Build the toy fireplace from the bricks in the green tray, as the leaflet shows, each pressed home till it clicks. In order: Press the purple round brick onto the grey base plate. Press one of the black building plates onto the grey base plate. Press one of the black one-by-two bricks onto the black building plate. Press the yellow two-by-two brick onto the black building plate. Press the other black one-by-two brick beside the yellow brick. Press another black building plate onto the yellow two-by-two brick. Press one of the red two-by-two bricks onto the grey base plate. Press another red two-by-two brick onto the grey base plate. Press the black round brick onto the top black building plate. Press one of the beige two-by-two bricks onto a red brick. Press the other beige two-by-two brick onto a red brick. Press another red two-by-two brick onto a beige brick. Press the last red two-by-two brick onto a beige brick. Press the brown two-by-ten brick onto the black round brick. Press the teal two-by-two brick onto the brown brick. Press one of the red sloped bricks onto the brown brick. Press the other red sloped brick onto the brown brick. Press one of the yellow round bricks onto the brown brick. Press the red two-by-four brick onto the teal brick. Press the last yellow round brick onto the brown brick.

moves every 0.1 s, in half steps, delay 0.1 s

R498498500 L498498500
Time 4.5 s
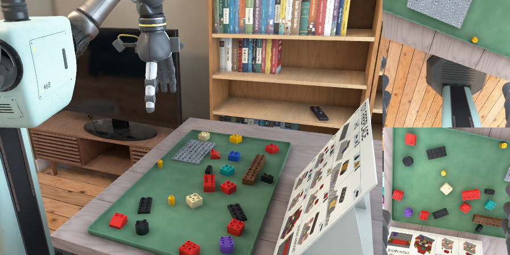C522 R479559447500600499512501599126t500425645i523574647m500574647r477574647e422475397 L470570516501600499488499401126t500576645i523426647m500426647r477426647e448481587

R498500500 L498500500
hold
Re506496499 Le506496497
Re508492497 Le510492497
Re510490497 Le512490497
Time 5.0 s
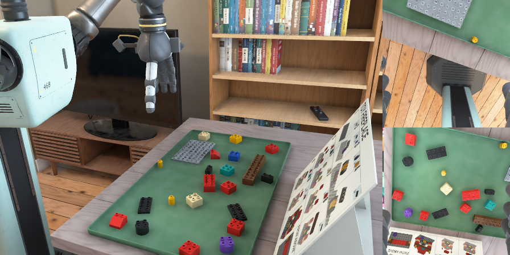C522 R479559447500600499512501599126t500425645i523574647m500574647r477574647e423475397 L470570516501600499488500401126t500576645i523426647m500426647r477426647e449481587

Re512488497 Le512488497
Re511486495 Le514486496
Re513484494 Le516484496
Re515482494 L496500500e516482496
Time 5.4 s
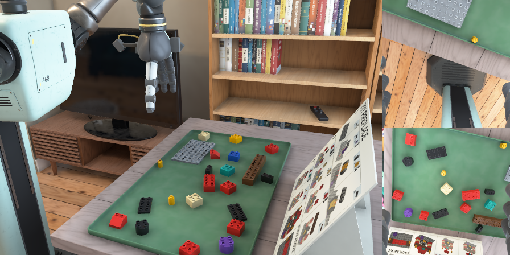C522 R479559447500600499512501599126t500425645i523574647m500574647r477574647e424472396 L470570516501600499488500401126t500576645i523426647m500426647r477426647e451478587

R498500500e515480494 Le517480494
Re518480496 Le519480494
Re518480496 Le519480494
Re518480496 Le519480494
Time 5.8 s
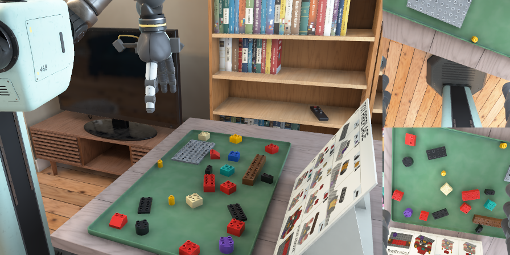C522 R479559447500600499512501599126t500425645i523574647m500574647r477574647e427467395 L470570516501600500488500401126t500576645i523426647m500426647r477426647e454474586

Re518478496 Le519480492
Re520478498 Le521480492
Re520478498 Le521480492
Re520478498 Le521482492
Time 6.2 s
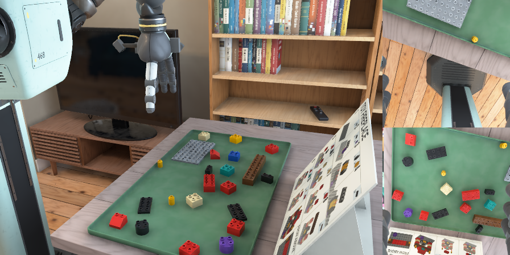C522 R479559447500600499512501599126t500425645i523574647m500574647r477574647e431463394 L470570516501600499488499401126t500576645i523426647m500426647r477426647e458469585

R498500500e520480500 Le519482492
Re520480500 Le519482490
Re518480502 L496498500e519482490
R498498500e518480502 Le519482490
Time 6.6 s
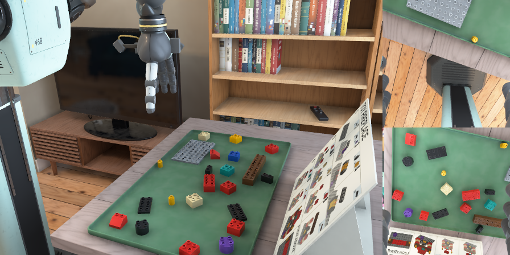C522 R479559447500600499512501599126t500425645i523574647m500574647r477574647e435458394 L470570516501600499488500401126t500576645i523426647m500426647r477426647e462465583

Re518480502 Le519484490
Re520480502 Le519484490
Re520480502 Le519484490
Re521482504 Le517484490
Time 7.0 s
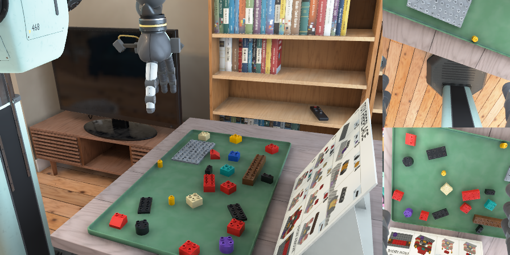C522 R479559447500600499512501599126t500425645i523574647m500574647r477574647e438453394 L470570516501600499488500401126t500576645i523426647m500426647r477426647e466461580

Re517484504 Le513486490
R498496500e512488503 Le511490493
Re510490503 L496496500e509494495
Re510492503 Le508494497
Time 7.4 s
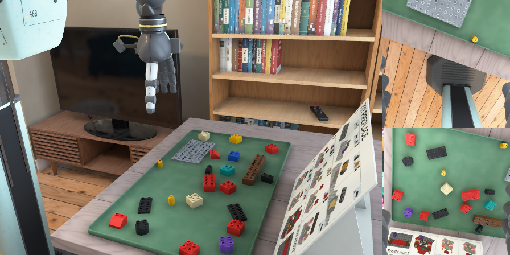C522 R479559447500600499512501599126t500425645i523574647m500574647r477574647e441449394 L470570516501600499488499401126t500576645i523426647m500426647r477426647e469458578

hold
Re506498503 Le504498498
hold
hold
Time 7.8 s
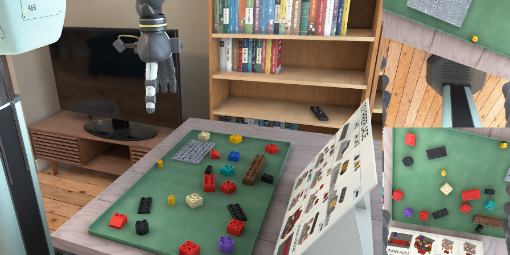C522 R479559447500600499512501599126t500425645i523574647m500574647r477574647e443448394 L470570516501600499488499401126t500576645i523426647m500426647r477426647e470457578

hold
hold
B501501499
B506507497
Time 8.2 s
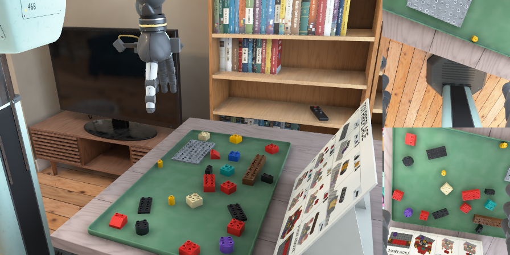C522 R479559447500600499512501599126t500425645i523574647m500574647r477574647e443447394 L470570516501600499488499401126t500576645i523426647m500426647r477426647e470456578

B514518493
B522529489
B529538485
B535544483
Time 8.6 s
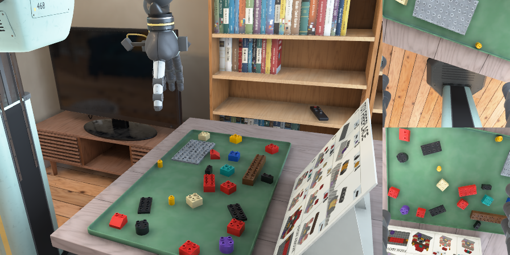C522 R485559451500600500515500599126t500425645i523574647m500574647r477574647e447448399 L477570520501600500486500401126t500576645i523426647m500426647r477426647e478456582

B538547481
B539549480
B537547480
B533542483
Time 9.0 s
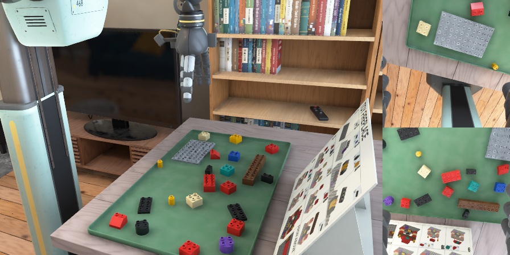C522 R502559464500600499520501598126t500425645i523574647m500574647r477574647e460447413 L498570533500600499480499402126t500576645i523426647m500426647r477426647e501456593

B528535486
B521527489
B514517493
hold
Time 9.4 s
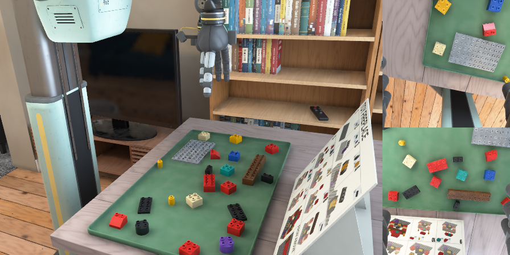C522 R513558472500600499525501597126t500425645i523574647m500574647r477574647e469447422 L512570541500600499476499403126t500576645i523426647m500426647r477426647e519456601

hold
hold
hold
hold
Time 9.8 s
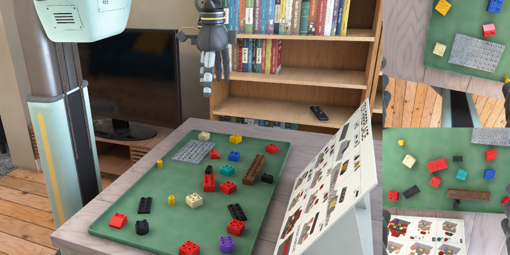C522 R513558471500600500525500597126t500425645i523574647m500574647r477574647e470448423 L512569540501600499476500403126t500576645i523426647m500426647r477426647e521456601

hold
hold
hold
hold
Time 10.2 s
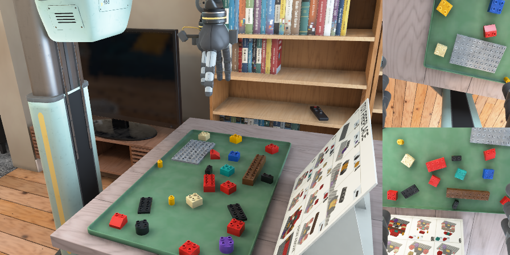C522 R513558472500600499524501597126t500425645i523574647m500574647r477574647e471448423 L513570541501600499476499403126t500576645i523426647m500426647r477426647e521456602

hold
hold
Ri500506498r500506498
Ri500516492r500516492
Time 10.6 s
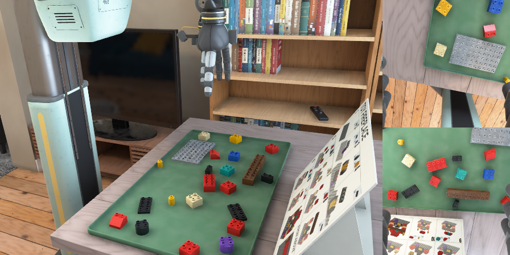C522 R513558472500600499525501597126t500425645i523574647m500574647r477574647e471448423 L513570541501600499476499403126t500576645i523426647m500426647r477426647e521456601

Ri500516492r500516492
Ri500522486r500522486
Ri500517488r500517488
Ri500510492r500510492
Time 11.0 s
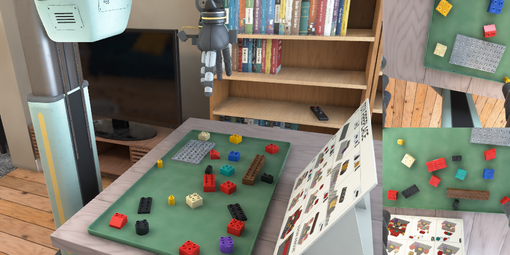C522 R513558472500600499524501597126t500424645i523596635m500574647r477596635e471448423 L513570541501600499476499403126t500576645i523426647m500426647r477426647e521456601

Ri500504496r500504496
hold
R501502496t500502500m500498500 L503500497
R501502487500496500500t500506500m500495500 L515500494500496500500
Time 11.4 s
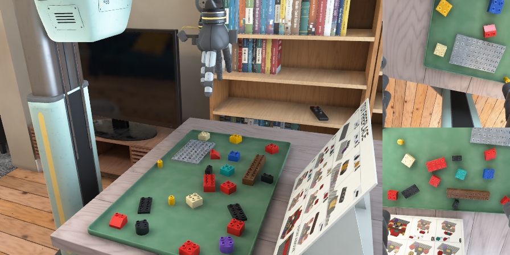C522 R513558472500600499524501597126t500424645i523602630m500574647r477602630e471448423 L513570541501600499476499403126t500576645i523426647m500426647r477426647e521456601

R502504473500492500500t500509500m500492500e493516481 L531502492500490500500
R503516452500486500500t500510500m500490500e488538460 L557516490500482500500
R504536433500482500500t500510500m500490500e486554450 L581532485502474500500
R504554425500478500500t500508500m500489500e486564450 L594552481502470501500
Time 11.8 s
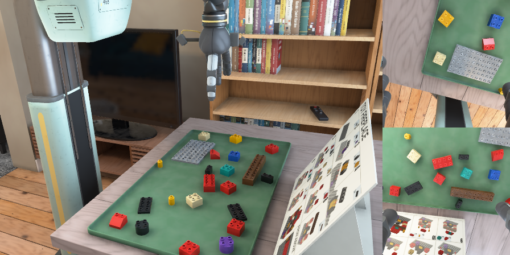C522 R513560465500600499517501599111t500434645i523602629m500563647r477602629e469452418 L522572540501600499486499401126t500576645i523426647m500426647r477426647e522458601

R505566419500478500500t500507499m500489499e485564456 L601566482500468500500
R505570419500476500500t500506499m500489499e482564459 L601570484500468500500
R503572419500476500500t500506500m500490500e481560463 L601570484500470500500e518572471
R503572421500476500500t500507500m500489500e480560468 L595568483501472498500e516578471
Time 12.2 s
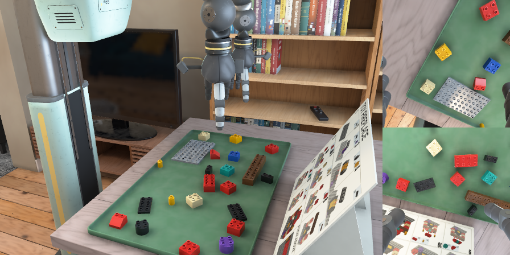C522 R514574448500600500499500600089t500443645i523602629m500550646r477602629e465466408 L543585536499600500509500400126t500576645i523426647m500426647r477426647e526468595

R503570421500476500500t500508500m500494500e481556474 L585564486501474498500
R503570421500476498500t500509500m500495500e480556476 L563550489500480498500
R503570421500476498500t500509500m500495500e481552480 L539532491500488498500
R503570421500478500500t500509499m500496500 L515514494500494498500
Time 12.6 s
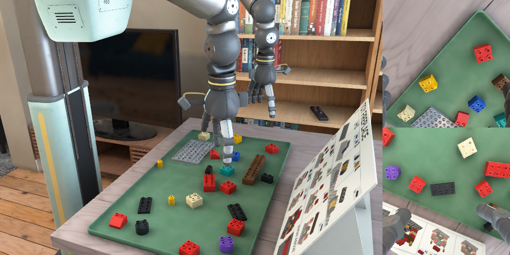C522 R515590431500600500482500598073t500451645i523602629m500542646r477602629e460478401 L559597534499600500526500403126t500576645i523426647m500426647r477426647e528483587

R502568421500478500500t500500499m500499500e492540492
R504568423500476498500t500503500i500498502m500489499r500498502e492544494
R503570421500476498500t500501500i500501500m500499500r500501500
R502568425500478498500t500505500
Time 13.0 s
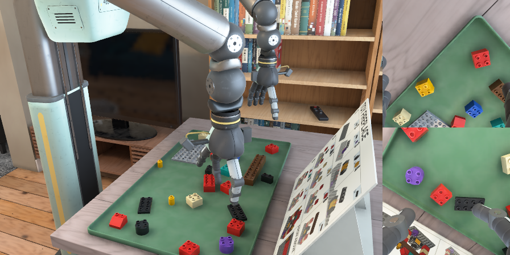C522 R516602416500600500467500594065t500455645i523602629m500538646r477602629e458488399 L560598534500600500528500404126t500576645i523426647m500426647r477426647e528484586

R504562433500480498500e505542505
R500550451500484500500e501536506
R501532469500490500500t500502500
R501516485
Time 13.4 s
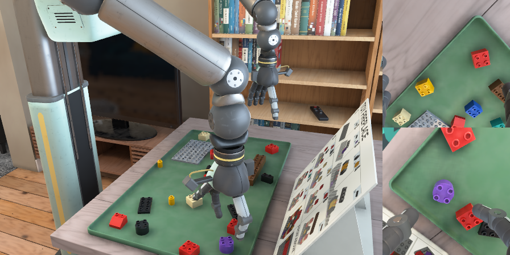C522 R516615403500600500453500589061t500459645i523602630m500538646r477602630e459497400 L560598533500600500528500404126t500576645i523426647m500426647r477426647e528484586

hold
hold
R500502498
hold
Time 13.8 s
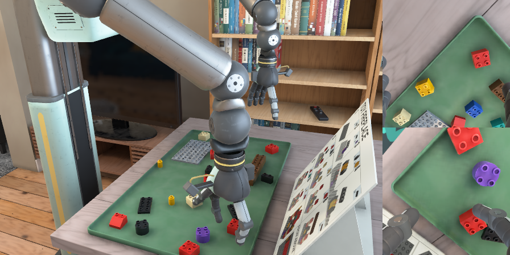C522 R516617401500600500452500588061t500459645i523601630m500538646r477601630e459498401 L560598533500600500528500404126t500576645i523426647m500426647r477426647e528484586

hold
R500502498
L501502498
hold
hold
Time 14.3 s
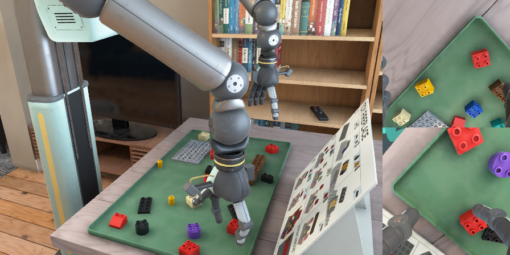C522 R516617401500600500452500588061t500459645i523601630m500538646r477601630e459498401 L561598533500600500528500404126t500576645i523426647m500426647r477426647e528484586

R498502499
R491502504500494500500
R479502513500486500500
R459500526500474500500
R444500534500464500500e453498474
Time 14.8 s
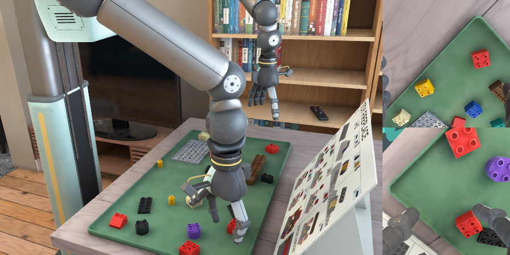C522 R514618402500600500448500585061t500459645i523601630m500538646r477601630e458498399 L561598533500600500528500404126t500576645i523426647m500426647r477426647e528484586

R435500538502458500500
R437502538502458500500
R454502530500468500500e470502487
R472504519500480500500e480510493 L500500498
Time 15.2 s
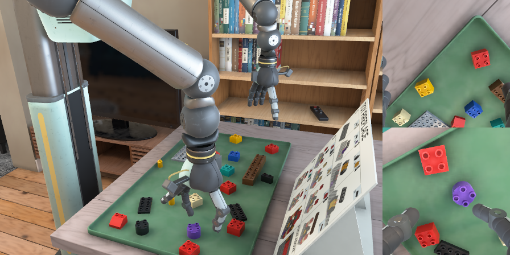C522 R501617410500600500425500567061t500459645i523601630m500538646r477601630e448497394 L560598533500600500527500404126t500576645i523426647m500426647r477426647e528485586

R487502507e489508497
R496502501
hold
hold
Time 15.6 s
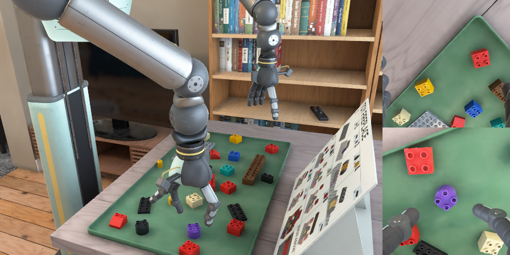C522 R498617413500600500420500560061t500459645i523601630m500538646r477601630e444498393 L560598533500600500528500404126t500576645i523426647m500426647r477426647e528484586

R499516496500498500500t500502500m500498500
R499532496t500505500m500495500
R499536496t500508500m500491500
R501532498t500511500m500489500
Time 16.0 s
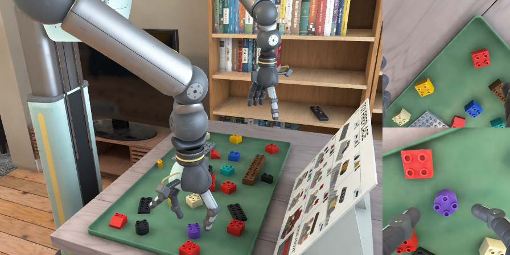C522 R497622413500600500419500559056t500462645i523601630m500535646r477601630e445500394 L560598533500600500528500404126t500576645i523426647m500426647r477426647e528484586

R500526498t500512500m500488500
R500520498t500512500m500488500
R500514498t500510500m500495500
R500510500t500505500m500496500
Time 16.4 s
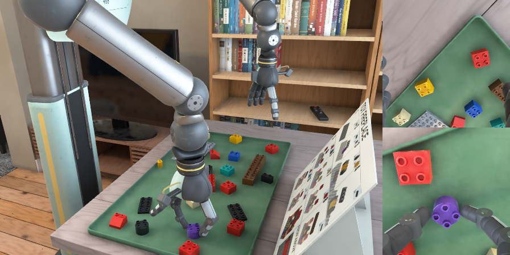C522 R497626413500600500419500559030t500474645i523601630m500522647r477601630e447502395 L560598533500600500528500404126t500576645i523426647m500426647r477426647e528484586

Rt500502499i500501499m500495498r500501499
Rt500508497i500499501m500484495r500499501
Rt500514494i500495504m500476490r500495504
Rt500516494i500493506m500476490r500493506
Ri500493506r500493506
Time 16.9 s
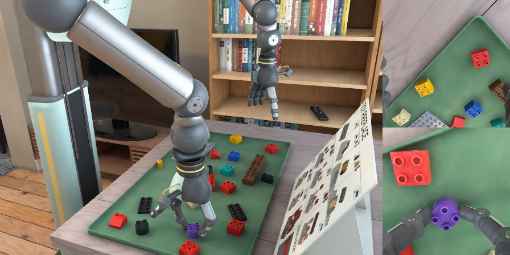C522 R497627413500600500419500559026t500476645i523599632m500520646r477599632e447503395 L560598533500600500528500404126t500576645i523426647m500426647r477426647e528484586

R500500498t500515495i500494505r500494505
R500486502i500494504r500494504
R502468508500498500500
R503448530500492500500
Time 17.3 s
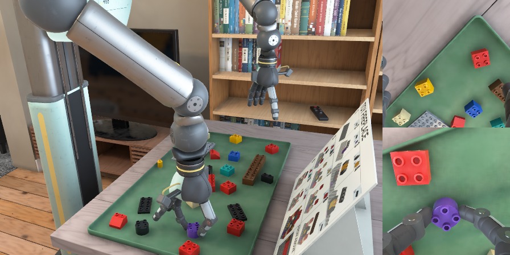C522 R497626413500600500419500559025t500477644i523591639m500520646r477591639e447502395 L560598533500600500528500404126t500576645i523426647m500426647r477426647e528484586

R505442556500484500500i500496502r500496502
R509460580500478500500i500495503r500495503e531480511
R511484596500474502500
R513496604500474502500i500495502r500495502
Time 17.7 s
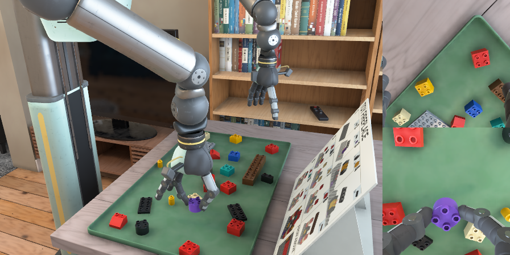C522 R499615425501600500413501550025t500477644i523586641m500520646r477586641e448498395 L560598533500600500527500404126t500576645i523426647m500426647r477426647e528484586

R511500606500474502500
R510502602500474500500
R511502604502472500500i500496502r500496502e568510549
R510502602502472500500e569506555
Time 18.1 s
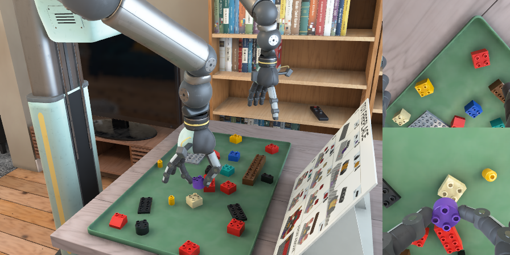C522 R501614448500600499405500532025t500477644i523581643m500520646r477581643e462500402 L560598533500600500528500404126t500576645i523426647m500426647r477426647e528484586

R510502602500472500500
R510502602500474500500
R511500604502474500500
R509500605502472500500
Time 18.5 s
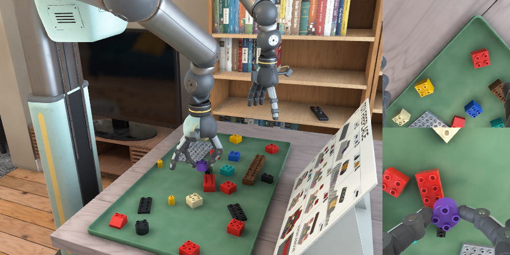C522 R504615470500600499401500512025t500477644i523578645m500520646r477578645e476502415 L560598533500600500528500404126t500576645i523426647m500426647r477426647e528484586

R509500603500472500500
R510500602500474500500e555506592
R511500604500472500500
R511500604500472500500
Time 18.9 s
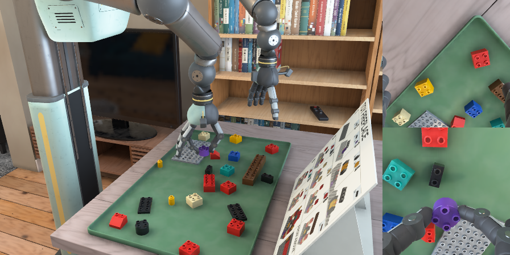C522 R506615493500600500400500491025t500477644i523578645m500520646r477578645e488504432 L560598533500600500528500404126t500576645i523426647m500426647r477426647e528484585

R509504605502474500500
R510516599502474500500
R509528588500476500500
R505532565500482500500
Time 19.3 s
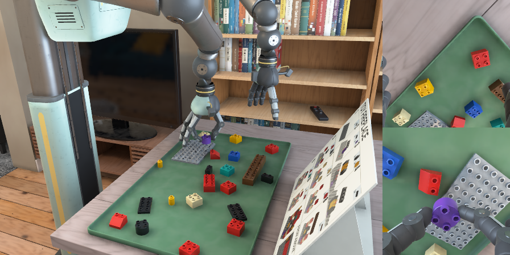C522 R508616516500600500404500471025t500477644i523578645m500520646r477578645e495507453 L560598533500600500528500404126t500576645i523426647m500426647r477426647e528484585

R502526541500490500500
R500514516502496500500
R501504504
hold
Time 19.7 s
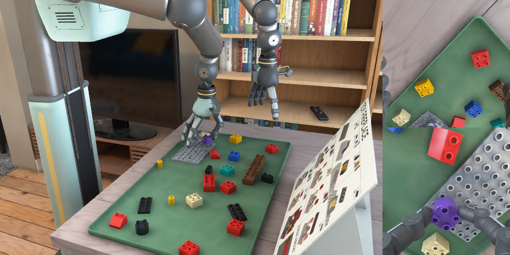C522 R509621526499600500407499462025t500477644i523578645m500520646r477578645e496511464 L561598533500600500528500404126t500576645i523426647m500426647r477426647e528484585

R500500498
hold
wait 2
R500498498
hold
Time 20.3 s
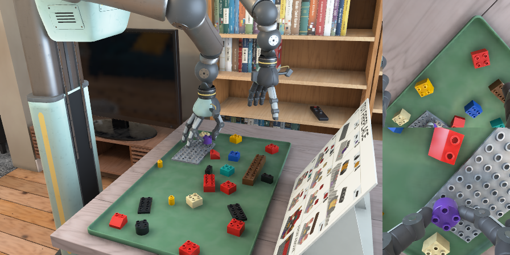C522 R509622526500600500407500462025t500477644i523578645m500520646r477578645e496511464 L560598533500600500528500404126t500576645i523426647m500426647r477426647e528484585

hold
hold
R500504498
R502510500500502500500
R502512500
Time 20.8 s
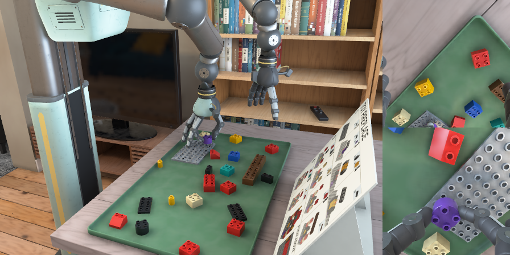C522 R510622526500600500407500462025t500477644i523578645m500520646r477578645e496511464 L560598533500600500528500404126t500576645i523426647m500426647r477426647e528484585

R500512498500502500500
R500512498
R500512498
R500512498
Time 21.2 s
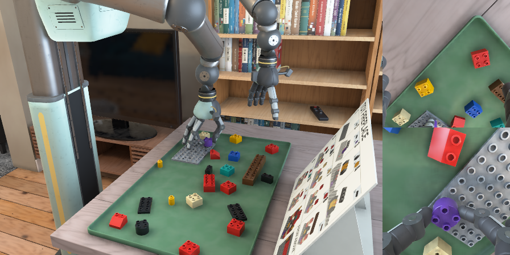C522 R510624526500600500407500464025t500477644i523578645m500520646r477578645e496513465 L560598533500600500528500404126t500576645i523426647m500426647r477426647e528484585

R500512498
R500516498
R498516499
R500512498
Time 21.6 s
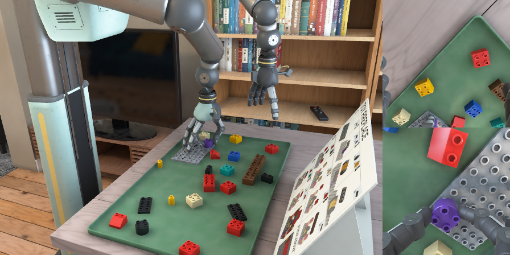C522 R510626526500600500407500464025t500477644i523578645m500520646r477578645e496514465 L560598533500600500528500404126t500576645i523426647m500426647r477426647e528484585

Rt500516495m500474490
hold
Rt500516494m500473489
Rt500512496m500479493
R498508499t500504499m500493498
R498506499t500499500m500500501
R500504498m500501500
R500500498t500499500
Rm500501500
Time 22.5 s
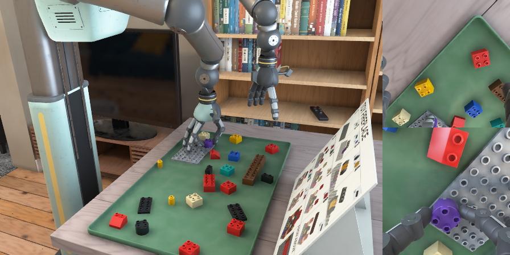C522 R510626526500600500407500464028t500476644i523578645m500522646r477578645e496514465 L560598533500600500528500404126t500576645i523426647m500426647r477426647e528484585

R500496498t500497500m500502500
R500484498t500492500i500508496m500508500r500508496
R499466496t500488501i500514492m500513500r500514492
R500448490500504500500t500488501i500514492m500512501r500514492
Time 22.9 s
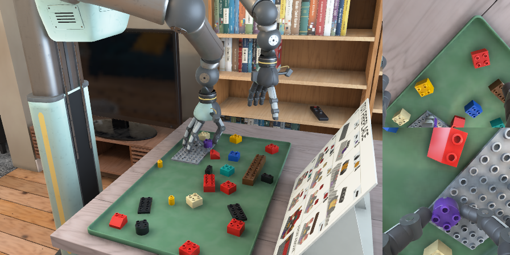C522 R510624526500600500407500464034t500473644i523579645m500525646r477579645e496513465 L560598533500600500528500404126t500576645i523426647m500426647r477426647e528484585

R502440481500510500500t500492500i500513491m500508500r500513491e507462480
R506470466500516500500t500496500i500512491m500504500r500512491e502476473
R508504455500522500500i500510493r500510493
R505524460500520500500
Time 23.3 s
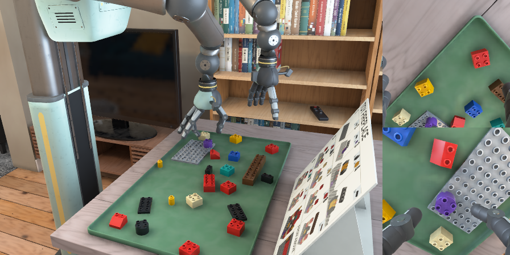C522 R511615522500600500405500470056t500462645i523596634m500536646r477596634e497507459 L560598533500600500528500404126t500576645i523426647m500426647r477426647e528484585

R504526472500514500500
R501516485
R501506494i500502498r500502498
hold
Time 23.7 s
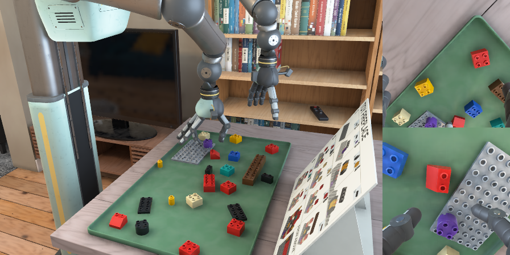C522 R511619516500600500402500481057t500462645i523601631m500537646r477601631e495510454 L560598533500600500528500404126t500576645i523426647m500426647r477426647e528484585

hold
Rt500499500
Rt500494502m500505502
Rt500483504m500517503
Rt500474503m500528502
Rt500471499m500527499
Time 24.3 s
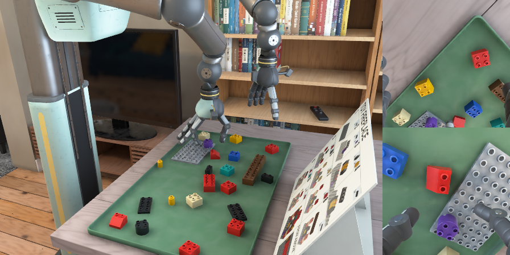C522 R512619516500600500402500480069t500456647i523601631m500543648r477601631e495510454 L560598533500600500528500404126t500576645i523426647m500426647r477426647e528484585

Rm500521497
hold
Rt500491498
Rt500494498
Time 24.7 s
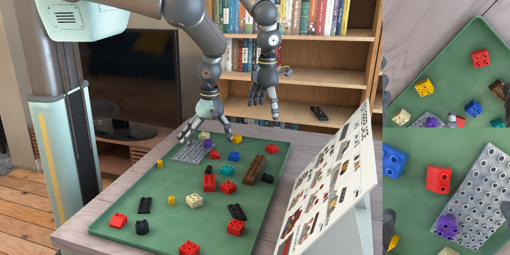C522 R512619516500600500402500480124t500430646i523601631m500572647r477601631e495510454 L560598533500600500528500404126t500576645i523426647m500426647r477426647e528484585

Rt500497499
R500498492t500503500i500502498m500497500r500502498
R501492479t500507500m500493500
R505492453t500509500m500491500
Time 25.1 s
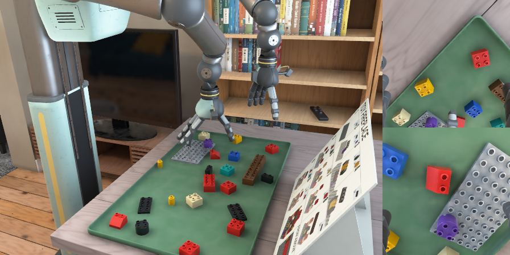C522 R512619516500600500402500480126t500426645i523601631m500573647r477601631e495509454 L560598533500600500528500404126t500576645i523426647m500426647r477426647e528484585

R511496425t500510499m500490499
R514498406t500509499m500490499
R514500398t500508499m500490499
R515500393t500506500m500490500
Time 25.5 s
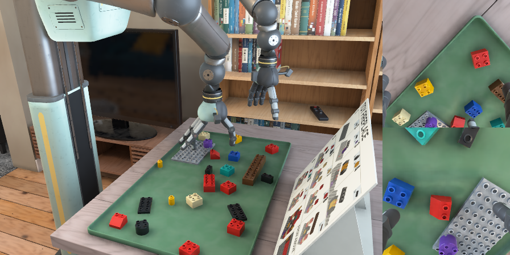C522 R513618505500600500402500480107t500436645i523600631m500561647r477600631e492507443 L560598533500600500528500404126t500576645i523426647m500426647r477426647e528484585

R515500393t500506500m500489500
R515502393t500507500m500488498e472478443
R515502393t500508499m500488493
R517500393t500508500m500489489
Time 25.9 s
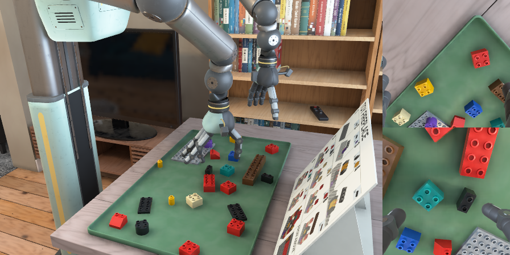C522 R517618479500600500402500480085t500444645i523600631m500547646r477600631e485503428 L560598533500600500528500404126t500576645i523426647m500426647r477426647e528484585

R515502391t500509499m500490487
R517502393t500509496m500496493
R515500393t500509493m500496495
R514504398t500509490m500496498
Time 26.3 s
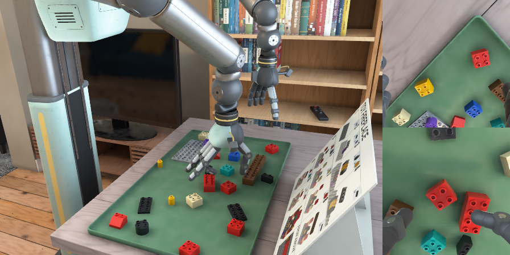C522 R520618456500600500402500480061t500454644i523600631m500533633r477600631e478500417 L560598533500600500528500404126t500576645i523426647m500426647r477426647e528484585

R515516402t500509487
R513524417t500509491m500501500
R507524443t500504500i500501499m500494498r500501499
R505518470t500496503i500502498m500499500r500502498
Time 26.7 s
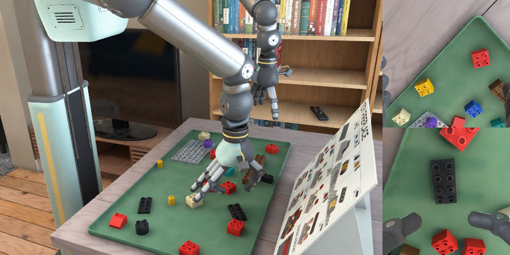C522 R523620436499600500402499480046t500466631i523600631m500530631r477600631e473500412 L560598533500600500528500404126t500576645i523426647m500426647r477426647e528484586

R502510489t500499499
R500504498t500502496
Rt500503498i500502498m500495498r500502498
Rt500500499i500503497m500501500r500503497
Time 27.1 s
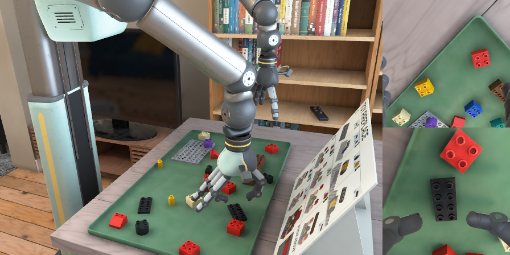C522 R524623432499600500402499480043t500467630i523599632m500528631r477599632e472501412 L560598533500600500528500404126t500576645i523426647m500426647r477426647e528484586

R500510498m500500499
R499524496t500501499m500503501e506508509
R499534496e509516512
R501532498e505516511
R500526498e504516509
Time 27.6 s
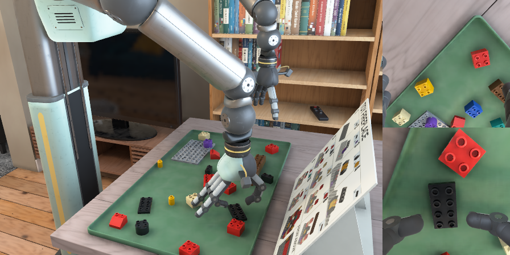C522 R524627432499600500402499480043t500467629i523599632m500529631r477599632e474504413 L560598533500600500527500404126t500576645i523426647m500426647r477426647e528485586

R500522498t500501500e504512509
R500518498
R500512498
R500508498
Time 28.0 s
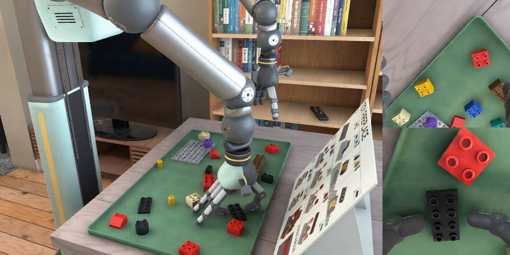C522 R524631432499600500402499480043t500468629i523599632m500529631r477599632e474507415 L560598533500600500528500404126t500576645i523426647m500426647r477426647e528484586

R500504498i500502498
Ri500503498r500506494
hold
Ri500503497m500501500r500504496
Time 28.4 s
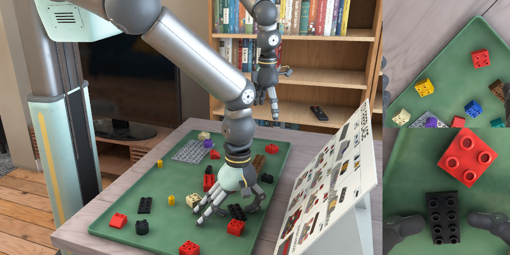C522 R524632432499600500402499481042t500469629i523600632m500529631r477600632e475507415 L560598533500600500528500404126t500576645i523426647m500426647r477426647e528484586

Rt500505500m500497500r500503498
Rt500506500m500493500
Rm500490500
Rt500504500m500495500
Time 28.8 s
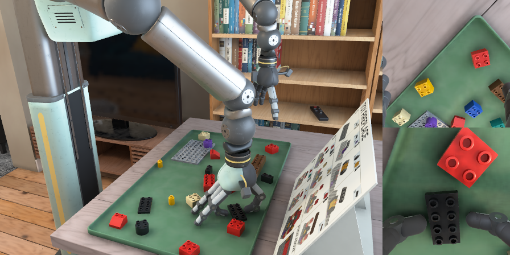C522 R524632432499600500402499480037t500471629i523602629m500527630r477602630e474507415 L560598533500600500528500404126t500576645i523426647m500426647r477426647e528484586

Rm500496500
Rt500502500
Rt500499500r500499500
Rt500500499i500496504m500495498r500496504
Ri500494505r500494505
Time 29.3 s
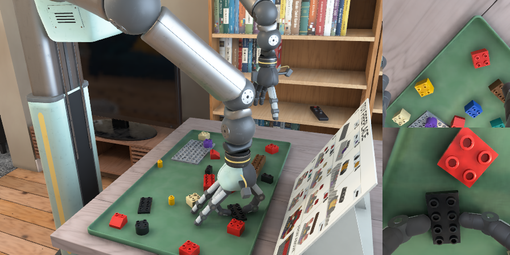C522 R524632432500600500402500480028t500475629i523602629m500521631r477602629e474507415 L560598533500600500528500404126t500576645i523426647m500426647r477426647e528484586

Rt500503499i500494505m500494498r500494505
R500498500t500504499i500494505r500493506
R502490500i500494505r500494505
R502486500t500504499i500494505
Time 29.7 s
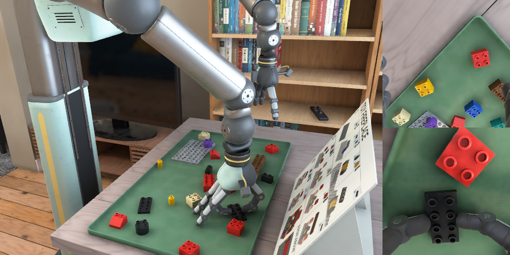C522 R524632432499600500402499480025t500474629i523598633m500518630r477596634e474507415 L560598533500600500527500404126t500576645i523426647m500426647r477426647e528484586

R501482498t500504499i500495504m500495499r500497502
R500474500500502498500i500497502
R499466502
R492460518500504500500r500498501
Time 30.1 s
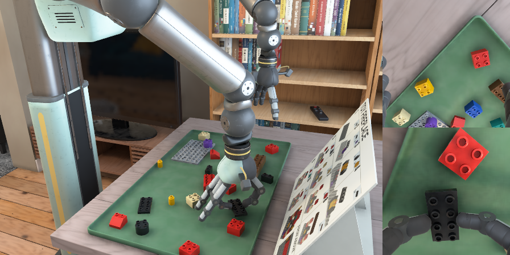C522 R524627432500600499402500481025t500475629i523591639m500518631r477591638e473504413 L560598533500600500528500404126t500576645i523426647m500426647r477426647e528484586

R486454543500508500500i500499501r500497502
R476462570500514500500
R468482588500518500500t500503499i500500499m500496498
R464496599500520502500i500503498r500501499
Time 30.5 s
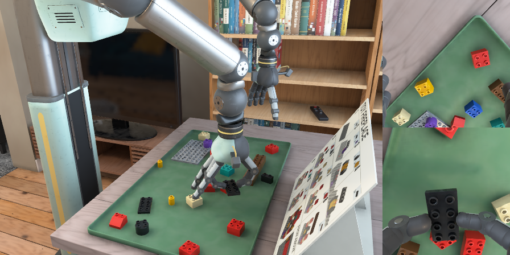C522 R520618443501600499401500489025t500475629i523591639m500518631r477589640e472499411 L560598533500600500528500404126t500576645i523426647m500426647r477426647e528484586

R465502603500520502500i500504497e528510530
R465500603500520500500
R463500602500520500500t500502499i500504497m500497499
R463502604500520500500i500504497r500501499 L500500498
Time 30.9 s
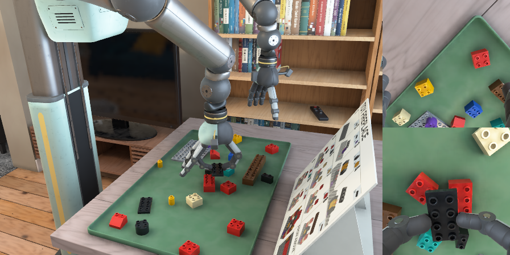C522 R512618466500600499400500504025t500475629i523592638m500518631r477590639e477502416 L560598533500600500528500404126t500576645i523426647m500426647r477426647e528484586

R463502604500520502500r500501499
R463500602500520502500t500503499m500496499r500502499
R463500602500520500500i500502498r500502499
R463502604500522500500m500497499e537526577
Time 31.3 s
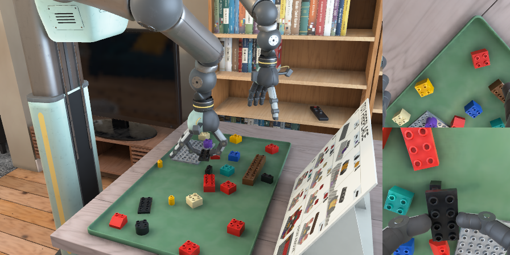C522 R505618488500600499402500519024t500475629i523595636m500518631r477592638e484507427 L560598533500600500528500404126t500576645i523426647m500426647r477426647e528484586

R463504604500522500500i500502498r500501499e535526584
R464518599500520500500t500502499i500504497r500502498
R467536594500518500500i500506496r500503498
R470542579500516500500r500504497
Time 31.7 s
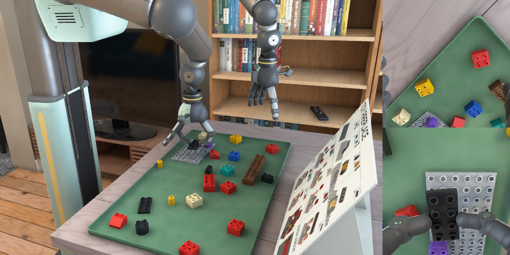C522 R497621510500600499406500534024t500476629i523594636m500518631r477593637e490514443 L560598533500600500528500404126t500576645i523426647m500426647r477426647e528484585

R480536552500512500500i500504497
R488524528t500501500r500502498
Ri500503497m500498499r500502498
hold
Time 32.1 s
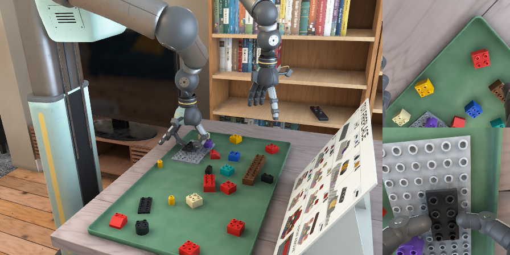C522 R493627521500600498409500540025t500475629i523598633m500518631r477596634e491522456 L560598533500600500528500404126t500576645i523426647m500426647r477426647e528484585

R500500498r500502499
Ri500500499r500502499
hold
R498502499
R497504497500498500500
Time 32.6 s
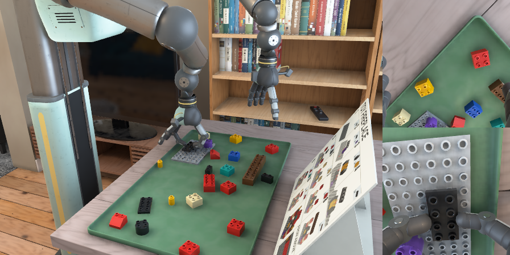C522 R493627521500600499408500540025t500475630i523599632m500518631r477599632e491522456 L560598533500600500528500404126t500576645i523426647m500426647r477426647e528484585

R497504497i500502499
R500504498
R500506498
R500506500i500499501
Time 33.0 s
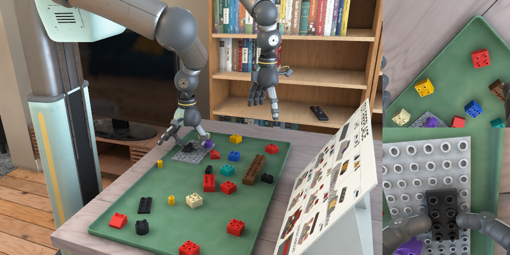C522 R493628521500600498408501540025t500475630i523601630m500518631r477599632e491523456 L560598533500600500528500404126t500576645i523426647m500426647r477426647e528484585

hold
hold
R498500499
R499500496
hold
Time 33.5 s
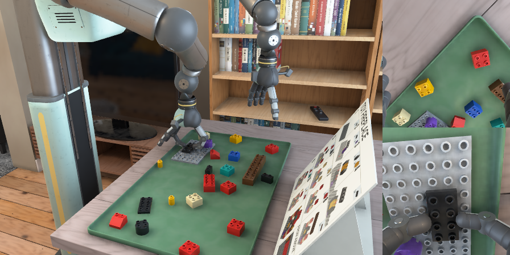C522 R493628521500600498408500539025t500475630i523600631m500518631r477599632e491523456 L560598533500600500528500404126t500576645i523426647m500426647r477426647e528484585

R501502498
R502502500
R500502500
R500504500t500502499i500499501m500498499
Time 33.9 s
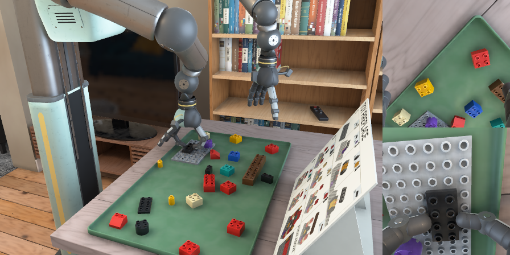C522 R493629521500600498408500539025t500475630i523600631m500518631r477599632e491523456 L560598533500600500528500404126t500576645i523426647m500426647r477426647e528484585

Rr500499500
Ri500498502m500497499r500499501
Rt500503499i500497502r500498502
Ri500496503m500496498r500496503
Ri500495503r500498501
R498502499t500501499i500499501m500498499r500501499
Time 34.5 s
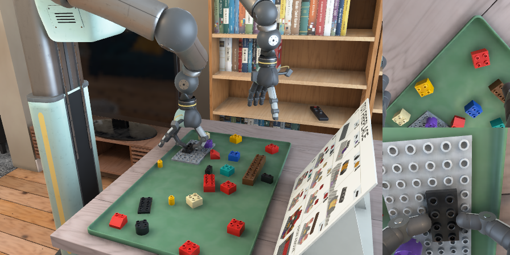C522 R493629521500600498408501539025t500475629i523596634m500518631r477597634e491523456 L560598533500600500528500404126t500576645i523426647m500426647r477426647e528484585

Rt500499500i500503498m500500501
R500500498m500501500
Rt500499500r500501499
Rt500498500m500502500
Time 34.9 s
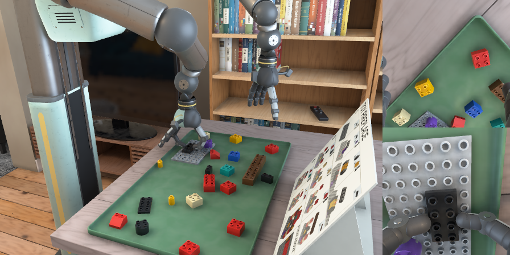C522 R493629521500600498408500539026t500475629i523598633m500518631r477598633e491523456 L560598533500600500528500404126t500576645i523426647m500426647r477426647e528484585

Rt500496500i500502498m500506500r500502498
Rt500495500i500503497m500509500r500503497
Rt500497500i500504497m500507500r500503497
R500496498t500499500r500503498
R500492498
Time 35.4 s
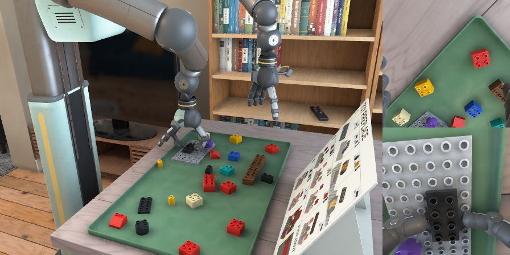C522 R493629521500600498408500539037t500471629i523601631m500526631r477600630e491523456 L560598533500600500528500404126t500576645i523426647m500426647r477426647e528484585

R500488500
R500488500
R500492498
hold
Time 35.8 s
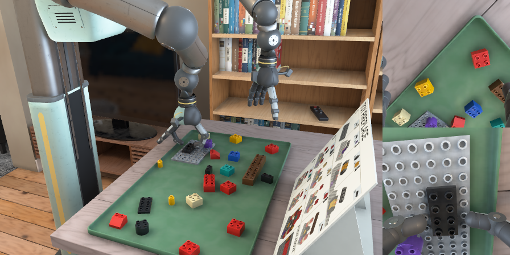C522 R493626521500600499408500539038t500471629i523602630m500527631r477603629e491522456 L560598533500600500528500404126t500576645i523426647m500426647r477426647e528484585

R500500498
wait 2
R500502498t500506500m500496500
R500504498t500507500m500495500
Rm500495500
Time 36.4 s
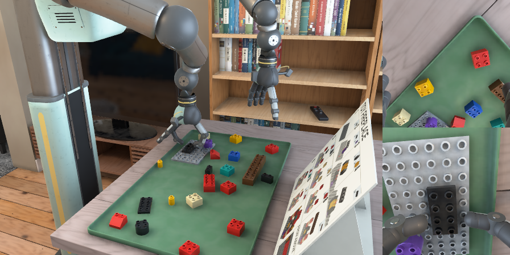C522 R493626521500600498408500539035t500473629i523602630m500525631r477603629e491522455 L560598533500600500528500404126t500576645i523426647m500426647r477426647e528484585

Rm500495500
R500502498m500495500
Rt500502500m500495500
R498502499t500503500m500495500
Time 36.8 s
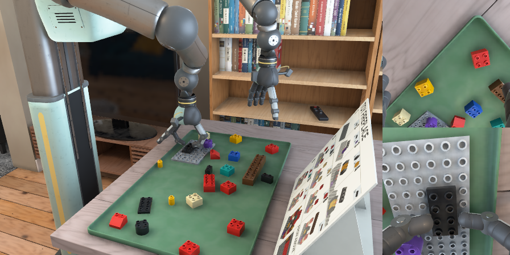C522 R493627521500600498408500539024t500477629i523602630m500519631r477603629e491522455 L560598533500600500528500404126t500576645i523426647m500426647r477426647e528484585

Rt500504500m500495500
Rt500504500m500495500
Rt500504500m500495500
Rt500504500m500496500
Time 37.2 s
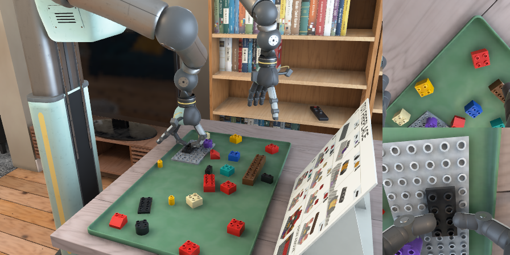C522 R493627521500600498408500539015t500481630i523602630m500514631r477603629e491522456 L560598533500600500528500404126t500576645i523426647m500426647r477426647e528484585

R500502498t500504499m500497500
R500508498t500505499
R500514498t500505499
R500520498t500501499m500497498
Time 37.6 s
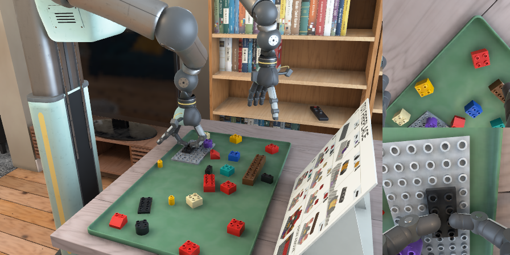C522 R493627521500600498408501540007t500486628i523602630m500510630r477603629e491523456 L560598533500600500528500404126t500576645i523426647m500426647r477426647e528484585

R500530498t500502499i500498502m500493497r500497502
R498534499t500503499i500494505m500490496r500494505
R498532499t500503500i500492506r500494505
Ri500493506r500494505
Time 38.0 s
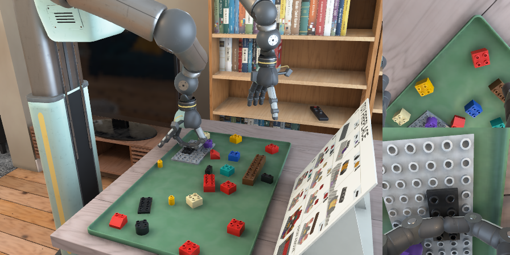C522 R494630521501600498408501539000t500490623i523599633m500503624r477599633e490524456 L560598533500600500527500404126t500576645i523426647m500426647r477426647e528484585

Ri500494505r500494505
R496518499t500501504i500493504m500497502r500493505
R496508499r500493505
R496502499i500497502r500496503
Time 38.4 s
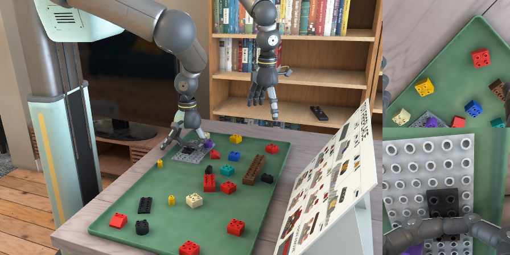C522 R493630521501600499408501539000t500489623i523589640m500503624r477591638e490524456 L560598533500600500527500404126t500576645i523426647m500426647r477426647e528485585

R496496499r500496502
R498486499m500499501r500499500
R500480498t500501501m500501501r500499500
R500486498t500499503i500514489m500507504r500513491
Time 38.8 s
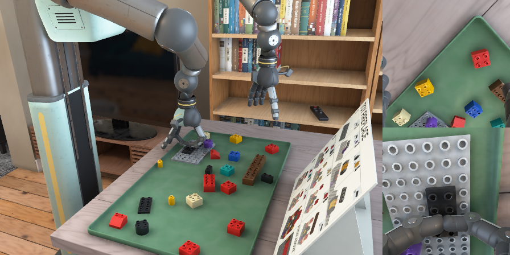C522 R493627521500600498408501540000t500489626i523586642m500504627r477587641e491523456 L560598533500600500528500404126t500576645i523426647m500426647r477426647e528484585

Rm500506503r500513491
R500500498r500511491
Rr500507494
Rt500499500m500502500
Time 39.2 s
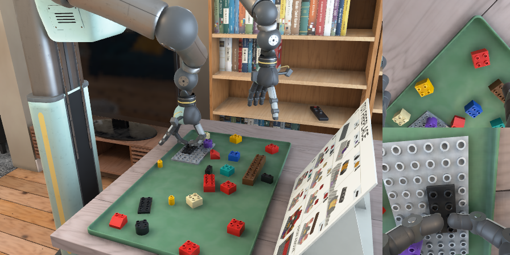C522 R493626521500600498408500539003t500488629i523595636m500509630r477599633e491522455 L560598533500600500528500404126t500576645i523426647m500426647r477426647e528484585

R500496498t500496500i500505496m500505500
R501490498t500492500m500508500r500502498
R507480494500494500500t500489501m500511500
R513470487502486500500t500488501i500504497m500512500e511468493
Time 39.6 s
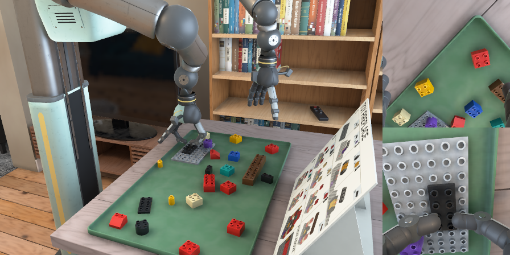C522 R493625521500600498408500539011t500485629i523597634m500514630r477602629e491522455 L560598533500600500528500404126t500576645i523426647m500426647r477426647e528484585

R525466475502476500500t500488501i500504496m500512500
R531470468502468500500t500488500m500512501
R527482475502472501500t500487504m500512505
R520494481502480501500t500490505m500510507
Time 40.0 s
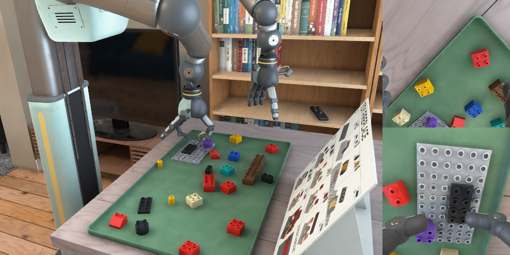C522 R499618516500600500402500521041t500470630i523602630m500529631r477603629e493514451 L560598533500600500528500404126t500576645i523426647m500426647r477426647e528484585

R510502489500490500500m500506505
hold
hold
hold
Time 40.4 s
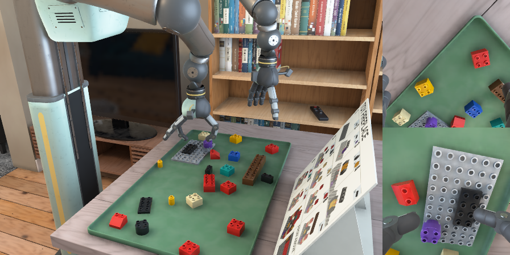C522 R501618514500600500401500515057t500462635i523602629m500537637r477603629e493512449 L560598533500600500528500404126t500576645i523426647m500426647r477426647e528484585

Rt500499501m500501502
Rt500490507m500510507
Rt500477511m500523510
Rt500470509m500529508
Rt500473504m500525503
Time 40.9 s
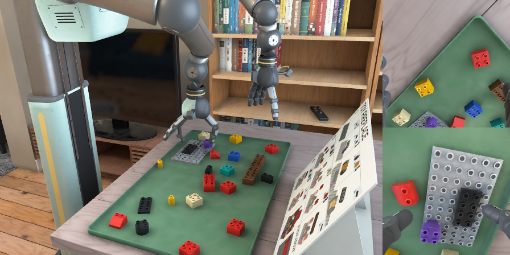C522 R500618514500600500401500515089t500447644i523602629m500554646r477603629e493512449 L560598533500600500528500404126t500576645i523426647m500426647r477426647e528484585

hold
Rm500506499
Rt500496499
Rt500498499
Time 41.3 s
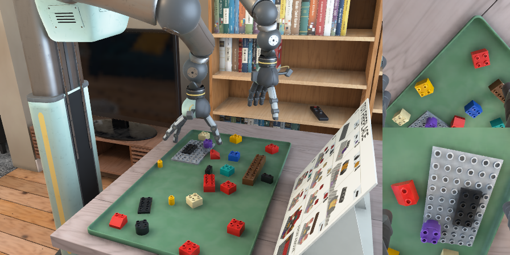C522 R500618514500600500401500515126t500426646i523602629m500573647r477603629e493512449 L560598533500600500528500404126t500576645i523426647m500426647r477426647e528484585

Li500498499r500498499
Li500491496r500491496
Li500483491r500483491
Li500481489r500481489
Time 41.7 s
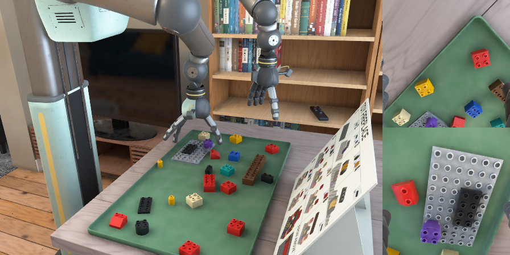C522 R500618514500600500401500515126t500425645i523602629m500574647r477603629e493512449 L560598533500600500528500404126t500576645i523421644m500426647r477421644e528484585

Li500481487r500481487
Li500486490r500486490
hold
hold
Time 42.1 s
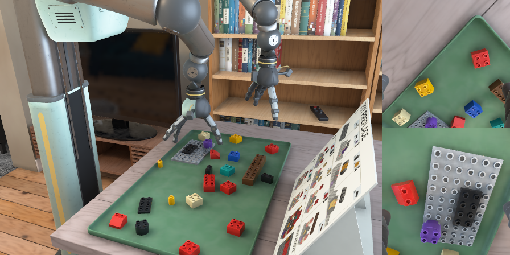C522 R500618514500600500401500515126t500425645i523602629m500574647r477603629e493512449 L560598533500600500528500404126t500576645i523399631m500426647r477399631e528484585

hold
R508500492500494500500t500503500m500497500 L488506501500492500500t500496500m500504500
R517498484500490500500t500507500m500493500 L470514505500482500500t500493500m500507500
R527498475500484500500t500510500m500490500 L447534509500468500500t500490500m500509500
R535498467502480500500t500510499m500490499 L427552514502456500500t500490500m500510500
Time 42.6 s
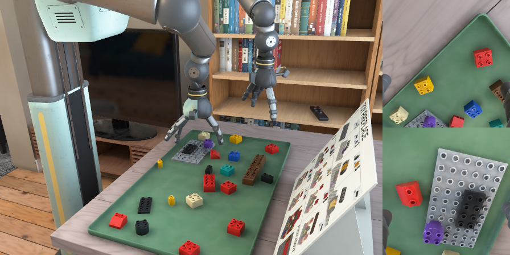C522 R502618513500600500401500511124t500428645i523602629m500570647r477603629e493512448 L557600534500600500534500406124t500572645i523397629m500430647r477397629e528485587

R545498456502474500500t500509499m500490499 L415564516502450500500t500491500m500510500
R550498453500470500500t500508500m500490500 L421562513500452500500t500492500m500511500
R556498449500468500500t500507500m500489500 L439550511500462500500t500494500m500511500
R557500447500466500500t500506500m500489500 L460532506500476500500t500494500m500511500
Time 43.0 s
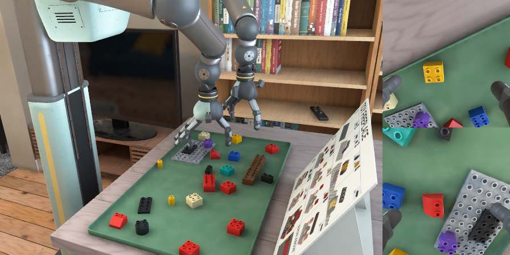C522 R511617504500600500400500492100t500439645i523602629m500557646r477603629e492508444 L541612537500600500563500423101t500561646i523397629m500443647r477397629e528495594

R558502443500466500500t500507500m500488500 L480516503500488500500t500494499m500511500
R559500445502466500500t500507499m500489500 Lt500493499m500511500
R559500447501466498500t500508499m500488500 Lt500492499m500504500
R559500447500466498500t500509500m500488500 Lt500491500m500505500
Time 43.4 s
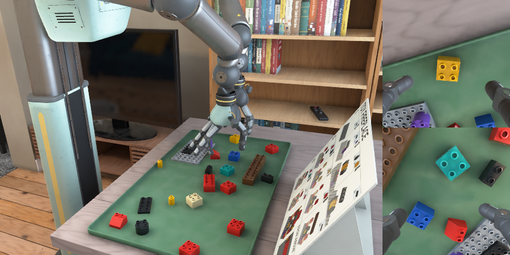C522 R524617493499600500405499468080t500446645i523602629m500544647r477603629e492503441 L536616538500600500572500431081t500554645i523397629m500456647r477397629e528499595

R557502445500466500500t500509500m500494500 Lt500491500m500504500
R559502447500466500500t500509500m500495500 Lt500491500
R556502449500466498500t500509500m500496500 Lt500500499m500505499
R554500452500468498500t500509500 Lt500493499i500502502m500516497r500502502
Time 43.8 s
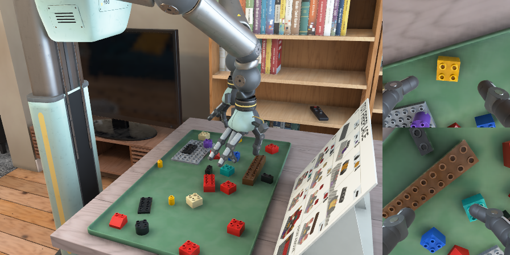C522 R537617481499600500417499445060t500456645i523602629m500534647r477603629e493501441 L536616538500600500572500431066t500545645i523397629m500461647r477397629e528499595

R547502456500472500500t500510500 Lt500499500i500500499m500499500r500500499
R538502462500476500500t500505499i500499501m500491498r500498501 Lm500497500
R528502473501482498500t500501500i500501500m500499500r500499500 Lt500498500m500492501
R520500479500488498500t500502500r500501500e502506508 Lt500498500i500496496r500496496
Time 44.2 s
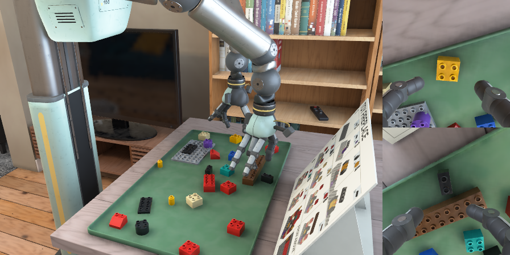C522 R547617472499600500431499428046t500465645i523602629m500529646r477602629e494500445 L536616538500600500572500430059t500542645i523400631m500465646r477400631e528499595

R509500487500494500500t500503500m500504501e501510506 Li500496496r500496496
L500500498
Rt500502500
hold
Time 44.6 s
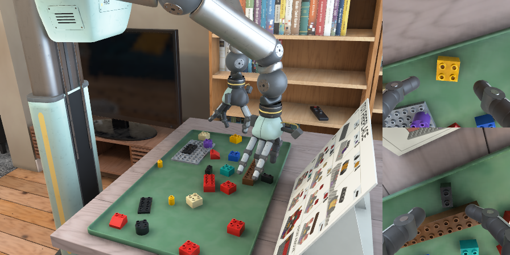C522 R550617470500600500435500424045t500467645i523602630m500530647r477603629e494502445 L536616538500600500572500430061t500541645i523401632m500462646r477401632e528499595

R500504498t500501500i500501499m500498500 L500498498
R501516496t500505500m500495500 L502484501
R502528493500498500500t500508500m500491500 L507464504i500496496r500496496
R502532493t500511500m500489500e497536515 L515440511
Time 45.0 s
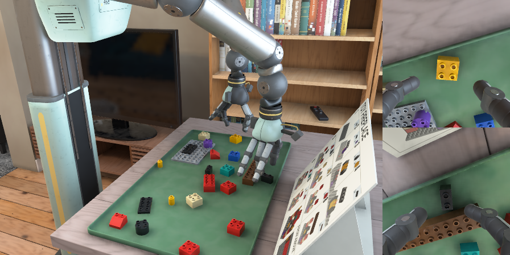C522 R550620469500600500435500424040t500470645i523601631m500527647r477603629e494503446 L537614539500600500572500430061t500541645i523401632m500462646r477401632e528498596

R501530496t500512500m500488500 L518426516
R499526496t500512500m500488500 L521432520i500496496r500496496
R500518498t500510500m500495500 L521452518e496464526
R500514498t500505500m500495500 L517476512e497478515
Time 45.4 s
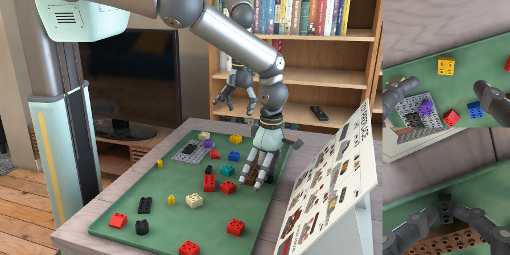C522 R551625469500600500435500424014t500482645i523601631m500514647r477603629e494509449 L541600543500600500572500430061t500541645i523401633m500462646r477401633e527489602

R500510498t500502499m500495498 L510492508i500496496r500496496
Rt500507497i500499501m500485494r500496504
R498504499t500512494i500496503m500477489r500494505
Ri500493506r500494505 Li500496496r500496496
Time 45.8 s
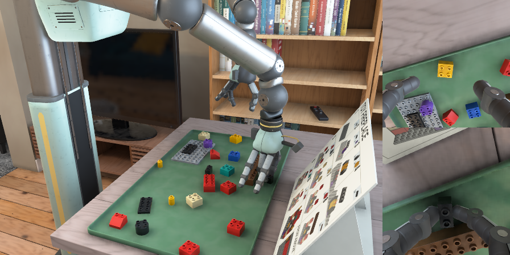C522 R551627469500600500435500424010t500484645i523600631m500513646r477601630e494510450 L543598544500600500572500430061t500541645i523402633m500462646r477402633e527486604

Rt500513494i500493505r500494505
Ri500494505m500478490r500494505
R500500500t500514494i500493505m500477489r500493505
R500484500i500493504r500494504 Li500496496r500496496
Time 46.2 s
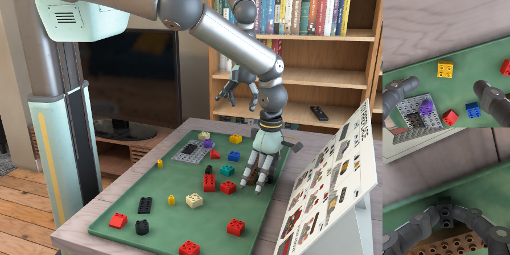C522 R551627469500600500435500424010t500485644i523592638m500512646r477594636e494510449 L543598544500600500572500430061t500541645i523402633m500462646r477402633e527486603

R498466500i500496503
R490442509500498500500i500497502r500495503 L500500498
R477430522500496500500i500497502r500495503 Lr500494494
R457442541500494500500i500499500r500495503 Li500496496
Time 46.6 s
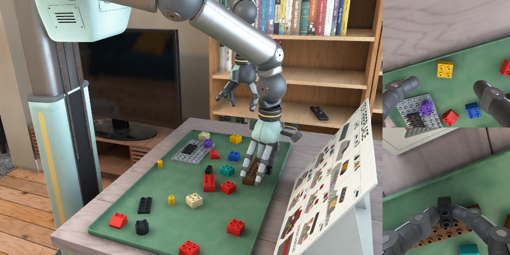C522 R549618470500600500436500423009t500485644i523587641m500512646r477588641e494505446 L543598544500600500572500430061t500541645i523402633m500462646r477402633e527486603

R437468561500490500500
R426488576500488500500i500499500r500497501 Lr500496496
R425496580500488502500i500497502
R423500580500490502500i500495502r500498501 Li500496496
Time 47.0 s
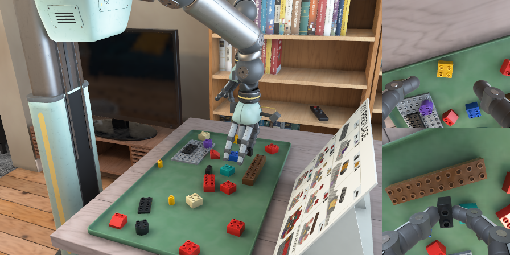C522 R536611484501600499442500419009t500485644i523585642m500512646r477583643e493498440 L543598544500600500572500430061t500541645i523402634m500462646r477401632e527486603

R421502581500488500500r500496502
R419502581500488500500
R421500581500488502500i500497501 L500500498r500496496
R421502581502488501500
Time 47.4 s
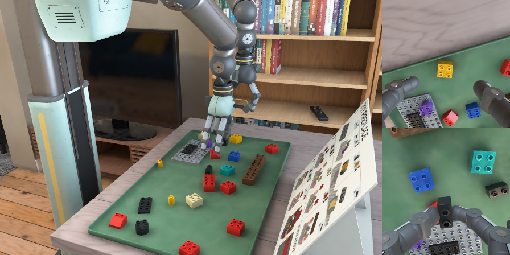C522 R519611502500600499449500414009t500485644i523580644m500512646r477579645e494499444 L543598544500600500572500430061t500541645i523403634m500462646r477402633e527486603

R422510579500488502500 Li500496497
R424526576500490500500
R431540572500490500500 Lr500496496
R449540552500492500500e504532559 Li500496496
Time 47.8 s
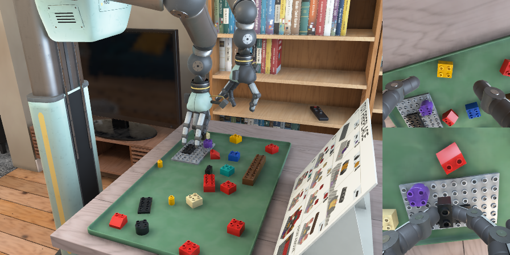C522 R502615519500600500456500410009t500485644i523578645m500512646r477579645e496504454 L543598544500600500572500430061t500541645i523401632m500462646r477402633e527486603

R468530530
R487516513502498500500 Li500496497
Li500497498r500494494
R500500498 Li500497497
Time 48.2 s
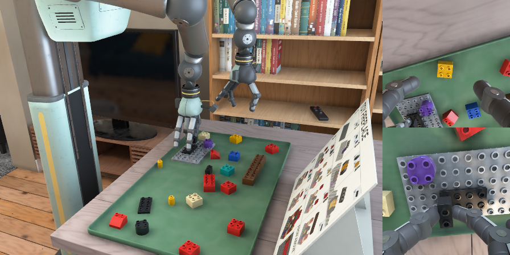C522 R497620526500600500459500409009t500485644i523578645m500512646r477579645e497509463 L543598544500600500572500430061t500541645i523399631m500462646r477402633e527486603

Lr500496496
R500502498 Li500498498r500496496
R501504498498502500500
R501506496 Lr500496496
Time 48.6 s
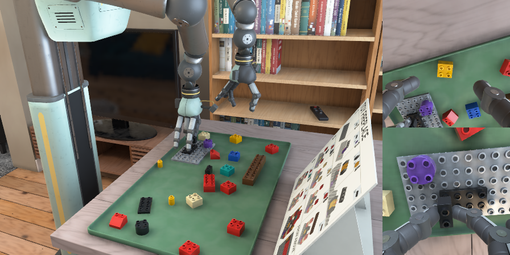C522 R496621526500600500459500409009t500485644i523578645m500512646r477579645e497510462 L543598544500600500572500430061t500541645i523400631m500462646r477402633e527486603

R500508498
R500510498
R500510498
R500510498 Lr500496496
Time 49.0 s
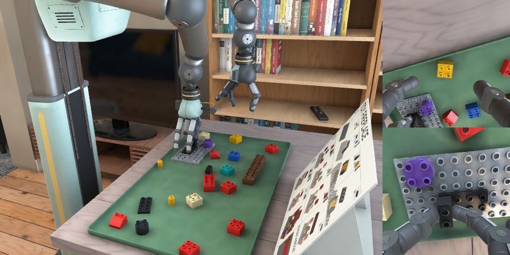C522 R497622526500600499459499409009t500485644i523578645m500512646r477579645e496511463 L543598544500600500572500430061t500541645i523399631m500462646r477402633e527486603

R500510498
R500510498
R500512498
R500512498 Lr500494494
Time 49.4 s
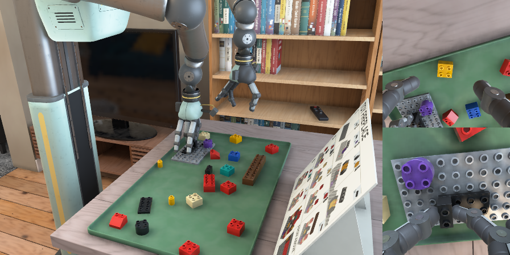C522 R497624526500600499459499409009t500485644i523578645m500512646r477579645e496512464 L543598544500600500572500430061t500541645i523399631m500462646r477402633e527486603

hold
Lr500496496
Rt500515494m500476488r500499500 Lr500496496
hold
Rt500511496m500481492 Lr500496496
R500508498t500504499m500493498r500501500
R500504498t500499500m500500501
Rm500501500
R500502498t500499500 Lr500496496
Rt500499500m500501500
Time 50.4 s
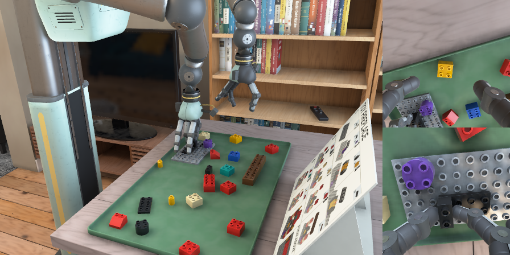C522 R497624526500600499459499409013t500483644i523578645m500514646r477579645e496512464 L543598544500600500572500430061t500541645i523399630m500462646r477402633e527486603

R500500498t500497500m500503500 L500502498
R500486498t500492500i500508496m500509500r500508496 L497506495
R500468498t500488500i500514493m500513500r500513492 L492514492r500494494
R499454494500502500500t500487500i500514492m500513500r500517489 L486532485
R497452488500508500500t500487500i500513491m500512500r500515489 L481552480r500496496
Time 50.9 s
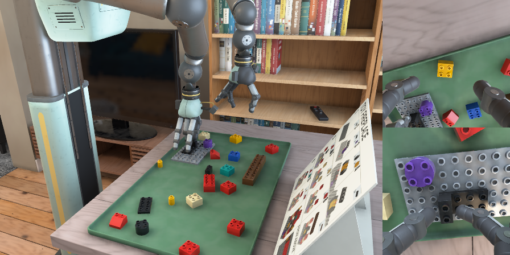C522 R497621526500600499459499409026t500477644i523585642m500521646r477585642e497510463 L542600544500600500572500430061t500541645i523399630m500462646r477402633e527487603

R491470473500520502500t500487500i500511491m500511500r500511492 L478562479r500496496
R483490455500534502500t500491500i500509493m500508500r500507494 L478564479
R475500438500548500500t500495500r500504497 L483550481r500496496
R469500425500558500500i500503498 L489532488
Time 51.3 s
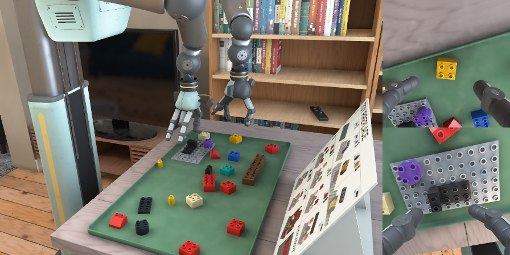C522 R494614520499600499446499416053t500463645i523599632m500534646r477600631e496507456 L538612540500600500572500430061t500541645i523399630m500462646r477402633e528496597

R468500419500562500500r500501499 L494516493
R468502419500562500500
R469502421500564500500e466502428 L500500500r500496496
R470502419500564500500
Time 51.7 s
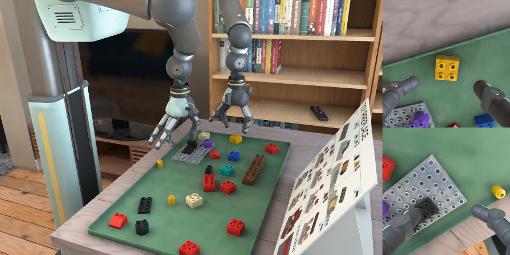C522 R488614504500600500415500448057t500461644i523603629m500536646r477602630e490509438 L536616538500600500572500430061t500541645i523399630m500462646r477402633e528499595

R470502419500564500500
R468502417500562502500
R468502419500562502500 Lr500496496
R468502419498562500500
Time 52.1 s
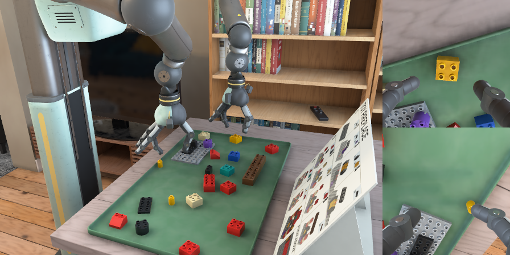C522 R482614489500600500401500488057t500461644i523602629m500536646r477602629e478509420 L536616538500600500572500430061t500541645i523399630m500462646r477402633e528499595

R468502419498564500500e435492436
R468502419500564500500e427486435
R470502419500564500500 Lr500496496
R470502419500562500500
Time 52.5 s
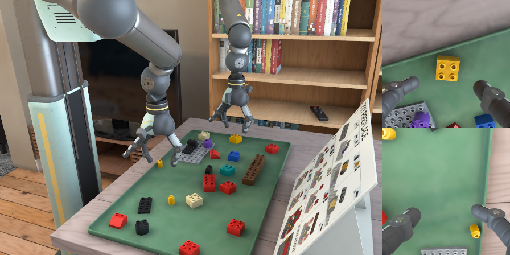C522 R474614470500600500409500541057t500461644i523602629m500536646r477602629e463507405 L536616538500600500572500430061t500541645i523399630m500462646r477402633e528499595

R469502423500558500500
R472502429500554500500
R481502447500540500500
R488502466500526500500 Lr500496496
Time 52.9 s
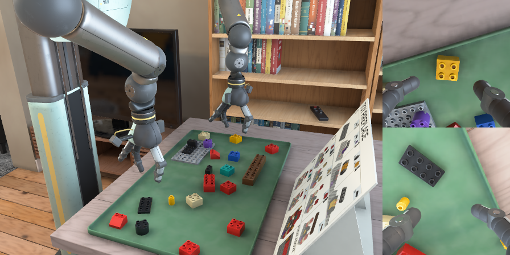C522 R468614455500600500432500573057t500461644i523602629m500536646r477602629e443504394 L536616538500600500572500430061t500541645i523399630m500462646r477403634e528499595

R496502484
hold
R501502498500500500500
Lr500496497
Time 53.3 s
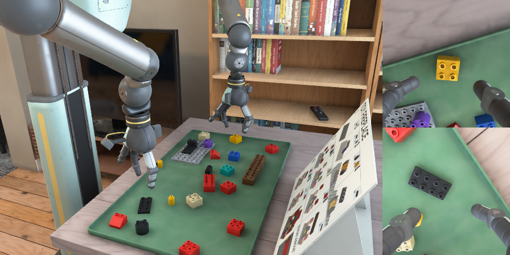C522 R465614450500600500445500583057t500461644i523602629m500536646r477602629e438503391 L536616538500600500572500430061t500541645i523399630m500462646r477403634e527499596

L501504498t500498500i500499499m500502500r500494495
L503516497t500495500m500505500
L506530499t500492500m500509500
L504534499t500489500m500511500
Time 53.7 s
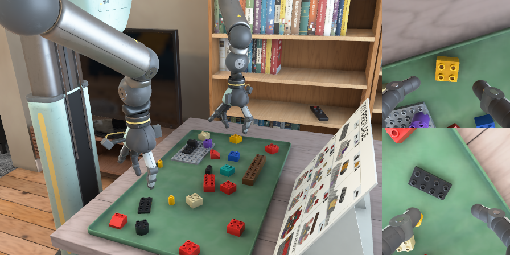C522 R465614449500600500445500584057t500461644i523602629m500536646r477602629e437503391 L536617538500600500572500430060t500540645i523399631m500462646r477400631e527500595

L504530499t500488500m500512500
L501526498t500488500m500512500
L501520498t500490500m500505500
L501514498t500495500m500505500
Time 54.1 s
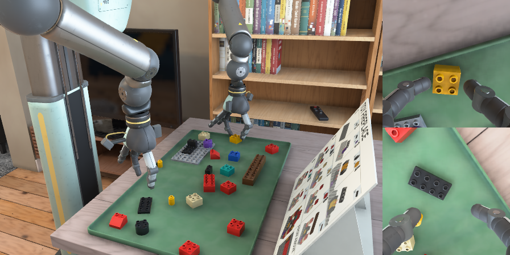C522 R465614449500600500445500583057t500461644i523602629m500536646r477602629e437503391 L537624538500600500572500431033t500528645i523399631m500476647r477397629e527504593

Lm500505499
L500506500t500492497i500501500m500516494r500503502
Lt500485494i500504503m500525489r500506505
Li500506505r500506505
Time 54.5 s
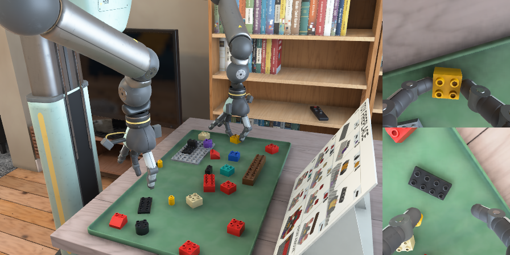C522 R465614449500600500445500583057t500461644i523602629m500536646r477602629e437503391 L537626538500600500572500430027t500524645i523400632m500479646r477398630e527505593

Lt500485495i500505504m500524491r500506505
Lt500484494i500504503m500524490r500506505
L501500498m500525490r500507505
L497486497i500503502r500507505
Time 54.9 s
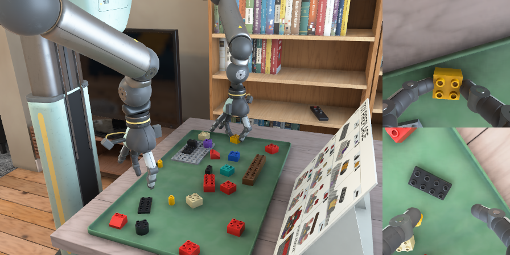C522 R465614449500600500445500583057t500461644i523602629m500536646r477602629e437503391 L537626538500600500572500430026t500523644i523408638m500480646r477405636e527506593

L492466492500498500500e505472505
L471442482500492500500r500504503
L448426472500486500500
L427432462500482500500i500502501r500501500
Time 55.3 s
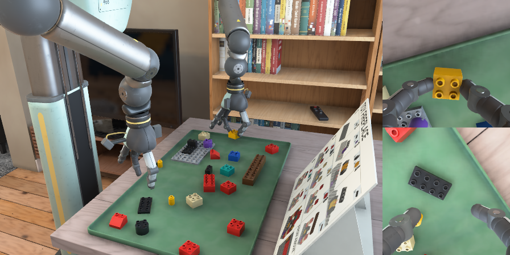C522 R466614449500600500445500583057t500461644i523602629m500536646r477602629e437504391 L534619537500600500574500432026t500523644i523411640m500480646r477412640e527501594

L411450456502478501500r500499499
L404476453502476501500
L402498452500476500500i500503502m500524490
L409522454500478500500
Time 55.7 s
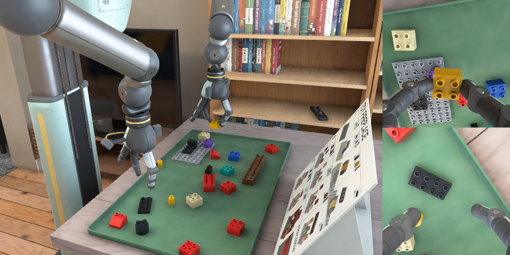C522 R465614449500600500445500583057t500461644i523602629m500536646r477602629e437504391 L515607528500600500583500445026t500523644i523413641m500480646r477416643e528498589

L415536457500480502500
L439538468500484502500i500501500e488536451
L460530479500490500500e490526467
L483516490
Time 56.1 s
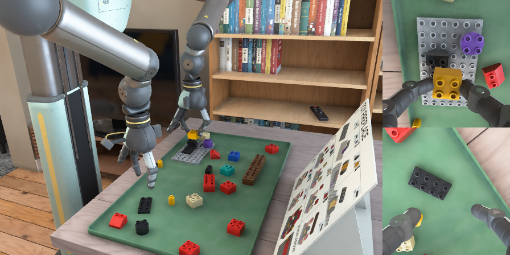C522 R465614449500600500445500583057t500461644i523602629m500536646r477602629e437504391 L498613520500600500591500458026t500523644i523416643m500480646r477416643e526507577

L495506497500498500500i500502501
Li500504502
hold
hold
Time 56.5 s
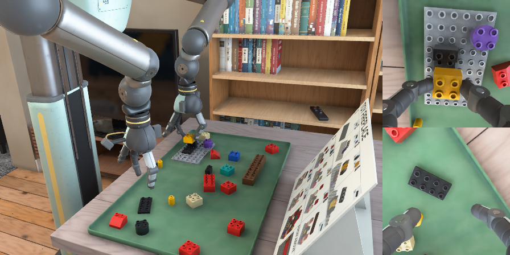C522 R465614450500600500445500583057t500461644i523602629m500536646r477602629e438504391 L495615519500600500592500460026t500523644i523417643m500480646r477416643e525509575

hold
Li500502501
L504502499
hold
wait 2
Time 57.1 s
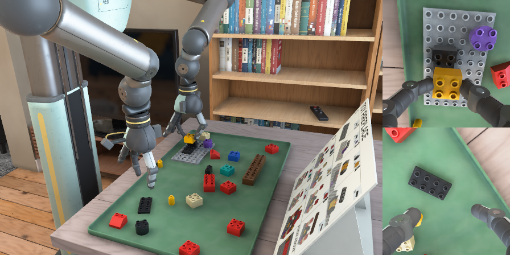C522 R465614449500600500445500583057t500461644i523602629m500536646r477602629e437504391 L495615519500600500592500460026t500523644i523421645m500480646r477416643e525509576

L496506499500498500500
L494512499
L494518501500498502500
L499524502
L500524502
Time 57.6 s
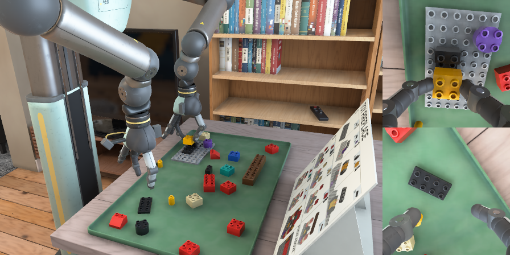C522 R465614449500600500445500583057t500461644i523602629m500536646r477602629e438504391 L494617519500600500592500461026t500523644i523421645m500480646r477416643e525510576

L502520501
L502514500
L502512500
L501514498
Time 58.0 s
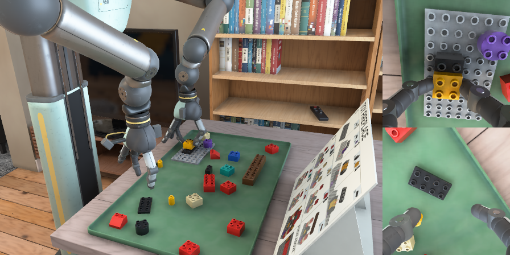C522 R465614449500600500445500583057t500461644i523602629m500536646r477602629e438504391 L495622520500600500592500461026t500523644i523421645m500480646r477416643e524513576

L501518498
L500520500
L500520500
Lt500483494m500527489
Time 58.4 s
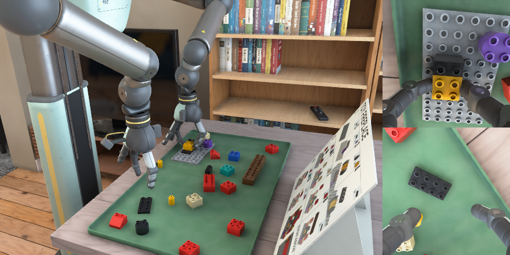C522 R465614449500600500445500583057t500461644i523602629m500536646r477602629e438503391 L495623520500600500592500461025t500523644i523421645m500480645r477416643e524514576

Lt500482494m500529488
Lt500480493m500531487
hold
Lt500485495m500524491r500496498
L500512498t500495499m500509498r500499499
L500508498t500501500m500500501r500501500
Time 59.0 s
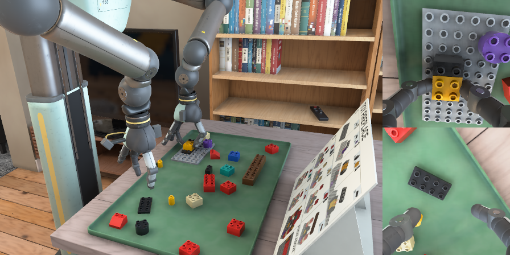C522 R465614450500600500445500583057t500461644i523602629m500536646r477602629e438504392 L495623520500600499592500461025t500523643i523421645m500480645r477414642e524514576

L501506498r500501501
R501502498 L501502498t500501500m500499500r500503502
hold
L500496498t500503500i500496498m500497499r500497498
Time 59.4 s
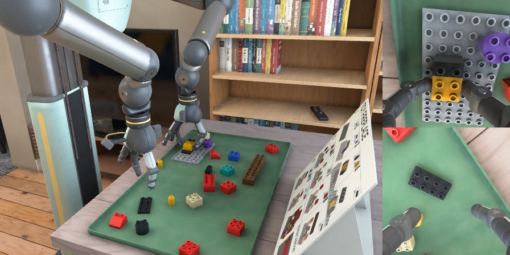C522 R465614449500600500445500583057t500461644i523602629m500536646r477602629e437504391 L495623520499600500592500461030t500525644i523421645m500477646r477416643e524514576

L501484498t500504500m500496499
L501468498m500497500
L501460498502498500500i500491495m500498501r500492495
L504462493502492500500t500501501i500487492m500498501r500489492
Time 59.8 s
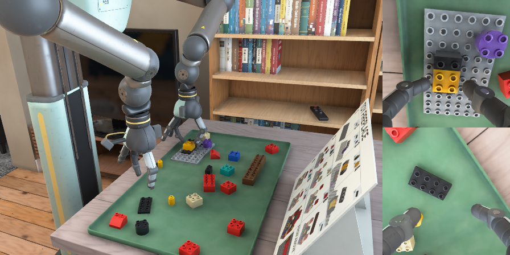C522 R465614449500600500445500583057t500461644i523602629m500536646r477602629e437504391 L494619520500600500592500461036t500528644i523417643m500474645r477413641e524512576

L507476480500478500500t500501501i500487492
L513494470500464502500t500501501i500490493r500492493
L519502458501450504500i500493494r500492494e495506481
L523502451501438504500m500499500
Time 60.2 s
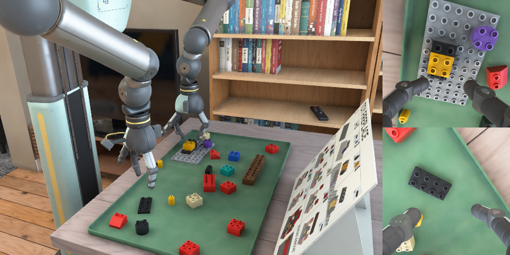C522 R465614449500600500445500583057t500461644i523602629m500536646r477602629e437504391 L496614515499600500598501480039t500529645i523403634m500473646r477405636e525510575

L524502447500432502500i500496496r500494494
L522502447500432502500i500497497r500497497
L524502447500432502500r500498498
L525502449499432502500
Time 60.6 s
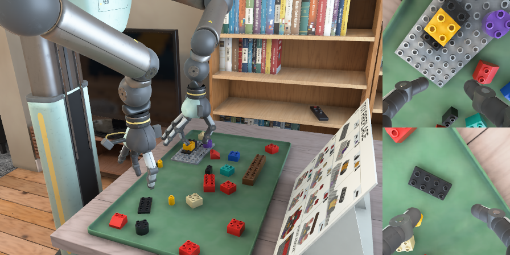C522 R465614449500600500445500583057t500461644i523602629m500536646r477602629e438504391 L501614504497600499595504530040t500530645i523399630m500472646r477398630e523513569

L522502447499432502500
L524502447499432502500
L524502447498434500500
L523502449498434500500
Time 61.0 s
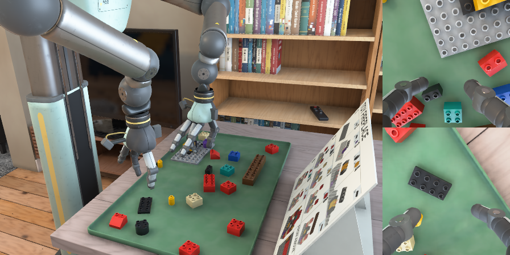C522 R465614449500600500445500583057t500461644i523602629m500536646r477602629e438504392 L506614493495600496568506573040t500530645i523398629m500472646r477398629e520518564

L521504450496436501500
L520508454496442501500
L516512465498456500500
L511514479500474498500
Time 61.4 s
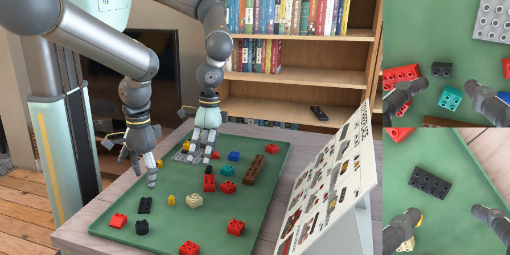C522 R465614449500600500445500583057t500461644i523602629m500536646r477602629e438504392 L510615483497600492529508595040t500530645i523398629m500472646r477398629e516521558

L505508488500488498500
L501504496
hold
hold
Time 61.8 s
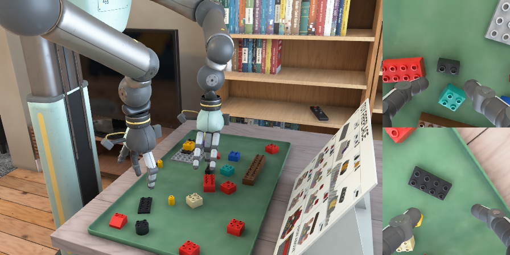C522 R465614449500600500445500583057t500461644i523602629m500536646r477602629e438504392 L511617482498600492521508597040t500530645i523398629m500472646r477398629e515523556

L497516497500504500500
L493530498500508500500e495506497
L491534498500510500500
L495528497
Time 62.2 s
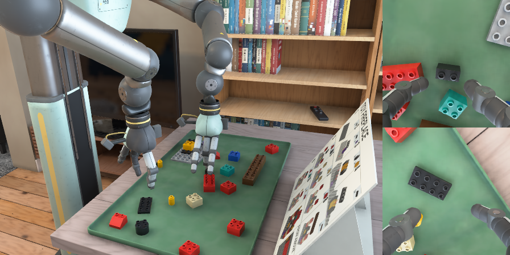C522 R465614449500600500445500583057t500461644i523602629m500536646r477602629e438504392 L510620482498600492524508597040t500530645i523398629m500472646r477398629e514524556

L498524499500504500500
L502520500
L501516498
L501510498
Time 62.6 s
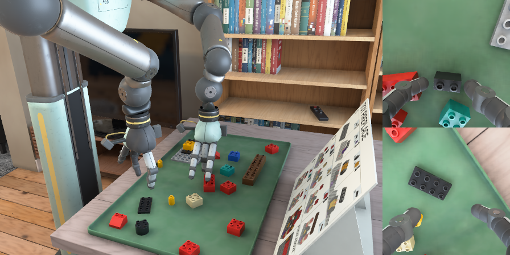C522 R465614449500600500445500583057t500461644i523602629m500536646r477602629e438504392 L510625482498600492527509596040t500530645i523398629m500472646r477398629e513526555

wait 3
Lt500497500m500502500
Lt500495500m500506500
Lm500504500
Lt500495500m500504500
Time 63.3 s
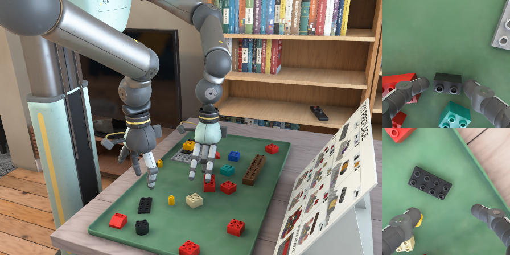C522 R465614449500600500445500583057t500461644i523602629m500536646r477602629e438504392 L510626482498600492527509596036t500528645i523398629m500474646r477398629e512526555

Lt500495500m500504500
Lt500495500
Lt500497499m500505499
Lt500489496i500503503m500517494r500503503
Lt500482493i500506505m500528488r500506505
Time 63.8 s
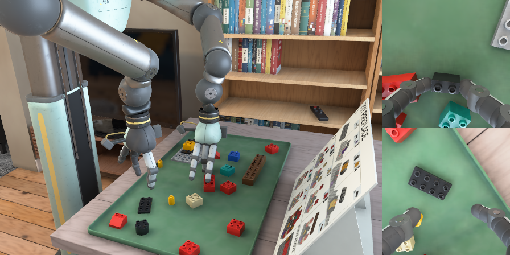C522 R465614449500600500445500583057t500461644i523602629m500536646r477602629e438504392 L510626482498600492527509596028t500523645i523398629m500477646r477398629e512526555

Li500506505r500506505
Lt500482493i500506505r500506505
Lt500483494i500506505m500525490r500506505
L500494498i500507505r500507505
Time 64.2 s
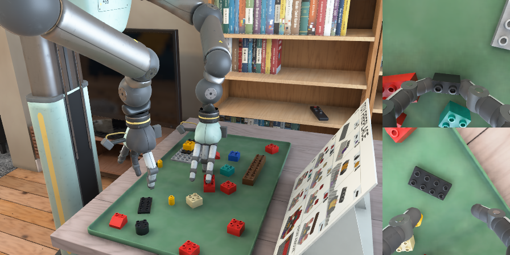C522 R465614449500600500445500583057t500461644i523602629m500536646r477602629e438504392 L510626482498600492527509596026t500522644i523404635m500479646r477404635e512526555

L500478500500502500500i500507504m500524490r500507505
L498456507500512500500t500484494i500507504m500524491r500507504
L492436516500528502500i500507504r500506504
L486440526500544502500i500507504r500505503
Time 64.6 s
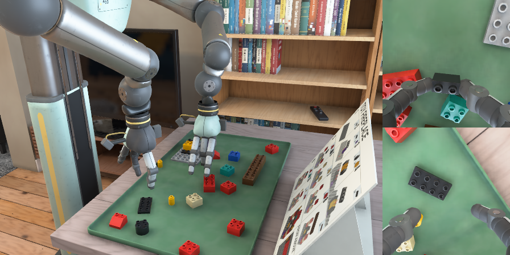C522 R465614449500600500445500583057t500461644i523602629m500536646r477602629e438504392 L509619483498600491533509594026t500522644i523413640m500479646r477413641e514524556

L482462535500556500500i500507504r500504502
L479484540500564500500
L479496542502566501500t500485495i500504501m500523491e516476523
L479500540502566501500r500503501e513480519
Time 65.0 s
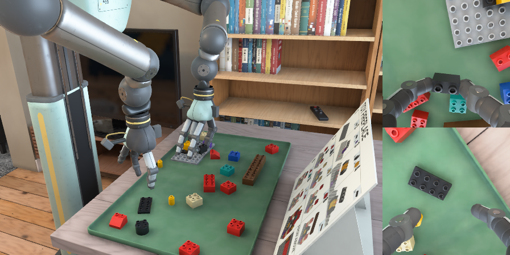C522 R465614449500600500445500583057t500461644i523602629m500536646r477602629e438504392 L505611491495600493569509572026t500522644i523420644m500479646r477417643e520518563

L478502538500564500500i500502500e513480519
L477502541500564500500r500503501
L477502541500564502500r500503501
L479502540500566502500
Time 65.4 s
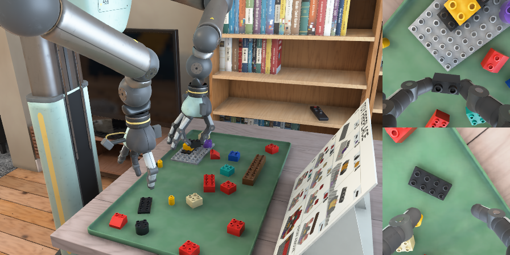C522 R465614449500600500445500583057t500461644i523602629m500536646r477602629e438504391 L499611500493600497595508531026t500522644i523423645m500479646r477421644e522513567

L479502540500566502500
L476504539500564502500
L480510538500560500500
L485516530500548500500
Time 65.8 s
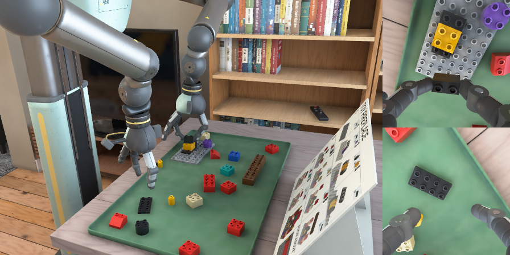C522 R465614449500600500445500583057t500461644i523602629m500536646r477602629e438504391 L494612509491600500598509483026t500522644i523423645m500479646r477423645e524510570

L488522519500534502500
L494518510500520502500
L499510502
hold
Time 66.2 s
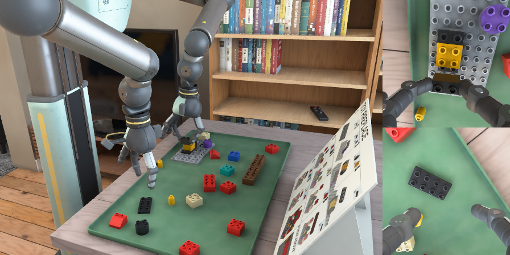C522 R465614449500600500445500583057t500461644i523602629m500536646r477602629e438504391 L492615513491600502592509461026t500522644i523423645m500479646r477423645e524511571

hold
hold
L500506498500500498500
L500510498
L500518500
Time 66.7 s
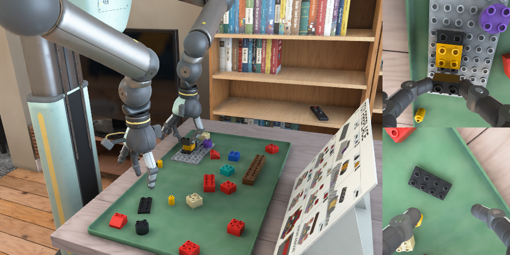C522 R465614449500600500445500583057t500461644i523602629m500536646r477602629e438504391 L492616513492600502592508461026t500522644i523423645m500479646r477423645e524511571

L502524501
L502524501
L502520501
L502514500
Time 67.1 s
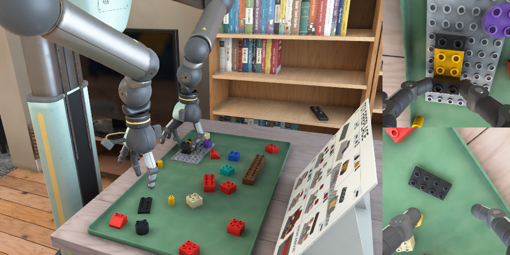C522 R465614449500600500445500583057t500461644i523602629m500536646r477602629e438504391 L492621514492600502592508461026t500522644i523423645m500479646r477423645e523513571

L502512500
L500512498500502500500
L500512498
L500512500
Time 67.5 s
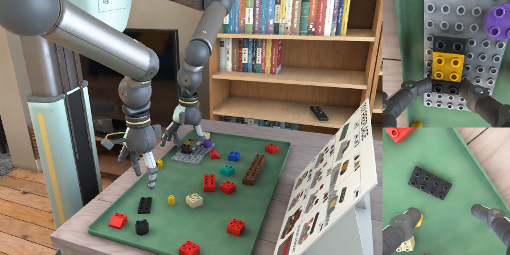C522 R465614449500600500445500583057t500461644i523602629m500536646r477602629e438504391 L492623514493600502592508461026t500522644i523423645m500479646r477423645e523515571

L500512500
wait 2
Rm500501501
Rt500494502m500506502
Rt500484504m500518503
Rt500474503m500525502
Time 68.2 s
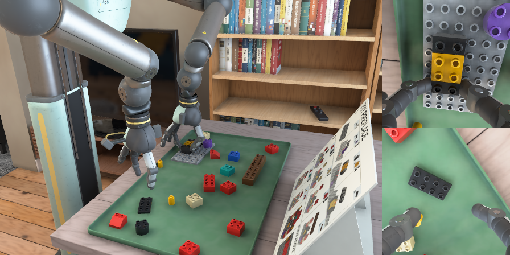C522 R465614449500600500445500583060t500460645i523602629m500538647r477602629e438504392 L492623514493600502592508461025t500522644i523423645m500479646r477423645e522515571

Rt500471499m500530498
Rt500479498m500522497
hold
Rt500492498
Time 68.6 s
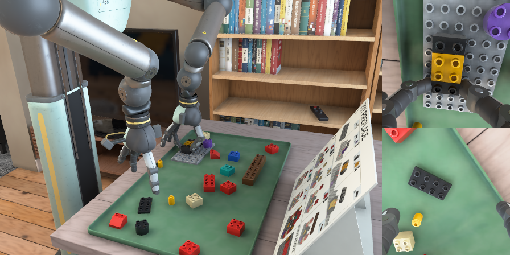C522 R465614449500600500445500583119t500432647i523602629m500570648r477602629e438504392 L492623514493600502592508461025t500522644i523423645m500479646r477423645e523515571

Rt500494498
R501502498500502502500t500499499m500498500 Lt500489496m500518494
R501500498500508502500t500504500m500495500 L502508500t500496499m500506499
R503500495500518500500t500508500m500492500 L501506498t500501500m500500501
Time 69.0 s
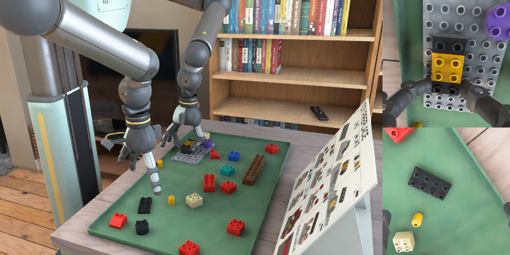C522 R465614449500600500445500584126t500425645i523602629m500574647r477602629e438504392 L492623514493600502592508461025t500522644i523423645m500479646r477423645e523515571

R502500493500532500500t500510500m500490500e502494500 L501504498m500499500
R502502491500546500500t500510499m500490499 L500502498t500501500
R502502491500556500500t500508499m500489499 Lt500501500m500500499
R502502489500558500500t500506499m500490499 L502498500t500504500i500497499m500498499r500497499
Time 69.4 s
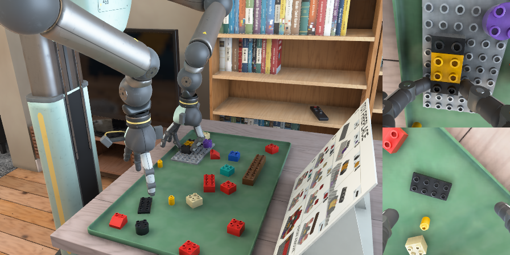C522 R466614449500600500466500594108t500436646i523602629m500562647r477602629e437503391 L492623514492600502592508461030t500523644i523423645m500476646r477423645e522515571

R502502489500560500500t500506500m500489500 L502484500t500509500i500490495m500494500r500490495
R502502489500560500500t500506500m500489501 L501470498t500512500i500486493m500490500r500486492e509474502
R502502491500560500500t500508500m500489496 L505464497500498500500t500513501i500483490m500488501r500486492
R502502491500560500500t500509500m500488491 L514466497500494500500t500511501i500485490m500490501r500487491
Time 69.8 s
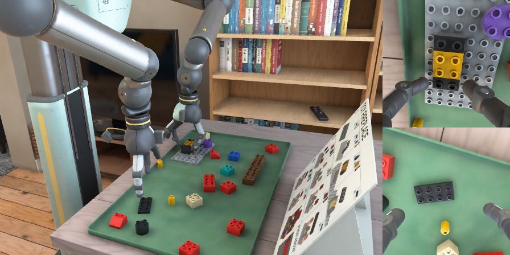C522 R466614447500600500510500600088t500443645i523602629m500549646r477602629e435504391 L492620514492600502592508461041t500530644i523415641m500471646r477414641e523513571

R502504489500562500500t500509500m500489487e498496499 L537480499502480500500i500489492r500490492
R503504489500560500500t500509498m500490488 L562494501502466501500t500504500r500492494
R504502491502560500500t500509494m500496493 L589502501500454502500i500497497
R502502491502560501500t500509491m500496496 L605502501500444500500r500497498
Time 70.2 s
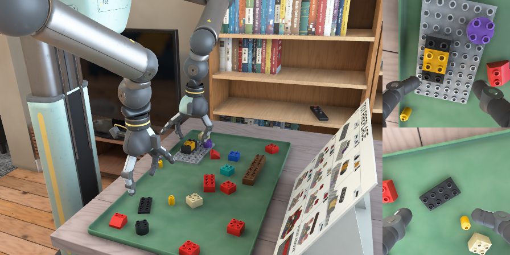C522 R466614445500600499552500585063t500452645i523602629m500533634r477602629e434503390 L500615514492600502596508474061t500540645i523399630m500462647r477400631e525509574

R502502489500558502500t500509489m500498499 L612502502502440500500i500499499
R502502489500560500500t500509488 L614502501502440500500i500498498
R502504489500562500500t500507495m500497499 L615502501500440500500
R502510491500560500500t500503503i500498502m500490497r500497503 L613502499500440498500i500496496
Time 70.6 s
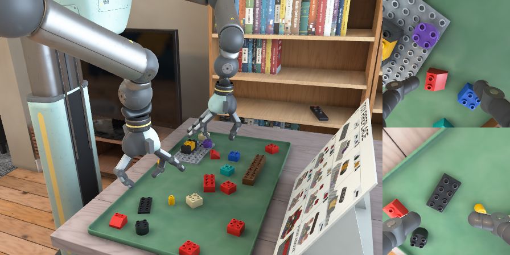C522 R466614443500600500584500554047t500465633i523602629m500530631r477602629e431504390 L523615515491600498598509517062t500541645i523401632m500461647r477397629e526509580

R502526491500556500500t500497502i500500499m500501500r500501500e505508503 L615502501500438498500i500497498
R502542491500552500500t500500497m500503501e507516504 L615502501502438500500
R502542491500540500500t500502496i500502498e507516504 L611502500500442500500i500496497
R501530494500524500500i500502498 L597506499500448498500i500498498
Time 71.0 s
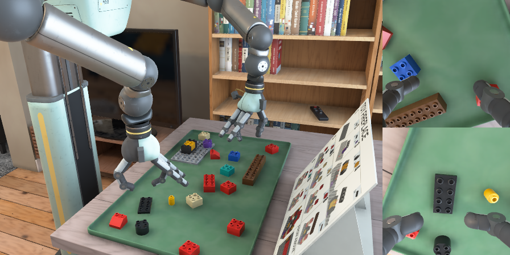C522 R466619442500600500599500514043t500466632i523600632m500528630r477602629e431506390 L548615516493600495580509559062t500541645i523400631m500461647r477397629e525511578

R501516496 L574508500501462498500
R501506498500502500500t500501499 L545510499502476500500i500499499
L524506498500488498500
R500502500
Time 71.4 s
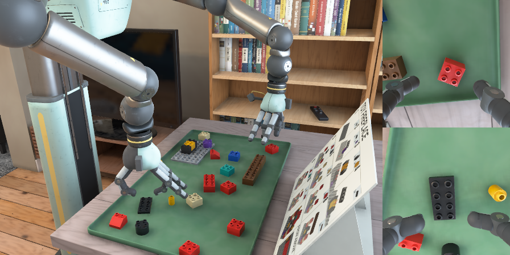C522 R467623441500600500600500503043t500468630i523599633m500530631r477601630e432508391 L563616516494600493561509579062t500541645i523400631m500461647r477397629e523513568

Ri500503498
hold
Ri500504496
hold
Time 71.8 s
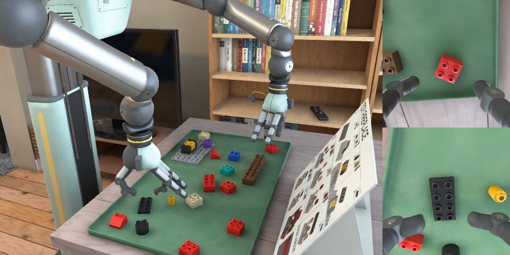C522 R467623442500600500600500503043t500469629i523600632m500530631r477601630e432508391 L565616516495600492558509581062t500541645i523399630m500461647r477397629e523513569

Ri500502498
R501502498
hold
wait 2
R499516502502502500500
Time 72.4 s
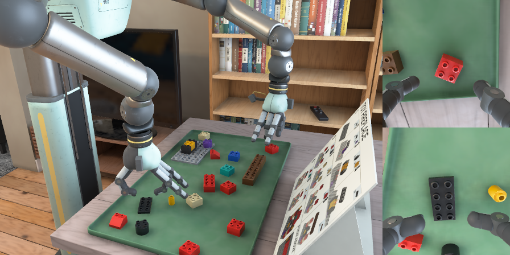C522 R467623441500600500600500503043t500469629i523603629m500530631r477601630e432508391 L565616516495600492558509581062t500541645i523399630m500461647r477397629e523513569

R499530504
R499534502500502500500
R500530502
R498524500
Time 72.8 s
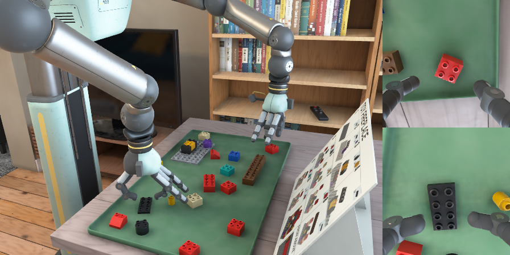C522 R467627442500600500600500502043t500469629i523603629m500530631r477601630e433510392 L565616516495600492558509581062t500541645i523399630m500461647r477397629e523513569

R500520498
R500514498
R500510498
hold
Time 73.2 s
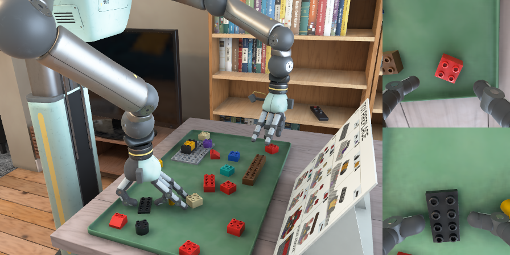C522 R466632443500600500600500501043t500469629i523603629m500530631r477601630e434513393 L565616516495600492558509581062t500541645i523399630m500461647r477397629e523513569

hold
hold
R501502498t500504500m500497500
Rt500506500m500493500
Rm500490500
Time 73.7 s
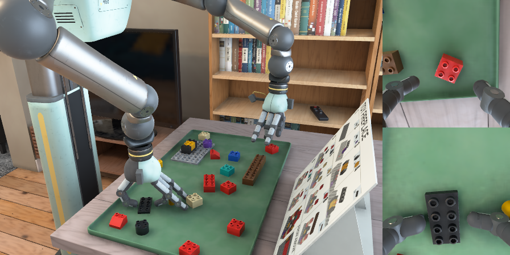C522 R466632443500600500600500501042t500469629i523603629m500529631r477601630e434513393 L565616516495600492558509581062t500541645i523399630m500461647r477397629e523513569

Rt500504500m500495500
Rt500503500m500495500
hold
Rt500498500m500499500
Rt500500499i500498502m500497498r500500499
Rt500501498i500494505m500495497r500497503
Rm500496498r500494505
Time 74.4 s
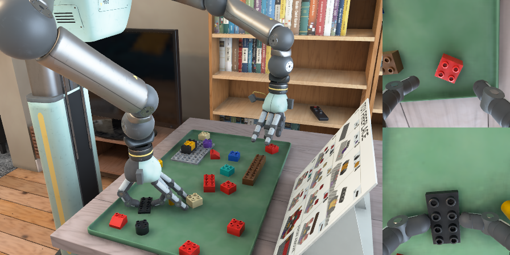C522 R466632443500600500600500501029t500474629i523602629m500520631r477601631e434513393 L565616516495600492558509581062t500541645i523399630m500461647r477397629e523513569

Rt500504499i500494505m500495499r500494505
Ri500494505r500494505
R500498498i500494505r500494505
R500492498i500494505
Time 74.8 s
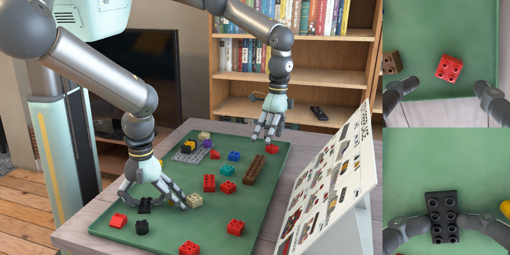C522 R466632443501600500600499501025t500475628i523597634m500518630r477597634e434513393 L565616516495600492558509581062t500541645i523399630m500461647r477397629e523513569

R500486498t500504499i500493505m500495499r500496503
R500482498i500497502
R501476504500496500500
R505470511500488500500i500499501
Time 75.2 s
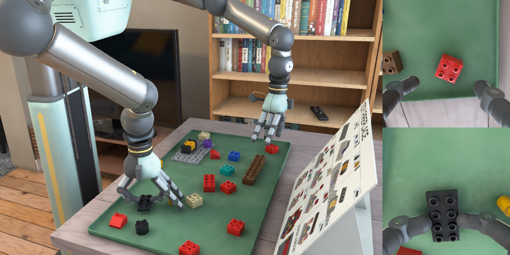C522 R466629442500600500600500501025t500476629i523590639m500518631r477591638e433511392 L565616516495600492558509581062t500541645i523399630m500461647r477397629e523513569

R510456524500474502500e525484502
R516442541500458502500i500499500e543482506
R521446554500444500500t500503499i500502498r500501499e560488516
R523468560500438500500i500504497m500496498r500502498
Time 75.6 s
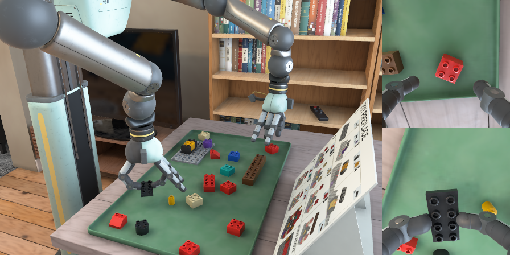C522 R467621446500600500599500515025t500476629i523590639m500518631r477591639e437508392 L565616516495600492558509581062t500541645i523399630m500461647r477397629e523513569

R521490563500436502500r500503498
R523500562500438502500
R523502560500438500500t500502499i500505496r500505496
R521500563500436500500i500505496e575510548
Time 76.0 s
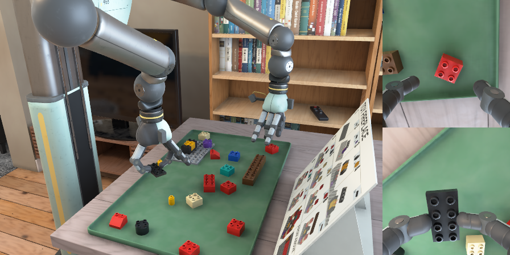C522 R472615460500600500582500558025t500476629i523590639m500518631r477590639e452510399 L565616516495600492558509581062t500541645i523399630m500461647r477397629e523513569

R521500561500436500500r500503498e572508552
R521502563502436500500e569506555
R521502563502438500500
R521500561500438500500
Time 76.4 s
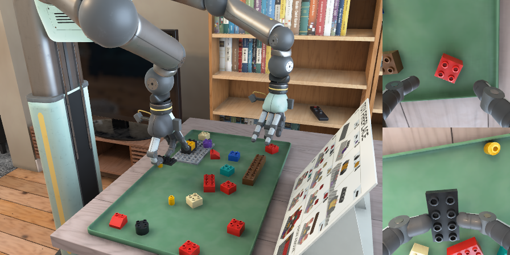C522 R478615475500600500540500592025t500476629i523591639m500518631r477593637e467512409 L565616516495600492558509581062t500541645i523399630m500461647r477397629e523513569

R521500563500436500500
R521502563500436500500
R521502561500438500500
R523500562500436500500e550494570
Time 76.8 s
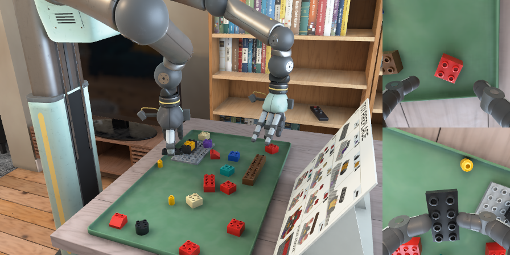C522 R482615489500600500494500600025t500476629i523591639m500518631r477594636e479513422 L565616516495600492558509581062t500541645i523399630m500461647r477397629e523513569

R523500562500436500500e548488571
R521500563502436500500
R519500561502438500500
R521500561500438500500
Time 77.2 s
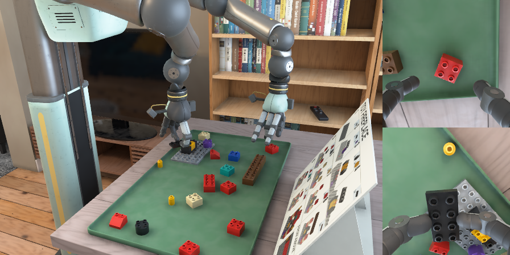C522 R487615503500600499448500586025t500476629i523591639m500518631r477595636e488512436 L565616516495600492558509581062t500541645i523399630m500461647r477397629e523513569

R520506559500438500500
R520518559500440500500
R516526548500452500500
R509528531502466500500
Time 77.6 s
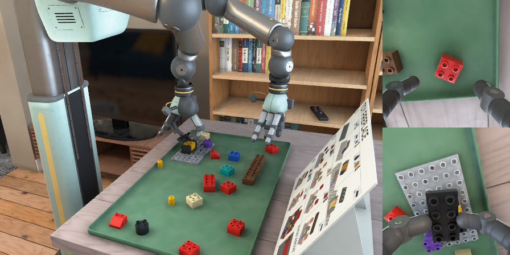C522 R492616516500600499415500553025t500476629i523591639m500518631r477595636e494511451 L565616516495600492558509581062t500541645i523399630m500461647r477397629e523513568

R506520515502482500500
R501510504
hold
R500500498500500500500
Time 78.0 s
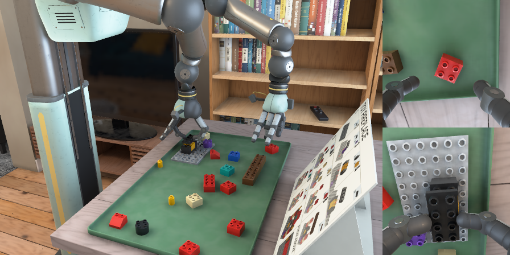C522 R493621521500600499408500538025t500476629i523591639m500518631r477595636e495513457 L565616516495600492558509581062t500541645i523399630m500461647r477397629e523513568

R500500498
hold
R497502495500502500500
R495504495
R497506497
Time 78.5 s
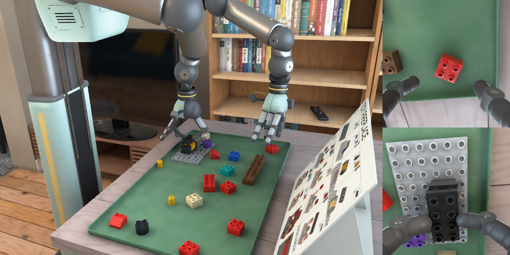C522 R493621520500600499408500539025t500476629i523591639m500518631r477595636e495513457 L565616516495600492558509581062t500541645i523399630m500461647r477397629e523513568

R500506498
R500506498
hold
hold
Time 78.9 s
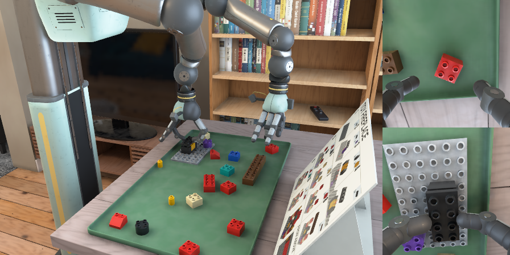C522 R493622520499600499408500539025t500476629i523591639m500518631r477595636e494514457 L565616516495600492558509581062t500541645i523399630m500461647r477397629e523513568

R501502498
hold
R500500500
R498500500
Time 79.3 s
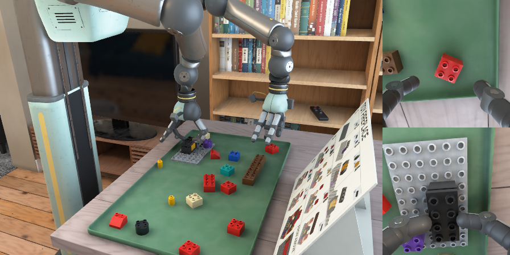C522 R493622520500600499408500539025t500476629i523591639m500518631r477595636e494514457 L565616516495600492558509581062t500541645i523399630m500461647r477397629e523513568

hold
R497502497
R499502496
R500504498
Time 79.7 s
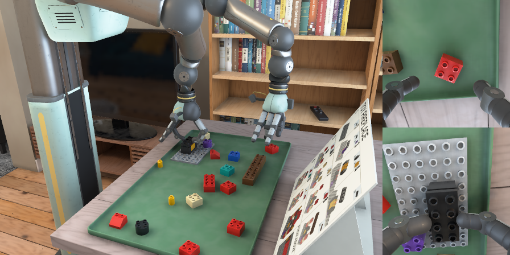C522 R493622520500600499408500539025t500475629i523591639m500518631r477595636e494514457 L565616516495600492558509581062t500541645i523399630m500461647r477397629e523513568

R501504498t500503499i500504497m500495498
Rr500500499
Rt500504499i500503498m500494498r500499501
Ri500502499r500499501
Ri500501499
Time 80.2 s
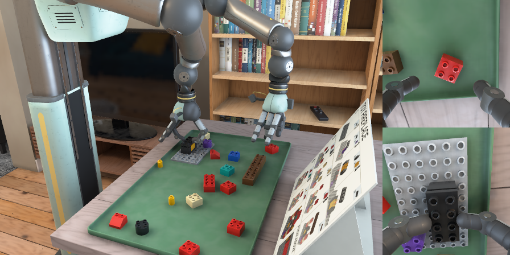C522 R493623520500600499408500539025t500476629i523592638m500518630r477592638e494514457 L565616516495600492558509581062t500541645i523399630m500461647r477397629e523513568

Rt500507498m500490495
R501506498t500510496i500499500m500484492
R501508498t500512495i500496503m500481490r500498501
R500510498i500493504r500497502
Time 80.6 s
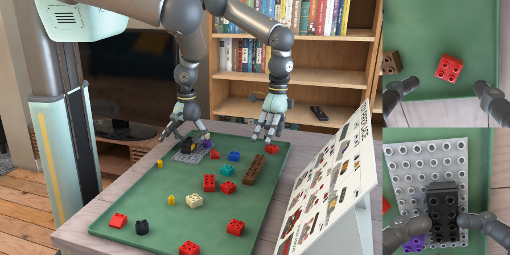C522 R493623520500600499408500539025t500476629i523591638m500519630r477593637e494514457 L565616516495600492558509581062t500541645i523399630m500461647r477397629e523513568

R500514498
R501518498i500497502r500495503
R501520498i500496502
R500524498t500513494m500480490
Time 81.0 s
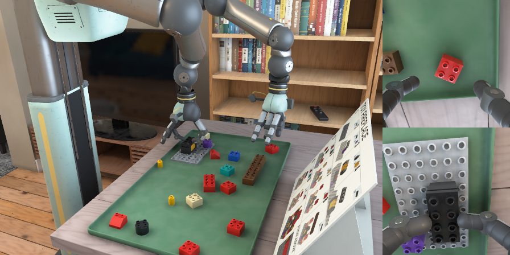C522 R493623520500600499408500539025t500476629i523586642m500519629r477588640e494515457 L565616516495600492558509581062t500541645i523399630m500461647r477397629e523513568

R500524498i500498501m500479490r500496502
R500524498t500514494i500498501m500478489
R500524498i500497501r500496502
Ri500498501r500496502
Ri500498501
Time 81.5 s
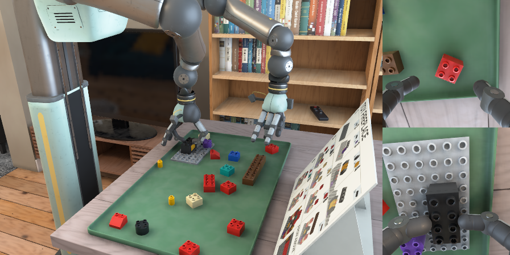C522 R493624520500600499408501539026t500476627i523580644m500520628r477583643e494515457 L565616516495600492558509581062t500541645i523399630m500461647r477397629e523513568

Ri500498501r500497501
hold
R500518498t500507498i500499500m500488496r500499500 L501510498t500497500i500499499m500504500
R500512498t500501500i500501499m500499500r500502499 L500524500t500493500m500507500
R500508498t500499500i500502499e502498508 L500534500t500490500m500510500
R500502498m500501501 L500534500t500488500m500511500
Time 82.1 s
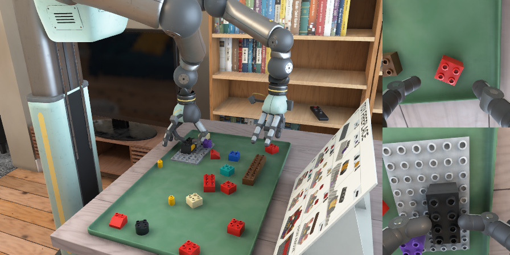C522 R493624520500600499408501539026t500476627i523578645m500520628r477579644e494516457 L565617516495600492558509581059t500540645i523399630m500463647r477397629e522514568

R500500498t500498500m500501501 L500526498t500488500m500512500
Rt500498500m500502501 L500520498t500497499m500503499
Rt500494501i500501500m500506501r500502500 L500516498t500492498i500499499m500511497r500501501
Rt500492503i500511494m500511502r500511494 L500512498500498500500t500498500i500498498m500502500r500500499
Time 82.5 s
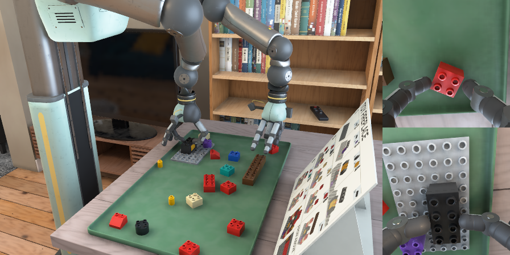C522 R493624520500600499408500539028t500475627i523580644m500520628r477581644e494515457 L565624516495600492558509581035t500528645i523399631m500475647r477397629e520518565

R500492500t500489508i500514492m500513506r500514492 L500508498t500496500m500500501
R500476500i500516489m500511508 Lt500494498i500499499m500510497r500501500
R502460491500498500500t500494506i500510493m500507506r500509493 Lt500486495i500502501m500523490r500502501
R505450478500494500500r500508493 Lt500482493i500505504m500530486r500504503
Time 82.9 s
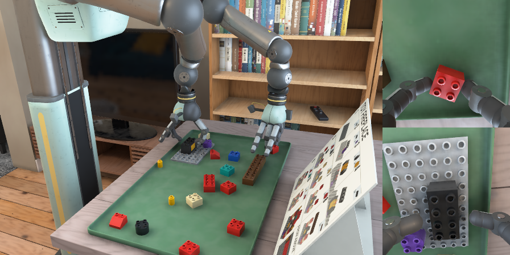C522 R493622521500600499408500539051t500464633i523594636m500534634r477593637e495513457 L565626516495600492557509581030t500525645i523400632m500477647r477401633e519519564

R512458458500488500500i500504497r500507494 Lt500483494i500506505m500526489r500505503
R519480434502478500500i500505496 Lt500482494i500505503m500526489r500504503
R522496414502472500500 L501492498t500483494i500503502m500525490r500502501
R526502405500470500500t500500499 L501476498i500502502
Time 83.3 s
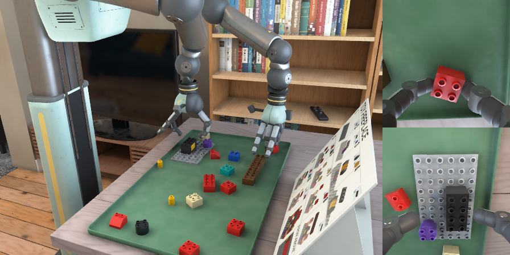C522 R495614512500600499405500530057t500462637i523600632m500537637r477601630e494506448 L564626516495600492557509581027t500524644i523408638m500480645r477411640e519519564

R528502405500470500500e479468437 L492456500500504500500i500506503r500499499
R530500402500470500500e474468436 L479438507500510500500i500504502m500524490
R527502401500468500500e470470437 L454440513500522502500t500484495i500501500r500497498
R527502401500468500500e470472444 L425462520502536501500e519464578
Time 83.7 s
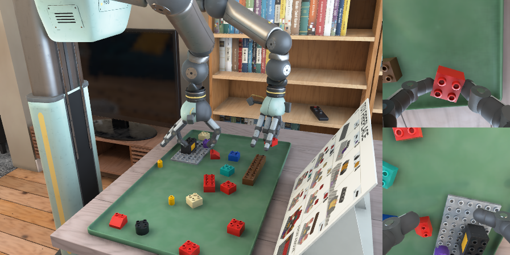C522 R501613492500600499400500508057t500462636i523602629m500537637r477602630e489500432 L563617517495600492560509579027t500524644i523415643m500480645r477415642e523514572

R527500401500468500500e466476444 L403484524500546500500
R526500403502468500500e460494446 L394496528500550500500m500523491
R526502405502468500500e459496448 L390500529500552502500t500485495
R529502400500468500500e460498454 L387502527500554502500
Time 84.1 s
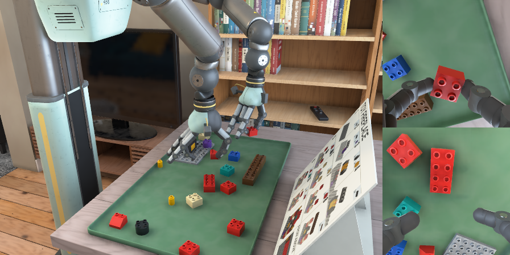C522 R506614473500600499401500487057t500462636i523602629m500537637r477602630e480495419 L547612521494600494579508561027t500524644i523417644m500480645r477415643e526508587

R528502403500470500500e461502460 L387502527500554502500
R523502410500472500500e468500469 L390500529500552502500
R520502423500476498500e476496477 L392502528500552502500
R514502449500482498500e482506484 L399506526500548502500
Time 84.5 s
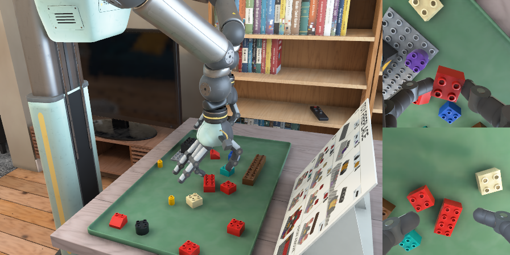C522 R513614451500600500407500463057t500462636i523602629m500537637r477602630e472495410 L520612529493600498598508521027t500524644i523417644m500480645r477415643e526507595

R509504471500490500500e487512491 L417520522500540502500m500522492
L444536514500528500500
L466544506500516502500
L488538503500506502500
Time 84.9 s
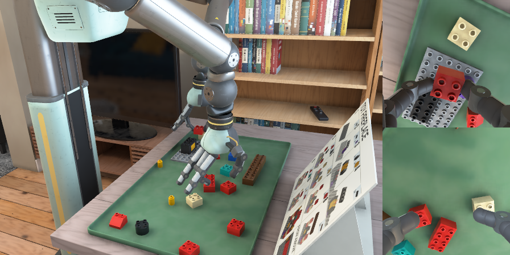C522 R515614443500600500411500455057t500462636i523602629m500537637r477602630e469496407 L502616534493600500599507491027t500524644i523417643m500480646r477415642e525511595

L500524500
hold
Lt500486496m500521492
hold
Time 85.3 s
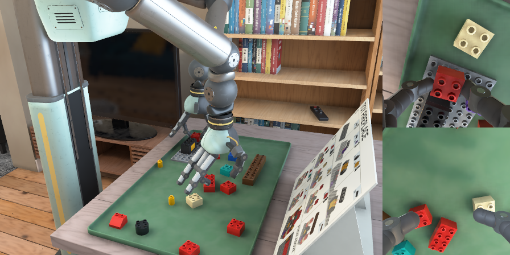C522 R515614444500600500411500455057t500462636i523602629m500537637r477602630e469497407 L501622534492600500599508488027t500524644i523417643m500480646r477415642e524514595

hold
L500502498500504498500
L500504498500510498500
L500506498500510498500
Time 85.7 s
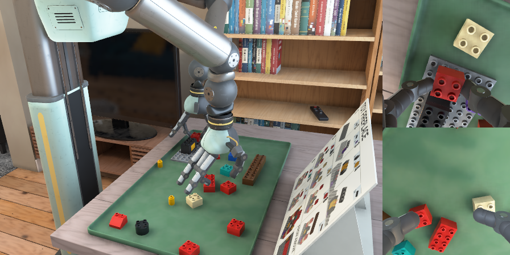C522 R515614444500600500411500455057t500462636i523602629m500537637r477602630e469497407 L501622534493600500599507487027t500524644i523417643m500480646r477415642e524514595

L502508500500508498500t500487496m500520493
L502508500
L500508498
L500508498
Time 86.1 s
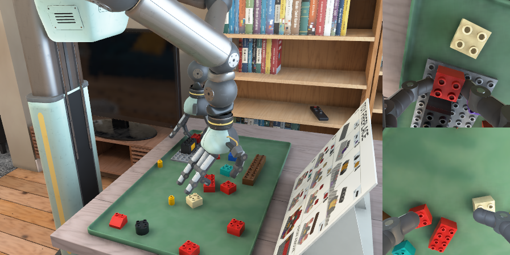C522 R515614444500600500411500455057t500462636i523602629m500537637r477602630e469497407 L501623534494600500598506482027t500524644i523417643m500479646r477415642e524514594

L500508498
L500512498t500488496m500519493
L500518498
L500520498500502500500
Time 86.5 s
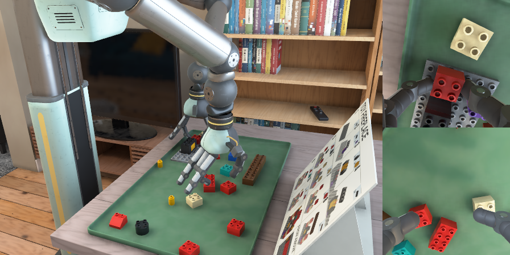C522 R515614444500600500411500455057t500462636i523602629m500537637r477602630e469497407 L501624534494600500598506482027t500524644i523417643m500479646r477415642e524515594

R501502498 L500524500t500488496m500521492
Lt500487496m500524491
Lt500486496m500527490
Lt500484495m500530488
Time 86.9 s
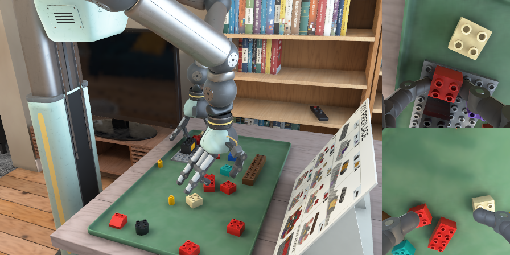C522 R515614444500600500411500455057t500462636i523602629m500537637r477602630e469497408 L501625534495600500598504481026t500522643i523417643m500478646r477414642e524516594

Lt500483495m500531487
L498520500t500487496i500496497m500524491
L498516499t500496499i500498499m500509498r500499499
L500510498t500501500i500499500m500500501r500499500
L501506498m500499500
L501502498t500501500
Lt500502501m500500499
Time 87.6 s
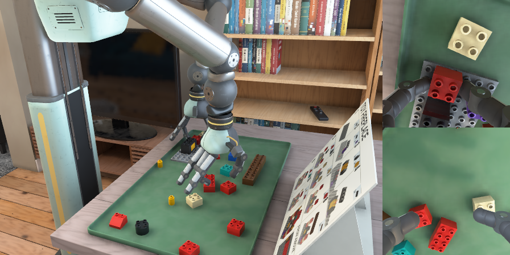C522 R515614444500600500411500455057t500462636i523602629m500537637r477602630e469497407 L501625534495600500598505481029t500522642i523416643m500475646r477415642e524516594

L500498498t500505501i500497498m500497500r500497498
L500486498t500506501r500498499
L500472498t500504501i500498499
L498470499t500503501i500491494r500493495
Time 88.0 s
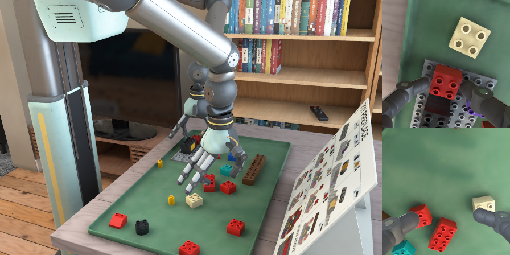C522 R515614443500600500411500455057t500462636i523602629m500537637r477602630e469497407 L501623534494600500598506481036t500526643i523414642m500473646r477412641e524515594

L497476503t500502501i500490493r500490492
L499486502t500502501i500493495m500499500r500491493
L500496500t500502501i500491493r500493495
hold
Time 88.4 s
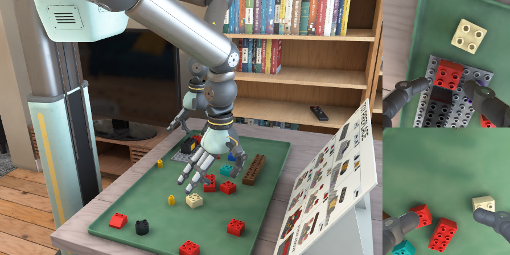C522 R515614443500600500411500455057t500462636i523602629m500537637r477602630e469497407 L500618535494600500598506481039t500529644i523406636m500472646r477406637e525512596

Li500493494r500496497
Lr500495495
Lr500495495
hold
L499502496r500498498
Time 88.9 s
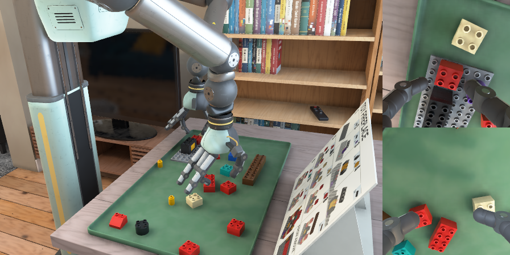C522 R515614443500600500411500455057t500462636i523602629m500537637r477602630e469497407 L500618535494600500598506481040t500530645i523398630m500472646r477402633e525512595

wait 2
Lr500498498
hold
Lt500497500m500503500r500494495
L500502500t500496500m500504500
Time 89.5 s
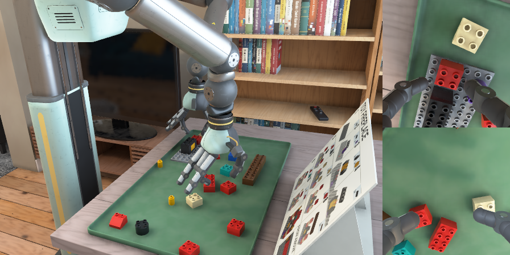C522 R515614443500600500411500455057t500462636i523602629m500537637r477602630e469497407 L500618534494600500598506481040t500530645i523398630m500472646r477404635e525512595

Lt500496500
L500502500t500496500m500504500
Lt500496500m500504500
L500502498t500496500m500504500
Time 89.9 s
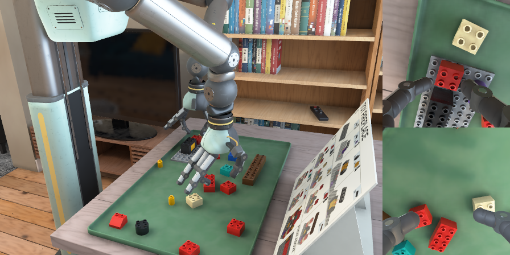C522 R515614443500600500411500455057t500462636i523602629m500537637r477602630e469497407 L500619535494600500598506481031t500525645i523398630m500476646r477398630e525512595

Lt500496500m500504500
Lt500496500m500504500
L501502498t500496500m500504500
Lt500496500m500504500
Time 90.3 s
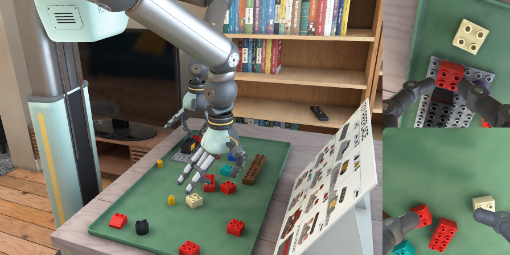C522 R515614443500600500411500455057t500462636i523602629m500537637r477602630e469497407 L500619535494600500598506481022t500521645i523398630m500481646r477398629e525512595

Lt500496500m500504500
Lt500496500m500504500
L500502500t500496500m500504500
Lt500496500m500504500
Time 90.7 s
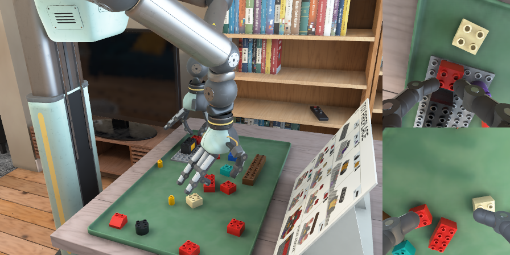C522 R515614443500600500411500455057t500462636i523602629m500537637r477602630e469497407 L500619535494600500598506481014t500517644i523398630m500485646r477398629e525513595

L500504500t500496500m500504500
L500508498t500499500m500502500
L500516498t500496498i500501501m500507497r500502501
L500524498t500495498i500503502m500507497r500503502
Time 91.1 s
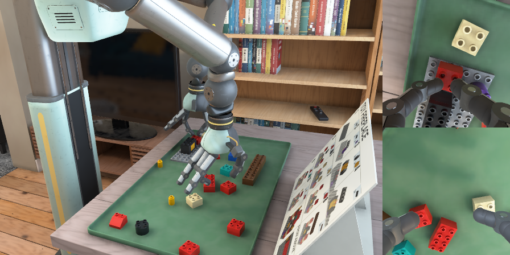C522 R515614443500600500411500455057t500462636i523602629m500537637r477602630e469497407 L500619535494600500598506481007t500514644i523398630m500489646r477398629e525513596

L500526498i500504503m500508497r500504503
L498530500t500494498i500504503m500507498r500505504
R501502498 L492528502t500497500i500506505m500505498r500505504
Lt500498501i500506505m500506498r500505504
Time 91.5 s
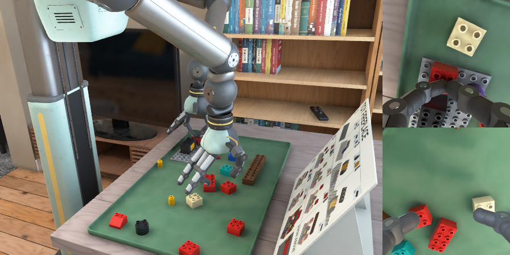C522 R515614443500600500411500455057t500462636i523602629m500537637r477602630e469497407 L502622534495600500598504481000t500508641i523402633m500495643r477403633e524514595

L488520503t500497501i500506505m500507497r500506504
L489512505i500503502m500508497r500506504
L491504504t500496500i500501500m500509496r500506504
L495496503t500495499i500499499m500511495r500505503
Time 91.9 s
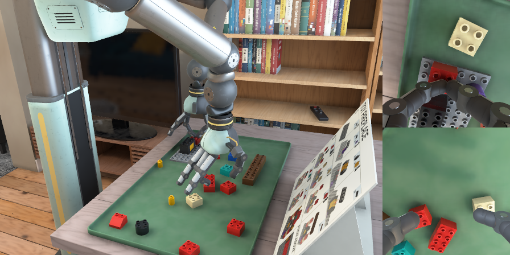C522 R515614443500600500411500455057t500462636i523602629m500537637r477602630e469497407 L501622534495600500598505481000t500508641i523409638m500495644r477409638e524514595

L496488501t500494498i500497498m500512494r500505503
L498480499t500493498i500497498m500513494r500505503
L500482498i500499499r500506503e505482503
Lt500503503i500488490m500495503r500483488
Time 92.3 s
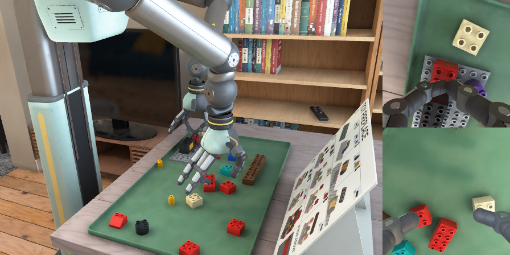C522 R515614443500600500411500455057t500462636i523602629m500537637r477602630e469497407 L500619535494600500598506481000t500508642i523409638m500495644r477415642e525513596

L500498498t500501501i500489491m500501500r500483488
Lt500503502i500492493m500495502r500487491
Li500496496r500493495
hold
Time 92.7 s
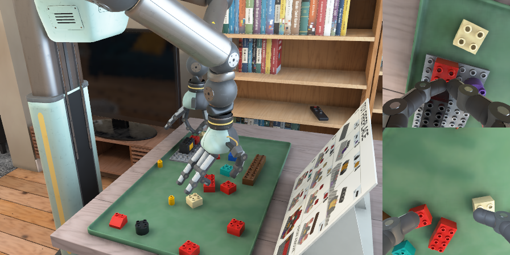C522 R515614443500600500411500455057t500462636i523602629m500537637r477602630e469497407 L500618535494600500598506481000t500510644i523400631m500492646r477401632e525511595

hold
Rt500495504m500505504
Rt500483509m500517509
Rt500472510m500529509
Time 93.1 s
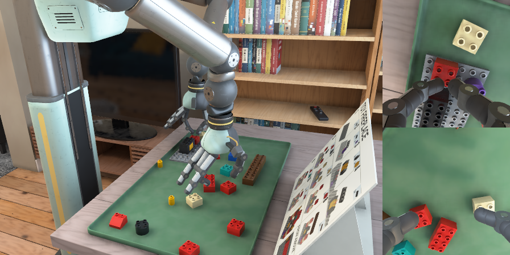C522 R515614443500600500411500455063t500459638i523602629m500540639r477602630e469497407 L500618535494600500598506481003t500511645i523398629m500490646r477399630e525511595

Rt500471506m500526506 Lr500498498
hold
Rt500491500m500510499
Rt500496500
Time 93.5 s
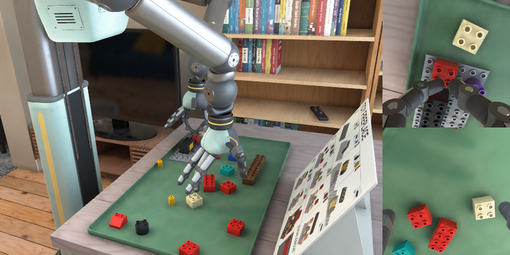C522 R515614443500600500411500455124t500428646i523602629m500570647r477602630e469497407 L500618535494600500598506481003t500511645i523398629m500490646r477399631e525511595

Rt500496499
hold
R501502496t500500499m500497500 L500500498t500502500m500498500
R503500489500494500500t500505500m500494501 L500496498t500506500m500494500
R505500480500488500500t500508500m500491500 L502490500t500509500m500491500
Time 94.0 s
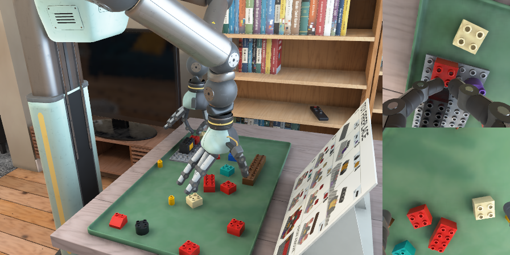C522 R515614443500600500411500455126t500426645i523602629m500573646r477602630e469497407 L500618535494600500598506481004t500512645i523398629m500490646r477399631e525511595

R511502469500482500500t500510500m500490500 L512478505500504500500t500511500m500489500
R512504458500478500500t500510500m500489500 L526464514500510498500t500512500m500489500
R516504447500472500500t500509500m500489500 L548442529501520496500t500512500m500488500
R518506440500466500500t500507500m500489500 L568428541501528494500t500513500m500488500
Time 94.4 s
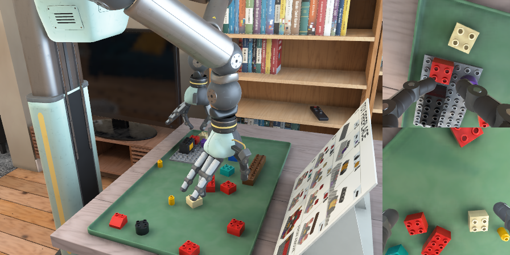C522 R517614437500600500417500444107t500436645i523602629m500561647r477602630e468496407 L503613536494600500597505477025t500522645i523398629m500479646r477399631e526508598

R521510435500462500500t500506500m500489500 L575432546499532494500t500513500m500488500
R521514435500462500500t500506499m500489500e496512499 L573448546499532496500t500510500m500491500
R517514444500468498500t500507499m500489500 L554474534500524498500
R511512454500474498500t500508499m500495500 L534494521500514498500
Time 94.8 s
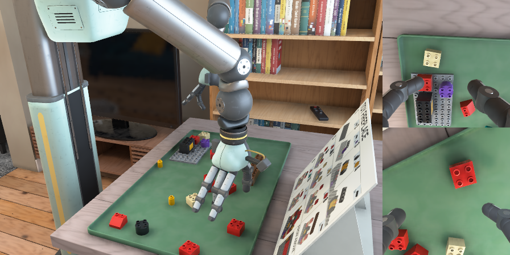C522 R521615424500600500435500424086t500444646i523602629m500547647r477602630e468496406 L518599546499600500590501456052t500535645i523398629m500465646r477399631e525495611

R512508464500480500500t500509500m500495500 L514502509
R508506475500486500500t500509500m500496500
R505504486t500509500e496508499
R501502494500498500500t500501500m500495499e498506499
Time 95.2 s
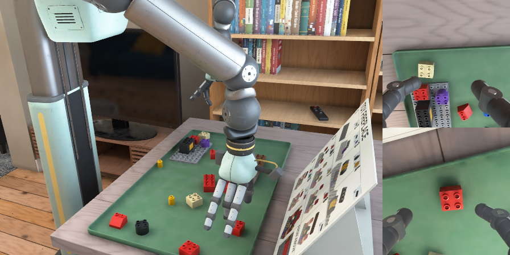C522 R524617416500600500448500415070t500453645i523602629m500540647r477602630e468497407 L522598550500600500587500451057t500538645i523398629m500463646r477399631e524493614

Rt500507500i500497502m500483498r500496503
Rt500501500i500500499m500501500r500501500
Ri500501499m500503501
Rt500502500m500508501
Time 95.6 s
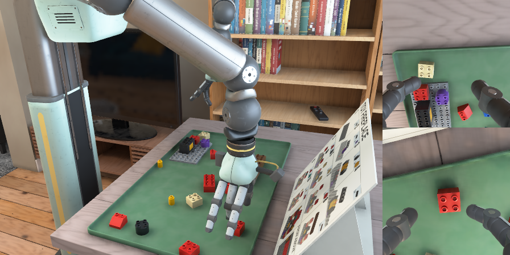C522 R524617416500600500449500414055t500457645i523601631m500531646r477600631e468498406 L522598550500600500587500451057t500538645i523398629m500463646r477399631e524493614

R498510499t500503500m500494500
R493526498500498500500t500507500m500488500
R491534496t500509500m500488500
R493534496t500511500m500489500
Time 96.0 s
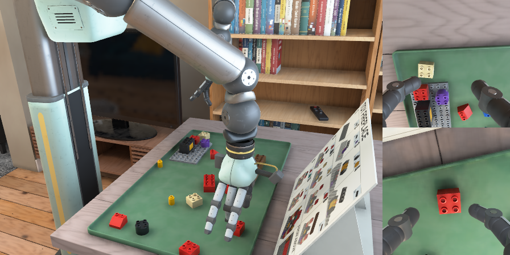C522 R523619416500600500449500414056t500459645i523603629m500534647r477602629e468499407 L522598550500600500587500451057t500538645i523398629m500463646r477399631e524493614

R497528497t500512500m500495500
R500524498t500512500m500495500
R500518498t500502499m500495499
R500512498t500508497i500496503m500484495r500497503
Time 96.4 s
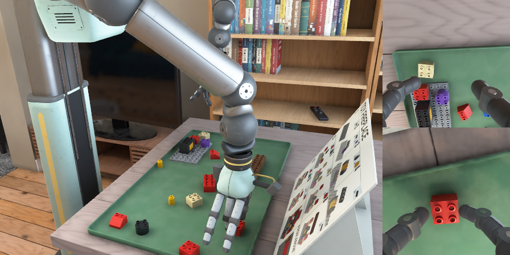C522 R522626415500600500450499414031t500473645i523603629m500522647r477602629e468503408 L522598550500600500587500451057t500538645i523398629m500463646r477399631e524493614

R500508498t500514495i500494505m500474490r500494505
Rt500518494i500494505m500473488
Rt500518494i500494505r500494505
Ri500494505m500475489r500494505
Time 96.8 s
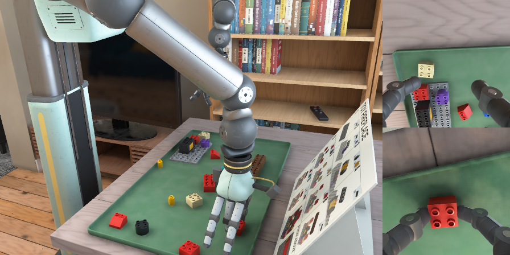C522 R522627415500600500450499414025t500474644i523598633m500517646r477598633e469504408 L522598550500600500587500451057t500538645i523398629m500463646r477399631e524493614

Rt500517494i500493505r500493505
Rt500516495i500493504m500476490r500493505
R500496500i500493504
R499480504i500493504r500495503
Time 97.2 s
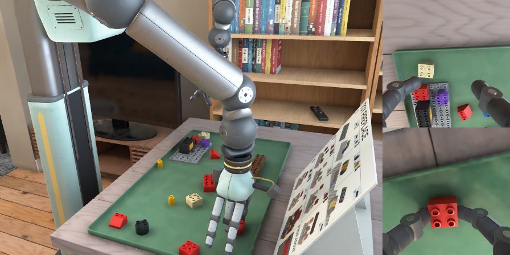C522 R522627415500600499450499414025t500474644i523590639m500518646r477590639e469504408 L522598550500600500587500451057t500538645i523398629m500463646r477399631e524493614

R492462518502508500500i500493504 L501500498
R484450543502520500500i500493504
R471458569500532500500t500515495i500494503m500477490r500497501
R464480589500540500500
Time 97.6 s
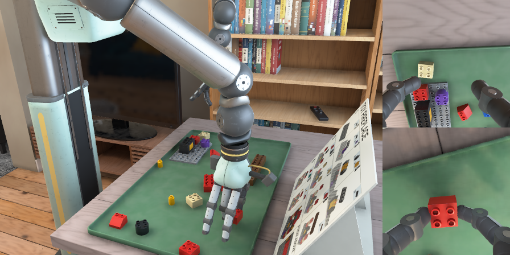C522 R520620420500600500444500417025t500474644i523582643m500518646r477586642e466499405 L522598549500600500587500451057t500538645i523398629m500463646r477399631e524493614

R461496602500546502500r500497502
R460502604500548502500r500495502
R461502604500548500500
R458502605500548500500i500499500r500498501e527520526
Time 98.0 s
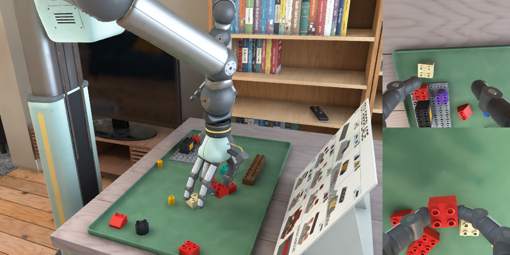C522 R512617441500600500420500440025t500474644i523579645m500518646r477582644e465501405 L522598549500600500587500451057t500538645i523398629m500463646r477399631e524493614

R459500603500548502500r500498501
R460502605500548502500
R460502605500548500500
R460500605500548500500
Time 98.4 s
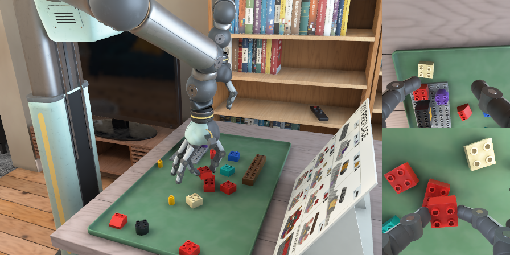C522 R503617464500600499404500471025t500474644i523577645m500518646r477578645e471506411 L522598549500600500587500451057t500538645i523398629m500463646r477399631e524493614

R460500605500548502500
R460502605500548502500
R461506602500548500500e543536576
R460516598500546500500e543534582
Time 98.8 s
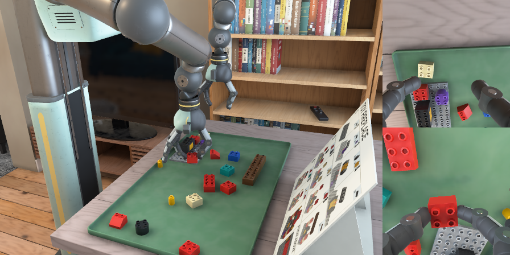C522 R495616487500600499400500506025t500474644i523577645m500518646r477578645e479514423 L522598549500600500587500451057t500538645i523398629m500463646r477399631e524493614

R468522580500536500500e537522577
R480526552500524502500e527512559
R490520527500516500500
hold
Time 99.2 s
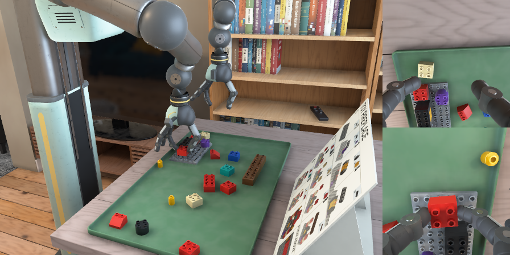C522 R488620505500600499405500532025t500474644i523577645m500518646r477578645e486519438 L522598550500600500587500451057t500538645i523398629m500463646r477399631e525493614

hold
hold
hold
R496502499
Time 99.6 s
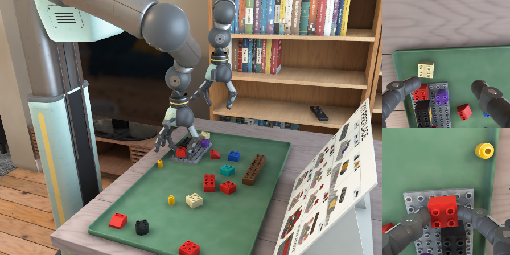C522 R487622506500600499406500535025t500474644i523577645m500518646r477578645e486520439 L522598549500600500587500451057t500538645i523398629m500463646r477399631e525493614

R490504500500502500500
R488506501500504500500
R492508500
R496508499
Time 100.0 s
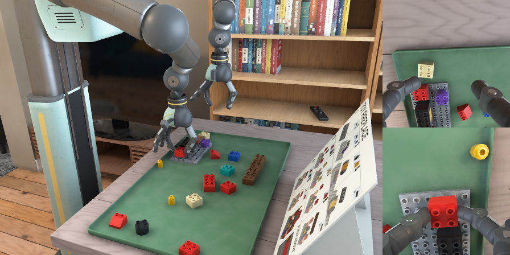C522 R486622506500600499407500537025t500474644i523577645m500518646r477578645e486521439 L522598549500600500587500451057t500538645i523398629m500463646r477399631e525493614

R498508499500502502500
R500508498
R500510498502500500500
R500512498
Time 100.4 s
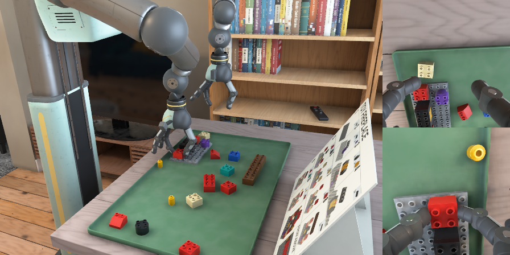C522 R485624506499600499407500538025t500474644i523577645m500518646r477578645e486522440 L522598549500600500587500451057t500538645i523398629m500463646r477399631e525493614

R500516498500500500500
R500520498
R500520498
Rm500475489
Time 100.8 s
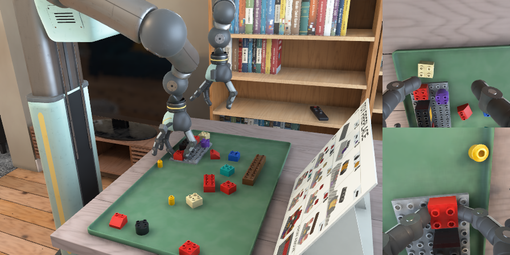C522 R485625506500600499407500538025t500475644i523577645m500518646r477578645e485523440 L522598549500600500587500451057t500538645i523398629m500463646r477399631e525493614

Rt500517495m500473488
Rt500518494m500471487
Rt500519494m500470486
Rt500515496m500477491
R500512498t500505499m500492498
R500508498t500499500m500500501
R500504498m500501500
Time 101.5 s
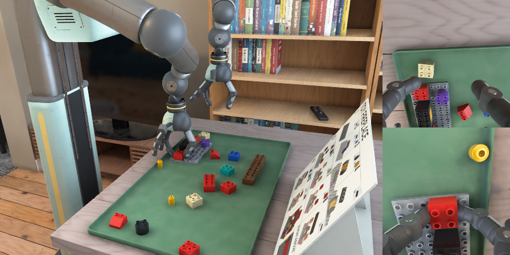C522 R485626506500600499407501538026t500474644i523577645m500518645r477578645e485523440 L522598550500600500587500451057t500538645i523398629m500463646r477399631e524493614

R500502498t500499500
Rt500499500m500501500
R500498498t500497500m500503500
R500484498t500492500i500508496m500510500r500508496
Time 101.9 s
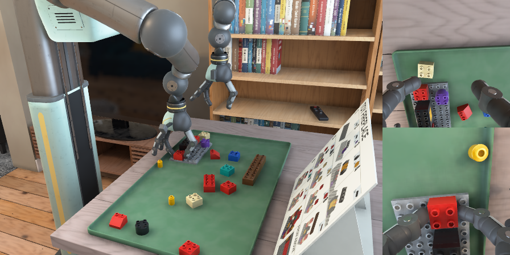C522 R485626506500600499407500538029t500472644i523577645m500520646r477578645e485523440 L522598550500600500587500451057t500538645i523398629m500463646r477399631e524493614

R501468496t500488501i500514492m500515501r500514492
R500448484500498500500t500487501i500514492m500516501r500519488e514456490
R496436466500494500500t500491501i500513492r500515490e517428477
R489454437500488500500t500496500i500510494r500511492e496438451
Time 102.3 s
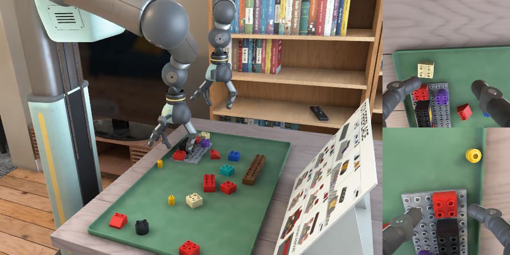C522 R485617504500600499407500537056t500461645i523590638m500535647r477593637e487518438 L522598550500600500587500451057t500538645i523398629m500463646r477399631e525493614

R483476412500482500500i500508494r500507495e469460425
R479494396500480500500t500501500i500506495
R479500390502478500500r500502498
R481502387500478500500r500501499
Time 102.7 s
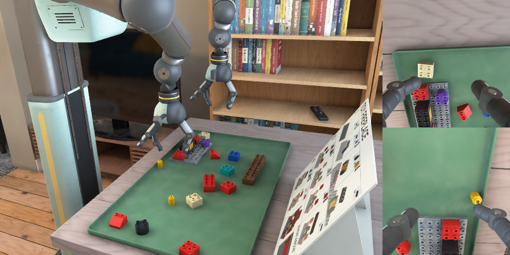C522 R481612485500600499403500524061t500459645i523598633m500538647r477602630e480508422 L522598549500600500587500451057t500538645i523398629m500463646r477399631e525493614

R478502386500478500500
R478502386500478500500i500504496
R479502388500478500500
R479502388500478500500
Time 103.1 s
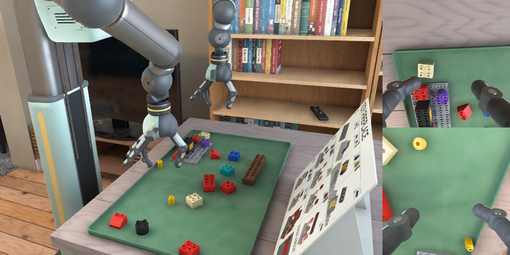C522 R476612461500600499400500508061t500460645i523599632m500538647r477602629e460503402 L522598549500600500587500451057t500538645i523398629m500463646r477399631e524493614

R480502385500478500500
R480502385500478500500
R479506388500478500500
R480514392500478500500
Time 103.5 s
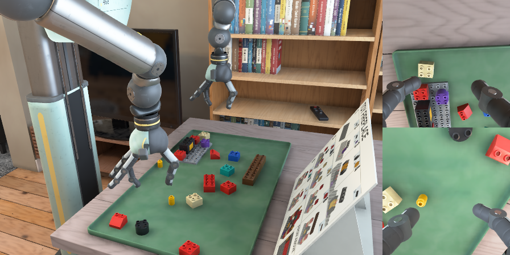C522 R471612437500600500400500492061t500460645i523599633m500538647r477602629e437498390 L522598549500600500587500451057t500538645i523398629m500463646r477399631e524493614

R482522401500480500500
R488526427500486500500
R495526454500490500500
R499516478
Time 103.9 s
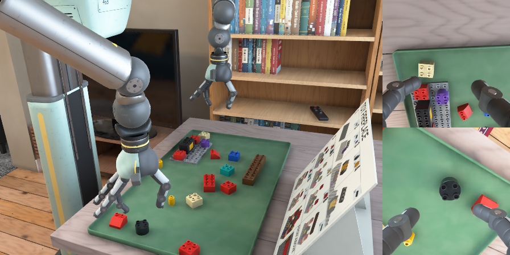C522 R468616419500600500402500479061t500460645i523599633m500538647r477602629e421496387 L522598549500600500587500451057t500538645i523398629m500463646r477399631e524493614

hold
R500502498
hold
R500506498t500502500m500498500
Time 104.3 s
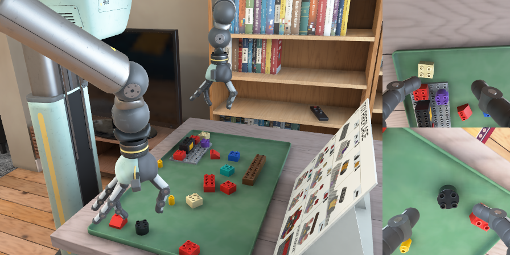C522 R468617418500600500402500478061t500460645i523599633m500538647r477602629e420497387 L522598550500600500587500451057t500538645i523398629m500463646r477399631e524493614

R499518496t500505500m500495500
R497530497500498500500t500508500m500491500
R497534497t500511500m500489500
R499532496t500512500m500488500
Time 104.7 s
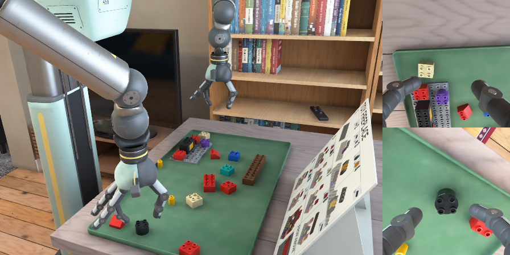C522 R467621417500600500403500477050t500464645i523599633m500532647r477602629e421498387 L522598549500600500587500451057t500538645i523398629m500463646r477399631e524493614

R501526498t500512500m500488500
R501522498t500510500m500495500
R502516500t500505500m500495500
R500510500t500502499i500504497m500494498
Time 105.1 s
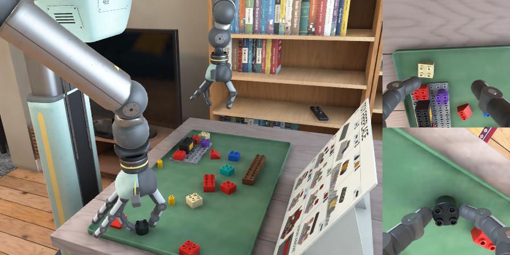C522 R467626417500600500403500477028t500476645i523599633m500522647r477602629e424500388 L522598550500600500587500451057t500538645i523398629m500463646r477399631e524493614

R500506498t500508497i500501499m500484494r500496504
Rt500514495i500498502m500476490r500494505
R501504498t500515495i500494505m500476490r500494505
Rt500516494i500494505m500475490r500494505
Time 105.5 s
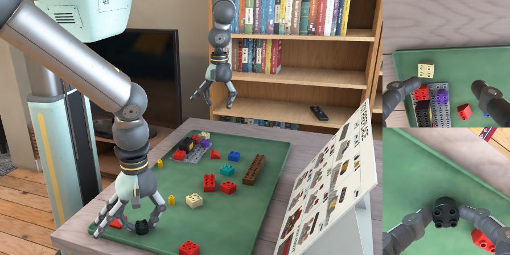C522 R467627417500600500403500477026t500476644i523599633m500520646r477598633e424501388 L522598549500600500587500451057t500538645i523398629m500463646r477399631e524493614

Ri500494505r500494505
R501500498i500494504r500493505
R501486498t500515495i500495503
R502468500
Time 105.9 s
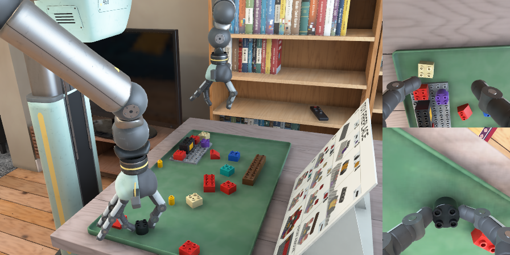C522 R467626417500600500403500477025t500477644i523591639m500520646r477591639e424501388 L522598549500600500587500451057t500538645i523398629m500463646r477399631e524493614

R505444511500502500500i500495503r500496502
R507428529500504502500i500494504m500476490r500495503
R513438554500508502500
R521462577500514502500r500495503
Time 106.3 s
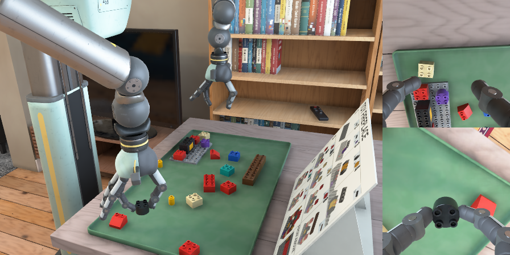C522 R468615420500600500402500479025t500477644i523586641m500520646r477587641e420497387 L522598549500600500587500451057t500538645i523398629m500463646r477399631e524493614

R527482592500516500500i500499500
R526496601500516500500e598512522
R525502603500518502500
R524502599500518502500i500498501
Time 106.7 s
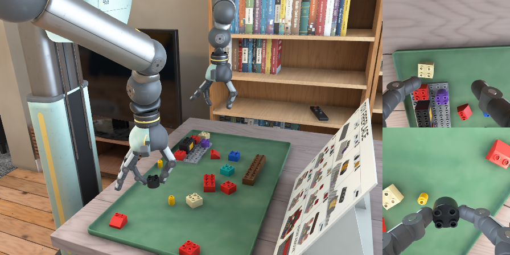C522 R472610440500600500401500489025t500477644i523583643m500520646r477582644e435498390 L522598550500600500587500451057t500538645i523398629m500463646r477399631e524493614

R525502601500518502500
R524502599500518500500
R526502599502518500500e599524569
R525502601502518500500e599518577
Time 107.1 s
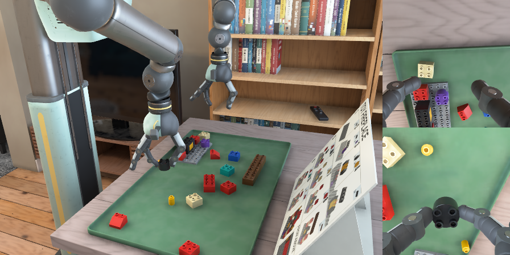C522 R478610464500600499400500504025t500477644i523581644m500520646r477582644e457503400 L522598549500600500587500451057t500538645i523398629m500463646r477399631e524493614

R524502599500516500500e593522585
R525500601500518500500e584524591
R525500601500518502500e576518595
R525500601500518502500e577500605
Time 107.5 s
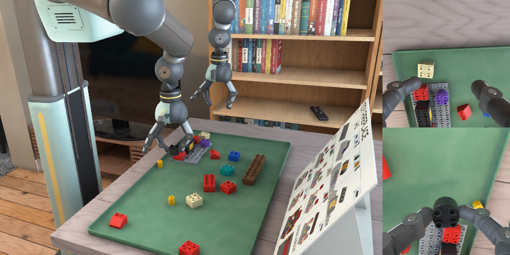C522 R484610487500600499402500517025t500477644i523581644m500520646r477582644e476508417 L522598550500600500587500451057t500538645i523398629m500463646r477399631e524493614

R524500599500518500500e570494609
R524500599500518500500
R523508595502516500500e543504601
R521516587502514500500e536498598
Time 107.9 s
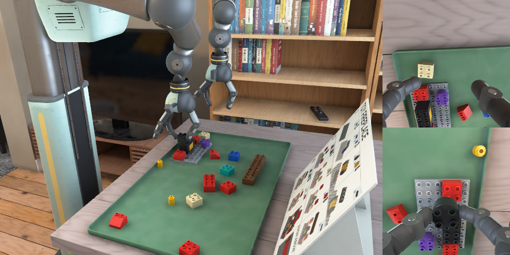C522 R489610509499600499405499530025t500477644i523581644m500520646r477582644e490509439 L522598550500600500587500451057t500538645i523398629m500463646r477399631e524493614

R515520562500510500500e523504577
R509520537500506500500
R504514516502504500500
hold
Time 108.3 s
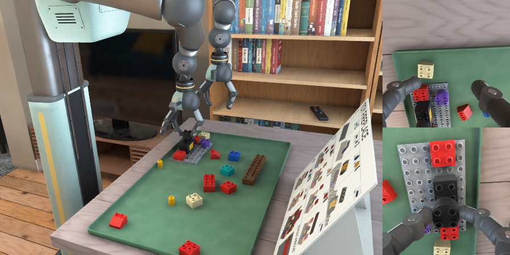C522 R492614521499600499407499537025t500477644i523581644m500520646r477582644e495510454 L522598550500600500587500451057t500538645i523398629m500463646r477399631e525493614

hold
hold
hold
hold
R500502498
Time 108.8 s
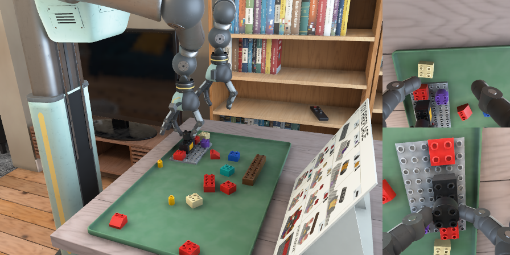C522 R492614521499600500407499537025t500477644i523581644m500520646r477582644e495510454 L522598549500600500587500451057t500538645i523398629m500463646r477399631e525493614

R497506497500500498500
R497508497
R500508498
R501508498
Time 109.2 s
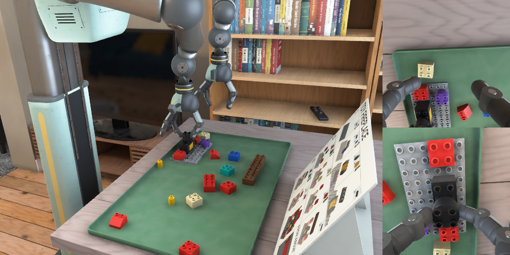C522 R492615521500600500407500537025t500477644i523581644m500520646r477582644e495511455 L522598549500600500587500451057t500538645i523398629m500463646r477399631e525493614

R500510498
R500512498
R500512498
R500514498
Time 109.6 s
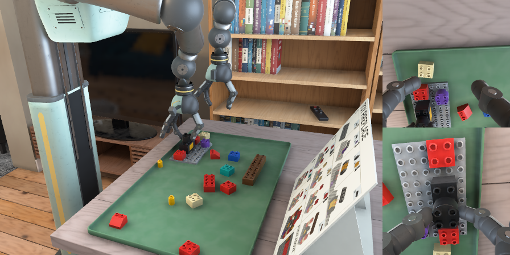C522 R492617521500600500407500537025t500477644i523581644m500520646r477582644e495512455 L522598549500600500587500451057t500538645i523398629m500463646r477399631e525493614

R500516498
R499514496
Rt500516495i500499500
Rt500516494m500475490
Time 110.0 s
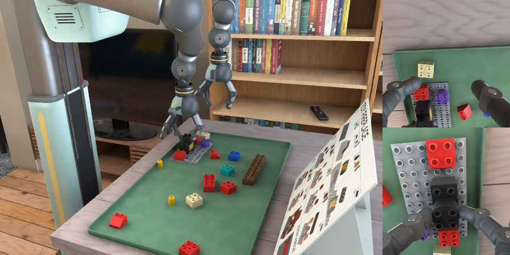C522 R492618521500600500407500537025t500477644i523581644m500520646r477582644e494513455 L522598549500600500587500451057t500538645i523398629m500463646r477399631e525493614

Ri500499500
Rt500512496i500499500m500481494
R501508498t500504499m500493498
R501504498t500499500i500501500m500500501
Rm500501500
R500502500t500499500
R500500500t500499500m500500499
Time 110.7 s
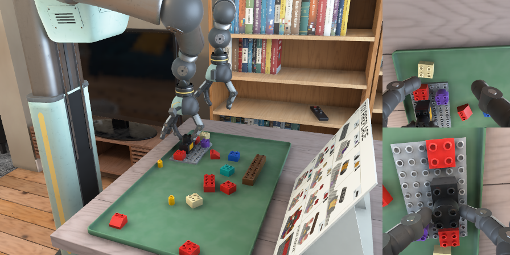C522 R492618521500600500407500537029t500475644i523581644m500522646r477582644e494513455 L522598550500600500587500451057t500538645i523398629m500463646r477399631e525493614

R500496498t500497500m500502499
R501484498t500492501i500507496m500508500r500507496
R501470498t500488501i500513492m500512501r500511493
R501462494t500487501i500514492m500513501r500515490
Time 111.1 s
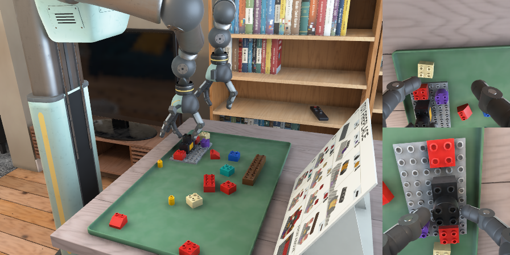C522 R492615521500600500407500537038t500471644i523584643m500526646r477585642e495512455 L522598549500600500587500451057t500538645i523398629m500463646r477399631e525493614

R501464487500502500500i500513491m500510500r500513490
R504478466500506500500t500495500i500510492r500509493
R507494443500510500500i500507494m500503500
R507502418500516500500i500505496r500504496
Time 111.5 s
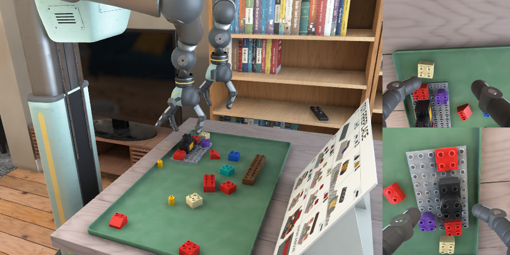C522 R492609516500600500408500540059t500461645i523599632m500538646r477598633e495508451 L522598550500600500587500451057t500538645i523398629m500463646r477399631e525493614

R509502401500520500500r500503497e472482418
R511502394500520500500r500503497
R511502392500520500500r500503498
R511504392500520502500
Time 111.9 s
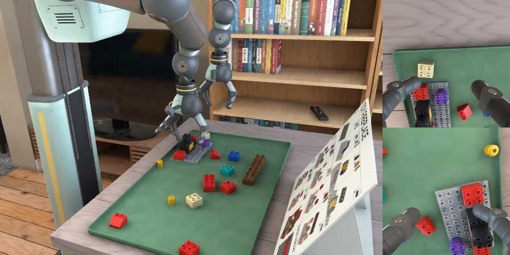C522 R494609496500600499415501552060t500460645i523603629m500539646r477599632e488504433 L522598549500600500587500451057t500538645i523398629m500463646r477399631e525493614

R512502396500520500500r500504497
R512502396500520500500r500502498
R511502394500520500500e443482436
R511504392500520500500r500501499e442478440
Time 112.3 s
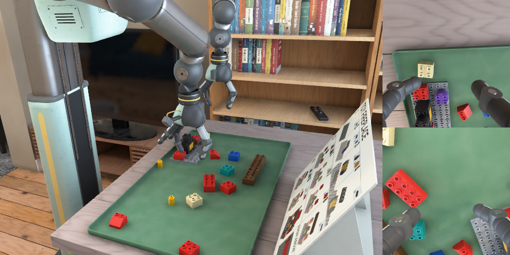C522 R497610473500600500424500565060t500460645i523603629m500539646r477602630e476502415 L522598549500600500587500451057t500538645i523398629m500463646r477399631e524493614

R510508397500518500500
R511522401500518500500
R511536409500518500500
R508536432500514500500
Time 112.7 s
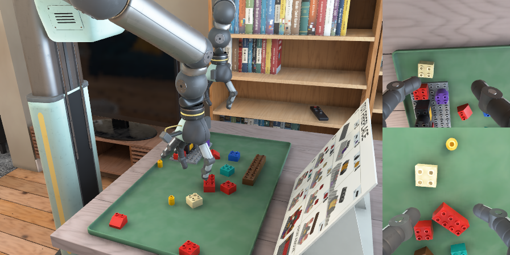C522 R499613452500600500434500575060t500460645i523603629m500539646r477601630e463499403 L522598549500600500587500451057t500538645i523398629m500463646r477399631e524493614

R506530455500508500500
R503518479
hold
hold
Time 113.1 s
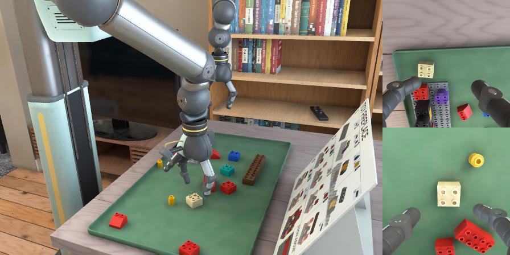C522 R500618444500600500437500578060t500460645i523603629m500539646r477601630e459502401 L522598550500600500587500451057t500538645i523398629m500463646r477399631e524493614

hold
R495516497500508500500t500503500m500497500r500501499 L493506496t500502500m500498500
R489530498500516500500t500507500m500493500 L484514494
R489534498500516500500t500510500m500490500 L471534491
R495530497500510498500t500512500m500488500 L460552487e503530479
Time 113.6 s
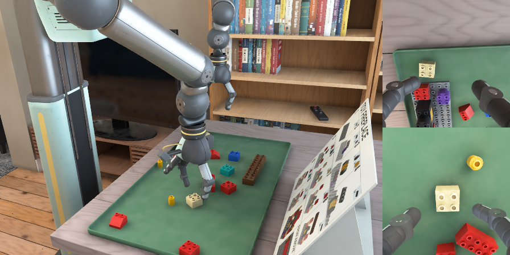C522 R498621444499600500442500581056t500462645i523603629m500536647r477601631e458504401 L521600549500600500587500451059t500539645i523398629m500462646r477399631e525494613

R498524499t500512500m500488500 L452564487e502540473
R500518498500502500500t500503500m500498500 L455562486e499546478
R501514498t500507498i500499501m500490497r500501499 L465550490
R501510498t500502500i500500499m500499500r500502498 L478534495
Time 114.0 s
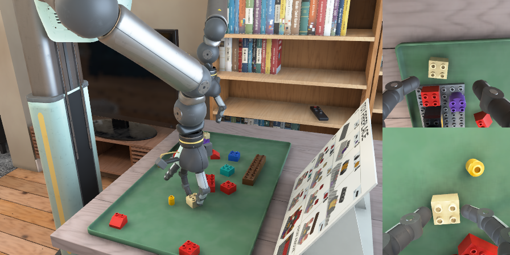C522 R497626444500600500446500584032t500474645i523603629m500524647r477601631e458507402 L511612546500600500587500451061t500540645i523398629m500462646r477399631e525503608

Rt500505500m500496500 L491516496
R500504500t500505499i500500499m500494499r500502498
Rt500513496i500499501m500480493r500499501
Rt500520492i500497503m500470486r500496503
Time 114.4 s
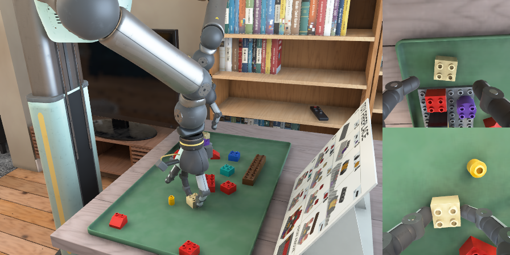C522 R498627444500600500446500584028t500476645i523599632m500522646r477600631e459507402 L508616546500600500587500451061t500540645i523398629m500462646r477399631e525506606

Rt500519492i500495504m500472487r500493505 L500502498
R500500500t500519493i500494505m500473488r500493505
R498484509500496500500i500494504m500474489r500493505e509484502
R495466524500492500500t500518494i500495503r500493504
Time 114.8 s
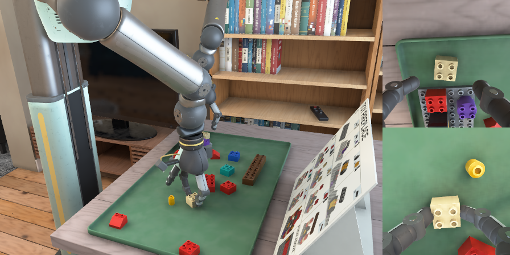C522 R497626444500600500446500584025t500477644i523593637m500520646r477593637e459507402 L508616546500600500587500451061t500540645i523398629m500462646r477399631e525506606

R493446547500486500500t500517494r500493504
R488436569500480502500i500501499r500493504
R485452582500476502500m500475490r500493504
R484476588500474502500
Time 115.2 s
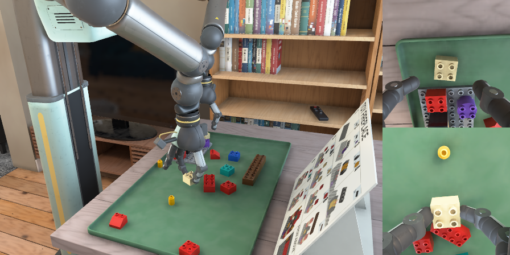C522 R495614456500600500436500577025t500477644i523585643m500520646r477584642e462502403 L508616546500600500587500451061t500540645i523398629m500462646r477399631e525506606

R484492588500474500500
R484500588500474500500e562510559
R483502591500476502500t500516494r500498501
R484500588500476502500
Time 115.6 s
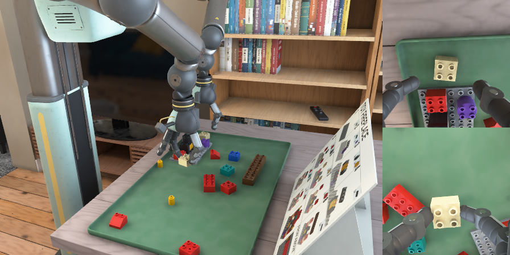C522 R492613476500600499422500563025t500477644i523584643m500521646r477580644e473503413 L508616546500600500587500451061t500540645i523398629m500462646r477399631e525506606

R484500586500474502500m500476490
R484502586500474500500
R485508584500476500500
R484516578500478500500
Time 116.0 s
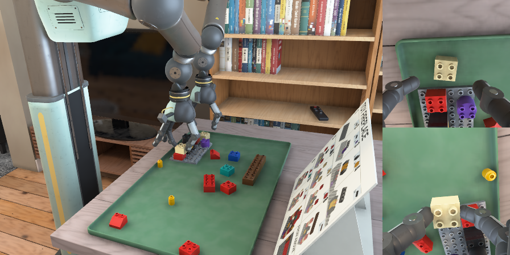C522 R488613495499600499412500547025t500477644i523584643m500521646r477579645e484507428 L508616546500600500587500451061t500540645i523398629m500462646r477399631e525506606

R489520556500484500500
R493520532500490500500
R497514513
hold
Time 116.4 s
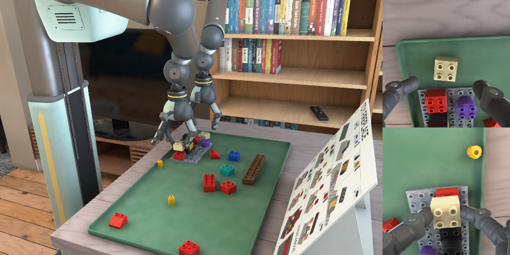C522 R486617506499600498407500537025t500477644i523584643m500521646r477579645e490512440 L508616546500600500587500451061t500540645i523398629m500462646r477399631e525506606

R500500498502500500500
R500500498
hold
R500504500e505498511
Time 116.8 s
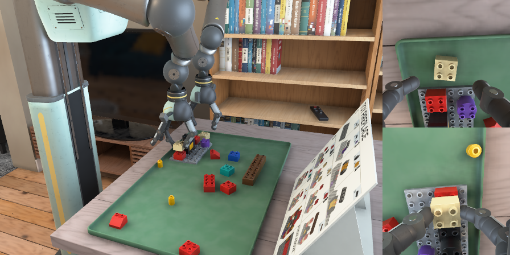C522 R486617506500600499407500537025t500477644i523584643m500521646r477579645e490512441 L508616546500600500587500451061t500540645i523398629m500462646r477399631e525506606

R500508500e505498511
R500510500
R500512498
R500512498
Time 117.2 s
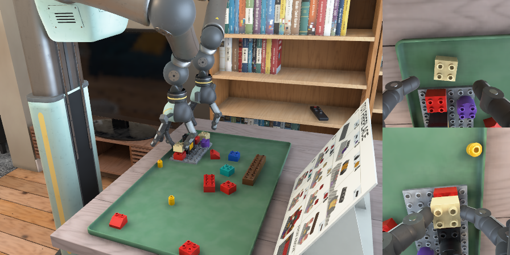C522 R486618506500600499407500537025t500477644i523584643m500521646r477579645e490512441 L508616546500600500587500451061t500540645i523398629m500462646r477399631e525506606

R500512498
R500514498
R500518498
R500522498m500475490r500499500
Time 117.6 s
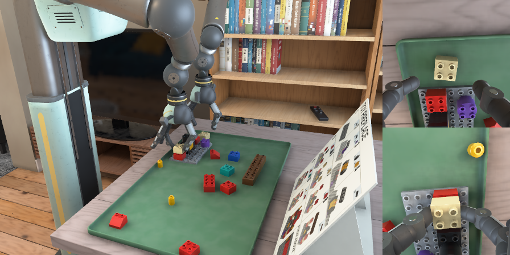C522 R486620506500600499407500537025t500478644i523584643m500521645r477579645e490513442 L508616546500600500587500451061t500540645i523398629m500462646r477399631e525506606

R500524498t500518494m500473489
Rt500520493m500470488r500499500
R500522498m500469488
Rm500469487
hold
R499520496
R500512498
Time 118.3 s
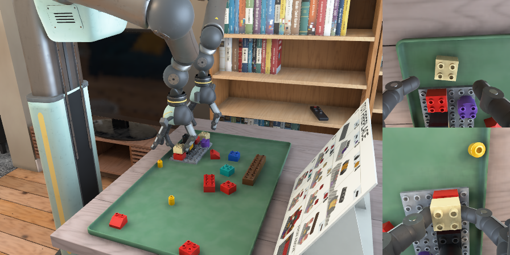C522 R486621506500600499407500537024t500478643i523584643m500520644r477577645e490514442 L508616546500600500587500451061t500540645i523398629m500462646r477399631e525506606

R500504498
R500498498
R501494498
R502494500
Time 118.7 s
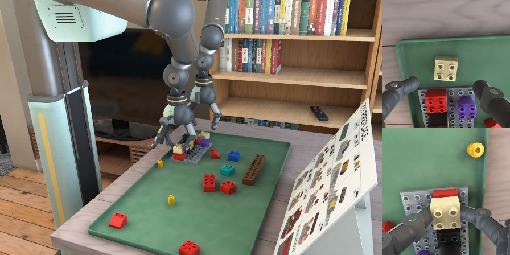C522 R486620507500600499407500537025t500477644i523584643m500520645r477577645e490514442 L508616546500600500587500451061t500540645i523398629m500462646r477399631e525506606

R500494498
R500498498m500471487
hold
hold
Rt500519493m500472488
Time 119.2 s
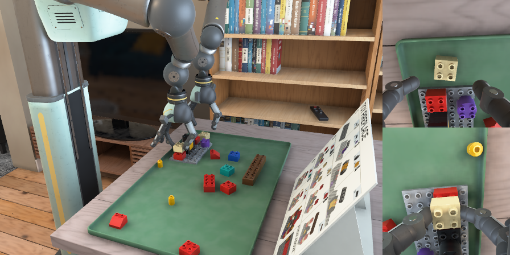C522 R486619507500600499407500537025t500477644i523584643m500520645r477577645e490513441 L508616546500600500587500451061t500540645i523398629m500462646r477399631e525506606

hold
R500502498
R499504496
R499504496
R499504496
R500506498
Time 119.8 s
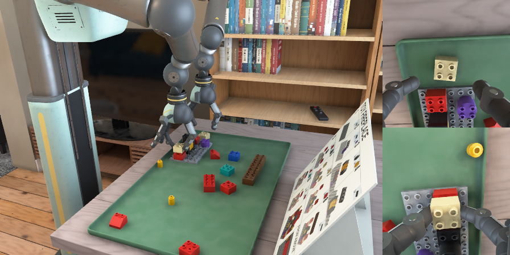C522 R486619506500600499407500537025t500477644i523584643m500520645r477577645e490513441 L508616546500600500587500451061t500540645i523398629m500462646r477399631e525506606

R500506498
hold
R500502500m500473489
R500502498
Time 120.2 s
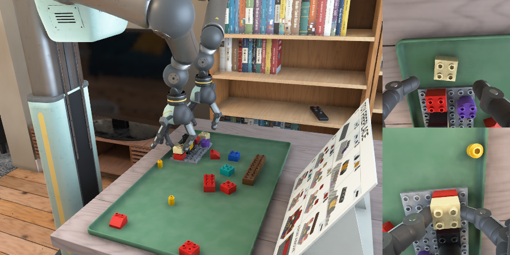C522 R486620506500600499407500537025t500477644i523584643m500520645r477577645e490514441 L508616546500600500587500451061t500540645i523398629m500462646r477399631e525506606

hold
R501502496t500518493
hold
R503502497
R504504499
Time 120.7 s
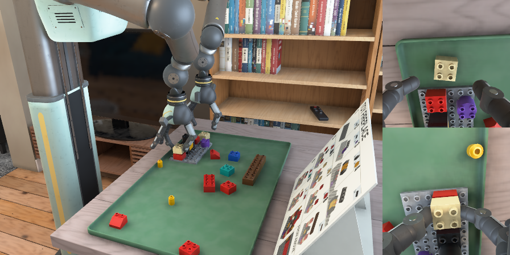C522 R486620506500600499407500537025t500478644i523584643m500521645r477577645e490514441 L508616546500600500587500451061t500540645i523398629m500462646r477399631e525506606

R502504500
R500504498
R500510498
R500518498
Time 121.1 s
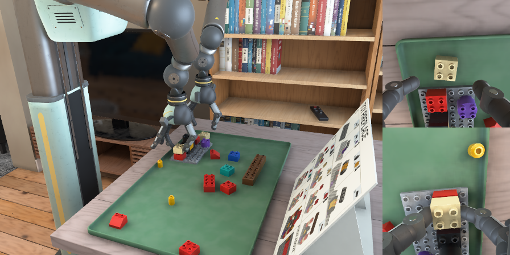C522 R486620506500600499407500537025t500478644i523584643m500521645r477577645e490514441 L508616546500600500587500451061t500540645i523398629m500462646r477399631e525506606

R500520498
R500520498
Rt500519493m500472488
hold
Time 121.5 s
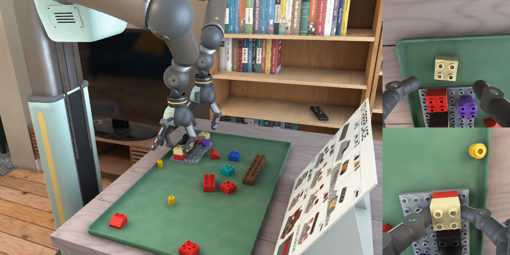C522 R486621506500600499407500537025t500478644i523584643m500520645r477577645e489515441 L508616546500600500587500451061t500540645i523398629m500462646r477399631e525506606

R500518498t500521492m500470487
hold
R500516498500500502500t500516495i500504498m500476492 L501502498t500498500m500502500r500498498
R500512498t500505499i500501499m500491498 L504514499500502500500t500495500m500505500
R500508498t500499500i500499500m500500501 L504528501t500491500m500509500
R500506498i500499501 L504534501t500489500m500511500r500498498
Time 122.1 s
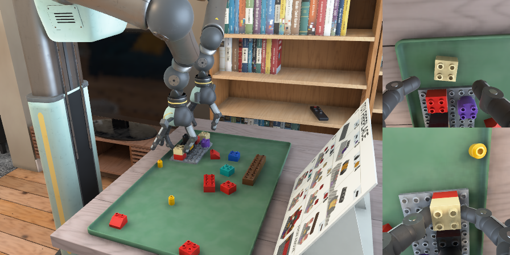C522 R486621506499600499407500537025t500477644i523586642m500521645r477577645e489515441 L508617546500600500587500450058t500539645i523398629m500463646r477399631e525507606

R500502498t500499500m500501500 L502530500t500488500m500512500
L500524498t500488500m500512500
R500498498t500497500i500502499m500503500r500505498 L501518496t500496499i500501501m500505499r500498498
R500484498t500492500i500508495m500508500r500511494 L501514498t500489497i500502502m500515496r500501500
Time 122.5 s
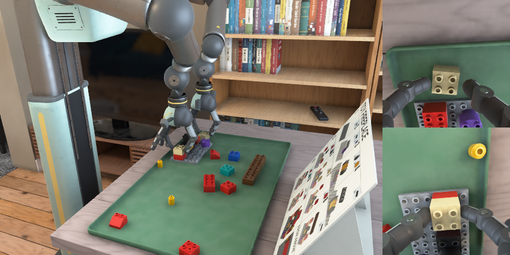C522 R486621506499600499407499537030t500475644i523585643m500523645r477577645e489515441 L509624546500600500587500450033t500527645i523398629m500476646r477400631e524511606

R501468498t500487501i500509494m500512501r500514492 L500510500t500497499i500500501m500504499r500498498
R503462495t500487501i500512491m500513501r500514492 Lt500490497i500503502m500514496r500499499
R503464487r500512492 Lt500483495i500506505m500524491r500501500
R504478464i500504496r500510492 Lt500479492i500506505m500530487r500504503
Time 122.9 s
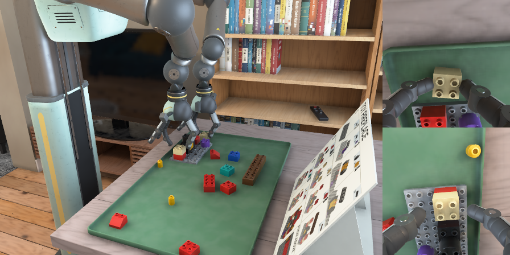C522 R486616506499600499407499537050t500465645i523593637m500533646r477591638e490511440 L509625546500600500587500450027t500524644i523399630m500479646r477402633e523512605

R505494437500502500500i500504497r500505496e482478451 Li500506505m500529488r500505504
R507502410i500504497r500506495e467478430 Lt500481493i500507505m500527488r500503502
R509502393500502500500m500501500e452476413 L500502498t500482493i500507505m500526489r500502501
R511502384i500504496e441476411 L499488496t500483494i500507504
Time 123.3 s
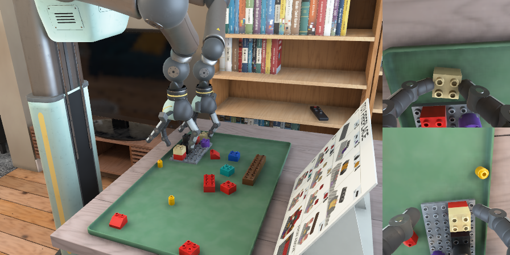C522 R487613494499600499408500538059t500460645i523597634m500538646r477599632e485507429 L509625546500600500587500450025t500523644i523406636m500480645r477409639e524512605

R511502384500502500500i500503497e437474417 L494468493i500507504m500525490r500504502
R509502385500502500500e432474422 L486444483500494500500i500507504r500505503
R509502387500502500500i500502498e432474432 L474434469500488498500i500507504r500506503
R510502387502502500500 L461458460500484498500t500484494i500507504r500505503
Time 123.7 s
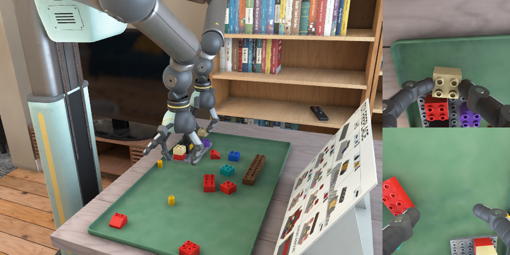C522 R489613469499600499408500539060t500460645i523601630m500538646r477602629e471501410 L507619545500600499587500451025t500523644i523415641m500479646r477413641e524509605

R511502386500502498500 L459492457500484500500
R511504384500504498500 L467516465500488500500m500524490r500504502
R511502386 L482522476500492500500
R511502386500502500500 L491518488
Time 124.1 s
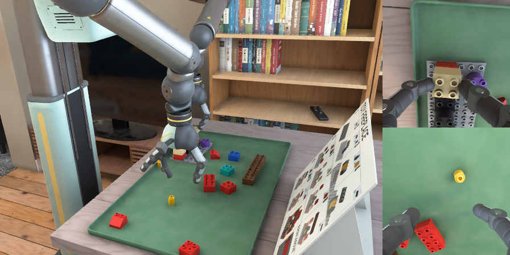C522 R491613445500600500409500541060t500460645i523602629m500538646r477602629e455497398 L499614537501600499592499461025t500523644i523421645m500479646r477418644e525510597

R511502386500502500500
R510504387500502500500 Lr500502500
R510504387500502500500
R510510390500502500500
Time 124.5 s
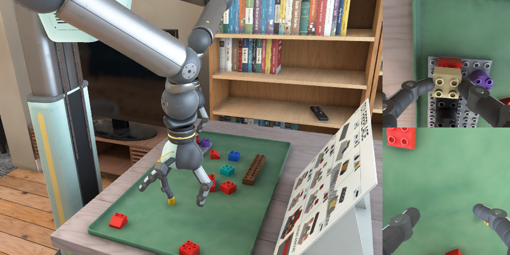C522 R493613421500600500409500543060t500460645i523602629m500538646r477602629e443495392 L498617535501600499593499463025t500523644i523422645m500479646r477421645e525512595

R510518399500502500500
R506524424
R505524453500502498500
R503516477
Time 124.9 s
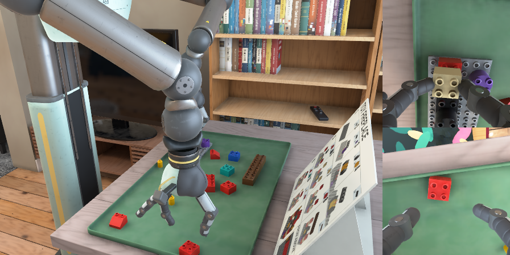C522 R495616400500600500410499544060t500460645i523602629m500538646r477602629e439496391 L498617535501600499593499463025t500523644i523422645m500479646r477422645e525512595

R502506491
hold
hold
L504502499500498500500
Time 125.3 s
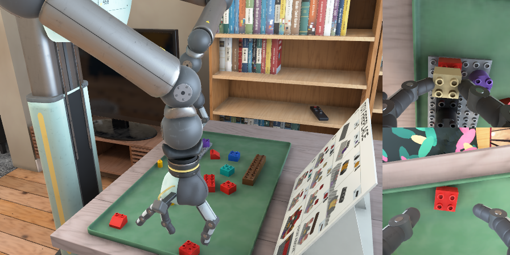C522 R495618397500600500410500544060t500460645i523602629m500538646r477602629e439497391 L498617535501600499593499463025t500523644i523422645m500479646r477422645e525512595

L508504500500496502500
L506506501
L504508499
L501508498
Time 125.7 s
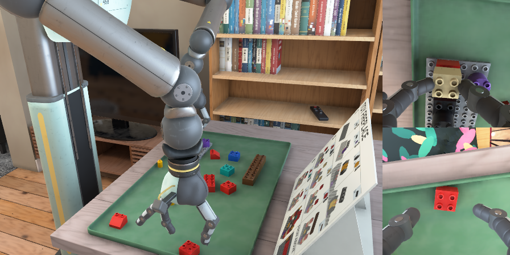C522 R495618398500600500410500544060t500460645i523602629m500538646r477602629e439497391 L499617536500600499593500464025t500523644i523422645m500479646r477422645e525512596

L501510498
L500512498
L500516498
L500520498
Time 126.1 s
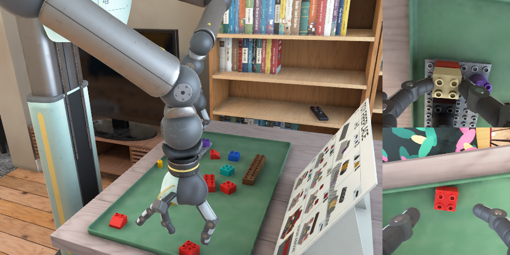C522 R495618397501600500410501544060t500460645i523602629m500538646r477602629e439497391 L499619536500600499593499464025t500522644i523422645m500479646r477422645e525513596

L501520498
L500518498t500483494m500526489
Lt500481493m500529488
Lt500480492m500531487
hold
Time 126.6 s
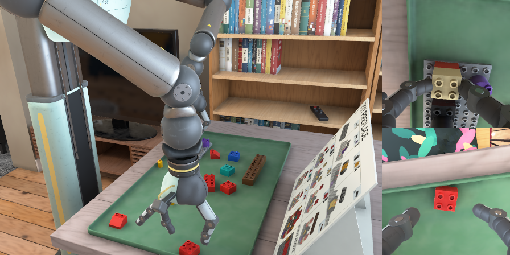C522 R495618398501600500410501544060t500460645i523602629m500538646r477602629e439497391 L499620536500600499593499464025t500522644i523422645m500479645r477422645e524513596

R501504498t500502500m500498500 Lt500485495m500524491
R501516498500504502500t500505500m500495500 L500512498t500495499m500509498
R502530500500508502500t500509500m500491500 L500508498t500501500m500500501
R504536499500508500500t500511500m500489500 L500504498
R504532499500506500500t500512500m500488500 L500502498t500501500m500499500
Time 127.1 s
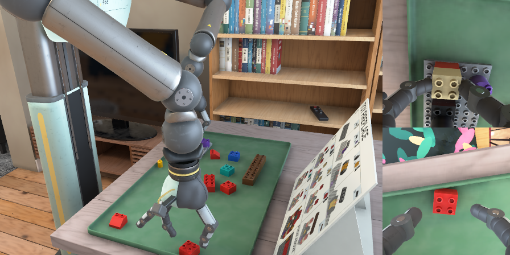C522 R495620398500600500411500546055t500462645i523602629m500536646r477602629e441499392 L499620536500600499593499464026t500523644i523422645m500479645r477422645e525514596

R501524498t500512500m500488500 L500500498
R500520498t500506498i500499501m500492498 L500498498t500503500i500498499m500498499r500498499
R501516498t500501500i500501500m500499500 L501484498t500508500i500491495m500493500r500491496
R501510498t500505499i500500501m500493499 L503466497t500514501i500486492m500488501r500484491e506474501
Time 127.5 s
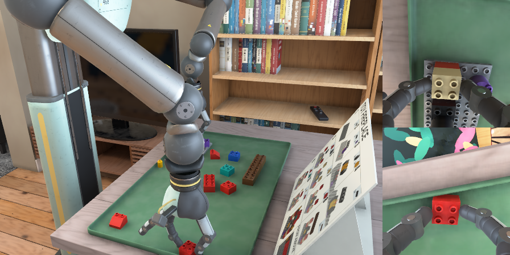C522 R495626398500600500413500549029t500475645i523602629m500522646r477602629e443501393 L499620536500600499593500464031t500525644i523421645m500476645r477422644e525513596

R500508498t500512497i500495504m500482495r500497502 L516442498502502500500i500483489m500489501e512454505
R500506498t500520493i500494505m500471488r500494505 L532424496502504500500i500487491m500492501r500487492e512444516
Rt500520493i500492507m500471487r500494505 L559422496500508500500i500490492r500491494e509434520
Rt500519493i500495504m500473488r500494505 L581436495500512502500i500493494r500492494
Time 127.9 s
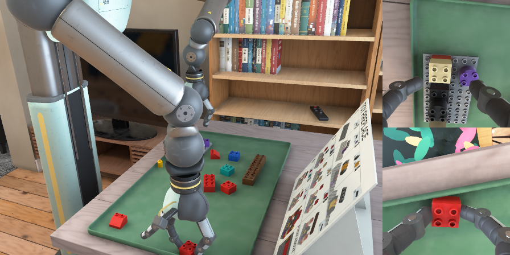C522 R495627398500600500413500549026t500477645i523597634m500521646r477599632e443502393 L502608535501600499593499463054t500537645i523405635m500465646r477406636e527505597

Rt500517494i500496503m500476490r500494505 L598462495502512501500
R500502498t500515495m500478491r500493505 L603486493502514500500r500497497
R500488498i500497502m500479492r500494504 L605498493500514500500
R500468500t500514495 L606500495500514500500
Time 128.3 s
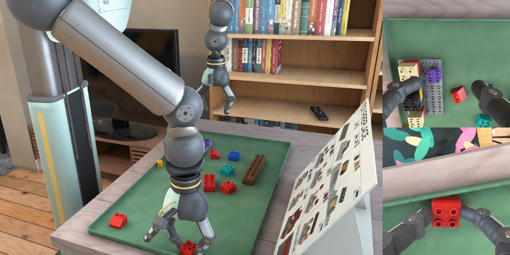C522 R495627398500600500413500549026t500477645i523592638m500521646r477594637e443502393 L519598535500600500590500456057t500538645i523398630m500463646r477399630e527495600

R501442512m500480493r500496502 L604502495500514500500r500497497
R499426529500498500500t500513496i500499501r500496502 L601502494500514500500
R497432556500494500500i500498501r500495502 L598502495500514498500
R495450581500492500500i500499500m500481493r500495503 L589502495500512498500e503492470
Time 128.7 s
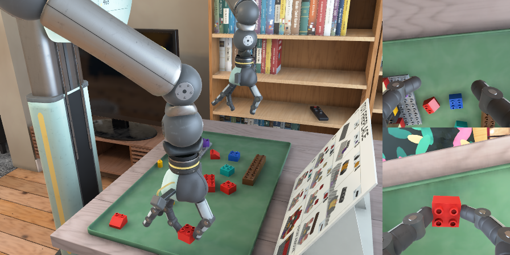C522 R495617400500600500413500549026t500477645i523589640m500521646r477587641e438497391 L541598534499600500584501446057t500538645i523398629m500463646r477400632e528494597

R495476596500492502500r500495503e520488505 L567504496502510500500e501492469
R496494604500492502500t500512496r500495502e538494511 L545502497
R495502606500492502500r500498501 L522502497500502498500
R492502605500492502500
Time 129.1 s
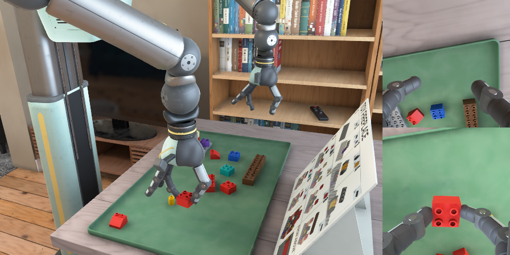C522 R494608421500600499410500543026t500477645i523584643m500521646r477580644e441494391 L559598534499600500579501439057t500538645i523398629m500463646r477400631e528492590

R493502607500490500500r500499500
R492502605502490500500
R492502605502492501500e569512539
R493502607500492502500e580510549
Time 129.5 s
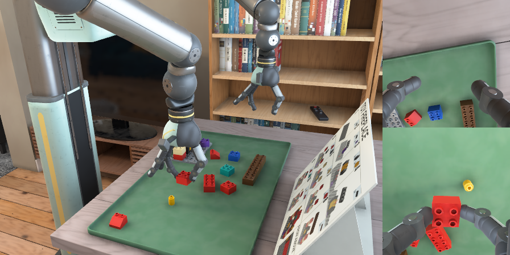C522 R492608444500600499407500537026t500477645i523583643m500521646r477578645e452497396 L560598534500600500579500439057t500538645i523398629m500463646r477400631e528493590

R493502607500490500500
R493502605500492500500
R493500605500492500500
R492500605500490502500
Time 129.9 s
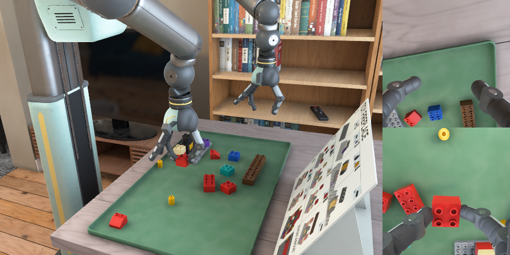C522 R490608467500600499405500531026t500477645i523583643m500521646r477578645e468500408 L560598534500600500579500439057t500538645i523398629m500463646r477400631e528493590

R492502605502490501500e572514585
R494502602502492500500e565516591
R493508598500492500500
R491514591500492500500
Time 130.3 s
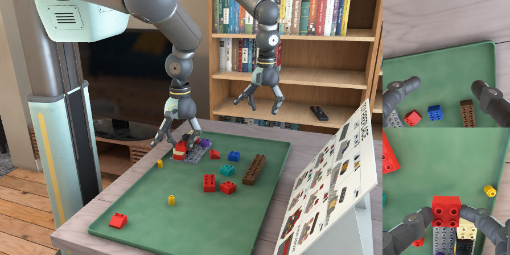C522 R489608490499600499403499525026t500477645i523583643m500521646r477578645e483504425 L560598534500600500579500439057t500538645i523398629m500463646r477400631e528493590

R494518567
R497520540500498500500
R498514517
R499506504
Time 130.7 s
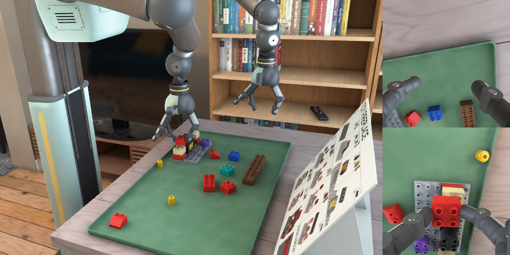C522 R488612506499600499402499521026t500477645i523583643m500521646r477578645e490509439 L560598534500600500579500439057t500538645i523398629m500463646r477400631e528493590

hold
hold
R495502497500502500500
R491502496500504500500
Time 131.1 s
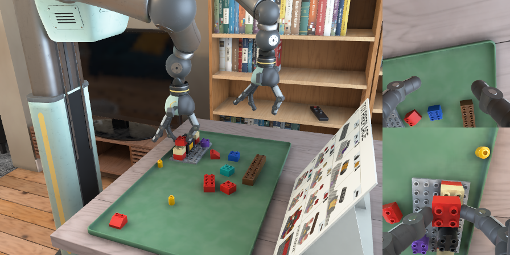C522 R488612507499600499402499521026t500477645i523583643m500521646r477578645e490510440 L560598534500600500579500439057t500538645i523398629m500463646r477400631e528493590

R491504496500504500500
R493506496500504500500
R495506497
R498506499
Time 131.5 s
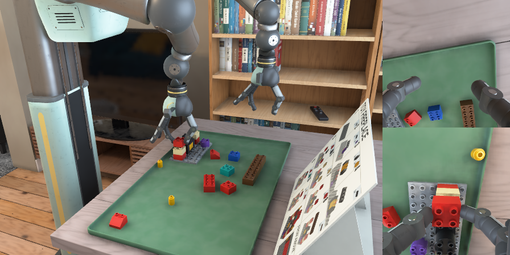C522 R486613506499600499403499524026t500477645i523583643m500521646r477578645e490511440 L560598534500600500579500439057t500538645i523398629m500463646r477400631e528493590

R500506500
R500508498
R500512498
R500518498
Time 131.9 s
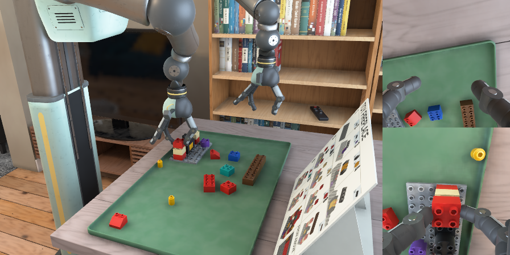C522 R486615506499600499403499524026t500477645i523583643m500521646r477578645e490512440 L560598534500600500579500439057t500538645i523398629m500463646r477400631e528493590

R500522498
R500524498t500514496m500479493
Rt500516495m500476492
Rt500517494m500475490
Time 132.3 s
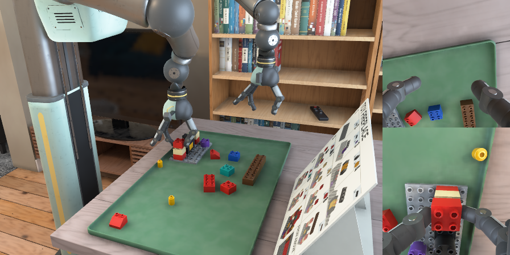C522 R486616506499600499403500524025t500477644i523583643m500521645r477578645e490513440 L559598534500600500579500439057t500538645i523398629m500463646r477400631e528493590

R499514496
hold
Rt500518494m500474490
R499506496m500473490
R499500496m500473489
R499496496t500519493
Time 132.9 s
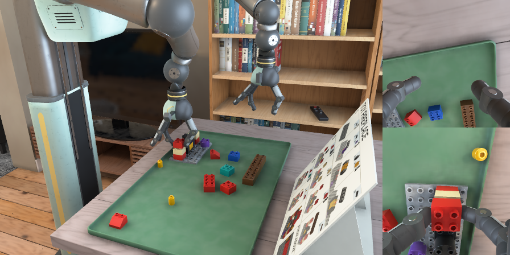C522 R486616506499600499403500524025t500477644i523583643m500521645r477578645e490513440 L559598534500600500579500439057t500538645i523398629m500463646r477400631e528493590

R499494496
R500494498
R501496498t500518494m500474490
R502498500
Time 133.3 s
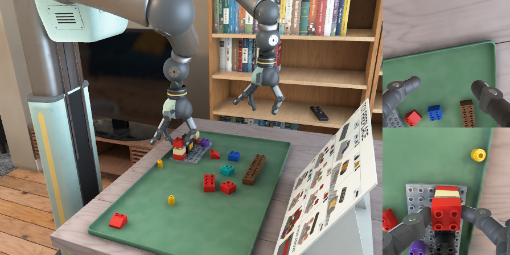C522 R486615506499600499403499524025t500477644i523583643m500521645r477578645e490512440 L560598534500600500579500439057t500538645i523398629m500463646r477400631e528493590

hold
R500500498t500516494m500475490
hold
Rt500515495m500476491
Rm500477491
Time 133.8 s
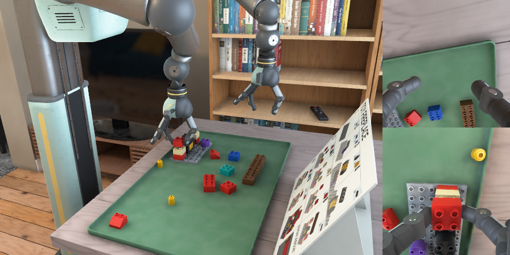C522 R486614506499600499403499524026t500478644i523583643m500521646r477578645e490512440 L560598534500600500579500439057t500538645i523398629m500463646r477400631e528493590

R500502500500502500500t500514495
R498502500500504500500
R498504499502506500500
R500504498
R500506498m500478492
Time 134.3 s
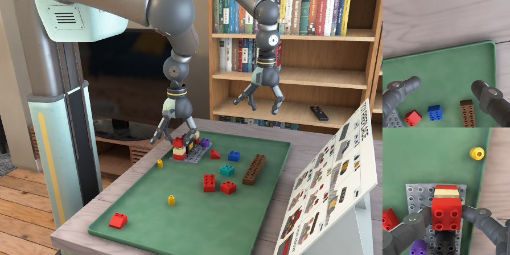C522 R486615506499600499404499526026t500478644i523583643m500521646r477578645e489512440 L560598534500600500579500439057t500538645i523398629m500463646r477400631e528493590

hold
R500504500
R500504500
hold
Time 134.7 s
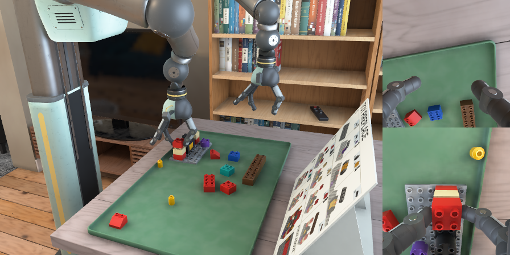C522 R486616506499600499404499527026t500478644i523583643m500521646r477578645e489513440 L560598534500600500579500439057t500538645i523398629m500463646r477400631e528493590

R497502497
R499502496
hold
hold
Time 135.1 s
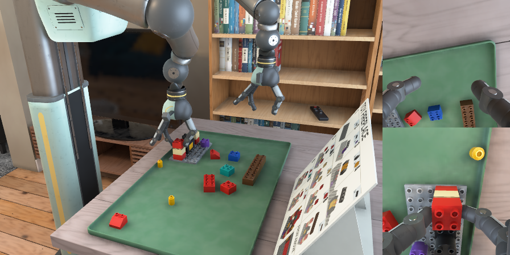C522 R486616506499600500404499527026t500478644i523583643m500521646r477578645e489513440 L560598534500600500579500439057t500538645i523398629m500463646r477400631e528493590

R502502500
hold
hold
R500506498
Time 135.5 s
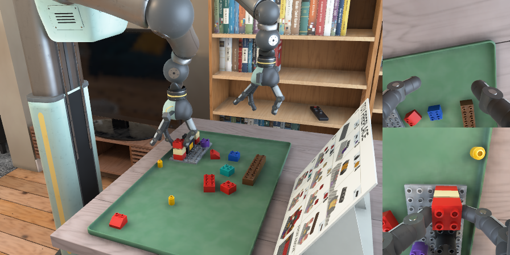C522 R486616506499600499404499527026t500478644i523583643m500521646r477578645e489513440 L560598534500600500579500439057t500538645i523398629m500463646r477400631e528493590

R500514498
R500518498
R500520498
R500518498
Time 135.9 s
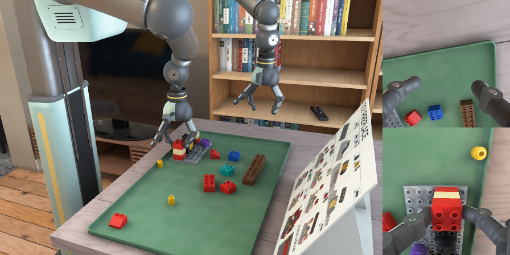C522 R486617506499600499404500527025t500478644i523583643m500521646r477578645e489514440 L559598534500600500579500439057t500538645i523398629m500463646r477400631e528493590

hold
Rt500516495m500475491
Rt500517494m500473489
Rm500472489
R500514498t500509498i500503498m500485496
R500510498t500499500i500501500m500500501
R500506498
R500502498t500499500m500501500
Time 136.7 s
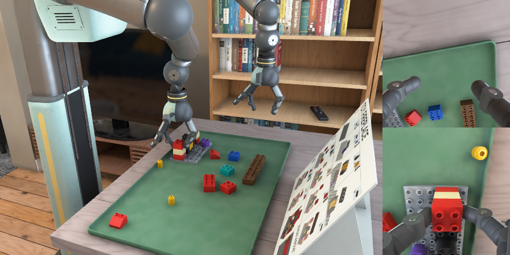C522 R486617506500600500404500527027t500478644i523583644m500522646r477578645e489514440 L559598534500600500579500439057t500538645i523398629m500463646r477400631e528493590

hold
Rt500499500m500500499r500502499
R500492498t500494500i500504497m500504500r500506497
R500474498t500488500i500511493m500510500r500513493e510478508
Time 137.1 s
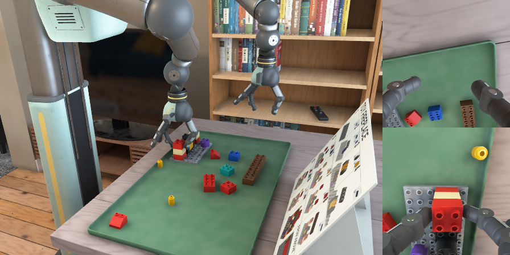C522 R486618506499600499404499527030t500476644i523584643m500524646r477578645e489514440 L560598534500600500579500439057t500538645i523398629m500463646r477400631e528493590

R501456498t500486501i500514490m500512501r500514492
R503442495500498502500t500488501m500511501r500513492
R514448480500488502500i500509493r500511492e508444492
R529472458500476500500i500506495r500509493
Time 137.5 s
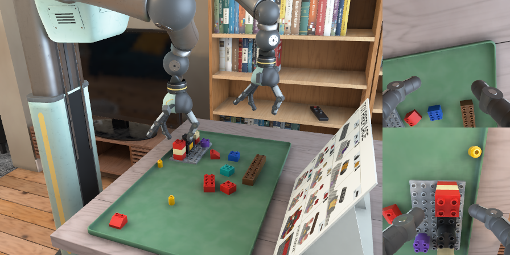C522 R486609506499600500404499526053t500464645i523596635m500535647r477592637e490508439 L560598534500600500579500439057t500538645i523398629m500463646r477400631e528493590

R545492438500464500500r500507495
R559500420500454500500i500502498
R569500409501448498500
R568502405501446498500
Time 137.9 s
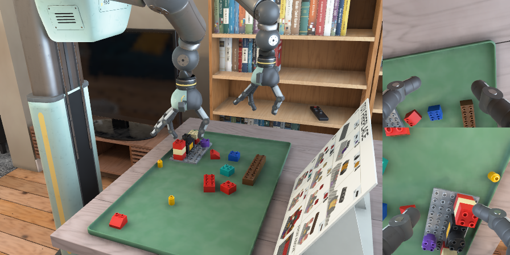C522 R496605494499600499400499501060t500460645i523602630m500538647r477602630e487499430 L560598534500600500579500439057t500538645i523398629m500463646r477400631e528493590

R568508405500446500500i500502498
R570516407500444500500i500503497e484478475
R569532409502446500500e490488486
R565550412501448498500
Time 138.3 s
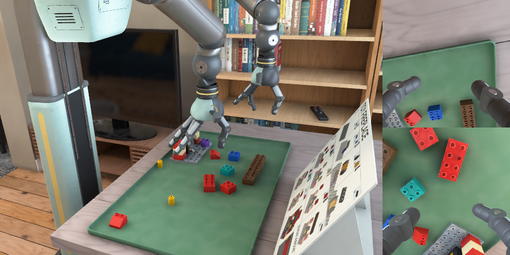C522 R510606474499600499407499462060t500460645i523600631m500538647r477602629e481494420 L560598534500600500579500439057t500538645i523398629m500463646r477400631e528493590

R552554428501458498500
R533542451500472498500e499526502
R520526471500482498500
hold
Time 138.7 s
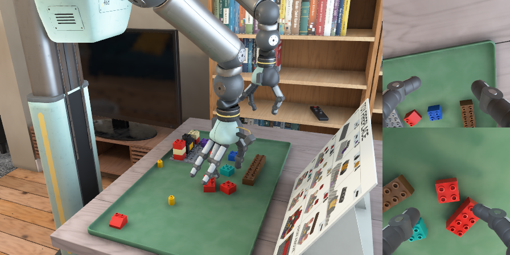C522 R522616459500600500423500436060t500460645i523600631m500538647r477602629e480497419 L560598534500600500579500439057t500538645i523398629m500463646r477400631e528493590

hold
hold
hold
hold
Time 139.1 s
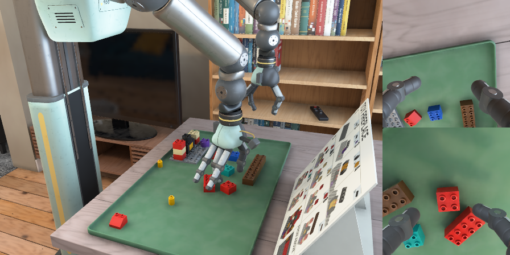C522 R523617458500600500425500434060t500460645i523600631m500538647r477602629e480498419 L560598534500600500579500439057t500538645i523398629m500463646r477400631e528493590

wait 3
R496516499t500503500i500502498m500496500
R492530500t500507500m500493500
R493534498t500510500m500490500
R498530499500498500500t500512500i500503497m500489500e502526508
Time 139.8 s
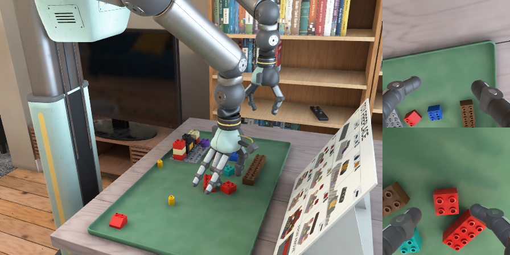C522 R522621458500600500425500434052t500463645i523599632m500534647r477602629e480500420 L560598534500600500579500439057t500538645i523398629m500463646r477400631e528492590

R498526499t500512500m500488500e497528503
R498518499t500503499m500498499e494524499
R500512498t500508498i500502498m500489497r500498502
R500510498t500502500i500504497m500498500r500500499
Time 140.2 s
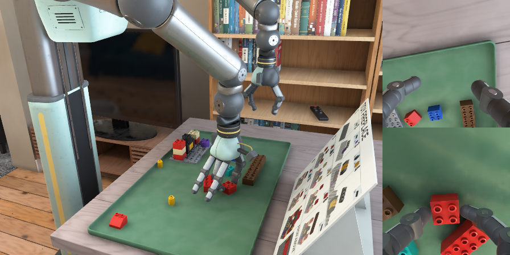C522 R521626458500600500426500433033t500473645i523599632m500524646r477602629e479505420 L560598534500600500579500439057t500538645i523398629m500463646r477400631e528493590

Rt500504500m500496500
Rt500505499i500503497m500492498r500499500
Rt500513496i500498502m500479492r500499501
Rt500520492i500494505m500470486r500497503
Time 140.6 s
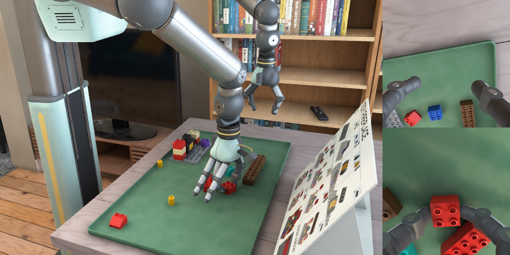C522 R521627458500600500426500433027t500476645i523601630m500521646r477598633e479506420 L560598534500600500579500439057t500538645i523398629m500463646r477400631e528493590

Rt500519493i500494505m500473488r500495504
R500498500t500519493i500494505m500473488r500494505
R499484502500502500500i500494505m500474489r500494504
R496466509500504500500t500518494i500493505r500496503
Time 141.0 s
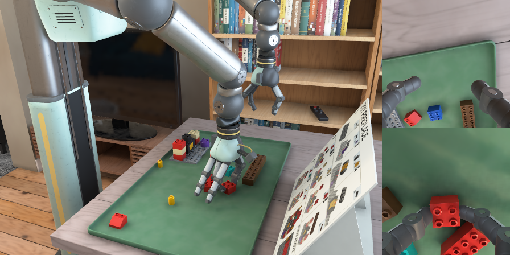C522 R521626458500600500426500433025t500477644i523595635m500520646r477593637e479506420 L560598534500600500579500439057t500538645i523398629m500463646r477400631e528493590

R491442529500514500500t500517494r500496502
R483424556500524500500m500475489r500496502
R476422578500532500500i500497502m500475490
R470434596500538502500i500496502r500495503
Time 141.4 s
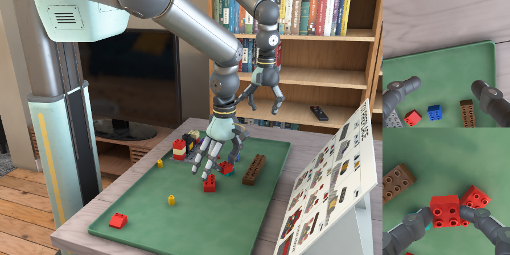C522 R519613467501600500418500443025t500477644i523589640m500520646r477587641e479501419 L560598534500600500579500439057t500538645i523398629m500463646r477400631e528493590

R468458605500542502500r500494503
R466484605500544502500t500516495m500476490e542502562
R465498603500544502500i500496502e545506574
R467500603500544500500i500496502r500497501
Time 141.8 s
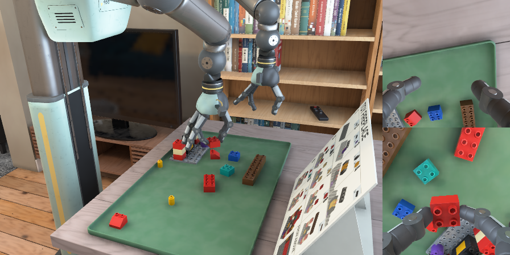C522 R512605489500600500404500471025t500477644i523585642m500520646r477581644e486499427 L560598534500600500579500439057t500538645i523398629m500463646r477400631e528492590

R467502603500542500500i500496502r500497501
R467500603500542502500t500515495i500496502e534520590
R468502605500544502500e535502603
R467504603500544500500i500497501m500477491e531498610
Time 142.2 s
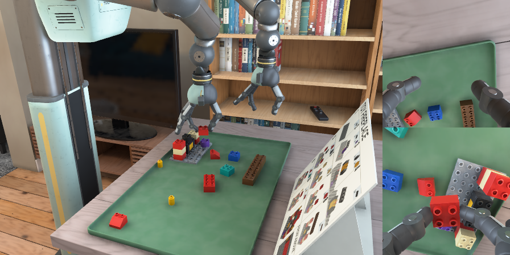C522 R505605512500600500400500503025t500477644i523580644m500520646r477578645e493503444 L560598534500600500579500439057t500538645i523398629m500463646r477400631e528493590

R468518598500542500500e519520604
R472532587500538500500e508536593
R477534565500528500500e500536570
R485526541500518500500
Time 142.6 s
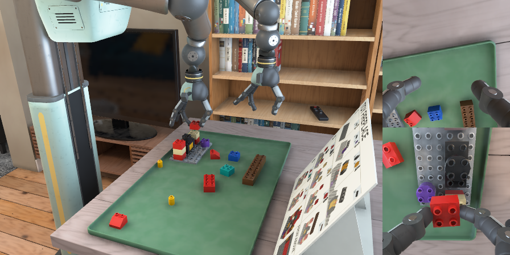C522 R499610533500600499405500532025t500477644i523578645m500520646r477578645e498507464 L560598534500600500579500439057t500538645i523398629m500463646r477400631e528493590

R492516518
Rt500514495m500478491
hold
hold
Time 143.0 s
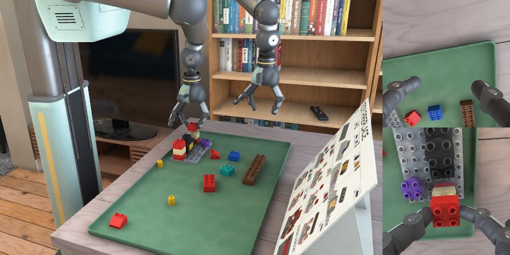C522 R497613536499600499407500537025t500477644i523578645m500520646r477578645e497510470 L560598534500600500579500439057t500538645i523398629m500463646r477400631e528493590

hold
R501502498
R501504498
R501508498
R500508498
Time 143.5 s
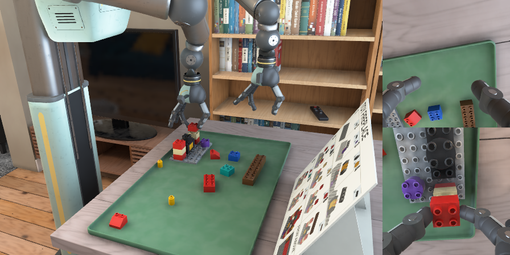C522 R498613536500600499407500536025t500477644i523578645m500520646r477578645e497511470 L560598534500600500579500439057t500538645i523398629m500463646r477400631e528493590

R500508498
R500508498
R500512498
R498516499
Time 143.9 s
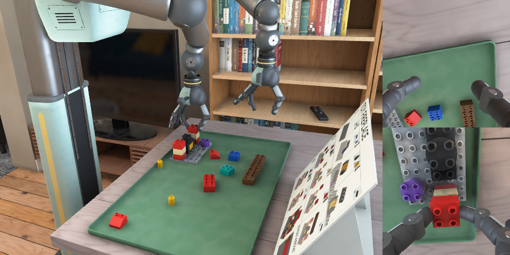C522 R498615536500600499407500536025t500477644i523578645m500520646r477578645e497512470 L560598534500600500579500439057t500538645i523398629m500463646r477400631e528493590

R498518499
R500518498t500515495m500477491
R500516498t500516495m500475490
Rt500517494m500474489
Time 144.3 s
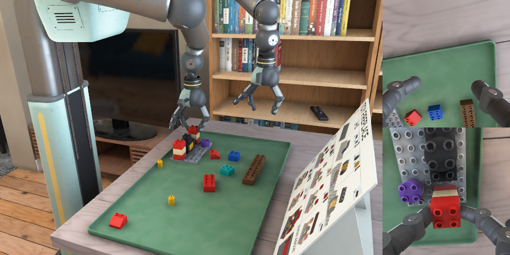C522 R498616536500600499407500537025t500477644i523578645m500520645r477578645e497512471 L559598533500600500579500439057t500538645i523398629m500463646r477400631e528493590

Rt500518494m500472489
hold
Rt500514495m500478492
R500510498t500505499m500492498
R500506498t500499500m500500501
R500504498m500501500
R500502498t500499500
R499500496t500499500
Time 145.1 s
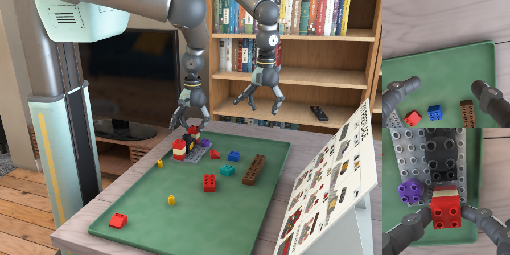C522 R498616536500600499407500536029t500476644i523578645m500523646r477578645e497513470 L560598534500600500579500439057t500538645i523398629m500463646r477400631e528493590

R499496496t500497500m500502500
R500482498t500492500i500508496m500507500r500508496
R500468498t500488500i500514492m500512500r500514492
R503458495t500487501i500514492m500513501r500514492
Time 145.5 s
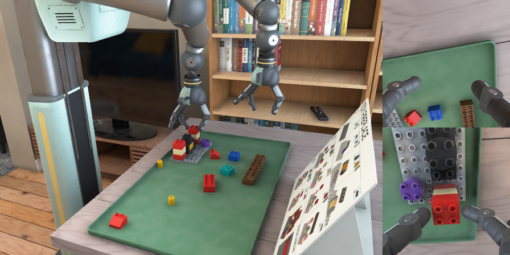C522 R498614536500600499407500536037t500471644i523582643m500527646r477582643e497512470 L560598534500600500579500439057t500538645i523398629m500463646r477400631e528493590

R508458490i500513491r500513492e510458498
R522472474i500511493r500510493e509450487
R540490453500500502500i500509494r500509493e504466472
R556500435503502503500i500506495m500501500r500506495e499480453
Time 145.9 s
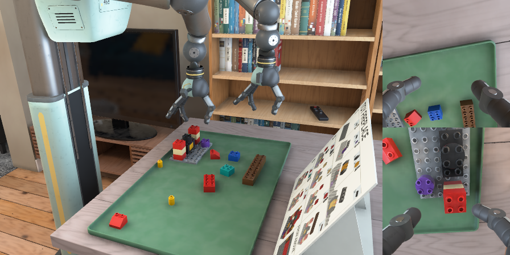C522 R501607533500600499407500536058t500461645i523598633m500537647r477597634e498504467 L560598534500600500579500439057t500538645i523398629m500463646r477400631e528493590

R569502419503502503500
R574502414503500503500i500502498r500502498e491496445
R576500414503502503500e491498453
R572504415501502504500e491496465
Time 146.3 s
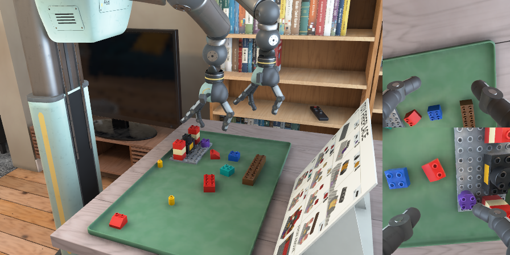C522 R516607516497600501407496537059t500460645i523599632m500538647r477602630e497500455 L560598534500600500579500439057t500538645i523398629m500463646r477400631e528493590

R574502414501502504500
R572506417i500504497
R570514417502500501500
R569532419502502501500i500502498
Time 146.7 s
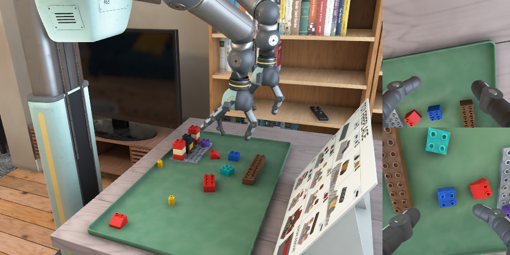C522 R532608498494600502408494538060t500460645i523602630m500538647r477602629e495499447 L560598534500600500579500439057t500538645i523398629m500463646r477400631e528493590

R565546427502502501500
R546546446
R528532464500500500500
R512516483
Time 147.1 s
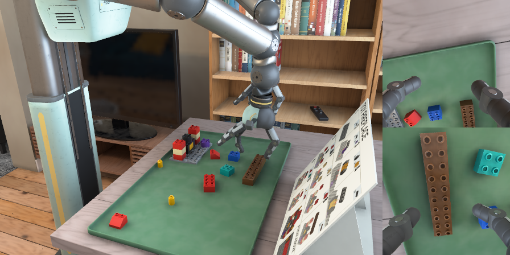C522 R544616484492600503408491539060t500460645i523603629m500538647r477602629e495504449 L560598534500600500579500439057t500538645i523398629m500463646r477400631e528493590

hold
hold
hold
R496514499500502500500t500502500m500498500
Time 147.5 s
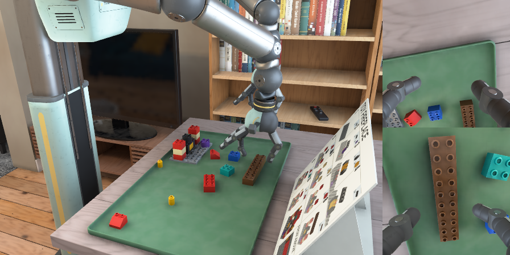C522 R545617483492600503408491539060t500460645i523603629m500538647r477602629e495506451 L560598534500600500579500439057t500538645i523398629m500463646r477400631e528493590

R493530498t500505500m500495500
R491536496500502500500t500509500m500491500
R495528497t500511500m500489500
R496524499t500512500m500488500
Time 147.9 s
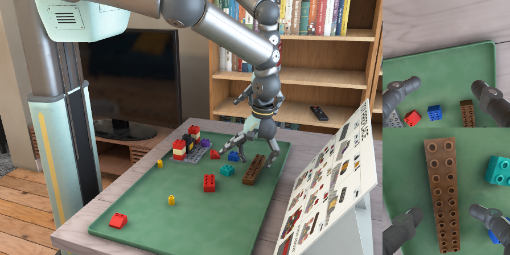C522 R544623482492600503409491540049t500466645i523603629m500532647r477602629e495509452 L560598534500600500579500439057t500538645i523398629m500463646r477400631e528493590

R500518498t500512500m500488500
R500512498t500506499i500499501m500491498r500499501
R498508499t500501500i500499500m500499500r500501500
Rt500505498i500499501m500492497r500499501
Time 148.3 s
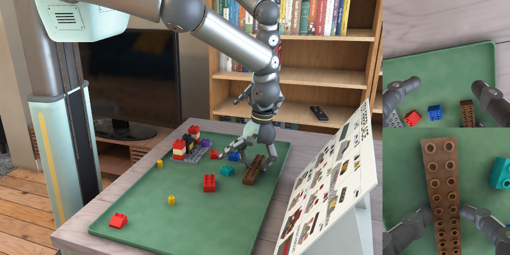C522 R544626483492600503409491540028t500476645i523602629m500522647r477602629e494512454 L560598534500600500579500439057t500538645i523398629m500463646r477400631e528493590

Rt500512496i500495505m500482494r500495504
R500502498t500518493i500494505m500473489r500494505
Rt500519494i500494505m500473489r500494505
Rt500518494i500494505m500474489r500494505
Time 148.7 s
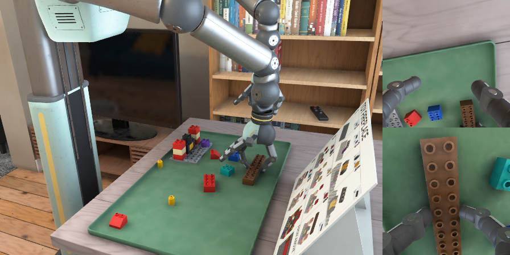C522 R544627483492600503409491540026t500477644i523599633m500520646r477599632e494512454 L560598534500600500579500439057t500538645i523398629m500463646r477400631e528493590

R500498498t500517494i500493505r500494505
R498484499r500493505
R496464501t500516494i500494504m500476490r500493504
R489440507t500516495i500494504r500494504
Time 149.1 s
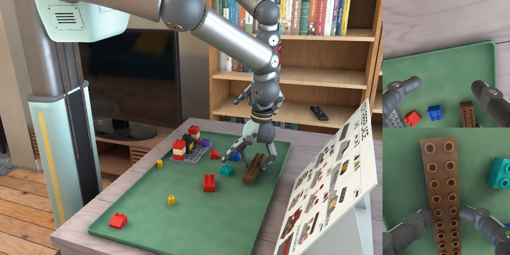C522 R544624483492600503409492540025t500477644i523590639m500520646r477591639e494511453 L560598534500600500579500439057t500538645i523398629m500463646r477400631e528493590

R476422518i500494504r500494504
R451416535i500496502r500494503e499440461
R429424548i500499500m500477491r500497501
R416446560500498502500t500515495i500499500r500499500
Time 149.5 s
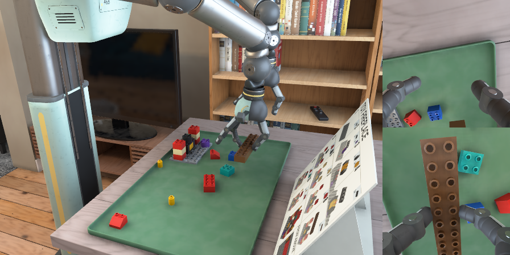C522 R536608488493600503409492540025t500477645i523584643m500520646r477583643e494501444 L560598533500600500579500439057t500538645i523398629m500463646r477400631e528493590

R410474563i500497501m500478491r500497501
R411492565500498502500
R411498565500498502500i500496502m500478492r500495502
R412500562i500496502
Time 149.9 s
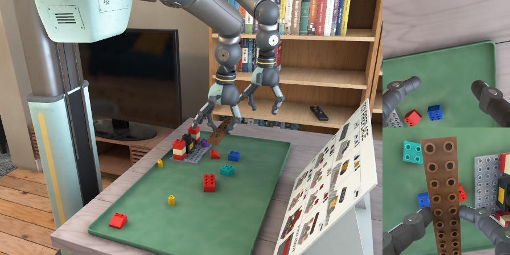C522 R517603502492600503408492539025t500477645i523581644m500520646r477580644e493498441 L560598534500600500579500439057t500538645i523398629m500463646r477400631e528493590

R411502565500498500500e510514535
R416510562500498500500e513516544
R423516556500498502500t500514495m500479492
R442522541
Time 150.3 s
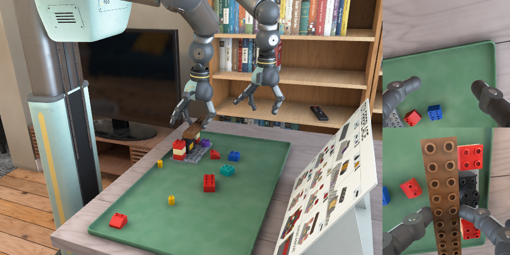C522 R499604516492600503408492538026t500477645i523578645m500520646r477578645e495501447 L560598534500600500579500439057t500538645i523398629m500463646r477400631e528492590

R463520525500498502500
R484514510
hold
hold
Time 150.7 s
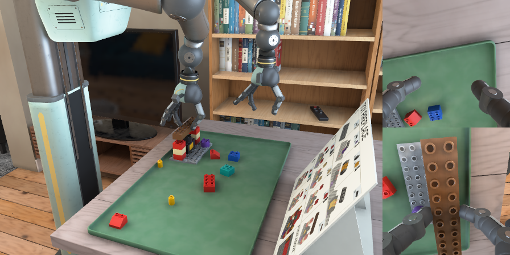C522 R492607521491600503408491537026t500477645i523578645m500520646r477578645e496505452 L560598534500600500579500439057t500538645i523398629m500463646r477400631e528493590

hold
R500500498
hold
R499502496500500498500
R499506496501500498500
R497508497
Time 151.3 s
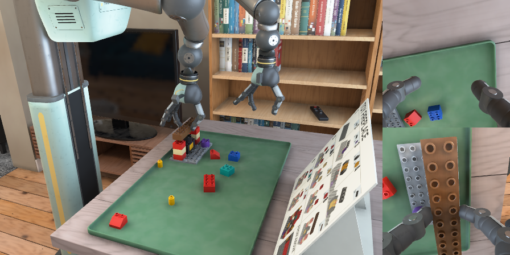C522 R492608521492600503407491537026t500477645i523578645m500520646r477578645e495506452 L560598534500600500579500439057t500538645i523398629m500463646r477400631e528493590

R497508497
R500508498
hold
R500504500
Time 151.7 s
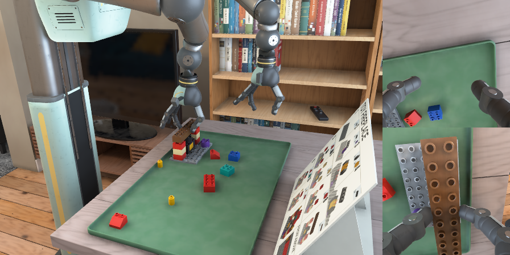C522 R492609521492600503407491537026t500477645i523578645m500520646r477578645e495507451 L560598534500600500579500439057t500538645i523398629m500463646r477400631e528493590

hold
R498502499
R497500497
R499500496
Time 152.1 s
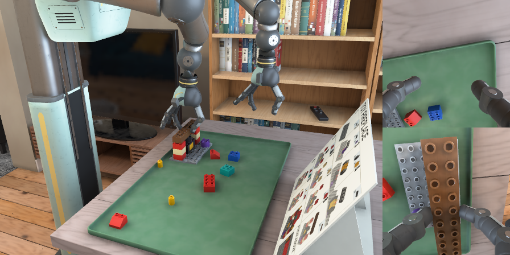C522 R492610521492600503407491537026t500477644i523578645m500520646r477578645e495507452 L560598534500600500579500439057t500538645i523398629m500463646r477400631e528493590

R501500496
R501500498
R502502500
hold
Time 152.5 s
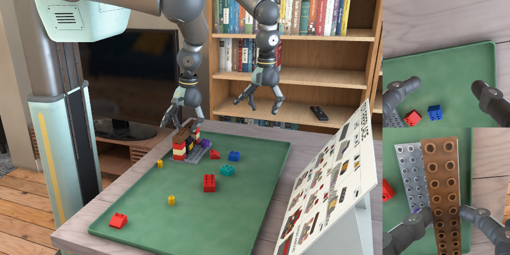C522 R492610521492600503407491537026t500477644i523578645m500520646r477578645e495507451 L560598534500600500579500439057t500538645i523398629m500463646r477400631e528493590

R500504498
R498508499
R498514499
R498520499
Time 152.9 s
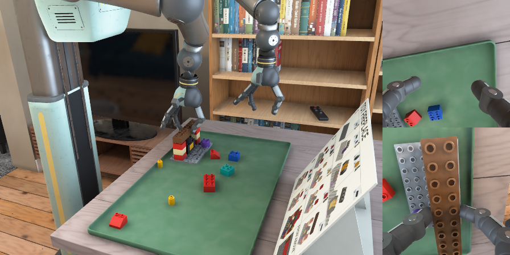C522 R492610521492600503407492537025t500477644i523578645m500521646r477578645e495507451 L560598534500600500579500439057t500538645i523398629m500463646r477400631e528493590

R498522499
R498520499500500500500t500515495m500476491
Rt500516494m500473489
Rt500517494
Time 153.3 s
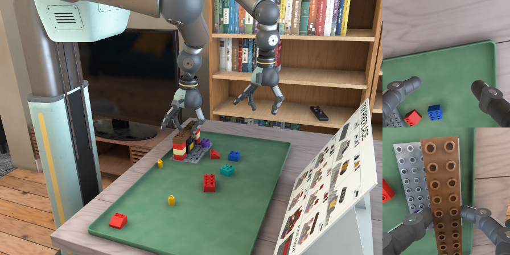C522 R492611521493600503407492537025t500478644i523578645m500521646r477578645e495508452 L559598534500600500579500439057t500538645i523398629m500463646r477400631e528493590

Rm500472488
Rt500513496m500478492 Lt500502500m500498500
R498510499t500504499m500492498
R498506499t500499500m500500501
R500504498
R500500498t500499500m500501500
hold
R500498498t500497500m500502499
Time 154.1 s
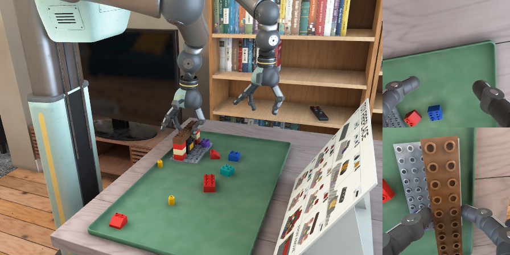C522 R492611521492600503407492537029t500476644i523578645m500523647r477578645e495508452 L560598534500600500579500439060t500540645i523398629m500462646r477400631e528493590

R500484498t500492500i500508496m500508499r500508496
R500468498t500487501i500514492m500511500r500514492
R499460496500502500500t500486501i500514492m500513501r500514492
R496460491500508500500t500491501i500513491r500513492
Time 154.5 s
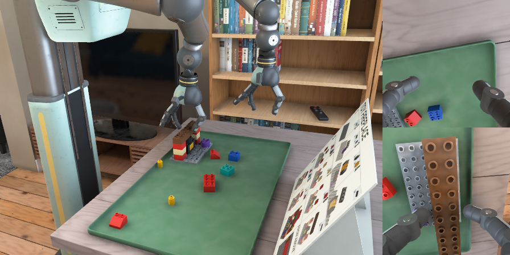C522 R492609521493600503407492537038t500471644i523582644m500527646r477581643e495506451 L560598534500600500579500439060t500540645i523398629m500462646r477400631e528493590

R490474476500520500500i500512491r500510493
R484492461500534500500t500498500i500509493r500508494
R478500444500550498500i500506495r500507495e479504447
R472502435498560499500t500499500e475502438 L497500497
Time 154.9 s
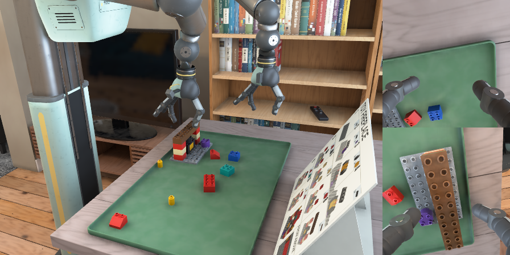C522 R490602516493600504414492550059t500461645i523599632m500538647r477598633e494504444 L560598534500600500579500439060t500540645i523398629m500462646r477400631e528493590

R470502429498564500500 L491500488
R470502429498564500500i500501499 L483502473
R470502429498564499500 L467508448
R470502429498564499500 L453514427
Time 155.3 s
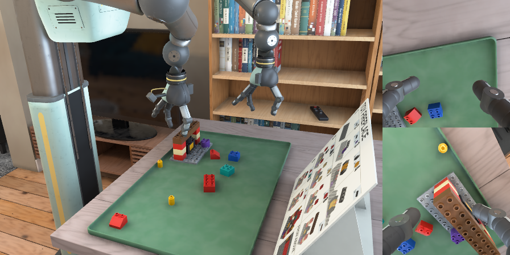C522 R484602502497600506445493583059t500461645i523602629m500538647r477602629e486505429 L558598531500600500579500439060t500540645i523398629m500462646r477400631e528493589

R472502427498566500500 L444524413
R472502427498566500500 L441532409
R470502429498564500500e447494445 L439538410
R473502430498564500500e444492446 L441540409
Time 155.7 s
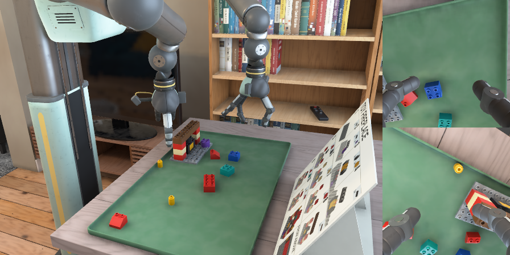C522 R478602487500600505491495599059t500460645i523602629m500538647r477602629e474506414 L546603514500600500579500439060t500540645i523398629m500462646r477400631e527498575

R473502432498564500500e440492447 L441542409
R471504431498564500500 L441540409
R473502430498562500500 L444534415
R472502429499564502500 L448530420
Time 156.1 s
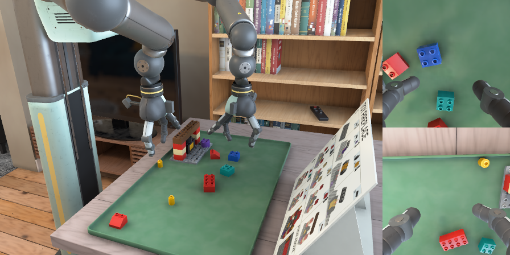C522 R472602472502600503538496592059t500460645i523602629m500538647r477602629e460504402 L533611495500600500579500439060t500540645i523398629m500462646r477400631e521506558

R472502429499564502500 L463522441
R475502430498564500500 L478514462
R475502430500564500500 L492508483
R475502430500564502500
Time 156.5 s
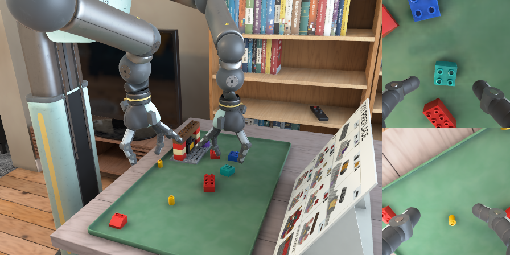C522 R465602457502600501577497563059t500460645i523602629m500538647r477602629e441502392 L524616482500600500579500439060t500540645i523398629m500462646r477400631e514510545

R473502430499562502500
R473506430499564502500
R473522430500564502500
R472540429500562502500
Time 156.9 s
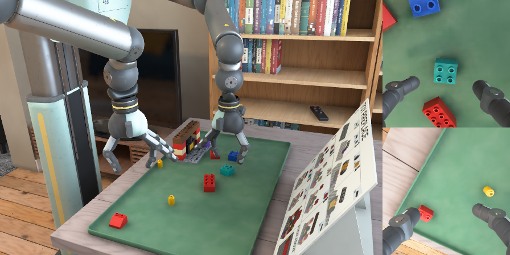C522 R460603443502600500598498520059t500460645i523602629m500538647r477602629e421499388 L524616481500600500579500439060t500540645i523398629m500462646r477400631e514510545

R475556430500562502500
R477562438500556502500
R483550455500540500500 L501502498
R491534469500526500500
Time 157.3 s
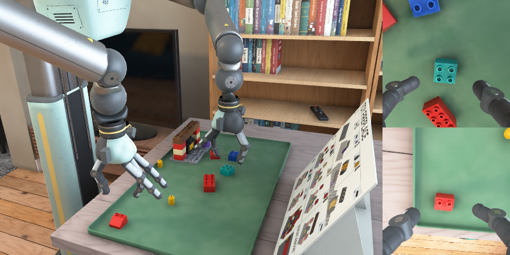C522 R454613429500600500597500475059t500460645i523602629m500538647r477602629e409498387 L524616481500600500579500439060t500540645i523398629m500462646r477400631e514510545

R496518484500512500500
hold
R501502498500500500500
hold
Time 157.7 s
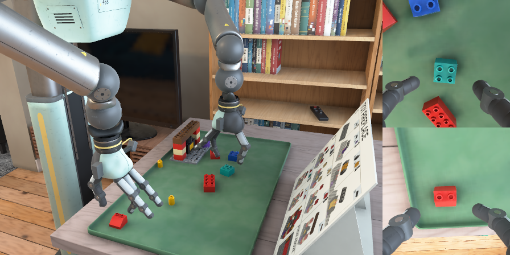C522 R452618425500600500593500463059t500460645i523602629m500538647r477602629e408499387 L524616481500600500579500439060t500540645i523398629m500462646r477400631e514510545

L501504498t500498500m500502500r500498498
L500516498500502500500t500495500m500505500
L497530497t500491500m500509500
L499534496502502500500t500489500m500511500r500497497
L499532496t500488500m500512500
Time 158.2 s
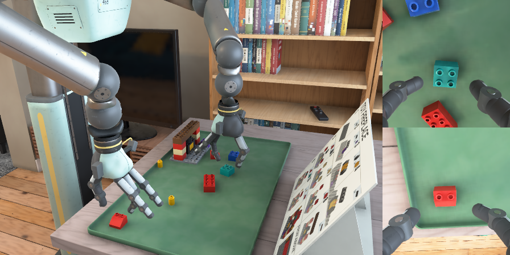C522 R452617425500600500593500463059t500460645i523602629m500538647r477602629e408498387 L524620481500600500579500438049t500535645i523398629m500468647r477401632e513512544

L500526498t500488500m500512500
L500520500t500497499m500504499
L501514498t500490498i500503503m500514496r500499499
L501510498t500497499i500500501m500506498r500497497
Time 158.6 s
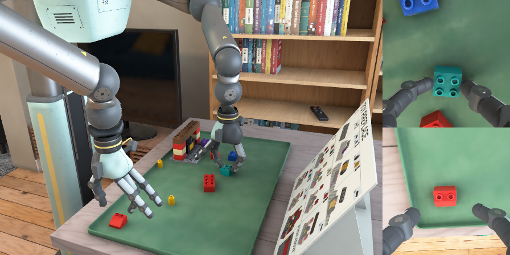C522 R452617425500600500593500463059t500460645i523602629m500538647r477602629e408498387 L524625481500600500579500438029t500525645i523398629m500478646r477401632e511516542

L501506498t500489497i500504503m500516495r500499499
Lt500482494i500506505m500527489r500501501
Lt500479492i500507506m500532486r500504503
Li500505504m500531486r500505504
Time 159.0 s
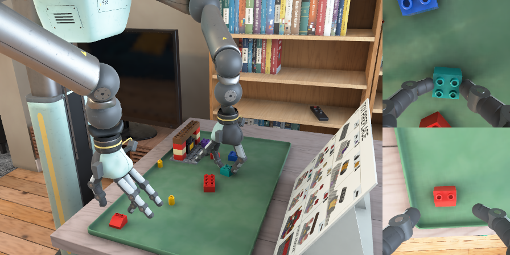C522 R452617425500600500593500463059t500460645i523602629m500538647r477602629e408499387 L524625481500600500579500438026t500523644i523404634m500480645r477403634e510516542

Lt500481493i500504502m500529487r500506504
L500502498t500482493i500503502m500528488r500505504
L498488500i500503502r500504503
L495470505i500506503m500527489r500504503
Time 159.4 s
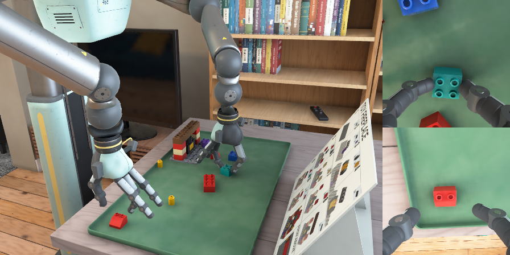C522 R452617425500600500593500463059t500460645i523602629m500538647r477602629e408499387 L523625481500600500579500438025t500523644i523410639m500480645r477410639e510516542

L485442522500496500500t500483494i500505503r500502501
L470422538500490500500e549450566
L455414554500486500500i500504502m500526489r500499499e549448575
Re506496499 L446416567500486500500e542452578
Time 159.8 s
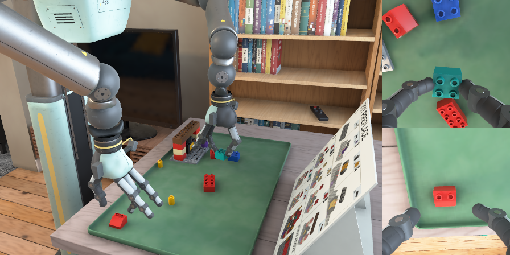C522 R452617425500600500593500463059t500460645i523602629m500538647r477602629e408498387 L519611487501600500581499442025t500523644i523415642m500480646r477415643e517509551

L441430572500486502500e534448572
L441448570500484502500t500484494i500503501e524452558
L439472572500484502500i500503501e517456545
L439494572500484502500i500503501m500525490e512476542
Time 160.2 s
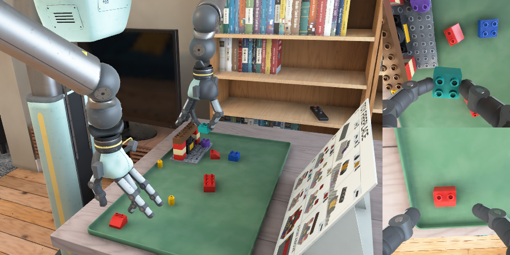C522 R452618425500600500593500463059t500460645i523602629m500538647r477602629e408498387 L506598503501600499587498451025t500523644i523419644m500480646r477416643e525498566

L443510569500484502500i500502501e507500537
L448518564500486502500
L463520544500490502500
L476522528502494501500
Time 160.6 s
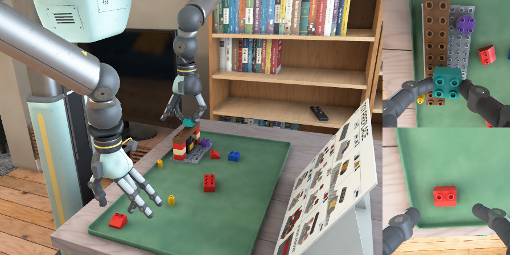C522 R452617425500600500593500463059t500460645i523602629m500538647r477602629e408498387 L494599517501600498592499461025t500523644i523422645m500480646r477416643e527496574

L490516511
L498506500
L500502498
hold
hold
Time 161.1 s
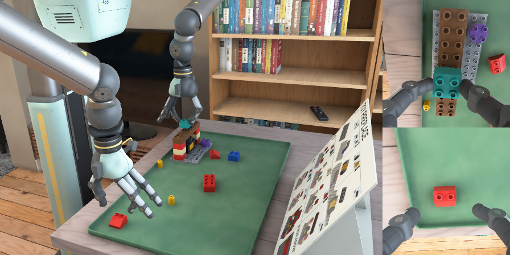C522 R452617425500600500593500463059t500460645i523602629m500538647r477602629e408498387 L492602520500600499593499463025t500523644i523422645m500480646r477416643e527499576

L506504499500498502500
L508506500
L506506499500498502500
L503508497
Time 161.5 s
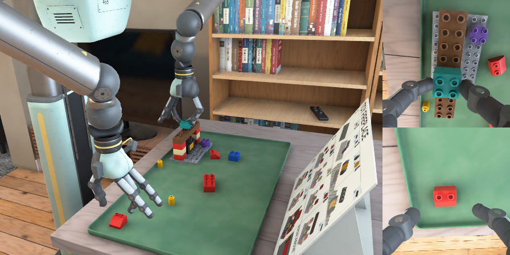C522 R452617425500600500593500463059t500460645i523602629m500538647r477602629e408498387 L492603520500600499593500464025t500523644i523422645m500480646r477416643e527500577

L501508498
L501510498
L501514498
L501516498
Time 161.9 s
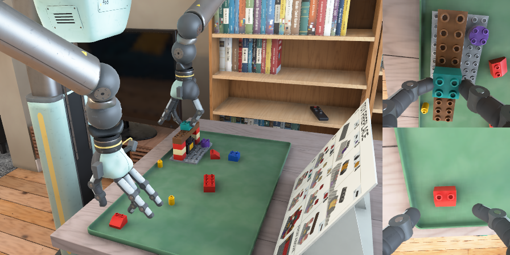C522 R452617425500600500593500463059t500460645i523602629m500538647r477602629e408498387 L493604520499600499593501464025t500523644i523422645m500480646r477416643e527501577

L502520500
L502520500
L502518500m500526489
Lt500483494m500528488
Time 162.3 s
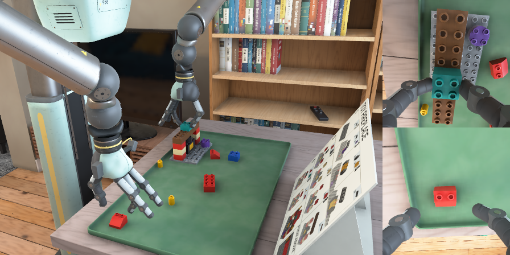C522 R452617425500600500593500463059t500460645i523602629m500538647r477602629e408498387 L493605520499600499593500464025t500522643i523422645m500479645r477416643e527502577

Lt500482494m500529488
Lt500481493m500531487
R501504498t500502500m500498500 Lt500485495m500524491r500497498
R501516498500504500500t500505500m500495500 L500512500t500495499m500509498r500499499
R500530498500508500500t500509500m500491500 L501508498t500501500m500500501r500499500
R500534498t500511500m500489500 L501506498
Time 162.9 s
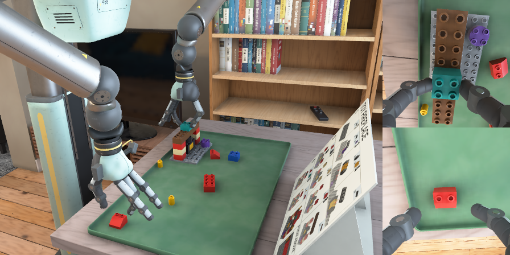C522 R452620425500600500592500462054t500463645i523602629m500535647r477602629e409498387 L493605520499600499593500464026t500523643i523422645m500479645r477417644e527502577

R501532498500504500500t500512500m500488500 L501502498t500501500m500500499r500498499
R501526498t500512500m500489500 Lt500501500m500500499
R500520498t500506499i500499501m500492498r500499501 L500498498t500504500i500496498m500497499r500496498
R500514500t500501500i500501500m500499500r500500499 L500484498t500509501i500489494m500493501r500492495
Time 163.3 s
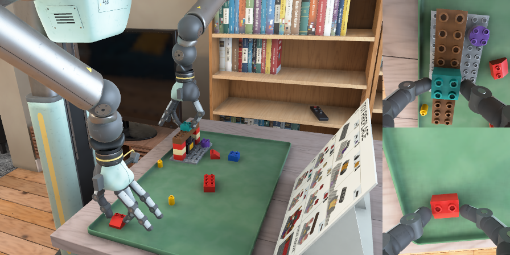C522 R452626425500600500591500459029t500475645i523602629m500522647r477602629e412501387 L493605520499600499593500464030t500524644i523422645m500476645r477415643e527502577

R500510498t500505499i500499501m500492498r500499501 L503466497500498500500t500513501i500484491m500489501r500494496
Rt500512496i500494505m500481494r500496504 L517446496500494500500t500512501i500484490m500489501r500489492
R501504498t500519493i500493506m500471488r500494505 L533436492502486500500i500487491r500493495
Ri500494505r500494505 L559454488502474500500t500504500i500491493r500489491
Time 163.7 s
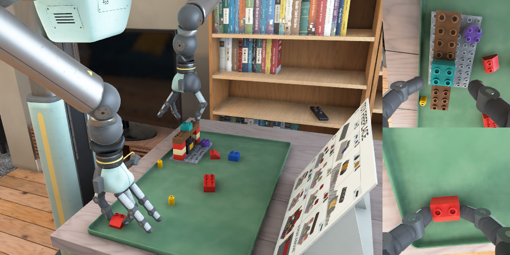C522 R452627425500600500591500459027t500476645i523599632m500521646r477602630e413502388 L494598520499600499594500466050t500535645i523407637m500467646r477409639e528497578

R501504498i500496503m500475489r500494505 L580478483502462500500
Rt500516494i500496503m500476490r500494505 L598494480500456500500i500497497r500493494e502490516
R501502498t500515495m500477491r500493505 L602504479500454500500r500496496e501496512
R502488501500498500500i500497502m500478491 L604520479500452500500r500496496e500506500
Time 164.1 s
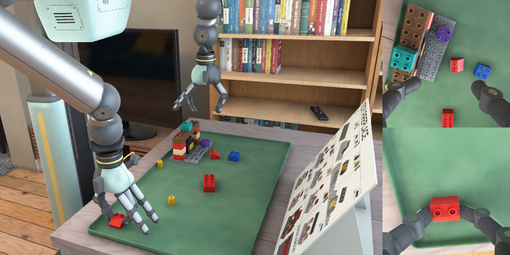C522 R452627425500600500591500459025t500477644i523591638m500520646r477593637e413502388 L512591517500600500600500495057t500538645i523399631m500464646r477400631e528492581

R503468505500494500500 L603536477502452500500i500497497r500498498
R511442522500480500500r500497502 L602552479501454498500i500497497
R520424540502464500500 L602566479500454498500
R527414559500446502500t500514495i500499501m500479492r500497502 L601570482500454498500
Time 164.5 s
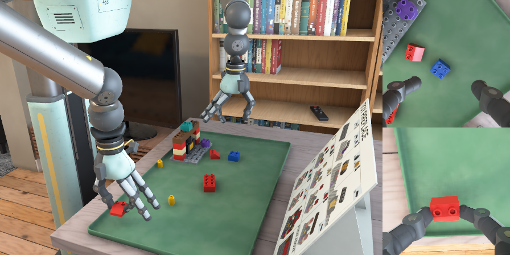C522 R453618428501600500595499469025t500477644i523589640m500520646r477588640e411500387 L535600512499600500595501530057t500538645i523401632m500464646r477397629e528496578

R532414572500436502500e562490501 L593568484501458498500i500497498
R535420576500432502500i500499500r500499500e585490504 L568552485501470498500
R535428576500432502500e601490510 L543536490500482498500i500496497
R533450576500430500500 L519520493500490498500i500498498
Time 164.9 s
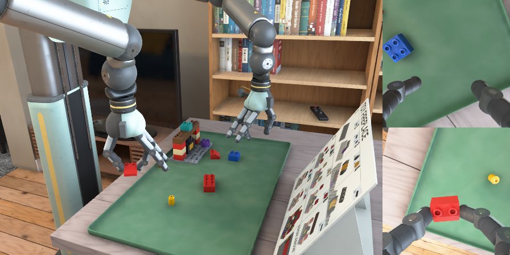C522 R460599444500600500599500516025t500477644i523586642m500520646r477585642e421497387 L552612510499600500583500555057t500538645i523399631m500464646r477397629e525505568

R533476576500432500500i500504498r500497501
R533492578500432502500r500495502e632496542
R533500578500432502500r500495502e632488552 Li500498498
R535502576500430500500r500495502e622488563 Li500497497
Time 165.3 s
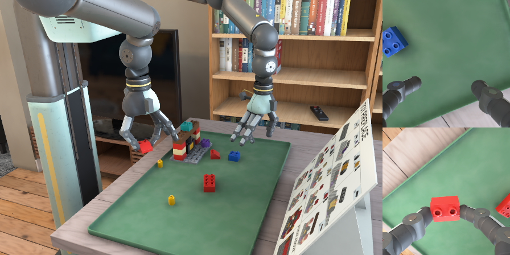C522 R467594461500600500578500563025t500477644i523587641m500520646r477582643e446497393 L553613509500600500582500557057t500538645i523400631m500464646r477397629e524507566

R533502576502432500500e612480572
R532500574502432500500i500499500e601482578
R533500576500432500500
R533500576500432502500i500498501
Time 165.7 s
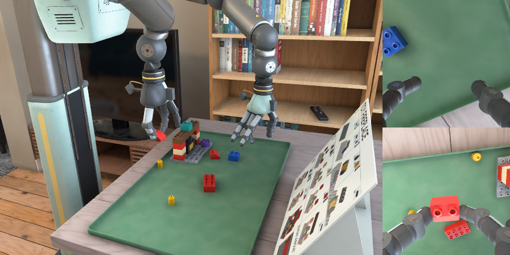C522 R473594476500600500542500591025t500477644i523588641m500520646r477578645e470493408 L553613509500600500582500557057t500538645i523400631m500464646r477397629e524508566

R533500576502432501500i500495502
R531502577502432500500
R531500575502432500500i500495502
R532500574502432500500i500495502e547492583
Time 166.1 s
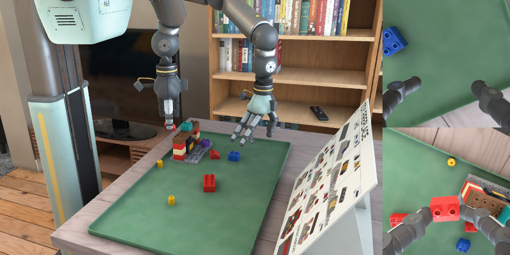C522 R481594495499600500486500599025t500477644i523582643m500520646r477578645e485494425 L553613509500600500582500557057t500538645i523400631m500464646r477397629e524508567

R533500576502432500500e544486586
R533500576501432498500e538488588
R531500577500432500500e532498589
R531498577500432500500e527492584
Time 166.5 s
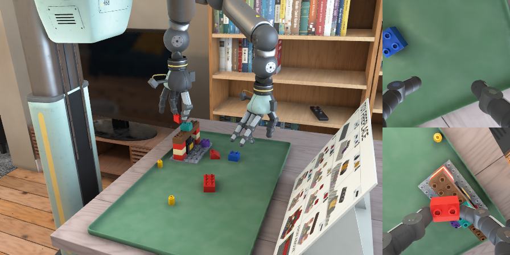C522 R489594511500600500439500579025t500477644i523578644m500520646r477578645e494492443 L553613509500600500582500557057t500538645i523400631m500464646r477397629e524508566

R530504573502434500500 L500502498
R527512561502442500500
R522518550502454500500
R511524530501472498500
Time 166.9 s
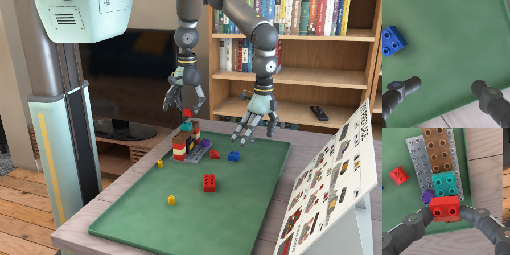C522 R495595526499600499410499544025t500477644i523578644m500520646r477578645e499491459 L553613509500600500582500557057t500538645i523400631m500464646r477397629e524508566

R505524511500486498500
R500516502
hold
hold
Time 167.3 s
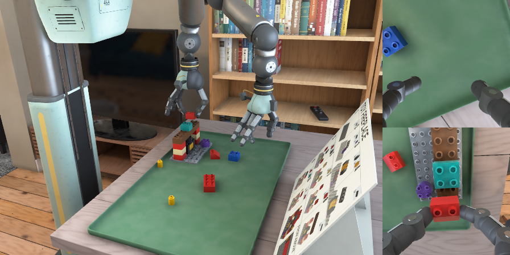C522 R496599530500600499406500535025t500477644i523578644m500520646r477578645e499493465 L553613509500600500582500557057t500538645i523400631m500464646r477397629e524508566

hold
R497504497500502500500
R495508497500504500500
R495516495
R494522493
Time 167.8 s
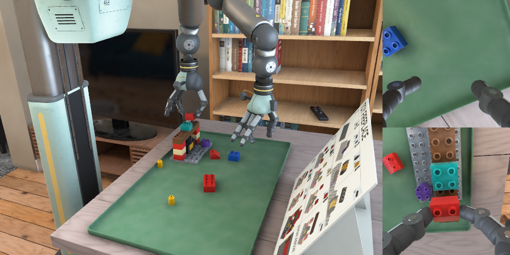C522 R496600529500600499407500537025t500477644i523578644m500520646r477578645e499494465 L553613509500600500582500557057t500538645i523400631m500464646r477397629e524508566

R494522493500502500500
R497518495
R499514496
R499512496
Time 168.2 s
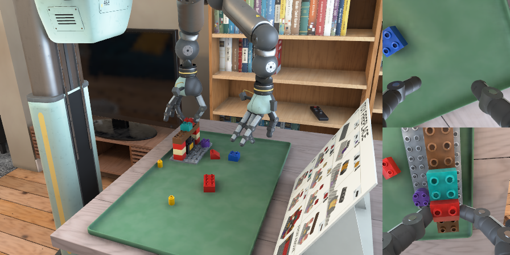C522 R495605528500600499407500538025t500477644i523578644m500520646r477578645e499497465 L553613509500600500582500557057t500538645i523400631m500464646r477397629e524508566

R500512498
R500516498
R500518498
R500520498
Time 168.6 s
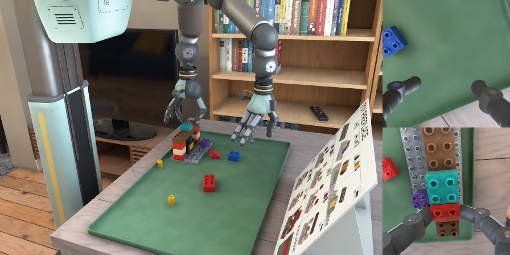C522 R495607528500600499407500538025t500477644i523578644m500520646r477578645e499498465 L553613509500600500582500557057t500538645i523400631m500464646r477397629e524508566

Rt500515495m500477491
Rt500517495m500475490
Rt500519494m500472489
Rm500472488
Rt500515496m500478492 Lt500502500m500498500
R500510498t500505499m500492498
R500506498t500499500m500500501
R500504498
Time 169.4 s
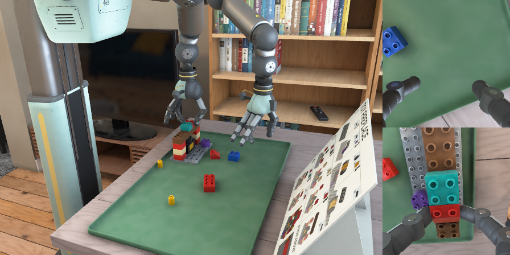C522 R495607528500600499407501538026t500476644i523578644m500521645r477578645e499499465 L553613509500600500582500557059t500539645i523400631m500462646r477397629e524508566

R500500498t500499500m500501500
hold
R499496496t500497500m500502499
R499484496t500493500i500508496m500507500r500508496
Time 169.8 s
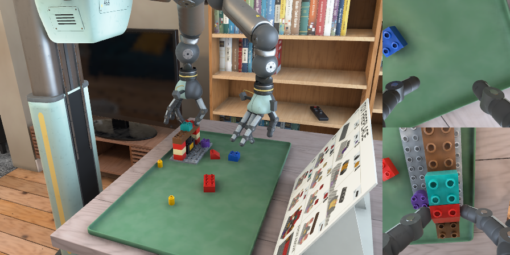C522 R495607528500600499407500538030t500475644i523578644m500523646r477578645e499499465 L553613509500600500582500557060t500540645i523400631m500462646r477397629e524508566

R500468498t500492500i500516491m500508500r500514493
R501458496t500495501i500516490m500506501r500514492e501468498
R499458486t500498501i500512492r500513491e502464489
R495472464i500509494r500512491 Le501498506
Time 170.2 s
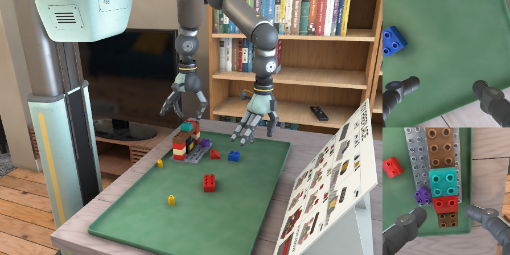C522 R495599528500600499407500538044t500468645i523593636m500530646r477591638e499495463 L553613509500600500582500557060t500540645i523400631m500462646r477397629e524507566

R491492436500502502500i500506496
R490498410502504500500i500505496r500506495
R486504392502504500500 L496504499
R485502388500504500500 L489500497500492500500
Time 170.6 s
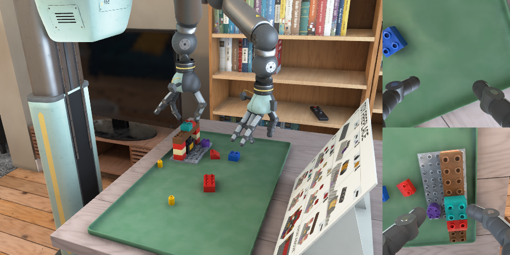C522 R493597513500600500408500539045t500468645i523601631m500530647r477601630e497490451 L553614509500600500582500557060t500540645i523400631m500462646r477397629e524507566

R485502386 L477498499500482500500
R485502386500504500500 L456500498500468500500
R487504386e442486405 L440500498500456500500
R487512386500504500500e436488413 L427500497500448500500
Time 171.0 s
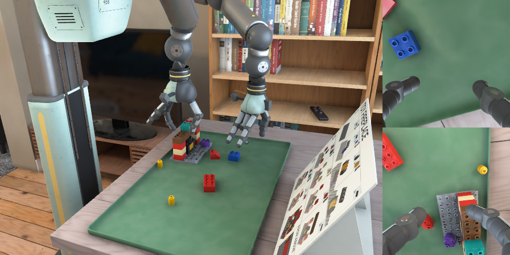C522 R489597488500600500409500542045t500468645i523602630m500530647r477602629e487489427 L546613509500600500571500571060t500540645i523400631m500462646r477397629e524508569

R487522386500504500500 L423500498500442500500
R486544384500504500500e414530416 L421504497502440500500
R486560384500504500500e409546423 L423506496502440500500e497516511
R485568388500504500500e406554436 L425512496500444500500e498510507
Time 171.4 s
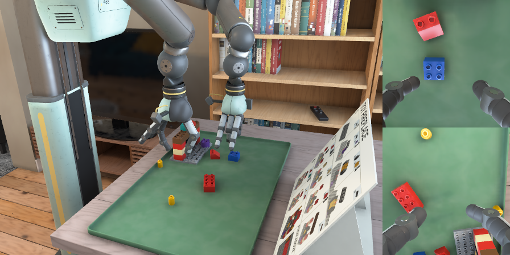C522 R487604464500600500410500544045t500468645i523602629m500530647r477602629e470489408 L530613509500600500535500594060t500540645i523400631m500462646r477397629e524513575

R488566398e418546452 L430516499500448500500e495516505
R490552426500502500500 L449516500500462502500e495518505
R495534452 L469512499500476502500e498506500
R501516477 L487506499500488502500
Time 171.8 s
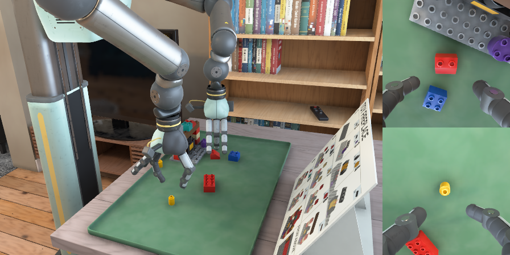C522 R484616446500600500411499546045t500468645i523602629m500530647r477602629e452498397 L517616509500600500503500600060t500540645i523400631m500462646r477397629e523516575

hold
R502502500
L501500498500500500500
hold
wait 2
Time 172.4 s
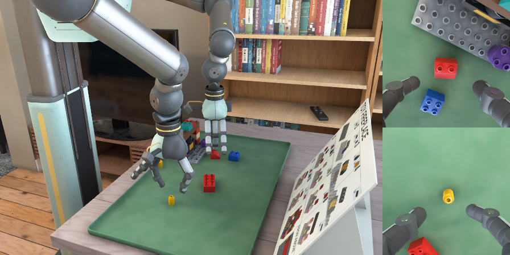C522 R484617444500600500411500546045t500468645i523602629m500530647r477602629e451499396 L516616509500600500499500600060t500540645i523400631m500462646r477397629e523516575

R504502499
hold
R501502498
hold
L500502498
L500510498t500497500i500498498m500503500
L501526496t500493500m500507500
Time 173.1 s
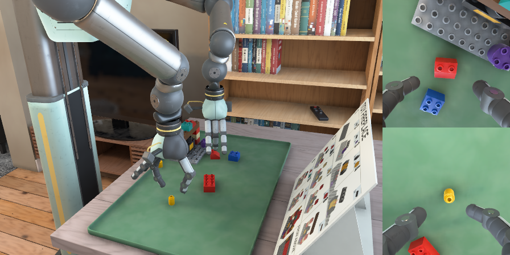C522 R484617444500600500411500546045t500468645i523602629m500530647r477602629e451499396 L516616509500600500499500600060t500540645i523400631m500462646r477397629e523516575

L503534495t500490500m500510500
L501534498t500488500i500497497m500512500
L501528498t500489500m500512500
L500522500t500489500m500510500
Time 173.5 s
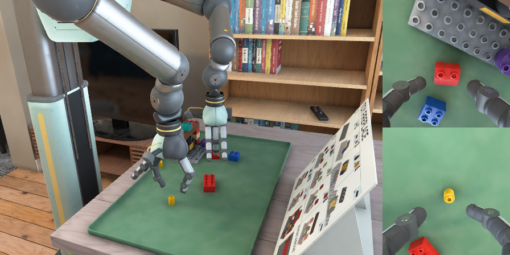C522 R484617444500600500411500546045t500468645i523602629m500530647r477602629e451499396 L516622508500600500499500600043t500532645i523401632m500471646r477397629e521520573

L502516500t500495499i500497498m500508498r500502502
L501512498t500500501i500496497m500500501r500500501
Lt500494498i500498498m500510497r500502502
L501506498t500486495i500502502m500521492r500504503
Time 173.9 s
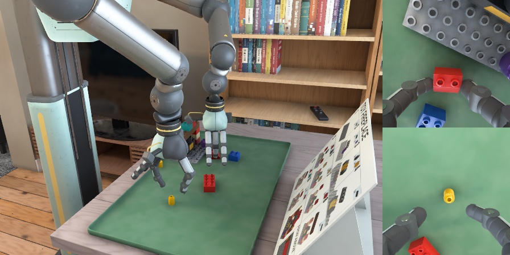C522 R484617444500600500411500546045t500468645i523602629m500530647r477602629e451499396 L516626508500600500499500600029t500525645i523399631m500479646r477398629e521521573

Lt500479492i500506505m500529486r500507506
Lt500481493i500507506m500527488r500507505
Li500507506m500526489r500506505
Li500506505r500507505
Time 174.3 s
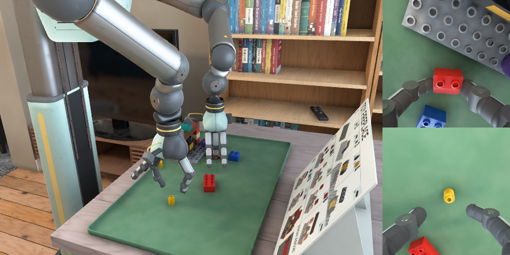C522 R484617444500600500411500546045t500468645i523602629m500530647r477602629e451499396 L516626508500600500499500600025t500524644i523404635m500480646r477404634e521522573

L498494499500504500500r500507504
L494478499500512500500
L490454500500526500500t500483494i500502501r500506503
L482430500500542500500m500525490r500507504
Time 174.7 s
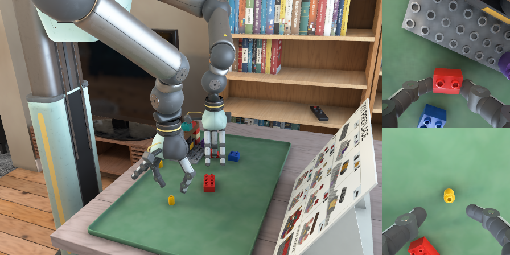C522 R484617444500600500411500546045t500468645i523602629m500530647r477602629e451499396 L515624508500600500503500600025t500523644i523411640m500480646r477412640e521521573

L475416500500554500500r500507504e522428499
L473414500502558500500r500507503e522408490
L472414503502562500500r500504502e518408489
L470420503502562501500e512406489
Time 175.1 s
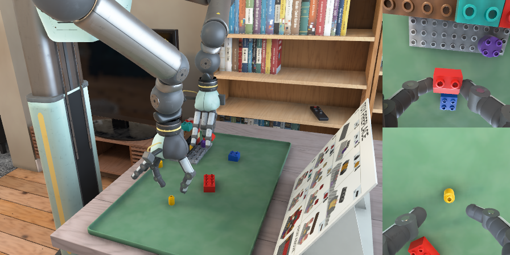C522 R484617444500600500411500546045t500468645i523602629m500530647r477602629e451499396 L510607509501600499539500592026t500523644i523416643m500480646r477420644e525506573

L472438503500560502500e505422488
L472462503500562502500
L470486503500562502500t500484494m500524490r500501500
L471496501500562500500
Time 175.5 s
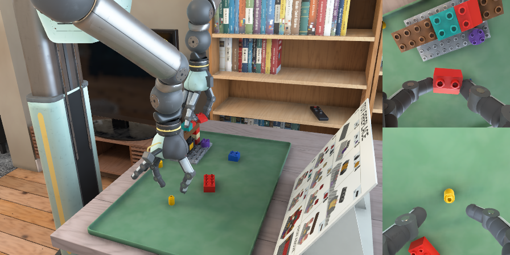C522 R484617444500600500411500546045t500468645i523602629m500530647r477602629e451499396 L504594510501600499576500564026t500523644i523416643m500480646r477422645e527490571

L471500501500562500500
L471502501500562502500
L471502501500562502500
L472500503500562500500
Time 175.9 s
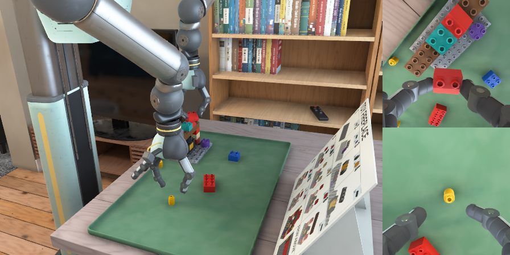C522 R484617444500600500411500546045t500468645i523602629m500530647r477602629e451499396 L497593511500600499597500523026t500523644i523416643m500480646r477423645e526488569

L472506503500560500500
L473516500500558500500
L478522501500546500500
L485524499500532500500
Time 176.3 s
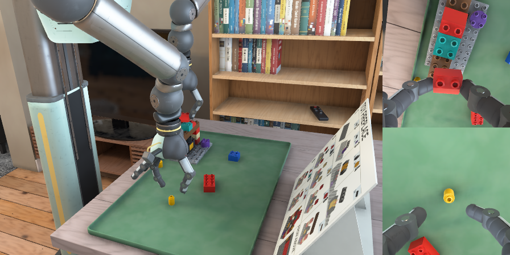C522 R484617444500600500411500546045t500468645i523602629m500530647r477602629e451499396 L491595512501600499597499478026t500523644i523416643m500480646r477423645e526488565

L494518499500518502500
L500510498
L501504498500502500500
hold
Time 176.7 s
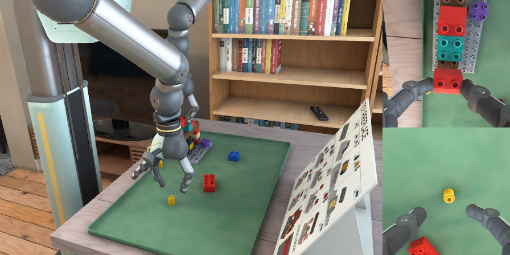C522 R484617444500600500411500546045t500468645i523602629m500530647r477602629e451499396 L489598512500600499593500463026t500523644i523416643m500480646r477423645e525490564

hold
L502504500500498500500
L502510501500496500500
L503518503500496500500
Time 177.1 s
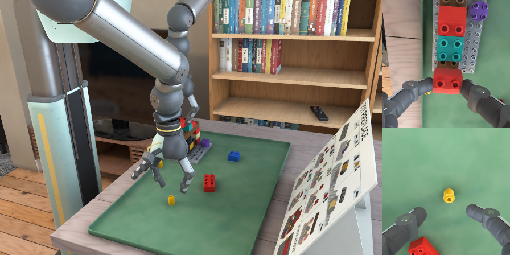C522 R484617444500600500411500546045t500468645i523602629m500530647r477602629e451499396 L489599512500600499593499463026t500523644i523416643m500480646r477423645e525490564

L505524503
L502524501
L502520501
L502516500
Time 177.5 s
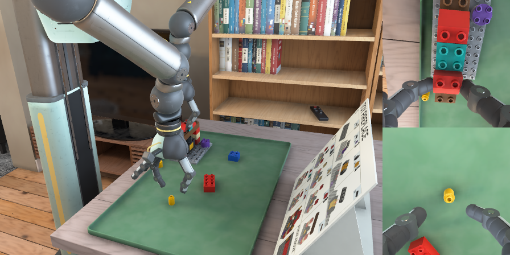C522 R484617444500600500411500546045t500468645i523602629m500530647r477602629e451499396 L489603513500600499593499464026t500523644i523416643m500480646r477423645e525493564

L501512498
L500512498
L500516500
L500520500
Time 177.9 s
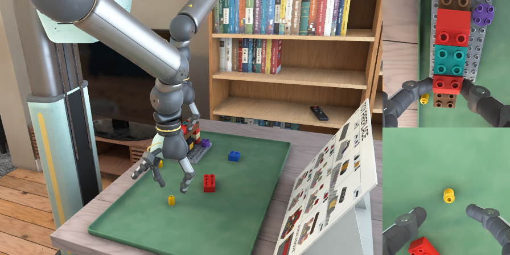C522 R484617444500600500411500546045t500468645i523602629m500530647r477602629e451499396 L489605513501600499593499464025t500523644i523416643m500480646r477423645e525495564

L500520500
Lt500483495m500525490
L500516500t500482494m500527488
Lt500481493m500529487
hold
R501504498t500502500m500498500 Lt500485495i500496498m500522491
R500516498t500505500m500495500 L502512500t500495499i500499499m500508498
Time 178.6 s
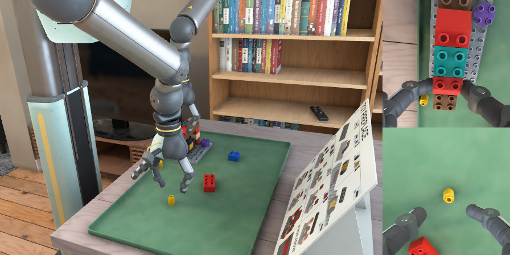C522 R484617444500600500411500546045t500468645i523602629m500530647r477602629e451499396 L489606513501600498593499464025t500523643i523416643m500480645r477423645e525496564

R495530497t500505500 L501508498t500501500i500501500m500500501
R495534497t500505500m500495500 L500504498i500501501
R495532497t500506500m500495500e492528502 L500500498t500501500i500503502m500501500
R500526498t500506500m500495500e492526502 Lt500501500m500500499
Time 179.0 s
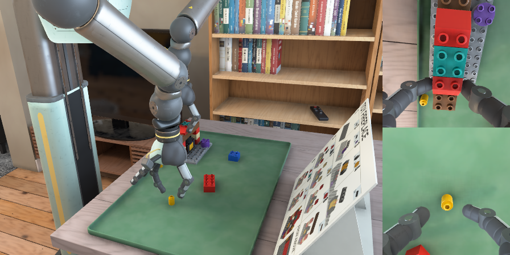C522 R483622444500600500411500546035t500472645i523602629m500526647r477602629e451502397 L489606513501600499593499464029t500525644i523416643m500478646r477423645e525496564

R497520497t500503499m500496499 L501498498t500503500i500497498m500496499r500495498
R501514498t500509497i500496503m500487496r500497503 L501484498t500508501i500490494m500491500r500489494
R501510498t500501500i500501500m500499500r500501500 L502468500t500513501i500487491m500487501r500484491
Rt500505499i500499501m500495499r500498502 L504460499i500487491m500488501r500484490
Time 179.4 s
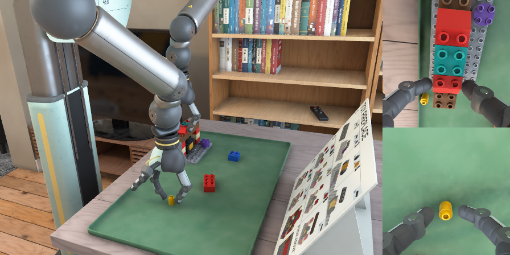C522 R483626444500600500411500546023t500478644i523601630m500519645r477602629e450506397 L489605513501600499593499464035t500528644i523414642m500475645r477418643e525494564

Rt500498501i500503498m500505502r500501499 L511458502500504500500i500491493r500486491
L531474509500512500500t500503500i500493494r500491493
Rr500504497 L553490516500522502500i500495496r500495496
R502504500 L574502525500530502500r500497497
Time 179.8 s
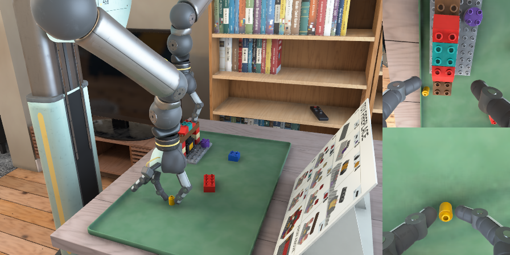C522 R483627444500600500411500546021t500480644i523603629m500519646r477600632e451506397 L492597514501600499592499460057t500538645i523401632m500464646r477400632e526488568

Rr500502498 L590502532500536500500i500498498
L593502535500538500500
L592502533502540500500r500497497
L594502533502540500500e501474539
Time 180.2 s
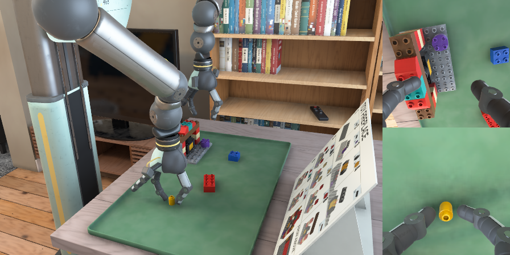C522 R483627444500600500411500546023t500479645i523603629m500520646r477603629e451506397 L507597520500600499581499442057t500538645i523398630m500463646r477400631e528484580

L594502533500540500500e500476533
L595500535500540500500
L593502535500538500500
L590504532500536500500e499506531
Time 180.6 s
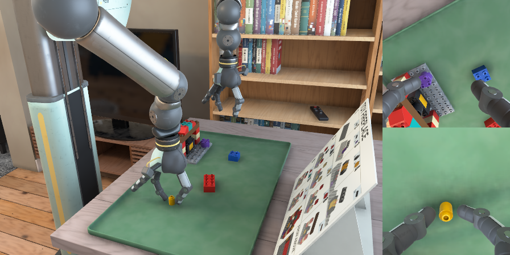C522 R483627444500600500411500546024t500479645i523603629m500520646r477603629e451506397 L530596529500600500557500418057t500538645i523398629m500463646r477400631e528479587

L583506529500534500500e500512525
L561510522502526500500e501512512
L538510511501516498500e501512506
L515508503500508500500e501510504
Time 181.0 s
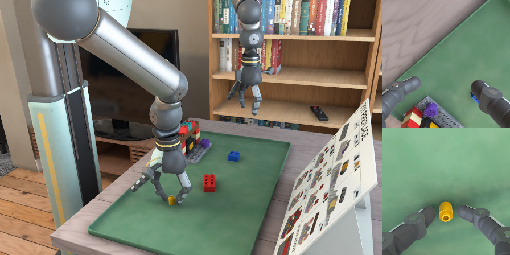C522 R483627444500600500411500546024t500479645i523603629m500520646r477603629e451506397 L548597535500600500536500407057t500538645i523398629m500463646r477400631e528481591

L506502499e500508508
Le500504508
hold
L501500498
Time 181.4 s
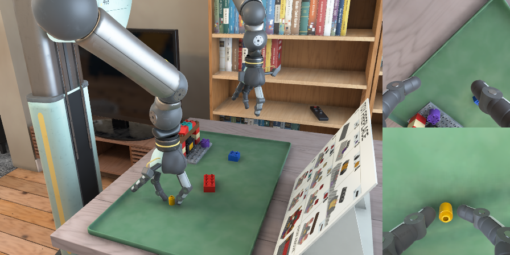C522 R483627444500600500411500546024t500479645i523603629m500520646r477603629e451507397 L550599536500600500533500405057t500538645i523398629m500463646r477400631e528483592

hold
Rt500503500m500497500
Rt500504500m500495500
hold
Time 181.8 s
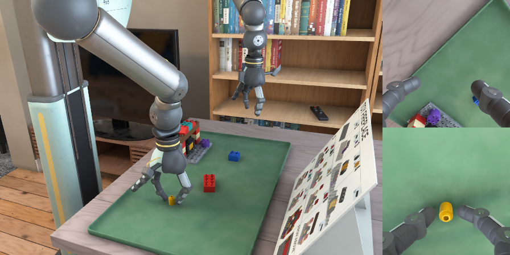C522 R483627444500600500411500546023t500479645i523603629m500520646r477603629e451506397 L550598536500600500533500406057t500538645i523398629m500463646r477400631e528483591

Rt500504500m500495500
Rt500504500m500495500
Rt500504500
Rt500501500m500498499
Rt500503499i500498502m500493497r500496503
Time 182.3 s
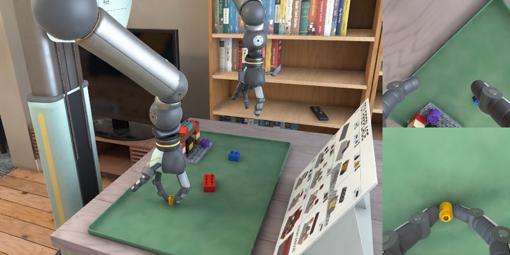C522 R483627444500600500411500546013t500484645i523603629m500514647r477603629e451506397 L550598536500600500533500406057t500538645i523398629m500463646r477400631e528483591

Ri500495504r500494505
Rt500504498i500493506r500494505
R501492504i500494505r500494505
R502476518i500494505r500494505
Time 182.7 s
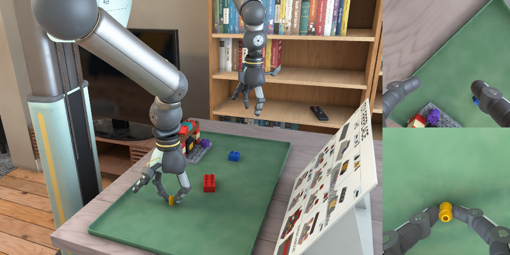C522 R483627444500600500411500546012t500484645i523599633m500513646r477598633e451506397 L550598536500600500533500406057t500538645i523398629m500463646r477400631e528483591

R504452540500498500500t500504499i500496503r500493505
R506430568500496500500
R509418586500494500500i500499500r500498501
R511414596500494500500r500498501e576468543
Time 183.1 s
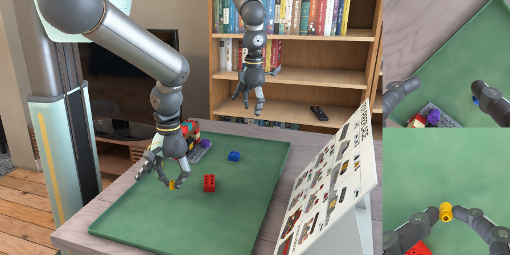C522 R483617453500600500411500545012t500484645i523592638m500513646r477590639e454503399 L550598536500600500533500406057t500538645i523398629m500463646r477400631e528483591

R510424600500494502500e585472555
R508440601500494502500r500497502e589478569
R508462601500494500500
R510486599500496500500
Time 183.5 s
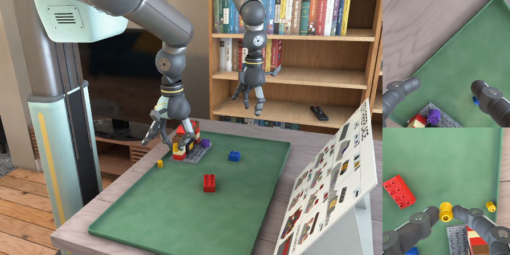C522 R486601475500600500409500541011t500484645i523589640m500513646r477588640e471498409 L550599536500600500533500406057t500538645i523398629m500463646r477400631e528483591

R508502599502496501500e574508593
R508510593502494501500e569492597
R508516574e552498586
R505520552502496500500e532508564
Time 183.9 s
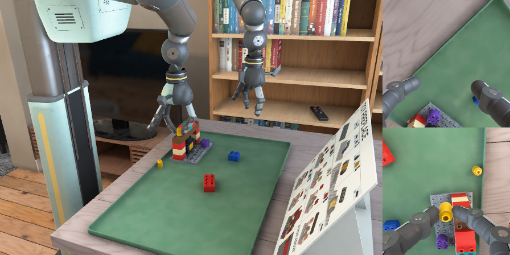C522 R487600496500600501407500537011t500484645i523589640m500513646r477587641e487498428 L550599536500600500533500406057t500538645i523398629m500463646r477400631e528483591

R501518529e515514536
hold
hold
hold
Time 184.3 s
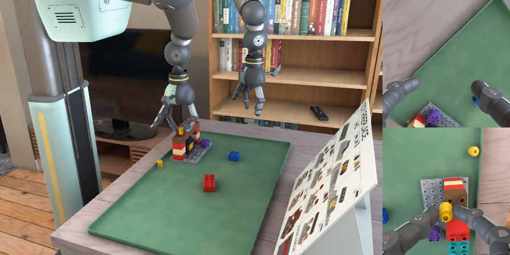C522 R488603504500600501407500536011t500484645i523589640m500513646r477587641e491499436 L550598536500600500533500406057t500538645i523398629m500463646r477400631e528483591

R500502498500500500500
R498502499
R495502497500500498500
R493504498
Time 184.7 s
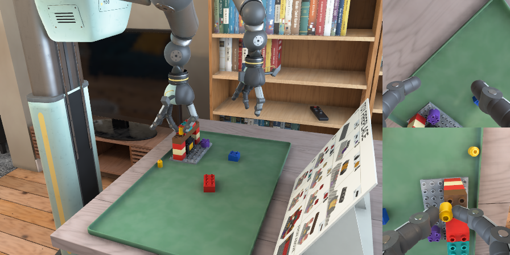C522 R488603504500600501407500536011t500484645i523589640m500513646r477587641e491500436 L550599536500600500533500406057t500538645i523398629m500463646r477400631e528483591

R493508498
R494508499
R498508499
R500506498
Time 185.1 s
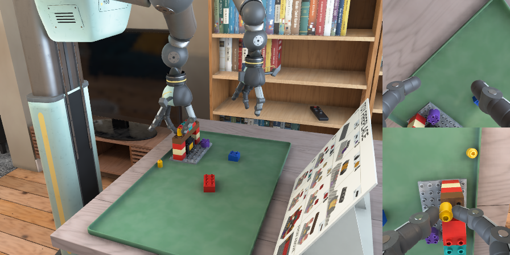C522 R487604504501600501407500536011t500484645i523589640m500513646r477587641e491501436 L550598536500600500533500406057t500538645i523398629m500463646r477400631e528483591

R500506498
R500506498
hold
R500502498
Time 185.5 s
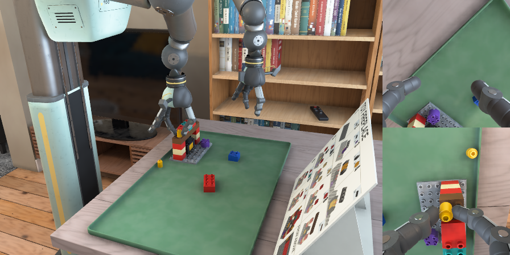C522 R487605504501600501407500536011t500484645i523589640m500513646r477587641e491501437 L550598536500600500533500406057t500538645i523398629m500463646r477400631e528483591

R500502498
hold
hold
hold
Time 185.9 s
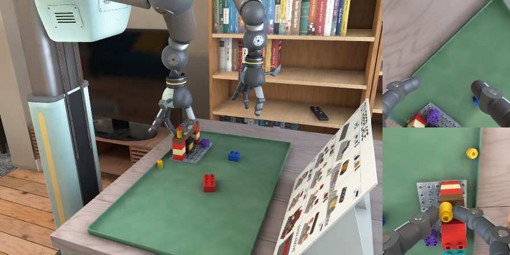C522 R487605504501600501407500536011t500484645i523589640m500513646r477587641e491502437 L550598536500600500533500406057t500538645i523398629m500463646r477400631e528483591

hold
hold
R499500496
hold
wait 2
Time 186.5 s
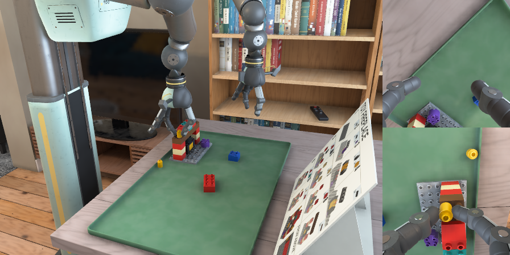C522 R486605503501600501407500536011t500484645i523589640m500513646r477587641e490502436 L550599536500600500533500406057t500538645i523398629m500463646r477400631e528483591

Rt500502499i500503498m500497499
Rt500501500i500501500m500499500
Rt500499500m500501500
Rt500499500
Rt500498500i500499500m500501500
Rt500498500i500498501m500501500
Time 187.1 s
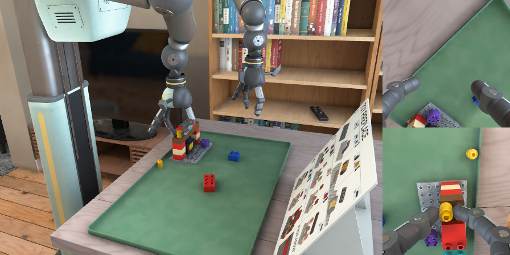C522 R486605503501600501407500536014t500483645i523589640m500515647r477587641e490502436 L550598536500600500533500406057t500538645i523398629m500463646r477400631e528483591

Rt500495500i500497502m500504500
Rt500496500i500500501m500505500r500502499
Ri500508495r500509494
Ri500510493r500511492
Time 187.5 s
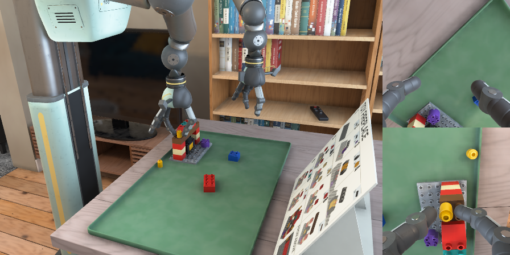C522 R486605503501600501407500536021t500479645i523587641m500518647r477587641e490502436 L550598536500600500533500406057t500538645i523398629m500463646r477400631e528483591

R500494498i500506495r500510492
R500482498i500509493r500508493
R503474497i500506495
R507474496i500506494r500504497
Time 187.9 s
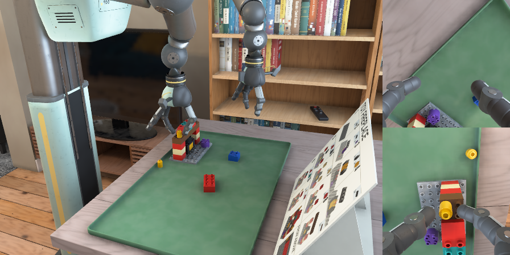C522 R486604503501600501407500536024t500478645i523596635m500520647r477599632e491500436 L550599536500600500533500406057t500538645i523398629m500463646r477400631e528483591

R515482492i500503497
R524494488i500504496
R524504488i500504496
R513508493
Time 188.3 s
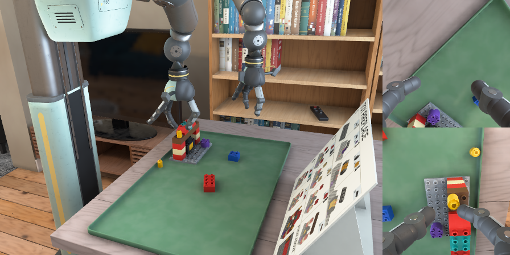C522 R490600502501600501407501536024t500478645i523599632m500520647r477603629e490497435 L550598536500600500533500406057t500538645i523398629m500463646r477400631e528483591

R503508497
R500508500
R498512500
R498516499
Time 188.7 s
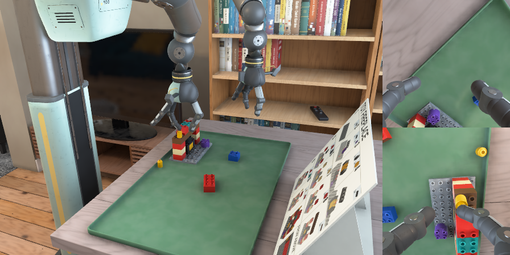C522 R491601502501600501407500536023t500478645i523599633m500519646r477603629e490498434 L550598536500600500533500406057t500538645i523398629m500463646r477400631e528483591

R500514498m500503501
Rm500504502
Rm500505503
R501508498
R501504496m500506504
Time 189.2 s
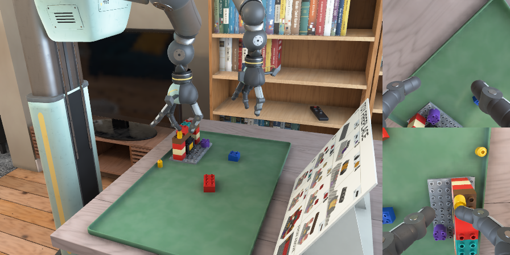C522 R491602502500600501406500535022t500478645i523599633m500518644r477603629e490499435 L550598536500600500533500406057t500538645i523398629m500463646r477400631e528483591

R500502498m500506504
R500500498m500505503
R499498496m500505502
R499494496
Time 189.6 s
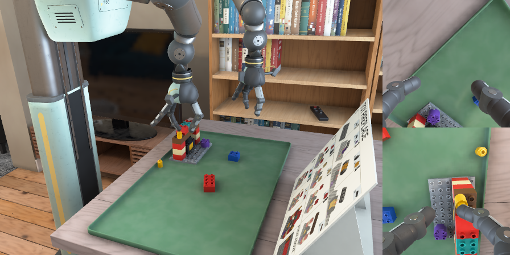C522 R491601502501600501407500536024t500478645i523599633m500520647r477603629e490498434 L550599536500600500533500406057t500538645i523398629m500463646r477400631e528483591

R499488496
R500488498m500499499
Rm500497499
Rm500497499
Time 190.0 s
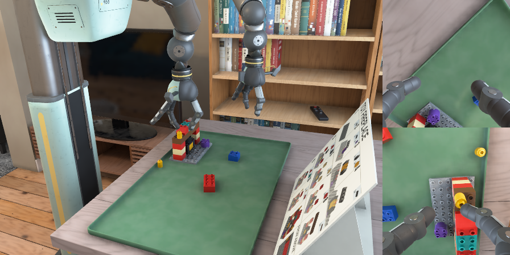C522 R491599502501600501407500536028t500478645i523599633m500524648r477603629e490497434 L550598536500600500533500406057t500538645i523398629m500463646r477400631e528483591

R500500498m500498499
hold
R500498498t500497500m500502499
R500496498t500493500m500506500
R504490491500498500500t500490500m500509500
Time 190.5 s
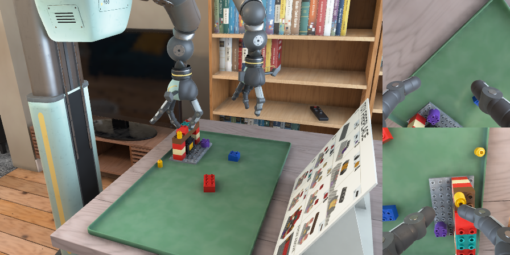C522 R491599502501600501407500536025t500478645i523599633m500521647r477603629e490497434 L550598536500600500533500406057t500538645i523398629m500463646r477400631e528483591

R509486479500496500500t500489500m500511500
R520494456500490500500t500488500m500512500
R534516428500484500500t500490500m500510500
R543540407500478500500m500506500e464502443
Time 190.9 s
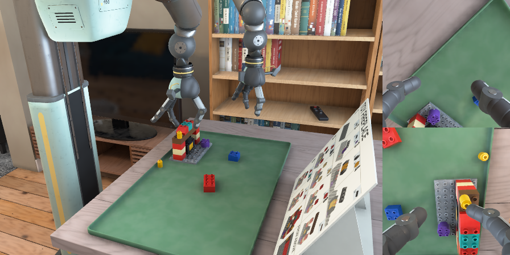C522 R493597497501600501405501532048t500467645i523599633m500532647r477603629e488494430 L550598536500600500533500406057t500538645i523398629m500463646r477400631e528483591

R548558400500476500500e465506451
R548566402500476500500
R547568404500476500500
R538560419500480500500
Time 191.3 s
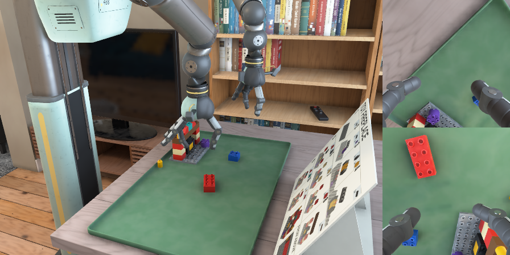C522 R503607477500600500401500516060t500460645i523599633m500538647r477603629e480496419 L550598536500600500533500406057t500538645i523398629m500463646r477400631e528483591

R525542442500486500500
R513526468500492498500
R505510488
hold
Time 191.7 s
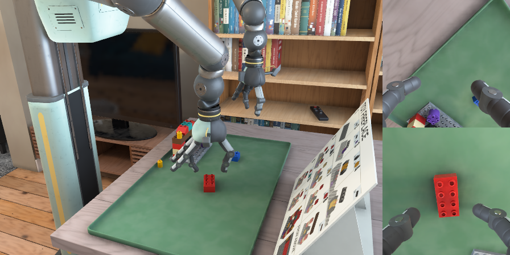C522 R509617464500600500400500505060t500460645i523599633m500538647r477603629e477499415 L550598536500600500533500406057t500538645i523398629m500463646r477400631e528483591

hold
hold
R498516499t500504500m500496500
R494530499t500507500m500493500
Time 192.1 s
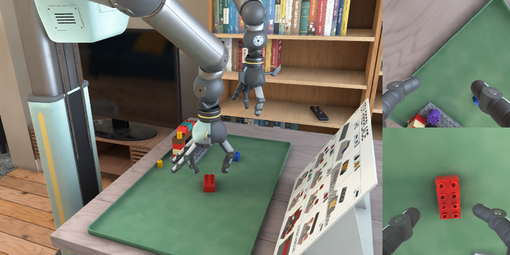C522 R509617464500600500400500505060t500460645i523599633m500538647r477603629e476500415 L550598536500600500533500406057t500538645i523398629m500463646r477400631e528483591

R494536499t500510500m500490500
R498530500t500512500m500489500
R498526500t500512500m500488500
R500520498t500503499i500504497m500496499
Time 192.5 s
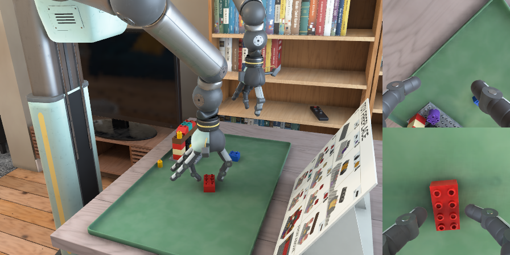C522 R508624464500600500400500504039t500470645i523599633m500527647r477603629e477504417 L550598536500600500533500406057t500538645i523398629m500463646r477400631e528483591

R500514498500500500500t500510497i500502498m500486496r500498502
R500508498t500503500i500503497m500498500r500500499
Rt500500501m500501500
Rt500507498i500499501m500489497r500499500
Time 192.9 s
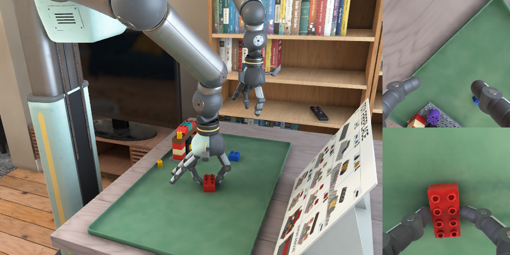C522 R508627464500600500400500504028t500475645i523601630m500522646r477601631e477506417 L550598536500600500533500406057t500538645i523398629m500463646r477400631e528483591

R500504498t500516494i500494505m500476490r500498502
Rt500521491m500469486r500496503
Rt500520492i500494505m500471487r500495504
R500498500i500494505r500494504
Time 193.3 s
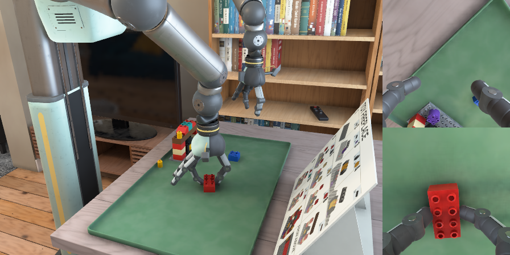C522 R508627464500600500400500504025t500477644i523597634m500520645r477596635e477506417 L550598536500600500533500406057t500538645i523398629m500463646r477400631e528483591

R498484509500502500500i500493505r500494504
R493466522500504500500t500519493i500493505r500495503
R486442545500508500500i500496503r500494504e518470514
R480424562500512500500i500496502r500494504e526458522
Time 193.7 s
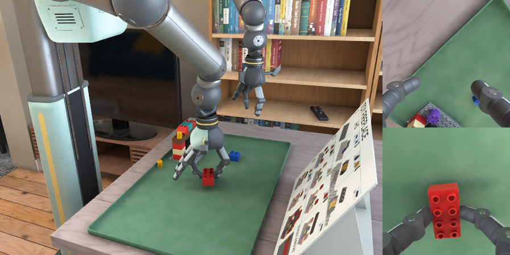C522 R507622468500600500400500507025t500477644i523589640m500520645r477589640e477504417 L550599536500600500533500406057t500538645i523398629m500463646r477400631e528483591

R478412577500512500500i500499501m500472488r500495503e530460530
R476414580499514502500r500498501e534466539
R476418580499514502500i500498501e536468545 L500500498
R476426580500514502500i500499500r500499500e538466555
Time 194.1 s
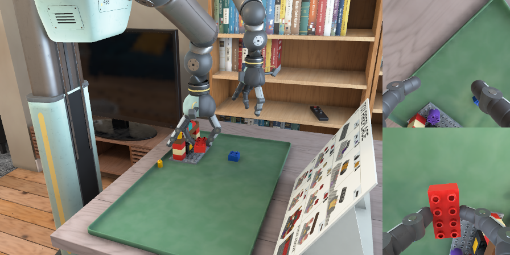C522 R503603485500600499401500517025t500477644i523588641m500520645r477584643e483496422 L550599536500600500533500406057t500538645i523398629m500463646r477400631e528483591

R476450580500514500500e540478562
R474474580500514500500i500498501r500498501
R474490580500516502500i500495502r500497501e537502577
R476500580500516502500t500518493m500473488e539488591
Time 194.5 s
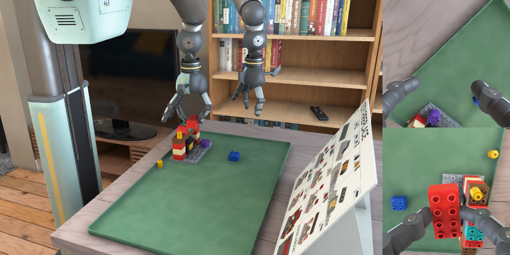C522 R497593502500600499404501527025t500477644i523585642m500520645r477582643e491492434 L550598536500600500533500406057t500538645i523398629m500463646r477400631e528483592

R478510577500514500500i500496502r500497501e533500593
R480518569500512500500i500496502r500497501e523518579
R484520551500508502500e515522562
R489522531500506502500
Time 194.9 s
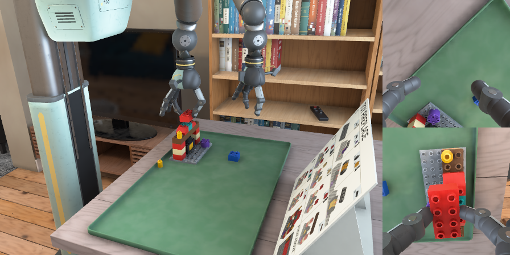C522 R493595517500600499407500536025t500477644i523580644m500520645r477579645e497492451 L550598536500600500533500406057t500538645i523398629m500463646r477400631e528482591

R495512514
hold
hold
hold
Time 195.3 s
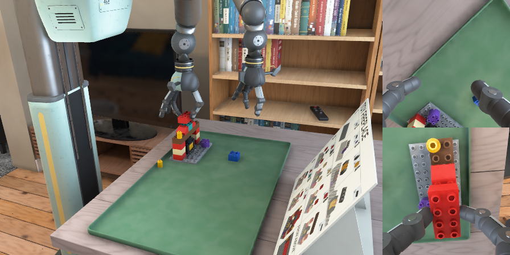C522 R492598521499600499408500538025t500477644i523578645m500520645r477578645e498495456 L550598536500600500533500406057t500538645i523398629m500463646r477400631e528483591

R499504496
R499506494
R499508494
R499508496
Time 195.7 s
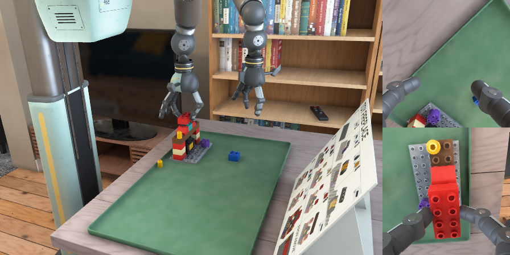C522 R492599521499600499408500538025t500477644i523578645m500520645r477578645e498495456 L550598536500600500533500406057t500538645i523398629m500463646r477400631e528483591

R500510498
R500510498
R500512498
R500516498
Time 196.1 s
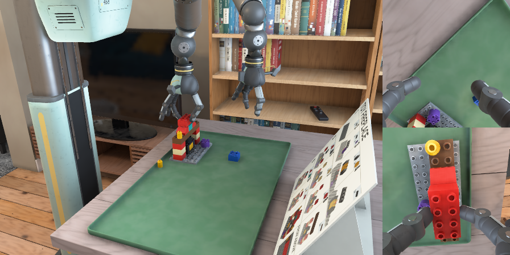C522 R492601521499600499408500538025t500477644i523578645m500520645r477578645e498496456 L550598536500600500533500406057t500538645i523398629m500463646r477400631e528483591

R498520499
R498522499t500518494m500471488
R500522498500500500500t500520493m500471487
R500516498m500470487
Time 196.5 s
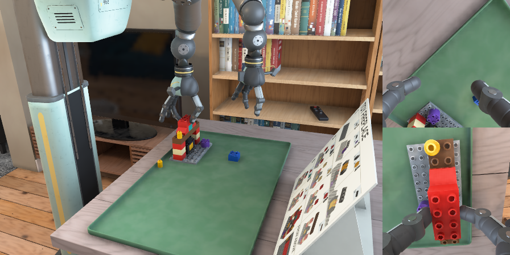C522 R492602521500600499408500538025t500477643i523578645m500520645r477578645e498497456 L550598536500600500533500406057t500538645i523398629m500463646r477400631e528483591

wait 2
R500512498t500510497m500484495
R500508498t500499500m500499500
R500504498m500500501
R501502498m500501500
Rt500499500
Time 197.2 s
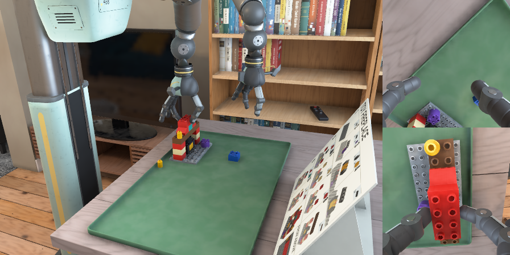C522 R492602521500600499408500538028t500475644i523578645m500521645r477578645e498497456 L550599536500600500533500406057t500538645i523398629m500463646r477400631e528483591

R500498498
R500484498t500495500i500502499m500504500r500502499
R499466496t500492501i500513493m500507501r500512494
R497450495i500514492m500508501r500517491
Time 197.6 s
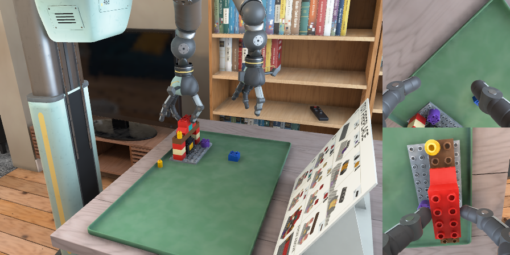C522 R492601521500600499408500538031t500474644i523578645m500523645r477578645e498497456 L550598536500600500533500406057t500538645i523398629m500463646r477400631e528483591

R494444491t500496501i500514492m500505501r500514492e504446499
R479462474502502501500i500513491r500513491e497440488
R464486453503504503500i500510492r500509492
R449508434504506507500r500507494
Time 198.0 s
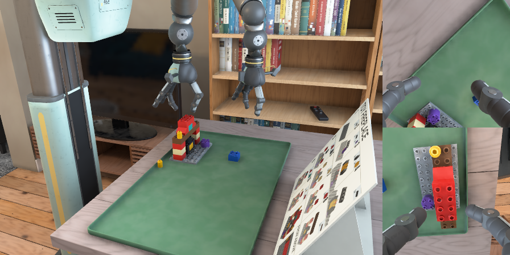C522 R490590519500600499408500539044t500468645i523596635m500530646r477595636e497486453 L550598536500600500533500406057t500538645i523398629m500463646r477400631e528483591

R438522422504506507500i500504497r500503497
R437542421504506507500r500504496
R443558425504504507500r500504496e461558425
R457568442503504505500e466560446
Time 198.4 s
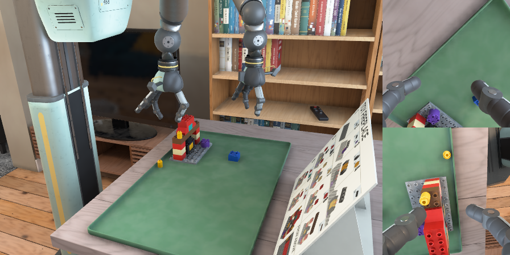C522 R477595504495600502410494543045t500468645i523601631m500530646r477599633e492490437 L550598536500600500533500406057t500538645i523398629m500463646r477400631e528483591

R473570465e480552476
R488570484e489554497
R497566495e496546509
R501550496e498534509
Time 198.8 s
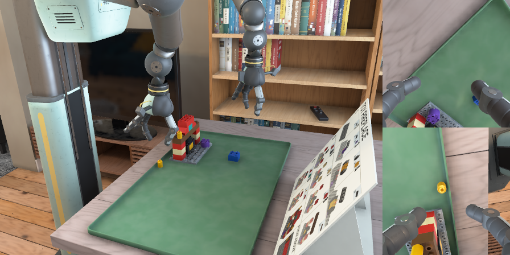C522 R471607496492600504411491544045t500468645i523602629m500530646r477599633e486502428 L550598536500600500533500406057t500538645i523398629m500463646r477400631e528483591

R501532498
R500518498
hold
hold
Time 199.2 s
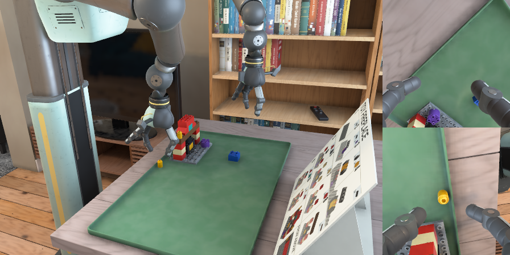C522 R471617495492600504411491544045t500468645i523602629m500530646r477599633e485508429 L550598536500600500533500406057t500538645i523398629m500463646r477400631e528483591

hold
R500514498t500503500m500497500
R500528498t500507500m500493500
R500534498t500510500m500495500
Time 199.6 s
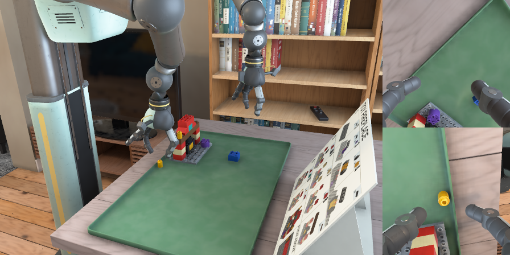C522 R470619495492600504411492544042t500469645i523602629m500529646r477599633e485508429 L550598536500600500533500406057t500538645i523398629m500463646r477400631e528483591

R500530498t500505500m500495500
R499524496t500505500m500495500
R500518498t500502500m500497500r500504497
R501514498t500508498i500497503m500489497r500502498
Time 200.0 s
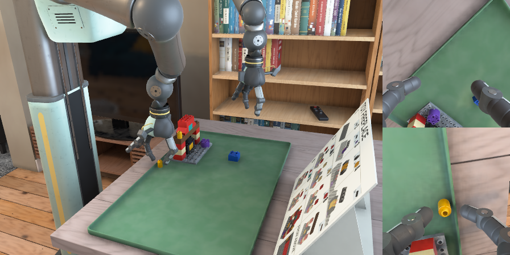C522 R470625495492600504411492544028t500476645i523602629m500522646r477599633e484513429 L550598536500600500533500406057t500538645i523398629m500463646r477400631e528483591

R500510498t500501500i500500499m500498500r500504497
Rt500505499i500499501m500493498r500501499
Rt500498501i500501499m500503502r500502498
Ri500503497m500504502
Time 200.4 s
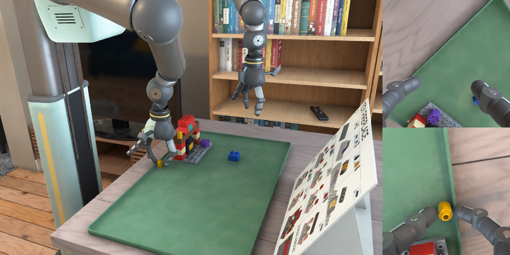C522 R470626495492600504411491544019t500480644i523600632m500517645r477601631e484514430 L550598536500600500533500406057t500538645i523398629m500463646r477400631e528483591

Ri500503497m500505502r500503497
Rt500501501i500502498m500502501r500502498
Rt500505500m500499500
hold
Rt500506500
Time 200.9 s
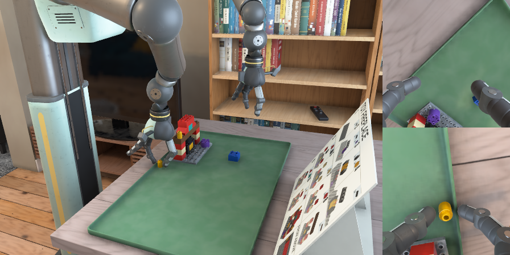C522 R470626495492600504411492544023t500480645i523600631m500521647r477600632e484514430 L550598536500600500533500406057t500538645i523398629m500463646r477400631e528483591

Rt500505500r500503497
Rt500501500m500498499
Rt500503499i500501499m500492498r500502498
Rt500503498i500498501m500491497r500499501
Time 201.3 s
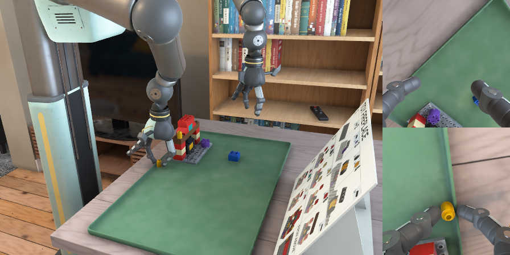C522 R470626495492600504411492544017t500485645i523600631m500520647r477599632e484514430 L550598536500600500533500406057t500538645i523398629m500463646r477400631e528483591

Ri500497503m500492498r500497502
Rt500503499i500497502r500497502
Ri500498501r500497502
Ri500498501r500495504
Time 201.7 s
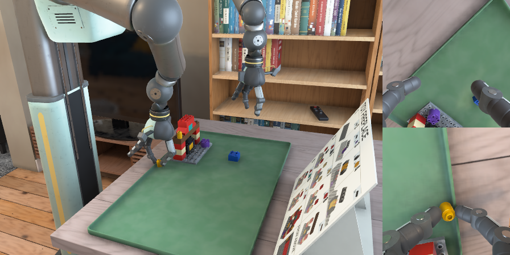C522 R470626495492600504411491544013t500486644i523596635m500517646r477596635e484514430 L550598536500600500533500406057t500538645i523398629m500463646r477400631e528483591

R501500498i500495503r500494504
R501486498i500494504r500496503
R501466498i500494504r500499501
R500442500r500498501
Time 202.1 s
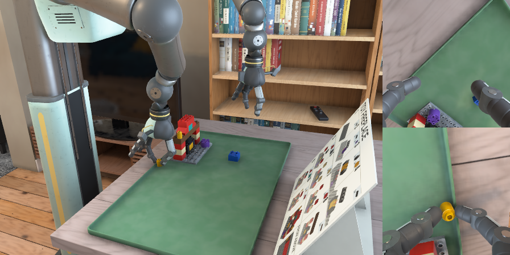C522 R470626495492600504411492544012t500486644i523592637m500517646r477591638e484513429 L550598536500600500533500406057t500538645i523398629m500463646r477400631e528483591

R500422500t500503499r500500499e515444501
R506414507r500501499e519438510
R515414519r500498501e523438519
R528414539499498502500e532438540
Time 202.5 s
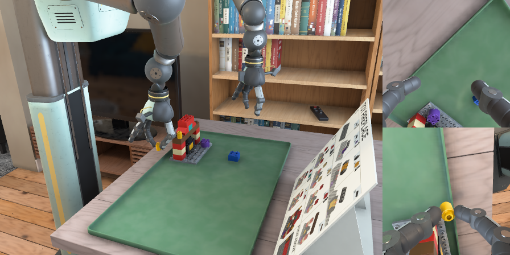C522 R471610496493600504411492544012t500486644i523587640m500516646r477590639e486503428 L550598536500600500533500406057t500538645i523398629m500463646r477400631e528483591

R540416556e536440557
R547430567500496500500e537448567
R550448568500496500500
R549472568500496500500
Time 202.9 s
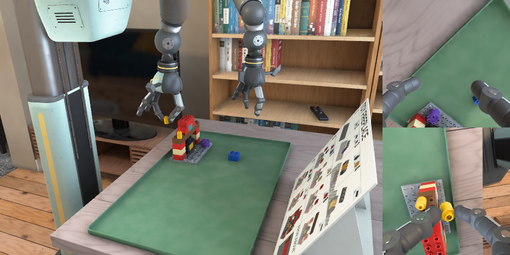C522 R479592507492600503410492543012t500486644i523587640m500516646r477587640e492490438 L550599536500600500533500406057t500538645i523398629m500463646r477400631e528483591

R550492568500496500500
R550500570
R552504570500498500500
R550518568500496500500
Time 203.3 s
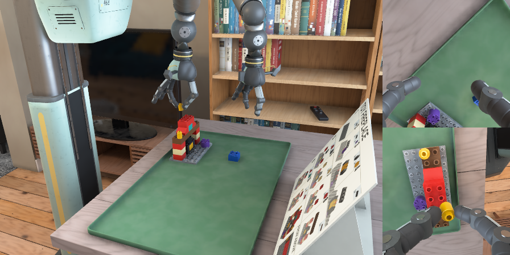C522 R490589522492600502409492540012t500486644i523587640m500516646r477587640e497488452 L550598536500600500533500406057t500538645i523398629m500463646r477400631e528483591

R544534561
R531550544501498498500
R519558526
R509550510e500528533
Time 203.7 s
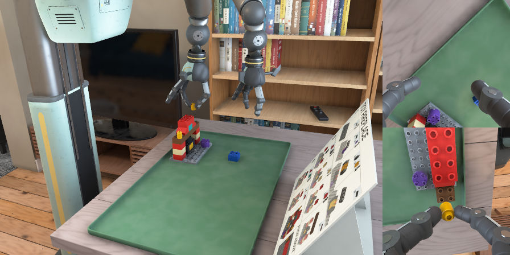C522 R499593535492600502408492539012t500486644i523587640m500516646r477587640e500493467 L550599536500600500533500406057t500538645i523398629m500463646r477400631e528483591

R502532500e501514520
R499516496
R497508497500500500500
hold
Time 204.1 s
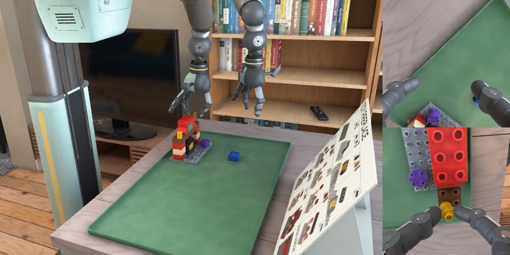C522 R500603537492600502408492538012t500486644i523587640m500516646r477587640e500497470 L550599536500600500533500406057t500538645i523398629m500463646r477400631e528483591

hold
R501500498501500504500
R503502497502500508500
R503504497502500510500
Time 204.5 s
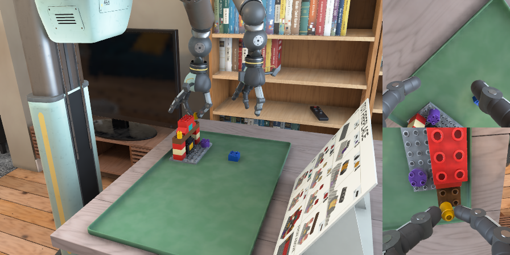C522 R500603537491600502408491538012t500486644i523587640m500516646r477587640e500497470 L550598536500600500533500406057t500538645i523398629m500463646r477400631e528483591

R501506498504500507500
R501506498
R501506496
R499506496
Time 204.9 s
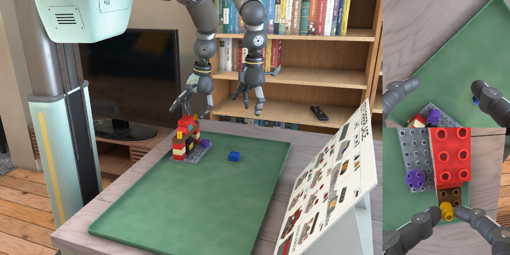C522 R501604537486599504409486538012t500486644i523587640m500516646r477587640e499498469 L550599536500600500533500406057t500538645i523398629m500463646r477400631e528483591

hold
R500504498
hold
hold
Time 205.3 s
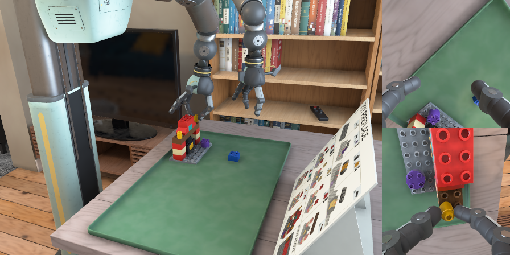C522 R501605536486599504409486538012t500486644i523587640m500516646r477587640e499499469 L550598536500600500533500406057t500538645i523398629m500463646r477400631e528483591

hold
Rt500502499m500497499
Rt500501500m500499500
R500502498t500499500m500501500
Rm500501500
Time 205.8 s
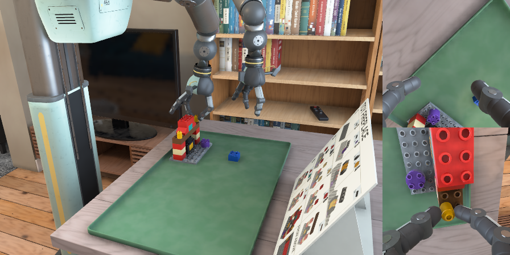C522 R501605536486599504409486538012t500486644i523587640m500516646r477587640e499499469 L550598536500600500533500406057t500538645i523398629m500463646r477400631e528483591

Rt500498500m500501500
Rt500498500m500501500
Rt500496500m500503500
Rt500496500i500501499r500501499
Rt500495500i500508495r500508495
Ri500511492r500511492
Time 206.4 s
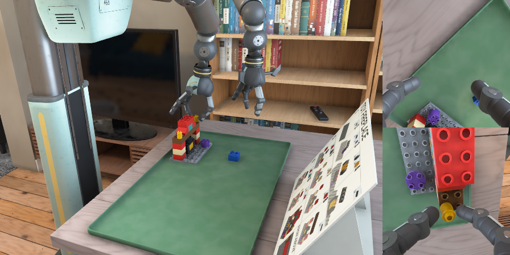C522 R501605536486599504409486538019t500482645i523587640m500520646r477587640e499499469 L550598536500600500533500406057t500538645i523398629m500463646r477400631e528483591

R500494498i500511492r500511492
R500482498t500498500i500508494r500508494
R501476498i500505496r500505496
R507478496i500503497r500503498
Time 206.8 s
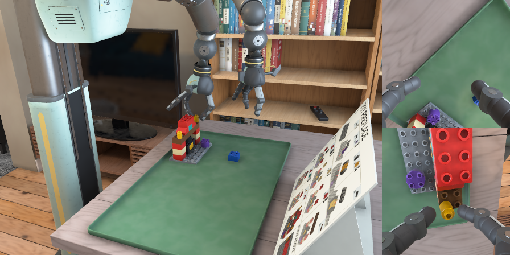C522 R501604536486599504409486538024t500479645i523599632m500520646r477599632e499498469 L550599536500600500533500406057t500538645i523398629m500463646r477400631e528483591

R513486493r500501499
R522494490
R520502491
R511506493
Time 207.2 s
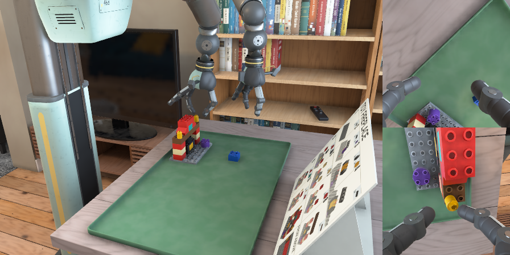C522 R504601535486599504409486538025t500478645i523602629m500520646r477602630e500496468 L550598536500600500533500406057t500538645i523398629m500463646r477400631e528483591

R501508496
R500508498
R500510498
R500516498
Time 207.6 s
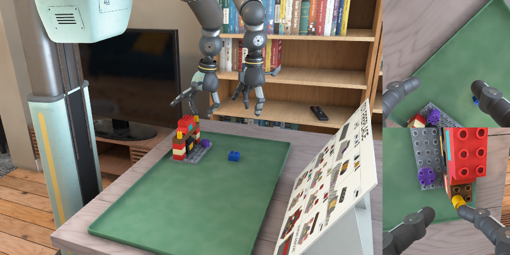C522 R505602535486599504409486538024t500478645i523602629m500520646r477602629e499496468 L550598536500600500533500406057t500538645i523398629m500463646r477400631e528483591

R498514499
R498512499
R500510498m500501502
R500506498
R500504498m500501503
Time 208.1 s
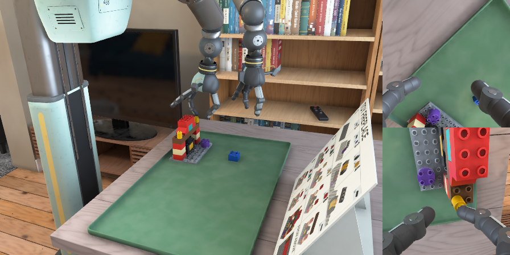C522 R505603535486599504409485538024t500478645i523602629m500520645r477602629e499497468 L550598536500600500533500406057t500538645i523398629m500463646r477400631e528483591

R500502498
R500500498
R498496499
R498492499
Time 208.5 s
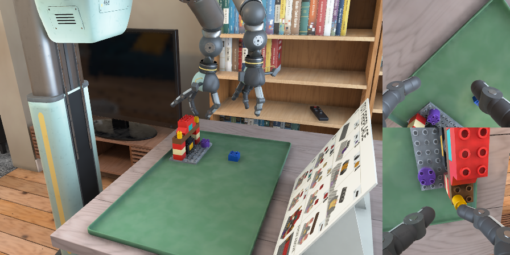C522 R506602535486599504409485538024t500478645i523602629m500520647r477602629e499497468 L550599536500600500533500406057t500538645i523398629m500463646r477400631e528483591

R498486499
R500488498m500500499
R500494498
hold
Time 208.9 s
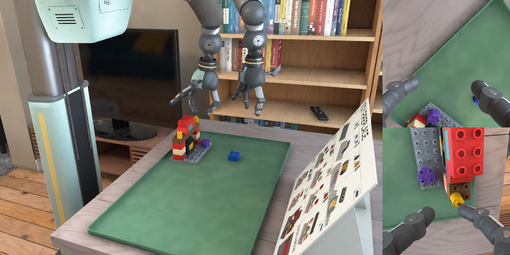C522 R505600535486599504409486538025t500478645i523602629m500521648r477602629e500495467 L550598536500600500533500406057t500538645i523398629m500463646r477400631e528483591

hold
hold
R500496498t500496501m500503500
R497490497t500493501m500507500
R492478485500500498500t500490500m500510500
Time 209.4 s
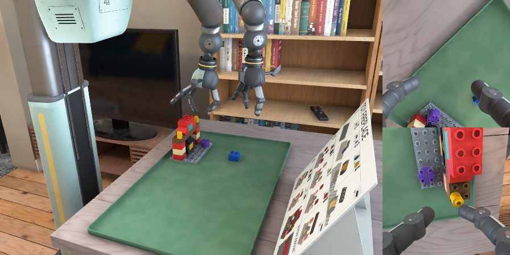C522 R505599535486599504409486538028t500476645i523602629m500522647r477602629e500495467 L550598536500600500533500406057t500538645i523398629m500463646r477400631e528483591

R484464469499500496500t500488500m500511500
R470446444498500492500t500488500m500512500
R457434424495500489500t500487500m500512500e490442433
R450450413495500487500t500487500m500512500
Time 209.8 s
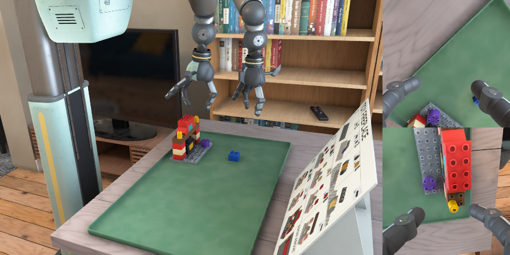C522 R501590526491600503408490538053t500464645i523602629m500535647r477602629e499490459 L550599536500600500533500406057t500538645i523398629m500463646r477400631e528483591

R451476417497500486500
R462494435498500490500
R478500460497500495500
R491502482
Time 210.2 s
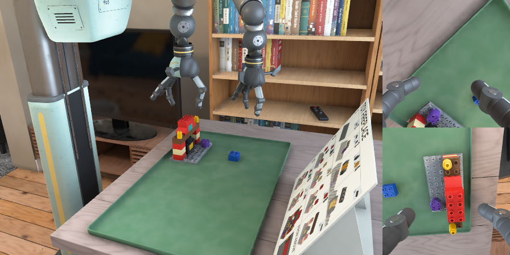C522 R492584512499600501408499538072t500454645i523602629m500544647r477602629e495483444 L550598536500600500533500406057t500538645i523398629m500463646r477400631e528483591

hold
hold
hold
hold
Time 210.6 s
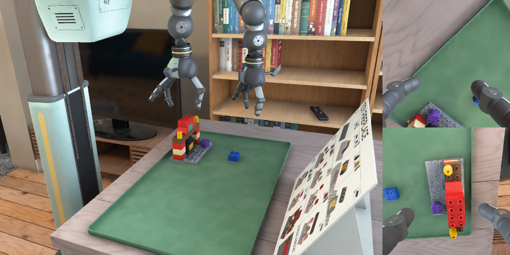C522 R491585510500600500408500538073t500453645i523602629m500545647r477602629e494483443 L550599536500600500533500406057t500538645i523398629m500463646r477400631e528483591

hold
hold
R500502498
hold
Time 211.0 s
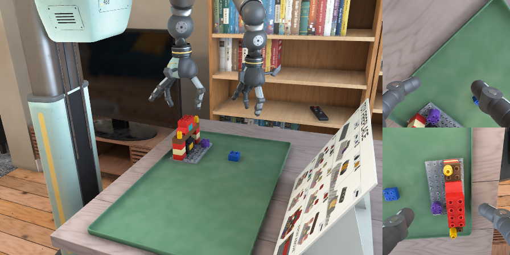C522 R491585510500600500408500538073t500453645i523602629m500545647r477602629e494483443 L550598536500600500533500406057t500538645i523398629m500463646r477400631e528483591

hold
hold
hold
hold
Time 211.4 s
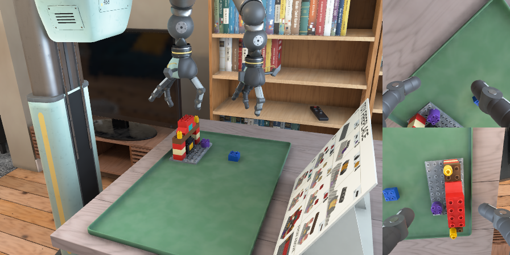C522 R491585510500600500408500538073t500453645i523602629m500545647r477602629e494483443 L550598536500600500533500406057t500538645i523398629m500463646r477400631e528483591

done
